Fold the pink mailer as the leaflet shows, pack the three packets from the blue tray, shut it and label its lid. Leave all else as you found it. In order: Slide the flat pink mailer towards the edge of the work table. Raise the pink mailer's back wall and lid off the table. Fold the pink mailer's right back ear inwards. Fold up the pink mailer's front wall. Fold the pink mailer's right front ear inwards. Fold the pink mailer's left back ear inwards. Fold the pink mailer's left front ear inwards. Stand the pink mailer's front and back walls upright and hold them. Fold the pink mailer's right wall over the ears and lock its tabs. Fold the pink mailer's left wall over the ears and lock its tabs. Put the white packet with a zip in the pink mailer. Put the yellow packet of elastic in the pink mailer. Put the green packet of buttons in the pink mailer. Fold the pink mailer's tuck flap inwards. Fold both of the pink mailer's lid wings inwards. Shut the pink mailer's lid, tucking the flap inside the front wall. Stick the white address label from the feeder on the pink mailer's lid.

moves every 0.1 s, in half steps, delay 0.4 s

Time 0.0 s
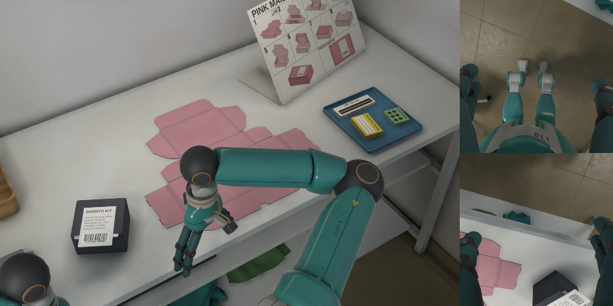C544 R485740427501600500437500422126t500425646i512574647m488574647e558696429 L425729364500600500563500577126t500575645i512426647m488426647e372683312

hold
B500499500
B500497499
B499494497
B499491496
B499488495
B499486494
B499483493
B498481492
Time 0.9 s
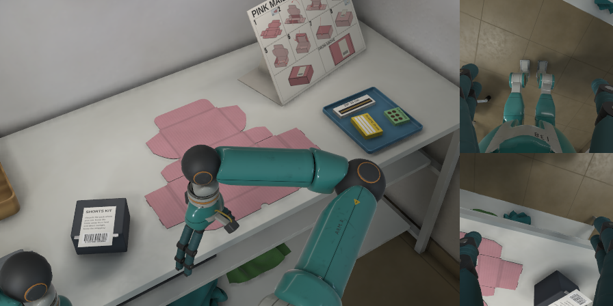C544 R487740428501600500437500423126t500425646i512574647m488574647e560696430 L426729365500600500564500577126t500575645i512426647m488426647e373683314

B498478491
B498476490
B498473489
B497471489
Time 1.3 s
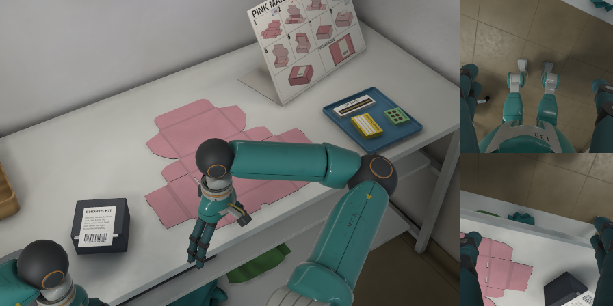C544 R493739432501600500435500424126t500425646i512574647m488574647e566696433 L431729370500600500565500576126t500575645i512426647m488426647e378683320

B497470488
B497468487
B497466486
B497465485
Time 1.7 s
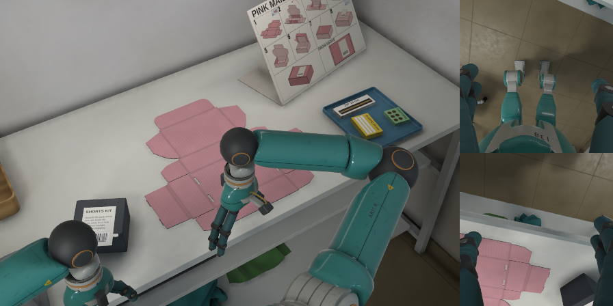C544 R505739440501600500433500426126t500425646i512574647m488574647e578696439 L441729380500600500567500574126t500575645i512426647m488426647e386683331

B497464485
B497463485
B496462484
B496462484
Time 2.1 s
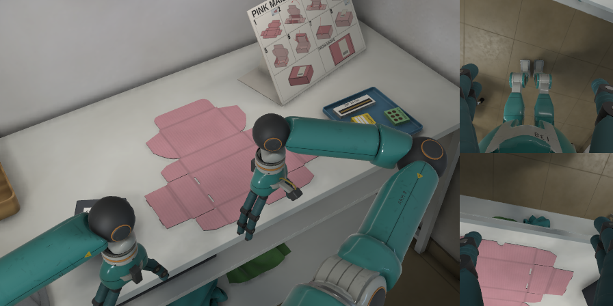C544 R520739449501600500430500429126t500425646i512574647m488574647e593696445 L454729392500600500570500571126t500575645i512426647m488426647e397683346

B496461484
B497461484
B497461484
B496462484
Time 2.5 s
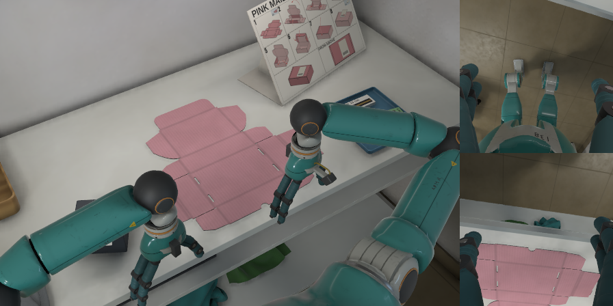C544 R539740460501600499427500432126t500425646i512574647m488574647e612696452 L470729406500600500573500568126t500575645i512426647m488426647e411683362

B496462485
B497463485
B497464485
B497465485
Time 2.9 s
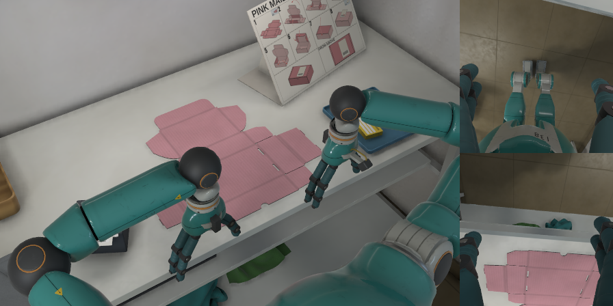C544 R559740470500600499423500436126t500425646i512574647m488574647e631696458 L488729419500600500577500564126t500575645i512426647m488426647e427683378

B497467486
B497468487
B497470488
B497472489
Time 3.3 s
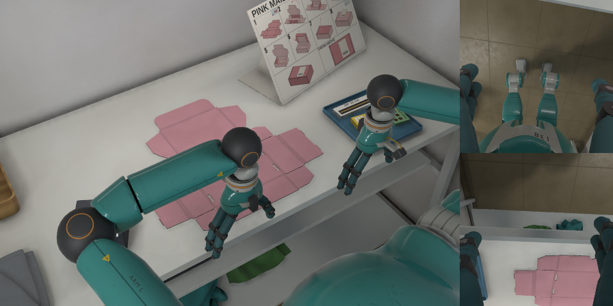C544 R579740478500600499420500439126t500425646i512574647m488574647e651696463 L505729431500600500580500560126t500575645i512426647m488426647e442683393

B497474489
B498476490
B498478491
B499480492
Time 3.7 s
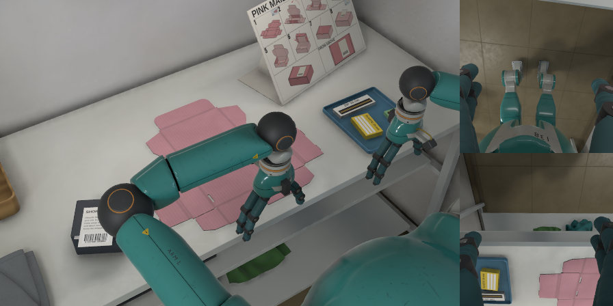C544 R597740484500600499418500443126t500425646i512574647m488574647e667696467 L521729440500600500582500557126t500575645i512426647m488426647e456683405

B499483493
B499486494
B499489495
B499492496
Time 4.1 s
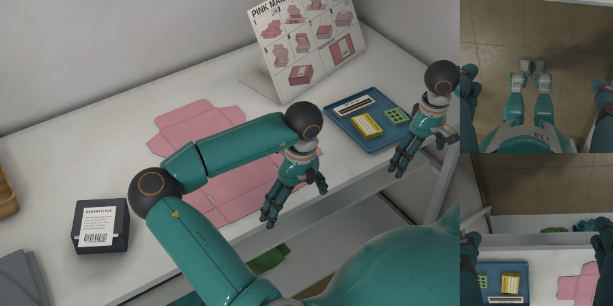C544 R610740489500600499416500445126t500425646i512574647m488574647e680696469 L533729447500600500584500555126t500575645i512426647m488426647e467683414

B499494498
hold
hold
hold
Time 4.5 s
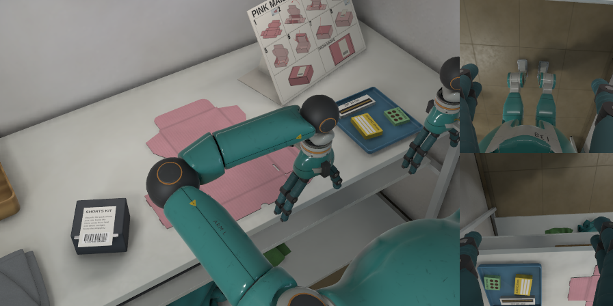C544 R618740491500600499415500447126t500425646i512574647m488574647e688696470 L540729451500600500585500553126t500575645i512426647m488426647e474683419

hold
L503500499499500497500
L505502498496498494500
L507502494492498488500
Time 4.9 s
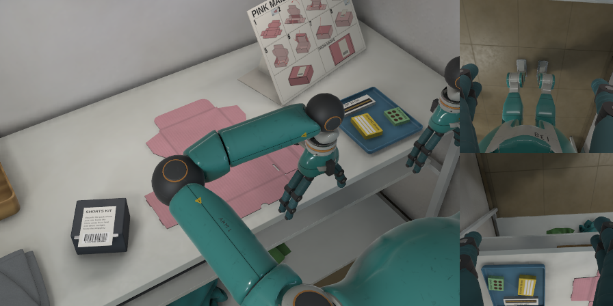C544 R620740492500600499415500447126t500425646i512574647m488574647e690696470 L542729452500600500585500553126t500575645i512426647m488426647e476683420

L511502490489496482500e486512492
L517500488487494474500e482514487
L520498489484492468500e476526485
L523492488481490460500e473528481
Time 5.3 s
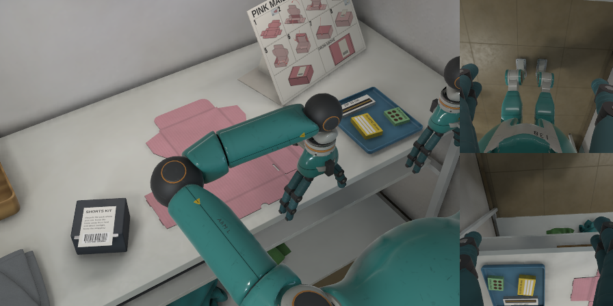C544 R620740492500600499415500447126t500425646i512574647m488574647e690696470 L542729451502600499585499553126t500575645i512426647m488426647e475684420

L524486491481486456500e468530474
L524476496479482451500e467536472
L521464503477478443500e465542466
L516454514477474439500e463544461
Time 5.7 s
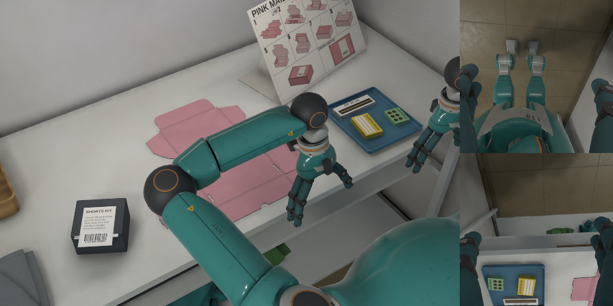C544 R620739492500600499415500447126t500425646i512574647m488574647e690696470 L546729449521597490581489557126t500575645i512426647m488426647e471688418

L504442526477470435500e465546457
L488432541478462433500e463548450
L468426556477456430500e465546447
L442424570477450430500e466546440
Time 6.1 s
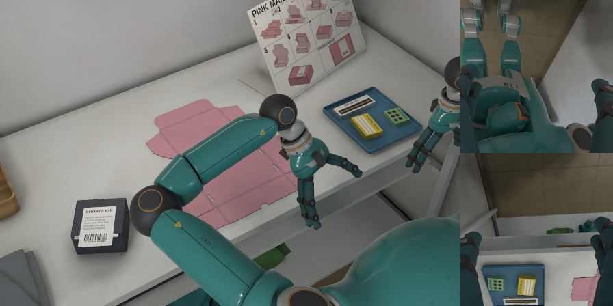C544 R620740492500600499415500447126t500425646i512574647m488574647e690696470 L553724448557580481565471571126t500575645i512426647m488426647e464695412

L412428583477444430500e468544435
L380436590477438430500e471540429
L345450594474432433500e473538424
L313470592470428436500e477534421
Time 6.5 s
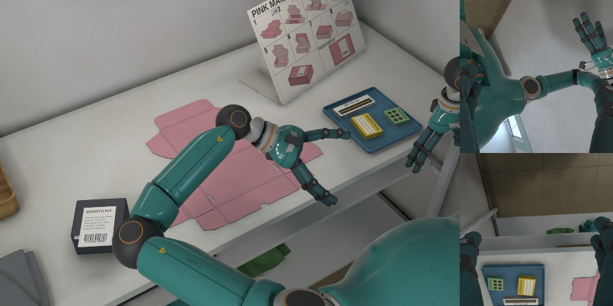C544 R620740492500600499415500447126t500425646i512574647m488574647e690696470 L551708457592537492523461589126t500575645i512426647m488426647e457705401

L288492583469424438500e480524423
L283506581467424439500e487518441
L309508591462432439500e497508483
L356502603461444440500e506496529
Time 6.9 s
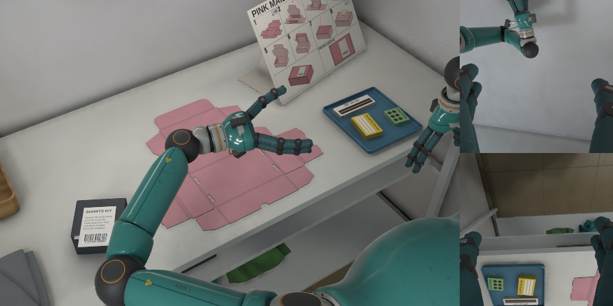C544 R620740492500600499415500447126t500425646i512574647m488574647e690696470 L525693477593490535464482591126t500575645i512426647m488426647e450713386

L394504607460454442500e513488554
L415516600459460441500e516482562
L431528587457462441500e518478561
L451534574455466444500e520474562
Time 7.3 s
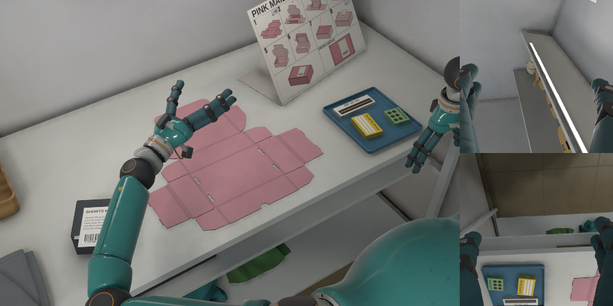C544 R620740492500600499415500447126t500425646i512574647m488574647e690696470 L479692497549471582423530557126t500575645i512426647m488426647e447716375

L472540562455472449500e523470561
L490544550456474451500e525468556
L499542535455476453500e526468554
L497552516455478455500e522470539
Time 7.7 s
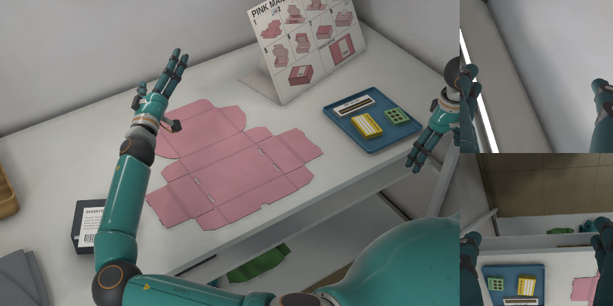C544 R620739492500600499415500447126t500425646i512574647m488574647e690696470 L456695519510487599435575516126t500575645i512426647m488426647e450712387

L486562492456478458500e513474524
L469572466457478460500e503484503
L462578448456480462500e497492497
L464574439459482464500e493496490
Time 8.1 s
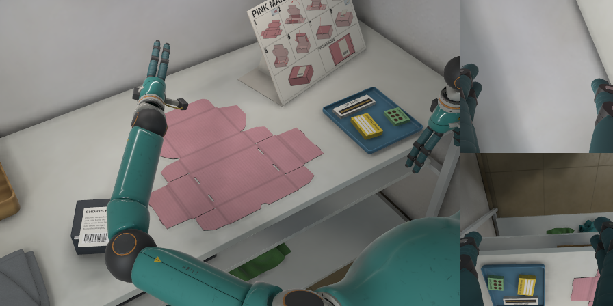C544 R620740492500600499415500447126t500425646i512574647m488574647e690696470 L451706530491521597469592477126t500575645i512426647m488426647e455706399

L473564439463484465500e493494486
L483554442468488470500
L491540448472492474500
L494532455478494477500
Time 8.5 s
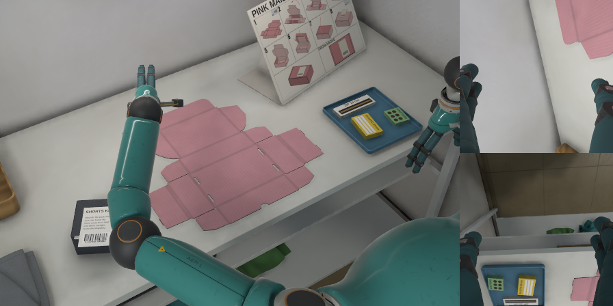C544 R620740492500600499415500447126t500425646i512574647m488574647e690696470 L446722523488555583504584445126t500575645i512426647m488426647e456702401

L499522464482494481500
L500516471487496485500
L500512480489498491500
L501508489494500495500
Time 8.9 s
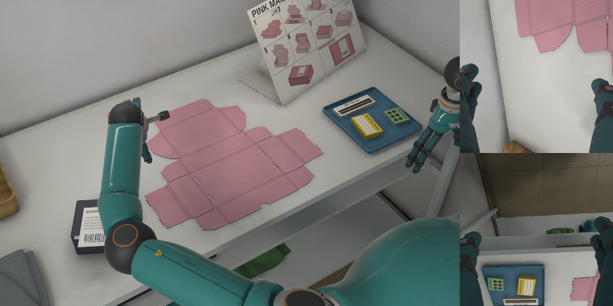C544 R620740492500600499415500447126t500425646i512574647m488574647e690696470 L442735510497575566528564428126t500575645i512426647m488426647e455702399

L502502496
hold
hold
hold
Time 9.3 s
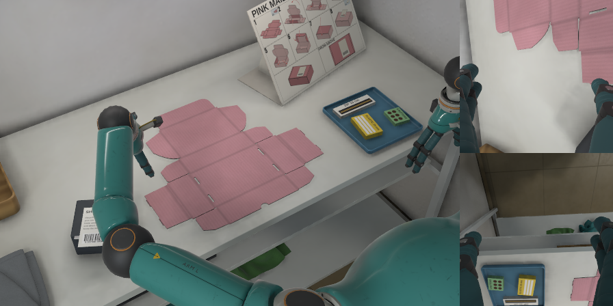C544 R620740492500600499415500447126t500425646i512574647m488574647e690696470 L442739503504582557537552423126t500575645i512426647m488426647e454702398

R499500502
R496502505499504502500
R491502511499510506500e498510504
R485504518499514511500e498518505 Le499492502
R482506525499518513500e498516505
R476506529496524514500e492522512
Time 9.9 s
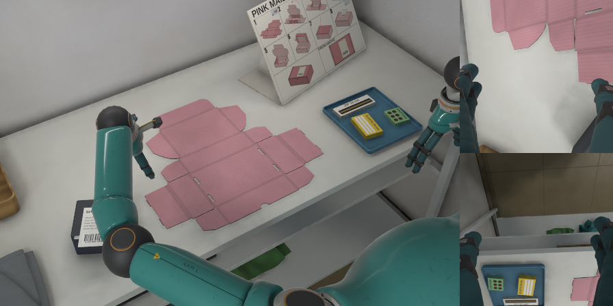C544 R620740492500600499415500447126t500425646i512574647m488574647e690696470 L442740503505582556537551422126t500575645i512426647m488426647e454702398

R471508535495528515500e489526515 Le500504500
R464510541496530518500e486526516 Le500502500
R460510543495532520500e484524517
R454510547493534521500e479530521
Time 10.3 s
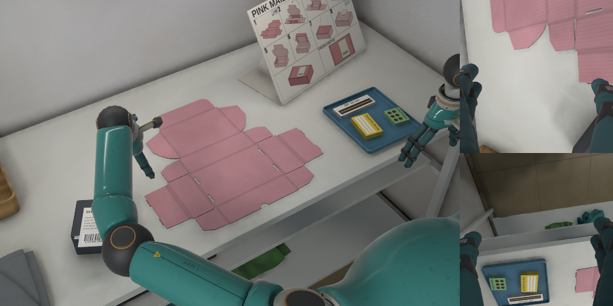C544 R617740496494600499410494456126t500425646i512574647m488574647e689698471 L442739503505582556537551422126t500575645i512426647m488426647e454701398

R447510553493536521500e473528525
R442512555491538520500
R437512555488538521500e462524531
R433512555489538519500e459520532
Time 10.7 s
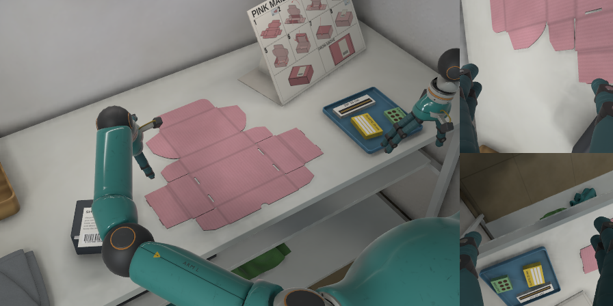C544 R609742504480598498404480478126t500425646i512574647m488574647e686704475 L442740503505582556537551422126t500575645i512426647m488426647e454701398

R429508555490536517500e457516531
R425506554490536517500e449508534
R425506554492534514500e451504530
R424504551492532512500e443498533
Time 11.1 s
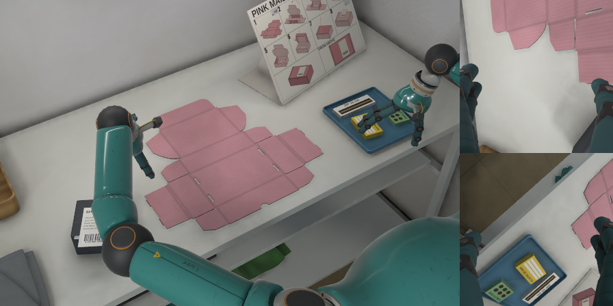C544 R596745516465594498407465508126t500425646i512574647m488574647e679710481 L442740503505582556537551422126t500575645i512426647m488426647e454701398

R423500548492530512500e445494530
R425496543493528510500e446490526
R431492541497528507500e447482524
R436490539498526505500e449478521
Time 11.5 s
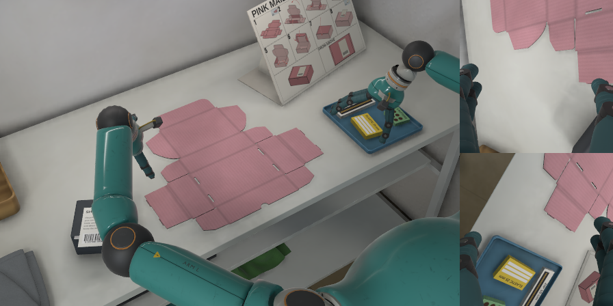C544 R579746528454589502417457536126t500425646i512574647m488574647e667712489 L442740503505582556537551422126t500575645i512426647m488426647e454701398

R442488535499522506500e452476518
R447484533502520505500e459478512
R456484528502518505500e465478510
R462484525503516503500e467476509
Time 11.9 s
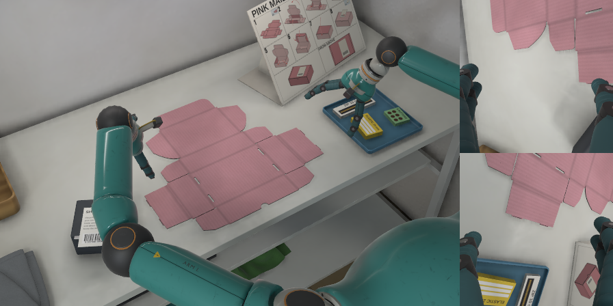C544 R562746539449586508431454555126t500425646i512574647m488574647e654710495 L442740503505582556537551422126t500575645i512426647m488426647e454701398

R470486522503514503500e473480507
R476486518503510503500e478482505
R483488512502506501500
R492494507502504501500
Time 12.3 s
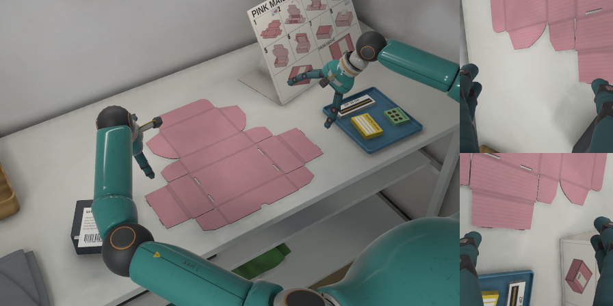C544 R551743546448584516442451565126t500425646i512574647m488574647e644705499 L442739503505582556537551422126t500575645i512426647m488426647e454701397

hold
R500500500
hold
hold
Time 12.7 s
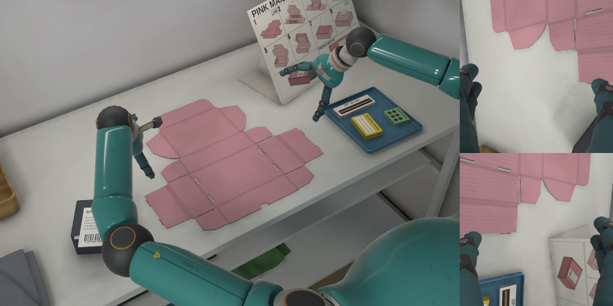C544 R545740550448583521448450569126t500425646i512574647m488574647e639701500 L442740503505582556537551422126t500575645i512426647m488426647e454701398

R491508505t500507500i500494500m500494500 L503510503t500493500i500507500m500507500
R483516512t500512500i500488500m500488500 L507520508t500488500i500512500m500512500
R476522518t500511500i500489500m500489500 L509528509t500489500i500512500m500512500
R476522520t500509499i500490499m500490499 L509528509t500491500i500511500m500511500
R476522518t500507500i500489500m500489500 L507528510t500493500i500511500m500511500
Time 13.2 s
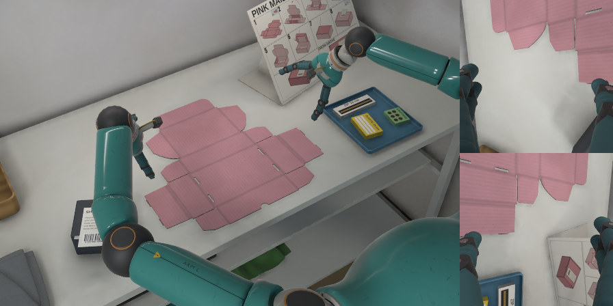C544 R545739551448582522449449569126t500425646i512574647m488574647e639701500 L442740503505582556537551422126t500575645i512426647m488426647e454701398

R478524519t500506500i500489500m500489500 L507528510t500494500i500511500m500511500
R478524519t500506500i500488500m500488500 L507528508t500494500i500511500m500511500
R479524517t500506500i500489500m500489500 L506526507t500494500i500511500m500511500
R483522514t500507500i500489500m500489500 L502524505t500493500i500511500m500511500
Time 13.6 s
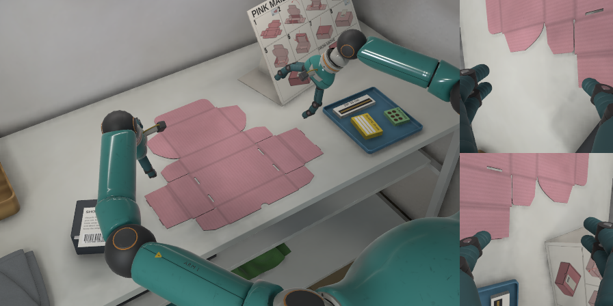C544 R540744554448582522449449569106t500438646i512561647m488561647e633703501 L444745505505582556537551422106t500563646i512440647m488440647e455704399

R486522511t500508500i500495500m500495500 L502524505t500492500i500509500m500509500
R491522509t500509500i500495500m500495500 L500520504t500491500i500505500m500505500
R494522508t500509500i500496500m500496500 L498518504t500491500i500503500m500503500
R494520508t500509500 L497518503t500491500
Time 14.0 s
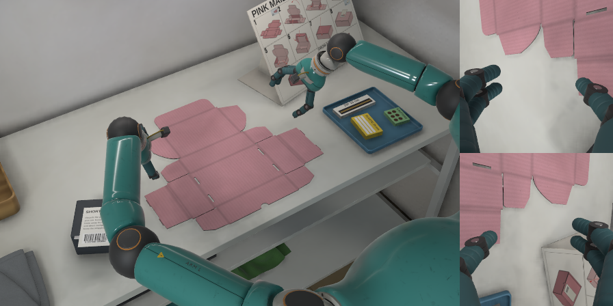C544 R535749558448582522449449569085t500445646i512547647m488547647e626706501 L445751507505582556537551422085t500555646i512453647m488453647e456707400

R495518506t500505499i500493499m500493499 L498520504t500495499i500508499m500508499
R498518505t500502500i500499500m500499500 L498518504t500498500i500501500m500501500
R498520505t500508499i500494499m500494499 L498516504t500493499i500505499m500505499
R498518505498500499500t500501500i500502500m500502500 L498516504t500499500i500497500m500497500
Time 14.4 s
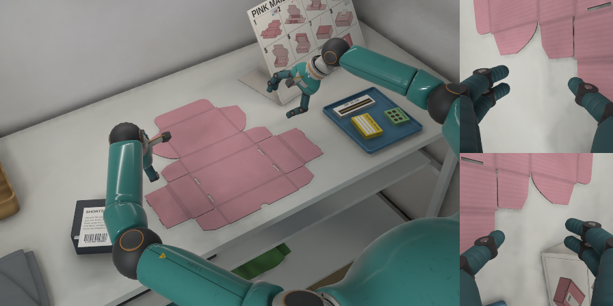C544 R533754561448582522449449569068t500455646i512540647m488540647e622709501 L445756508505582556537551422068t500545646i512461647m488461647e457709401

R498518505 L498516504
R498516504 L498514504
R497518501 L498512504
R498516504 L498510504
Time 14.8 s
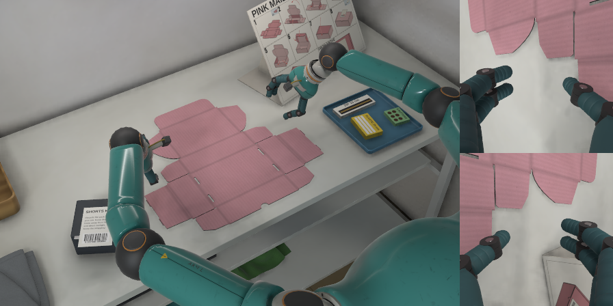C544 R532758562448582522449449569058t500461645i512536646m488536646e620711500 L444760508505582556537551422058t500539646i512464647m488464647e458712403

R498514504 L497510503
R499510502 L497508501
R500508500 L499506502
R500504500
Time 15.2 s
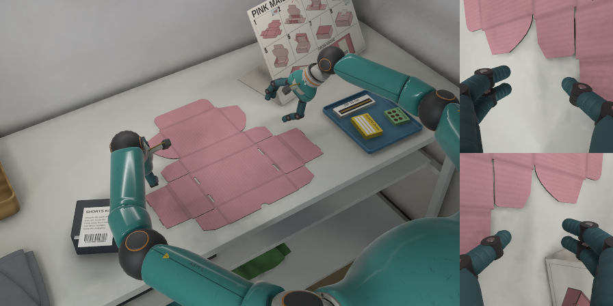C544 R532762563448583522449450569059t500461645i512538646m488538646e617713500 L444763509505582556537551422059t500539646i512462646m488462646e459713404

R500502500
hold
hold
R492516503 L493510506
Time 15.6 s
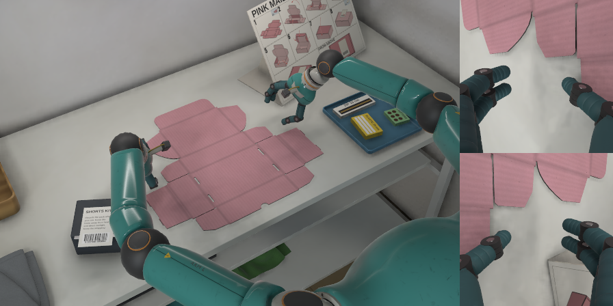C544 R531764563448583522449449569059t500461645i512538646m488538646e617714500 L444765510505582556537551422060t500539646i512462646m488462646e460714404

R488532508 L486520511498498499500
R491532505 L492522507
R501520498498500499500e496502498 L501516498
R508512488496498498500e508496502 L506510487499502497500
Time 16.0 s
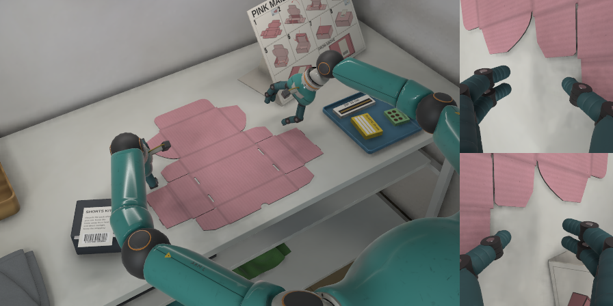C544 R531765563448583522449449569059t500461645i512538646m488538646e617714499 L443765510505582556537551422060t500539646i512462646m488462646e460714405

R512510483495498496500 L511508481495502496500
R514510478494498495500t500495501 L513508477493502497500
R516508474493498497500t500493501 L515506476493502497500t500504500e484490482
R519508473493498497500t500492501 L514506474492502494500t500505500e486492483
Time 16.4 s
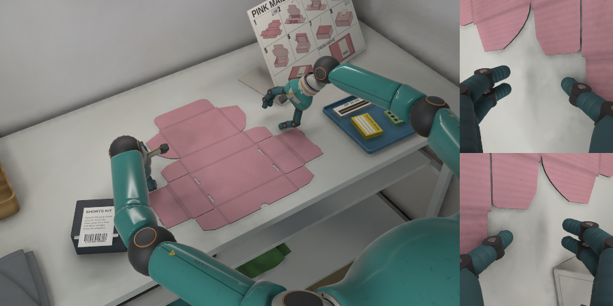C544 R530770563448583521448450570056t500465645i512538646m488538646e613716499 L442768510505583556538550422058t500537645i512462646m488462646e462716407

R519510473492498494500t500491501 L517506473492502494500t500506501
R519510473492498494500t500490501 L517506473492502494500t500507501
R518510471491498496500t500490501 L517508473492502494500
R518512471491498496500t500489501 L517508473494502495500t500507501
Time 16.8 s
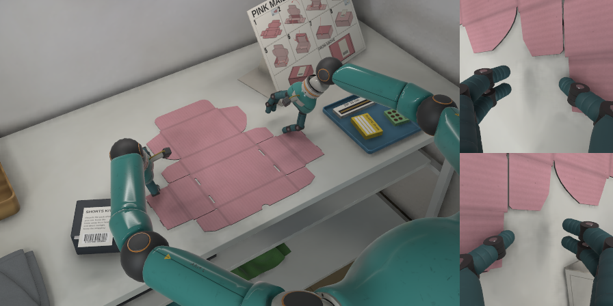C544 R533770559449585516446454571055t500466645i512538646m488538646e617716499 L445769506509585552538545419056t500536645i512462646m488462646e459715404

R516512474492498494500t500489501 L516510474493502497500
R515512476494498495500t500489501 L513510477493500497500
R513508482495500498500t500489501 L511506481493500497500t500507500
R509490491t500489501 L505488489
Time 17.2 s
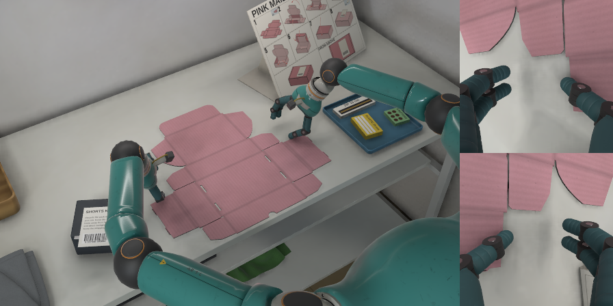C544 R536770553452587511444460573057t500464645i512538646m488538646e622715500 L449769500513587547539539417058t500537645i512462646m488462646e457714400

R504470495 L501468498501502498500t500507500
R500464491503502499500t500497500 L506458511507504499500t500501500
R502472477503504499500t500505499 L517466525511506496500t500497500
R505482441504506500500t500508499 L545476556516510494500t500495500
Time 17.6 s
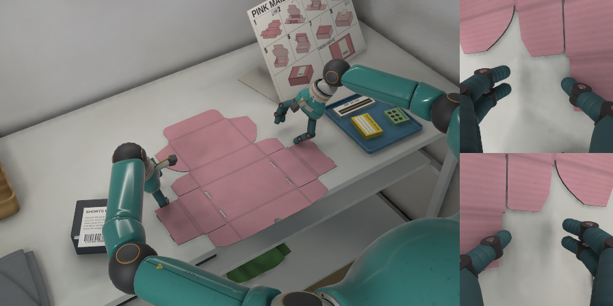C544 R539770549454588506443465574061t500460646i512538646m488538646e625715500 L452770495515589543539534415060t500540645i512462646m488462646e455714397

R510488406506508501500e567478498 L572480583520510494500e533506553
R513492376506508501500 L585484594520510494500e542506561
R512492358504508500500 L583488588520510496500
R509496346504508500500 L570498567518510495500
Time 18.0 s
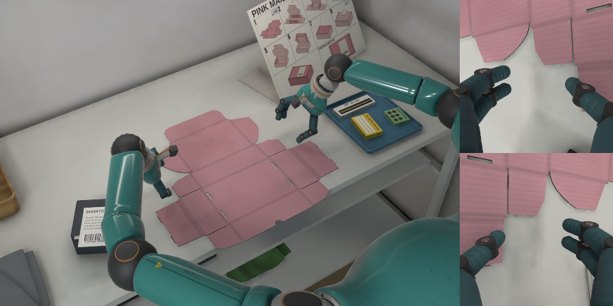C544 R539764544455589509444464575065t500456646i512538646m488538646e628712500 L454762500519586548537539416063t500542645i512462646m488462646e455712397

R506494342504508500500 L551504543517508497500
R505496350504508500500 L531520523512506497500
R500498370504508500500e464510506 L518530513510504498500
R492502406503508499500 L508524506505502498500
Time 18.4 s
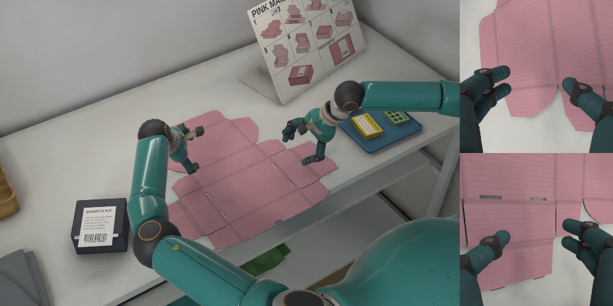C544 R542762516455588516449460576060t500460645i512538646m488538646e642708499 L473759519527577558532550419060t500539645i512462646m488462646e464714410

R485504442503508499500 L504510502
R483520470502506501500
R485540484502504501500
R488550492503504499500
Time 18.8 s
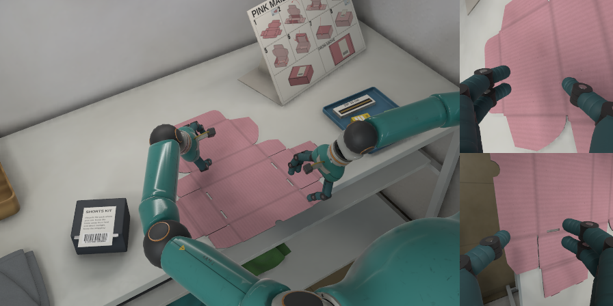C544 R543761486456587523454456577060t500460645i512538646m488538646e640709499 L479763524531571563530556422060t500539645i512462646m488462646e468719413

R491546496
R495530498
hold
hold
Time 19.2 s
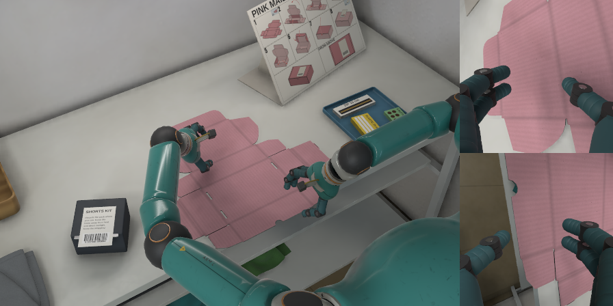C544 R540767480457586527458455578060t500460645i512538646m488538646e631715500 L479763525531571563530556422060t500539645i512462646m488462646e469720413

hold
R498510508 L503510499
R494520517 L503518497
R486514531e500498500 L503522499
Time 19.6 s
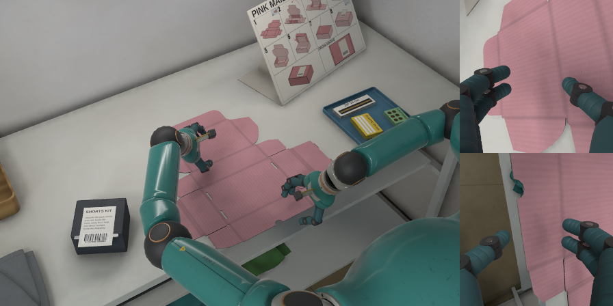C544 R539772480458586528458454579060t500460645i512538646m488538646e629719499 L479763525531571563530556422060t500539645i512462646m488462646e469720413

R479502537e495490502 L500520500
R484492526e495490502 L500516500
R494488508e497492501 L500512500
R498482504e499488502
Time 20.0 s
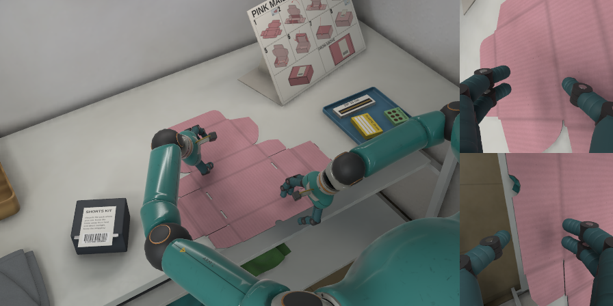C544 R538775482458586527458455579060t500460645i512538646m488538646e629720499 L480766524531571563530556422060t500539645i512462646m488462646e469721413

R498478504t500501500 L500510500t500504501
R500474500499500502500
R502466496t500502500 Lt500506501
R498448504499500502500
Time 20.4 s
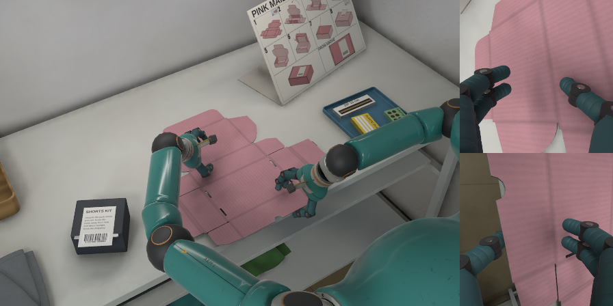C544 R535773486458586527458454578061t500460645i512538646m488538646e628718499 L480768524531571563530556423057t500536645i512462646m488462646e469722413

R491430516 Lt500507501
R484418526498500499500 Lt500508501
R480414535495498498500e491444505
R472412547493498497500t500503500 Lt500509501
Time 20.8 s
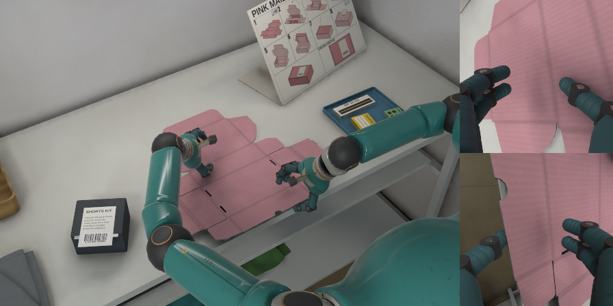C544 R535766486457586527458454579060t500460645i512538646m488538646e629715500 L480768524531571563530555422056t500536645i512462646m488462646e469722413

R466416555491500496500 Lt500510501
R462428559489498495500 Lt500511501
R461442561489498495500 Lt500512501
R466458555491500496500t500503500 Lt500513502
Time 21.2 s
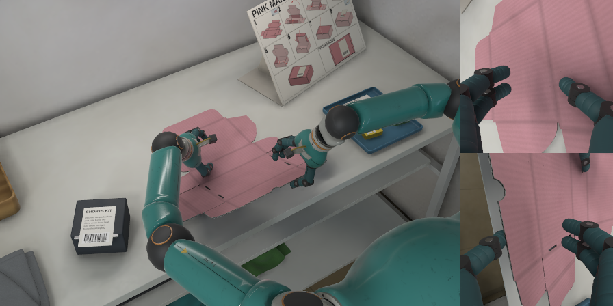C544 R532748492457587525457456579061t500459645i512538646m488538646e628705501 L480767524531571563530556423056t500535645i512462646m488462646e469722413

R472470547494500495500
R483484527 Lt500513501
R495496506 Lt500513501
R507508490504500502500 Lt500513501
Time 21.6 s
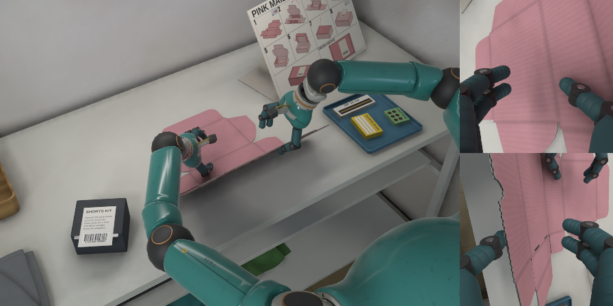C544 R524733505461590517455465582060t500460645i512538646m488538646e621697501 L480767524531571563530556423057t500536645i512462646m488462646e470722413

R514518478 Lt500514501
R528534458505500504500
R537554442508502506500e547518504 Lt500514500
R542582431513502506500
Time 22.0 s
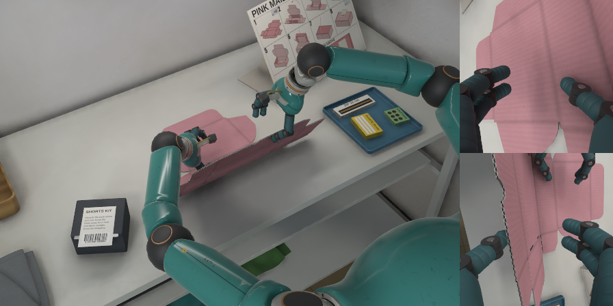C544 R521730509462591516454467583059t500461646i512538646m488538646e615695500 L479767524531571563530556423058t500537646i512462646m488462646e469722413

R542596431513502506500
R525562459506502505500
R507522485t500500501
R498502499t500499500
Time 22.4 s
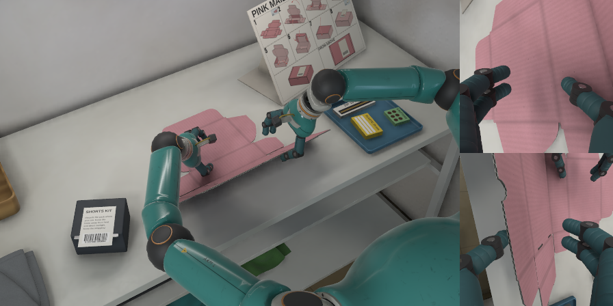C544 R528740498459589521456460581059t500462646i512538646m488538646e623698501 L479767525531571563530556423059t500538646i512462646m488462646e469722413

Lt500513500
hold
hold
R499500502 Lt500512499
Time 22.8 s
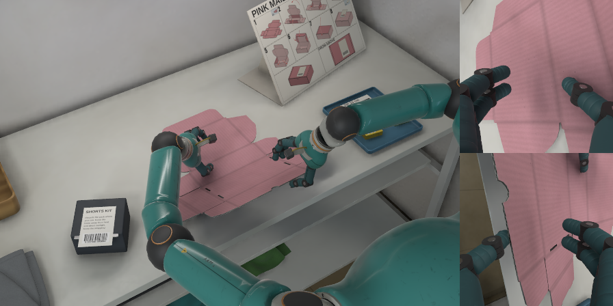C544 R533751491457586526458455579058t500462646i512538646m488538646e628705501 L479767525531571564530556423060t500539646i512462646m488462646e469722413

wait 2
R499500502
Lt500511501
hold
R503516497i500492500m500492500 L502500495t500496501i500508500m500508500
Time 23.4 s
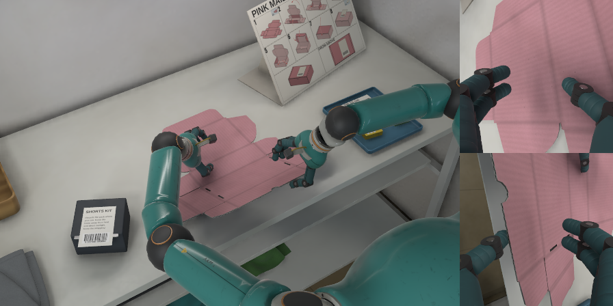C544 R533751491457587525458456579060t500461646i512538646m488538646e628705501 L479767525531571564530556423060t500539645i512462646m488462646e469722413

R508546488502500501500t500504499i500497500m500497500 L503478493t500490501i500512500m500512500
R514566478t500516497i500489499m500489499 L504460491501502507500i500512500m500512500
R517570473503500499500t500530492i500480496m500480496 L508456486502508519500t500488500i500505500m500505500
R519564469t500536487i500473492m500473492e504534495 L515468476501514531500t500495500i500505500m500505500
R518558464503500499500t500496502i500501501m500501501e500532496 L520472470501518540500t500495500i500504500m500504500
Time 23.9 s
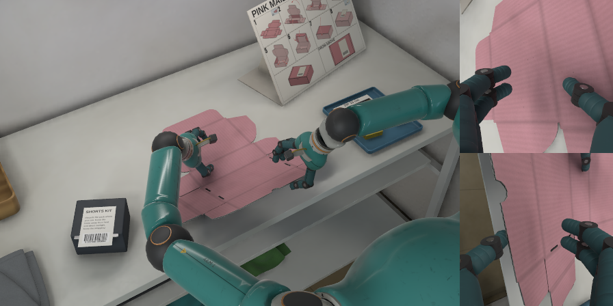C544 R533754490457586526458456579057t500461646i512535646m488535646e628706501 L480767524531571563530555422057t500539645i512465647m488465647e469722413

R530538472t500483507m500508503e515520496 L526478463503522546500t500496499i500504499m500504499e475458478
R552508488t500478507i500515505m500509503e544494496 L528482458503522547500t500487496i500509497m500509497
R563480520502484501500t500488503i500507502 L528488458503522547500t500496499i500503499m500503499
R565472550503454503500t500498500m500501500 L527498460503522546500t500492498i500506499m500506499
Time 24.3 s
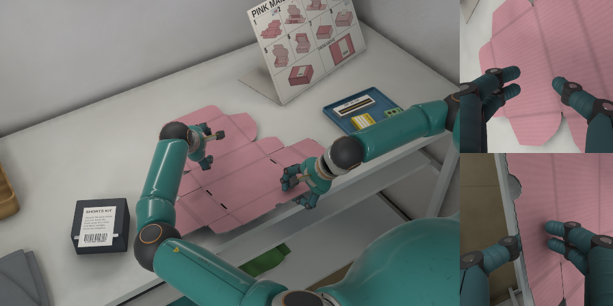C544 R537768484457586527458454578011t500489639i512514642m488521644e630714500 L482758520523575562514561422036t500527646i512474647m488474647e464716410

R553472566503438508500t500503499e628416471 L524502467501518540500t500506502i500496502m500496502
R535474569505446509500e586430471 L518504475501514531500
R520478566504456506500e551452479 L511506481502512525500
R514482566504458506500 L510504483501510522500
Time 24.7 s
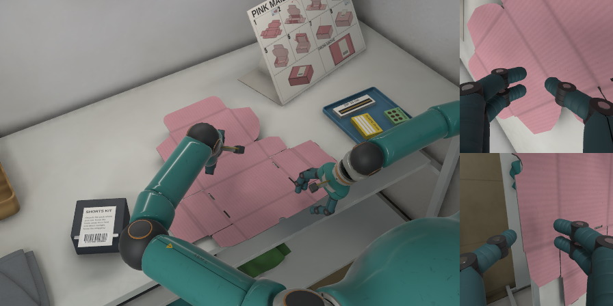C544 R548769484454586524451453573044t500467646i512528647m488529647e640713499 L488755511505579562478561424021t500519644i512481645m488481645e459708405

R510484564504456506500 L513506482501510522500
R502486563504456506500 L514506480502512525500
R493490563504454506500e482536510 L514512478499512526500
R491492562505452509500e472556513 L514510480502510525500
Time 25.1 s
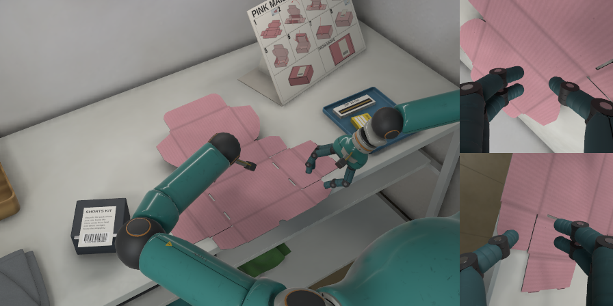C544 R555763499443582506430448549041t500470645i512528647m488529647e660698493 L491756505493577563456555428029t500524645i512478647m488478647e458705404

R481496570514458517500e466566513 L516516474501514531500
R460500587527468532500 L520526465501518540500
R445504600532474541500 L523524464502520543500
R441506605534478542500 L522528466502518538500
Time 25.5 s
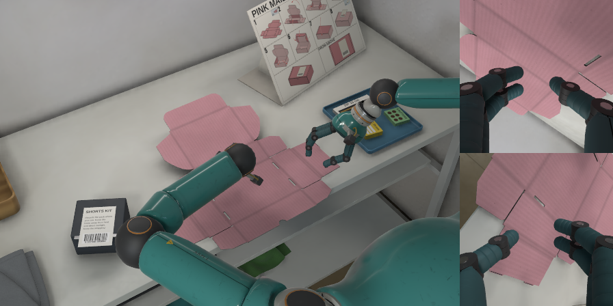C544 R555760513440579488421443522041t500471645i512528647m488529647e660700493 L494757501484574565441545433030t500524645i512477647m488477647e458705404

R446506599532480536500 L517526473502514534500
R458506578528484530500 L512522479502510525500
R464506560523488526500 L507518484501508518500e508502510
R466506555521488525500 L509518484500508515500e508502510
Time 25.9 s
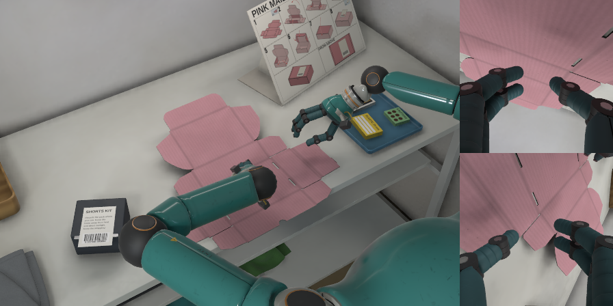C544 R545760533425565485436424491041t500471645i512528647m488529647e650716496 L498762494472567569422526443030t500524645i512477647m488477647e459706406

R461508551534494522500 L507522490501506512500
R454514547549506518500 L502530496
R453516540554514516500 L501530498
R456516528548512515500 L500522500
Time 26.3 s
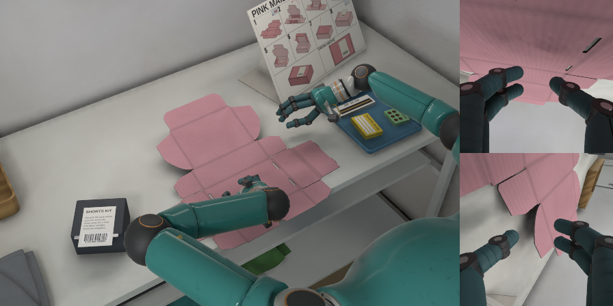C544 R535760549414548486457415469041t500471645i512528647m488529647e632727497 L501767489466560572414511450030t500524645i512477647m488477647e461708408

R470512517533508511500e492520490 L500518500
R487508509514506504500
R498502504504502500500
Li500497502
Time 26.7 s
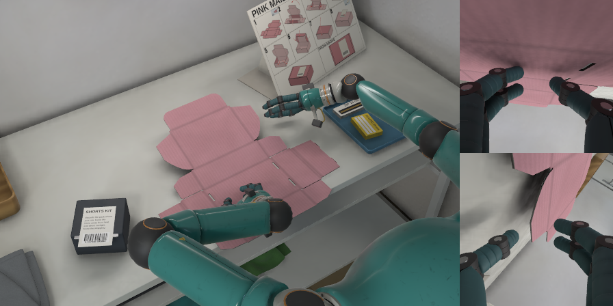C544 R525763559407537504468425442041t500471645i512528647m488529647e621732495 L501772489465558574413509452029t500524645i512478646m488477647e462712409

L497516497
R487506494
R468516483500498500500 Li500496502
R458516476502496501500
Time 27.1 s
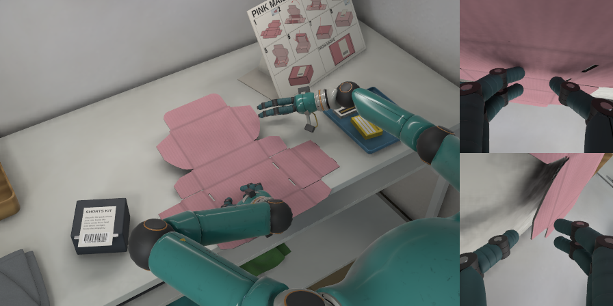C544 R523764560406533510468431435041t500471645i512528647m488529647e620735494 L502772489465557574413510452029t500524645i512479645m488477647e462713409

R461508475504496500500
R474488479510492498500 Li500496502
R489468482513482500500 Li500496503
R500450480519472498500
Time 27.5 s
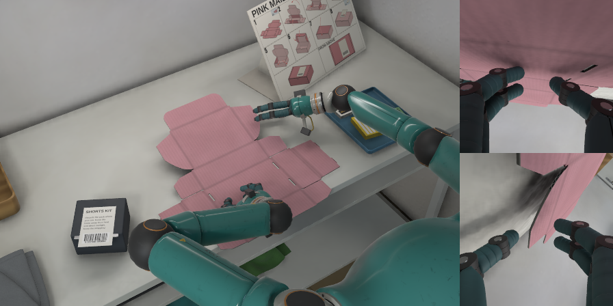C544 R518766558406533509469431435041t500471645i512528647m488529647e618736493 L502772489465557575413510452029t500524645i512478646m488477647e462713408

R505440474526466496500
R512434464530462496500 Li500495502
R521432455533460495500 Li500495502
R530436448531462494500t500501500e542464515 Li500494502
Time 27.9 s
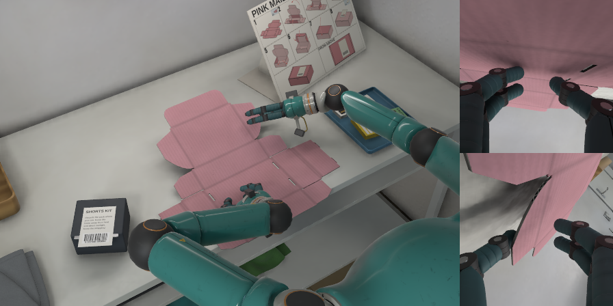C544 R514761553406533502476437426041t500471645i512528647m488529647e616735493 L502772489466557575413510452029t500524645i512478646m488477647e462713408

R536444440527466493500e553466513
R540456432524470491500t500502500e559474510
R544468428523472488500e562476504
R548480425526474486500t500503500
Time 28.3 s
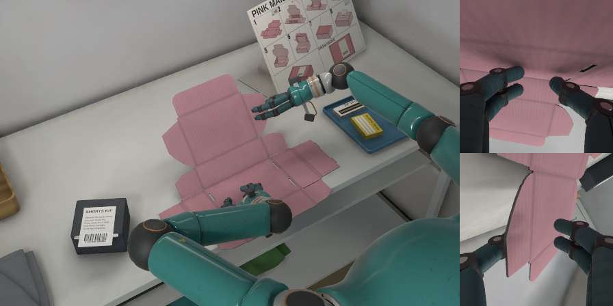C544 R518747543409538484498457410041t500470645i512528647m488529647e619729496 L502772489466557575413510452029t500524645i512478646m488477647e462713408

R548492423529476485500
R548508425529476485500t500504500 Li500494503
R546518429528476482500t500504499
R544530432530474478500e539472496 Li500493503
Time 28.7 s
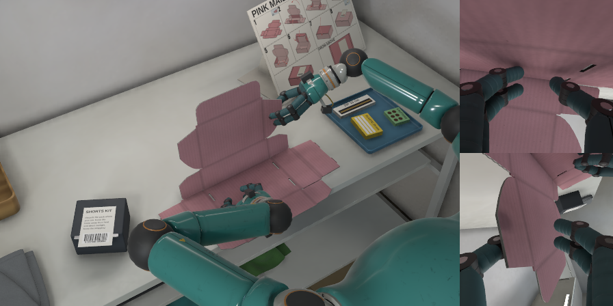C544 R528738528417549473516475404042t500469646i512528647m488529647e632722498 L501772489466557574413510452030t500524645i512478646m488477647e462712408

R543538434530472472500
R539540443529474469500
R531540457524476471500
R517530473514484478500
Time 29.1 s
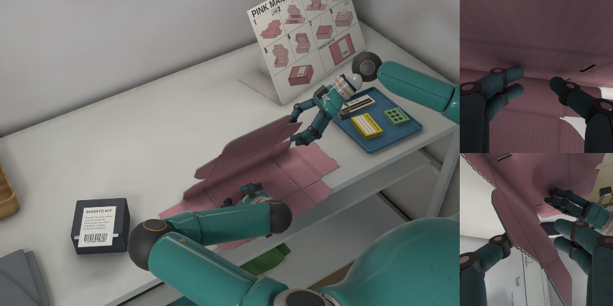C544 R539741511430566473531494405040t500471646i512528647m488529647e645718497 L502772489466557575413510452029t500524645i512478647m488477647e462712408

R506516487506494487500t500501500
R494494508496504505500 Li500492502
R481470531485514519500
R466456559474522528500
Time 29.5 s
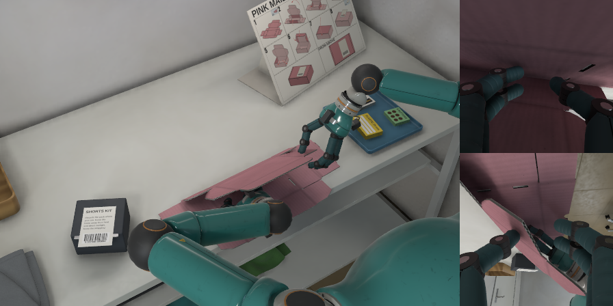C544 R547750500450584477548505412039t500472645i512528647m488529647e649712497 L501772488466557575413510452030t500524645i512478647m488477647e462712408

R450450585468528532500t500499500
R441462605468530523500e444514512
R436480616473528510500e414500515
R439500613479524502500e400496511
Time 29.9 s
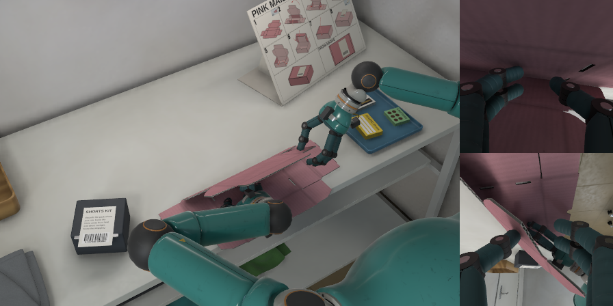C544 R545746503443579475543502410039t500473645i512528647m488529647e648713497 L501772488465557574413510452030t500524645i512477647m488477647e462712408

R453522602481522498500t500499500
R481540584488518488500
R515550564500514471500
R531556538506510463500
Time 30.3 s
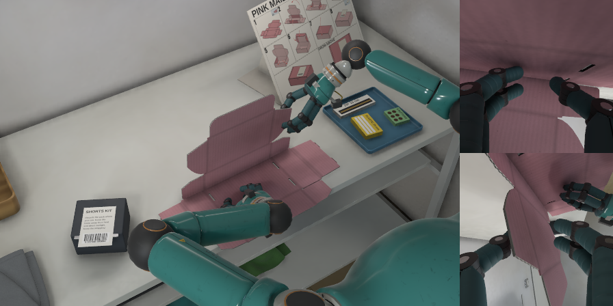C544 R531739526428564473523486404040t500472645i512528647m488529647e636716499 L501772489465557574413510452030t500524645i512477646m488477647e462713408

R524562511507504466500 Li500492502
R512564492504500471500
R507558485502500477500
R505542489501500483500
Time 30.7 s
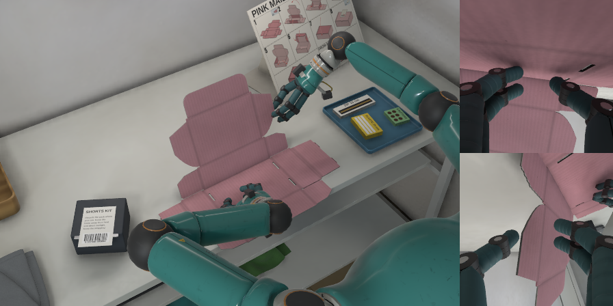C544 R530748543435572478509478403040t500471645i512528647m488529647e618713500 L501772489465557574413510452030t500524645i512477646m488477647e462713408

R502520495
R500506500
Li500493503
hold
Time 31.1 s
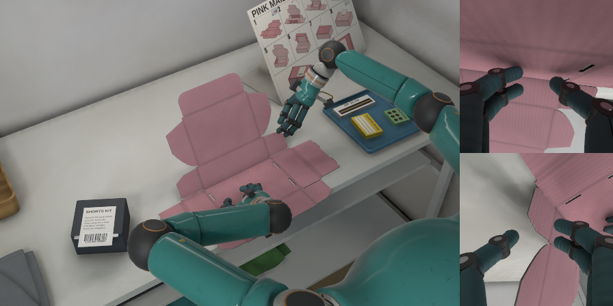C544 R533761541450584480504479402040t500471645i512528647m488529647e615714499 L501772489465557574413510452030t500524645i512477646m488477647e462713408

R499500502
R499502502t500497500i500503500m500503500
R495516491t500492500i500508500m500507500
R489534480500498500500m500507500e510514498
R491536472e516514499
R494526469500500500500
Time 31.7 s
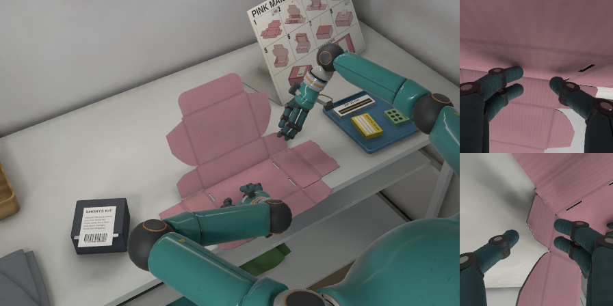C544 R534762541452585480504480402041t500471645i512528647m488529647e614714499 L501772489465557574413510452030t500524645i512477646m488477647e462713408

R502506466503508499500
R511488461503516497500
R509478456503520497500
R501478450504522500500
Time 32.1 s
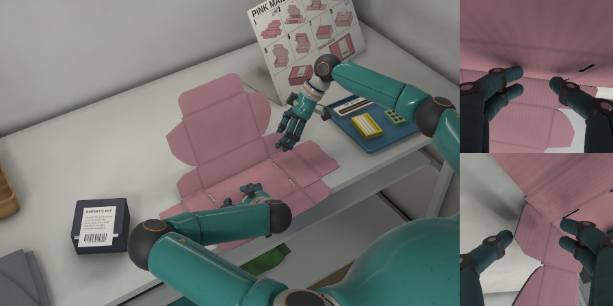C544 R532768535452585480505480402055t500463645i512535647m488535647e616717499 L501772489465557574413510452030t500524645i512477647m488477647e462712408

R484480444504524500500
R469486442504526500500t500501500 Li500492503
R454494451504524500500t500502500
R445502462504518500500e462496502
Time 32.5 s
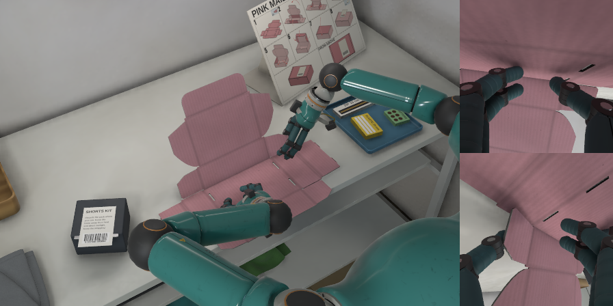C544 R534765526452587489492483402056t500462645i512536647m488535647e627717500 L501772489465557574413510452030t500524645i512477647m488477647e462712408

R441514475502512501500e453502501
R441522489500508500500t500502500
R450524504500506500500
R464522512t500502500 Li500492502
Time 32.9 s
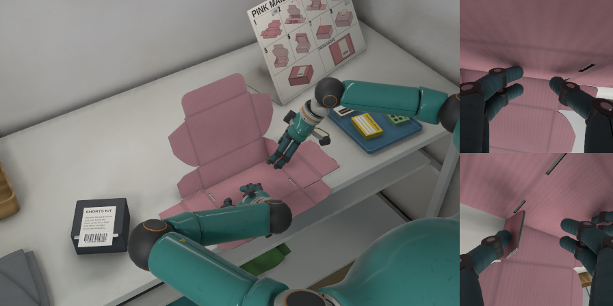C544 R526763515451587502474487404057t500462646i512536647m488535647e630715500 L501772488465557574413510452030t500524645i512477647m488477647e462712408

R480516511
R492504507
R511478505
R529452504 L500516500
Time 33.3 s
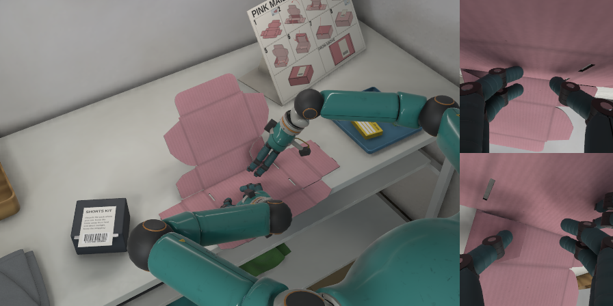C544 R515767513451587505469488406055t500463646i512536647m488536647e619716499 L501772488465557574413510452030t500524645i512477647m488477647e462712408

R536438517t500499500 L500500500
R540438527497504501500 L500484500494500499500
R554462507487528505500 L498480504489502491500
R570490477476554509500t500499500 L498486504482506481500i500503499
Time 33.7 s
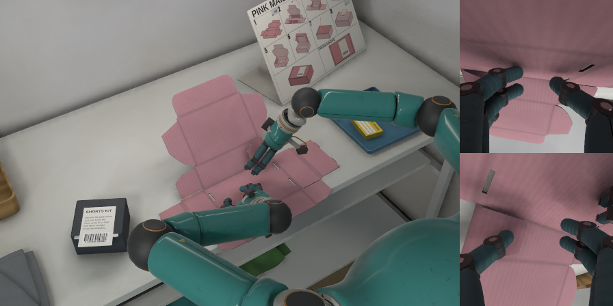C544 R515764514451587505469488406054t500465646i512536647m488536647e617716499 L501772489465557574413510452030t500524645i512477646m488477647e462712408

R572506458469568510500 L499494506479508473500i500506498
R566508453466572513500e577498489 L499496511477508468500i500507498
R555512448466572513500e562498489 L500498515474508466500
R544512443466574513500 L501498518474510466500
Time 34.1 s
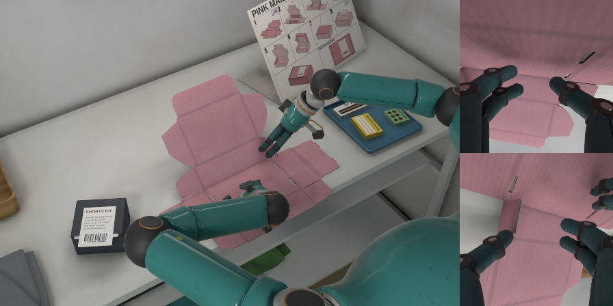C544 R526754516449586507455481413055t500464646i512536647m488536647e627711501 L501769489470564571413511452034t500524645i512470649m488477647e461710408

R533514434464576512500 L503498523476510465500
R522512424464574512500 L503498528476508465500
R508516416463576514500 L505500528476508467500
R497518420465576515500 L505500528477508469500
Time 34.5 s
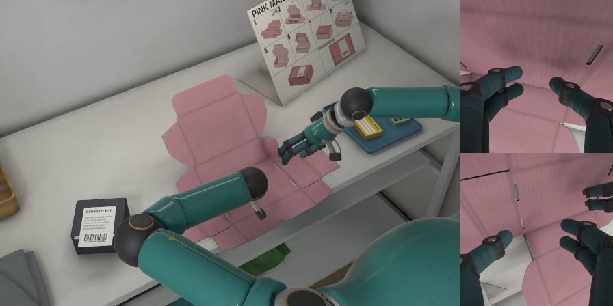C544 R540756505448584515421458455055t500463646i512536647m488536647e644711498 L502769491491580559414524455030t500524645i512476647m488477647e458703404

R491522434466574513500 L505502527481508474500
R487526452466572513500 L507504523484506477500e521516525
R484536473471560511500 L505512513491504487500e516512518
R483546488477548507500 L503522503
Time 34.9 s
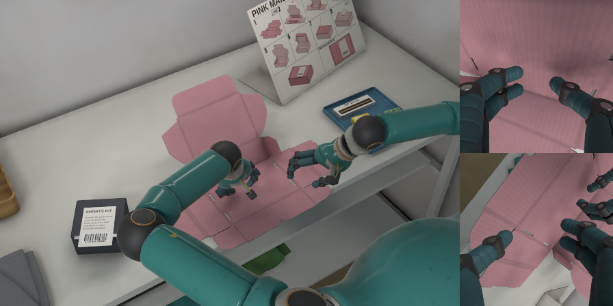C544 R544759488450584522417446517055t500463646i512536647m488536647e645717497 L503768497516589544419537455030t500524645i512477647m488477647e459702406

R487550494482538505500 L501528498
R489546499487528505500 L501528498
R495530502492516503500 L503528499498500499500t500504502
R498512504 L504524500t500507503
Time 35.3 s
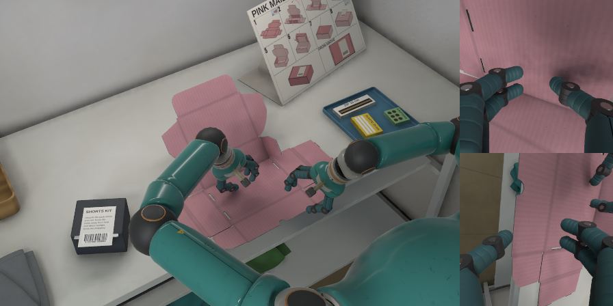C544 R541765479455585526442449564055t500463646i512536647m488536647e634729496 L504770501530589534422543454030t500524645i512477647m488477647e464705411

Lt500509504
Lt500511505
Lt500512505
R495508506 Lt500514506
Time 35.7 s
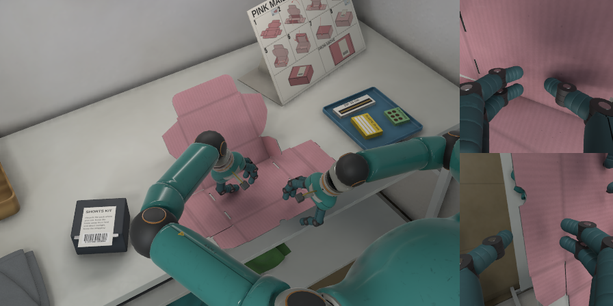C544 R539773479457586527456454577055t500463646i512536647m488536647e631738493 L503771501529589534422543454023t500517642i512477647m488477647e464707411

R490514513 Lt500514506
R482512525 Lt500515505
R476504538 Lt500516505
R482494529e492486507 Lt500516505
R492486514499502502500 Lt500517505
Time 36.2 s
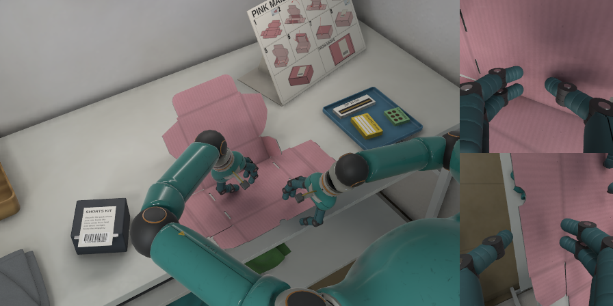C544 R539774479457586527456454577055t500463646i512536647m488536647e631738493 L504771501529589534422543454025t500519643i512477647m488477647e464707411

R496482509 Lt500518504
R497478507t500505500 Lt500518504
R498474504500500504500 Lt500519504
R500470500498498508500t500507500
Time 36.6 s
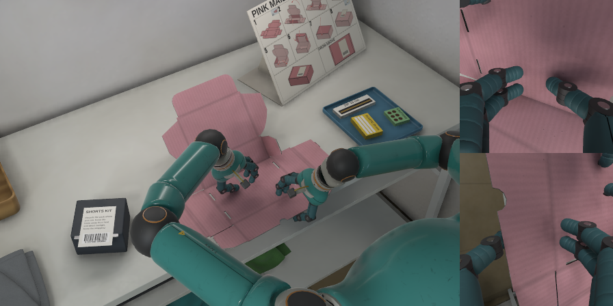C544 R535775484458586527456454577058t500460646i512536647m488536647e629737493 L504771501529589534422543454026t500520644i512477647m488477647e464706411

R498464508497498512500t500507499 Lt500519504
R493460521496498514500t500507499 Lt500520504
R486462531492496512500t500507499
R482466536491496511500t500507499
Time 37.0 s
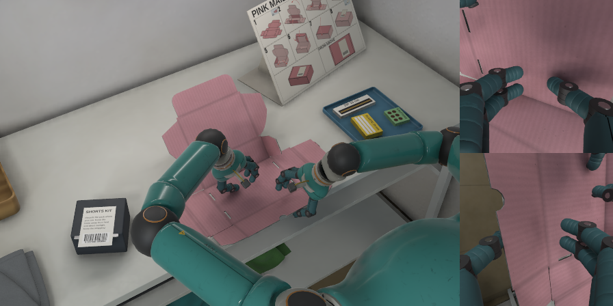C544 R535770485456586527457454578060t500459646i512536647m488536647e629735494 L504770501529589534422543454027t500521645i512477647m488477647e464706411

R479474541489496510500
R476482544489496510500 Lt500520503
R475492546490496508500t500508499
R476500542489496506500e497494503
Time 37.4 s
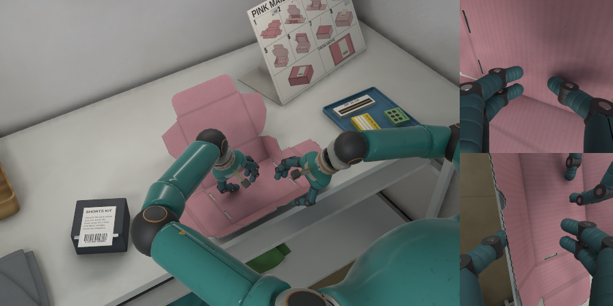C544 R533763488448582523460453578057t500461646i512536647m488536647e633733495 L504770501529589535422543454028t500522645i512477647m488477647e464706412

R478508538489496504500t500508498e493496501
R480516535490496502500e489500499
R482520529489496499500 Lt500518504
R487520523492498498500
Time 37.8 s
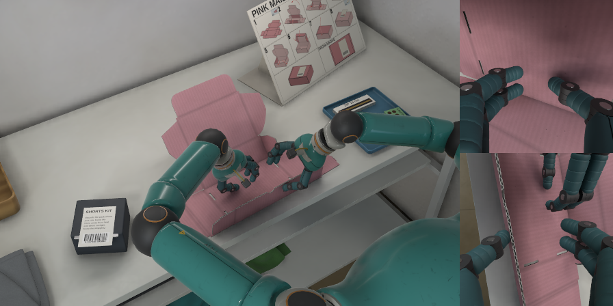C544 R528759496442580515460456581057t500461646i512536647m488536647e634731495 L504770502529589535422543454028t500523645i512477647m488477647e464706412

R493514516496500500500
R496510509498500499500t500505500
R503504497496498498500
R511498485494498499500t500504500
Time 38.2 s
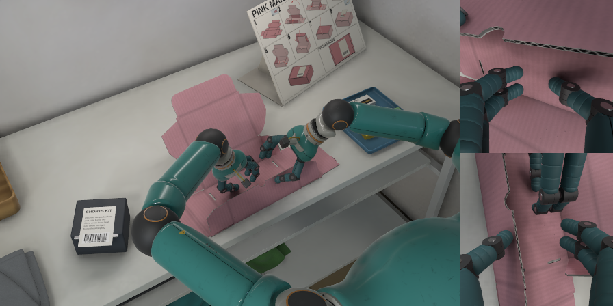C544 R524761503440580506458462583055t500464645i512536647m488536647e632731495 L504770502529589535422544454029t500523644i512477647m488477647e464706412

R521500468491498500500
R532504455488494501500t500501500 Lt500518504
R544514465492482503500t500499501
R555524486500470504500t500498501
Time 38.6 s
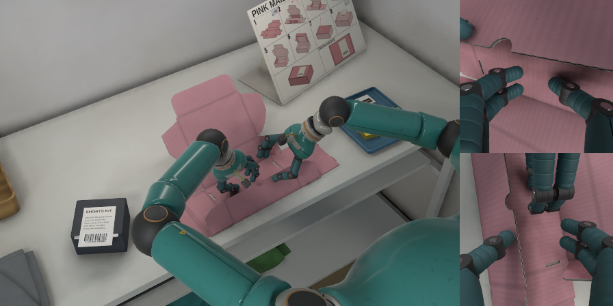C544 R524761504440580503458465584053t500466645i512536647m488536647e631731495 L504770502529589535422544454028t500523644i512477647m488477647e464706412

R557524506504464506500t500498501
R556520517506460507500t500498500
R552516526506458507500t500497500
R549512531506458507500 Lt500517504
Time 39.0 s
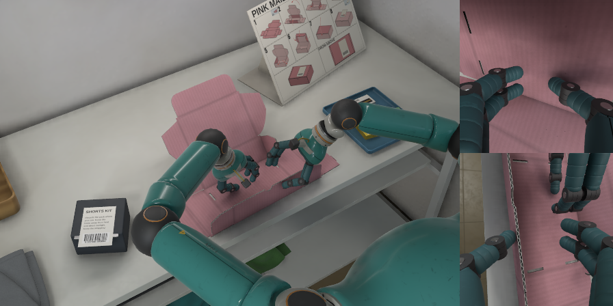C544 R531761496439579494453470583052t500467645i512536647m488536647e639732494 L504770502529589535422544454028t500523644i512477647m488477647e464706412

R543508531506462507500
R538506528505468504500
R521504516504480502500
R506502507
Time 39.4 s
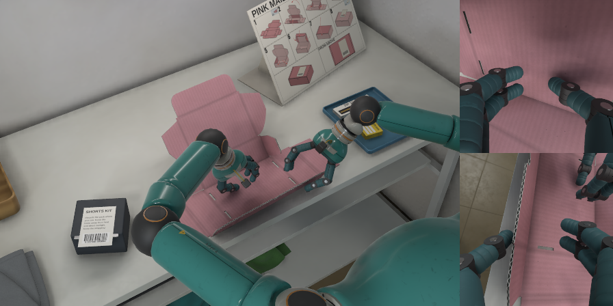C544 R543765498438576479433463564054t500464646i512536647m488536647e650732491 L504770502529589535422544454028t500523644i512477647m488477647e464706412

R499502502500498500500
hold
hold
hold
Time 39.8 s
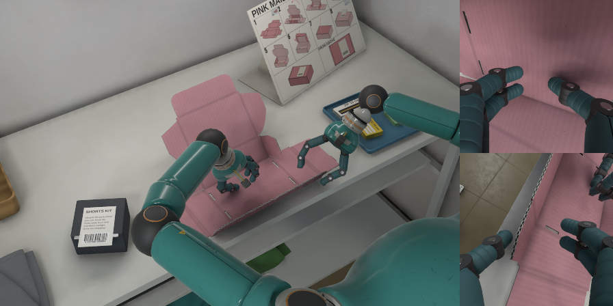C544 R551766503441574468422459547055t500463646i512536647m488536647e652732491 L504770502529589535422543454028t500522644i512477647m488477647e464706412

hold
hold
R497504503
hold
R499502502
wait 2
R497500512
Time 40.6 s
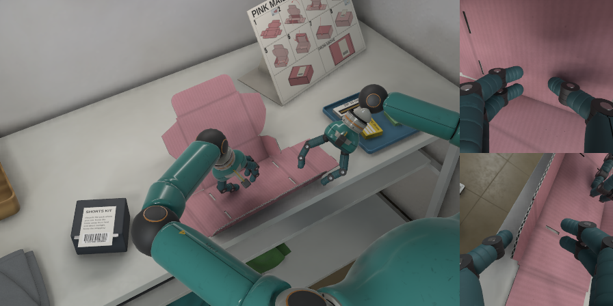C544 R551766503442574467421458546055t500463646i512536647m488536647e652732491 L504770502529589535422543454028t500522644i512477647m488477647e464706412

R495496520500496500500
R487492523504484502500 Lt500517505
R479486521505472502500
R467480520506466505500
R454478519507462508500 Lt500518504
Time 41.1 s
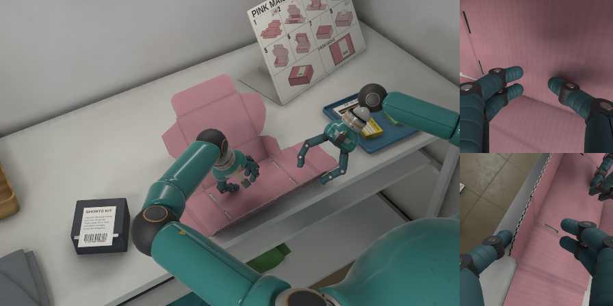C544 R551766505442574467421458546055t500463646i512536647m488536647e651732491 L504770502529589535422543454028t500522644i512477647m488477647e464706412

R444480507508458510500
R434484494508460510500t500502500
R437494480506466507500
R444504468504472506500t500503500
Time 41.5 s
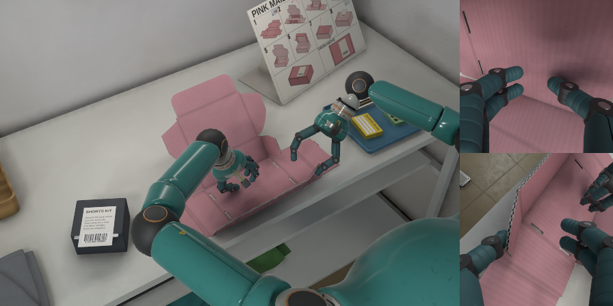C544 R546762509447574458415454526057t500461646i512536647m488536647e641731494 L504770501529589535422543454027t500522645i512477647m488477647e464706411

R458514457504480506500t500503499
R469518453502488505500
R482522457501494503500 Lt500519503
R493520466499496502500t500501500e512514497 L500528496
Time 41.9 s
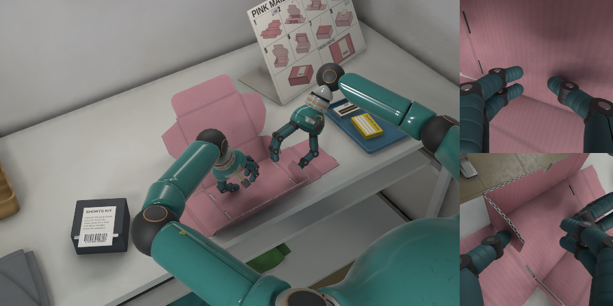C544 R533759506456573448415448499057t500462646i512536647m488536647e622728496 L504770501529589535422543454027t500522645i512477647m488477647e464706412

R501514478 L500516496
R502502495 L500502496
R506476516500500500500t500499501 L498484495
R513450530 L491468491502502501500t500513502
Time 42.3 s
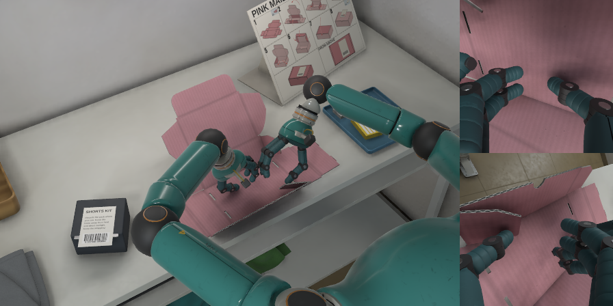C544 R527763496458573445417445490054t500464645i512536647m488536647e617732495 L504770501529589535422543454028t500522645i512477647m488477647e464706412

R527436532t500498500 L466460473509518504500t500503500
R530440525504498500500t500499500 L441462455516536509500t500489499e458480443
R489472515524494500500 L426468446518548513500t500486498e455484431
R440506506547488499500 L419474445521554516500e458494428
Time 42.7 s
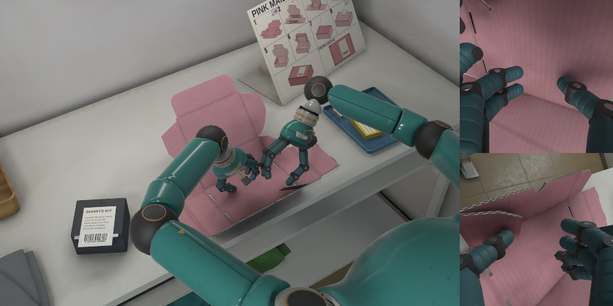C544 R528760496459572445417445490054t500464645i512536647m488536647e618731495 L504767501530589534422543454043t500537648i512477647m488477647e464705411

R434530505554486498500 L419488452521556516500e468504441
R454534510553486500500 L420496468521556516500
R477540512544488500500 L411510501521552516500
R488544512533492500500 L403518535520548514500
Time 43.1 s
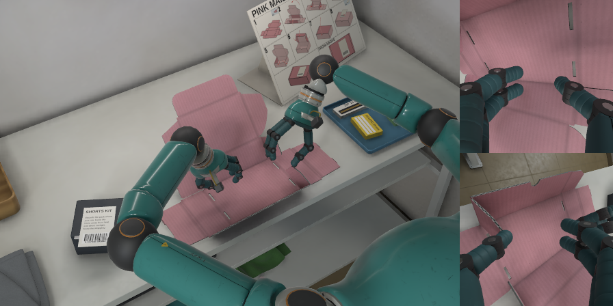C544 R529751501460579453418447480056t500463646i512536647m488536647e619724497 L491759491532588536410540484034t500528647i512477647m488477647e456701400

R493550510527494499500 L418526550515538511500
R495548506524494500500 L443524553511528509500
R499542502515496500500 L472520547508516506500
R502536501 L491514540
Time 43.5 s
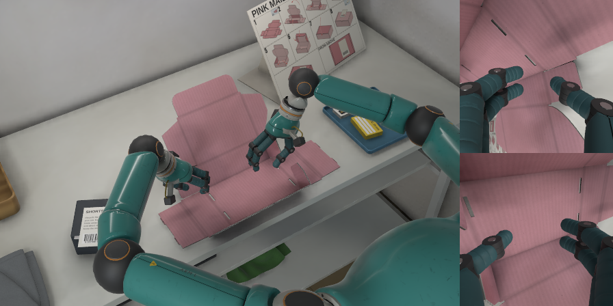C544 R520759504464591481421459454056t500463646i512536647m488536647e611722497 L471759488536586536408528526031t500525646i512477647m488477647e451704391

R500528500 L497508525
R500520500
R499518497
Rt500497501
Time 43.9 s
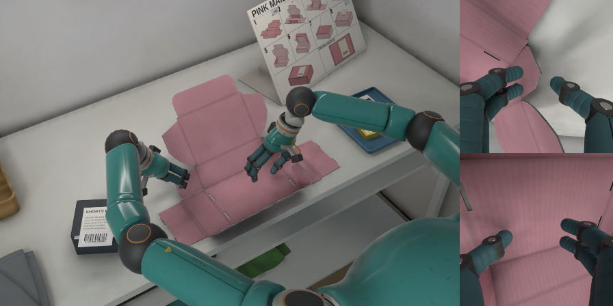C544 R519769505465593492423466446056t500463646i512536647m488536647e612725496 L461764498539585536413521544031t500525646i512477647m488477647e459710405

hold
Rt500496501
Rt500495501 L497502501
R499516497
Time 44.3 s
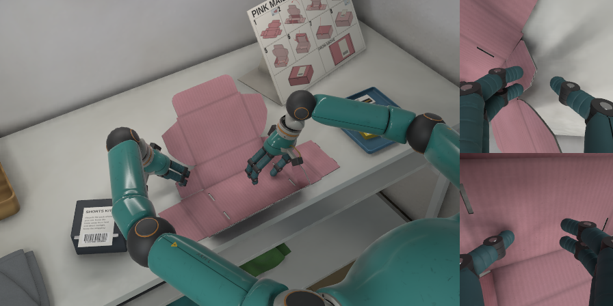C544 R519771506465593493423467446053t500465645i512536647m488536647e612726496 L461764500538585536413520544031t500525646i512477647m488477647e462710409

Rt500495502 L507510499500502500500
Rt500495502 L522524495500504500500
Rt500494502 L533532491498504499500e491508485
L534528489
Rt500493502 L531510486499496502500
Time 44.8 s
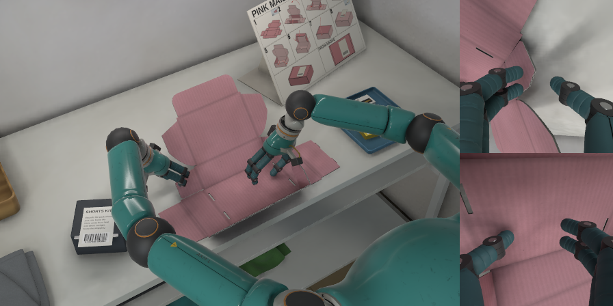C544 R519771506465594494423467446054t500465645i512536647m488536647e612726496 L460764500538585536413520544031t500525646i512477647m488477647e462710408

L525492479500488504500
L525476479500482504500t500499500
Rt500492501 L534470478500478504500
L546468486500476504500t500499499
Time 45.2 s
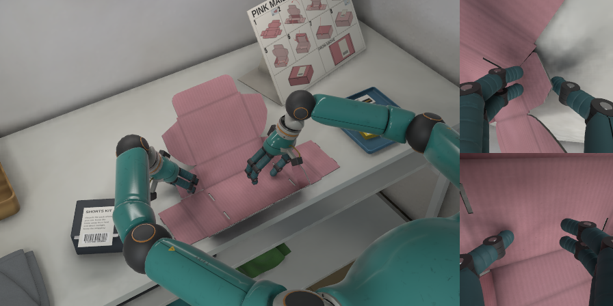C544 R519770506465594494423467446054t500465645i512536647m488536647e612726496 L467770498539585535414521546031t500525646i512477647m488477647e460712406

L558474498500476504500t500498499
L562482513502476505500e504470511
Rt500492501 L562496524502480505500
L554508536501484503500
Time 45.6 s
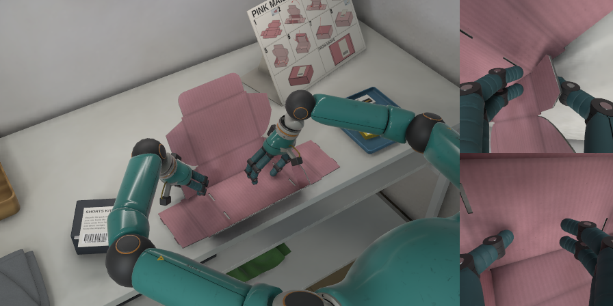C544 R519770506465594494423467446054t500464646i512536647m488536647e612726496 L473765493531586540408517535031t500525646i512477647m488477647e454708396

L542520543502488501500t500497499
L528528544
L514530537500496500500
L504524526t500499500
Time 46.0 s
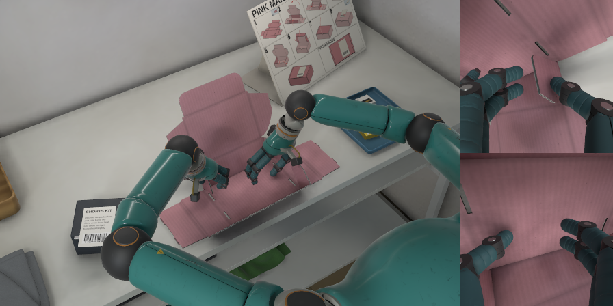C544 R519770505465594494423467446055t500464645i512536647m488536647e612726496 L486761495520587545403513518031t500525646i512477647m488477647e454702398

Rt500491501 L500512515t500500501
L494492504t500501501
L484464491
L470444484t500502501e482464476
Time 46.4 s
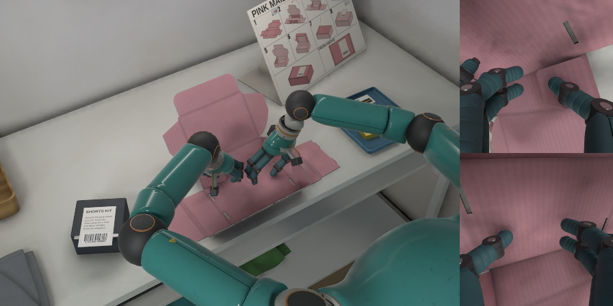C544 R519770505465593494423467446055t500464645i512536647m488536647e612726496 L493766504517587547402512512028t500522645i512477647m488477647e460705406

L456438486
L455450479495488491500
L471476452483466475500t500501500
L490496430473450459500
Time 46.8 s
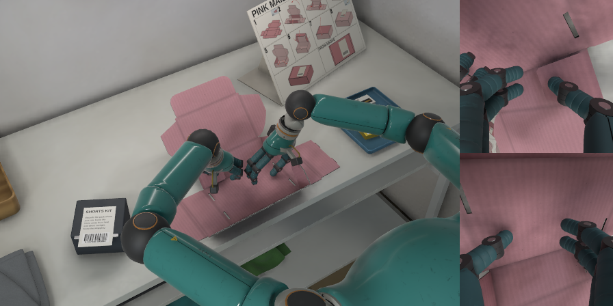C544 R519770505465593493423467446055t500463645i512536647m488536647e612726496 L492764504516587547401512512028t500522645i512477647m488477647e460705406

L498502422470442451500
L503504422470440451500e473494444
L507504422470440451500e475490440
L512506422468440450500
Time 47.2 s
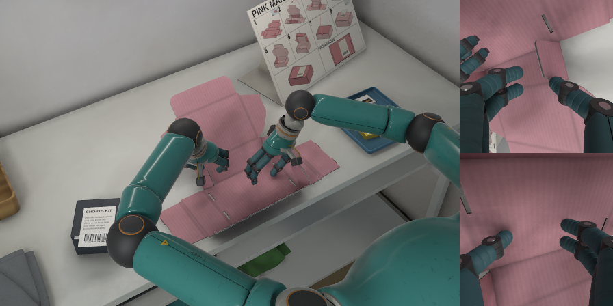C544 R519770505465593493423467446055t500463645i512536647m488536647e612726496 L484754497518588545402521499030t500524646i512477647m488477647e455699399

L515510423468438450500
L518514427470440451500
L519520430471444454500
L519520438473450457500
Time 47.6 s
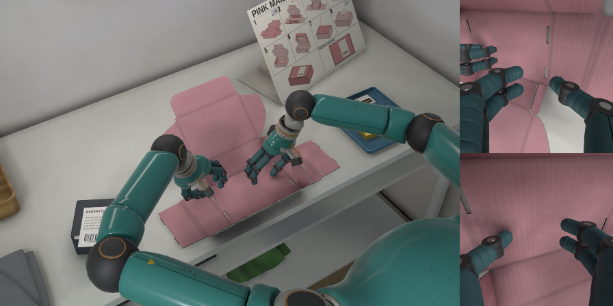C544 R519770505465593494423467446055t500463645i512536647m488536647e612726496 L485754480533587537427548451030t500524646i512477647m488477647e449698386

L520518447477456463500
L515514463483468475500e498492462
L507508484491486487500
hold
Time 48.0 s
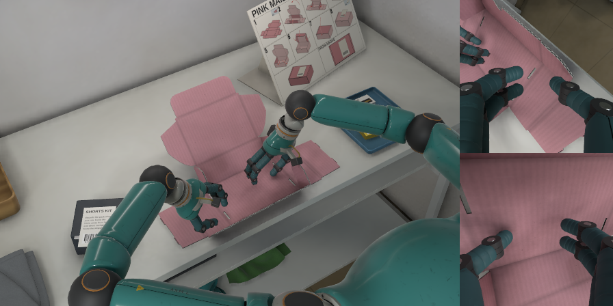C544 R519770505465593493423467446055t500463645i512536647m488536647e612726496 L489757463548580536477551417030t500524646i512477647m488477647e445698370

Rt500492502
hold
hold
hold
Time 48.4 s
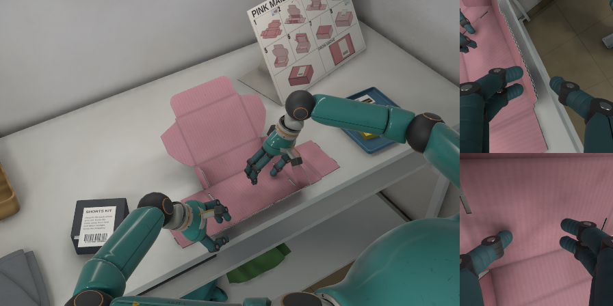C544 R519770505465593493423467446055t500463645i512536647m488536647e612726496 L492759454554574539508542409030t500524646i512477647m488477647e444697361

Rt500492501 L498502504
hold
L498502504
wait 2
L495522515
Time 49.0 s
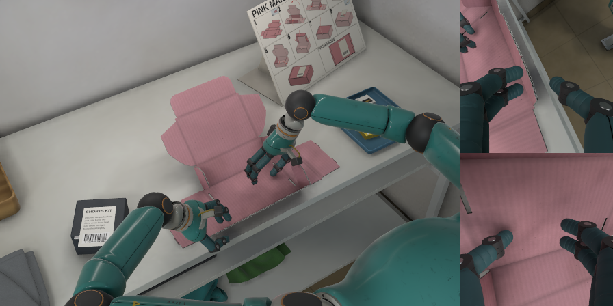C544 R519770505465593494423467446055t500464646i512536647m488536647e612726496 L493759454555574538507541409030t500524646i512477647m488477647e444698362

L489542530
Rt500493501 L488544536
L488532536
L486510535504512502500
L483488536506526505500
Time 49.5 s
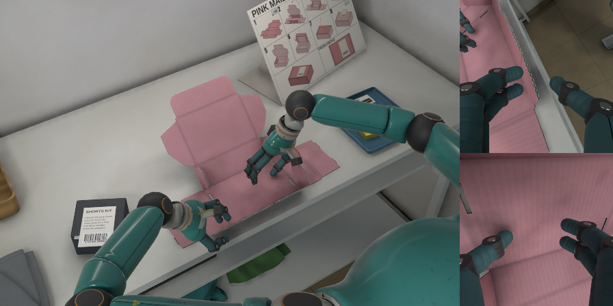C544 R519770505465593494423467446055t500464646i512536647m488536647e612726496 L492761456555574538507542409030t500524646i512477647m488477647e444699363

L490478542508534506500
L499474550511538505500e517508569
L514476557512540503500t500498499e523508579
L529480557513540501500e530512584
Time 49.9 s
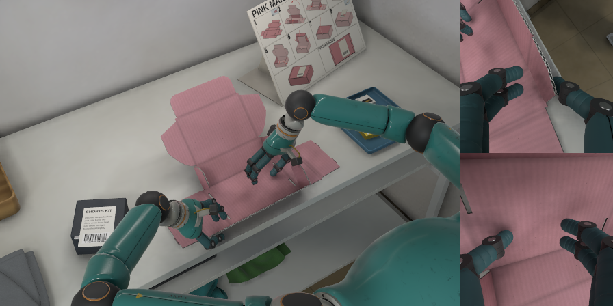C544 R519770505465594494423467446055t500464645i512536647m488536647e612726496 L489767463556574537504542409030t500524646i512477647m488477647e445705371

L544492549511534501500
Rt500492501 L551502537508528502500t500498499
L555514523506520501500
L555520510504512500500
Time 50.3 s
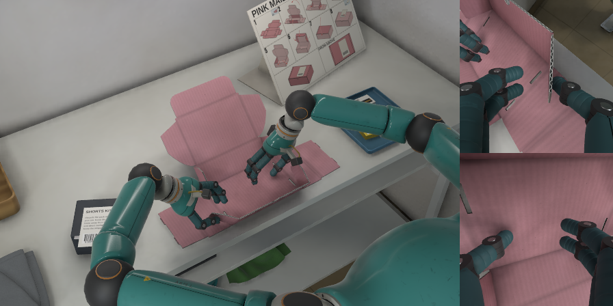C544 R519770505465594494423467446055t500464645i512536647m488536647e612726496 L489762473562574526477549416031t500526646i512477647m488477647e449707385

L546524497503508499500
L533522491503504499500t500499500
L519516491
L504502495500500500500t500500501
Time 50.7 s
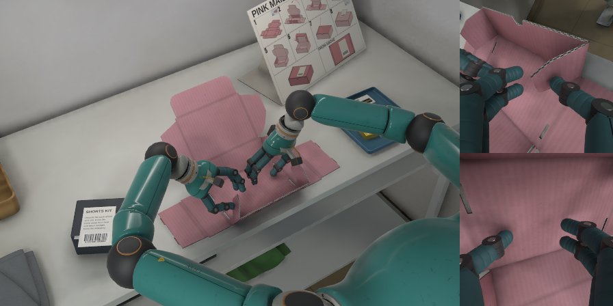C544 R519770505465593494423467446055t500464645i512536647m488536647e612726496 L500762481567573516459554427030t500524645i512477647m488477647e455711398

L487478500t500501501e496482498
Rt500493501 L470452499e492468494
L460438486t500502501
L457440474496498498500
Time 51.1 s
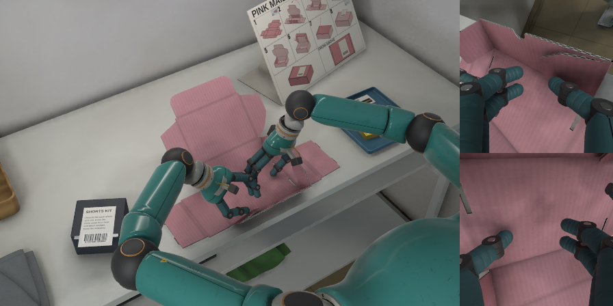C544 R519770505465593494423467446055t500464645i512536647m488536647e612726496 L508766480567572515456556429028t500522645i512477647m488477647e456714399

L453464478483484488500t500501500
L446490493471468478500
L442508502462460472500
L442512506460458468500
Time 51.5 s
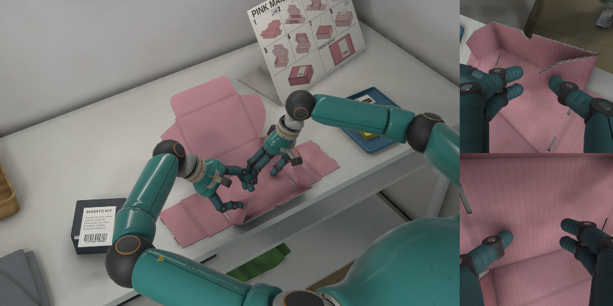C544 R519770505465593493423467446055t500464645i512536647m488536647e612726496 L503757478567572515456555429029t500523646i512477647m488477647e454708396

L442520511460458468500
L442528515462460472500
L448540518464462473500e516546518
L451550520465464475500e524554524
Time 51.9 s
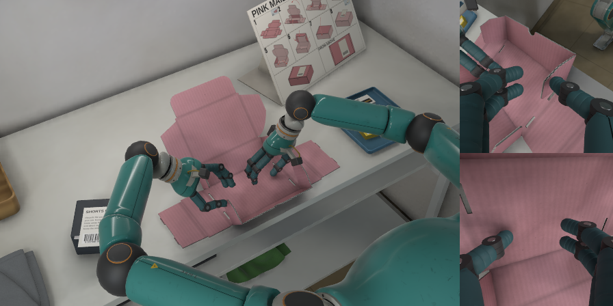C544 R519770505465593494423467446055t500464645i512536647m488536647e612726496 L492752475574565516479545413030t500524646i512477647m488477647e452708392

L458554520471468478500e529552529
L467546520475472482500e530538531
L482530511484484491500
hold
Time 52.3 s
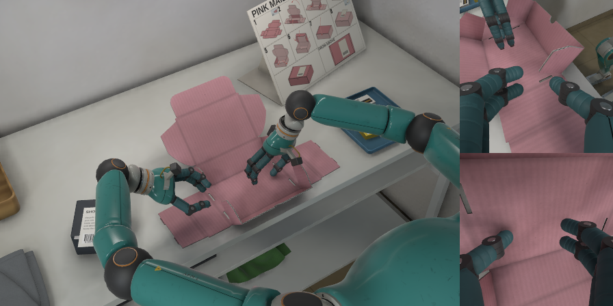C544 R519770505465593494423467446055t500464645i512536647m488536647e612726496 L479757478582553523516518403030t500524646i512477647m488477647e454716395

L499502502
hold
Li500499500
Lt500512502i500488502m500488502
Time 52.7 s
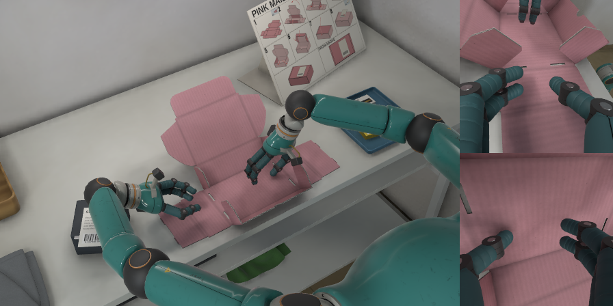C544 R519770505465593494423467446055t500464645i512536647m488536647e612726496 L472767482583546530536496407030t500524646i512477647m488477647e460724401

Lt500539501i500461501m500461501
Lt500563490i500443494m500443494
Lt500563480i500439485m500439485
Lt500543479i500454480m500454480
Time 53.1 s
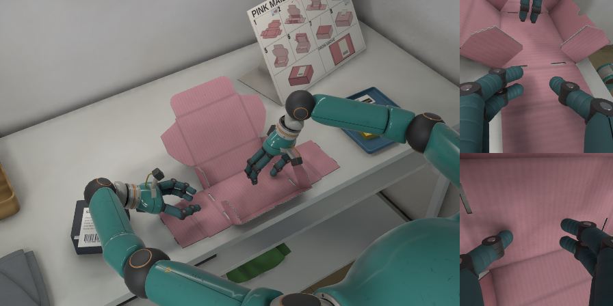C544 R519770505465593494423467446055t500464645i512536647m488536647e612726496 L472767482583547530536497407031t500524646i512476647m488477647e460724401

Lt500522486i500473484m500473484
Lt500506495
Lt500506495
Lt500504495
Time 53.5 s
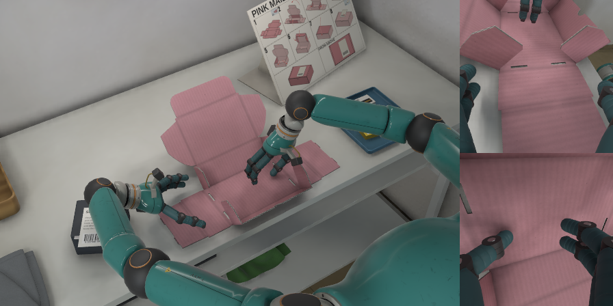C544 R519770505465593494423467446055t500464645i512536647m488536647e612726496 L472767482583547530536497407126t500588636i512416641m488416641e460724401

Lt500502497m500499499
L500504504
R499520497501500494500 L508514526502500501500
R497522497506500487500 L518524548504500502500
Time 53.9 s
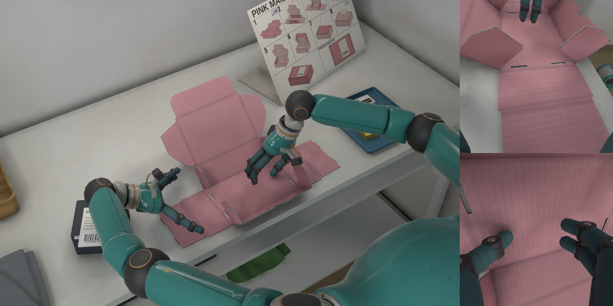C544 R519770505465593494423467446055t500464645i512536647m488536647e612726496 L472767482583547530536497407126t500601628i512398629m488399629e460724401

R495524496507500484500 L536522547504500502500
R497524497509502480500t500493502 L548516535504500502500
R497524497509502480500 L537508515503500503500
R499524497507500485500 L528500497503500503500
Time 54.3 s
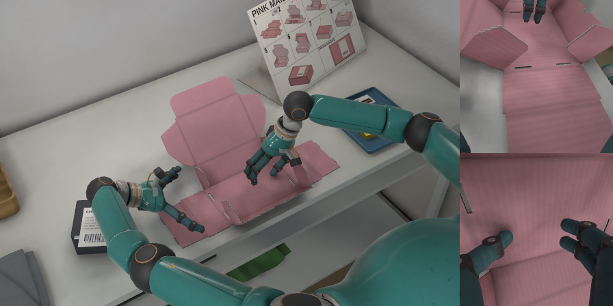C544 R519771505468595496422471445055t500464645i512536647m488536647e611726496 L474768485583547531536498407126t500602626i512398629m488399629e462724404

R503522499503500493500 L524496482505498502500
R504520500499500497500 L523496473504496502500
L521498474504496502500e464498444
R504518502 L523500480504494502500
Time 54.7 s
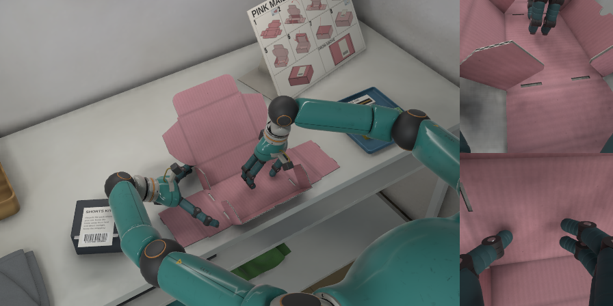C544 R518772505482598504418488444056t500463645i512536647m488536647e603722495 L482771491582548532536501407126t500602626i512398629m488399629e466726408

L525502489504488502500
Rt500494501 L524504500504482500500i500502501
L523504506503476499500i500503502
L523502508501476498500i500503502
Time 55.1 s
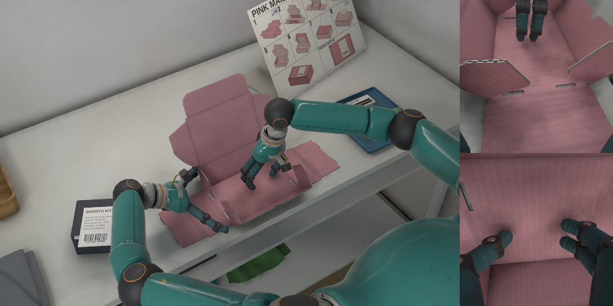C544 R518772505485599506418491443055t500463646i512536647m488536647e601722494 L487770486580548536539505408126t500602626i512396628m488399629e457727395

L515502507501486498500
hold
hold
L504502502i500499499
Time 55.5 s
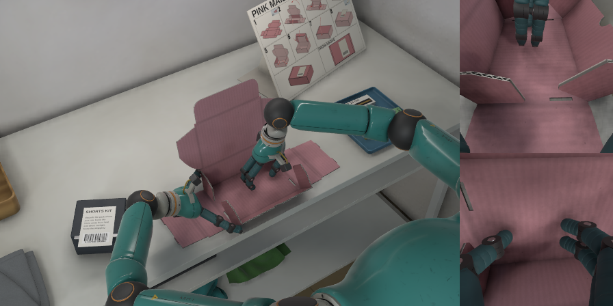C544 R518772505485599506418491443056t500463646i512536647m488536647e600722494 L492770486573547549553507415126t500602626i512398629m488399629e453728385

hold
hold
Rt500495501 L500500504t500496504i500501500m500505503
Rt500495500 L501496507496504500500t500488510m500513508
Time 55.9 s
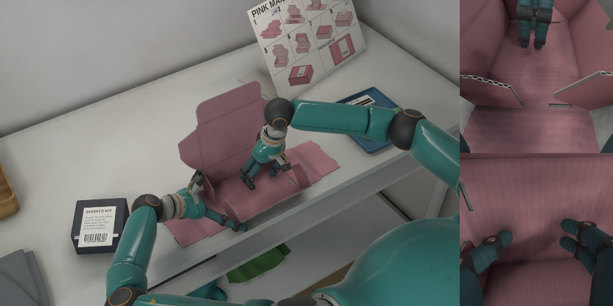C544 R518772505485599506418491443055t500463646i512536647m488536647e600722494 L493770486571546553557507418126t500602626i512399629m488399629e452728383

L500492509495504498500t500491508m500513508
L500492509495506498500t500503498i500498499m500512508
Rt500496501 L500490509495506498500m500511507
L502490510495504498500t500498501i500501501m500499500
Rt500497501 L501492507496504498500t500488508i500508506m500505502
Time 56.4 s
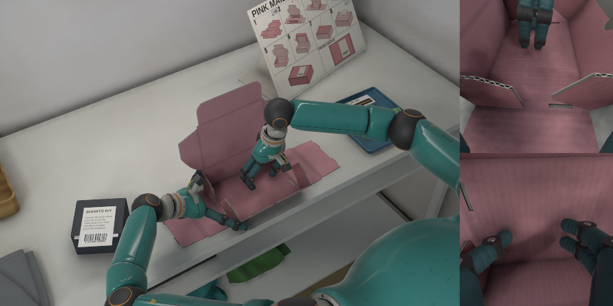C544 R518772505485599506418491443056t500463645i512536647m488536647e600722494 L493770486571547552556506418126t500599629i512401631m488404633e452728383

L501492507t500480512i500513508m500511504
Rt500497502 L501494507498502499500t500480511i500516509m500518507
R504514500 Li500512507m500516506
R503502499 Lt500487506i500511505m500517507
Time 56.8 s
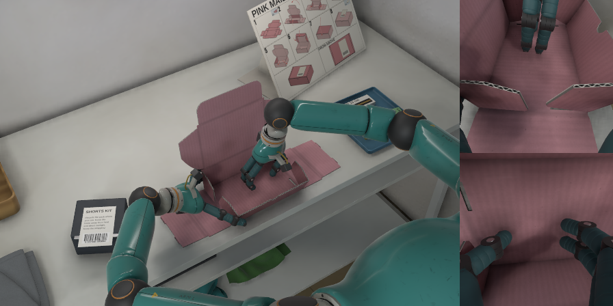C544 R518773505485599506418491443056t500462645i512536647m488536647e600722494 L492768488574547549555502416126t500600628i512399630m488413639e453727386

R503484499t500498501 L503500503t500484508i500512506m500521509
R500460500 Li500514506
R501438498497502503500t500502500e500464509 Li500512505m500519507
R519424502490512502500t500503499 Lt500481507i500515506m500527507
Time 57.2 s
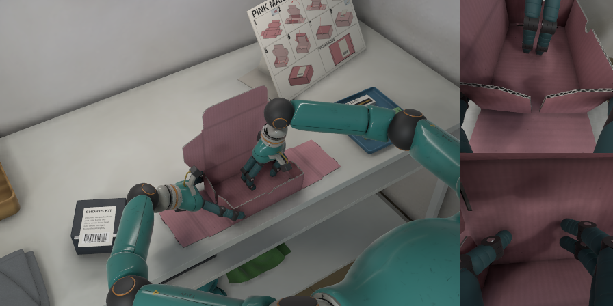C544 R518772505485599506418491443056t500462645i512536647m488536647e601722494 L492767488574547547554500416126t500581640i512414639m488423642e453726387

R544420509483524503500 Lt500480507i500515506m500528506
R567438517472540505500
R586462524460554506500 Lt500480507m500526506
R610480533452564509500 Lt500482507i500512505m500520505
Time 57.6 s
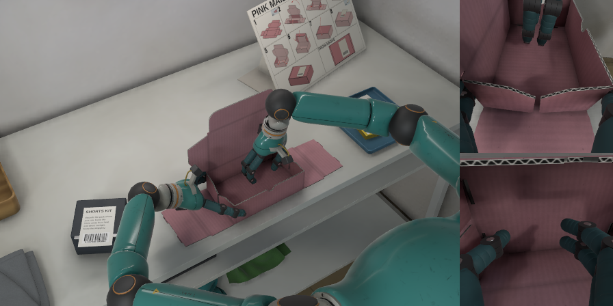C544 R518764505484599504418490444058t500460646i512536647m488536647e601718496 L492767488575547547553500415126t500578643i512424643m488426646e454726388

R628486539448570509500 Lt500483507i500511505m500519505
R628492537448572509500e638514491 Lt500484506m500517505
R617500532449570510500e633510479 Lt500487505i500508503m500513504
R603514525452564509500 Lt500489505i500505502m500511503
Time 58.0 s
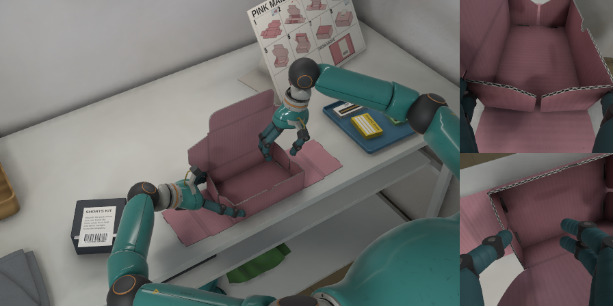C544 R532751508480597489406478474056t500463646i512536647m488536647e614714499 L492767488575547547553500415126t500580642i512426645m488427646e454726388

R590530519457558507500 Lt500490504i500503501m500510503
R577546513462552507500 Lt500491504i500502501m500509503
R567556508466546507500 Lt500489506i500506503m500515505
R553558504470542504500 Lt500485507i500513505m500520506
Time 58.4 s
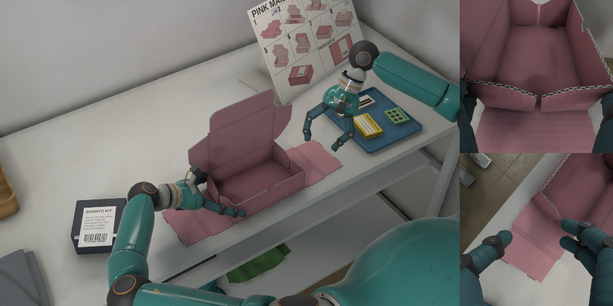C544 R559748515461586469411472536056t500463646i512536647m488536647e644718497 L492767488575547547553500415126t500581642i512424645m488427646e454726388

R539550502474534504500 Lt500480507i500519506m500525506
R522532501486520502500
Lt500481507i500515505m500523505
Li500513504m500521505
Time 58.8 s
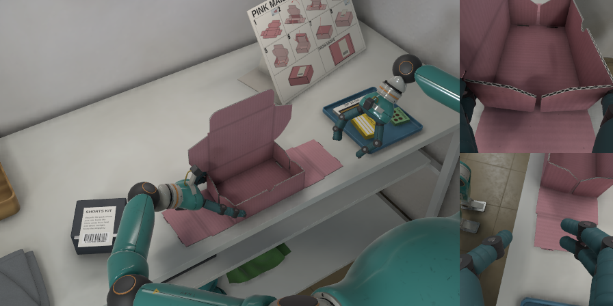C544 R576757518442573465436485575056t500463646i512536647m488536647e665722488 L492767488575547547553500415126t500581642i512423644m488426646e454726388

hold
Lt500483507i500511504m500517504
Li500509504m500515504
R501500498 Lt500484506i500507503m500514504
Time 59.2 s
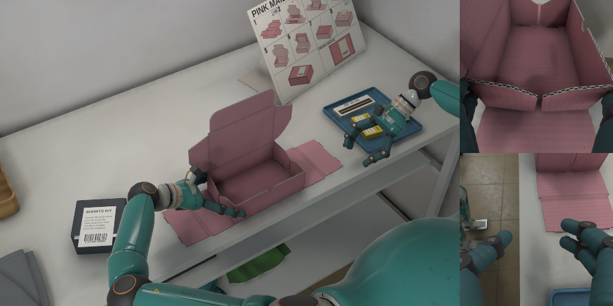C544 R581764518435568466450494586056t500463646i512536647m488536647e671725484 L492767489575547547554500416126t500582642i512427646m488428647e454726388

Lt500485506
R501500498 Lm500516504
hold
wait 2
R502506501 L498496504492500494500
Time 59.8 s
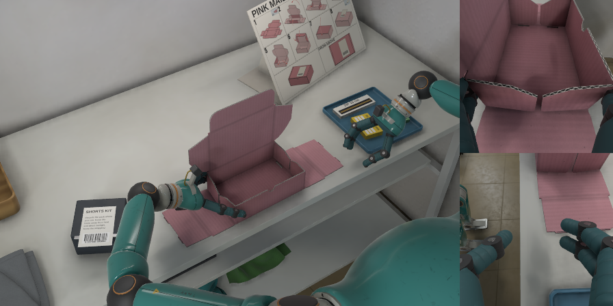C544 R582764518435568466449494586056t500463646i512536647m488536647e671725484 L492767488575547547553500415126t500582642i512425645m488428646e454726388

R503510503 L495490506481500489500
R503514503 L493488510475502487500
R505516502 L492486512473500483500
R505516502 L492486514473500483500
R505516502 L492488514474500484500
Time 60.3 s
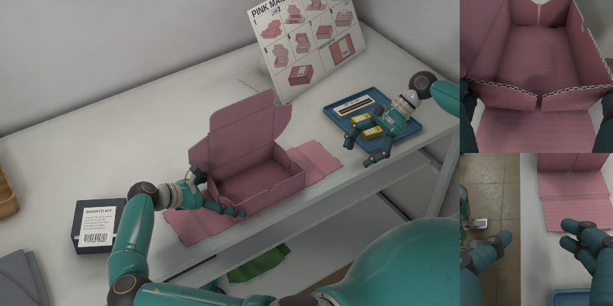C544 R582764518435568466449494586056t500463646i512536647m488536647e672725484 L492766489575547546554498416126t500582642i512425645m488428646e454726388

R505514502 L492490512475500487500
R504512502 L495492511479500488500e528502539
R502506501 L497496507e518506524
L499500502496500498500
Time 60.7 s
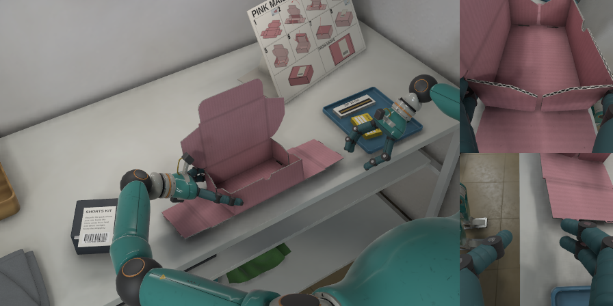C544 R583768518435568466449494586056t500463646i512536647m488536647e671726483 L491763491581545537552475418126t500582642i512425645m488428646e458724397

hold
hold
hold
hold
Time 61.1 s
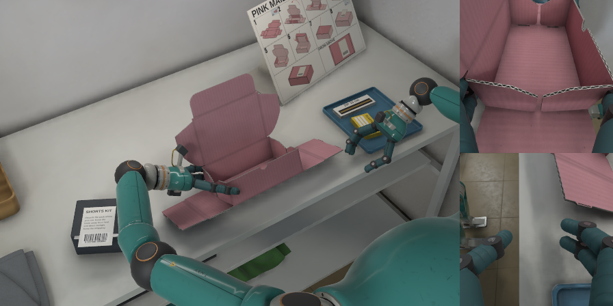C544 R584770519435568466449494586056t500463646i512536647m488536647e671727483 L490761493585543531549460422126t500582642i512425645m488428646e463724405

R485500489e499496502
R471498478e499496502
R470494480
R476492489 L501502498502500501500
R484488501504498502500 L505508494514500508500
R486482507507494499500 L511516485527502517500
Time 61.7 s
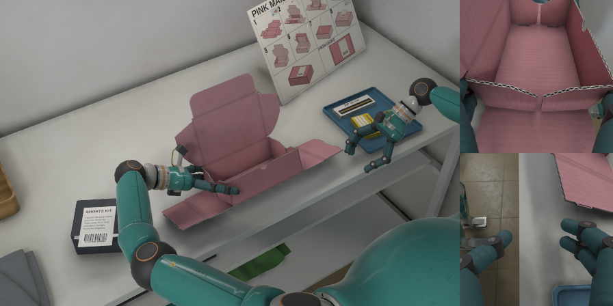C544 R582770518435568466449494586056t500463646i512536647m488536647e671727483 L490761493585543531549460422126t500582642i512426645m488428646e463724405

R481474507513490500500 L513520482532502521500
R476470504518486499500 L513520482530502520500
R468466498525480498500 L513522486529502518500
R461462493530474496500i500503500 L510520487526502516500
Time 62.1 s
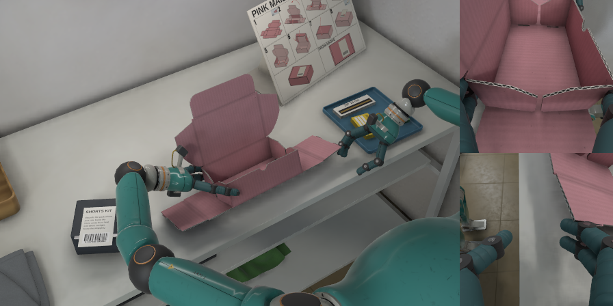C544 R577768515435568467449493586055t500463646i512535647m488536647e670727484 L490762493583544534550465421126t500582642i512425645m488428646e461725402

R456460495532470497500 L506516492514504508500
R455462502532468497500i500504500 L505510498
R471478502521478498500 L503508499m500517505
L503508499
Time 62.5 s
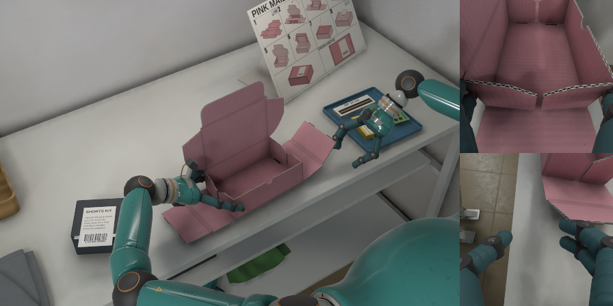C544 R573762516439573470440482578055t500463646i512534647m488536647e666724487 L492766490576547545554493416126t500582642i512424645m488427646e455728390

hold
hold
hold
R499500502
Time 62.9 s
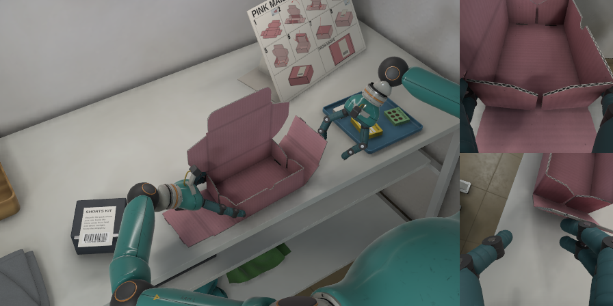C544 R564755516446580474426469559056t500463646i512536647m488536647e658722492 L492767489575547548554500416126t500581642i512425645m488428646e455730387

L500500500500500500500
hold
hold
hold
L500500500
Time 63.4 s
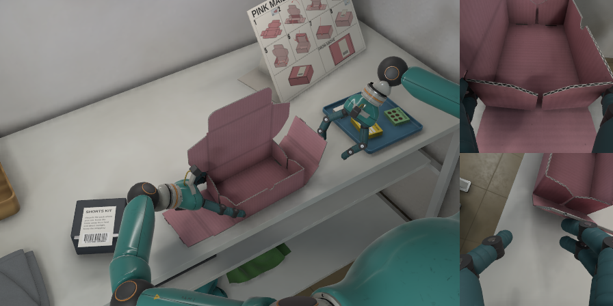C544 R565755516446580474426469559056t500463646i512536647m488536647e658722492 L492767489574547548554500416126t500582642i512425645m488428646e455730387

Ri500501500
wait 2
R494496499504496500500 Lt500490504i500506502m500512503
R487492500509490500500 Lt500497501i500502501m500503501
R482490501512488499500 Lt500501499i500499500m500499500
R482490501512488499500i500501500 Lt500502499i500497500m500497500
R483492499510488498500i500501500 Lt500503498i500497499m500497499
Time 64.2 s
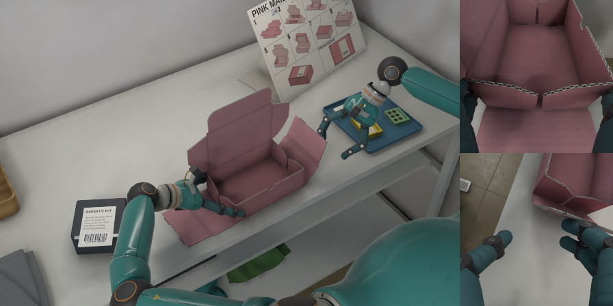C544 R564755516446580475425469559056t500463646i512537647m488536647e658722492 L492767489574547548554500416126t500582642i512426645m488428647e454730387

R481492498509488500500i500501500 Lt500503498i500496498m500495498
R478492499511488501500i500501500 Lt500504497i500493496m500491495
R476492500513486500500 Lt500502498i500494496m500492495
R468490498517480497500i500501500 Lt500500499m500495497
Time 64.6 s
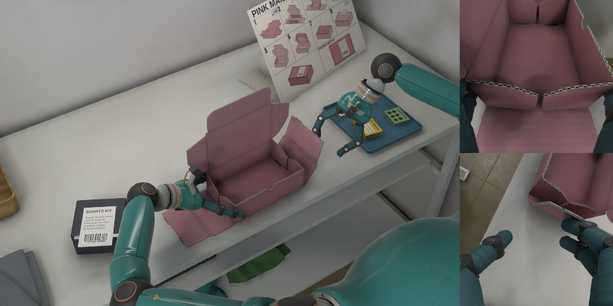C544 R561753516449583477420465549056t500463646i512536646m488536647e655721493 L492767489574547548554500416126t500585640i512422644m488425646e454730387

R460490497521472497500 Lt500498501m500499499
R449494496523468497500 Li500504502m500502501
R444500492524464496500i500507501 Lt500494504i500509505m500505503
R442504487524462496500i500513502 L517496506i500509505m500506503
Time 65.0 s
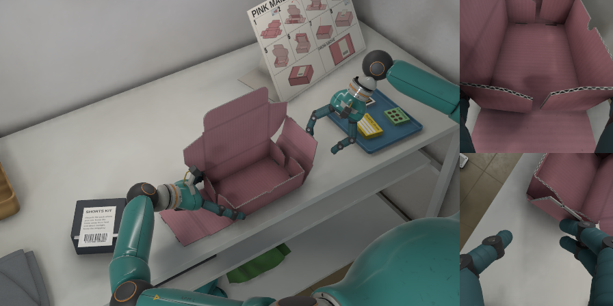C544 R556751516452585479415461537054t500463646i512533646m488536647e650720495 L492767488574547548554500416126t500589637i512413639m488418642e454730387

R445510481521460497500i500522504 L525496507
R446516478520458496500i500531505 L532494508501508503500
R446522478520458496500i500537505m500509501
R468518494520466494500i500525501m500504500 L508502506i500504502
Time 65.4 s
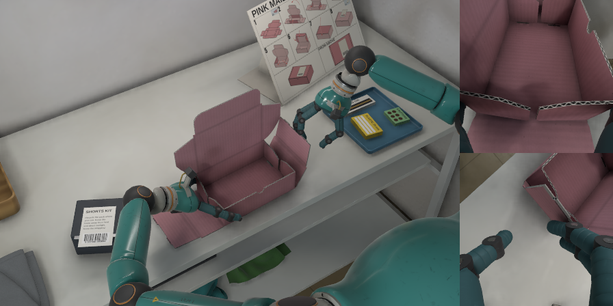C544 R548749517458589484409459509046t500463646i512517643m488535647e640719498 L489768488574546549556499417126t500589637i512410637m488415640e454730386

R479514493517470497500 Li500502501
R485516489515474496500i500509500 Lt500497502
R487520490513478495500i500503500
R487524490513478495500i500498500 Lm500502501
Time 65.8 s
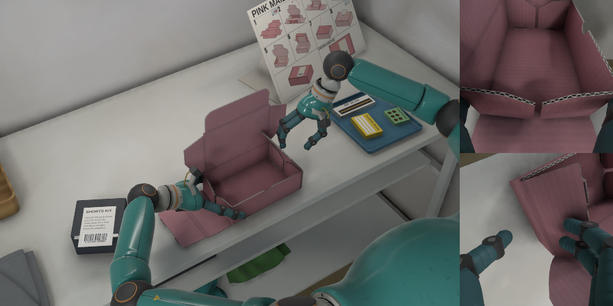C544 R539752515464592486411461477058t500463646i512541647m488536647e629719499 L492767489575546547554500416126t500586639i512416640m488420643e455730387

R491528491511480494500i500494500 Lm500503501
R498524495510490493500i500491500 Lt500496502
R503516499505498494500i500489500
R502516501i500489499m500499500 Li500502501
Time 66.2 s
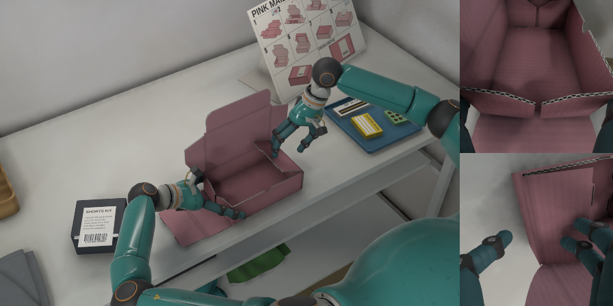C544 R535755513468594490416467456063t500463645i512551647m488536646e624719499 L493767488575547547553500415126t500585639i512416640m488420643e455730387

R502518501500500500500i500490499
R502514501i500490499
Ri500491500m500499501
Ri500491500
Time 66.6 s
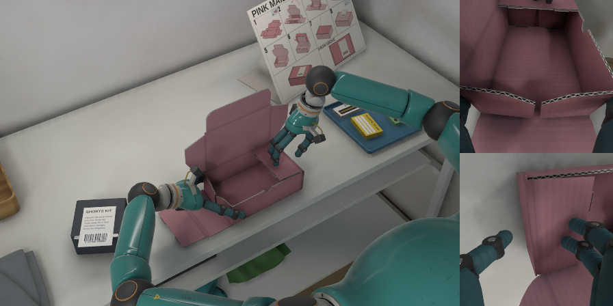C544 R535759512473596493419473448060t500463645i512545647m488537646e622720499 L493767489575547547553500415126t500584639i512416640m488421643e455730387

hold
Ri500493499 Li500501501m500501501
hold
L499500497i500501501m500501501
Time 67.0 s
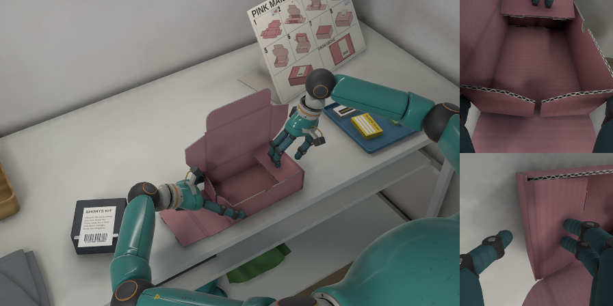C544 R535761512472596493419473448057t500463645i512538646m488536647e622721499 L493767489575547547553500415126t500583640i512417640m488422643e455730388

Ri500496500 Lt500498501i500503501m500502501
Lt500496502i500504502m500504502
Ri500497500 Lm500505502
Li500501501m500505502
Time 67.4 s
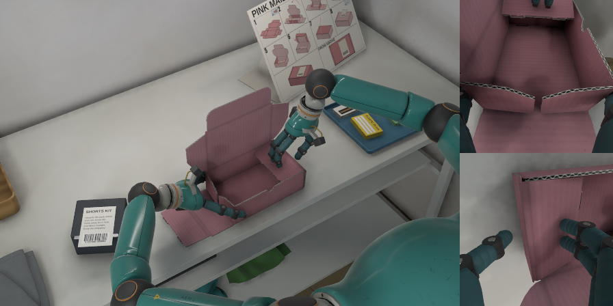C544 R535761512472596493419473448055t500463645i512534646m488536647e622721499 L493767489575547547553500415126t500582641i512417641m488422644e455730387

Ri500498500 L500500500t500497502i500502501m500505502
Li500502502m500505503
R498502499498500504500t500505500i500499500m500494499 Lt500499501i500501501m500502501
R490502493495496506500i500500501 L498500499t500499500i500500499m500500499
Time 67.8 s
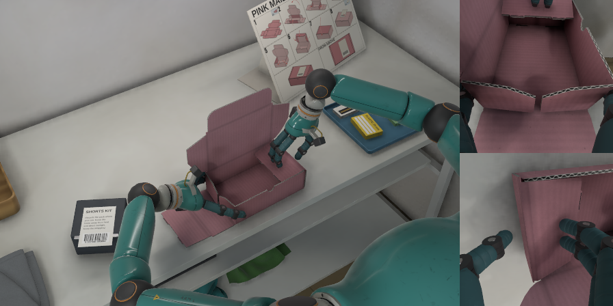C544 R535761512472596493419473448055t500463645i512534646m488536647e622721499 L492767488575547547553500415126t500581641i512420642m488424645e455730387

R487504494495496506500t500505500 Lt500501499i500499499m500498500
R491510500t500505500i500501500m500495500 L495500498t500502498i500497498m500497499
R496512505t500505500m500499500 L488500492t500504497i500495497m500496499
R499514506504500495500t500505500m500501501 L478500486t500508494i500491493m500491494
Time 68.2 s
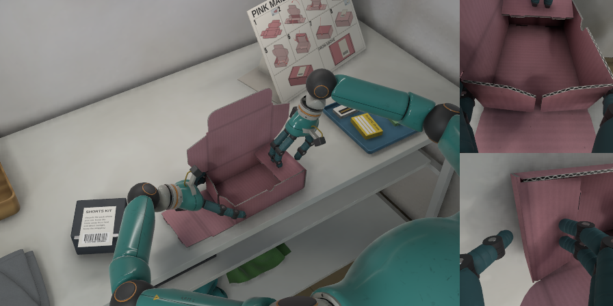C544 R534761511471595492420471448051t500465646i512533646m488533647e622721499 L492767488575547547553500415126t500582641i512419643m488424645e454730387

R500516504506500492500t500501500i500499500m500500501 L466500478t500506496i500491493m500487490
R501518503507502490500t500505499i500495500m500495500 L455500473t500504498i500494496m500490493
R502520501508502488500m500494499 L457502469i500499500m500495496
R504518502508500486500t500505499i500495500m500494499 L468508470i500502502m500499500
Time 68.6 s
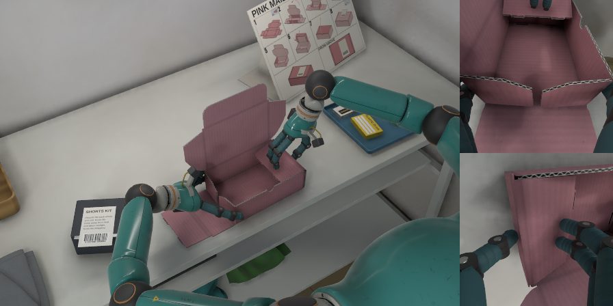C544 R533763511469594490421468448045t500471646i512534646m488531646e622723498 L491767487575547547553500415126t500584639i512416640m488420644e454730386

R503516503508500486500t500504499i500496499m500494499 L500514471498500504500m500501501
R504516502508502488500t500504499i500496499 L544524472493498510500e487488466
R505514502507502490500m500495500 L557528477493498510500e490490478
R505512502507500490500i500497500 L533528486
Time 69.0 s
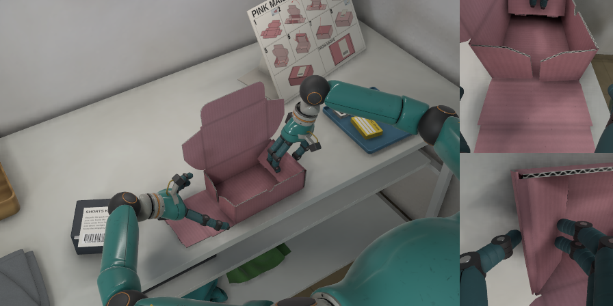C544 R533767512476597495419477446037t500475645i512531646m488528646e619722498 L482768481575547547553500415126t500590636i512409635m488410636e452729381

R501506503503500493500t500502500m500496500 L510522493
R499500502502500496500t500503500i500497500m500496500 L502514496497500501500
Rt500504500i500497500m500495500 Lm500503501
Rt500505499i500496500m500494499
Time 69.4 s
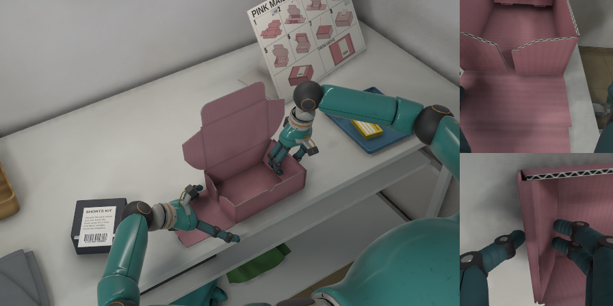C544 R534769513484599500417487446030t500479644i512527645m488525646e616722498 L489773475571553546554500416126t500590636i512411637m488411637e450728375

Rt500506498i500495499m500493498 L498510499m500504502
Rt500507498i500494499m500492498 L500500500500500500500
Rt500507498m500491498 Lm500505503
Rt500508498i500495499m500491498 L499500502
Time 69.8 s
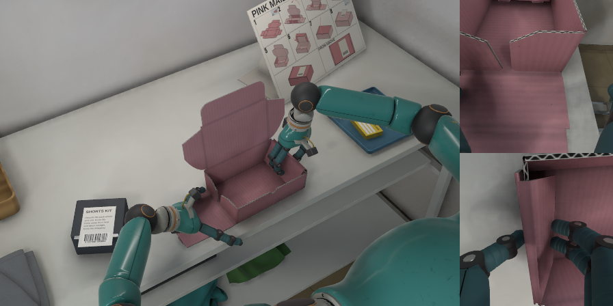C544 R535770513486599502417490445025t500481644i512524646m488523646e615721498 L490774475571553547554503416126t500590636i512411637m488409636e450729374

Rt500508497i500495499m500491498
Rt500509497i500495499m500491498 Lm500503502
R498500499t500510497i500494499m500491498
Rt500510496m500491497
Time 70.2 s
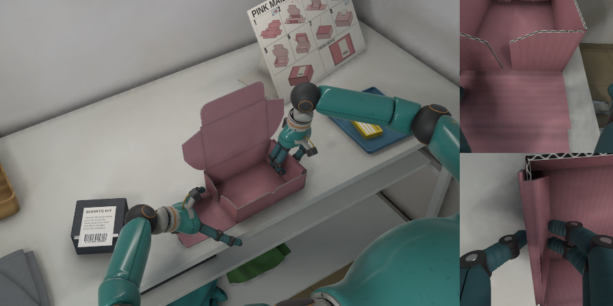C544 R535770513487599502417490446019t500484644i512520645m488519646e615721498 L489774475570553547554504416126t500590636i512411637m488411637e450729374

Rt500511497i500494499m500490497
Rt500511496i500493498m500489496 L501504498497500497500
R498500499t500512496m500488496 L501508498494500495500
Rt500513494i500491497m500487495 L501510498493502497500m500504503
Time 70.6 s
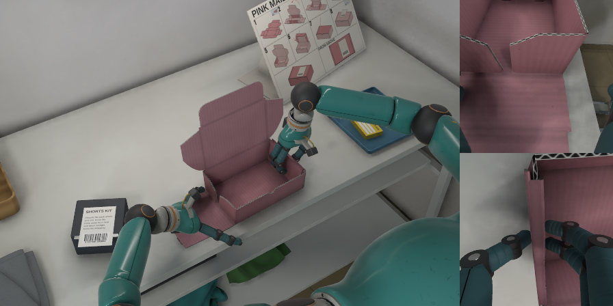C544 R535770513487599502417490446011t500488643i512516645m488516646e615721498 L489774475570553548554504416126t500590636i512411637m488411637e450729374

R498500499t500514494m500486495
Rt500515493i500490496m500485494
Rt500516492 Lm500506504
L500512500494500495500
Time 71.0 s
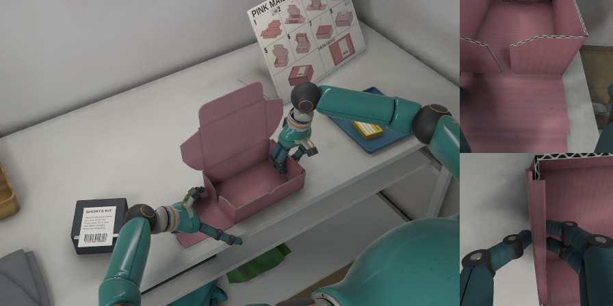C544 R535769513487599502417490446010t500488643i512516645m488515646e615721498 L490773475571553547554502416126t500590636i512411637m488410636e450729374

Rt500517492i500490497m500485494 Lm500507504
R497500501499500502500 L501512498
R499498502494500508500t500518491i500489496m500484493
R504496502490500517500t500519491i500488496m500483493 Lm500508504
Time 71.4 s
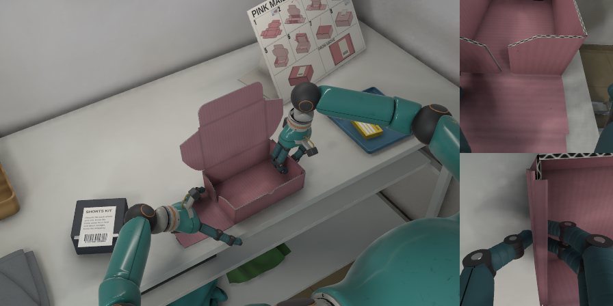C544 R535769513487599502417490446007t500490643i512514644m488513645e615721498 L490774475571553547554502416126t500590636i512411637m488409636e450729374

R503496503485500524500t500519490i500488495m500482492
R503498503484500526500i500487495
R503500503485500524500 Lm500509504
R503500503487500518500 Lm500509505
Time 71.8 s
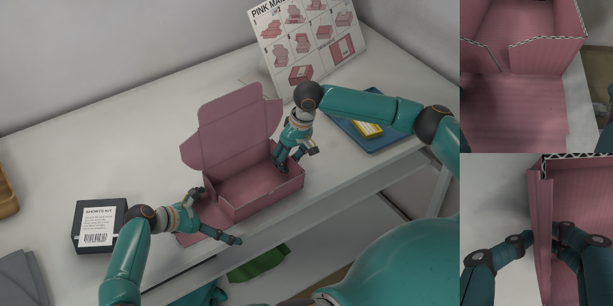C544 R535769513483598499417485446004t500491643i512513645m488512645e616722498 L489773475571553547554502416126t500590636i512411637m488409636e450729374

R501500503493500510500t500516492i500486494m500480491
Lm500510505
R499500502499500502500i500485493m500479490
Lm500510506
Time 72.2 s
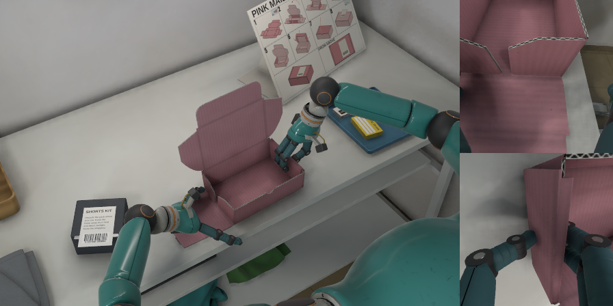C544 R535769513466593488422464449003t500493642i512514646m488514646e625726497 L489774475571553547554502416126t500590636i512411637m488410636e450729374

L502510496m500510506
R500504500506500492500 L502500496
R498508499514500480500 L501488498m500511506
R496508498517502473500 L500476500
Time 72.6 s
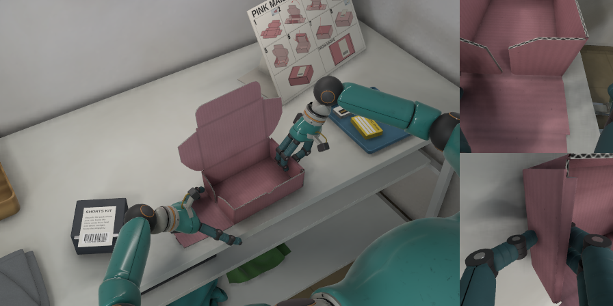C544 R535768513463592486423461449003t500493642i512514646m488514647e627727497 L489774475571553547554502416126t500590636i512411637m488410636e450729374

R498508499518502471500 L500468500
R499510497517500473500 L500478500m500495497
R497510497517500473500 L500492500m500492496
R497514497518500471500 Lm500492496
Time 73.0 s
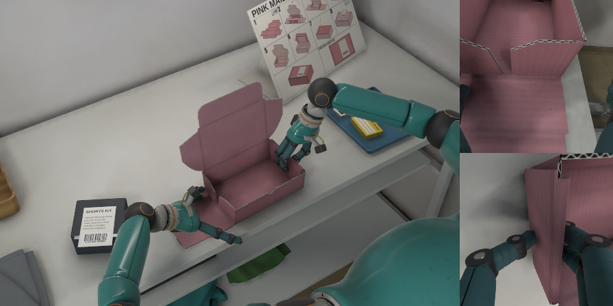C544 R535770513472596492420473447003t500493642i512513645m488513646e624726497 L490772475571553546554500416126t500590636i512411637m488417640e450728374

R499518497517500473500
R501518498511500481500i500488495m500482492
hold
hold
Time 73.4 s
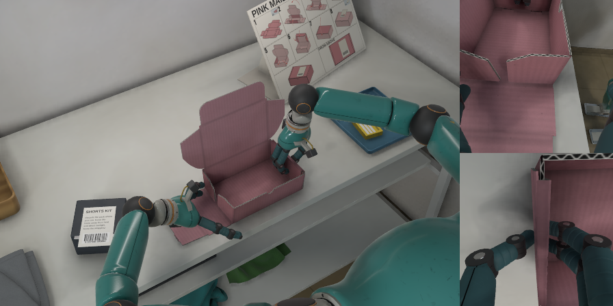C544 R535770513493600506416497445003t500492643i512512644m488512645e614721498 L490768475572553545554499416126t500590636i512411637m488414639e449726374

R504518500499500497500
hold
L499502502
hold
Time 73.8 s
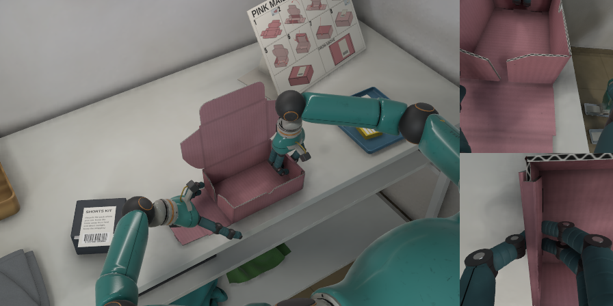C544 R535770513503599513417510445003t500491644i512512644m488511645e607719497 L490768475572553545554499416126t500590636i512411637m488412638e449726374

Rt500519490i500489497m500484493
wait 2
R502522501500500496500t500522487i500487495m500482491
R503524499503500493500t500524485i500485494m500480490
R503526499505500489500t500525485i500483493m500481492
R503528499506500487500m500481492
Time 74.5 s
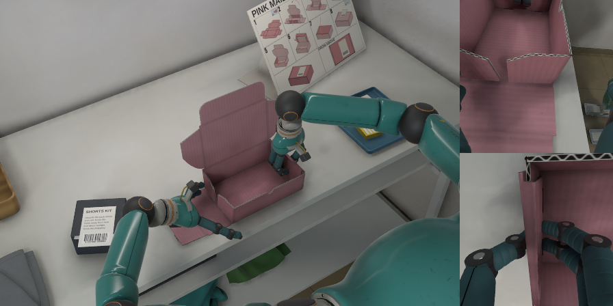C544 R535770513503599514417510445003t500491644i512512644m488511645e607719497 L490768475572553545554499416126t500590636i512411637m488412638e449726375

R504528500502500490500
hold
hold
R504520500498500499500t500521489i500488496m500485494
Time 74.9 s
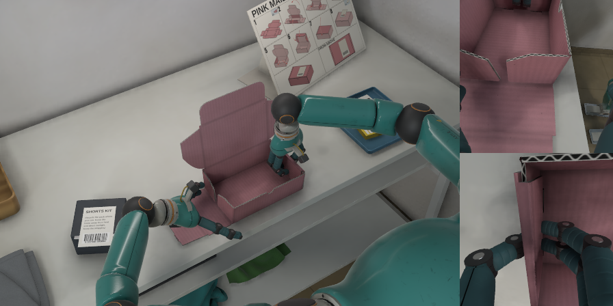C544 R535771513508598517417516446003t500491643i512511643m488510644e605719496 L490768474572553545554499416126t500590636i512411637m488412638e449726375

R504514500496500500500t500515493i500492498m500489497
R505512502493500506500t500511495i500496499m500493498 L498500504
R505508502491500509500t500509496i500497500m500494499
R505506502490500513500t500507497i500498500m500496499
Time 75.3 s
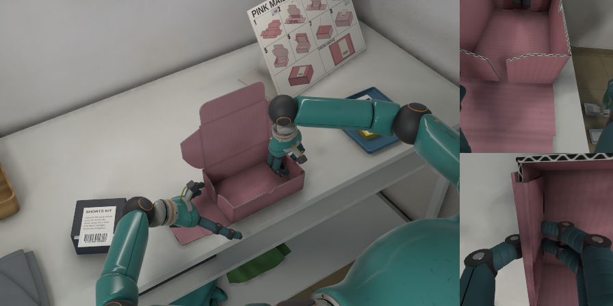C544 R535771513510598518418518446003t500490643i512511643m488510644e603718496 L490768474572553545554499416126t500590636i512411637m488412638e449726375

R505504502489500515500t500505498i500499500m500496499
R505504502492500512500t500504498m500496499
Rt500503499i500499500m500496499
hold
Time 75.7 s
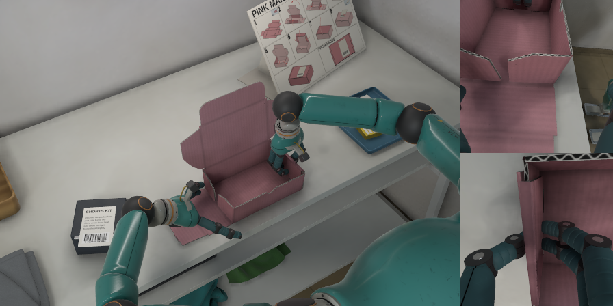C544 R535770513505599514417511446005t500490644i512512644m488511645e605719497 L489768475572553545554499416126t500590636i512411637m488412638e449726375

Rt500502499i500499500m500497499
R502504501498500499500 Lt500496503i500503503m500504503
R502504501492500503500 L502500495t500489508i500511508m500512508
R501504503485500504500 L503496488t500488508i500512508m500512508
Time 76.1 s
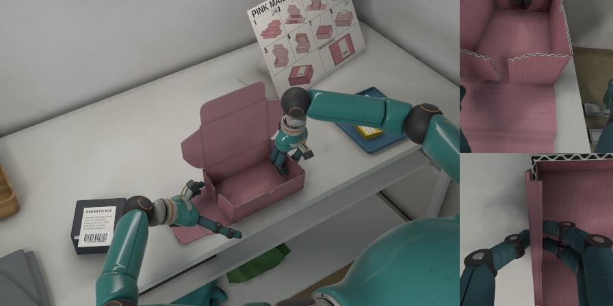C544 R535770513498600509416503445006t500490644i512513645m488512645e610720497 L489768475572553545554499416126t500590636i512411637m488412638e449726375

R501504503480500506500 L500492485t500488506i500514507m500513506
R501502503479500508500t500502500 L500488485t500488503i500514504m500514503
R501502503480500506500 L501482483i500512502m500512502
R501502503484500506500 L501478483501502503500t500496501i500512501m500512501
R499502502491500505500 L502470481508512510500t500499500i500512500m500512500
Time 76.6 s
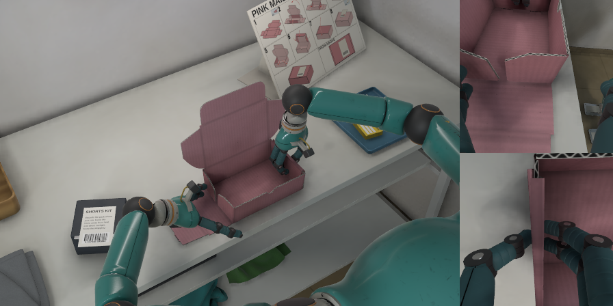C544 R535770513496600504416499445006t500489644i512513645m488512645e610721497 L490767474572553545554499416126t500582642i512419643m488420643e449726373

L502460481518522519500t500497500i500511500m500511500e492470494
L501452483522528523500t500490500i500511500m500511500e492464494
L501448483523530526500t500489500i500511500m500511500
L501454487523532526500t500489500i500511500m500511500
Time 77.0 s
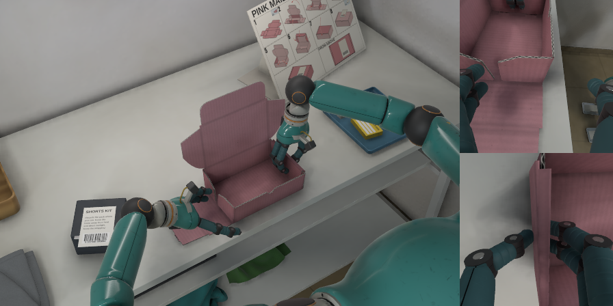C544 R535770514491599490417487446007t500489644i512514645m488512645e611722497 L490764470572553545554500416118t500570645i512434647m488435647e448723370

L502466495523530526500t500491500i500511500m500511500
R500502500 L507480503520528523500t500491500i500512500m500512500
L514488513519526522500t500491500i500512500m500512500
L522492523519524520500t500490500i500512500m500511500
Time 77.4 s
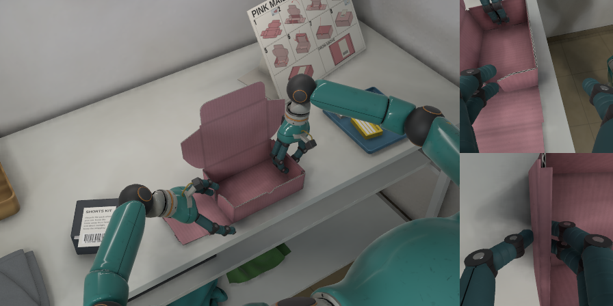C544 R535770514490599488417486446007t500489645i512514645m488512645e611722497 L490754466570559540535521409096t500562646i512448647m488449647e446716368

L531492529518522519500t500490500i500505500m500505500
L537492535517522521500t500490500i500505500m500504500
L542494539519524522500t500491500
L545496541519524520500t500497500i500501500m500501500e516494556
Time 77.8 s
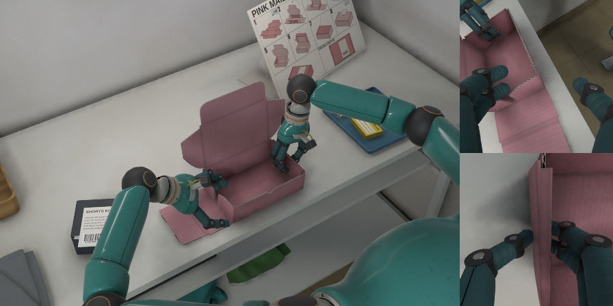C544 R535770514490599488417486446007t500489645i512514645m488512645e611722497 L492748466567566535509540409072t500551646i512462647m488462647e446714371

L546496543518522519500t500494499i500506499m500507499
L548496544519522522500t500497500i500501500m500501500
L549496542519524522500t500495500
L545496541518524519500t500494499i500502499m500502499
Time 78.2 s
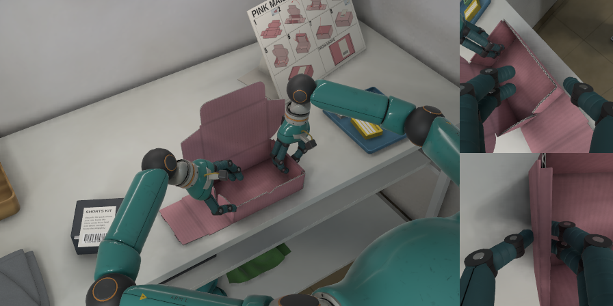C544 R535770514491599488417486446007t500489645i512514645m488512645e611722497 L500747473562571533485552416054t500539646i512468647m488468647e448714382

L542498537518522519500t500497500i500499500m500499500
L539500531518520519500
Ri500497499 L532500526517518516500
L528500521510514511500
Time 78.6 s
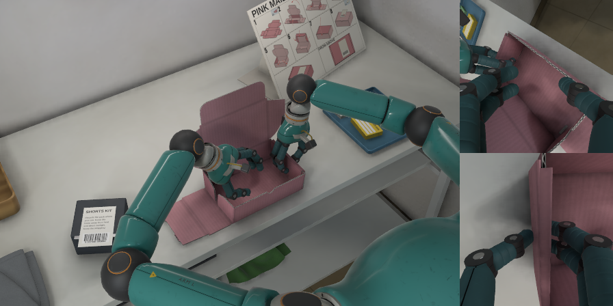C544 R535770514491599488417486446007t500489645i512514645m488512645e611722497 L510746483556576533462559429047t500535646i512471647m488471647e453713394

L526504521506508507500i500499500m500499500
L525506518505504504500
L523510517504502502500e512498517
L523512517503502503500
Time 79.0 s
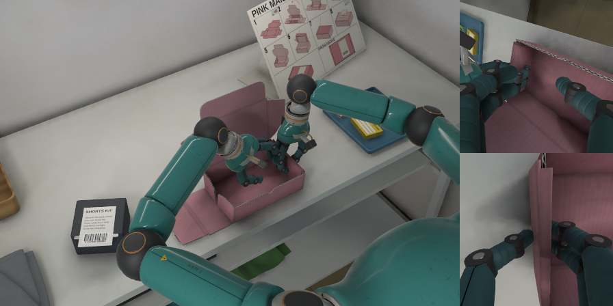C544 R535770514491599488417486446006t500489645i512513645m488512645e611722497 L519746490551579534443561444044t500532646i512470647m488470647e459712403

L523514517503504503500
L521516516503504503500
L520520514503504503500
L518520513505504504500
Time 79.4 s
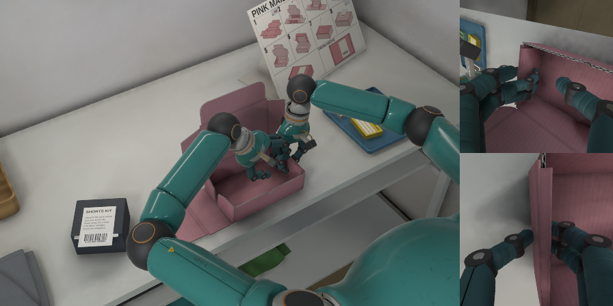C544 R535770514491599488417486446006t500489645i512513645m488512645e611722497 L524747494550580535439560449045t500532646i512470647m488470647e462712408

L517522510503504503500
L515522511503504503500
L513522510504504502500
L510518507504502502500
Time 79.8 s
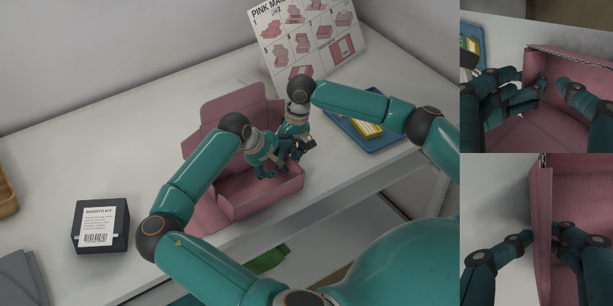C544 R535770514491599488417486446006t500489645i512513645m488512645e611722497 L529751498548580535435559452045t500532646i512470647m488470647e466713412

L507516503501502503500
L505508502501502503500
hold
L500500500
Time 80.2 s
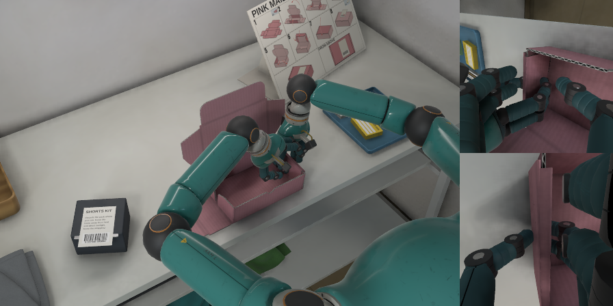C544 R535770514490599488417486446006t500489645i512513645m488512645e611722497 L533755500547581535432559456045t500532646i512470647m488470647e469715415

hold
hold
hold
L497510501
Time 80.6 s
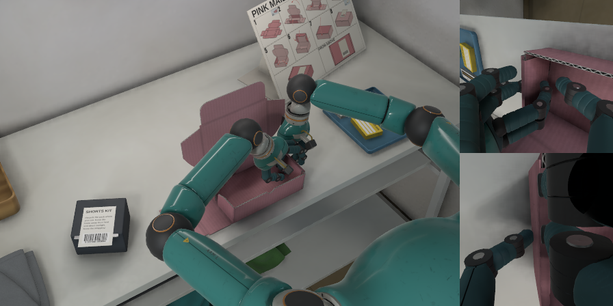C544 R535770514490599488417486446006t500489645i512513645m488512645e611722497 L534757501547581536431559457045t500532646i512470647m488470647e470716416

L497520503500502500500
L497522501
L497520501
L498520499
L498522499
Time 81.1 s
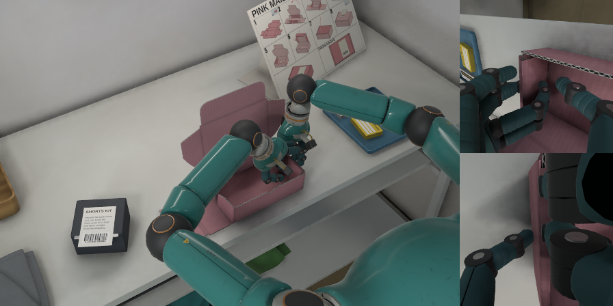C544 R535770514490599488417486446006t500489645i512513645m488512645e611722497 L533759501547581536431558457045t500532646i512470647m488470647e470717415

L498526499
R500502500498500499500 L499530497497500501500i500504500
L497532497i500506500m500504500
L497532497i500508500m500506500
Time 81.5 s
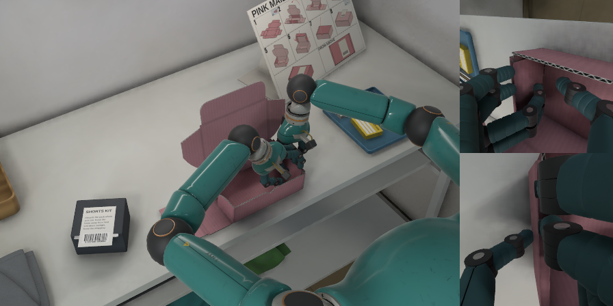C544 R535770514490599489417486446006t500489645i512513645m488512645e611722497 L533762501548580536431559459047t500532646i512467646m488468647e470719415

Li500511500m500509500
Li500512500m500510500
Li500514500m500511500
Li500515500m500512500
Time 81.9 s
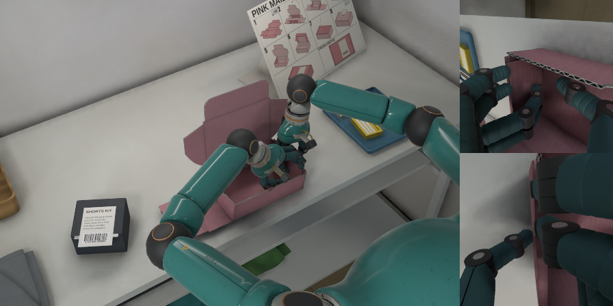C544 R535770514491599488417486447006t500489645i512513645m488512645e611722497 L533763501549579537432561460052t500532646i512462646m488463646e469721414

Li500516500m500513500
Li500516500m500514500
L498528499i500517499m500514499
L498514499494500504500
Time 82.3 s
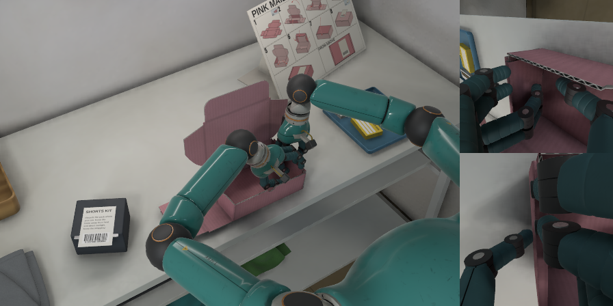C544 R535770514491599488417486447006t500489645i512513645m488512645e611722497 L533763501550578538433562460051t500532646i512463646m488464647e469721413

L500498500497500501500i500516498m500513498
L499478502497500501500e498480504
L496460500e496468505
L496452500496494500500i500502499m500498500
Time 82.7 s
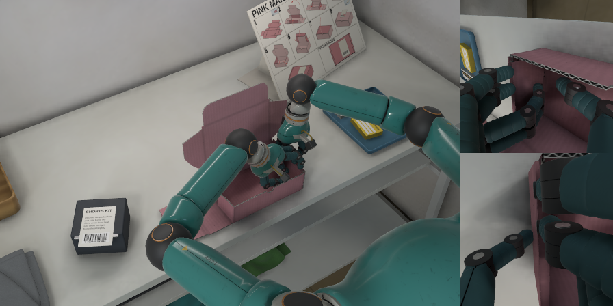C544 R535770513491599488417486446006t500489645i512513645m488512646e611722497 L533762501550578538433562460047t500532646i512468647m488468647e469721414

R500500500 L494456495491486496500i500491501m500492501
L472462485484476491500i500489501m500491501
L449468472477468487500i500491501
L428476460475466487500m500496501
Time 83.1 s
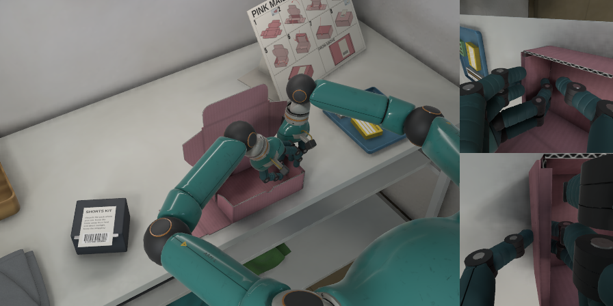C544 R535770514491599488417486446006t500489645i512513645m488512646e611722497 L533756501550578537433562459034t500532646i512481645m488479645e468718414

L415482450479468488500m500498500e452480441
L413488449481472489500
L421494455484476493500i500499500
L453500474491486496500
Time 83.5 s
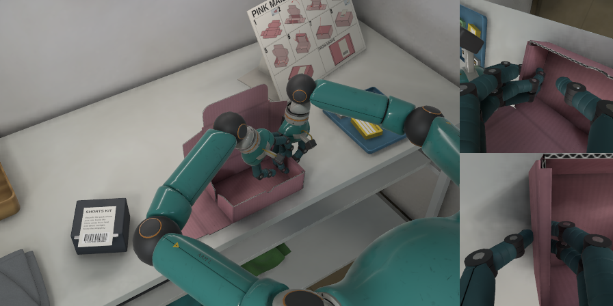C544 R535770514491599488417486447007t500489645i512513645m488512646e611722497 L525748497549579536448560438044t500532646i512471646m488471646e464713411

L484502491496496498500
hold
hold
R498500499i500498499 L487500485497496497500t500504500i500496500m500496500
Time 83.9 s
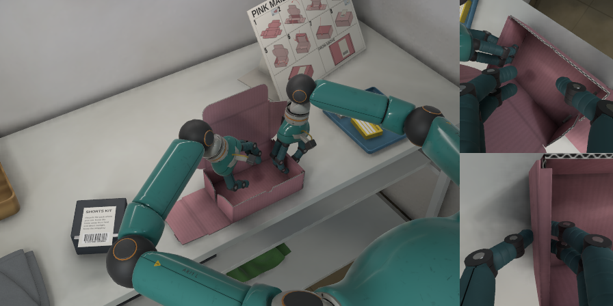C544 R535770514491599488417486446007t500489645i512513645m488512646e611722497 L507746487547581536467554422045t500532646i512470646m488470646e455710397

R498498499t500501500i500499500m500499500 L473500468493488492500t500505500i500494500m500495500
R499496497t500499500i500501500m500501500 L464502459492484490500t500505500i500495500m500495500
R500492500t500498500i500502500m500502500 L461502456491484487500
R500484500t500496500i500504500m500504500 L459504455489484486500
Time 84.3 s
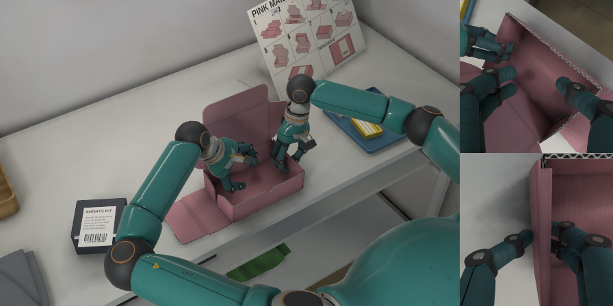C544 R535770514491599488417486446007t500489645i512513645m488512646e611722497 L506746486547581535468553422045t500532646i512470646m488469646e454710396

R498472499t500496500i500505500m500504500 L459504455488482488500e481488445
R498450499t500490500i500508500m500507500e497470507 L459506455488482488500
R499436497500504500500i500505501m500507500 L461506456489482486500
R497444492494528499500t500493500i500504501 L462506458489480486500
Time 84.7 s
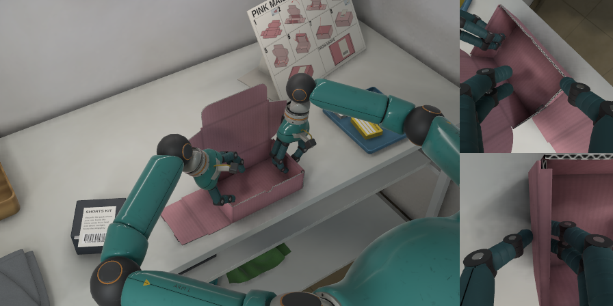C544 R535769513491599488417486446010t500487645i512515645m488514646e611721497 L498746477550579536482550415055t500537646i512465646m488465646e449710386

R497462483487554499500m500503501 L460508462489480486500
R496474470486574498500 L461510465489482486500
R496482456484584497500 L463510465489482486500
R493488448481588498500 L464510468488482488500
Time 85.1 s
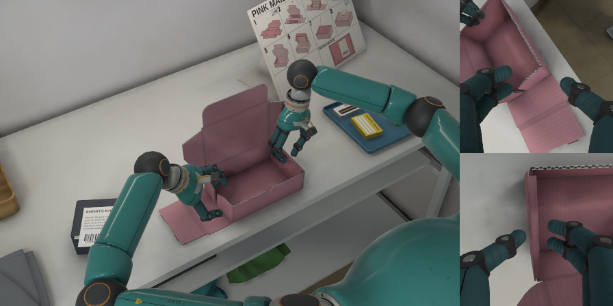C544 R535758513490599488415485450026t500478645i512521646m488521646e610716498 L489747467553577536499543410055t500537646i512464646m488464646e446708374

R490494445480590500500e520518500 L463512470488482488500
R484500440481590498500e514518498 L464512473489482486500
R482504434481588498500 L465514475489480486500
R483506446483582499500 L466522478487478485500
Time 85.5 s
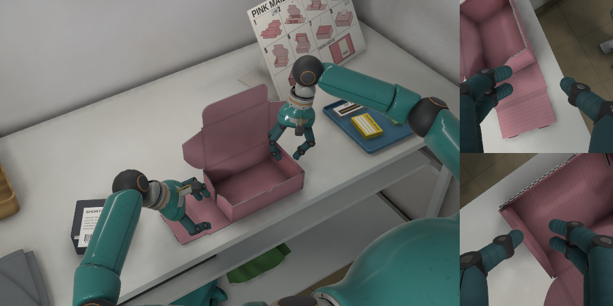C544 R533752505483597484401484506029t500476645i512522646m488523647e612716499 L481749459555574538517534408055t500537646i512464646m488464646e444707363

R488512464486572498500 L468532479486478483500
R494526484489544499500 L471538482487478485500
R497540497496516500500 L474544484489480486500
R499546502 L480540486491482487500
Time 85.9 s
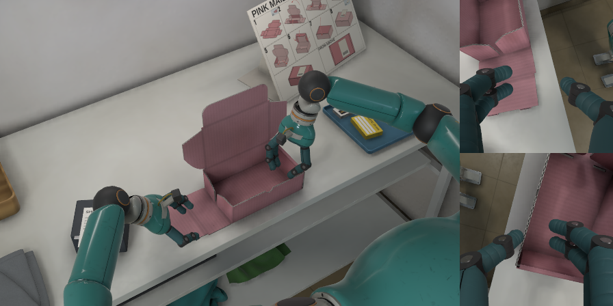C544 R530752492474595486427490568029t500476645i512522646m488523647e615721498 L473752453557572540534523409055t500537646i512464646m488464646e444706356

R498544504 L483534490490486489500
R499526502 L492520494494492495500
R500508500
R500500500 L500500500
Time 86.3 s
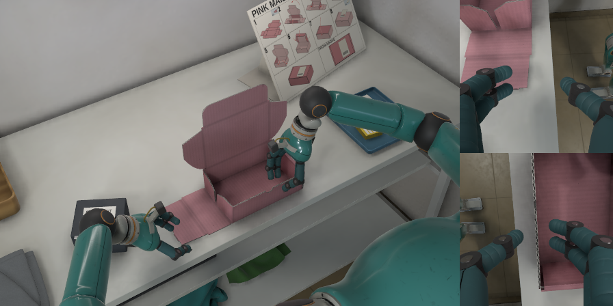C544 R528759488471595488448495585029t500476645i512522646m488523647e616726497 L467761449559569542550510414055t500537646i512464646m488464646e444708352

hold
Rt500503500i500497500m500495500
R498506499t500504500i500496500 L500502500
R496510498498500499500i500496500m500495500 L500504500
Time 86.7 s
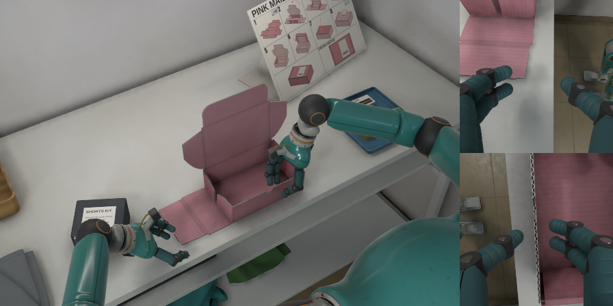C544 R528763489471595488448495585029t500476645i512522646m488523647e617729496 L465764448559568543555505417055t500537646i512464646m488464646e445710351

R497510501t500504500i500496500m500495500 L498504499e499494502
R499508502t500504500i500496500m500495500 L498504499
R500506500t500504501i500496501m500495500 L500504500
R500504500t500504500i500496500m500494499 L500506500
R500504500t500504500i500495500m500494500 L498508499
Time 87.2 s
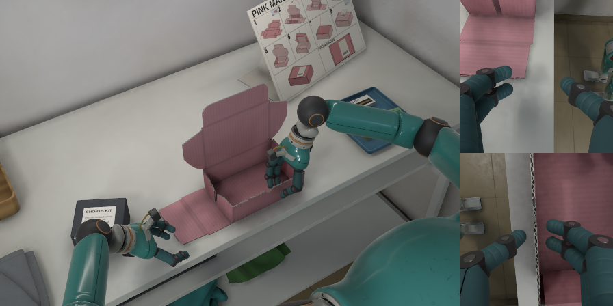C544 R528765488471595487448495585021t500480645i512519646m488518647e617730496 L465765448559568543555505417055t500537646i512464646m488464646e445710351

Rt500505500i500494500m500495500 L498506499
R500502500t500505500i500495500m500495500 L500506500
R500502500t500505500i500495500m500495500 L500506500
R499504502496500498500t500505500i500494500 L498506499
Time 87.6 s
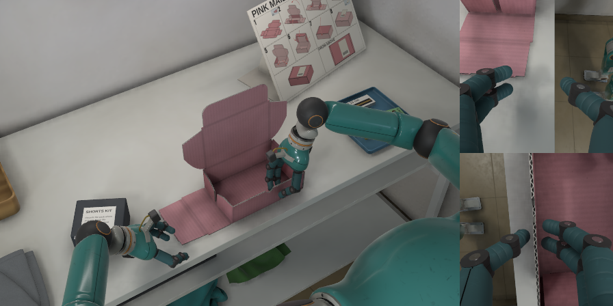C544 R528766489471595487448495585012t500484646i512515647m488512646e617730495 L464766448559568543555505417055t500537646i512464646m488464646e445710351

R498502504494498495500t500501500i500497500m500499500 L498506499
R496492505490498493500t500509496i500494497m500492496 L500506500
R495482506486500492500t500518490i500488493m500486492 L500506500
R493474510483500490500t500524485i500483490m500480489 L498506499
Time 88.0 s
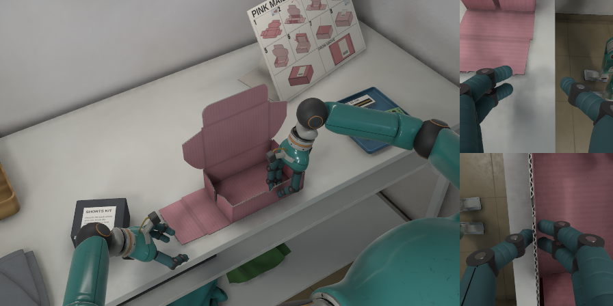C544 R528766489471595487448496585001t500490646i512509647m488507647e617731495 L464767448559568543555505417055t500537646i512464646m488464646e445710351

R492472512482500487500t500523486m500481490 L498506499
R492470514480500486500t500523487 L498506499
R492472514477500487500 L500506500
R492474514477500487500 L500506500
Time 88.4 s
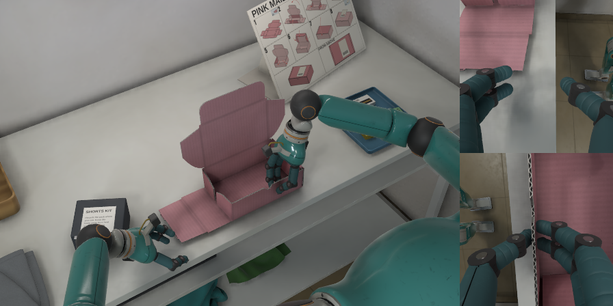C544 R527764490477595478447506585000t500491645i512506646m488506646e613729495 L464768448559568543555505417055t500537646i512464646m488464646e445711352

R490478513480500486500e458462496
R490482513483500488500e462458496 L498504499
R492484512486500492500e468468494
R495490506 L500502500
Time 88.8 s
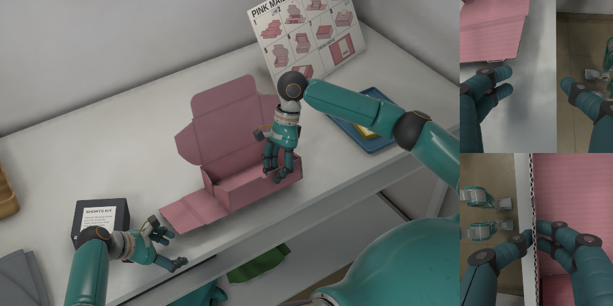C544 R525758493486592463449526582000t500492645i512506646m488506646e604724495 L464770447559568543555505417055t500537646i512464646m488464646e445712352

hold
hold
hold
hold
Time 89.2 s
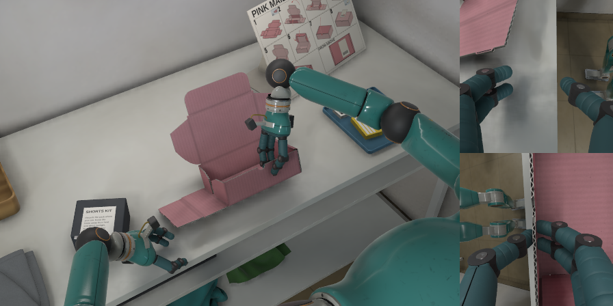C544 R523753495493587452451539578000t500492645i512506646m488506646e596716494 L464770447559568543555505417055t500537646i512464646m488464646e445712352

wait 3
L516500514500502500500
L529498524500504500500
L529496524500504500500
R503502499502500501500 L518492519
R508518488514500508500 L508486517501502503500
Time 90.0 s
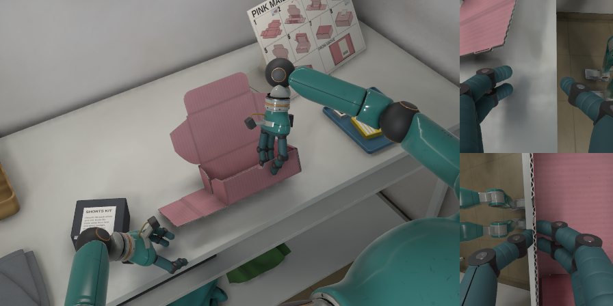C544 R523753495493588452451539578000t500492645i512506646m488506646e595715494 L464771447559568543555505417055t500537646i512464646m488464646e445712352

R514534478527500517500 L498480514503506508500
R515540476533500519500 L501474518505510513500
R514538478533500519500 L506470520508514517500
R511538481529500518500 L517466525510520522500
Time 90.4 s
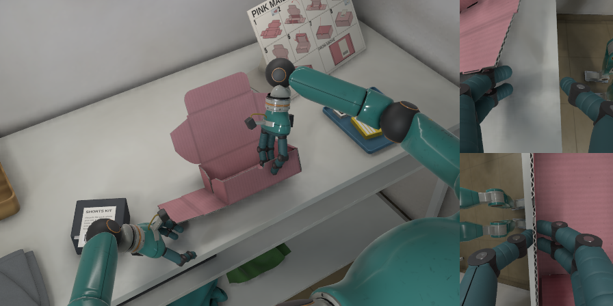C544 R524754495493588453451538579000t500492645i512506646m488506646e596716494 L469770452560568542553505415056t500537646i512464646m488464646e445714356

R507536484524500515500 L525462531512526527500
R504528491513498510500 L529458537515534533500
R502518496 L531456543518542537500e504478554
R502510501501500498500 L534460546516546538500
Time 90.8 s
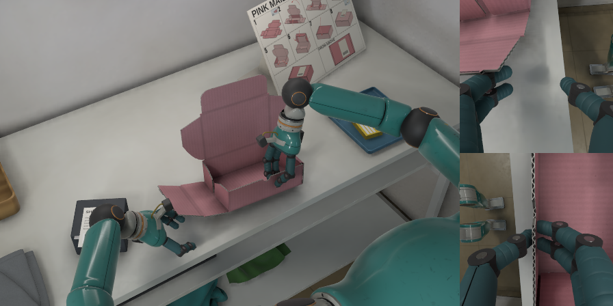C544 R527762491480595474448512585000t500492645i512506645m488506646e610723497 L469764456557572540546512412056t500537646i512464646m488464646e445712359

L538468551516548538500i500499501
L542478557516550538500
L545486560516556538500i500498501
L542498557515560535500
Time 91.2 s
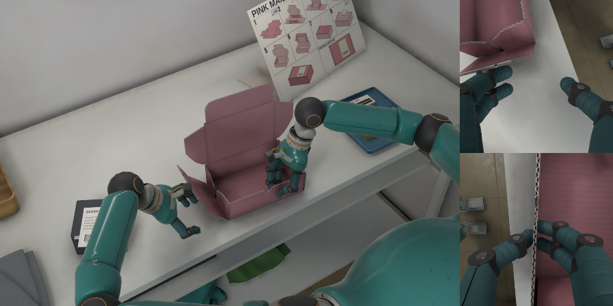C544 R527767489472595485447498585000t500492645i512507645m488505646e617727496 L475756464548580536517531407055t500537646i512465646m488464646e445708368

L535510549514560531500i500497500
L532518536513556528500e526500554
L531526528510552527500e524498544
L528534520505544522500i500495500
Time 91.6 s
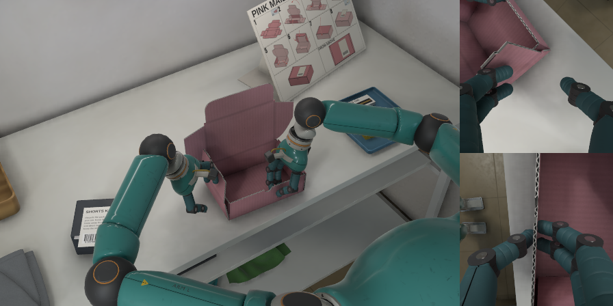C544 R527767489472595485448498585000t500492644i512507645m488505646e617727496 L484750476536589529470540414055t500537646i512465647m488464646e449706386

L521540512502532519500i500495500
L508532506498516514500
L498520505496504509500i500497500
L496518505498500504500
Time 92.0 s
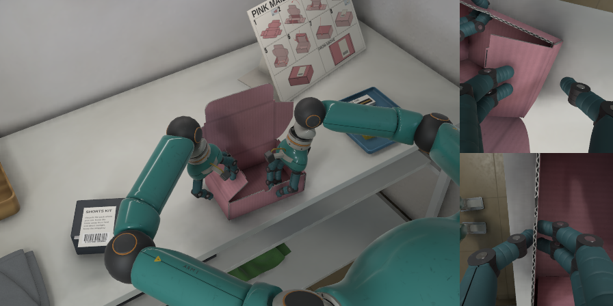C544 R527767489472595485448498585000t500492644i512507645m488505646e617727496 L491753484526593524429536440055t500537646i512466647m488464646e455706399

L497518503501500498500
L497512501501500498500i500501500
Li500503500
L500502500
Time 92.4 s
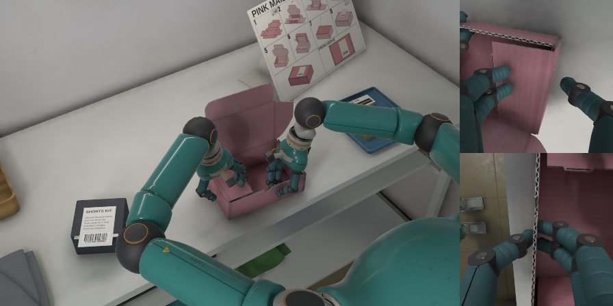C544 R527767489472595485448498585000t500492644i512507645m488505646e617727496 L494760486520596520417527452057t500537646i512461646m488464646e458708404

hold
hold
Li500503500
L500500504500502500500t500496500i500501500m500504500
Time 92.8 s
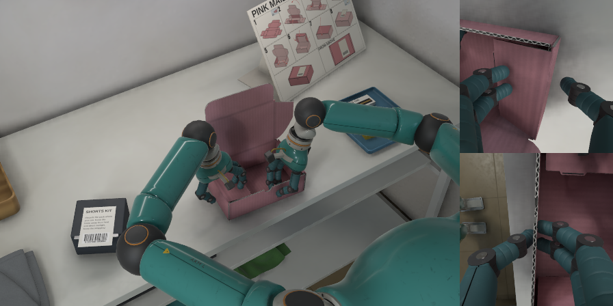C544 R527767489472595485448498585000t500492644i512507645m488505646e617727496 L493762486520596520417528452057t500537646i512462646m488464646e458709404

L498498519502508495500t500495500i500500501m500505500
L493498534506514492500t500495500i500499500m500501500
L491504529503512493500t500495500m500499500
L493508516501504498500t500495500
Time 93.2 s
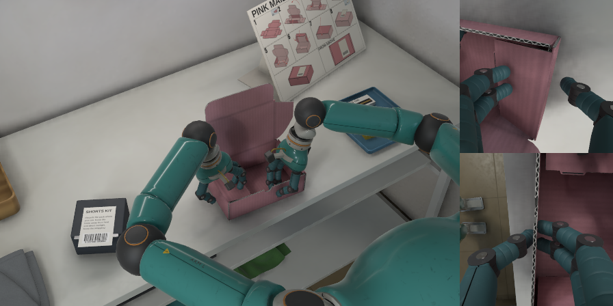C544 R527767489472595485448498585000t500492644i512507645m488505646e617727496 L493762486520596520417528452057t500537646i512462646m488464646e458709403

L495512506498500504500t500496499i500503500m500503500
L497514503497500507500t500495499i500505500m500506500
L497516501495500511500i500506500m500507500
L496518498494498513500t500496499m500507499
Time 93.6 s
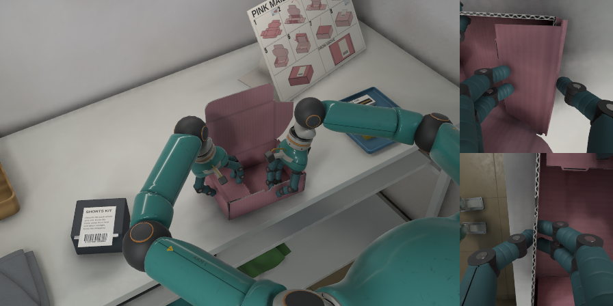C544 R527767489472595485448498585000t500492644i512507645m488505646e617727496 L492762491527594521415533459051t500531646i512462647m488465646e461711406

L496520498493498515500t500496499i500505499
L496520498493500515500i500505499m500506499
L494518499494500513500t500497500m500505500
L495514498495498511500i500503500m500504500
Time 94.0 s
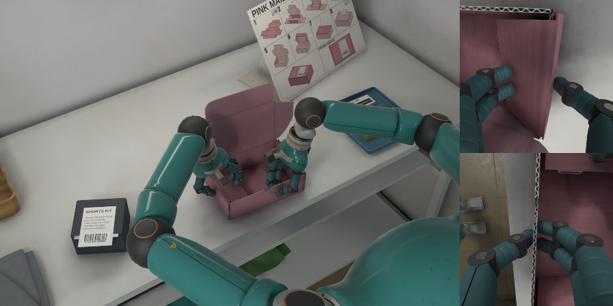C544 R527767489472595485448498585000t500492644i512507645m488505646e617727496 L491765492521596518413527458044t500527645i512465647m488467647e462711408

L496512498495498511500t500498500i500503500m500504500
L496510498494500508500t500498500i500503500m500504500
Rt500523487i500483493 Lt500497500i500503500m500504500
L498504499499500502500m500504500
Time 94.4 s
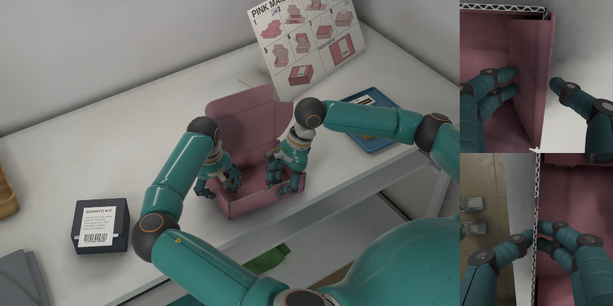C544 R527767489472595485448498585000t500492644i512507645m488505646e617727496 L490768491511598514411517457036t500523644i512469646m488471646e464710411

Lt500498500i500503500m500504500
Lt500497500i500503500m500505500
R500500500500500500500 L500500500t500496499i500504499m500506499
Lt500495499i500505499m500507499
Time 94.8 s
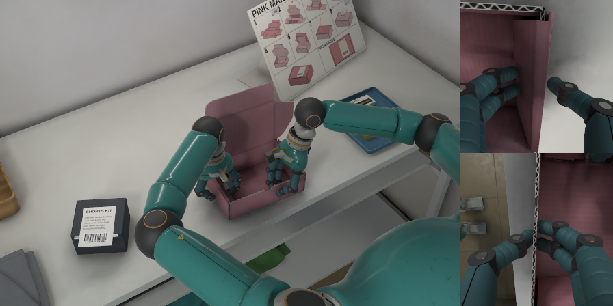C544 R527767489472595485448498585000t500492644i512507646m488505646e617727496 L490769491507599512411511456031t500521644i512472646m488474646e465710412

Lt500495498i500506499m500507499
Lt500494498m500507499
L499500502t500493498i500505500m500507499
Lt500492497m500508498
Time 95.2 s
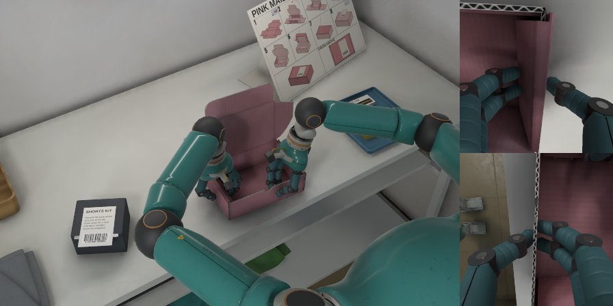C544 R527767489472595486448497585000t500492645i512507646m488505646e617727496 L490770491506599512411511456026t500518644i512475646m488476646e465710412

Lt500491497i500505499m500508498
Lt500490497i500506499m500509498
L500498500502500501500i500507498m500510497
L498496499t500489496i500508498m500511497
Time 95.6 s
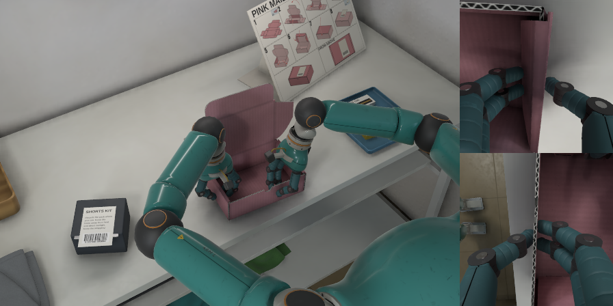C544 R527767489472595486448498585000t500492645i512507646m488505646e617727496 L489770491506599512411511456020t500516644i512478646m488479646e465710412

Lt500487495i500509497m500512496
Lt500487495m500513496
Lt500486494i500510497m500514496
hold
L500500500501500498500t500484493i500512496m500516494
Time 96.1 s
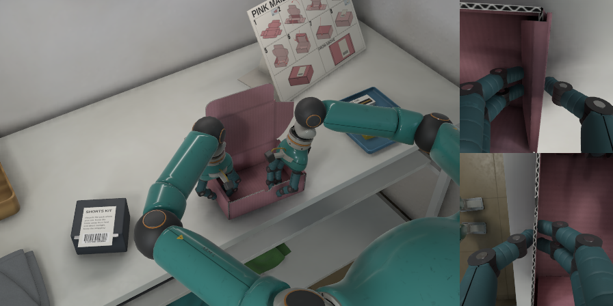C544 R527767489472595485448498585000t500492645i512507646m488505646e617727496 L489769491506599512411511457019t500515644i512479646m488480646e465710412

L496498498508500488500
L492496498513500477500t500483492i500513496m500517494
L492496498512500473500
L495496498512500473500t500483492i500515495m500519493
L496496498511500476500t500483492m500520492
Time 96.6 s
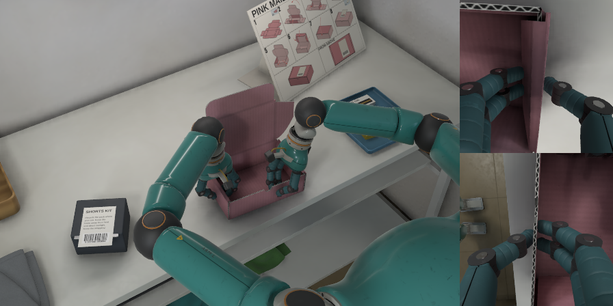C544 R527767489472595485448498585000t500492645i512507646m488505646e617727496 L489769491508599514411513457018t500515644i512479646m488480646e465710412

L498496499508500482500i500515495m500520492
Lt500483492i500514495m500520492
hold
Lt500483492i500511496m500517493
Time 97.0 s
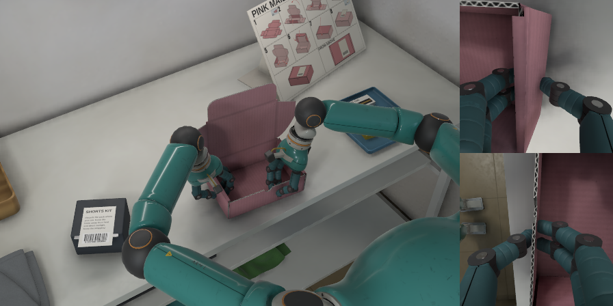C544 R527767489472595485448498585000t500492645i512507646m488505646e617727496 L488768491526594523415534459012t500511642i512482646m488482646e460714405

hold
L504500502499500502500
L504504502493500515500
L506508501488500525500
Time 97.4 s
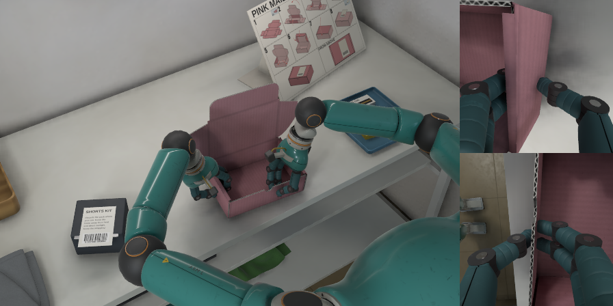C544 R527767489472595486448498585000t500492645i512507646m488505646e617727496 L488768491531592525417539460004t500508642i512487645m488487645e459716402

L506508501485500528500
L504508502484500530500t500482491i500512495m500518492
L504508502485500533500
L504508502486500531500
Ri500482491 L504512502484498530500e536482541
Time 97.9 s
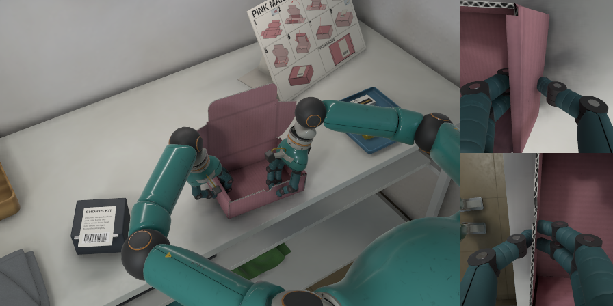C544 R527767489472595486448498585000t500492645i512507646m488505646e617727496 L488769491522595521414529459004t500508643i512487645m488487645e460714405

L502516501485498528500t500480489
L500516500493500516500
L498514499
Li500509498m500515494
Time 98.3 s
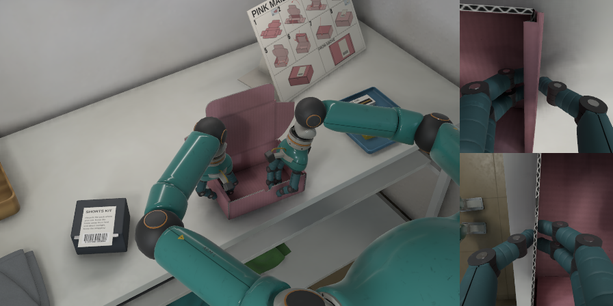C544 R527767489472595485448498585000t500492645i512507646m488505646e617727496 L488770491500599510410505457004t500509643i512488644m488488645e466710413

hold
hold
R498496499t500515492i500488494m500488494 L499506502t500482490i500508497m500514494
R496490498500500500500t500504498i500497499m500497499 L499498502500500500500t500484492i500506498m500512495
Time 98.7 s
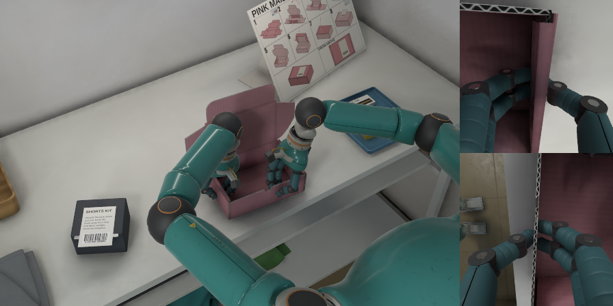C544 R527767489472595486448498585000t500492645i512507646m488505646e617727496 L489770491488599505410491457003t500509644i512489643m488489644e471707418

R496488498501500503500t500499500i500501500m500501500 L499498502t500486493i500504499m500511496
R498486499t500498500i500502500m500503500 Lt500487494i500503500m500510497
R500480500t500497500i500503500m500504500 Lt500488495i500502500m500509497
R500470500t500495500i500505500m500507500 Lt500489495i500502500
R502456501t500486500i500514499m500515500 Lm500509497
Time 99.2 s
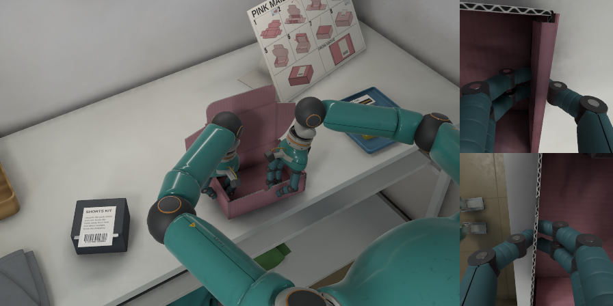C544 R527766489472595485448498585000t500491645i512508646m488505646e617727496 L489770491488599505410491457004t500509644i512488644m488488645e471707418

R502442501501496498500t500484501i500517500m500518501 Lm500508497
R502438505506480496500t500487500 Li500502500
R507442514513460495500m500509500 L497500501t500488495i500503500m500509497
R516446536520444494500 L483500508500494500500
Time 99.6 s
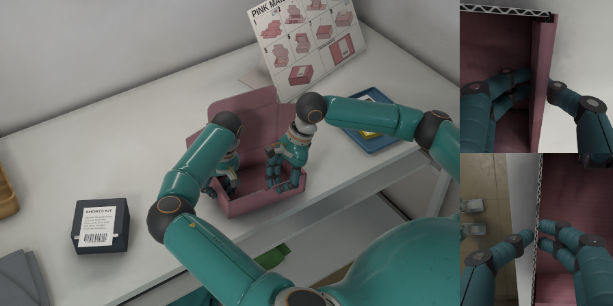C544 R527761488471595486448497585005t500488645i512511647m488509646e616725497 L489770491488599505410492457005t500509644i512487645m488488645e471707418

R529450562523434493500 L468500516500488500500t500489495
R540456585523432493500 L462500520500488500500
R546462596521434492500 L465500519500490500500
R548472601520440494500 L480500511502494501500
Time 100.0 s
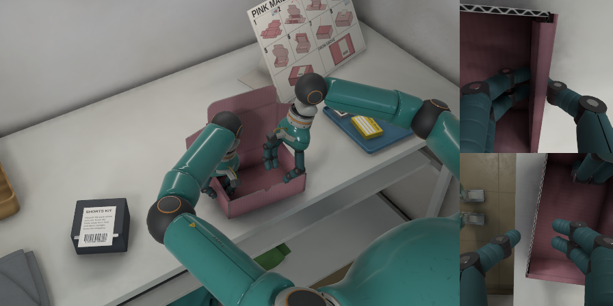C544 R528749490475596487435494576037t500472645i512527647m488526647e613717499 L488770491488599505410491457005t500509644i512487645m488487645e471707418

R544482595518450495500
R529490557511470496500
hold
hold
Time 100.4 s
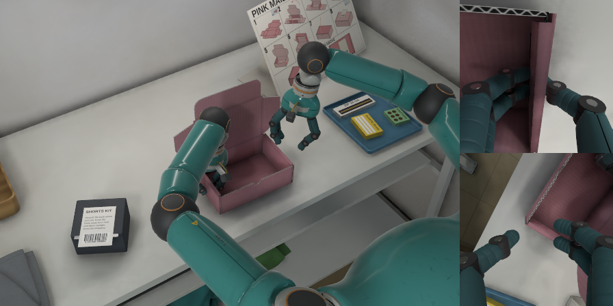C544 R536739507486599493406489533039t500471645i512528647m488528646e614706500 L481770495488599503414492450005t500509645i512487646m488487646e473707420

hold
R500502500
hold
hold
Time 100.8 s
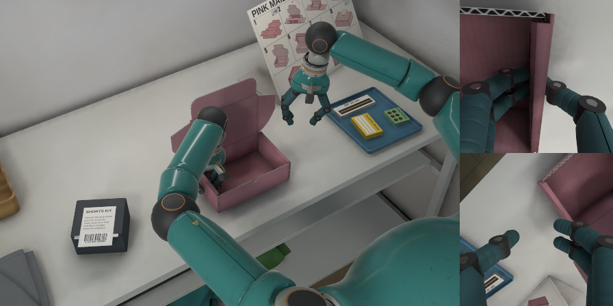C544 R543736521489599498401489509039t500471645i512528647m488528646e616703500 L480770495488599504415492449005t500509645i512487646m488487646e473707420

hold
hold
Rt500496501i500504501m500504501
Rt500477502i500523502m500523502
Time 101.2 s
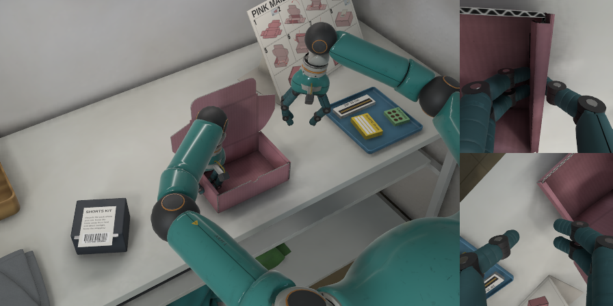C544 R543736521489599498401489509040t500471645i512528647m488528646e616703500 L480770495488599504415492449005t500509645i512487646m488487646e473707420

Rt500450496i500547497m500546497
Rt500440485i500560487m500564484
Rt500450480i500551482m500551482
Rt500470482i500534482m500532483
Rm500514491
Rm500507495
Rt500493494m500503498
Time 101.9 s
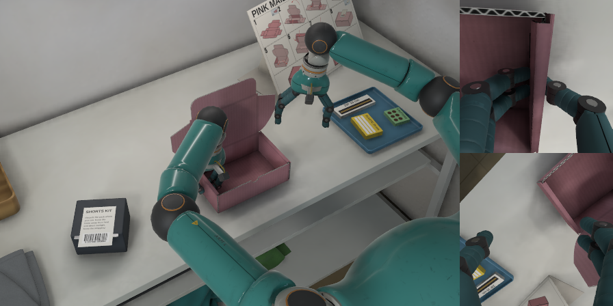C544 R543736521489599498401489509123t500428644i512569646m488569646e616703500 L480770495488599504415492449005t500509645i512487646m488487646e473707420

Rt500498497
R512504521503496499500t500508507i500490506m500490506 Lt500494497i500502499m500504498
R535508558505488498500t500512510i500487508m500487508 L499498502t500499500i500501500m500501500
R555512587507482499500t500512510i500488507m500487508 L499492502t500502500i500498500m500499500
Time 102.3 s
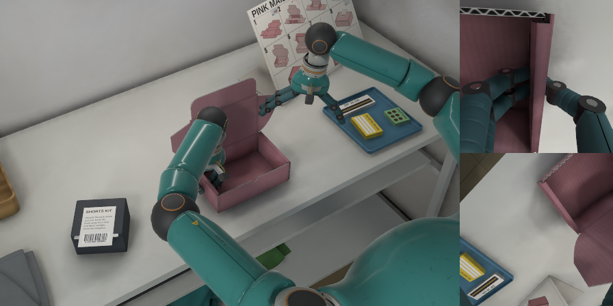C544 R543736521489599498401489509126t500400628i512602629m488602629e616703500 L480770495488599504415492449005t500509645i512487646m488487646e473707420

R565516598507478499500t500513510i500489507m500489508e530488503 L502484501t500503500i500497500m500497500
R568522601508476497500t500513509i500488508m500488508 L500466500t500503499i500496500m500496500
R566524601511474496500t500511507i500488508m500488507 L500446500t500511500i500492500m500491500
R567528594511472496500t500504502i500497502m500496502 L498436499503506499500t500514500i500489500m500489500
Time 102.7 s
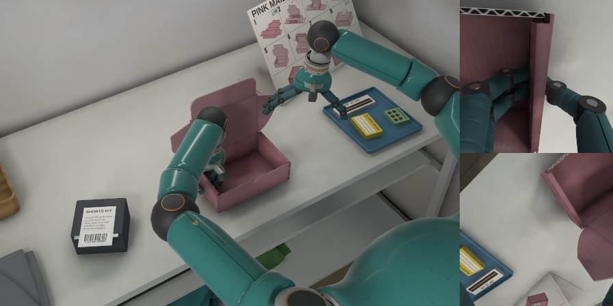C544 R546737527490599500401490505126t500404631i512595634m488595633e618703501 L480770495488599504415492449006t500510645i512486646m488487646e473707420

R566530585511472496500t500511505i500492504m500491504 L494436495512520499500t500512501i500492501m500492501e471466476
R562532577511474496500t500499499i500498501m500501500 L478444490524540496500e443474443
R560534567512474499500t500508503i500490504m500493503 L455452484536560492500t500503500e420492406
R558536555510474498500t500498499i500499500m500500501 L437462480544572491500e417508387
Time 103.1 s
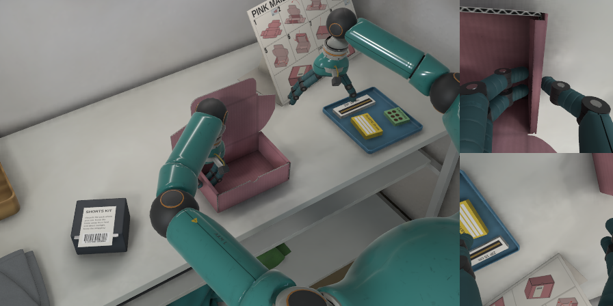C544 R561741549491600504401492486126t500419642i512582642m488581642e622701501 L480762496488599504415492449015t500514645i512482646m488482646e472704420

R557534544510478498500t500505502i500495502m500494502 L432464484545574492500t500501500
R550536534508482497500t500496499i500503499m500501500 L434470496544572491500
R540534527505488498500t500497499 L437474513539566491500
R532534521503494499500m500503499 L438478525537560495500
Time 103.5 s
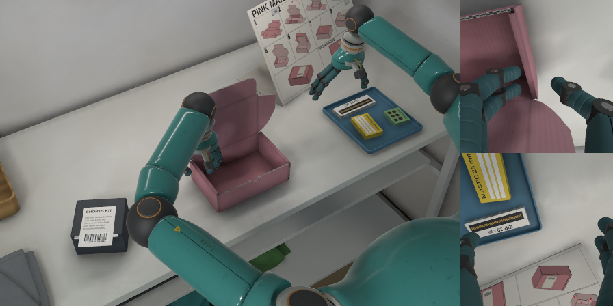C544 R575749566492599509406495466126t500424644i512576645m488577644e623702501 L475750494495597524403501475035t500526646i512474647m488474647e461699408

R529532518503496499500 L450484528535556496500
R527532517503496499500 L462488526533552495500
R519524511 L488494525523536497500
R505510504500498500500 L517500525511516501500
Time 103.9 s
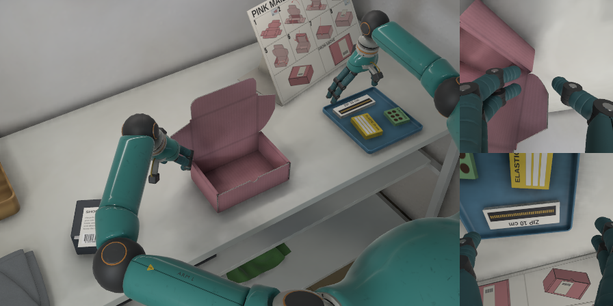C544 R586756575492599513412499453126t500423645i512575645m488575646e625704501 L461742494521584550405506530036t500527645i512474647m488474647e451704391

L520500518
L510500507
hold
hold
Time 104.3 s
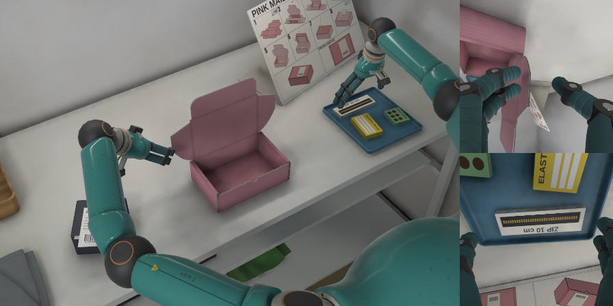C544 R592763578492599514413500451126t500422644i512576645m488576645e625707501 L454739500544570556421499562036t500527645i512474647m488474647e455709398

hold
hold
R500498500
hold
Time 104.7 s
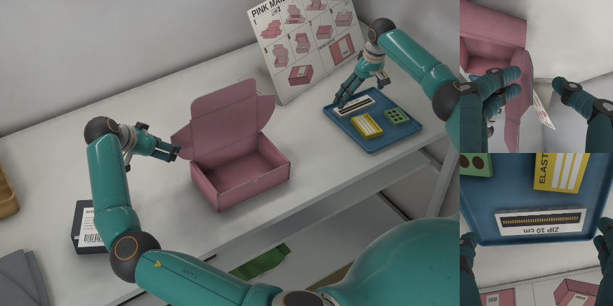C544 R592763578492599514413500450126t500422644i512576645m488577645e625707501 L457739502544570556423498563036t500527645i512474647m488474647e456709400

R500498500
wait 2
R494518504500498500500i500501500
R490538507t500499500m500501500
R493542506
R499536502
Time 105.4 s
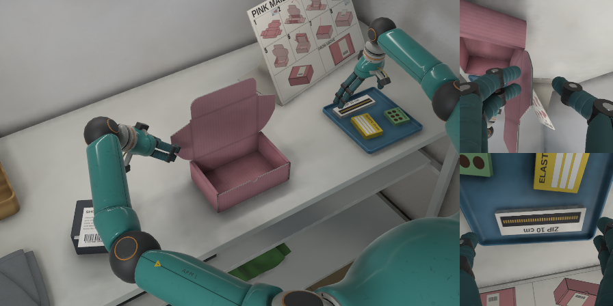C544 R592762578492599514413500450126t500422644i512576645m488577645e625707501 L457739502544570556423498563036t500527645i512474647m488474647e456709400

R500526500
R500518500
R500510500
hold
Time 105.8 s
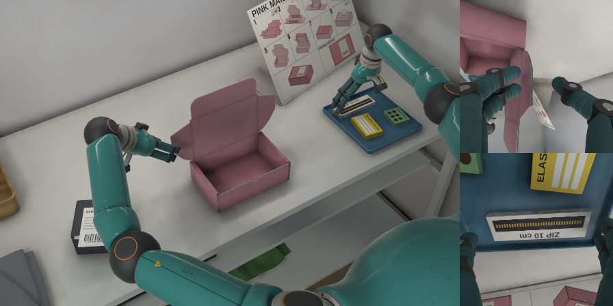C544 R590768579492599514414500449126t500421644i512577645m488577645e620709500 L457739502544570556423498563036t500527645i512474647m488474647e456709400

hold
hold
R500502500t500508502i500494502m500492502
R498502499
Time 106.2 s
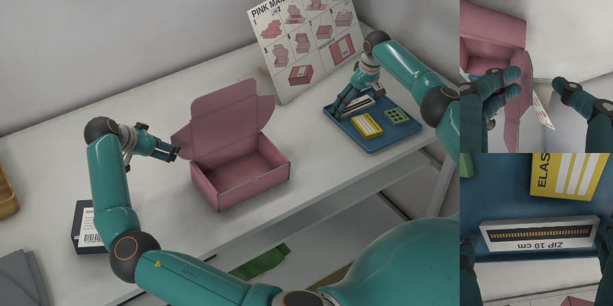C544 R590773579492599514414500449126t500421644i512577645m488578645e619711500 L457739502544570556423498563036t500527645i512474647m488474647e456709400

Rm500494501
R498500499t500500501i500494500m500499500
Rt500499500i500494500
Rt500501501i500499501m500498501
R500500500t500508502i500499502m500495502
R498496499t500512504i500495503m500492503
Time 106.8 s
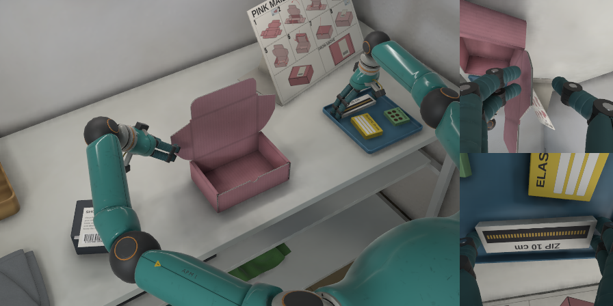C544 R590773579492599514414500449126t500427645i512573646m488572646e619711500 L457739502544570556423498563036t500527645i512474647m488474647e456709400

R496476498t500513504i500492503m500491503
R495454496t500510503i500491503m500490503
R487444490
R478446481500498500500i500492502
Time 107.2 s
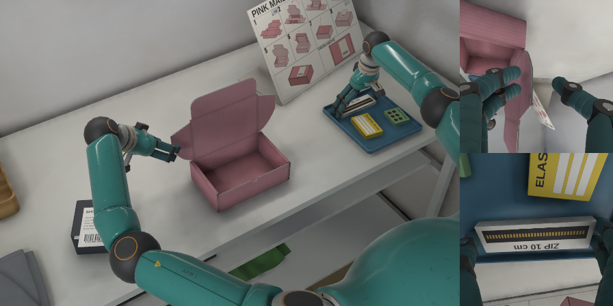C544 R590773579492599514414500449126t500426646i512572646m488571647e619711500 L457739502544570556423498563036t500527645i512474647m488474647e456709400

R461450460e541484501
R446458436500500500500e551488499
R431464411
R415468393
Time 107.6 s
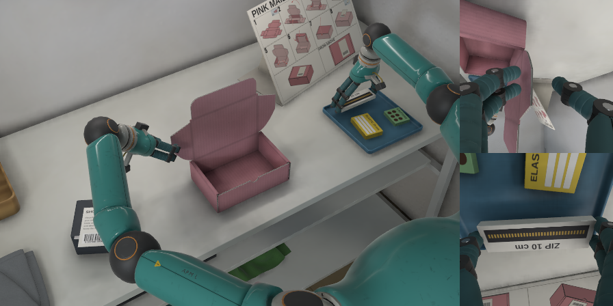C544 R588765578492599514414500449125t500429646i512571647m488570647e622708501 L457739502544570556423498563036t500527645i512474647m488474647e456709400

R403474385
R395476384
R390478395
R387482406e428494500
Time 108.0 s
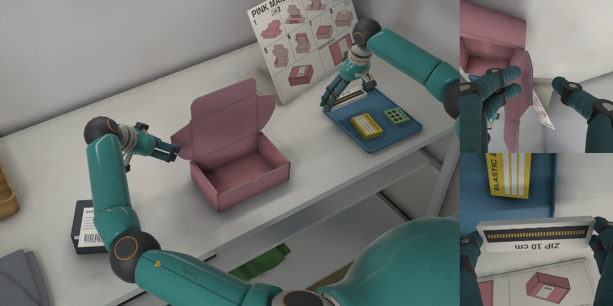C544 R577755564492599514414500449124t500429646i512570647m488570647e631706501 L457739502544570556423498563036t500527645i512474647m488474647e456709400

R381484419
R374484429
R370486438
R370488443
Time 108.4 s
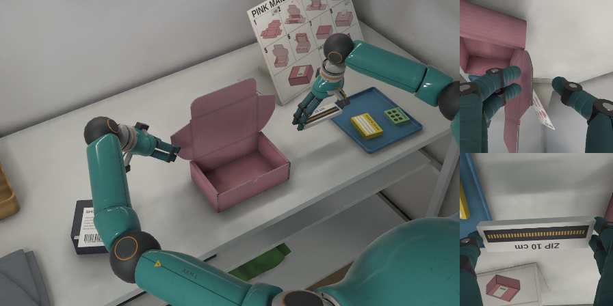C544 R554750539492599514414500449124t500429646i512570647m488570647e626707501 L457739502544570556423498563036t500527645i512474647m488474647e456709400

R381492452
R399500465
R421538486
R436578500
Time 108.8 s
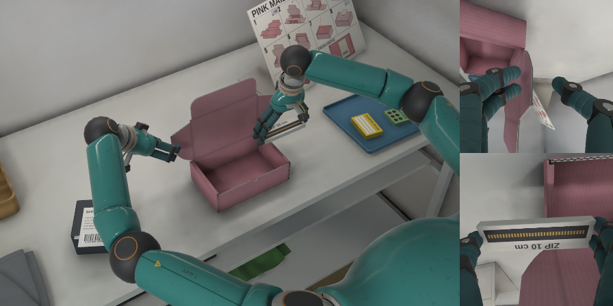C544 R527746523492599514414500449124t500429646i512570647m488570647e603705498 L457739502544570556423498563036t500527645i512474647m488474647e456709400

R463596505
R487592505
R498574504
R501554503
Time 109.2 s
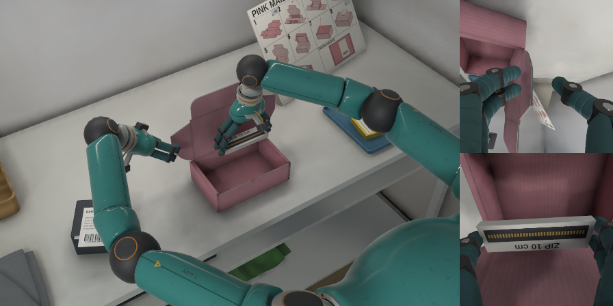C544 R504748516492599514414500449124t500429646i512570647m488570647e580703487 L457739502544570556423498563036t500527645i512474647m488474647e456709400

R500536500
R500522500
R502510501
R502502501
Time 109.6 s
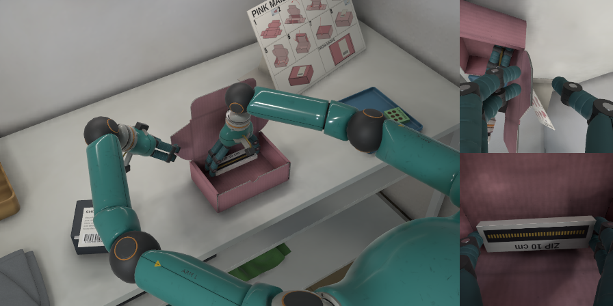C544 R499767516492599514414500449124t500429646i512570647m488570647e574711482 L457739502544570556423498563036t500527645i512474647m488474647e456710400

hold
hold
Rt500508502i500494502m500493502
R499498502t500503501i500498501m500497501
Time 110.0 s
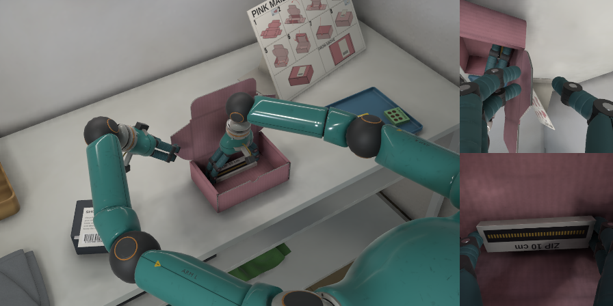C544 R499773516491599514414500449125t500429646i512570647m488570647e574714481 L457739502544570556423498563036t500527645i512474647m488474647e456709400

R499494502t500499500i500501500m500501500
R500490500t500498500i500502500m500502500e503488503
R502474496t500497499i500503499m500503499
R503458493t500497499i500504499m500504499
R508444486t500494497i500506497m500506497
R517434482i500506497m500506497
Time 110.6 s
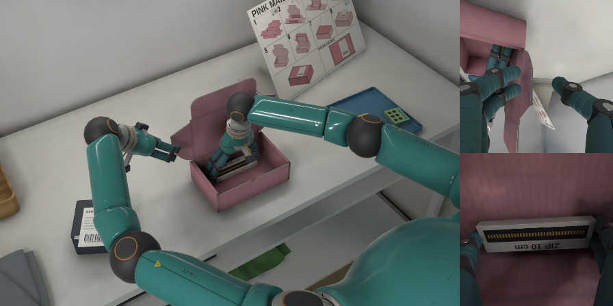C544 R499772517491599514414500449126t500427646i512571647m488571647e574714481 L457739502544570556423498563036t500527645i512474647m488474647e456709400

R529426476t500496498
R536432475500500500500
R525458485t500499499
R509488495
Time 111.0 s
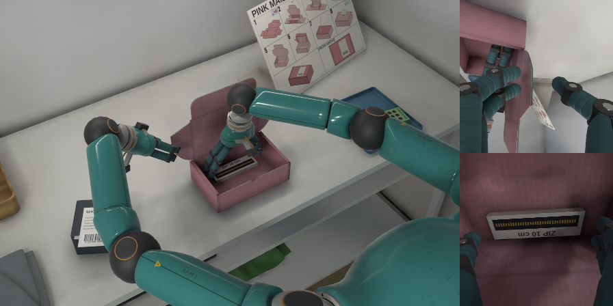C544 R500764515491599514414500449126t500423645i512576646m488575646e576710484 L457739502544570556423498563036t500527645i512474647m488474647e456709400

hold
hold
R536496523497514501500t500506503i500495502m500496502
R574492545497530501500t500513503i500488503m500488503e564496534
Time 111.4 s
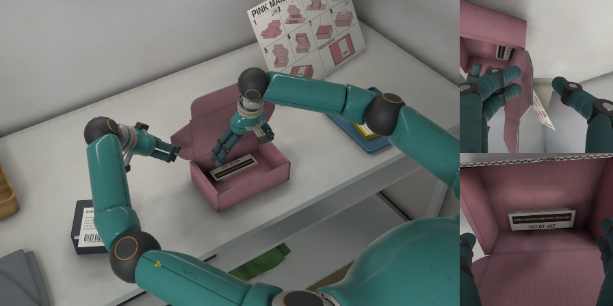C544 R506751510491599515414500449126t500420643i512580643m488579644e584706490 L457739502544570556423498563036t500527645i512474647m488474647e456709400

R596492559497538501500t500512503i500488503
R600494561495540502500i500491501m500490501
R604498561495540502500t500501500i500487500m500487500
R605498564496544500500t500501500i500494500m500494500
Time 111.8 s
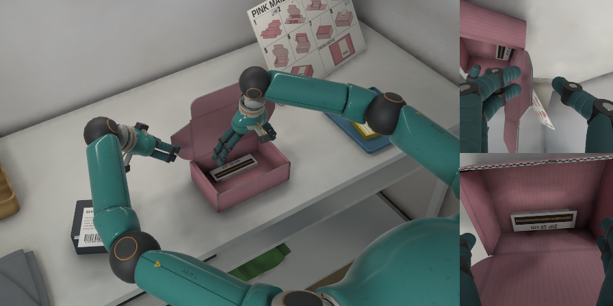C544 R509750512492599514412499452126t500420643i512579644m488579644e587706491 L457739502544570556423498563036t500527645i512474647m488474647e456709400

R606500562495554502500t500508500i500494500m500494500
R609502561492564503500t500509500i500497500m500497500
R613506556492572503500t500503501i500493501m500493501
R617512551491580500500t500499499i500498500m500498500e576500502
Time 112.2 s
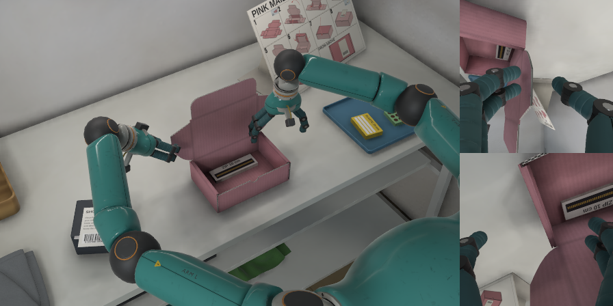C544 R531749525494599513402497481115t500432646i512565646m488564646e606706498 L457739502544570556423498563036t500527645i512474647m488474647e456709400

R615518546490584502500t500502499e573500498
R610522544492584503500t500502500i500499500m500499500e565502497
R601524544492582503500t500511502i500492501m500492501
R589528541492574503500t500502500i500501500m500501500
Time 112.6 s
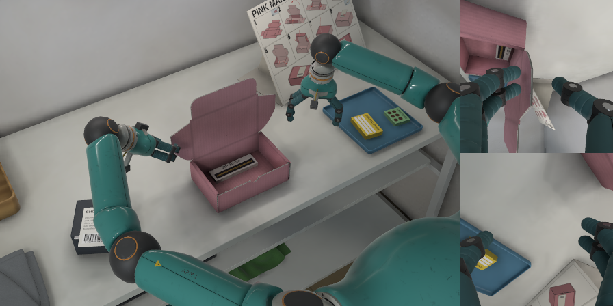C544 R556749538498599510404495528101t500439646i512558646m488558646e623708501 L457739502544570556423498563036t500527645i512474647m488474647e456709399

R569530536495550502500i500502500
R556532532498524499500
R541532525498512499500
R531530519500508500500t500499500
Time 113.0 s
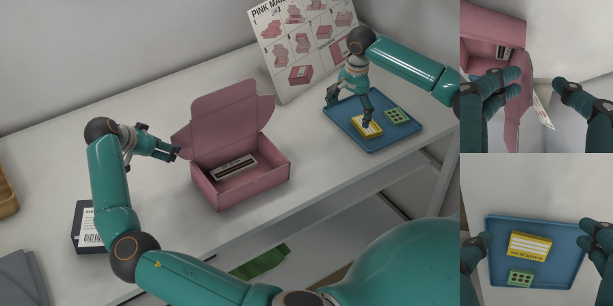C544 R580754548500600503440497580097t500441646i512555647m488555647e638708500 L457739502544570556423498563036t500527645i512474647m488474647e456710400

R516518509500504500500
hold
hold
hold
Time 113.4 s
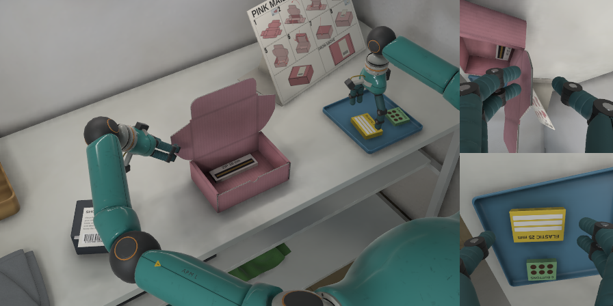C544 R593761555500600500463500593098t500442645i512557647m488557647e642711499 L457739502544570556423498563036t500527645i512474647m488474647e456709400

hold
R496518500500498500500
R494536499500496500500
R496540498
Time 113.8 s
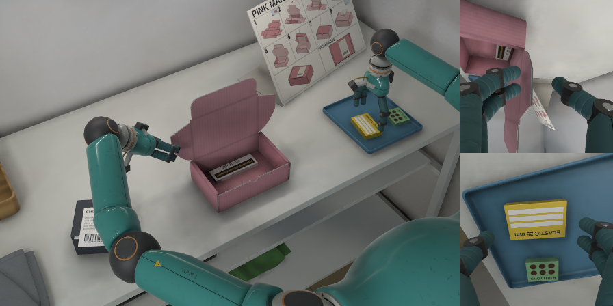C544 R595763556500600500465500594099t500441646i512557647m488557647e643711499 L457739502544570556423498563036t500527645i512474647m488474647e456709400

R498532499
R500526500
R500518500
R500508500
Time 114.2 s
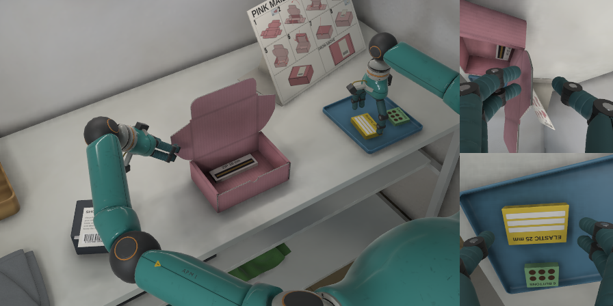C544 R595767556500600500464500593099t500441646i512557647m488557647e642713498 L457739502544570556423498563036t500527645i512474647m488474647e456709400

hold
hold
R500502500t500505500i500496500m500496500
Rt500506500m500495500
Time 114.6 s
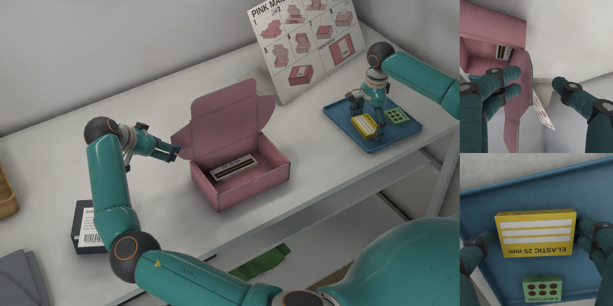C544 R595773556500600500463500593099t500441646i512557647m488557647e642716498 L457739502544570556423498563036t500527645i512474647m488474647e456709400

R500502500i500495500m500495500
Ri500495500m500495500
Ri500495500m500495500
Rt500502500i500495500m500494500
Rt500503500i500495500m500494500
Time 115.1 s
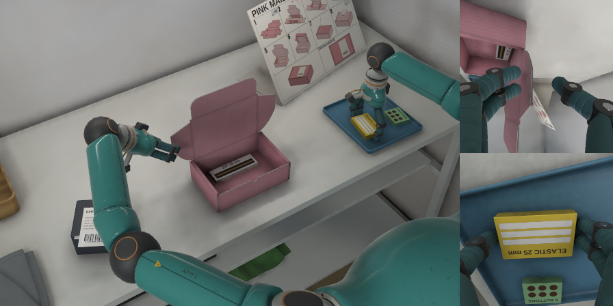C544 R595773556500600500463500593092t500445645i512555647m488554646e642716498 L457739502544570556423498563036t500527645i512474647m488474647e456709400

R500498500t500504500i500495500m500494500
R498480499t500504500i500494500m500494500
R493456497500498500500t500499500i500495500m500499500
R486444492500486500500t500503500i500498500m500498500
R478444486500470500500t500507500i500496500m500495500
R457450474500446500500t500512500i500494500m500492500
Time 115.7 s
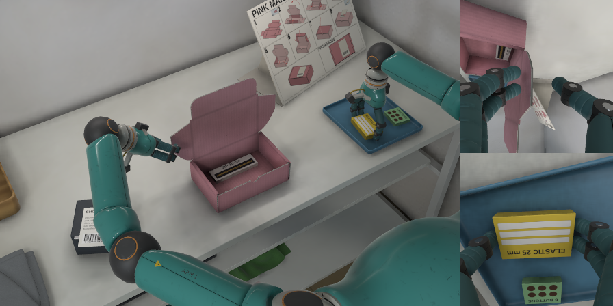C544 R595773556500600500463500593083t500448645i512548646m488548646e642716498 L457739502544570556423498563036t500527645i512474647m488474647e456709400

R436456462500424500500i500493500e478480505
R415462450501416498500t500512500i500491500m500490500e464484506
R401466442501414498500t500512500e451488506
R391472435498414499500i500491500
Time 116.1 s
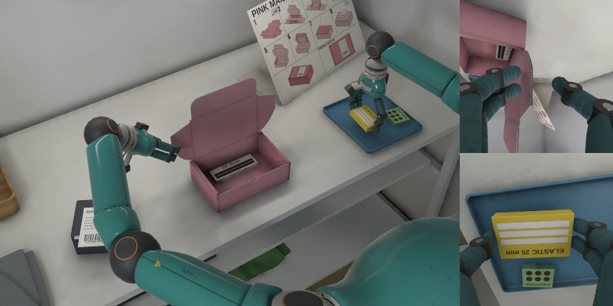C544 R592762554500600501453499588082t500448645i512547646m488547646e641712499 L457739502544570556423498563036t500527645i512474647m488474647e456709400

R388474433500416500500
R386478432500420500500
R388482433500426500500
R386484432500444500500
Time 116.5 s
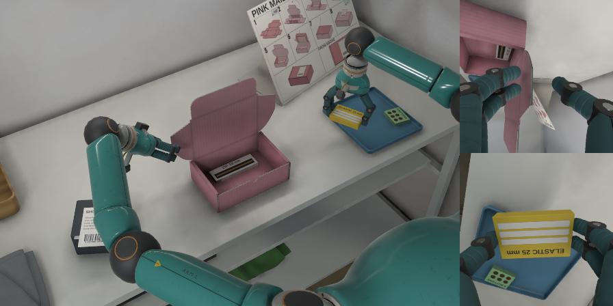C544 R574754544500600501410500544079t500449645i512546646m488546646e634708500 L457739502544570556423498563036t500527645i512474647m488474647e456709400

R381486432499462502500
R378488431499470502500e392484472
R379490433500472500500e392476462
R393492440500472500500
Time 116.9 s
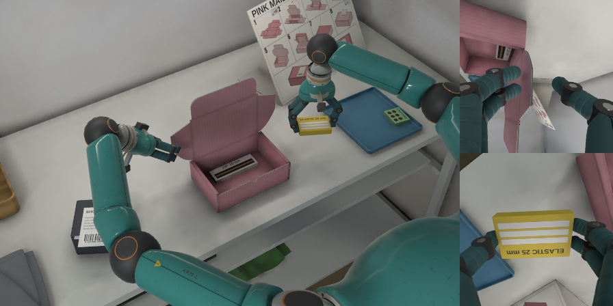C544 R549749529500600501401500484079t500449645i512546646m488546646e616707500 L457739502544570556423498563036t500527645i512474647m488474647e456709400

R415504450500476500500
R437546465500486500500
R456586476
R477598487
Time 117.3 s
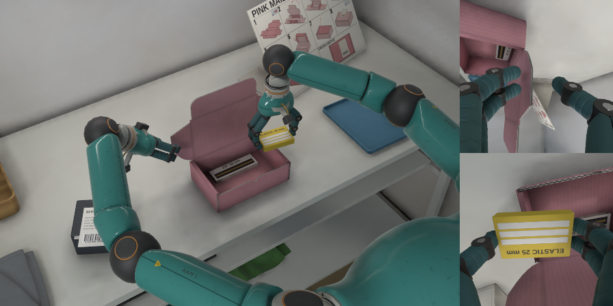C544 R522746514500600500409500459079t500449645i512546646m488546646e592704494 L457739502544570556423498563036t500527645i512474647m488474647e456709400

R493586497
R500568500
R502550501
R502530501
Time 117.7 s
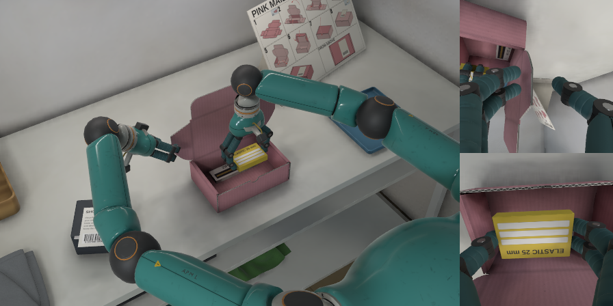C544 R507755505501600500414501449079t500449645i512546646m488546646e578706486 L457739502544570556423498563036t500527645i512474647m488474647e456709400

R500518500
R498508499
hold
hold
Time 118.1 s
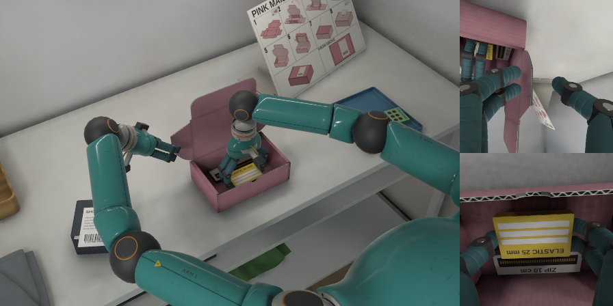C544 R506771505500600500414500449079t500449645i512546646m488546646e578715484 L457739502544570556423498563036t500527645i512474647m488474647e456709400

R499500502t500506500i500496500m500495500
R499498502t500501500i500500501m500500501
R499494502t500498500i500502500m500502500
R500488500502500501500t500497500i500503500m500503500
R500468500t500496500i500503500m500503500
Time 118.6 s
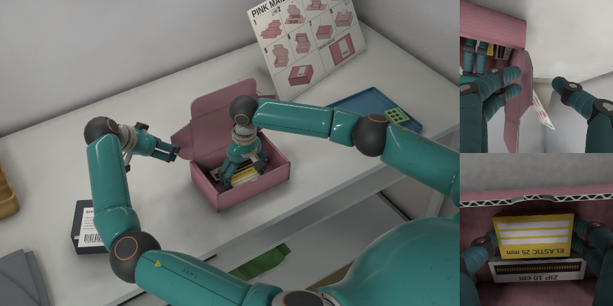C544 R506773505500600500414500449079t500449645i512546646m488545646e578716484 L457739502544570556423498563036t500527645i512474647m488474647e456709400

R502446501t500493500i500508500m500508500
R505416502i500509500m500509500e506454511
R515402507498502499500t500497500e511444514
R534424518500514500500
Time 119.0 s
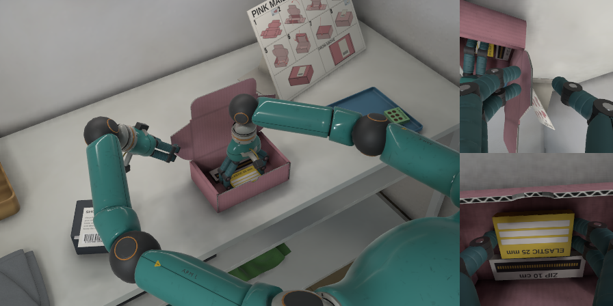C544 R506772505500600501414500449084t500447645i512548647m488548647e578715484 L457739502544570556423498563036t500527645i512474647m488474647e456709400

R556460532500528500500
R588482553498536499500
R613492569498542499500
R629496579500544500500
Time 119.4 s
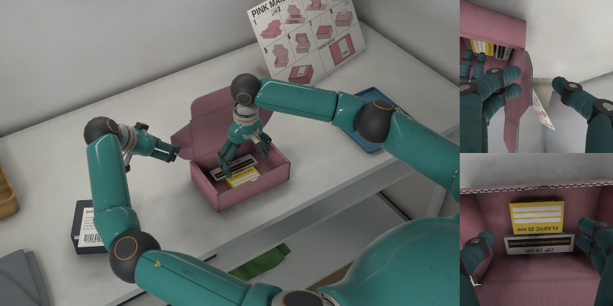C544 R507755506499600501414500449098t500441645i512556647m488556647e580706487 L457739502544570556423498563036t500527645i512474647m488474647e456709400

R632496578500546500500e615500533
R629500574498550499500
R623502572498554499500
R625506568500558500500
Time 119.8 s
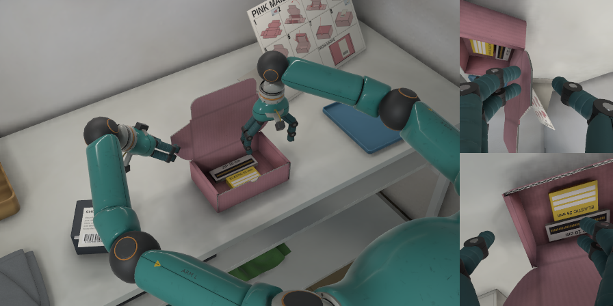C544 R526749517500600501404500474099t500441645i512557647m488557647e596706495 L457739502544570556423498563036t500527645i512474647m488474647e456709400

R628508565500560500500
R631510564500560500500
R627512563500560500500
R624516561500560500500e566492491
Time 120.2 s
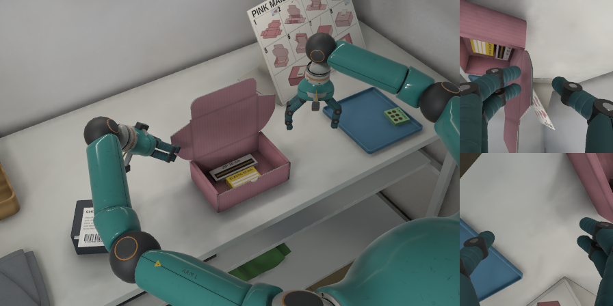C544 R554749533500600500401500512099t500441645i512557647m488557647e620707501 L457739502544570556423498563036t500527645i512474647m488474647e456709399

R618520559500562500500e555490490
R605520555500560500500
R590522548500556500500
R572528540501540498500
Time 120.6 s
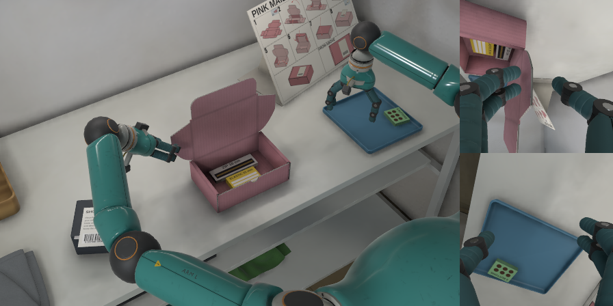C544 R583751547499600501416499555099t500441645i512557647m488557647e639707500 L457739502544570556423498563036t500527645i512474647m488474647e456709399

R558534533501520498500
R543534526500510500500
R533530519500508500500
R517518510
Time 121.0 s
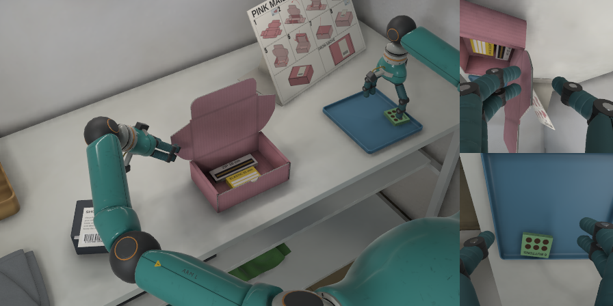C544 R607756560499600500450499586099t500441645i512557647m488557647e648707498 L457739502544570556423498563036t500527645i512474647m488474647e456709399

R505506502501502498500
hold
hold
R499506502t500506500i500497500m500496500
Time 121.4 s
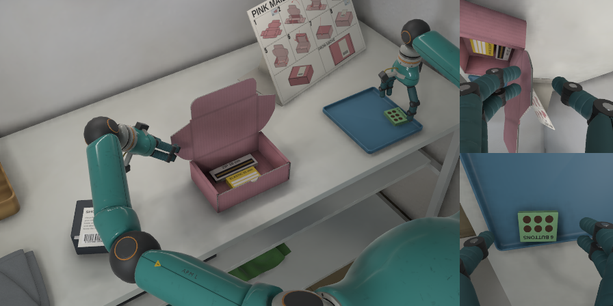C544 R617763566499600500460500592099t500441645i512557647m488557647e648709497 L457739502544570556423498563036t500527645i512474647m488474647e456709400

R503514503t500513500i500489500m500489500
R503518503500502500500i500489500m500488500
R503518503t500501500i500499500m500499500
R502518501t500508500i500495500m500494500
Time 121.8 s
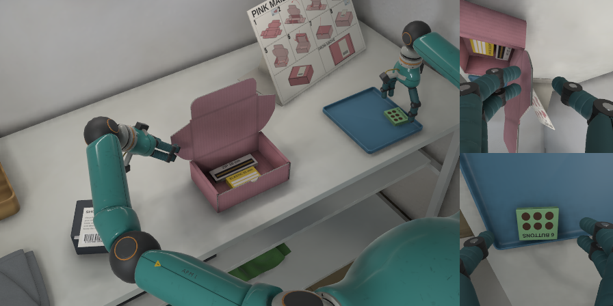C544 R618764566500600501461500592099t500441645i512557647m488557647e648709497 L457739502544570556423498563036t500527645i512474647m488474647e456709400

R500516500t500497500i500497500m500497500
R500514500t500500499
R500514500t500498500i500499500
R500512500t500511500i500491500m500491500
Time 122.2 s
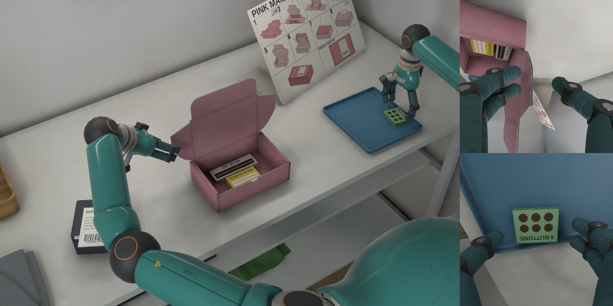C544 R618767567500600501462499593079t500452646i512548647m488548647e647711498 L457739502544570556423498563036t500527645i512474647m488474647e456709400

R500512500t500502500i500499500m500500499
R500510500t500507500i500494500m500495500
R500508500t500496500i500503500m500504500
R500506500t500497500
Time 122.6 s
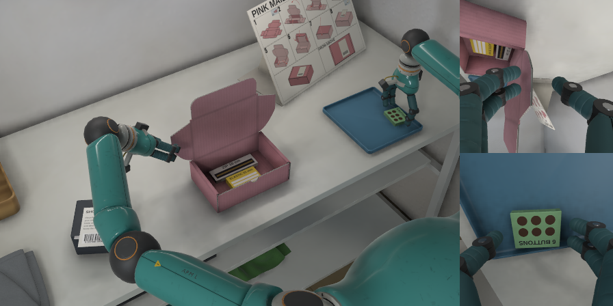C544 R618770567500600501462499593077t500452645i512546647m488545647e647712497 L457739502544570556423498563036t500527645i512474647m488474647e456709400

R500504500
Rm500502500
Ri500502500
hold
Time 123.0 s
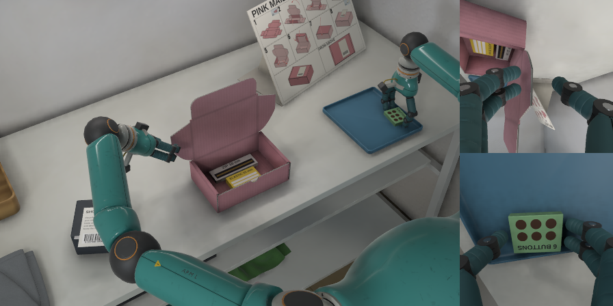C544 R618773567500600501462499592067t500458646i512541647m488541647e647713497 L457739502544570556423498563036t500527645i512474647m488474647e456709400

hold
Rt500505500i500496500m500495500
R500498500
Rt500505500i500495500
Rt500505500i500495500m500495500
Rt500505500i500495500m500495500
Rt500505500i500495500m500495500
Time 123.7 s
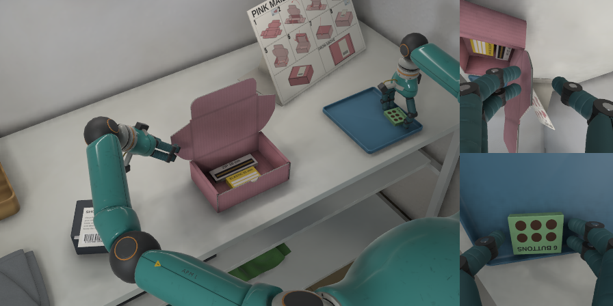C544 R618773567500600501462499592072t500455645i512544647m488544647e647713497 L457739502544570556423498563036t500527645i512474647m488474647e456709400

Rt500505500i500495500m500495500
R500496500t500501500i500499500m500499500
R498474499t500504499i500497499m500497499
R495452498t500508499i500495499m500494499
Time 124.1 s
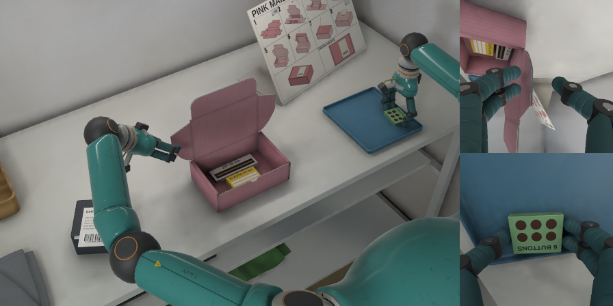C544 R618773567500600501462499593060t500461646i512538647m488538647e647713497 L457739502544570556423498563036t500527645i512474647m488474647e456709400

R484446491500488500500t500511498i500492499m500492499
R473450483500472500500
R449454472500454500500t500511498i500491499m500491499
R424462459500438500500e494484504
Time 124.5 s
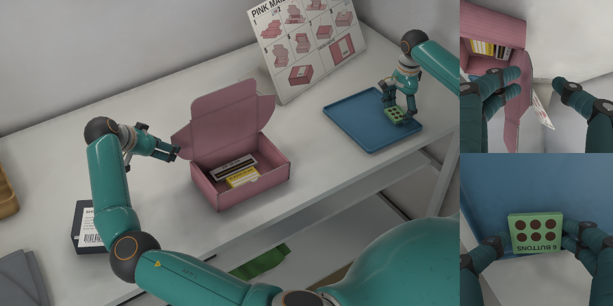C544 R618769567500600501462499592057t500462645i512536647m488536647e647712497 L457739502544570556423498563036t500527645i512474647m488474647e456709400

R400468445500430500500e481490507
R382474435498430499500i500492499m500492499e465496508
R366478428498432499500
R357480423500432500500
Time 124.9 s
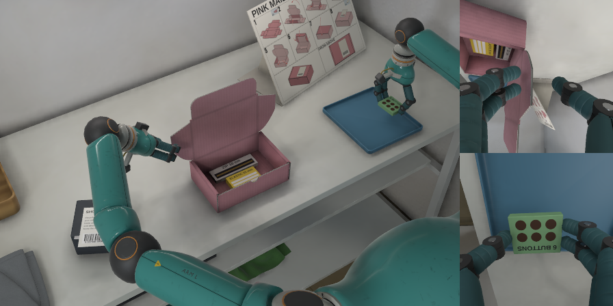C544 R609758562500600501439499579055t500464645i512536647m488535647e648708498 L457739502544570556423498563036t500527645i512474647m488474647e456709400

R353482422500430500500
R355484423500432500500
R362484426497436501500
R369486427497442501500e400490494
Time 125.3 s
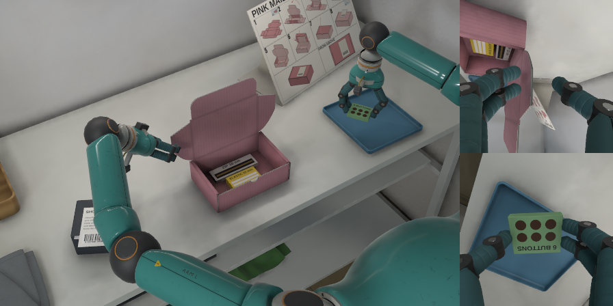C544 R582753547500600501407500537055t500464645i512536647m488535647e641707499 L457739502544570556423498563036t500527645i512474647m488474647e456709400

R369486427500454500500e395484485
R367486426500464500500
R372486428499470502500
R380492432499470502500
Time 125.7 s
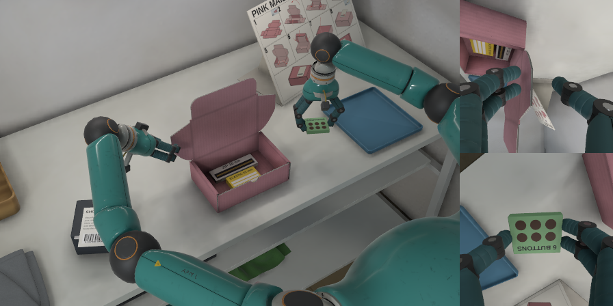C544 R551749530500600500401500486055t500464645i512536647m488535647e620708501 L457739502544570556423498563036t500527645i512474647m488474647e456709400

R401506443502476501500
R423528456502482501500
R449566472499490502500
R472594485
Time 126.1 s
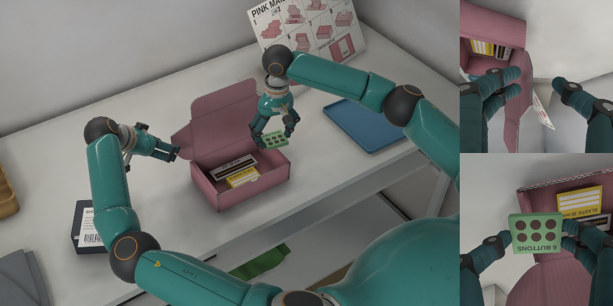C544 R522746514500600500409500459055t500464645i512536647m488535647e595704495 L457739502544570556423498563036t500527645i512474647m488474647e456709400

R489590495
R496564498502500501500
R500540500
R500522500
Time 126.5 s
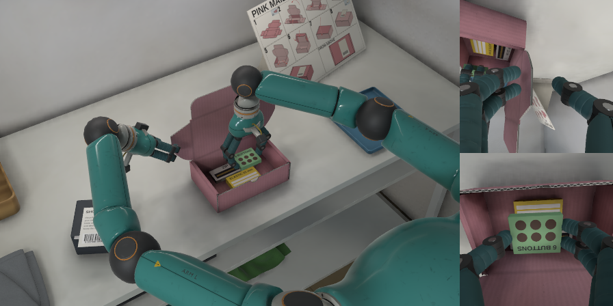C544 R507756505500600500414500449055t500464645i512536647m488535647e579706486 L457739502544570556423498563036t500527645i512474647m488474647e456709400

hold
R500502500
hold
hold
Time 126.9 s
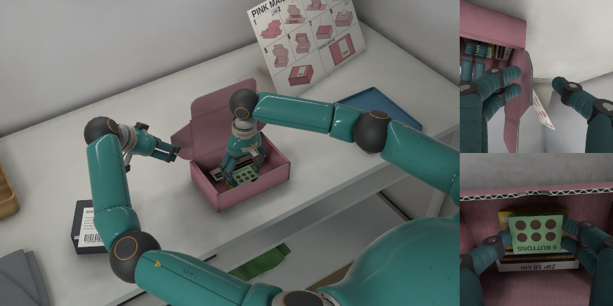C544 R506769505500600501414500449055t500464645i512536647m488535647e578714484 L457739502544570556423498563036t500527645i512474647m488474647e456709400

R500500500t500505499i500496499m500496499
R499498502t500499500i500499500m500499500
R499496502502500501500t500498500i500502500m500502500
R498488499t500498500i500503500m500503500
R500468500t500497500i500504500m500504500e500476504
R502444501t500493500i500508500m500508500
R511424505t500493500
R518420508
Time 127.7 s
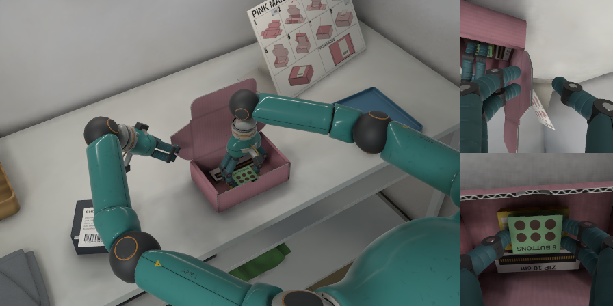C544 R506769505499600501414500449058t500461645i512536647m488536647e578714484 L457739502544570556423498563036t500527645i512474647m488474647e456709400

R515444507
hold
R500500500
hold
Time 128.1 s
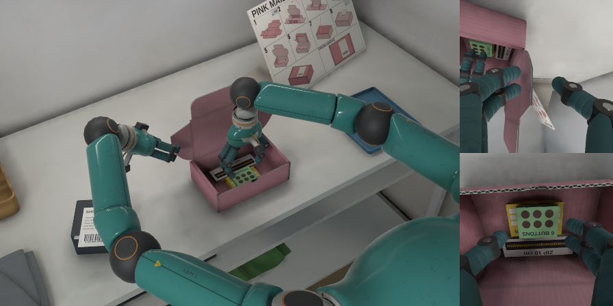C544 R507758505499600501414500449070t500456645i512543647m488543647e579708486 L457739502544570556423498563036t500527645i512474647m488474647e456709400

R504496502497504501500t500505500i500496500m500496500
R518478513482522510500t500512500i500488500m500488500
R533460524468540521500t500512500i500488500m500488500
R542450533460552526500t500512500i500488500m500488500
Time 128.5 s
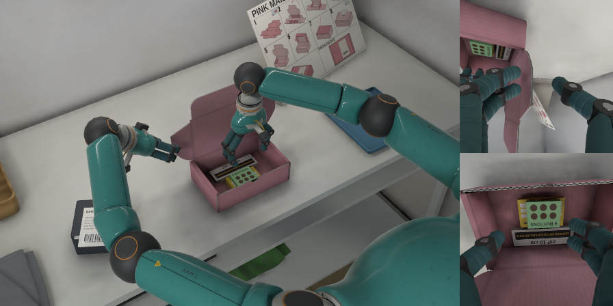C544 R509751506499600501414500449074t500454645i512545647m488545647e581705487 L457739502544570556423498563036t500527645i512474647m488474647e456709400

R543448535454558528500t500501500i500499500m500499500
R542448537454562529500t500507499i500494499m500494499
R542452537453562531500t500503500i500497500m500497500e590528528
R540456538450564532500t500505500i500495500m500495500
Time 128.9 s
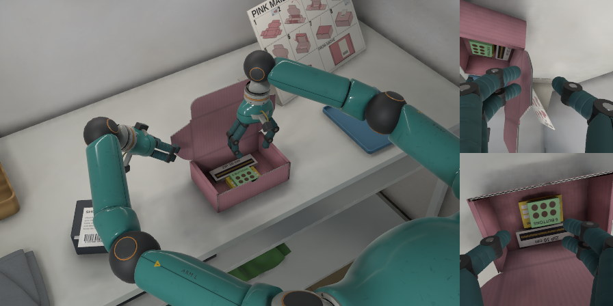C544 R512746509491599490407488464056t500463645i512536647m488536647e587705491 L457739502544570556423498563036t500527645i512474647m488474647e456709399

R534458540450564532500t500503500i500496500m500496500
R528458550450564532500t500509498i500493499m500493499
R522460563451564530500t500501500i500498500m500498500
R511464571451562530500t500507499i500495499m500495499
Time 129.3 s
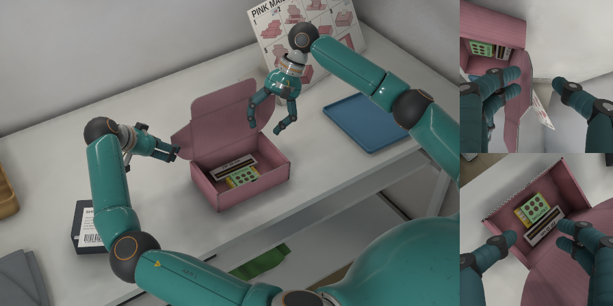C544 R521734516459586468409463517043t500470645i512530646m488530646e605710498 L457739502544570556423498563036t500527645i512474647m488474647e456709399

R502472567453560531500t500497502i500501501m500501501
R495482550460552526500t500497501
R487492529471538520500e524530491
R474498508484522510500t500498500i500501500
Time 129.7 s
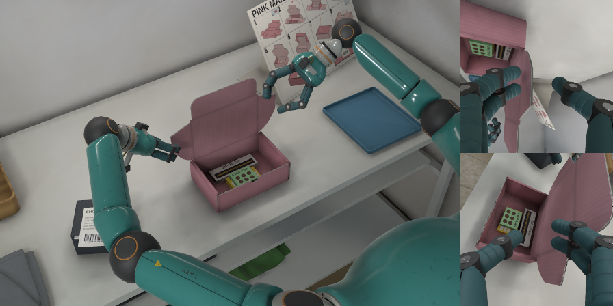C544 R526724527425559470441461571032t500476644i512525646m488525646e621719499 L457739502544570556423498563036t500527645i512474647m488474647e456709399

R469502497m500501500
R477500494
hold
hold
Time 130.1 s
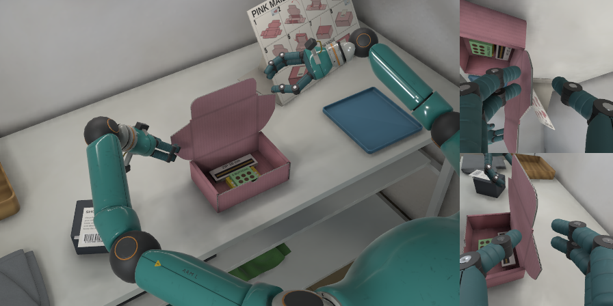C544 R525719539407536488480479596035t500473646i512525647m488525647e628727497 L457739502544570556423498563036t500527645i512474647m488474647e456709400

hold
R490498493t500504500i500496500m500495500 L510500507498500499500t500496500i500505500m500505500
R480498486t500505500i500495500 L520498514t500495500
R477498483t500505500i500495500m500494500 L524498515498500499500t500495500i500506500m500505500
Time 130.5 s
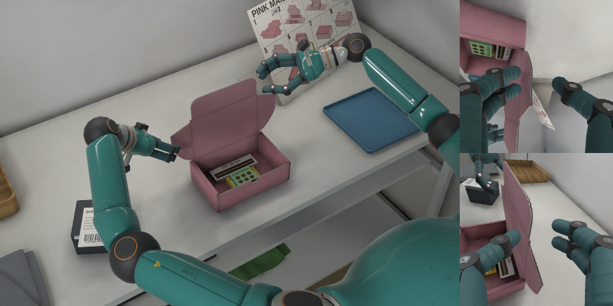C544 R520719538407534491483481597036t500473646i512526647m488526647e626727497 L457739502544570556423498563036t500527645i512474647m488474647e456709400

R476498485t500505500i500495500m500494500 L525498513t500495500i500506500m500505500
R481498489t500505500i500495500m500494500 L519500511t500495500i500506500m500505500
R486500492t500505500i500495500m500494500 L512500508t500495500i500506500m500505500
R492500494t500505500i500495500m500494500 L506500505t500495500i500506500m500506500
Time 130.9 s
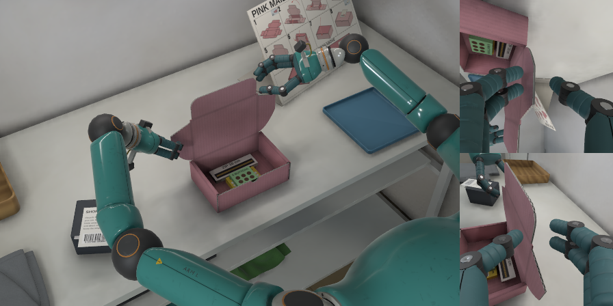C544 R518719536407535491483481597029t500476646i512523647m488522647e625727497 L460739504544570556422499563028t500523645i512478647m488478647e457709401

R495500498t500505500i500495500m500494500 L505500502t500495500i500506500m500506500
Rt500505500i500495500m500494500 Lt500495500i500506500m500506500
R498500499t500505500i500495500m500494500 L502500501t500495500i500506500m500506500
Rt500505500i500495500m500494500 Lt500495500i500506500m500501500
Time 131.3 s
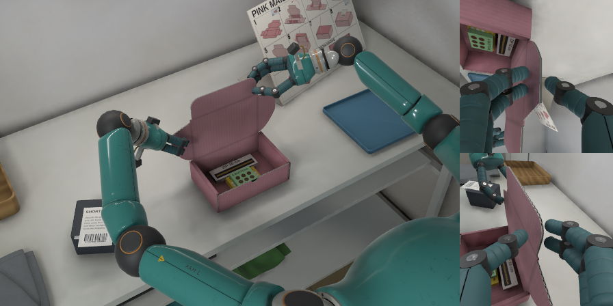C544 R514719534407534491483481597017t500482646i512517647m488516647e623728497 L463738506544570556422499563017t500518645i512484647m488483647e458709403

R501502498504498502500t500505500i500495500m500494499 Lt500495500i500506499
R504504491514494502500t500505500i500495500 L502504496502500501500t500495498i500504498m500506498
R509506484530490503500t500501500i500499500m500498499 L505506494504500502500t500488493i500509495m500515494e488500477
R513508477547484504500t500509495i500492496m500491496 L507506490505500502500t500480488i500515491m500521490e485502475
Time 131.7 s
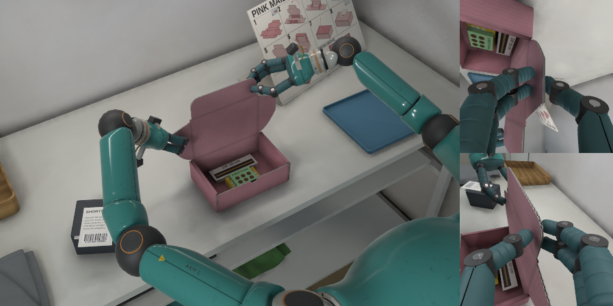C544 R513718533407534491483481597005t500488646i512512647m488510647e622728497 L464738506544570556422499563005t500512646i512491647m488489647e458709403

R516510474561478506500t500518490i500484492m500484492 L507506490505500504500t500478487i500516491m500522489
R518516471574472505500t500523485i500478488m500480489 L504506491505498504500
R519522473583470507500t500522487 L504506491505498502500
R517528477585470506500m500483491 L504506491505500502500
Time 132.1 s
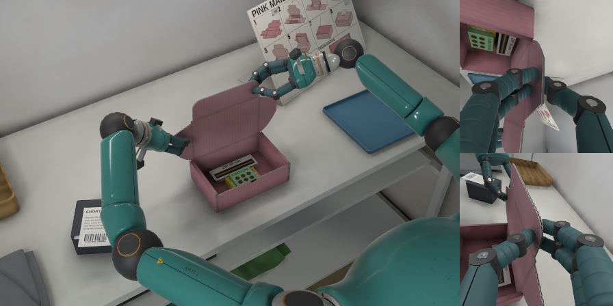C544 R515719531406534491478465591001t500491646i512510648m488508647e624729496 L465739505544570557423497563000t500509645i512495646m488490647e457709401

R514532484585470506500i500476488m500484492 L503506493504500502500i500515493
R510536493585470506500 L502504496502500501500
R505534498588470505500 L498504499
R502532501590470506500t500522487i500478490e507510494
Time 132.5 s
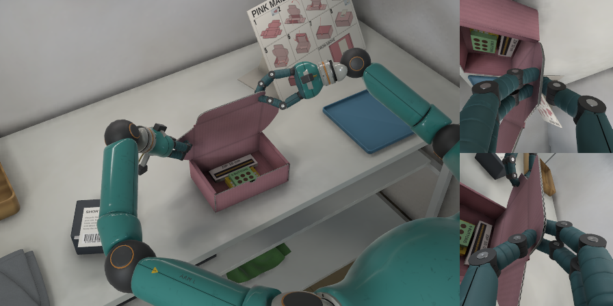C544 R518721524406533490467421552000t500493644i512511647m488504646e629734494 L466739503542568560423492563000t500508644i512496645m488491646e454711396

R498530504590468506500
R498526505583470505500
R498522505577474505500t500525485m500486493
R497518507567478502500
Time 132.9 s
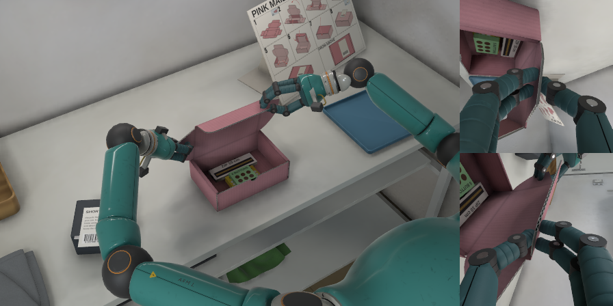C544 R520726522406533491468406486000t500492645i512510646m488504646e632738492 L467740502542567561423490563000t500508644i512496645m488491646e453712394

R497514507556480502500 L499502502500498500500
R498512505544484500500 L499502502
R499510506534488498500
R500506504521494497500t500527484m500486494
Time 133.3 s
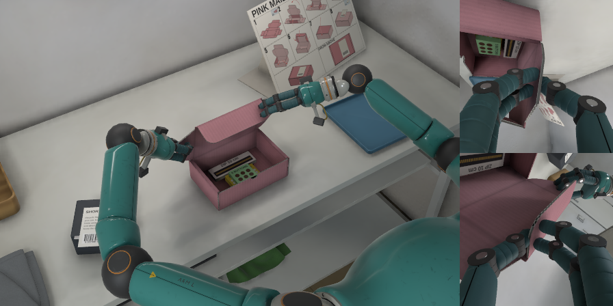C544 R519730523406532491483430431001t500489646i512511647m488503645e632741491 L467740502542567561423490563000t500508644i512496645m488491646e453712393

R500504504511500496500
hold
hold
hold
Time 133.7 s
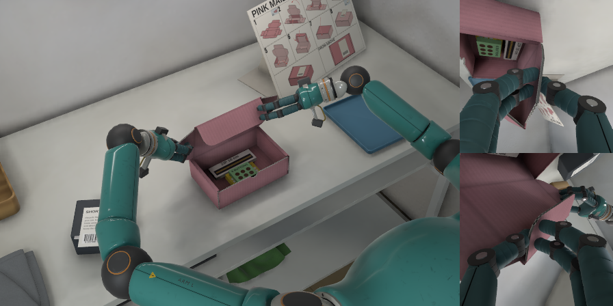C544 R519732524406532489493452413001t500489646i512511647m488504645e631742490 L467740502541567561423490563000t500508644i512496645m488491646e453712393

R503500499t500521489i500483493m500489496
R503498497t500507497i500494498m500496499
R507496499t500499500i500501500m500501500
R513494501t500498500i500502500m500502500
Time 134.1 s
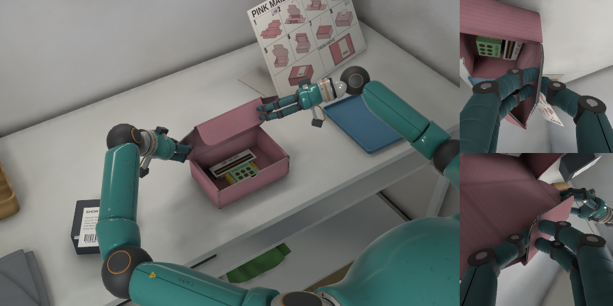C544 R519732524406532490494453412001t500489646i512510647m488505646e630742490 L467740502541567561423490563000t500508644i512496646m488491646e453712393

R523492504t500497500i500503500m500504500
R532490508t500497499i500502499m500505500
R542488510t500491498i500508498m500514501 L496502498
R552488517505498498500t500487498i500515498m500518501
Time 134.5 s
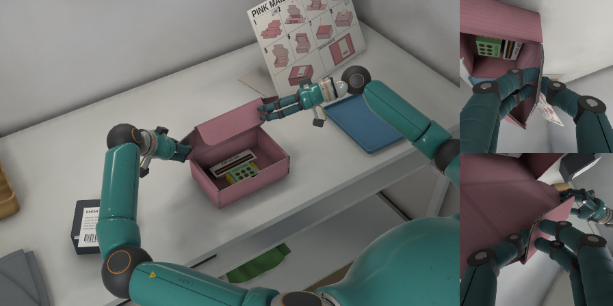C544 R520732523406533490493454412004t500487647i512512647m488505646e631742490 L467740502541567561423490563000t500508644i512496646m488491646e453712393

R564498538524486487500t500490499i500510500m500516501
R570512558542476475500m500509500
R548528573554468470500t500499500
R519542575557466467500i500499500
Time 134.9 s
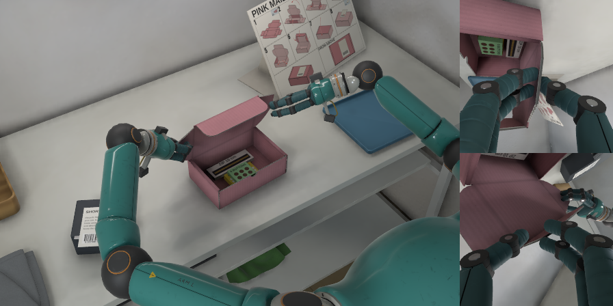C544 R528730525406534491492455411019t500480646i512519647m488514646e636741490 L467740502541567562423490562000t500508644i512496646m488492646e453712393

R497538560551470471500
R484528539542478475500
R473514512524488487500
R467504489509496495500
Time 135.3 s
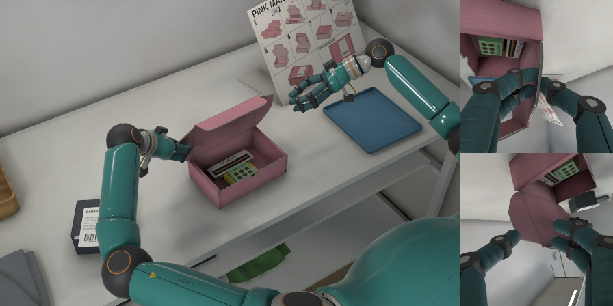C544 R540734539417554488505487401036t500473645i512527647m488525647e638732494 L467740502541567561422490562000t500508644i512496646m488492646e453712393

R479502488
R493500497
hold
hold
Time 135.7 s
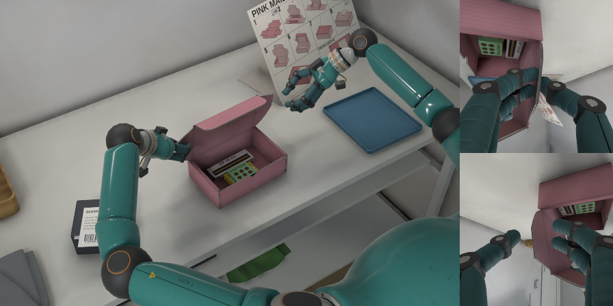C544 R536739545427568492519510402036t500473645i512527647m488526646e628724498 L467740502541567561422490562000t500508644i512496646m488492646e453712393

R486498516501494503500
R475496526505488504500
R479498517504490502500
R493500506
hold
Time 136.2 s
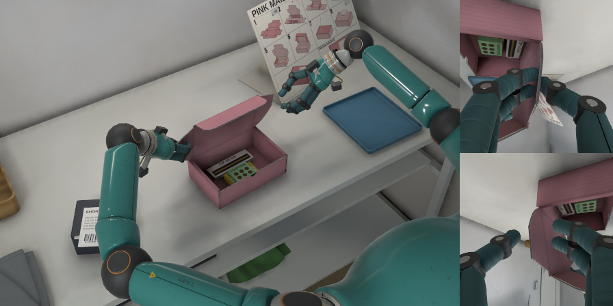C544 R534740544427568493519510402036t500473645i512527647m488526646e626724498 L467740502541567561422490562000t500508644i512496646m488492646e453712393

hold
R490500493t500504500i500496500m500496500
R478500486t500505500i500495500m500495500
R475502482t500505500i500495500
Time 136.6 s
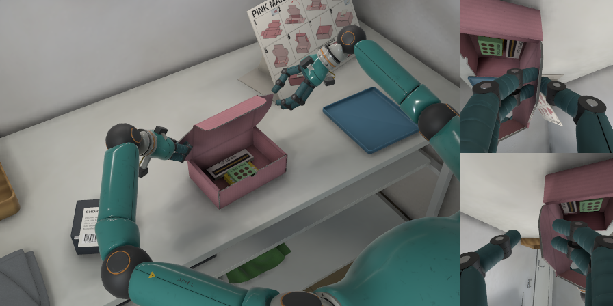C544 R531739548426567489525513404036t500473645i512527647m488526646e619721498 L467740502541567561422490562000t500508644i512496646m488492646e453712393

R477500483t500505500i500495500m500495500
R483502488t500505500i500495500m500495500
R489500491t500505500i500495500m500495500
R494500495t500505500i500495500m500495500
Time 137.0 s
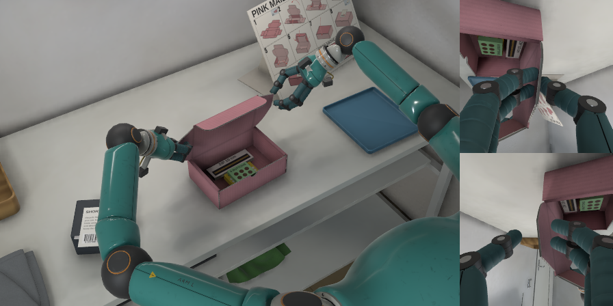C544 R529739546426567490525513404031t500475645i512524647m488523646e618721498 L467740502541567561422490562000t500508644i512496646m488492646e453712393

R496500498t500505500i500495500m500495500
R496500498t500505500i500495500m500495500
Rt500505500i500495500m500495500
Rt500505500i500495500m500495500
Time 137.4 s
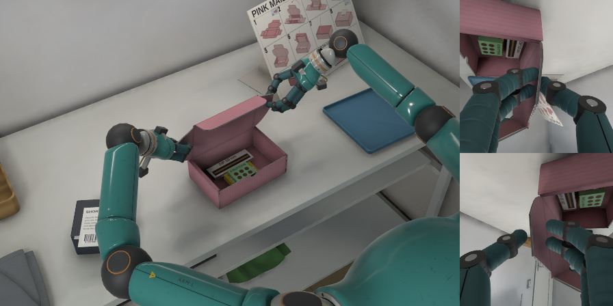C544 R525739543426567490525513404020t500481645i512518647m488518647e617722498 L467740502541567561422490562000t500508644i512496646m488492646e453712393

R500502500500502500500t500505500i500495500m500495500 L502504501500498500500
R502504495500510500500t500499500i500495500m500500499 L505502498502484501500
R508508488497522501500t500499500i500495500e545520498 L509502495504468502500
R511508481497534503500t500506498i500497499m500495499e559526496 L515504491503460499500
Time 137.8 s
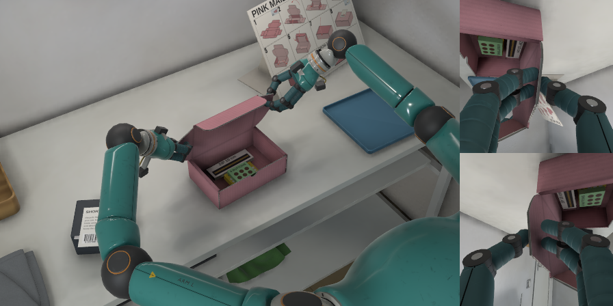C544 R524739543426567490525513404008t500487645i512513647m488512647e617722498 L467740502541567561422490562000t500508644i512496646m488492646e453712393

R512506473495542502500t500517493i500491495m500488496e561530491 L520506489502458495500
R509506467494550504500t500525487i500486491m500482492 L525506489502454495500e491496476
R503506464496556505500t500519490i500490495m500484493 L528506491501450494500e498514490
R500506461496558505500t500519489i500490495m500483492 L531506494502446492500e505520509
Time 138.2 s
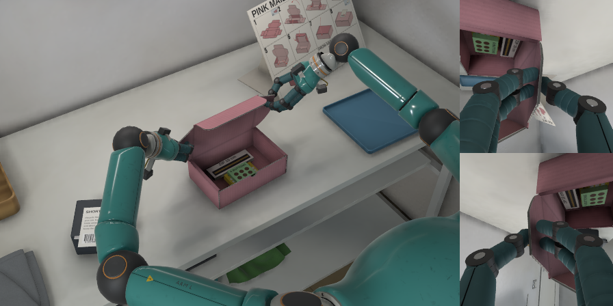C544 R525740542426567496516512402005t500487646i512507647m488511646e622725497 L467740502533567567416489552000t500508644i512496646m488492646e451711389

R496504461493558506500t500521488i500488494m500482491 L531504499503444493500
R491502463495560506500t500523487i500486493m500481491 L532504502502442495500
R485502465495562506500e444532488 L533502504502442495500
R482500468495562506500i500485492 L532500508504444495500t500480489i500517491
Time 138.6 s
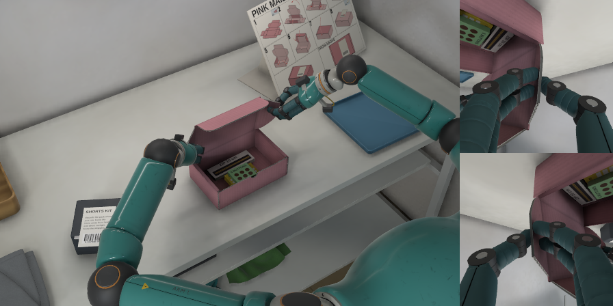C544 R527741535427565522479509403000t500491645i512504644m488509646e633730495 L472740500510565575402492520000t500508644i512496646m488492646e449711384

R480500471495560506500m500483492 L529500509504446495500
R482500476498548505500 L523500508502456496500
R485500484499534502500 L517500506501468498500
R495504487503516503500 L514504498505484502500
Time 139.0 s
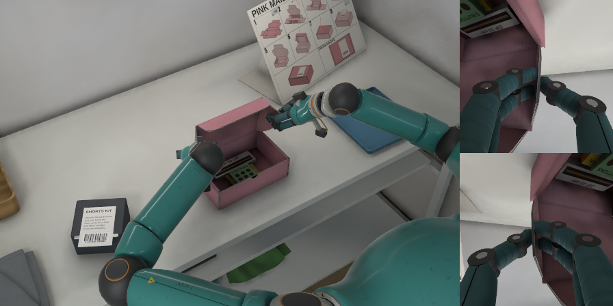C544 R526742528441563550439504421000t500491645i512504645m488507645e629736493 L478741499481564575403496478000t500508644i512495646m488493645e452715391

R502510486511502505500 L511510490510498507500
R510520483516494507500 L513520482515506511500
R512526479522490510500 L514526480518510515500i500518490m500516491
R511530481523488508500 L514530480518512515500
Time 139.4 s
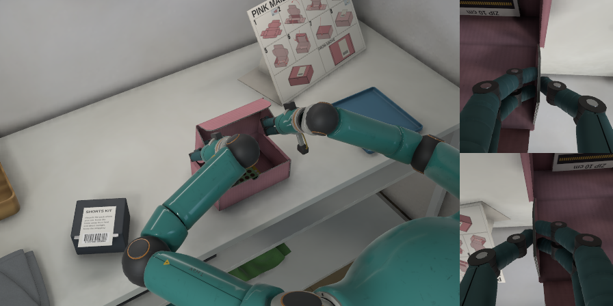C544 R523742524459562567414500448000t500491645i512505645m488506646e614739491 L482741501459563566415500447000t500509644i512495646m488494645e460718404

R510528483521490507500 L512530483516510514500
R510528487519490507500 L509530484516510514500
R509528489519490507500i500482490m500485492 L507530485514510513500m500515493
R508530493520492505500 L506532487513508515500
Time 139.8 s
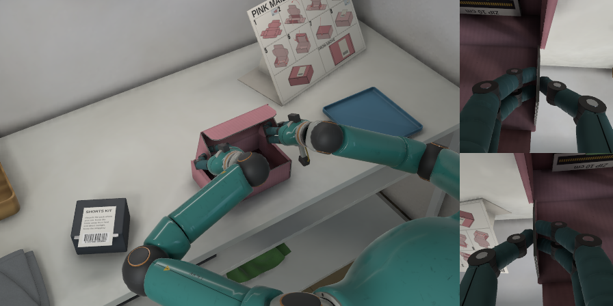C544 R525745520454551573415500447000t500491645i512505645m488506646e620744489 L484744497456551574414500449000t500509644i512495646m488494645e459723400

R507530494518492504500 L505532489511508514500
R504522495510494502500 L503526493507506508500
hold
hold
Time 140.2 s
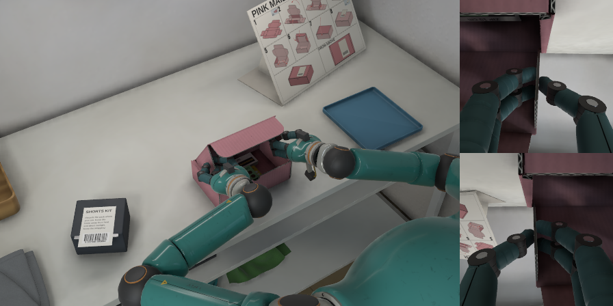C544 R528750517446536576419504441000t500492645i512506646m488505645e630750485 L486749494457536583411497455000t500509644i512494646m488495645e457729393

L498508499496500500500i500520489m500514493
Rt500519489i500484491m500488494
R499500502500500500500t500508496i500493497m500495498
R500498500t500499500i500501500m500501500
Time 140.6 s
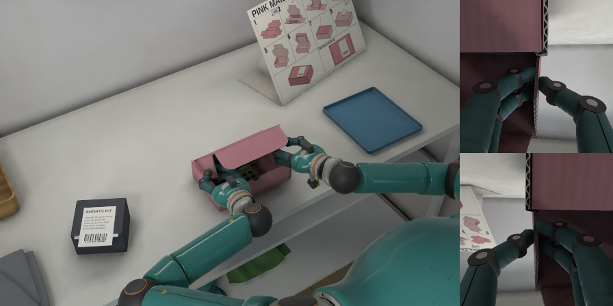C544 R529753516442527577422506438000t500492645i512506646m488505645e635753483 L486752492458527587409494458000t500508644i512494647m488495645e457733390

R500496500500500500500t500498500i500502500m500502500
R500494500t500497500i500503500m500503500
R505492494t500497500i500504500m500504500
R510492483t500489500i500511500m500511501
R516494474t500482500i500519500m500519501 Li500521488m500513494
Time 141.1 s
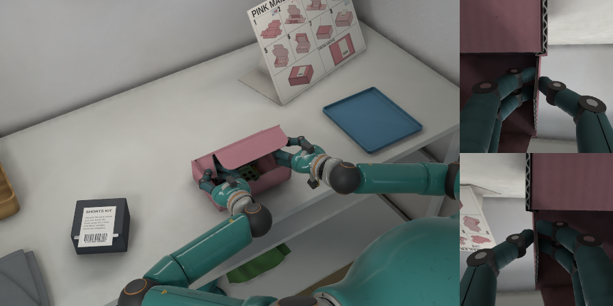C544 R529753516442527577422506438000t500490645i512508646m488506645e635753483 L486752492459527587409494458000t500508644i512494647m488495645e457733389

R521496468t500481500i500521500m500522501
R526498463498500499500
R531498466495498496500t500493500
R543494493481494489500e540480509
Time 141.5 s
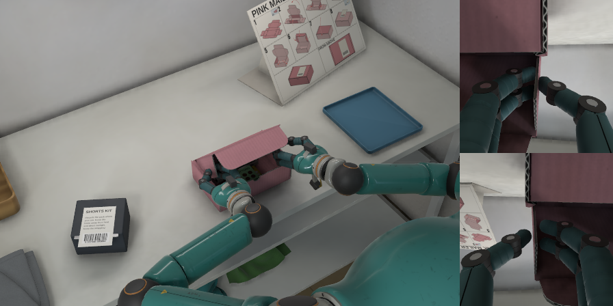C544 R530752513442527577422506438014t500483645i512514646m488513646e636753483 L486752492459527587409494459000t500508644i512494647m488495645e457733389

R557490524463488481500e557444528
R559486536460482473500e565412541
R540476532471468463500e553390544
R522466528481454454500e531382543
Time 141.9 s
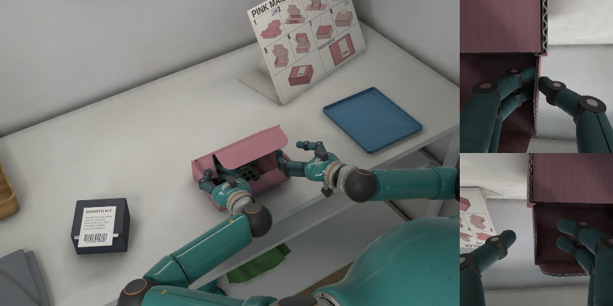C544 R537751506441531574423506437048t500467645i512532646m488532647e639754481 L486752492459527587409494459000t500508644i512494647m488495645e457733389

R508456530488444448500e499386541
R498448532493438444500e466402540
R489444533495434443500e437418537 Li500522487
R482444525494432451500e415434532
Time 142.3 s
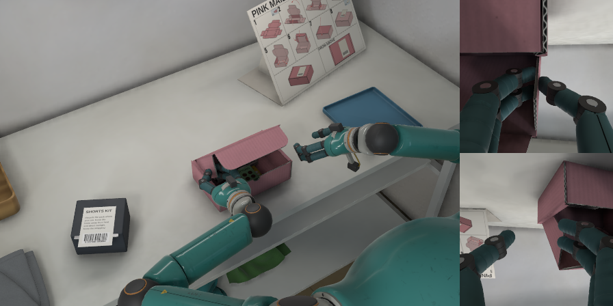C544 R547748512441561553438507422050t500466645i512533646m488533647e652737489 L486752492459527587409494459000t500508644i512494647m488495645e457733390

R461448509486428474500
R437454493478424494500
R415464479474422504500
R399476465475430506500 Lm500512495
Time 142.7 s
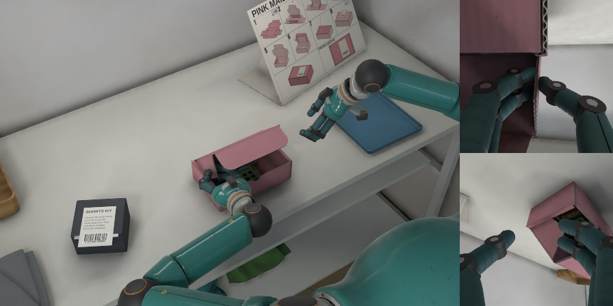C544 R547737519454585524485520403050t500466645i512533646m488533647e646715497 L486752492459527587409494458000t500508644i512494647m488495645e457733390

R389490449484458506500
R388500442
R392502442
R401502446
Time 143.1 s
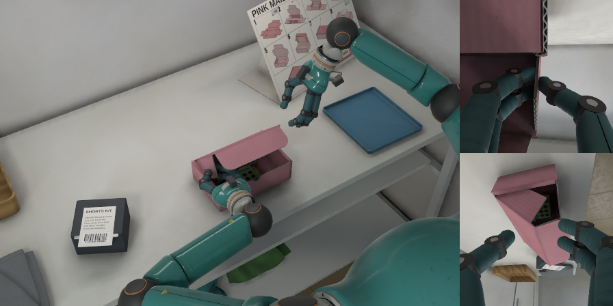C544 R532727516456588483542504409050t500466645i512533646m488533647e624708501 L486752492458527587409494458000t500508644i512494647m488495645e457733390

R428510460
R456516476
R477524487500500500500 Li500523486
R487530494
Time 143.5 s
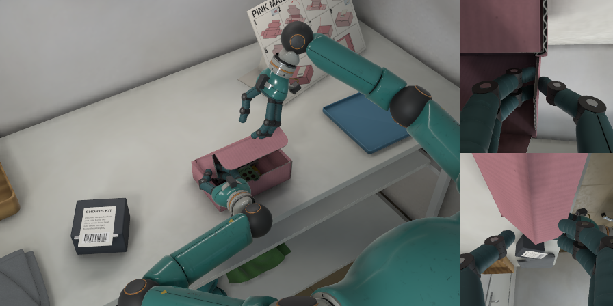C544 R508726503457587474553500415050t500466645i512533646m488533647e600706497 L486752492458527587409494458000t500508644i512494647m488495645e457733390

R496522498
hold
hold
R499500502
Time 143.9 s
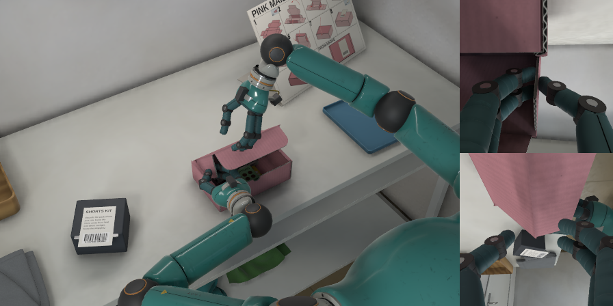C544 R499730498457587474552500415050t500466645i512533646m488533647e590707493 L486752492459527587409494458000t500508644i512494647m488495645e457733390

hold
L499506502t500485493i500518490m500509497
L499502502498500499500t500495498i500506497m500503499
L500500500500500500500t500501500i500499500m500499500
L498498499500500500500t500502500i500498500m500498500
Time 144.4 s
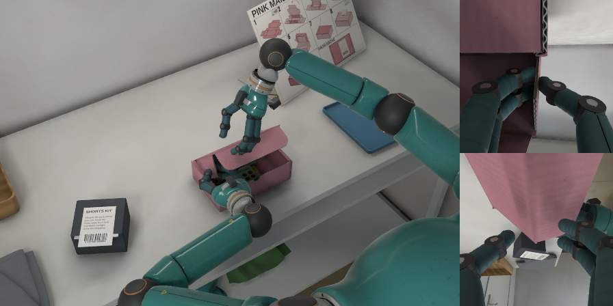C544 R499732498457587474552500415050t500466645i512533646m488533647e590708493 L486752492459527587409494459000t500508644i512494647m488495645e457733390

L501498498t500503500i500497500m500497500
L504496491t500503500i500496500m500496500
L511494481t500514500i500486500m500487500
L515494472i500486500m500486501
Ri500500501 L520494465t500509501e497498492
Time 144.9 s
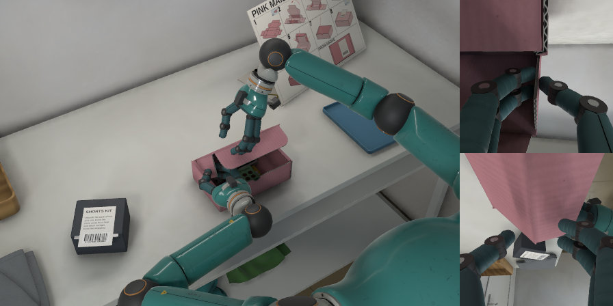C544 R498732498457587474552500415050t500466645i512533646m488533647e590708493 L487752492459526587409495459001t500511645i512492647m488493646e457733389

L521496459496500498500e494496489
L512498455492502494500e488492479
L481496456476508485500e469474448
L448490459461514475500m500499500e453434426
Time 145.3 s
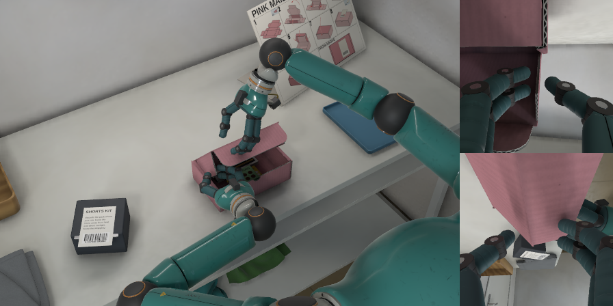C544 R498732498457587474552500415050t500466645i512533646m488533647e590708493 L489751488459527587409495459021t500521645i512482647m488483646e457734388

L436486471458516467500
L439484494462514463500
L442484511466514460500
Ri500501499 L443484529468512459500e494460495
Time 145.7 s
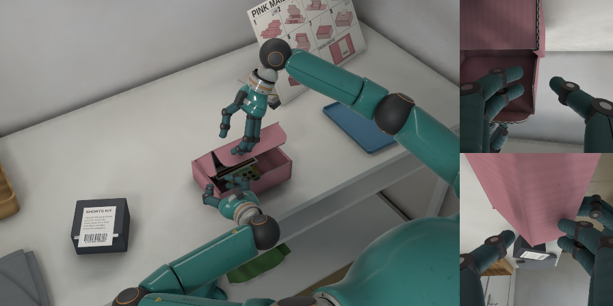C544 R499732498457587474552500415049t500466645i512533647m488533647e590708493 L490750479463537585408496462030t500524646i512477647m488478647e453731382

L440486545472510461500e504492526
L444490556473510463500
L446492561475510464500
R500500500 L459496571483506466500
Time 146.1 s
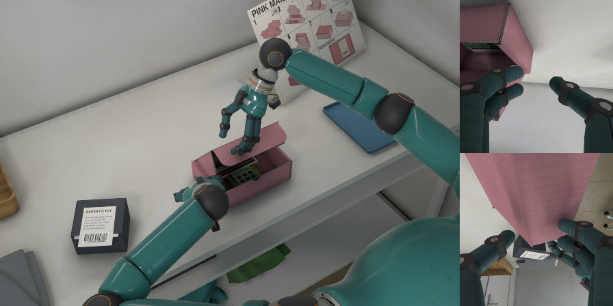C544 R499732498457587474552500415050t500466645i512533647m488533647e590708493 L477748476486567573405511471030t500524646i512477647m488477647e446712370

L469504578490500469500
Ri500500501 L475510579493496473500
L487512571496494476500
L500514564498494481500
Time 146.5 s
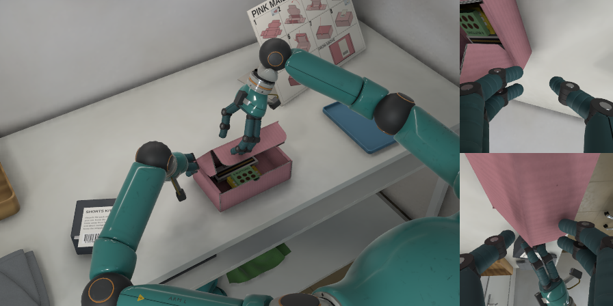C544 R498732498457587474552500415050t500466645i512533646m488533647e590708493 L464745487512581558409533474030t500524646i512477647m488477647e448710380

L503514561499494482500
Ri500499500 L508518559499494482500
L528530555498496486500
L548542548499496488500
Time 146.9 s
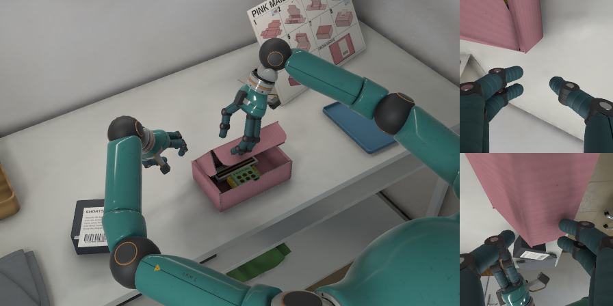C544 R498732498457587474552500415050t500466645i512534647m488533647e590708493 L460746504530579553419551471030t500524646i512477647m488477647e457712401

L552554539
L546558530
L531546514
L518530499
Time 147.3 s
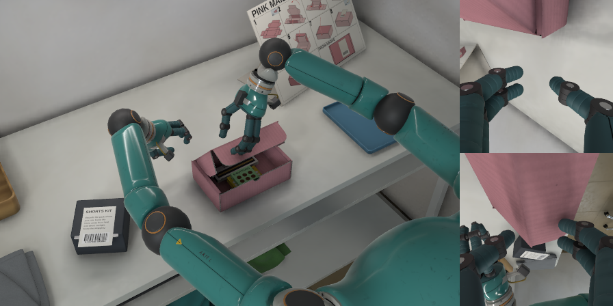C544 R498732497457587474552500415050t500466645i512533647m488533647e590708493 L464750517539575553427561468030t500524646i512477647m488477647e470711417

L511520490
L510514487
hold
L502502496
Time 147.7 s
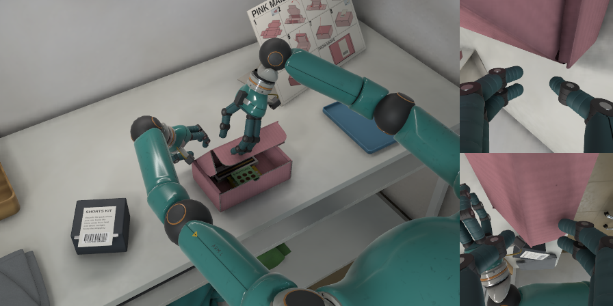C544 R498732498457587474552500415050t500466645i512533647m488533647e590708493 L474762523541574554429563467030t500524646i512477647m488477647e478716422

hold
hold
R506528496 L502500501
R511554494 L503502499
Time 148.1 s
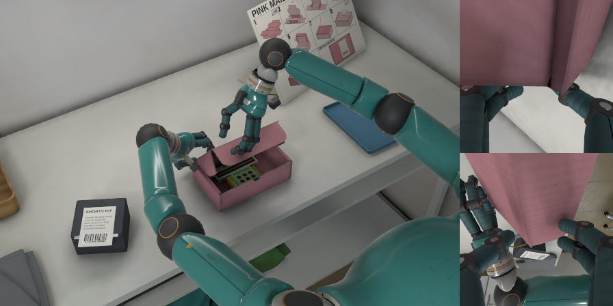C544 R498732497457587474552500415050t500466645i512533647m488533647e590708493 L476765521540574554429562467030t500524646i512477647m488477647e474720418

R510558498 L504504500
R503546503 L503502499
R499536506i500498499e504510502
R497530507
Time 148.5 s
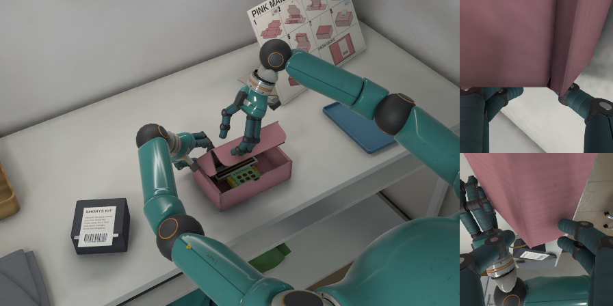C544 R499734497457587474552500415049t500466645i512532647m488533647e591710493 L476765521540574554429562467030t500524646i512477647m488477647e474720418

R495524511i500495499
R495524511t500503500i500495499m500498500
R495522511t500505499i500493499m500496499
R495522511501500498500m500495499
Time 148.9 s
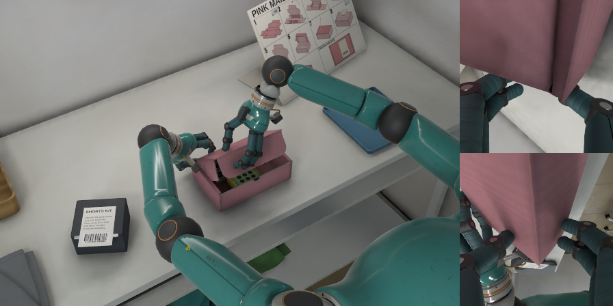C544 R500744497457586474552501415052t500466645i512537647m488533647e594715493 L477765521540574554429562467030t500524646i512477647m488477647e473721417

R497522507504500500500t500503500m500494499
R501524503505500502500m500493499
R503524499507500503500t500501501
R503526497509502504500i500495499m500494499
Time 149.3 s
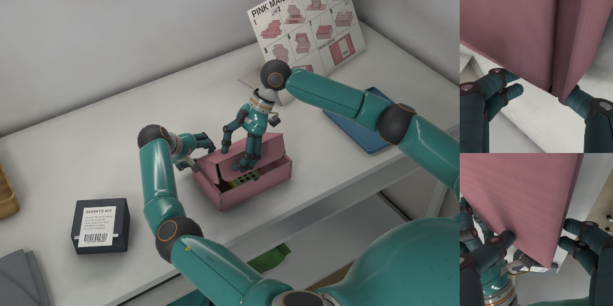C544 R499747499456586474553501415051t500468645i512538647m488534647e593716493 L477765521540574554429562467030t500524646i512477647m488477647e473721417

R506530496511502505500t500502500
R507530494509500504500t500502500
R506522496504500500500i500496500
hold
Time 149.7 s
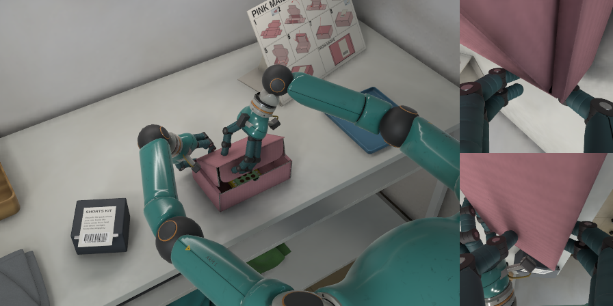C544 R499749499454586479553508415048t500470644i512536647m488534647e595718493 L477765521540574554429562467030t500524646i512477647m488477647e473721417

R501512503m500495499 Li500501500
hold
hold
Li500501499
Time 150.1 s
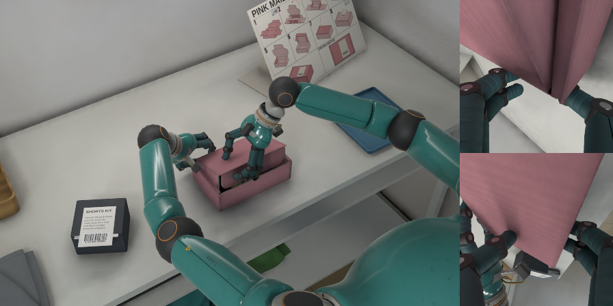C544 R500753497449585486552517416050t500468644i512536646m488534647e600722494 L477765521540574554429562467030t500524646i512477647m488477647e473721417

L497502501
L497504501
hold
L499502502i500499501
hold
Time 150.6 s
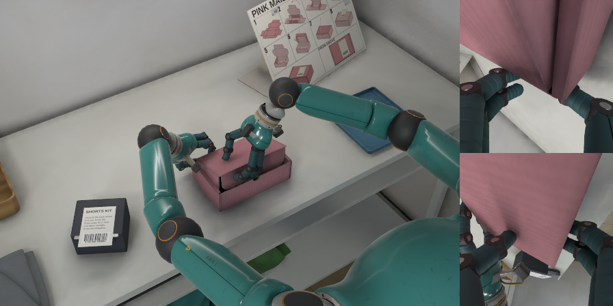C544 R500753497450585486552517417050t500468644i512536647m488534647e600722494 L477765521540574554429562467030t500524646i512477647m488477647e473721417

hold
R501502498494502493500t500502500i500497499m500496499 Lt500502500i500498500m500498500
R503496493489502491500t500495501i500502500m500502500
R505498489487502490500t500489501i500507500m500509500
R506504487488500488500t500488500i500508500m500511500
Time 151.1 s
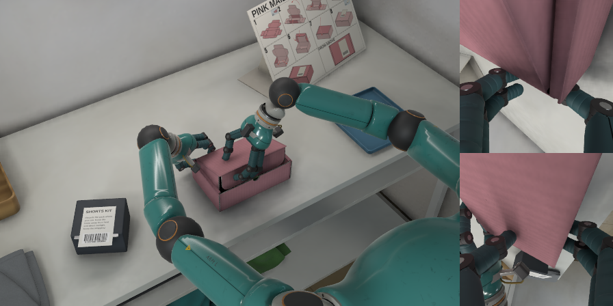C544 R500753497450585486552517417050t500468644i512536647m488534647e600722494 L477765521540574554429562467030t500524646i512477647m488477647e474721418

R506510487488500488500t500489500
R506516487490500489500t500492500 L497498501
R508520488493500492500 L491480505
R508522488 L485456504501498498500e493468506
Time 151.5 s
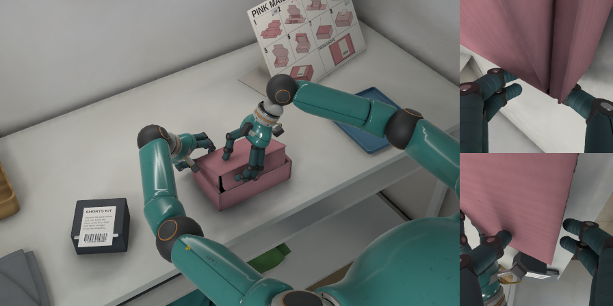C544 R501752495454587482552509415062t500460645i512540647m488538647e599721494 L477766521540574554429562467034t500526646i512475647m488475647e474721418

R507524490m500501500 L484440493505492494500
R506524492t500502500 L485436475509484489500
R505520494t500504501 L492442455513482486500
R502516496t500506501 L502448442516482485500
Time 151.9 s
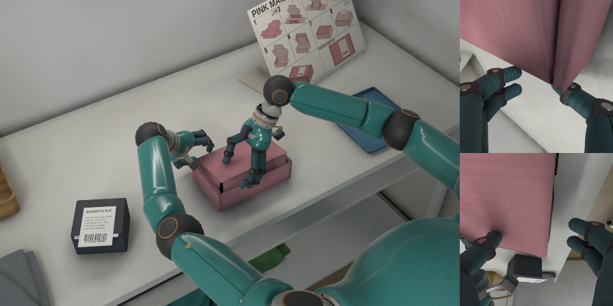C544 R502754493459588477552502415078t500450645i512545647m488545646e597721493 L476762521540574554430563467034t500526646i512475647m488475647e474720418

R502516496t500507501 L509450438516482485500
R502514496t500508500 L506454428517478482500
R504514495t500508500 L501458410520472476500e448508368
R504504495t500509500 L491470399520474476500
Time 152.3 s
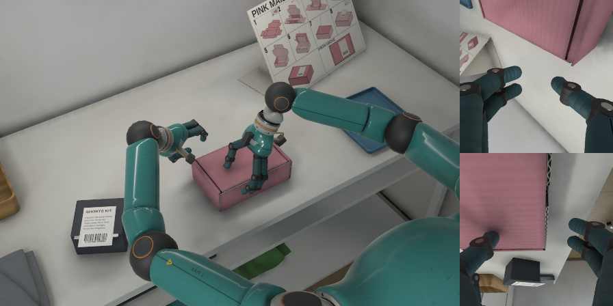C544 R503758491459588477552502415081t500447645i512545647m488545646e599723493 L473748515539566564439571464034t500526646i512475647m488475647e463719407

R504484495t500510500 L474486402517482482500
R501464498495504498500t500509500 L452500403513486486500
R500456500493512497500t500501500 L431508396510486487500
R502462501486522496500t500497500 L418510392511488490500e505484373
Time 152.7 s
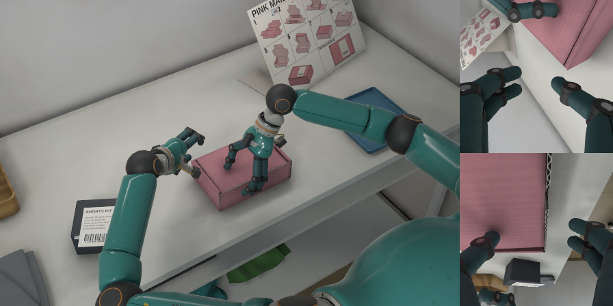C544 R503758491458588478552503415080t500448645i512545647m488545646e599724493 L473738497533551579457583465034t500526646i512475647m488475647e450722381

R506470507480532495500t500496500 L412512394511488490500e516496388
R510476516478542494500 L408514398509488489500
R515480525475548493500 L401520395509486489500
R521480532473550492500 L398522392509486489500
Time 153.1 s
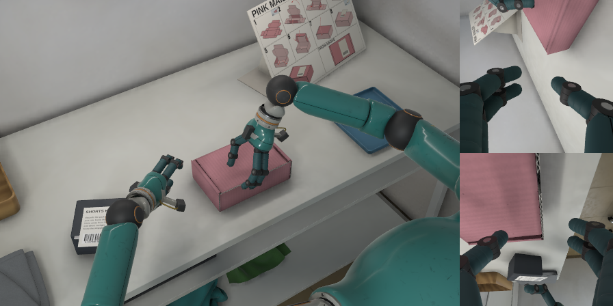C544 R504751491459588476547498412071t500457645i512545647m488545646e598721494 L461738474528539588470590469034t500526646i512475647m488475647e446721352

R529482542472552494500e534494511 L403524399510486487500e541556440
R534482551474552495500 L413524412512486488500e536550459
R538484557475550493500 L429526430512486488500
R542486563473550492500 L446530449509486489500
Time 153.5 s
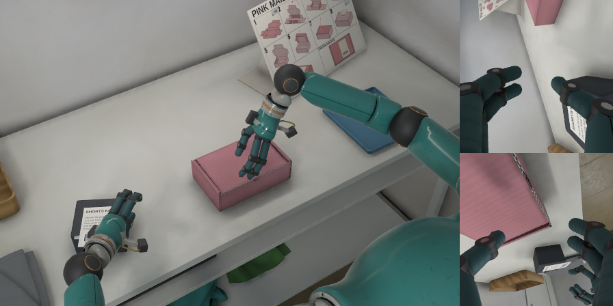C544 R506746495455586475515480403074t500454645i512545647m488545646e601720495 L440741451521530593480594474034t500526646i512475647m488475647e452724329

R546490572472552494500 L469532472509486491500
R551492576474550495500 L486532492508488493500
R554494580475548493500 L496538509505492494500
R550494578477544494500 L499542522502496495500
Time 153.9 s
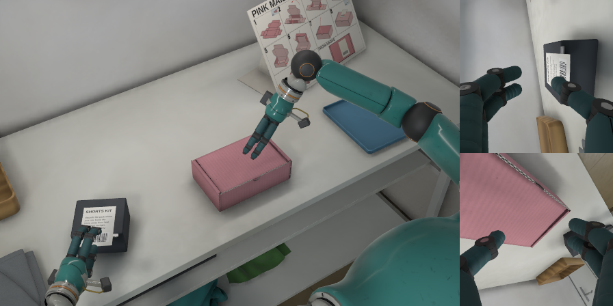C544 R514742506450583477476461411074t500454645i512545647m488545646e609719497 L422745433514520597491598481034t500526646i512475647m488475647e460735319

R546498572480538495500 L503542528502496496500
R540500558485530495500 L505536527e504522520
R523500532493518497500 L504520515e501510512
R505498509498506499500 Le501502503
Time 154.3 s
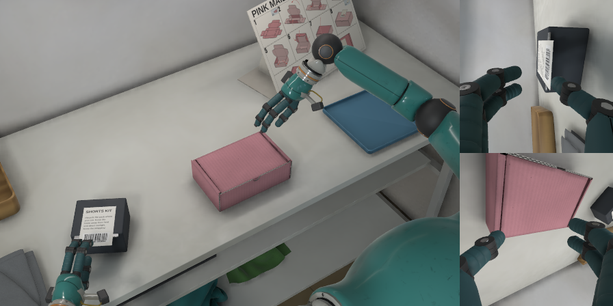C544 R525740523445581481444447436074t500454645i512545647m488545646e617718499 L419753433507515599498599485034t500526646i512475647m488475647e464744319

L500500500
L500500500501500498500
hold
hold
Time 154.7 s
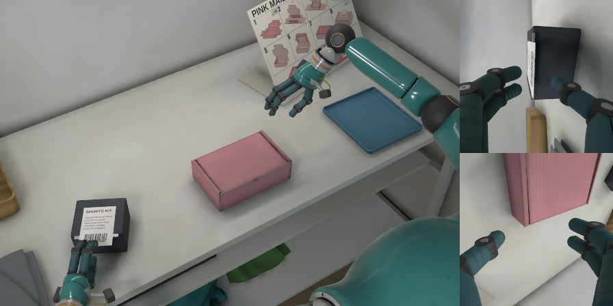C544 R532739534444581483432443453074t500454645i512545647m488545646e620716500 L419759437506514599499599486034t500526646i512475647m488475647e465748323

R500500500 Le510518507
Le518536517
Le524544524
Le526544530
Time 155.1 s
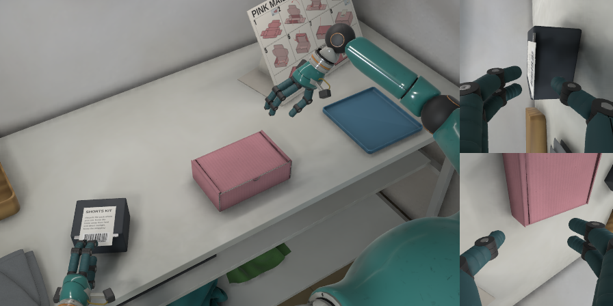C544 R531739534444581483432443453074t500454645i512545647m488545646e620716499 L419759437506514599500599486034t500526646i512475647m488475647e465749323

Le526542534
Le526542538
R500502500t500508500i500492500m500492500 L502502505t500494500i500505500m500505500e521534536
Rt500512500i500488500m500488500 L506502516499498502500
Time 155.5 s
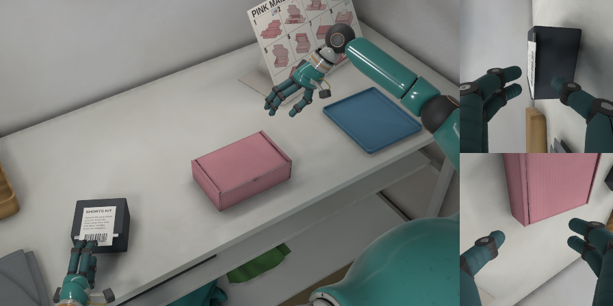C544 R531739534444581483432443453074t500454645i512545647m488545646e620716500 L419758437506514599500599486034t500526646i512475647m488475647e469755327

Rt500512500i500488500m500488500 L507500523t500494500i500505500m500505500
Rt500512500i500488500m500488500 L504500526t500494500i500505500m500505500
Rt500512500i500488500m500488500 L501502522t500494500i500505500m500505500
Rt500512500i500488500m500488500 L500502515t500494500i500505500m500505500
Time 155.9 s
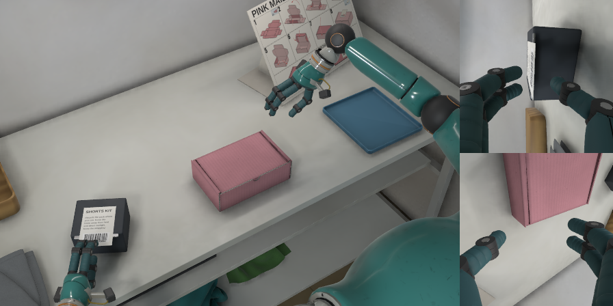C544 R531740534444581483432443453067t500457645i512542647m488542647e620716499 L419759438506514599500599486030t500524646i512477647m488477647e474764334

Rt500512500i500488500m500488500 L499500511t500494500i500505500m500505500
Rt500503500i500499500m500498500 L501500507t500494500i500505500m500505500
Rt500506499i500495499m500495499 Lt500494500i500505500m500505500
Rt500504500i500495500m500495500 Lt500494500i500506500m500505500
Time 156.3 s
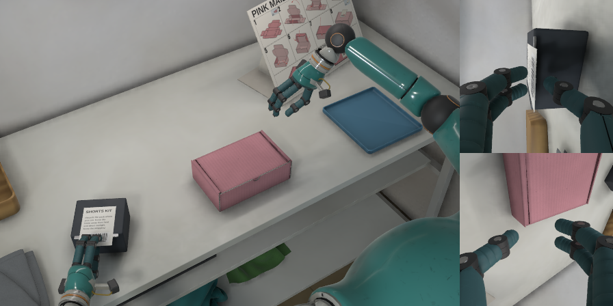C544 R531740534444581483432443453038t500472645i512527647m488527647e620716499 L420759443505514599499599486016t500516646i512483647m488483647e474764337

Ri500495500m500495500 L499500502t500495500i500506500m500505500
Ri500496500m500496500 Li500506500m500505500
Rt500506498i500496498m500496498 L500500500t500499499i500501499m500501499
Rt500501500i500499500m500499500 Lt500493496i500505497m500505497
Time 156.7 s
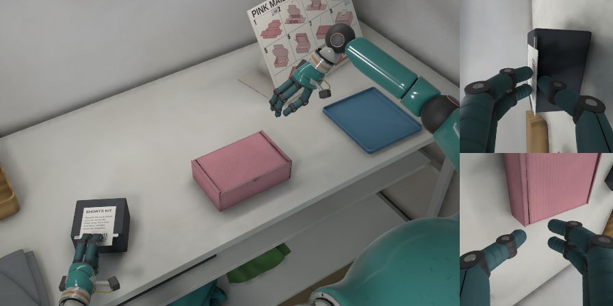C544 R531739534444581483432443453022t500481645i512520646m488520646e620716499 L420759444505514599499599486004t500509646i512488647m488488647e474764339

L501496498t500487493i500509495m500509495
L502490492t500483491i500513494m500512494
Rt500498501 L500484485m500512495
L500480476t500486492
Rt500499500 L502472477t500487493
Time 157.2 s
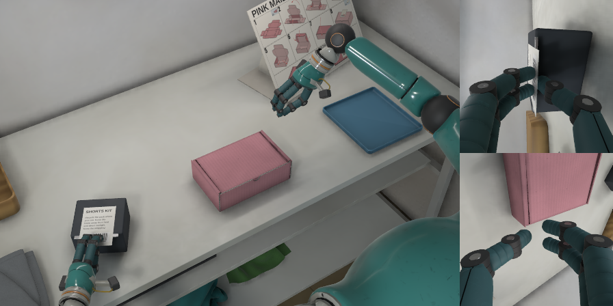C544 R532740534444581483432443453011t500486644i512515646m488515645e620716499 L420759444505514599499599486000t500507646i512491647m488491647e473764339

L503464479
L501446483501498498500
L500420485498490499500
L504424491496486498500
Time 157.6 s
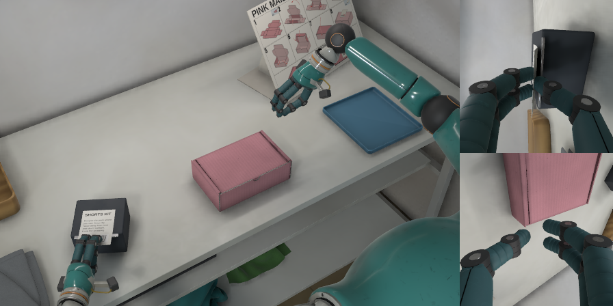C544 R532739534444581483432443453014t500484646i512516647m488515646e620716500 L420756441505514599499599486000t500504644i512492646m488492646e473763336

L512456503498486499500
L523486517498486499500
L539496531498488499500
L555498543498490499500
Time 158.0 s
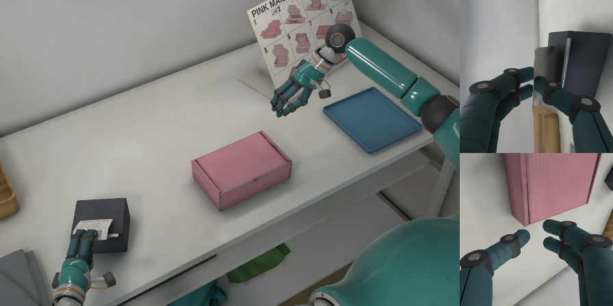C544 R531740534444581483432443453015t500484645i512516647m488515646e620716499 L421743437502515599500599485000t500504644i512492646m488492646e471759330

L572498555498490499500
L585498565499488497500e512530541
L595498572499488497500e528556574
L601498577498488499500e540566600
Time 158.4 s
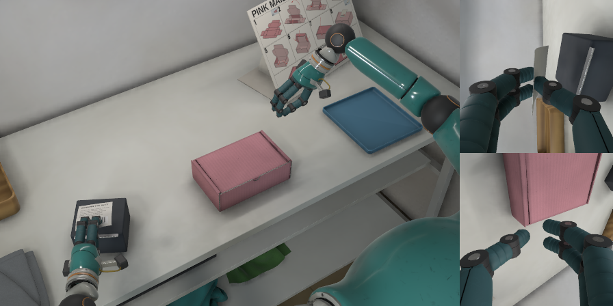C544 R531740534444581483432443453015t500484645i512516647m488515646e620716499 L426737441492517598502599483000t500504644i512492646m488492646e470756326

L608498582498488499500e552564616
L610496586498488499500e563556626
L612498587496488498500e573544628
L613498585496488498500e582532623
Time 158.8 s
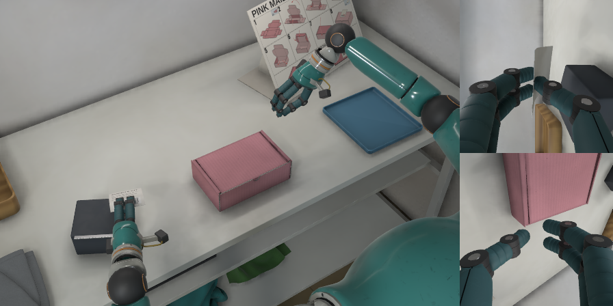C544 R531739534444581483432443453015t500484645i512516647m488515646e620716499 L444737454484518597505598483000t500504644i512492646m488492646e473763335

L610498581497488501500e589520613
L604498576497488501500
L598498569498488499500
L589500560498490499500
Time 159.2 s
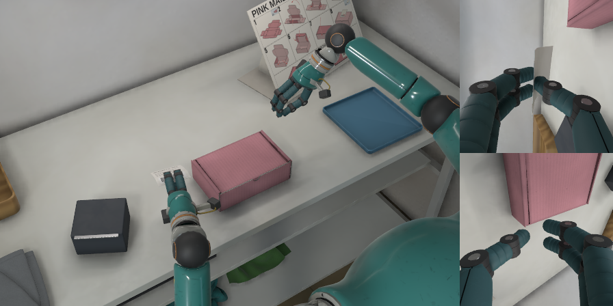C544 R531740534444581483432443453015t500484645i512516647m488515646e620716499 L468737473476520595508598482000t500504644i512492646m488492646e487775362

L580502552498490499500
L566506543498490499500
L555514534497492501500
L545522527498494499500
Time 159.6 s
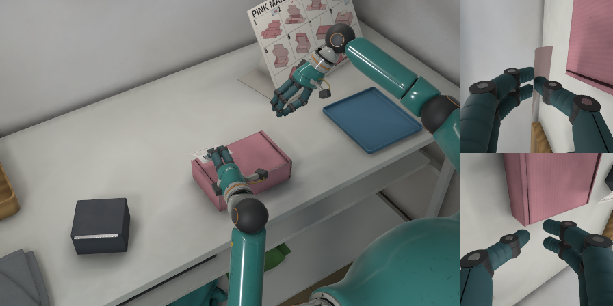C544 R531740534444581483432443453015t500484645i512516647m488515646e620716500 L492736490467521592510598481000t500504644i512492646m488492646e507778384

L536524523498496499500
L526518516
L512508508500498500500
hold
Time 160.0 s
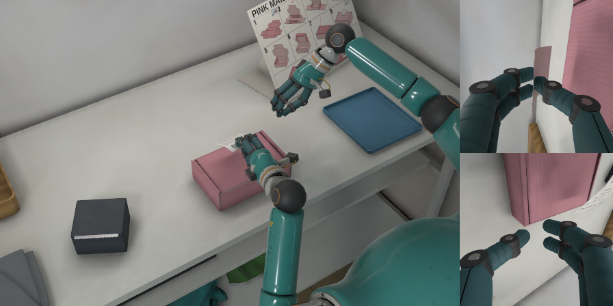C544 R532739534444581483432443453015t500484645i512516647m488515646e620716500 L507738500461523589512597480000t500504644i512492646m488492646e522776394

hold
L498502499
hold
hold
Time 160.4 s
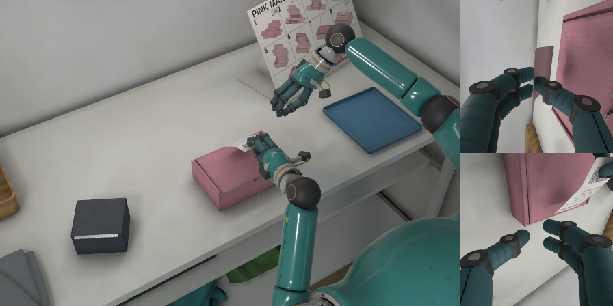C544 R531739534444581483432443453015t500484645i512516647m488515646e620716500 L513742504459524588513597480000t500504644i512492646m488492646e527775395

L498500499
hold
hold
hold
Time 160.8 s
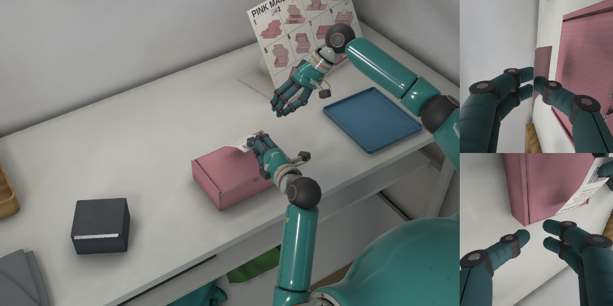C544 R531739534444581483432443453015t500484645i512516647m488515646e620716500 L513742503459524588513597480000t500504644i512492646m488492646e527775395

R464506492 L498510499493500497500e494498504
R427514482 L498520499486502492500
R410518476 L497526501484502491500
R414522476500502500500 L497526501483502490500
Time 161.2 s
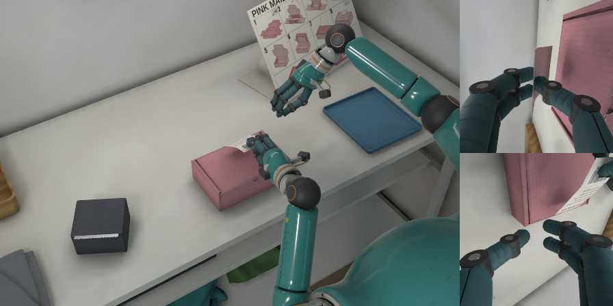C544 R531740534444581483432443453015t500484645i512516647m488515646e620716500 L513742503459524588513597480000t500504644i512492646m488492646e527775395

R424524474 L497524501483502490500
R435528475500502500500 L500520500486502492500
R450530475e468504488 L500512500
R465528475
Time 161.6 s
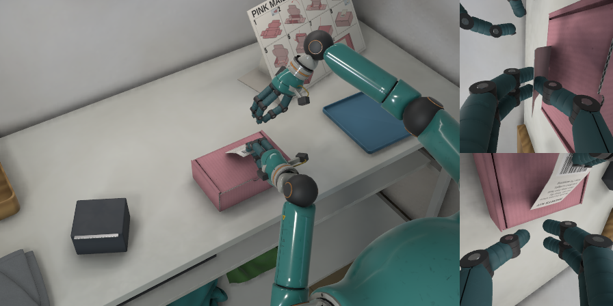C544 R516743530444581483432443453015t500484645i512516647m488515646e609716498 L512747503461534585518594470000t500504644i512492646m488492646e526774396

R479526479 L500500500498500499500
R488526483
R493524490
R499524497
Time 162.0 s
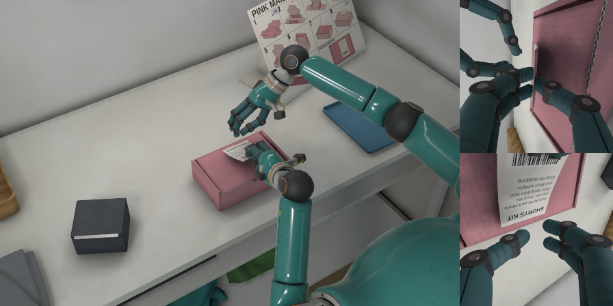C544 R503749524444581484432443454015t500484645i512516647m488515646e598716495 L512750503464543583522590463000t500504644i512492646m488492646e527773398

R500522500
R500520500
R500516500
Rt500494503
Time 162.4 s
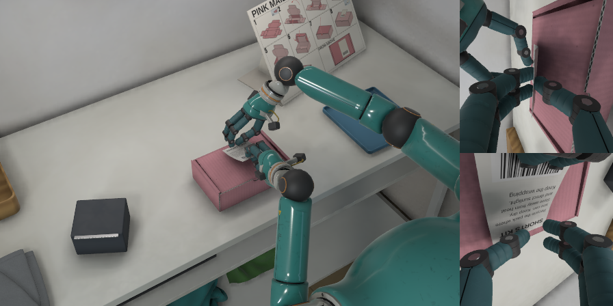C544 R501754521444581484432443454014t500484645i512516647m488515646e597720493 L512750503464544582522590462000t500504644i512492646m488492646e527773398

Rt500492504
Rt500491504
R500506500t500490504
R501496498t500489504
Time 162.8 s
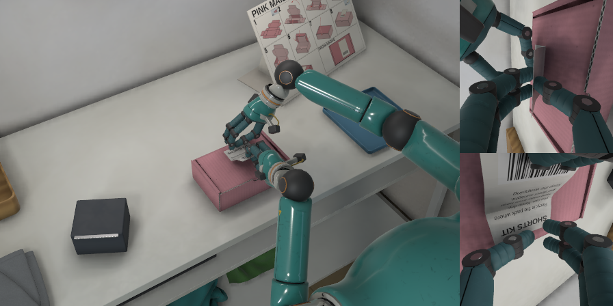C544 R501756521443581484432443454009t500490643i512516647m488515646e597721493 L512750503464544582522590462000t500504644i512492646m488492646e527773398

R502484496t500488504
R507488490t500489504 L499500502
R511502485
R509516491 L499500502t500488494i500513494
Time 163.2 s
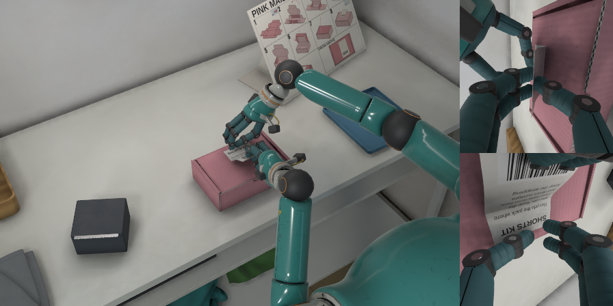C544 R501756521443581484432443454010t500488644i512516647m488515646e597721493 L512750503464544583522590462000t500504644i512492646m488492646e527773398

R503524497t500497501
R502508496t500496501 L498500504
R501492494
R503494488
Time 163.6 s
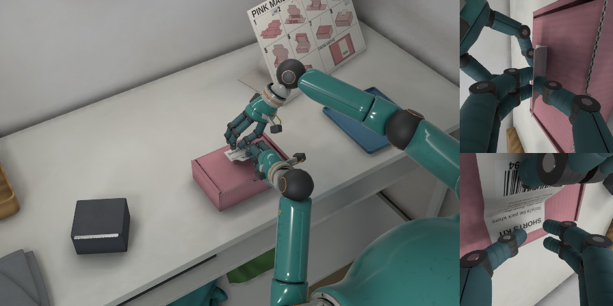C544 R502754519443581484432443454017t500481647i512516647m488515646e599721494 L512750504464544583522590462000t500504644i512492646m488492646e527773398

R509502484500500500500 L497502501
R508516488t500502499
R503524497t500502499
R500522500t500501500
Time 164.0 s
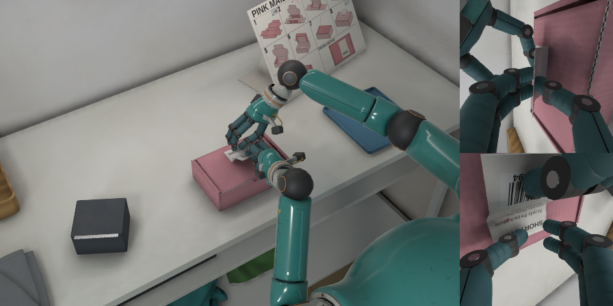C544 R502754518444581484432443454018t500480647i512516647m488515646e600722494 L512750504464543583522590462000t500504645i512492646m488492646e527773399

Rt500497501
R496512498t500495502
Rt500493503
Rt500492503 Lt500491495i500510495m500509496
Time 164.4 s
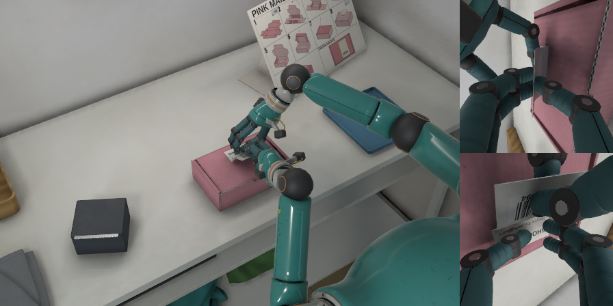C544 R504756516444581484432443454012t500487644i512516647m488515646e603724494 L512750504464543583522590462000t500504645i512492646m488492646e527773399

Rt500491504 L499500502t500497499i500503499m500503499
Rt500490504 Lt500501500i500499500m500499500
Rt500490504 Lt500502500i500498500m500498500
Rt500489504 Lt500503500i500496500m500496500
Rt500489504 Lt500504500i500495500m500495500
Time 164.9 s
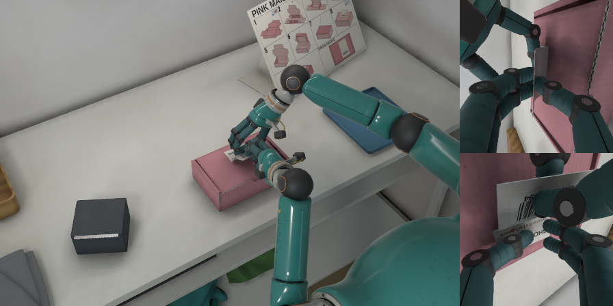C544 R504756516444581484432443454010t500488644i512516647m488515646e603724494 L512750504464543583522590462000t500504645i512492646m488492646e527773399

Rt500488504 Lt500514500i500490500m500490500
Rt500488504 Lt500516500i500493500m500493500
Rt500487504 Lt500516500i500495500
Lt500511500
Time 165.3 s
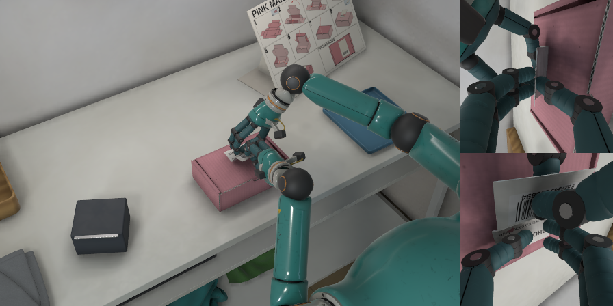C544 R504756516444581484432443454011t500487644i512516647m488515646e603724494 L512750504464544582522590462000t500506645i512490646m488490646e527773399

Rt500486504
L499498502t500502500m500499500
Rt500486504 L500496500t500499500
L502496495t500497500
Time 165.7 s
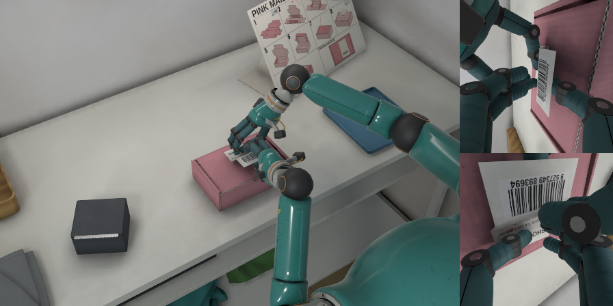C544 R504756516443581484432443454012t500486644i512516647m488515646e603724494 L512750504464544583522590462022t500522645i512482646m488482646e527773399

Rt500485504 L504498491t500496501
Rt500485505 L506500487t500496501
L510500483t500495500
L516498474
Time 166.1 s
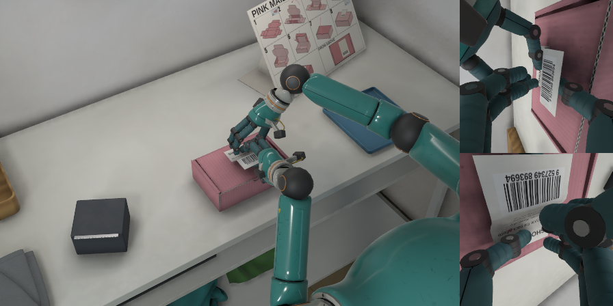C544 R504756516443581484432443454013t500486645i512516647m488515646e603724494 L512749504464544583522590462029t500527645i512481646m488481646e527772399

L520498470t500493499
L521500468
L520500470t500493498
L513498482
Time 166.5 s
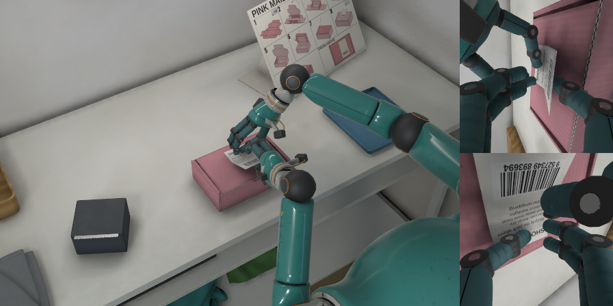C544 R504756516443581483432443454013t500485645i512516647m488515646e603724494 L513750501464544582522590462027t500525647i512481646m488481646e528773397

Rt500484504 Lt500494497
hold
Lt500499499
Lt500501500
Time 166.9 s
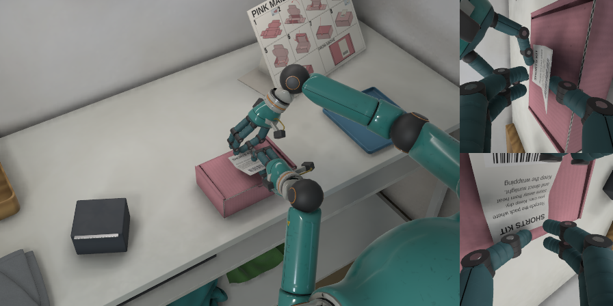C544 R504756516443581483432443454012t500486645i512516647m488515646e603724494 L516750495464543583522590462023t500522647i512481646m488481646e530776393

hold
Lt500502501
L501500503t500503501
Lt500503501
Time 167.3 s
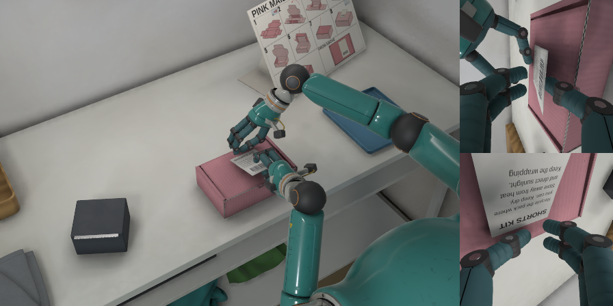C544 R504755516443581484432443454013t500485645i512516647m488515646e603724494 L517750494464543583522590462018t500516644i512481646m488481646e531776393

hold
Lt500502501
hold
L499502502i500505500m500504500
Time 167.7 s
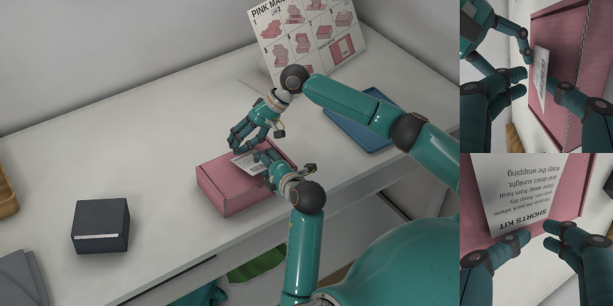C544 R503755516443581484432443454013t500485645i512516647m488515646e603724494 L517750494464544583522590462020t500518645i512481646m488481646e531776393

L499504502
L500508500
Rt500486504 L500508500i500505500m500504500
L500506500i500505500m500504500
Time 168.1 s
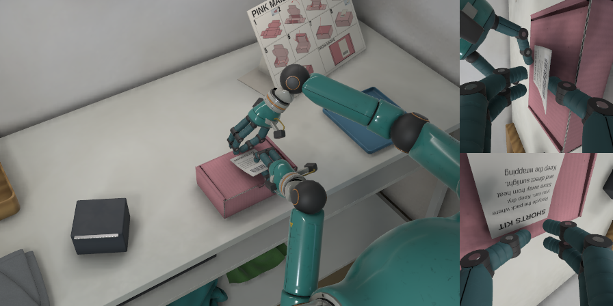C544 R503755516443581484432443454013t500485645i512516647m488515646e603724494 L518750494464544583522590462022t500521646i512481646m488481646e531776393

L500508500i500505500m500504500
L500508500i500505500m500504500
L500506500i500505500m500504500
L500506500i500505500m500504500
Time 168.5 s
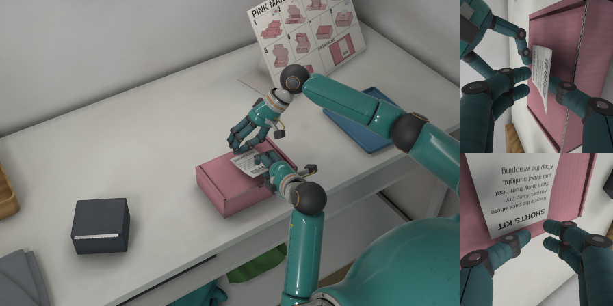C544 R503755516443581484432443454013t500485645i512516647m488515646e603724494 L518751494464543583522590462018t500521646i512486646m488485646e531776392

Lm500504500
L499504502m500504500
Lt500498499m500499500
Rt500486503 L499498502502500501500t500495498i500502499m500501499
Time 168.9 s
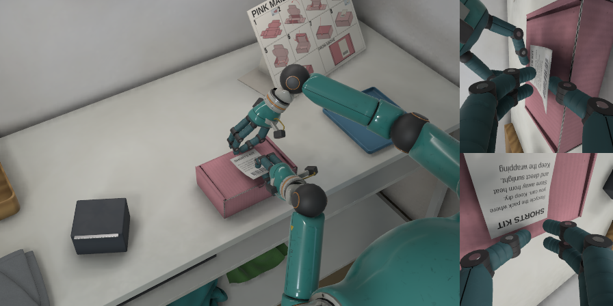C544 R504755516443581484432443454013t500485645i512516647m488515646e603724494 L518752494464544583522590462013t500521646i512492647m488490646e531777391

L499490502505500502500t500491497i500505498m500503498
L498482499509500504500t500489496i500507496m500507497
Rt500486504 L499476497511500505500i500506497e488502497
L501476498510500507500t500494498i500505498m500505498
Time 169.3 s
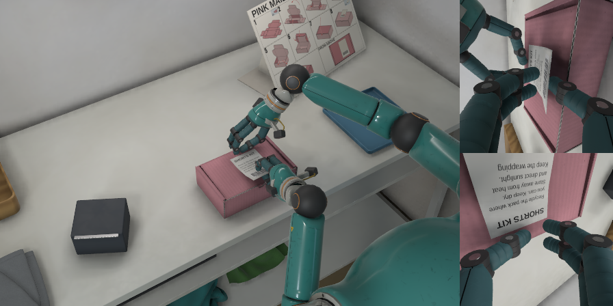C544 R504755516443581484432443454013t500485645i512516647m488515646e603724494 L518752494464544583522590462009t500521646i512496647m488493646e531777391

L500476500510500507500m500504499
R500508504 L498476499511500505500
R498492508 L497478501509500504500i500505498
R500474513t500487504 L495486506506500505500t500494498m500504498
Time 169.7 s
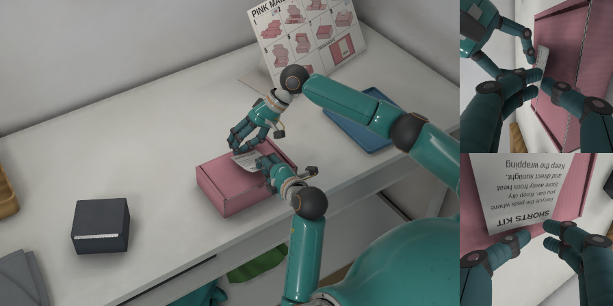C544 R503756516443581484432443454013t500485644i512516647m488515646e603724494 L518749494463537585520593468000t500513643i512500644m488496644e530777390

R507462514t500491503 L490492517506500505500i500505498
R519458515t500503500 L487496523505500502500m500505498
R530458520t500510498 L487498523505500502500
R527470517t500510497 L491500516i500506498
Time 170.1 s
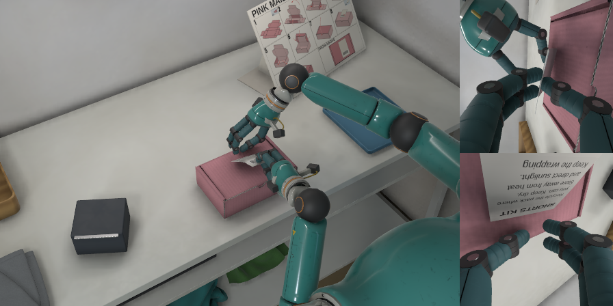C544 R503755516444581484432443454017t500481646i512516647m488515646e602723494 L518743493461529587516596475000t500513643i512500645m488497645e529778390

R514488508t500507498
hold
hold
L500502500t500493497
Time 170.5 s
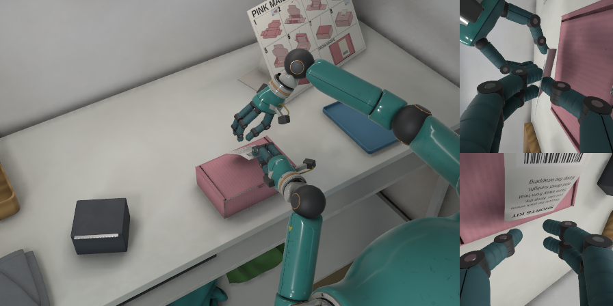C544 R507746520444581484432443454022t500477648i512516647m488515646e604719496 L515742498461524589513597479000t500512643i512500645m488497645e526777391

hold
R500502500
hold
hold
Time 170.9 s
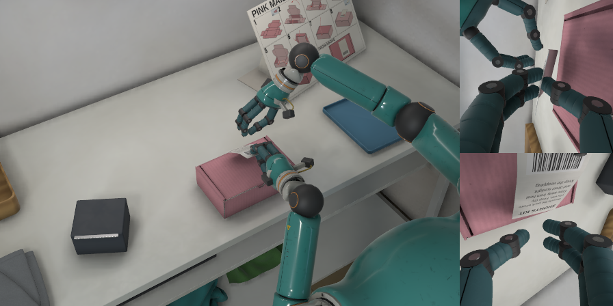C544 R509744521444581484432443454015t500483646i512516647m488515646e605718496 L515742499461524589513597480000t500513644i512500645m488497645e526777391

hold
R495506496 L498508504505500494500
R493512492 L498516505508500486500
R490516489 L498520504504500482500
R490516489 L499522502498500481500
R490518489 L500520500490500484500
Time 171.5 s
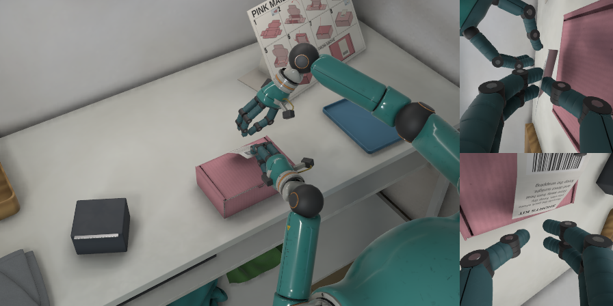C544 R509745521444581484432443454015t500484646i512516647m488515646e605718496 L515742499461524589513597479000t500513644i512500645m488497645e526777391

R487518490 L500516500482500487500
R487516490e496502498 L499512502481500489500
R490516489500502500500 L500510500484500491500
R491514491 L500506500492500494500
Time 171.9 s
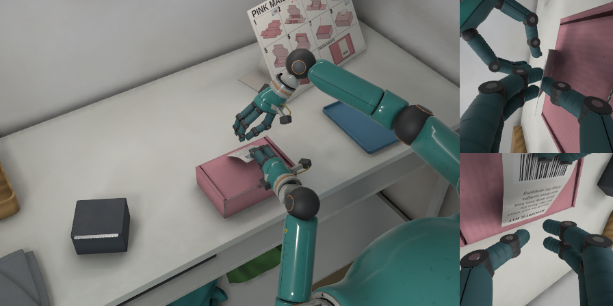C544 R507748519444581484432443454015t500484646i512516647m488515646e604720496 L514746499464526589524595482000t500513644i512500645m488497645e528778390

R493514492 L500502500496500498500
R495518496
R498522499
R502524501
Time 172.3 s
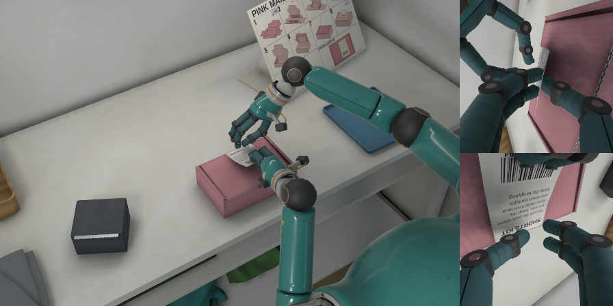C544 R504751517444581484431443454015t500484646i512516647m488515646e603721495 L514749499466540585533590470000t500513644i512500645m488497645e530775394

R502522501 Lt500493498i500506497m500504499
hold
R499514497t500494503
Rt500492503 Lt500492497i500508496m500505498
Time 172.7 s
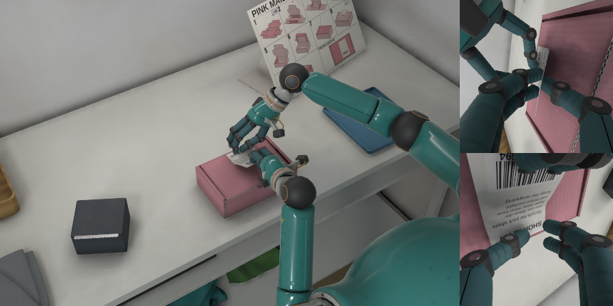C544 R503755516444581484431443455014t500485645i512516647m488515646e603723494 L514750499467542584533589469000t500513644i512500645m488498645e530775395

Rt500490504
Rt500489504
Rt500487505
Rt500486505 L500500500
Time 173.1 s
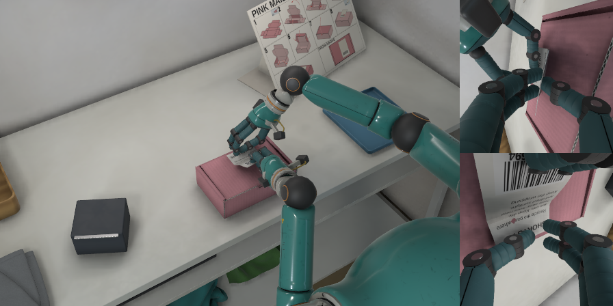C544 R504757516443581484431443454008t500490643i512516647m488515646e603724494 L514749499467542585533589469000t500512644i512500646m488497645e530775395

Rt500485505
Rt500485505
Rt500484505
Rt500483505
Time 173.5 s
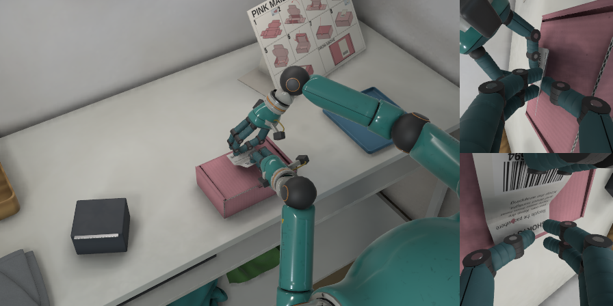C544 R504756516443581485432443454009t500490643i512516647m488515646e603724494 L514749499467542585533589469000t500512644i512500646m488498645e530775395

Rt500482505
R502506501
R503492499t500481506 L499498502
R506490496 L498498504
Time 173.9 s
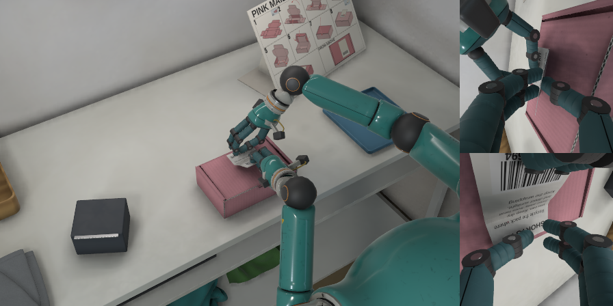C544 R503756516443581484432443454010t500488644i512516647m488515646e603724494 L514749499467542585533589469000t500512644i512500646m488498645e530775394

R510500492
R509516491t500491502 L499502502
R504528495t500493501
R504524495t500494501 L499502502
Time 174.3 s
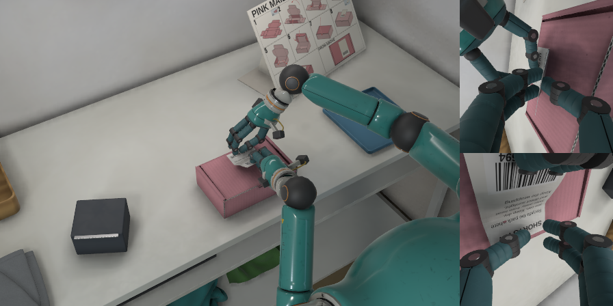C544 R503755515443581484432443454016t500482646i512516647m488515646e603724494 L514749499467542585533589469000t500512644i512500646m488498645e530775395

R502508495t500493502
R502500490t500492502
R507502485t500494502
R509516489t500496501
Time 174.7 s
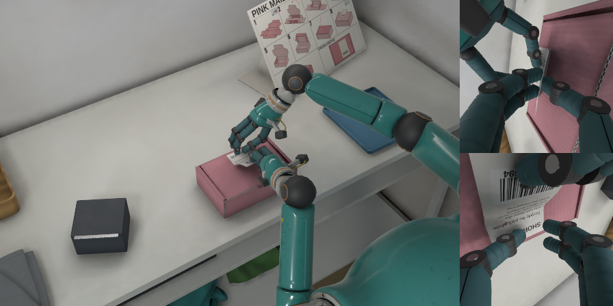C544 R504754514443581485432443454019t500480647i512516647m488515646e605724495 L514749500467542585533589469000t500512644i512500646m488498645e530775395

R507528494t500498500
R502532496t500497501
R500528496t500495502
hold
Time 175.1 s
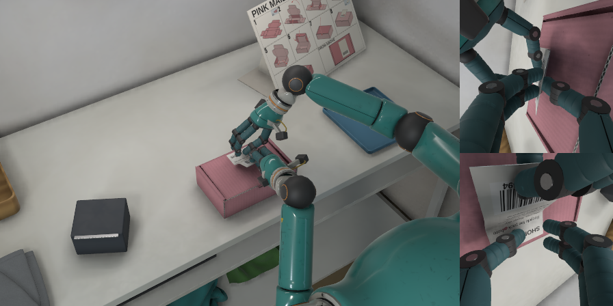C544 R505754512444581484431443454020t500478647i512516647m488515646e606725495 L514749500467542585533589469000t500512644i512500646m488498645e530775395

hold
Rt500490504
Rt500489504 Lt500496498i500504498m500503499
Lt500499500i500501500m500501500
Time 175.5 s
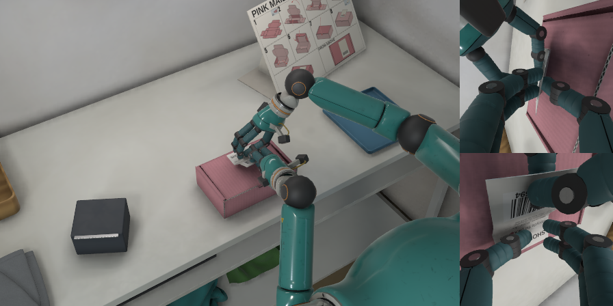C544 R506756512443581485431443454012t500487644i512516647m488515646e607726495 L514749500467542585533589469000t500512644i512500646m488498645e530775395

Rt500488505 Lt500502500i500498500m500498500
Rt500487505 Lt500503500i500497500m500497500
Lt500504500i500496500m500496500
Rt500486505 Lt500507500i500489500m500490500
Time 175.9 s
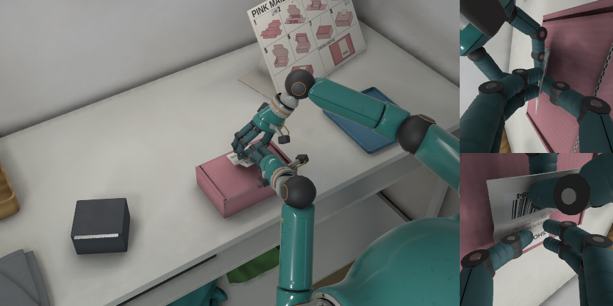C544 R506756512443581485431443454011t500488644i512516647m488515646e607726495 L514749500467542585533589469000t500512644i512500646m488498645e530775395

Lt500508501i500487501m500490501
Rt500486505 Lt500509501i500489501
Rt500485505 Lt500507502i500493501m500495501
Lt500506501
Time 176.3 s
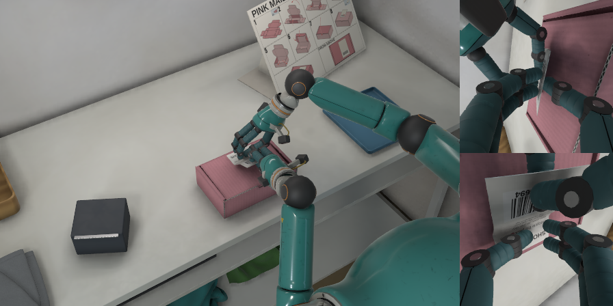C544 R506756512443581485431443454011t500487644i512516647m488515646e607726495 L514749500467542585533589469001t500515644i512498646m488495645e530775395

Rt500485505 Lt500504501
Rt500484505 Lt500502501
hold
Lt500499500
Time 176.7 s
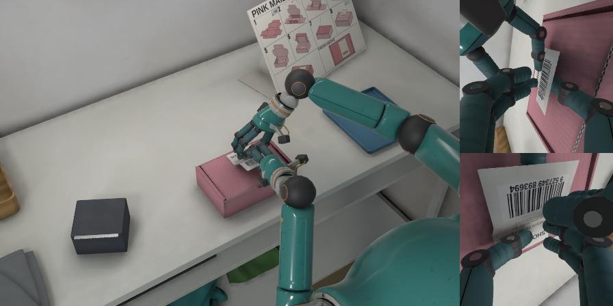C544 R506756512443581485432443454011t500487644i512516647m488515646e607726495 L514749500467542585533589469020t500523645i512486647m488486646e530775395

Rt500484505
Lt500498500
Rt500483505 Lt500498500
Lt500498500
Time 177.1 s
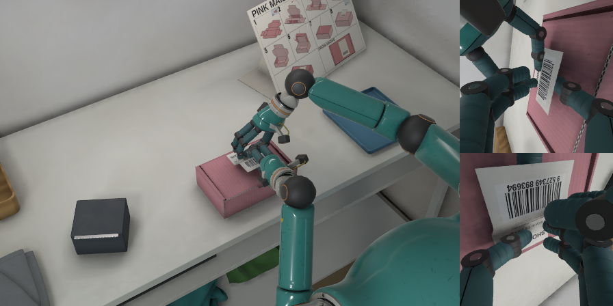C544 R506756512443581485432443454012t500487644i512516647m488515646e607726495 L514749500467542585533589469025t500526646i512484647m488485646e530775395

hold
Lt500499500
hold
Rt500483504
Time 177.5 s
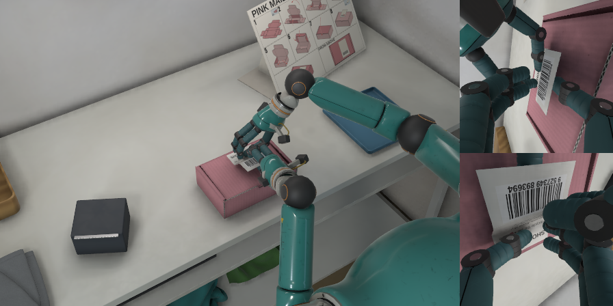C544 R506756512443581485432443454012t500486645i512516647m488515646e607726495 L514749500467542585533589469022t500524646i512484647m488485646e530775395

hold
hold
Rt500483505
hold
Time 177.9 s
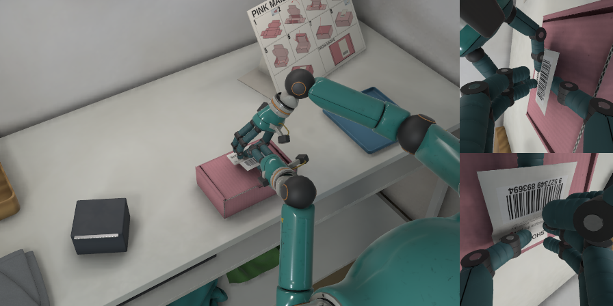C544 R506756512443581485432443454012t500486645i512516647m488515646e607726495 L514749500467542585533589469021t500523646i512484647m488485646e530775395

hold
hold
Lt500500499
hold
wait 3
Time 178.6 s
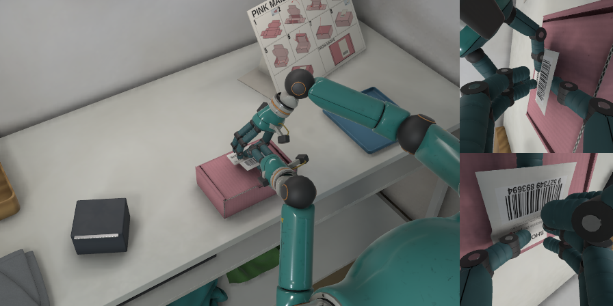C544 R506756512443581485432443454013t500485644i512516647m488515646e607726495 L514749500467542585533589469021t500522646i512484647m488485646e530775395

hold
Lt500500501
hold
hold
hold
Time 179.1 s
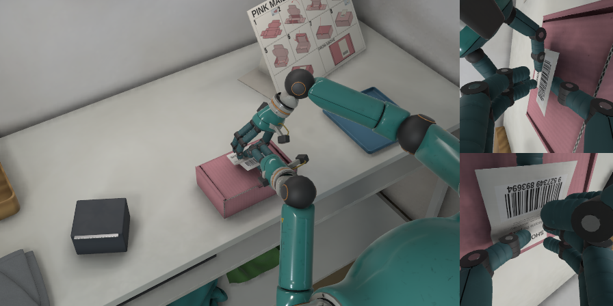C544 R506756512443581485432443454013t500485644i512516647m488515646e607726495 L514749500467542585533589469021t500522645i512484647m488485646e530775395

Rt500484505
hold
hold
hold
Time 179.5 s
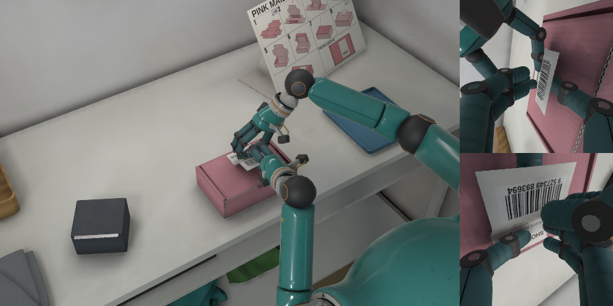C544 R506756512443581485432443454013t500485644i512516647m488515646e607726495 L514749500467542585533589469021t500523646i512484647m488485646e530775395

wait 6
Lt500500499
hold
hold
hold
hold
hold
Lt500500501
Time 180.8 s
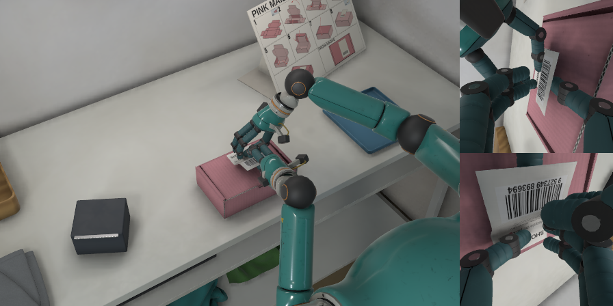C544 R506756512443581485432443454013t500485645i512516647m488515646e607726495 L514749500467542585533589469021t500522645i512484647m488485646e530775395

L497502501
hold
hold
hold
hold
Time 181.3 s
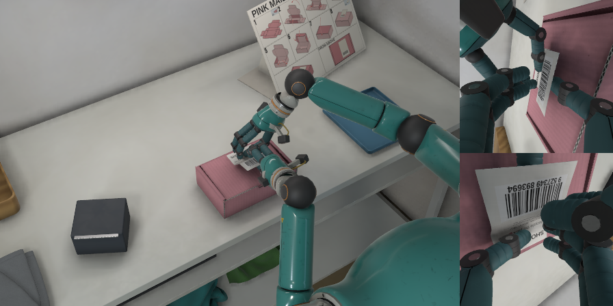C544 R506756512443581485432443454013t500485645i512516647m488515646e607726495 L514749500467542585533589469021t500523645i512484647m488485646e530775395

L501500498
Rt500484506 L503500493e495502496
L504500491
L503500493
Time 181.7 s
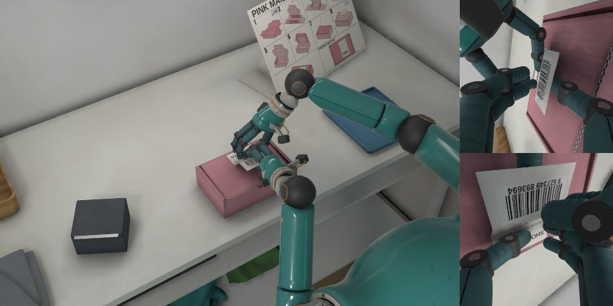C544 R506756512443581485432443454013t500485645i512516647m488515646e607726495 L514749500467542585533589469021t500523646i512484647m488485646e530775395

R499502502500500500500t500484505 L499502502
L498500504t500498498
Rt500486503 Lt500498499
Rt500489502
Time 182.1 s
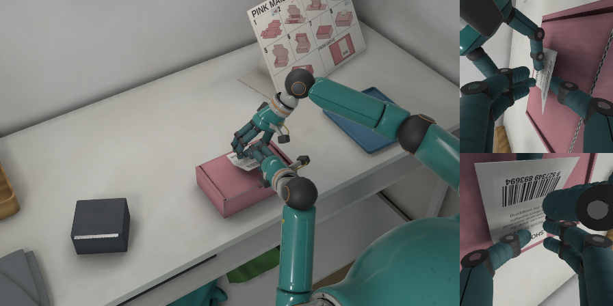C544 R506756512443581485432443454013t500486645i512516647m488515646e607726495 L515749498467542585533589469022t500524646i512484647m488485646e529775394

Rt500490501 Lt500498499
Rt500491501
hold
R503512503t500492501
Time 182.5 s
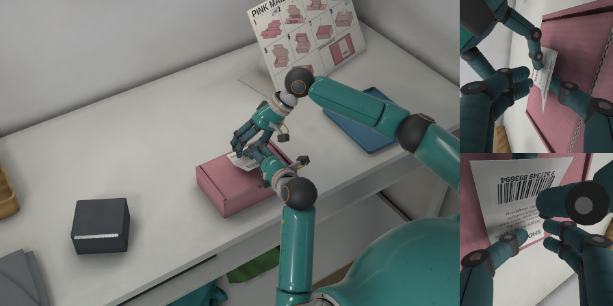C544 R506754512443580485432443454017t500481648i512516647m488515646e607726495 L515749498467542585533589469022t500523646i512484647m488485646e529775394

R503518503t500493501
R501520503
R502522501t500492502
L501502498
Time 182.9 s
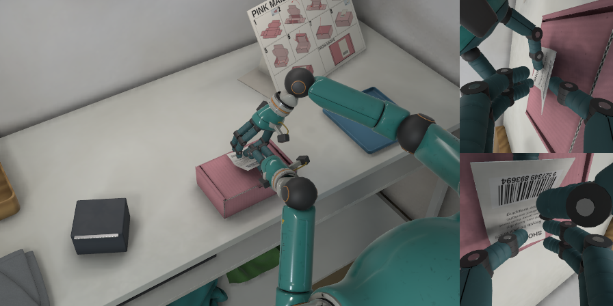C544 R506755512442580485432443454017t500481646i512516647m488515646e607726495 L515749499467542585533589469020t500522645i512484647m488485646e529775394

R500518500 L503502493
Rt500490504 L507502490t500500501
Rt500489505 L508500488t500499500
L505502489t500498500
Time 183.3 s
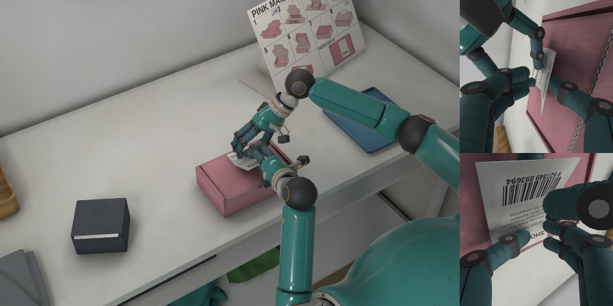C544 R506756512442580485432443454013t500485644i512516647m488515646e607726495 L515749498467542585533589469020t500522645i512484647m488485646e529775394

L505502489t500496500
L505502489t500495500
Rt500488505 L506500487
L508502488
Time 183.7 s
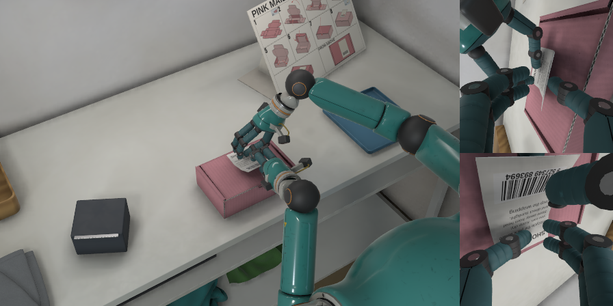C544 R506756512442580485432443454012t500486644i512516647m488515646e607726495 L516749496467542585533589469021t500522645i512484647m488485646e530776393

Rt500487504 L507502490
Rt500487504 L502500495
hold
Rt500487504
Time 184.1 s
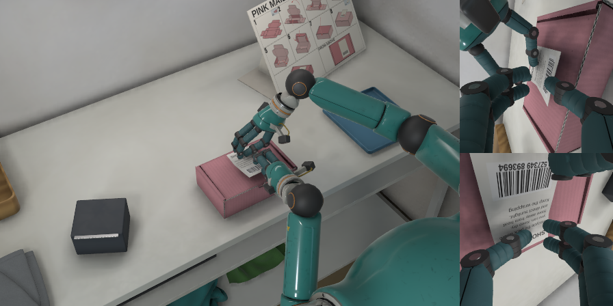C544 R506756512442580485432443454012t500486644i512516647m488515646e607726495 L517749494467542585533589469016t500518645i512484647m488485646e531777391

L499502502
Rt500486504 L497502501t500502500i500498500m500498500
L479494493493506501500t500503500i500497500m500497500
L456484482485512504500m500497500
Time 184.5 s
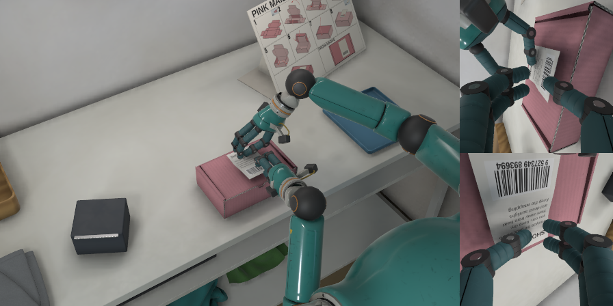C544 R506756512442580485432443454012t500486645i512516647m488515646e607726495 L518749492467542585533589469015t500517645i512484647m488485646e532777390

Rt500486504 L441484480480516506500
L436494482476518504500
Rt500486504 L435502492478518505500
L435508503480516506500
L441518513480514504500
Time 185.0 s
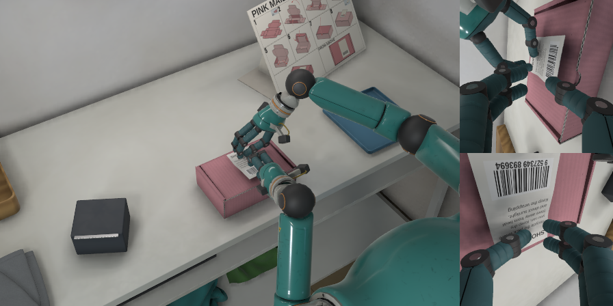C544 R506756512442580485432443454013t500486645i512516647m488515646e607726495 L512747489471547583529587461021t500520645i512482647m488482647e528777392

L451522520483512503500
L468524516490508502500
L488526508
L497524503
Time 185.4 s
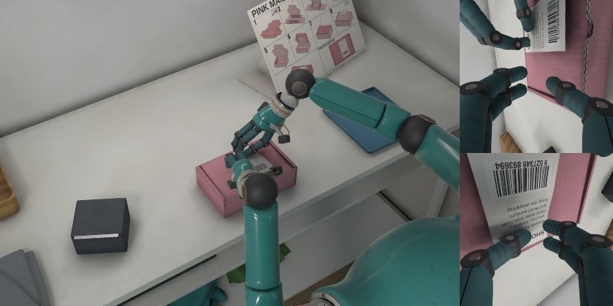C544 R506756512442580485432443454013t500485645i512516647m488515646e607726495 L499748488479559578519580444021t500520645i512481647m488481647e516773397

L499522502
R496518505 L499516502
R490516513
R486516520t500485504 L499506502498500499500t500503501
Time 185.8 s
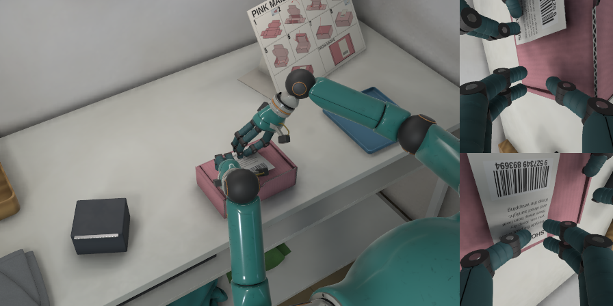C544 R506756512442580485432443454013t500485645i512516647m488515646e607726495 L493753490482564575515577438021t500520645i512481647m488481647e510771398

R487514523
R497514512 Lt500504502
R507514494 Lt500505502
R515516481 Lt500506502
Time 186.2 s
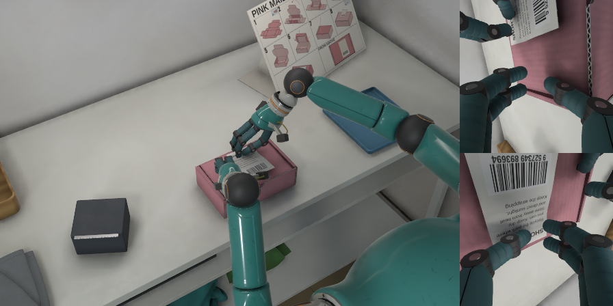C544 R505755513443580485432443454013t500485645i512516647m488515646e606726495 L493755490482564575515577438019t500517644i512481647m488481647e511773396

R520516472
R521516468t500487503 Lt500507502
R522516466 Lt500507502
R522516462 Lt500508502
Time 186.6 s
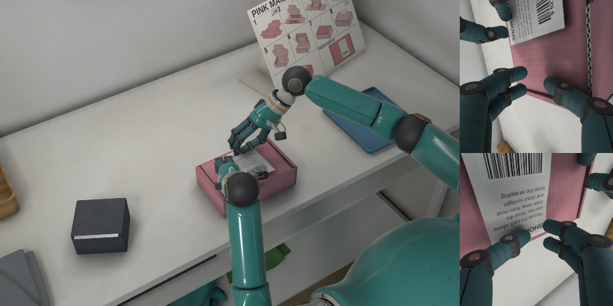C544 R504755514442580485432443454014t500484645i512516647m488515646e605725494 L493755490482564575515577438019t500517645i512481647m488481647e511773396

R524518462t500488503
R523516464 Lt500508502
R523516464t500489503 Lt500508502
R520516465t500490504 Lt500509502
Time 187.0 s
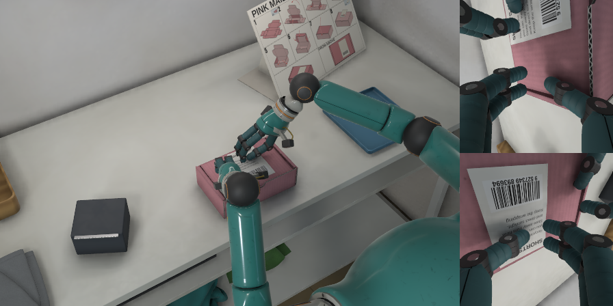C544 R508755507442580486432443454015t500484645i512516647m488515646e611728495 L493755490482564575515577438019t500518645i512481647m488481647e511772396

R520514465
R519514469
R517514473t500490503
R513514482t500490503 Lt500509503
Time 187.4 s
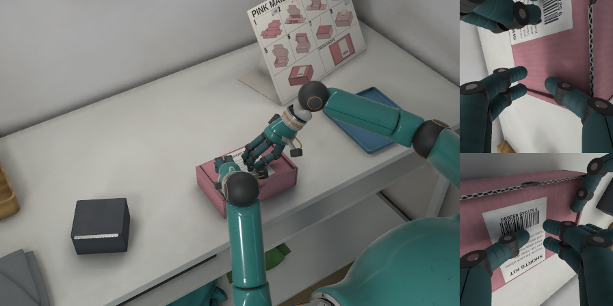C544 R513756500442580485432443454015t500483645i512516647m488515646e616731495 L493755490482564575515577438020t500518645i512481647m488481647e511772397

R507512490 Lt500510503
R504498495 L500490500
R503478499t500491503 L500466500
R501460503e498472510 L495450498
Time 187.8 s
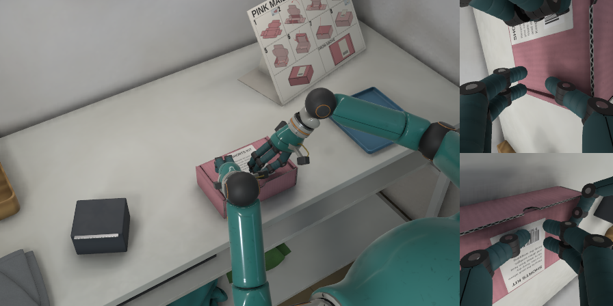C544 R516756494442580485432443454014t500484645i512516647m488515646e620732495 L493755490482564575515577438020t500519645i512481647m488481647e511772397

R504452502t500502499 L489446491t500496499
R515456507t500507498 L469450471t500493498
R528458515t500508497 L447456452t500493498
R549462527 L434466441
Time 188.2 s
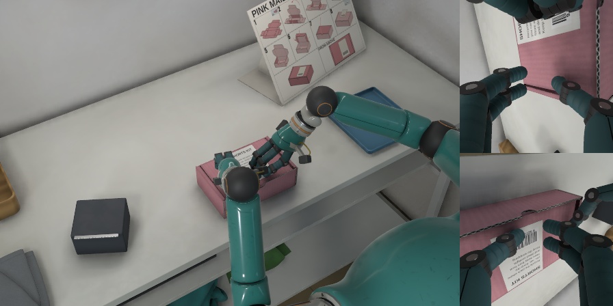C544 R517753493443581485432443454022t500476648i512516647m488515646e621731495 L493750490482564574516577438029t500528648i512481647m488481647e510771399

R568466540 L431476435
R581474548t500501500 L453488454t500499500
R590478552 L480496482
R590486552
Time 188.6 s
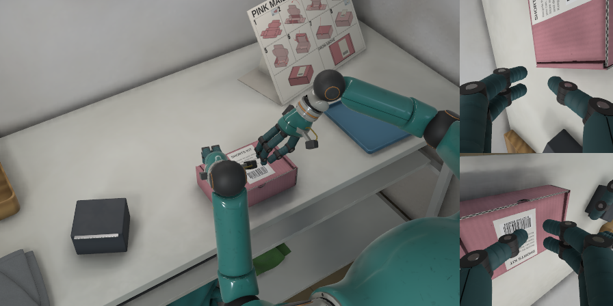C544 R522743495443581485432443454016t500482646i512516647m488515646e623725497 L485739482482564575516577438023t500522646i512481647m488481647e504767403

R582492546
R554496531
R521500512
hold
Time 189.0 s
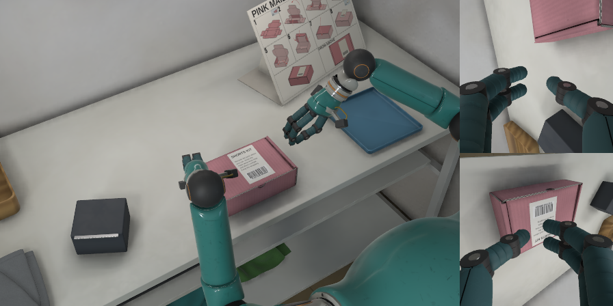C544 R540737506443581485432443454015t500484646i512516647m488515646e637722498 L476737474482564575516577438022t500521646i512481647m488481647e498766400

hold
hold
hold
hold
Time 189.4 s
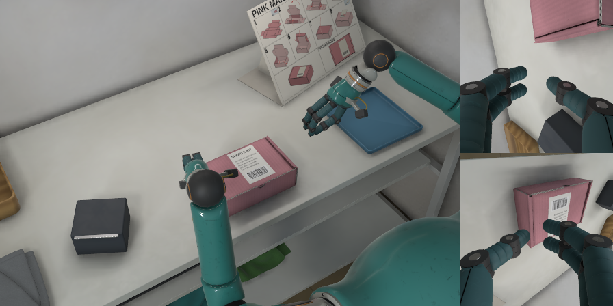C544 R550737512443581484432443454015t500484646i512516647m488515646e647720496 L476737475482564574516577438022t500520646i512481647m488481647e498766400

L503500499
hold
L500500500
hold
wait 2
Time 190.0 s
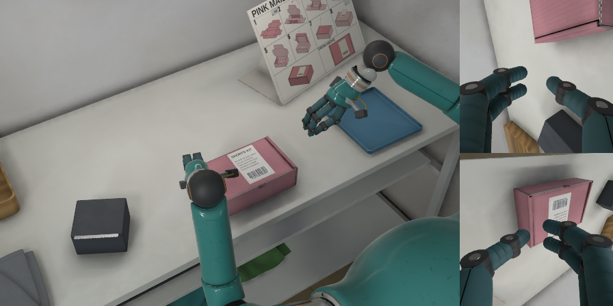C544 R550737512443581485432443454014t500484646i512516647m488515646e646720496 L477737475482564575516577438022t500520646i512481647m488481647e498766400

hold
hold
hold
hold
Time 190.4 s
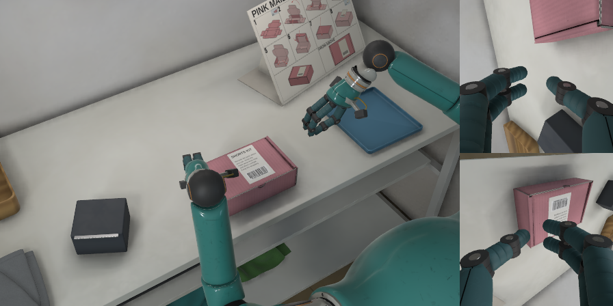C544 R550737512443581485432443454014t500484646i512516647m488515646e646720496 L476737475482564574516577438022t500520646i512481647m488481647e498766400

hold
hold
hold
hold
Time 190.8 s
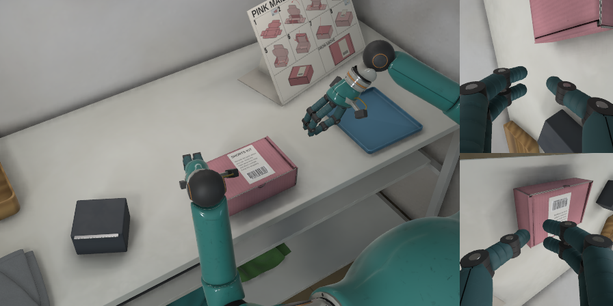C544 R550737512443581485432443454014t500484646i512516647m488515646e646720496 L476737475482564574516577438022t500520646i512481647m488481647e498766400

done
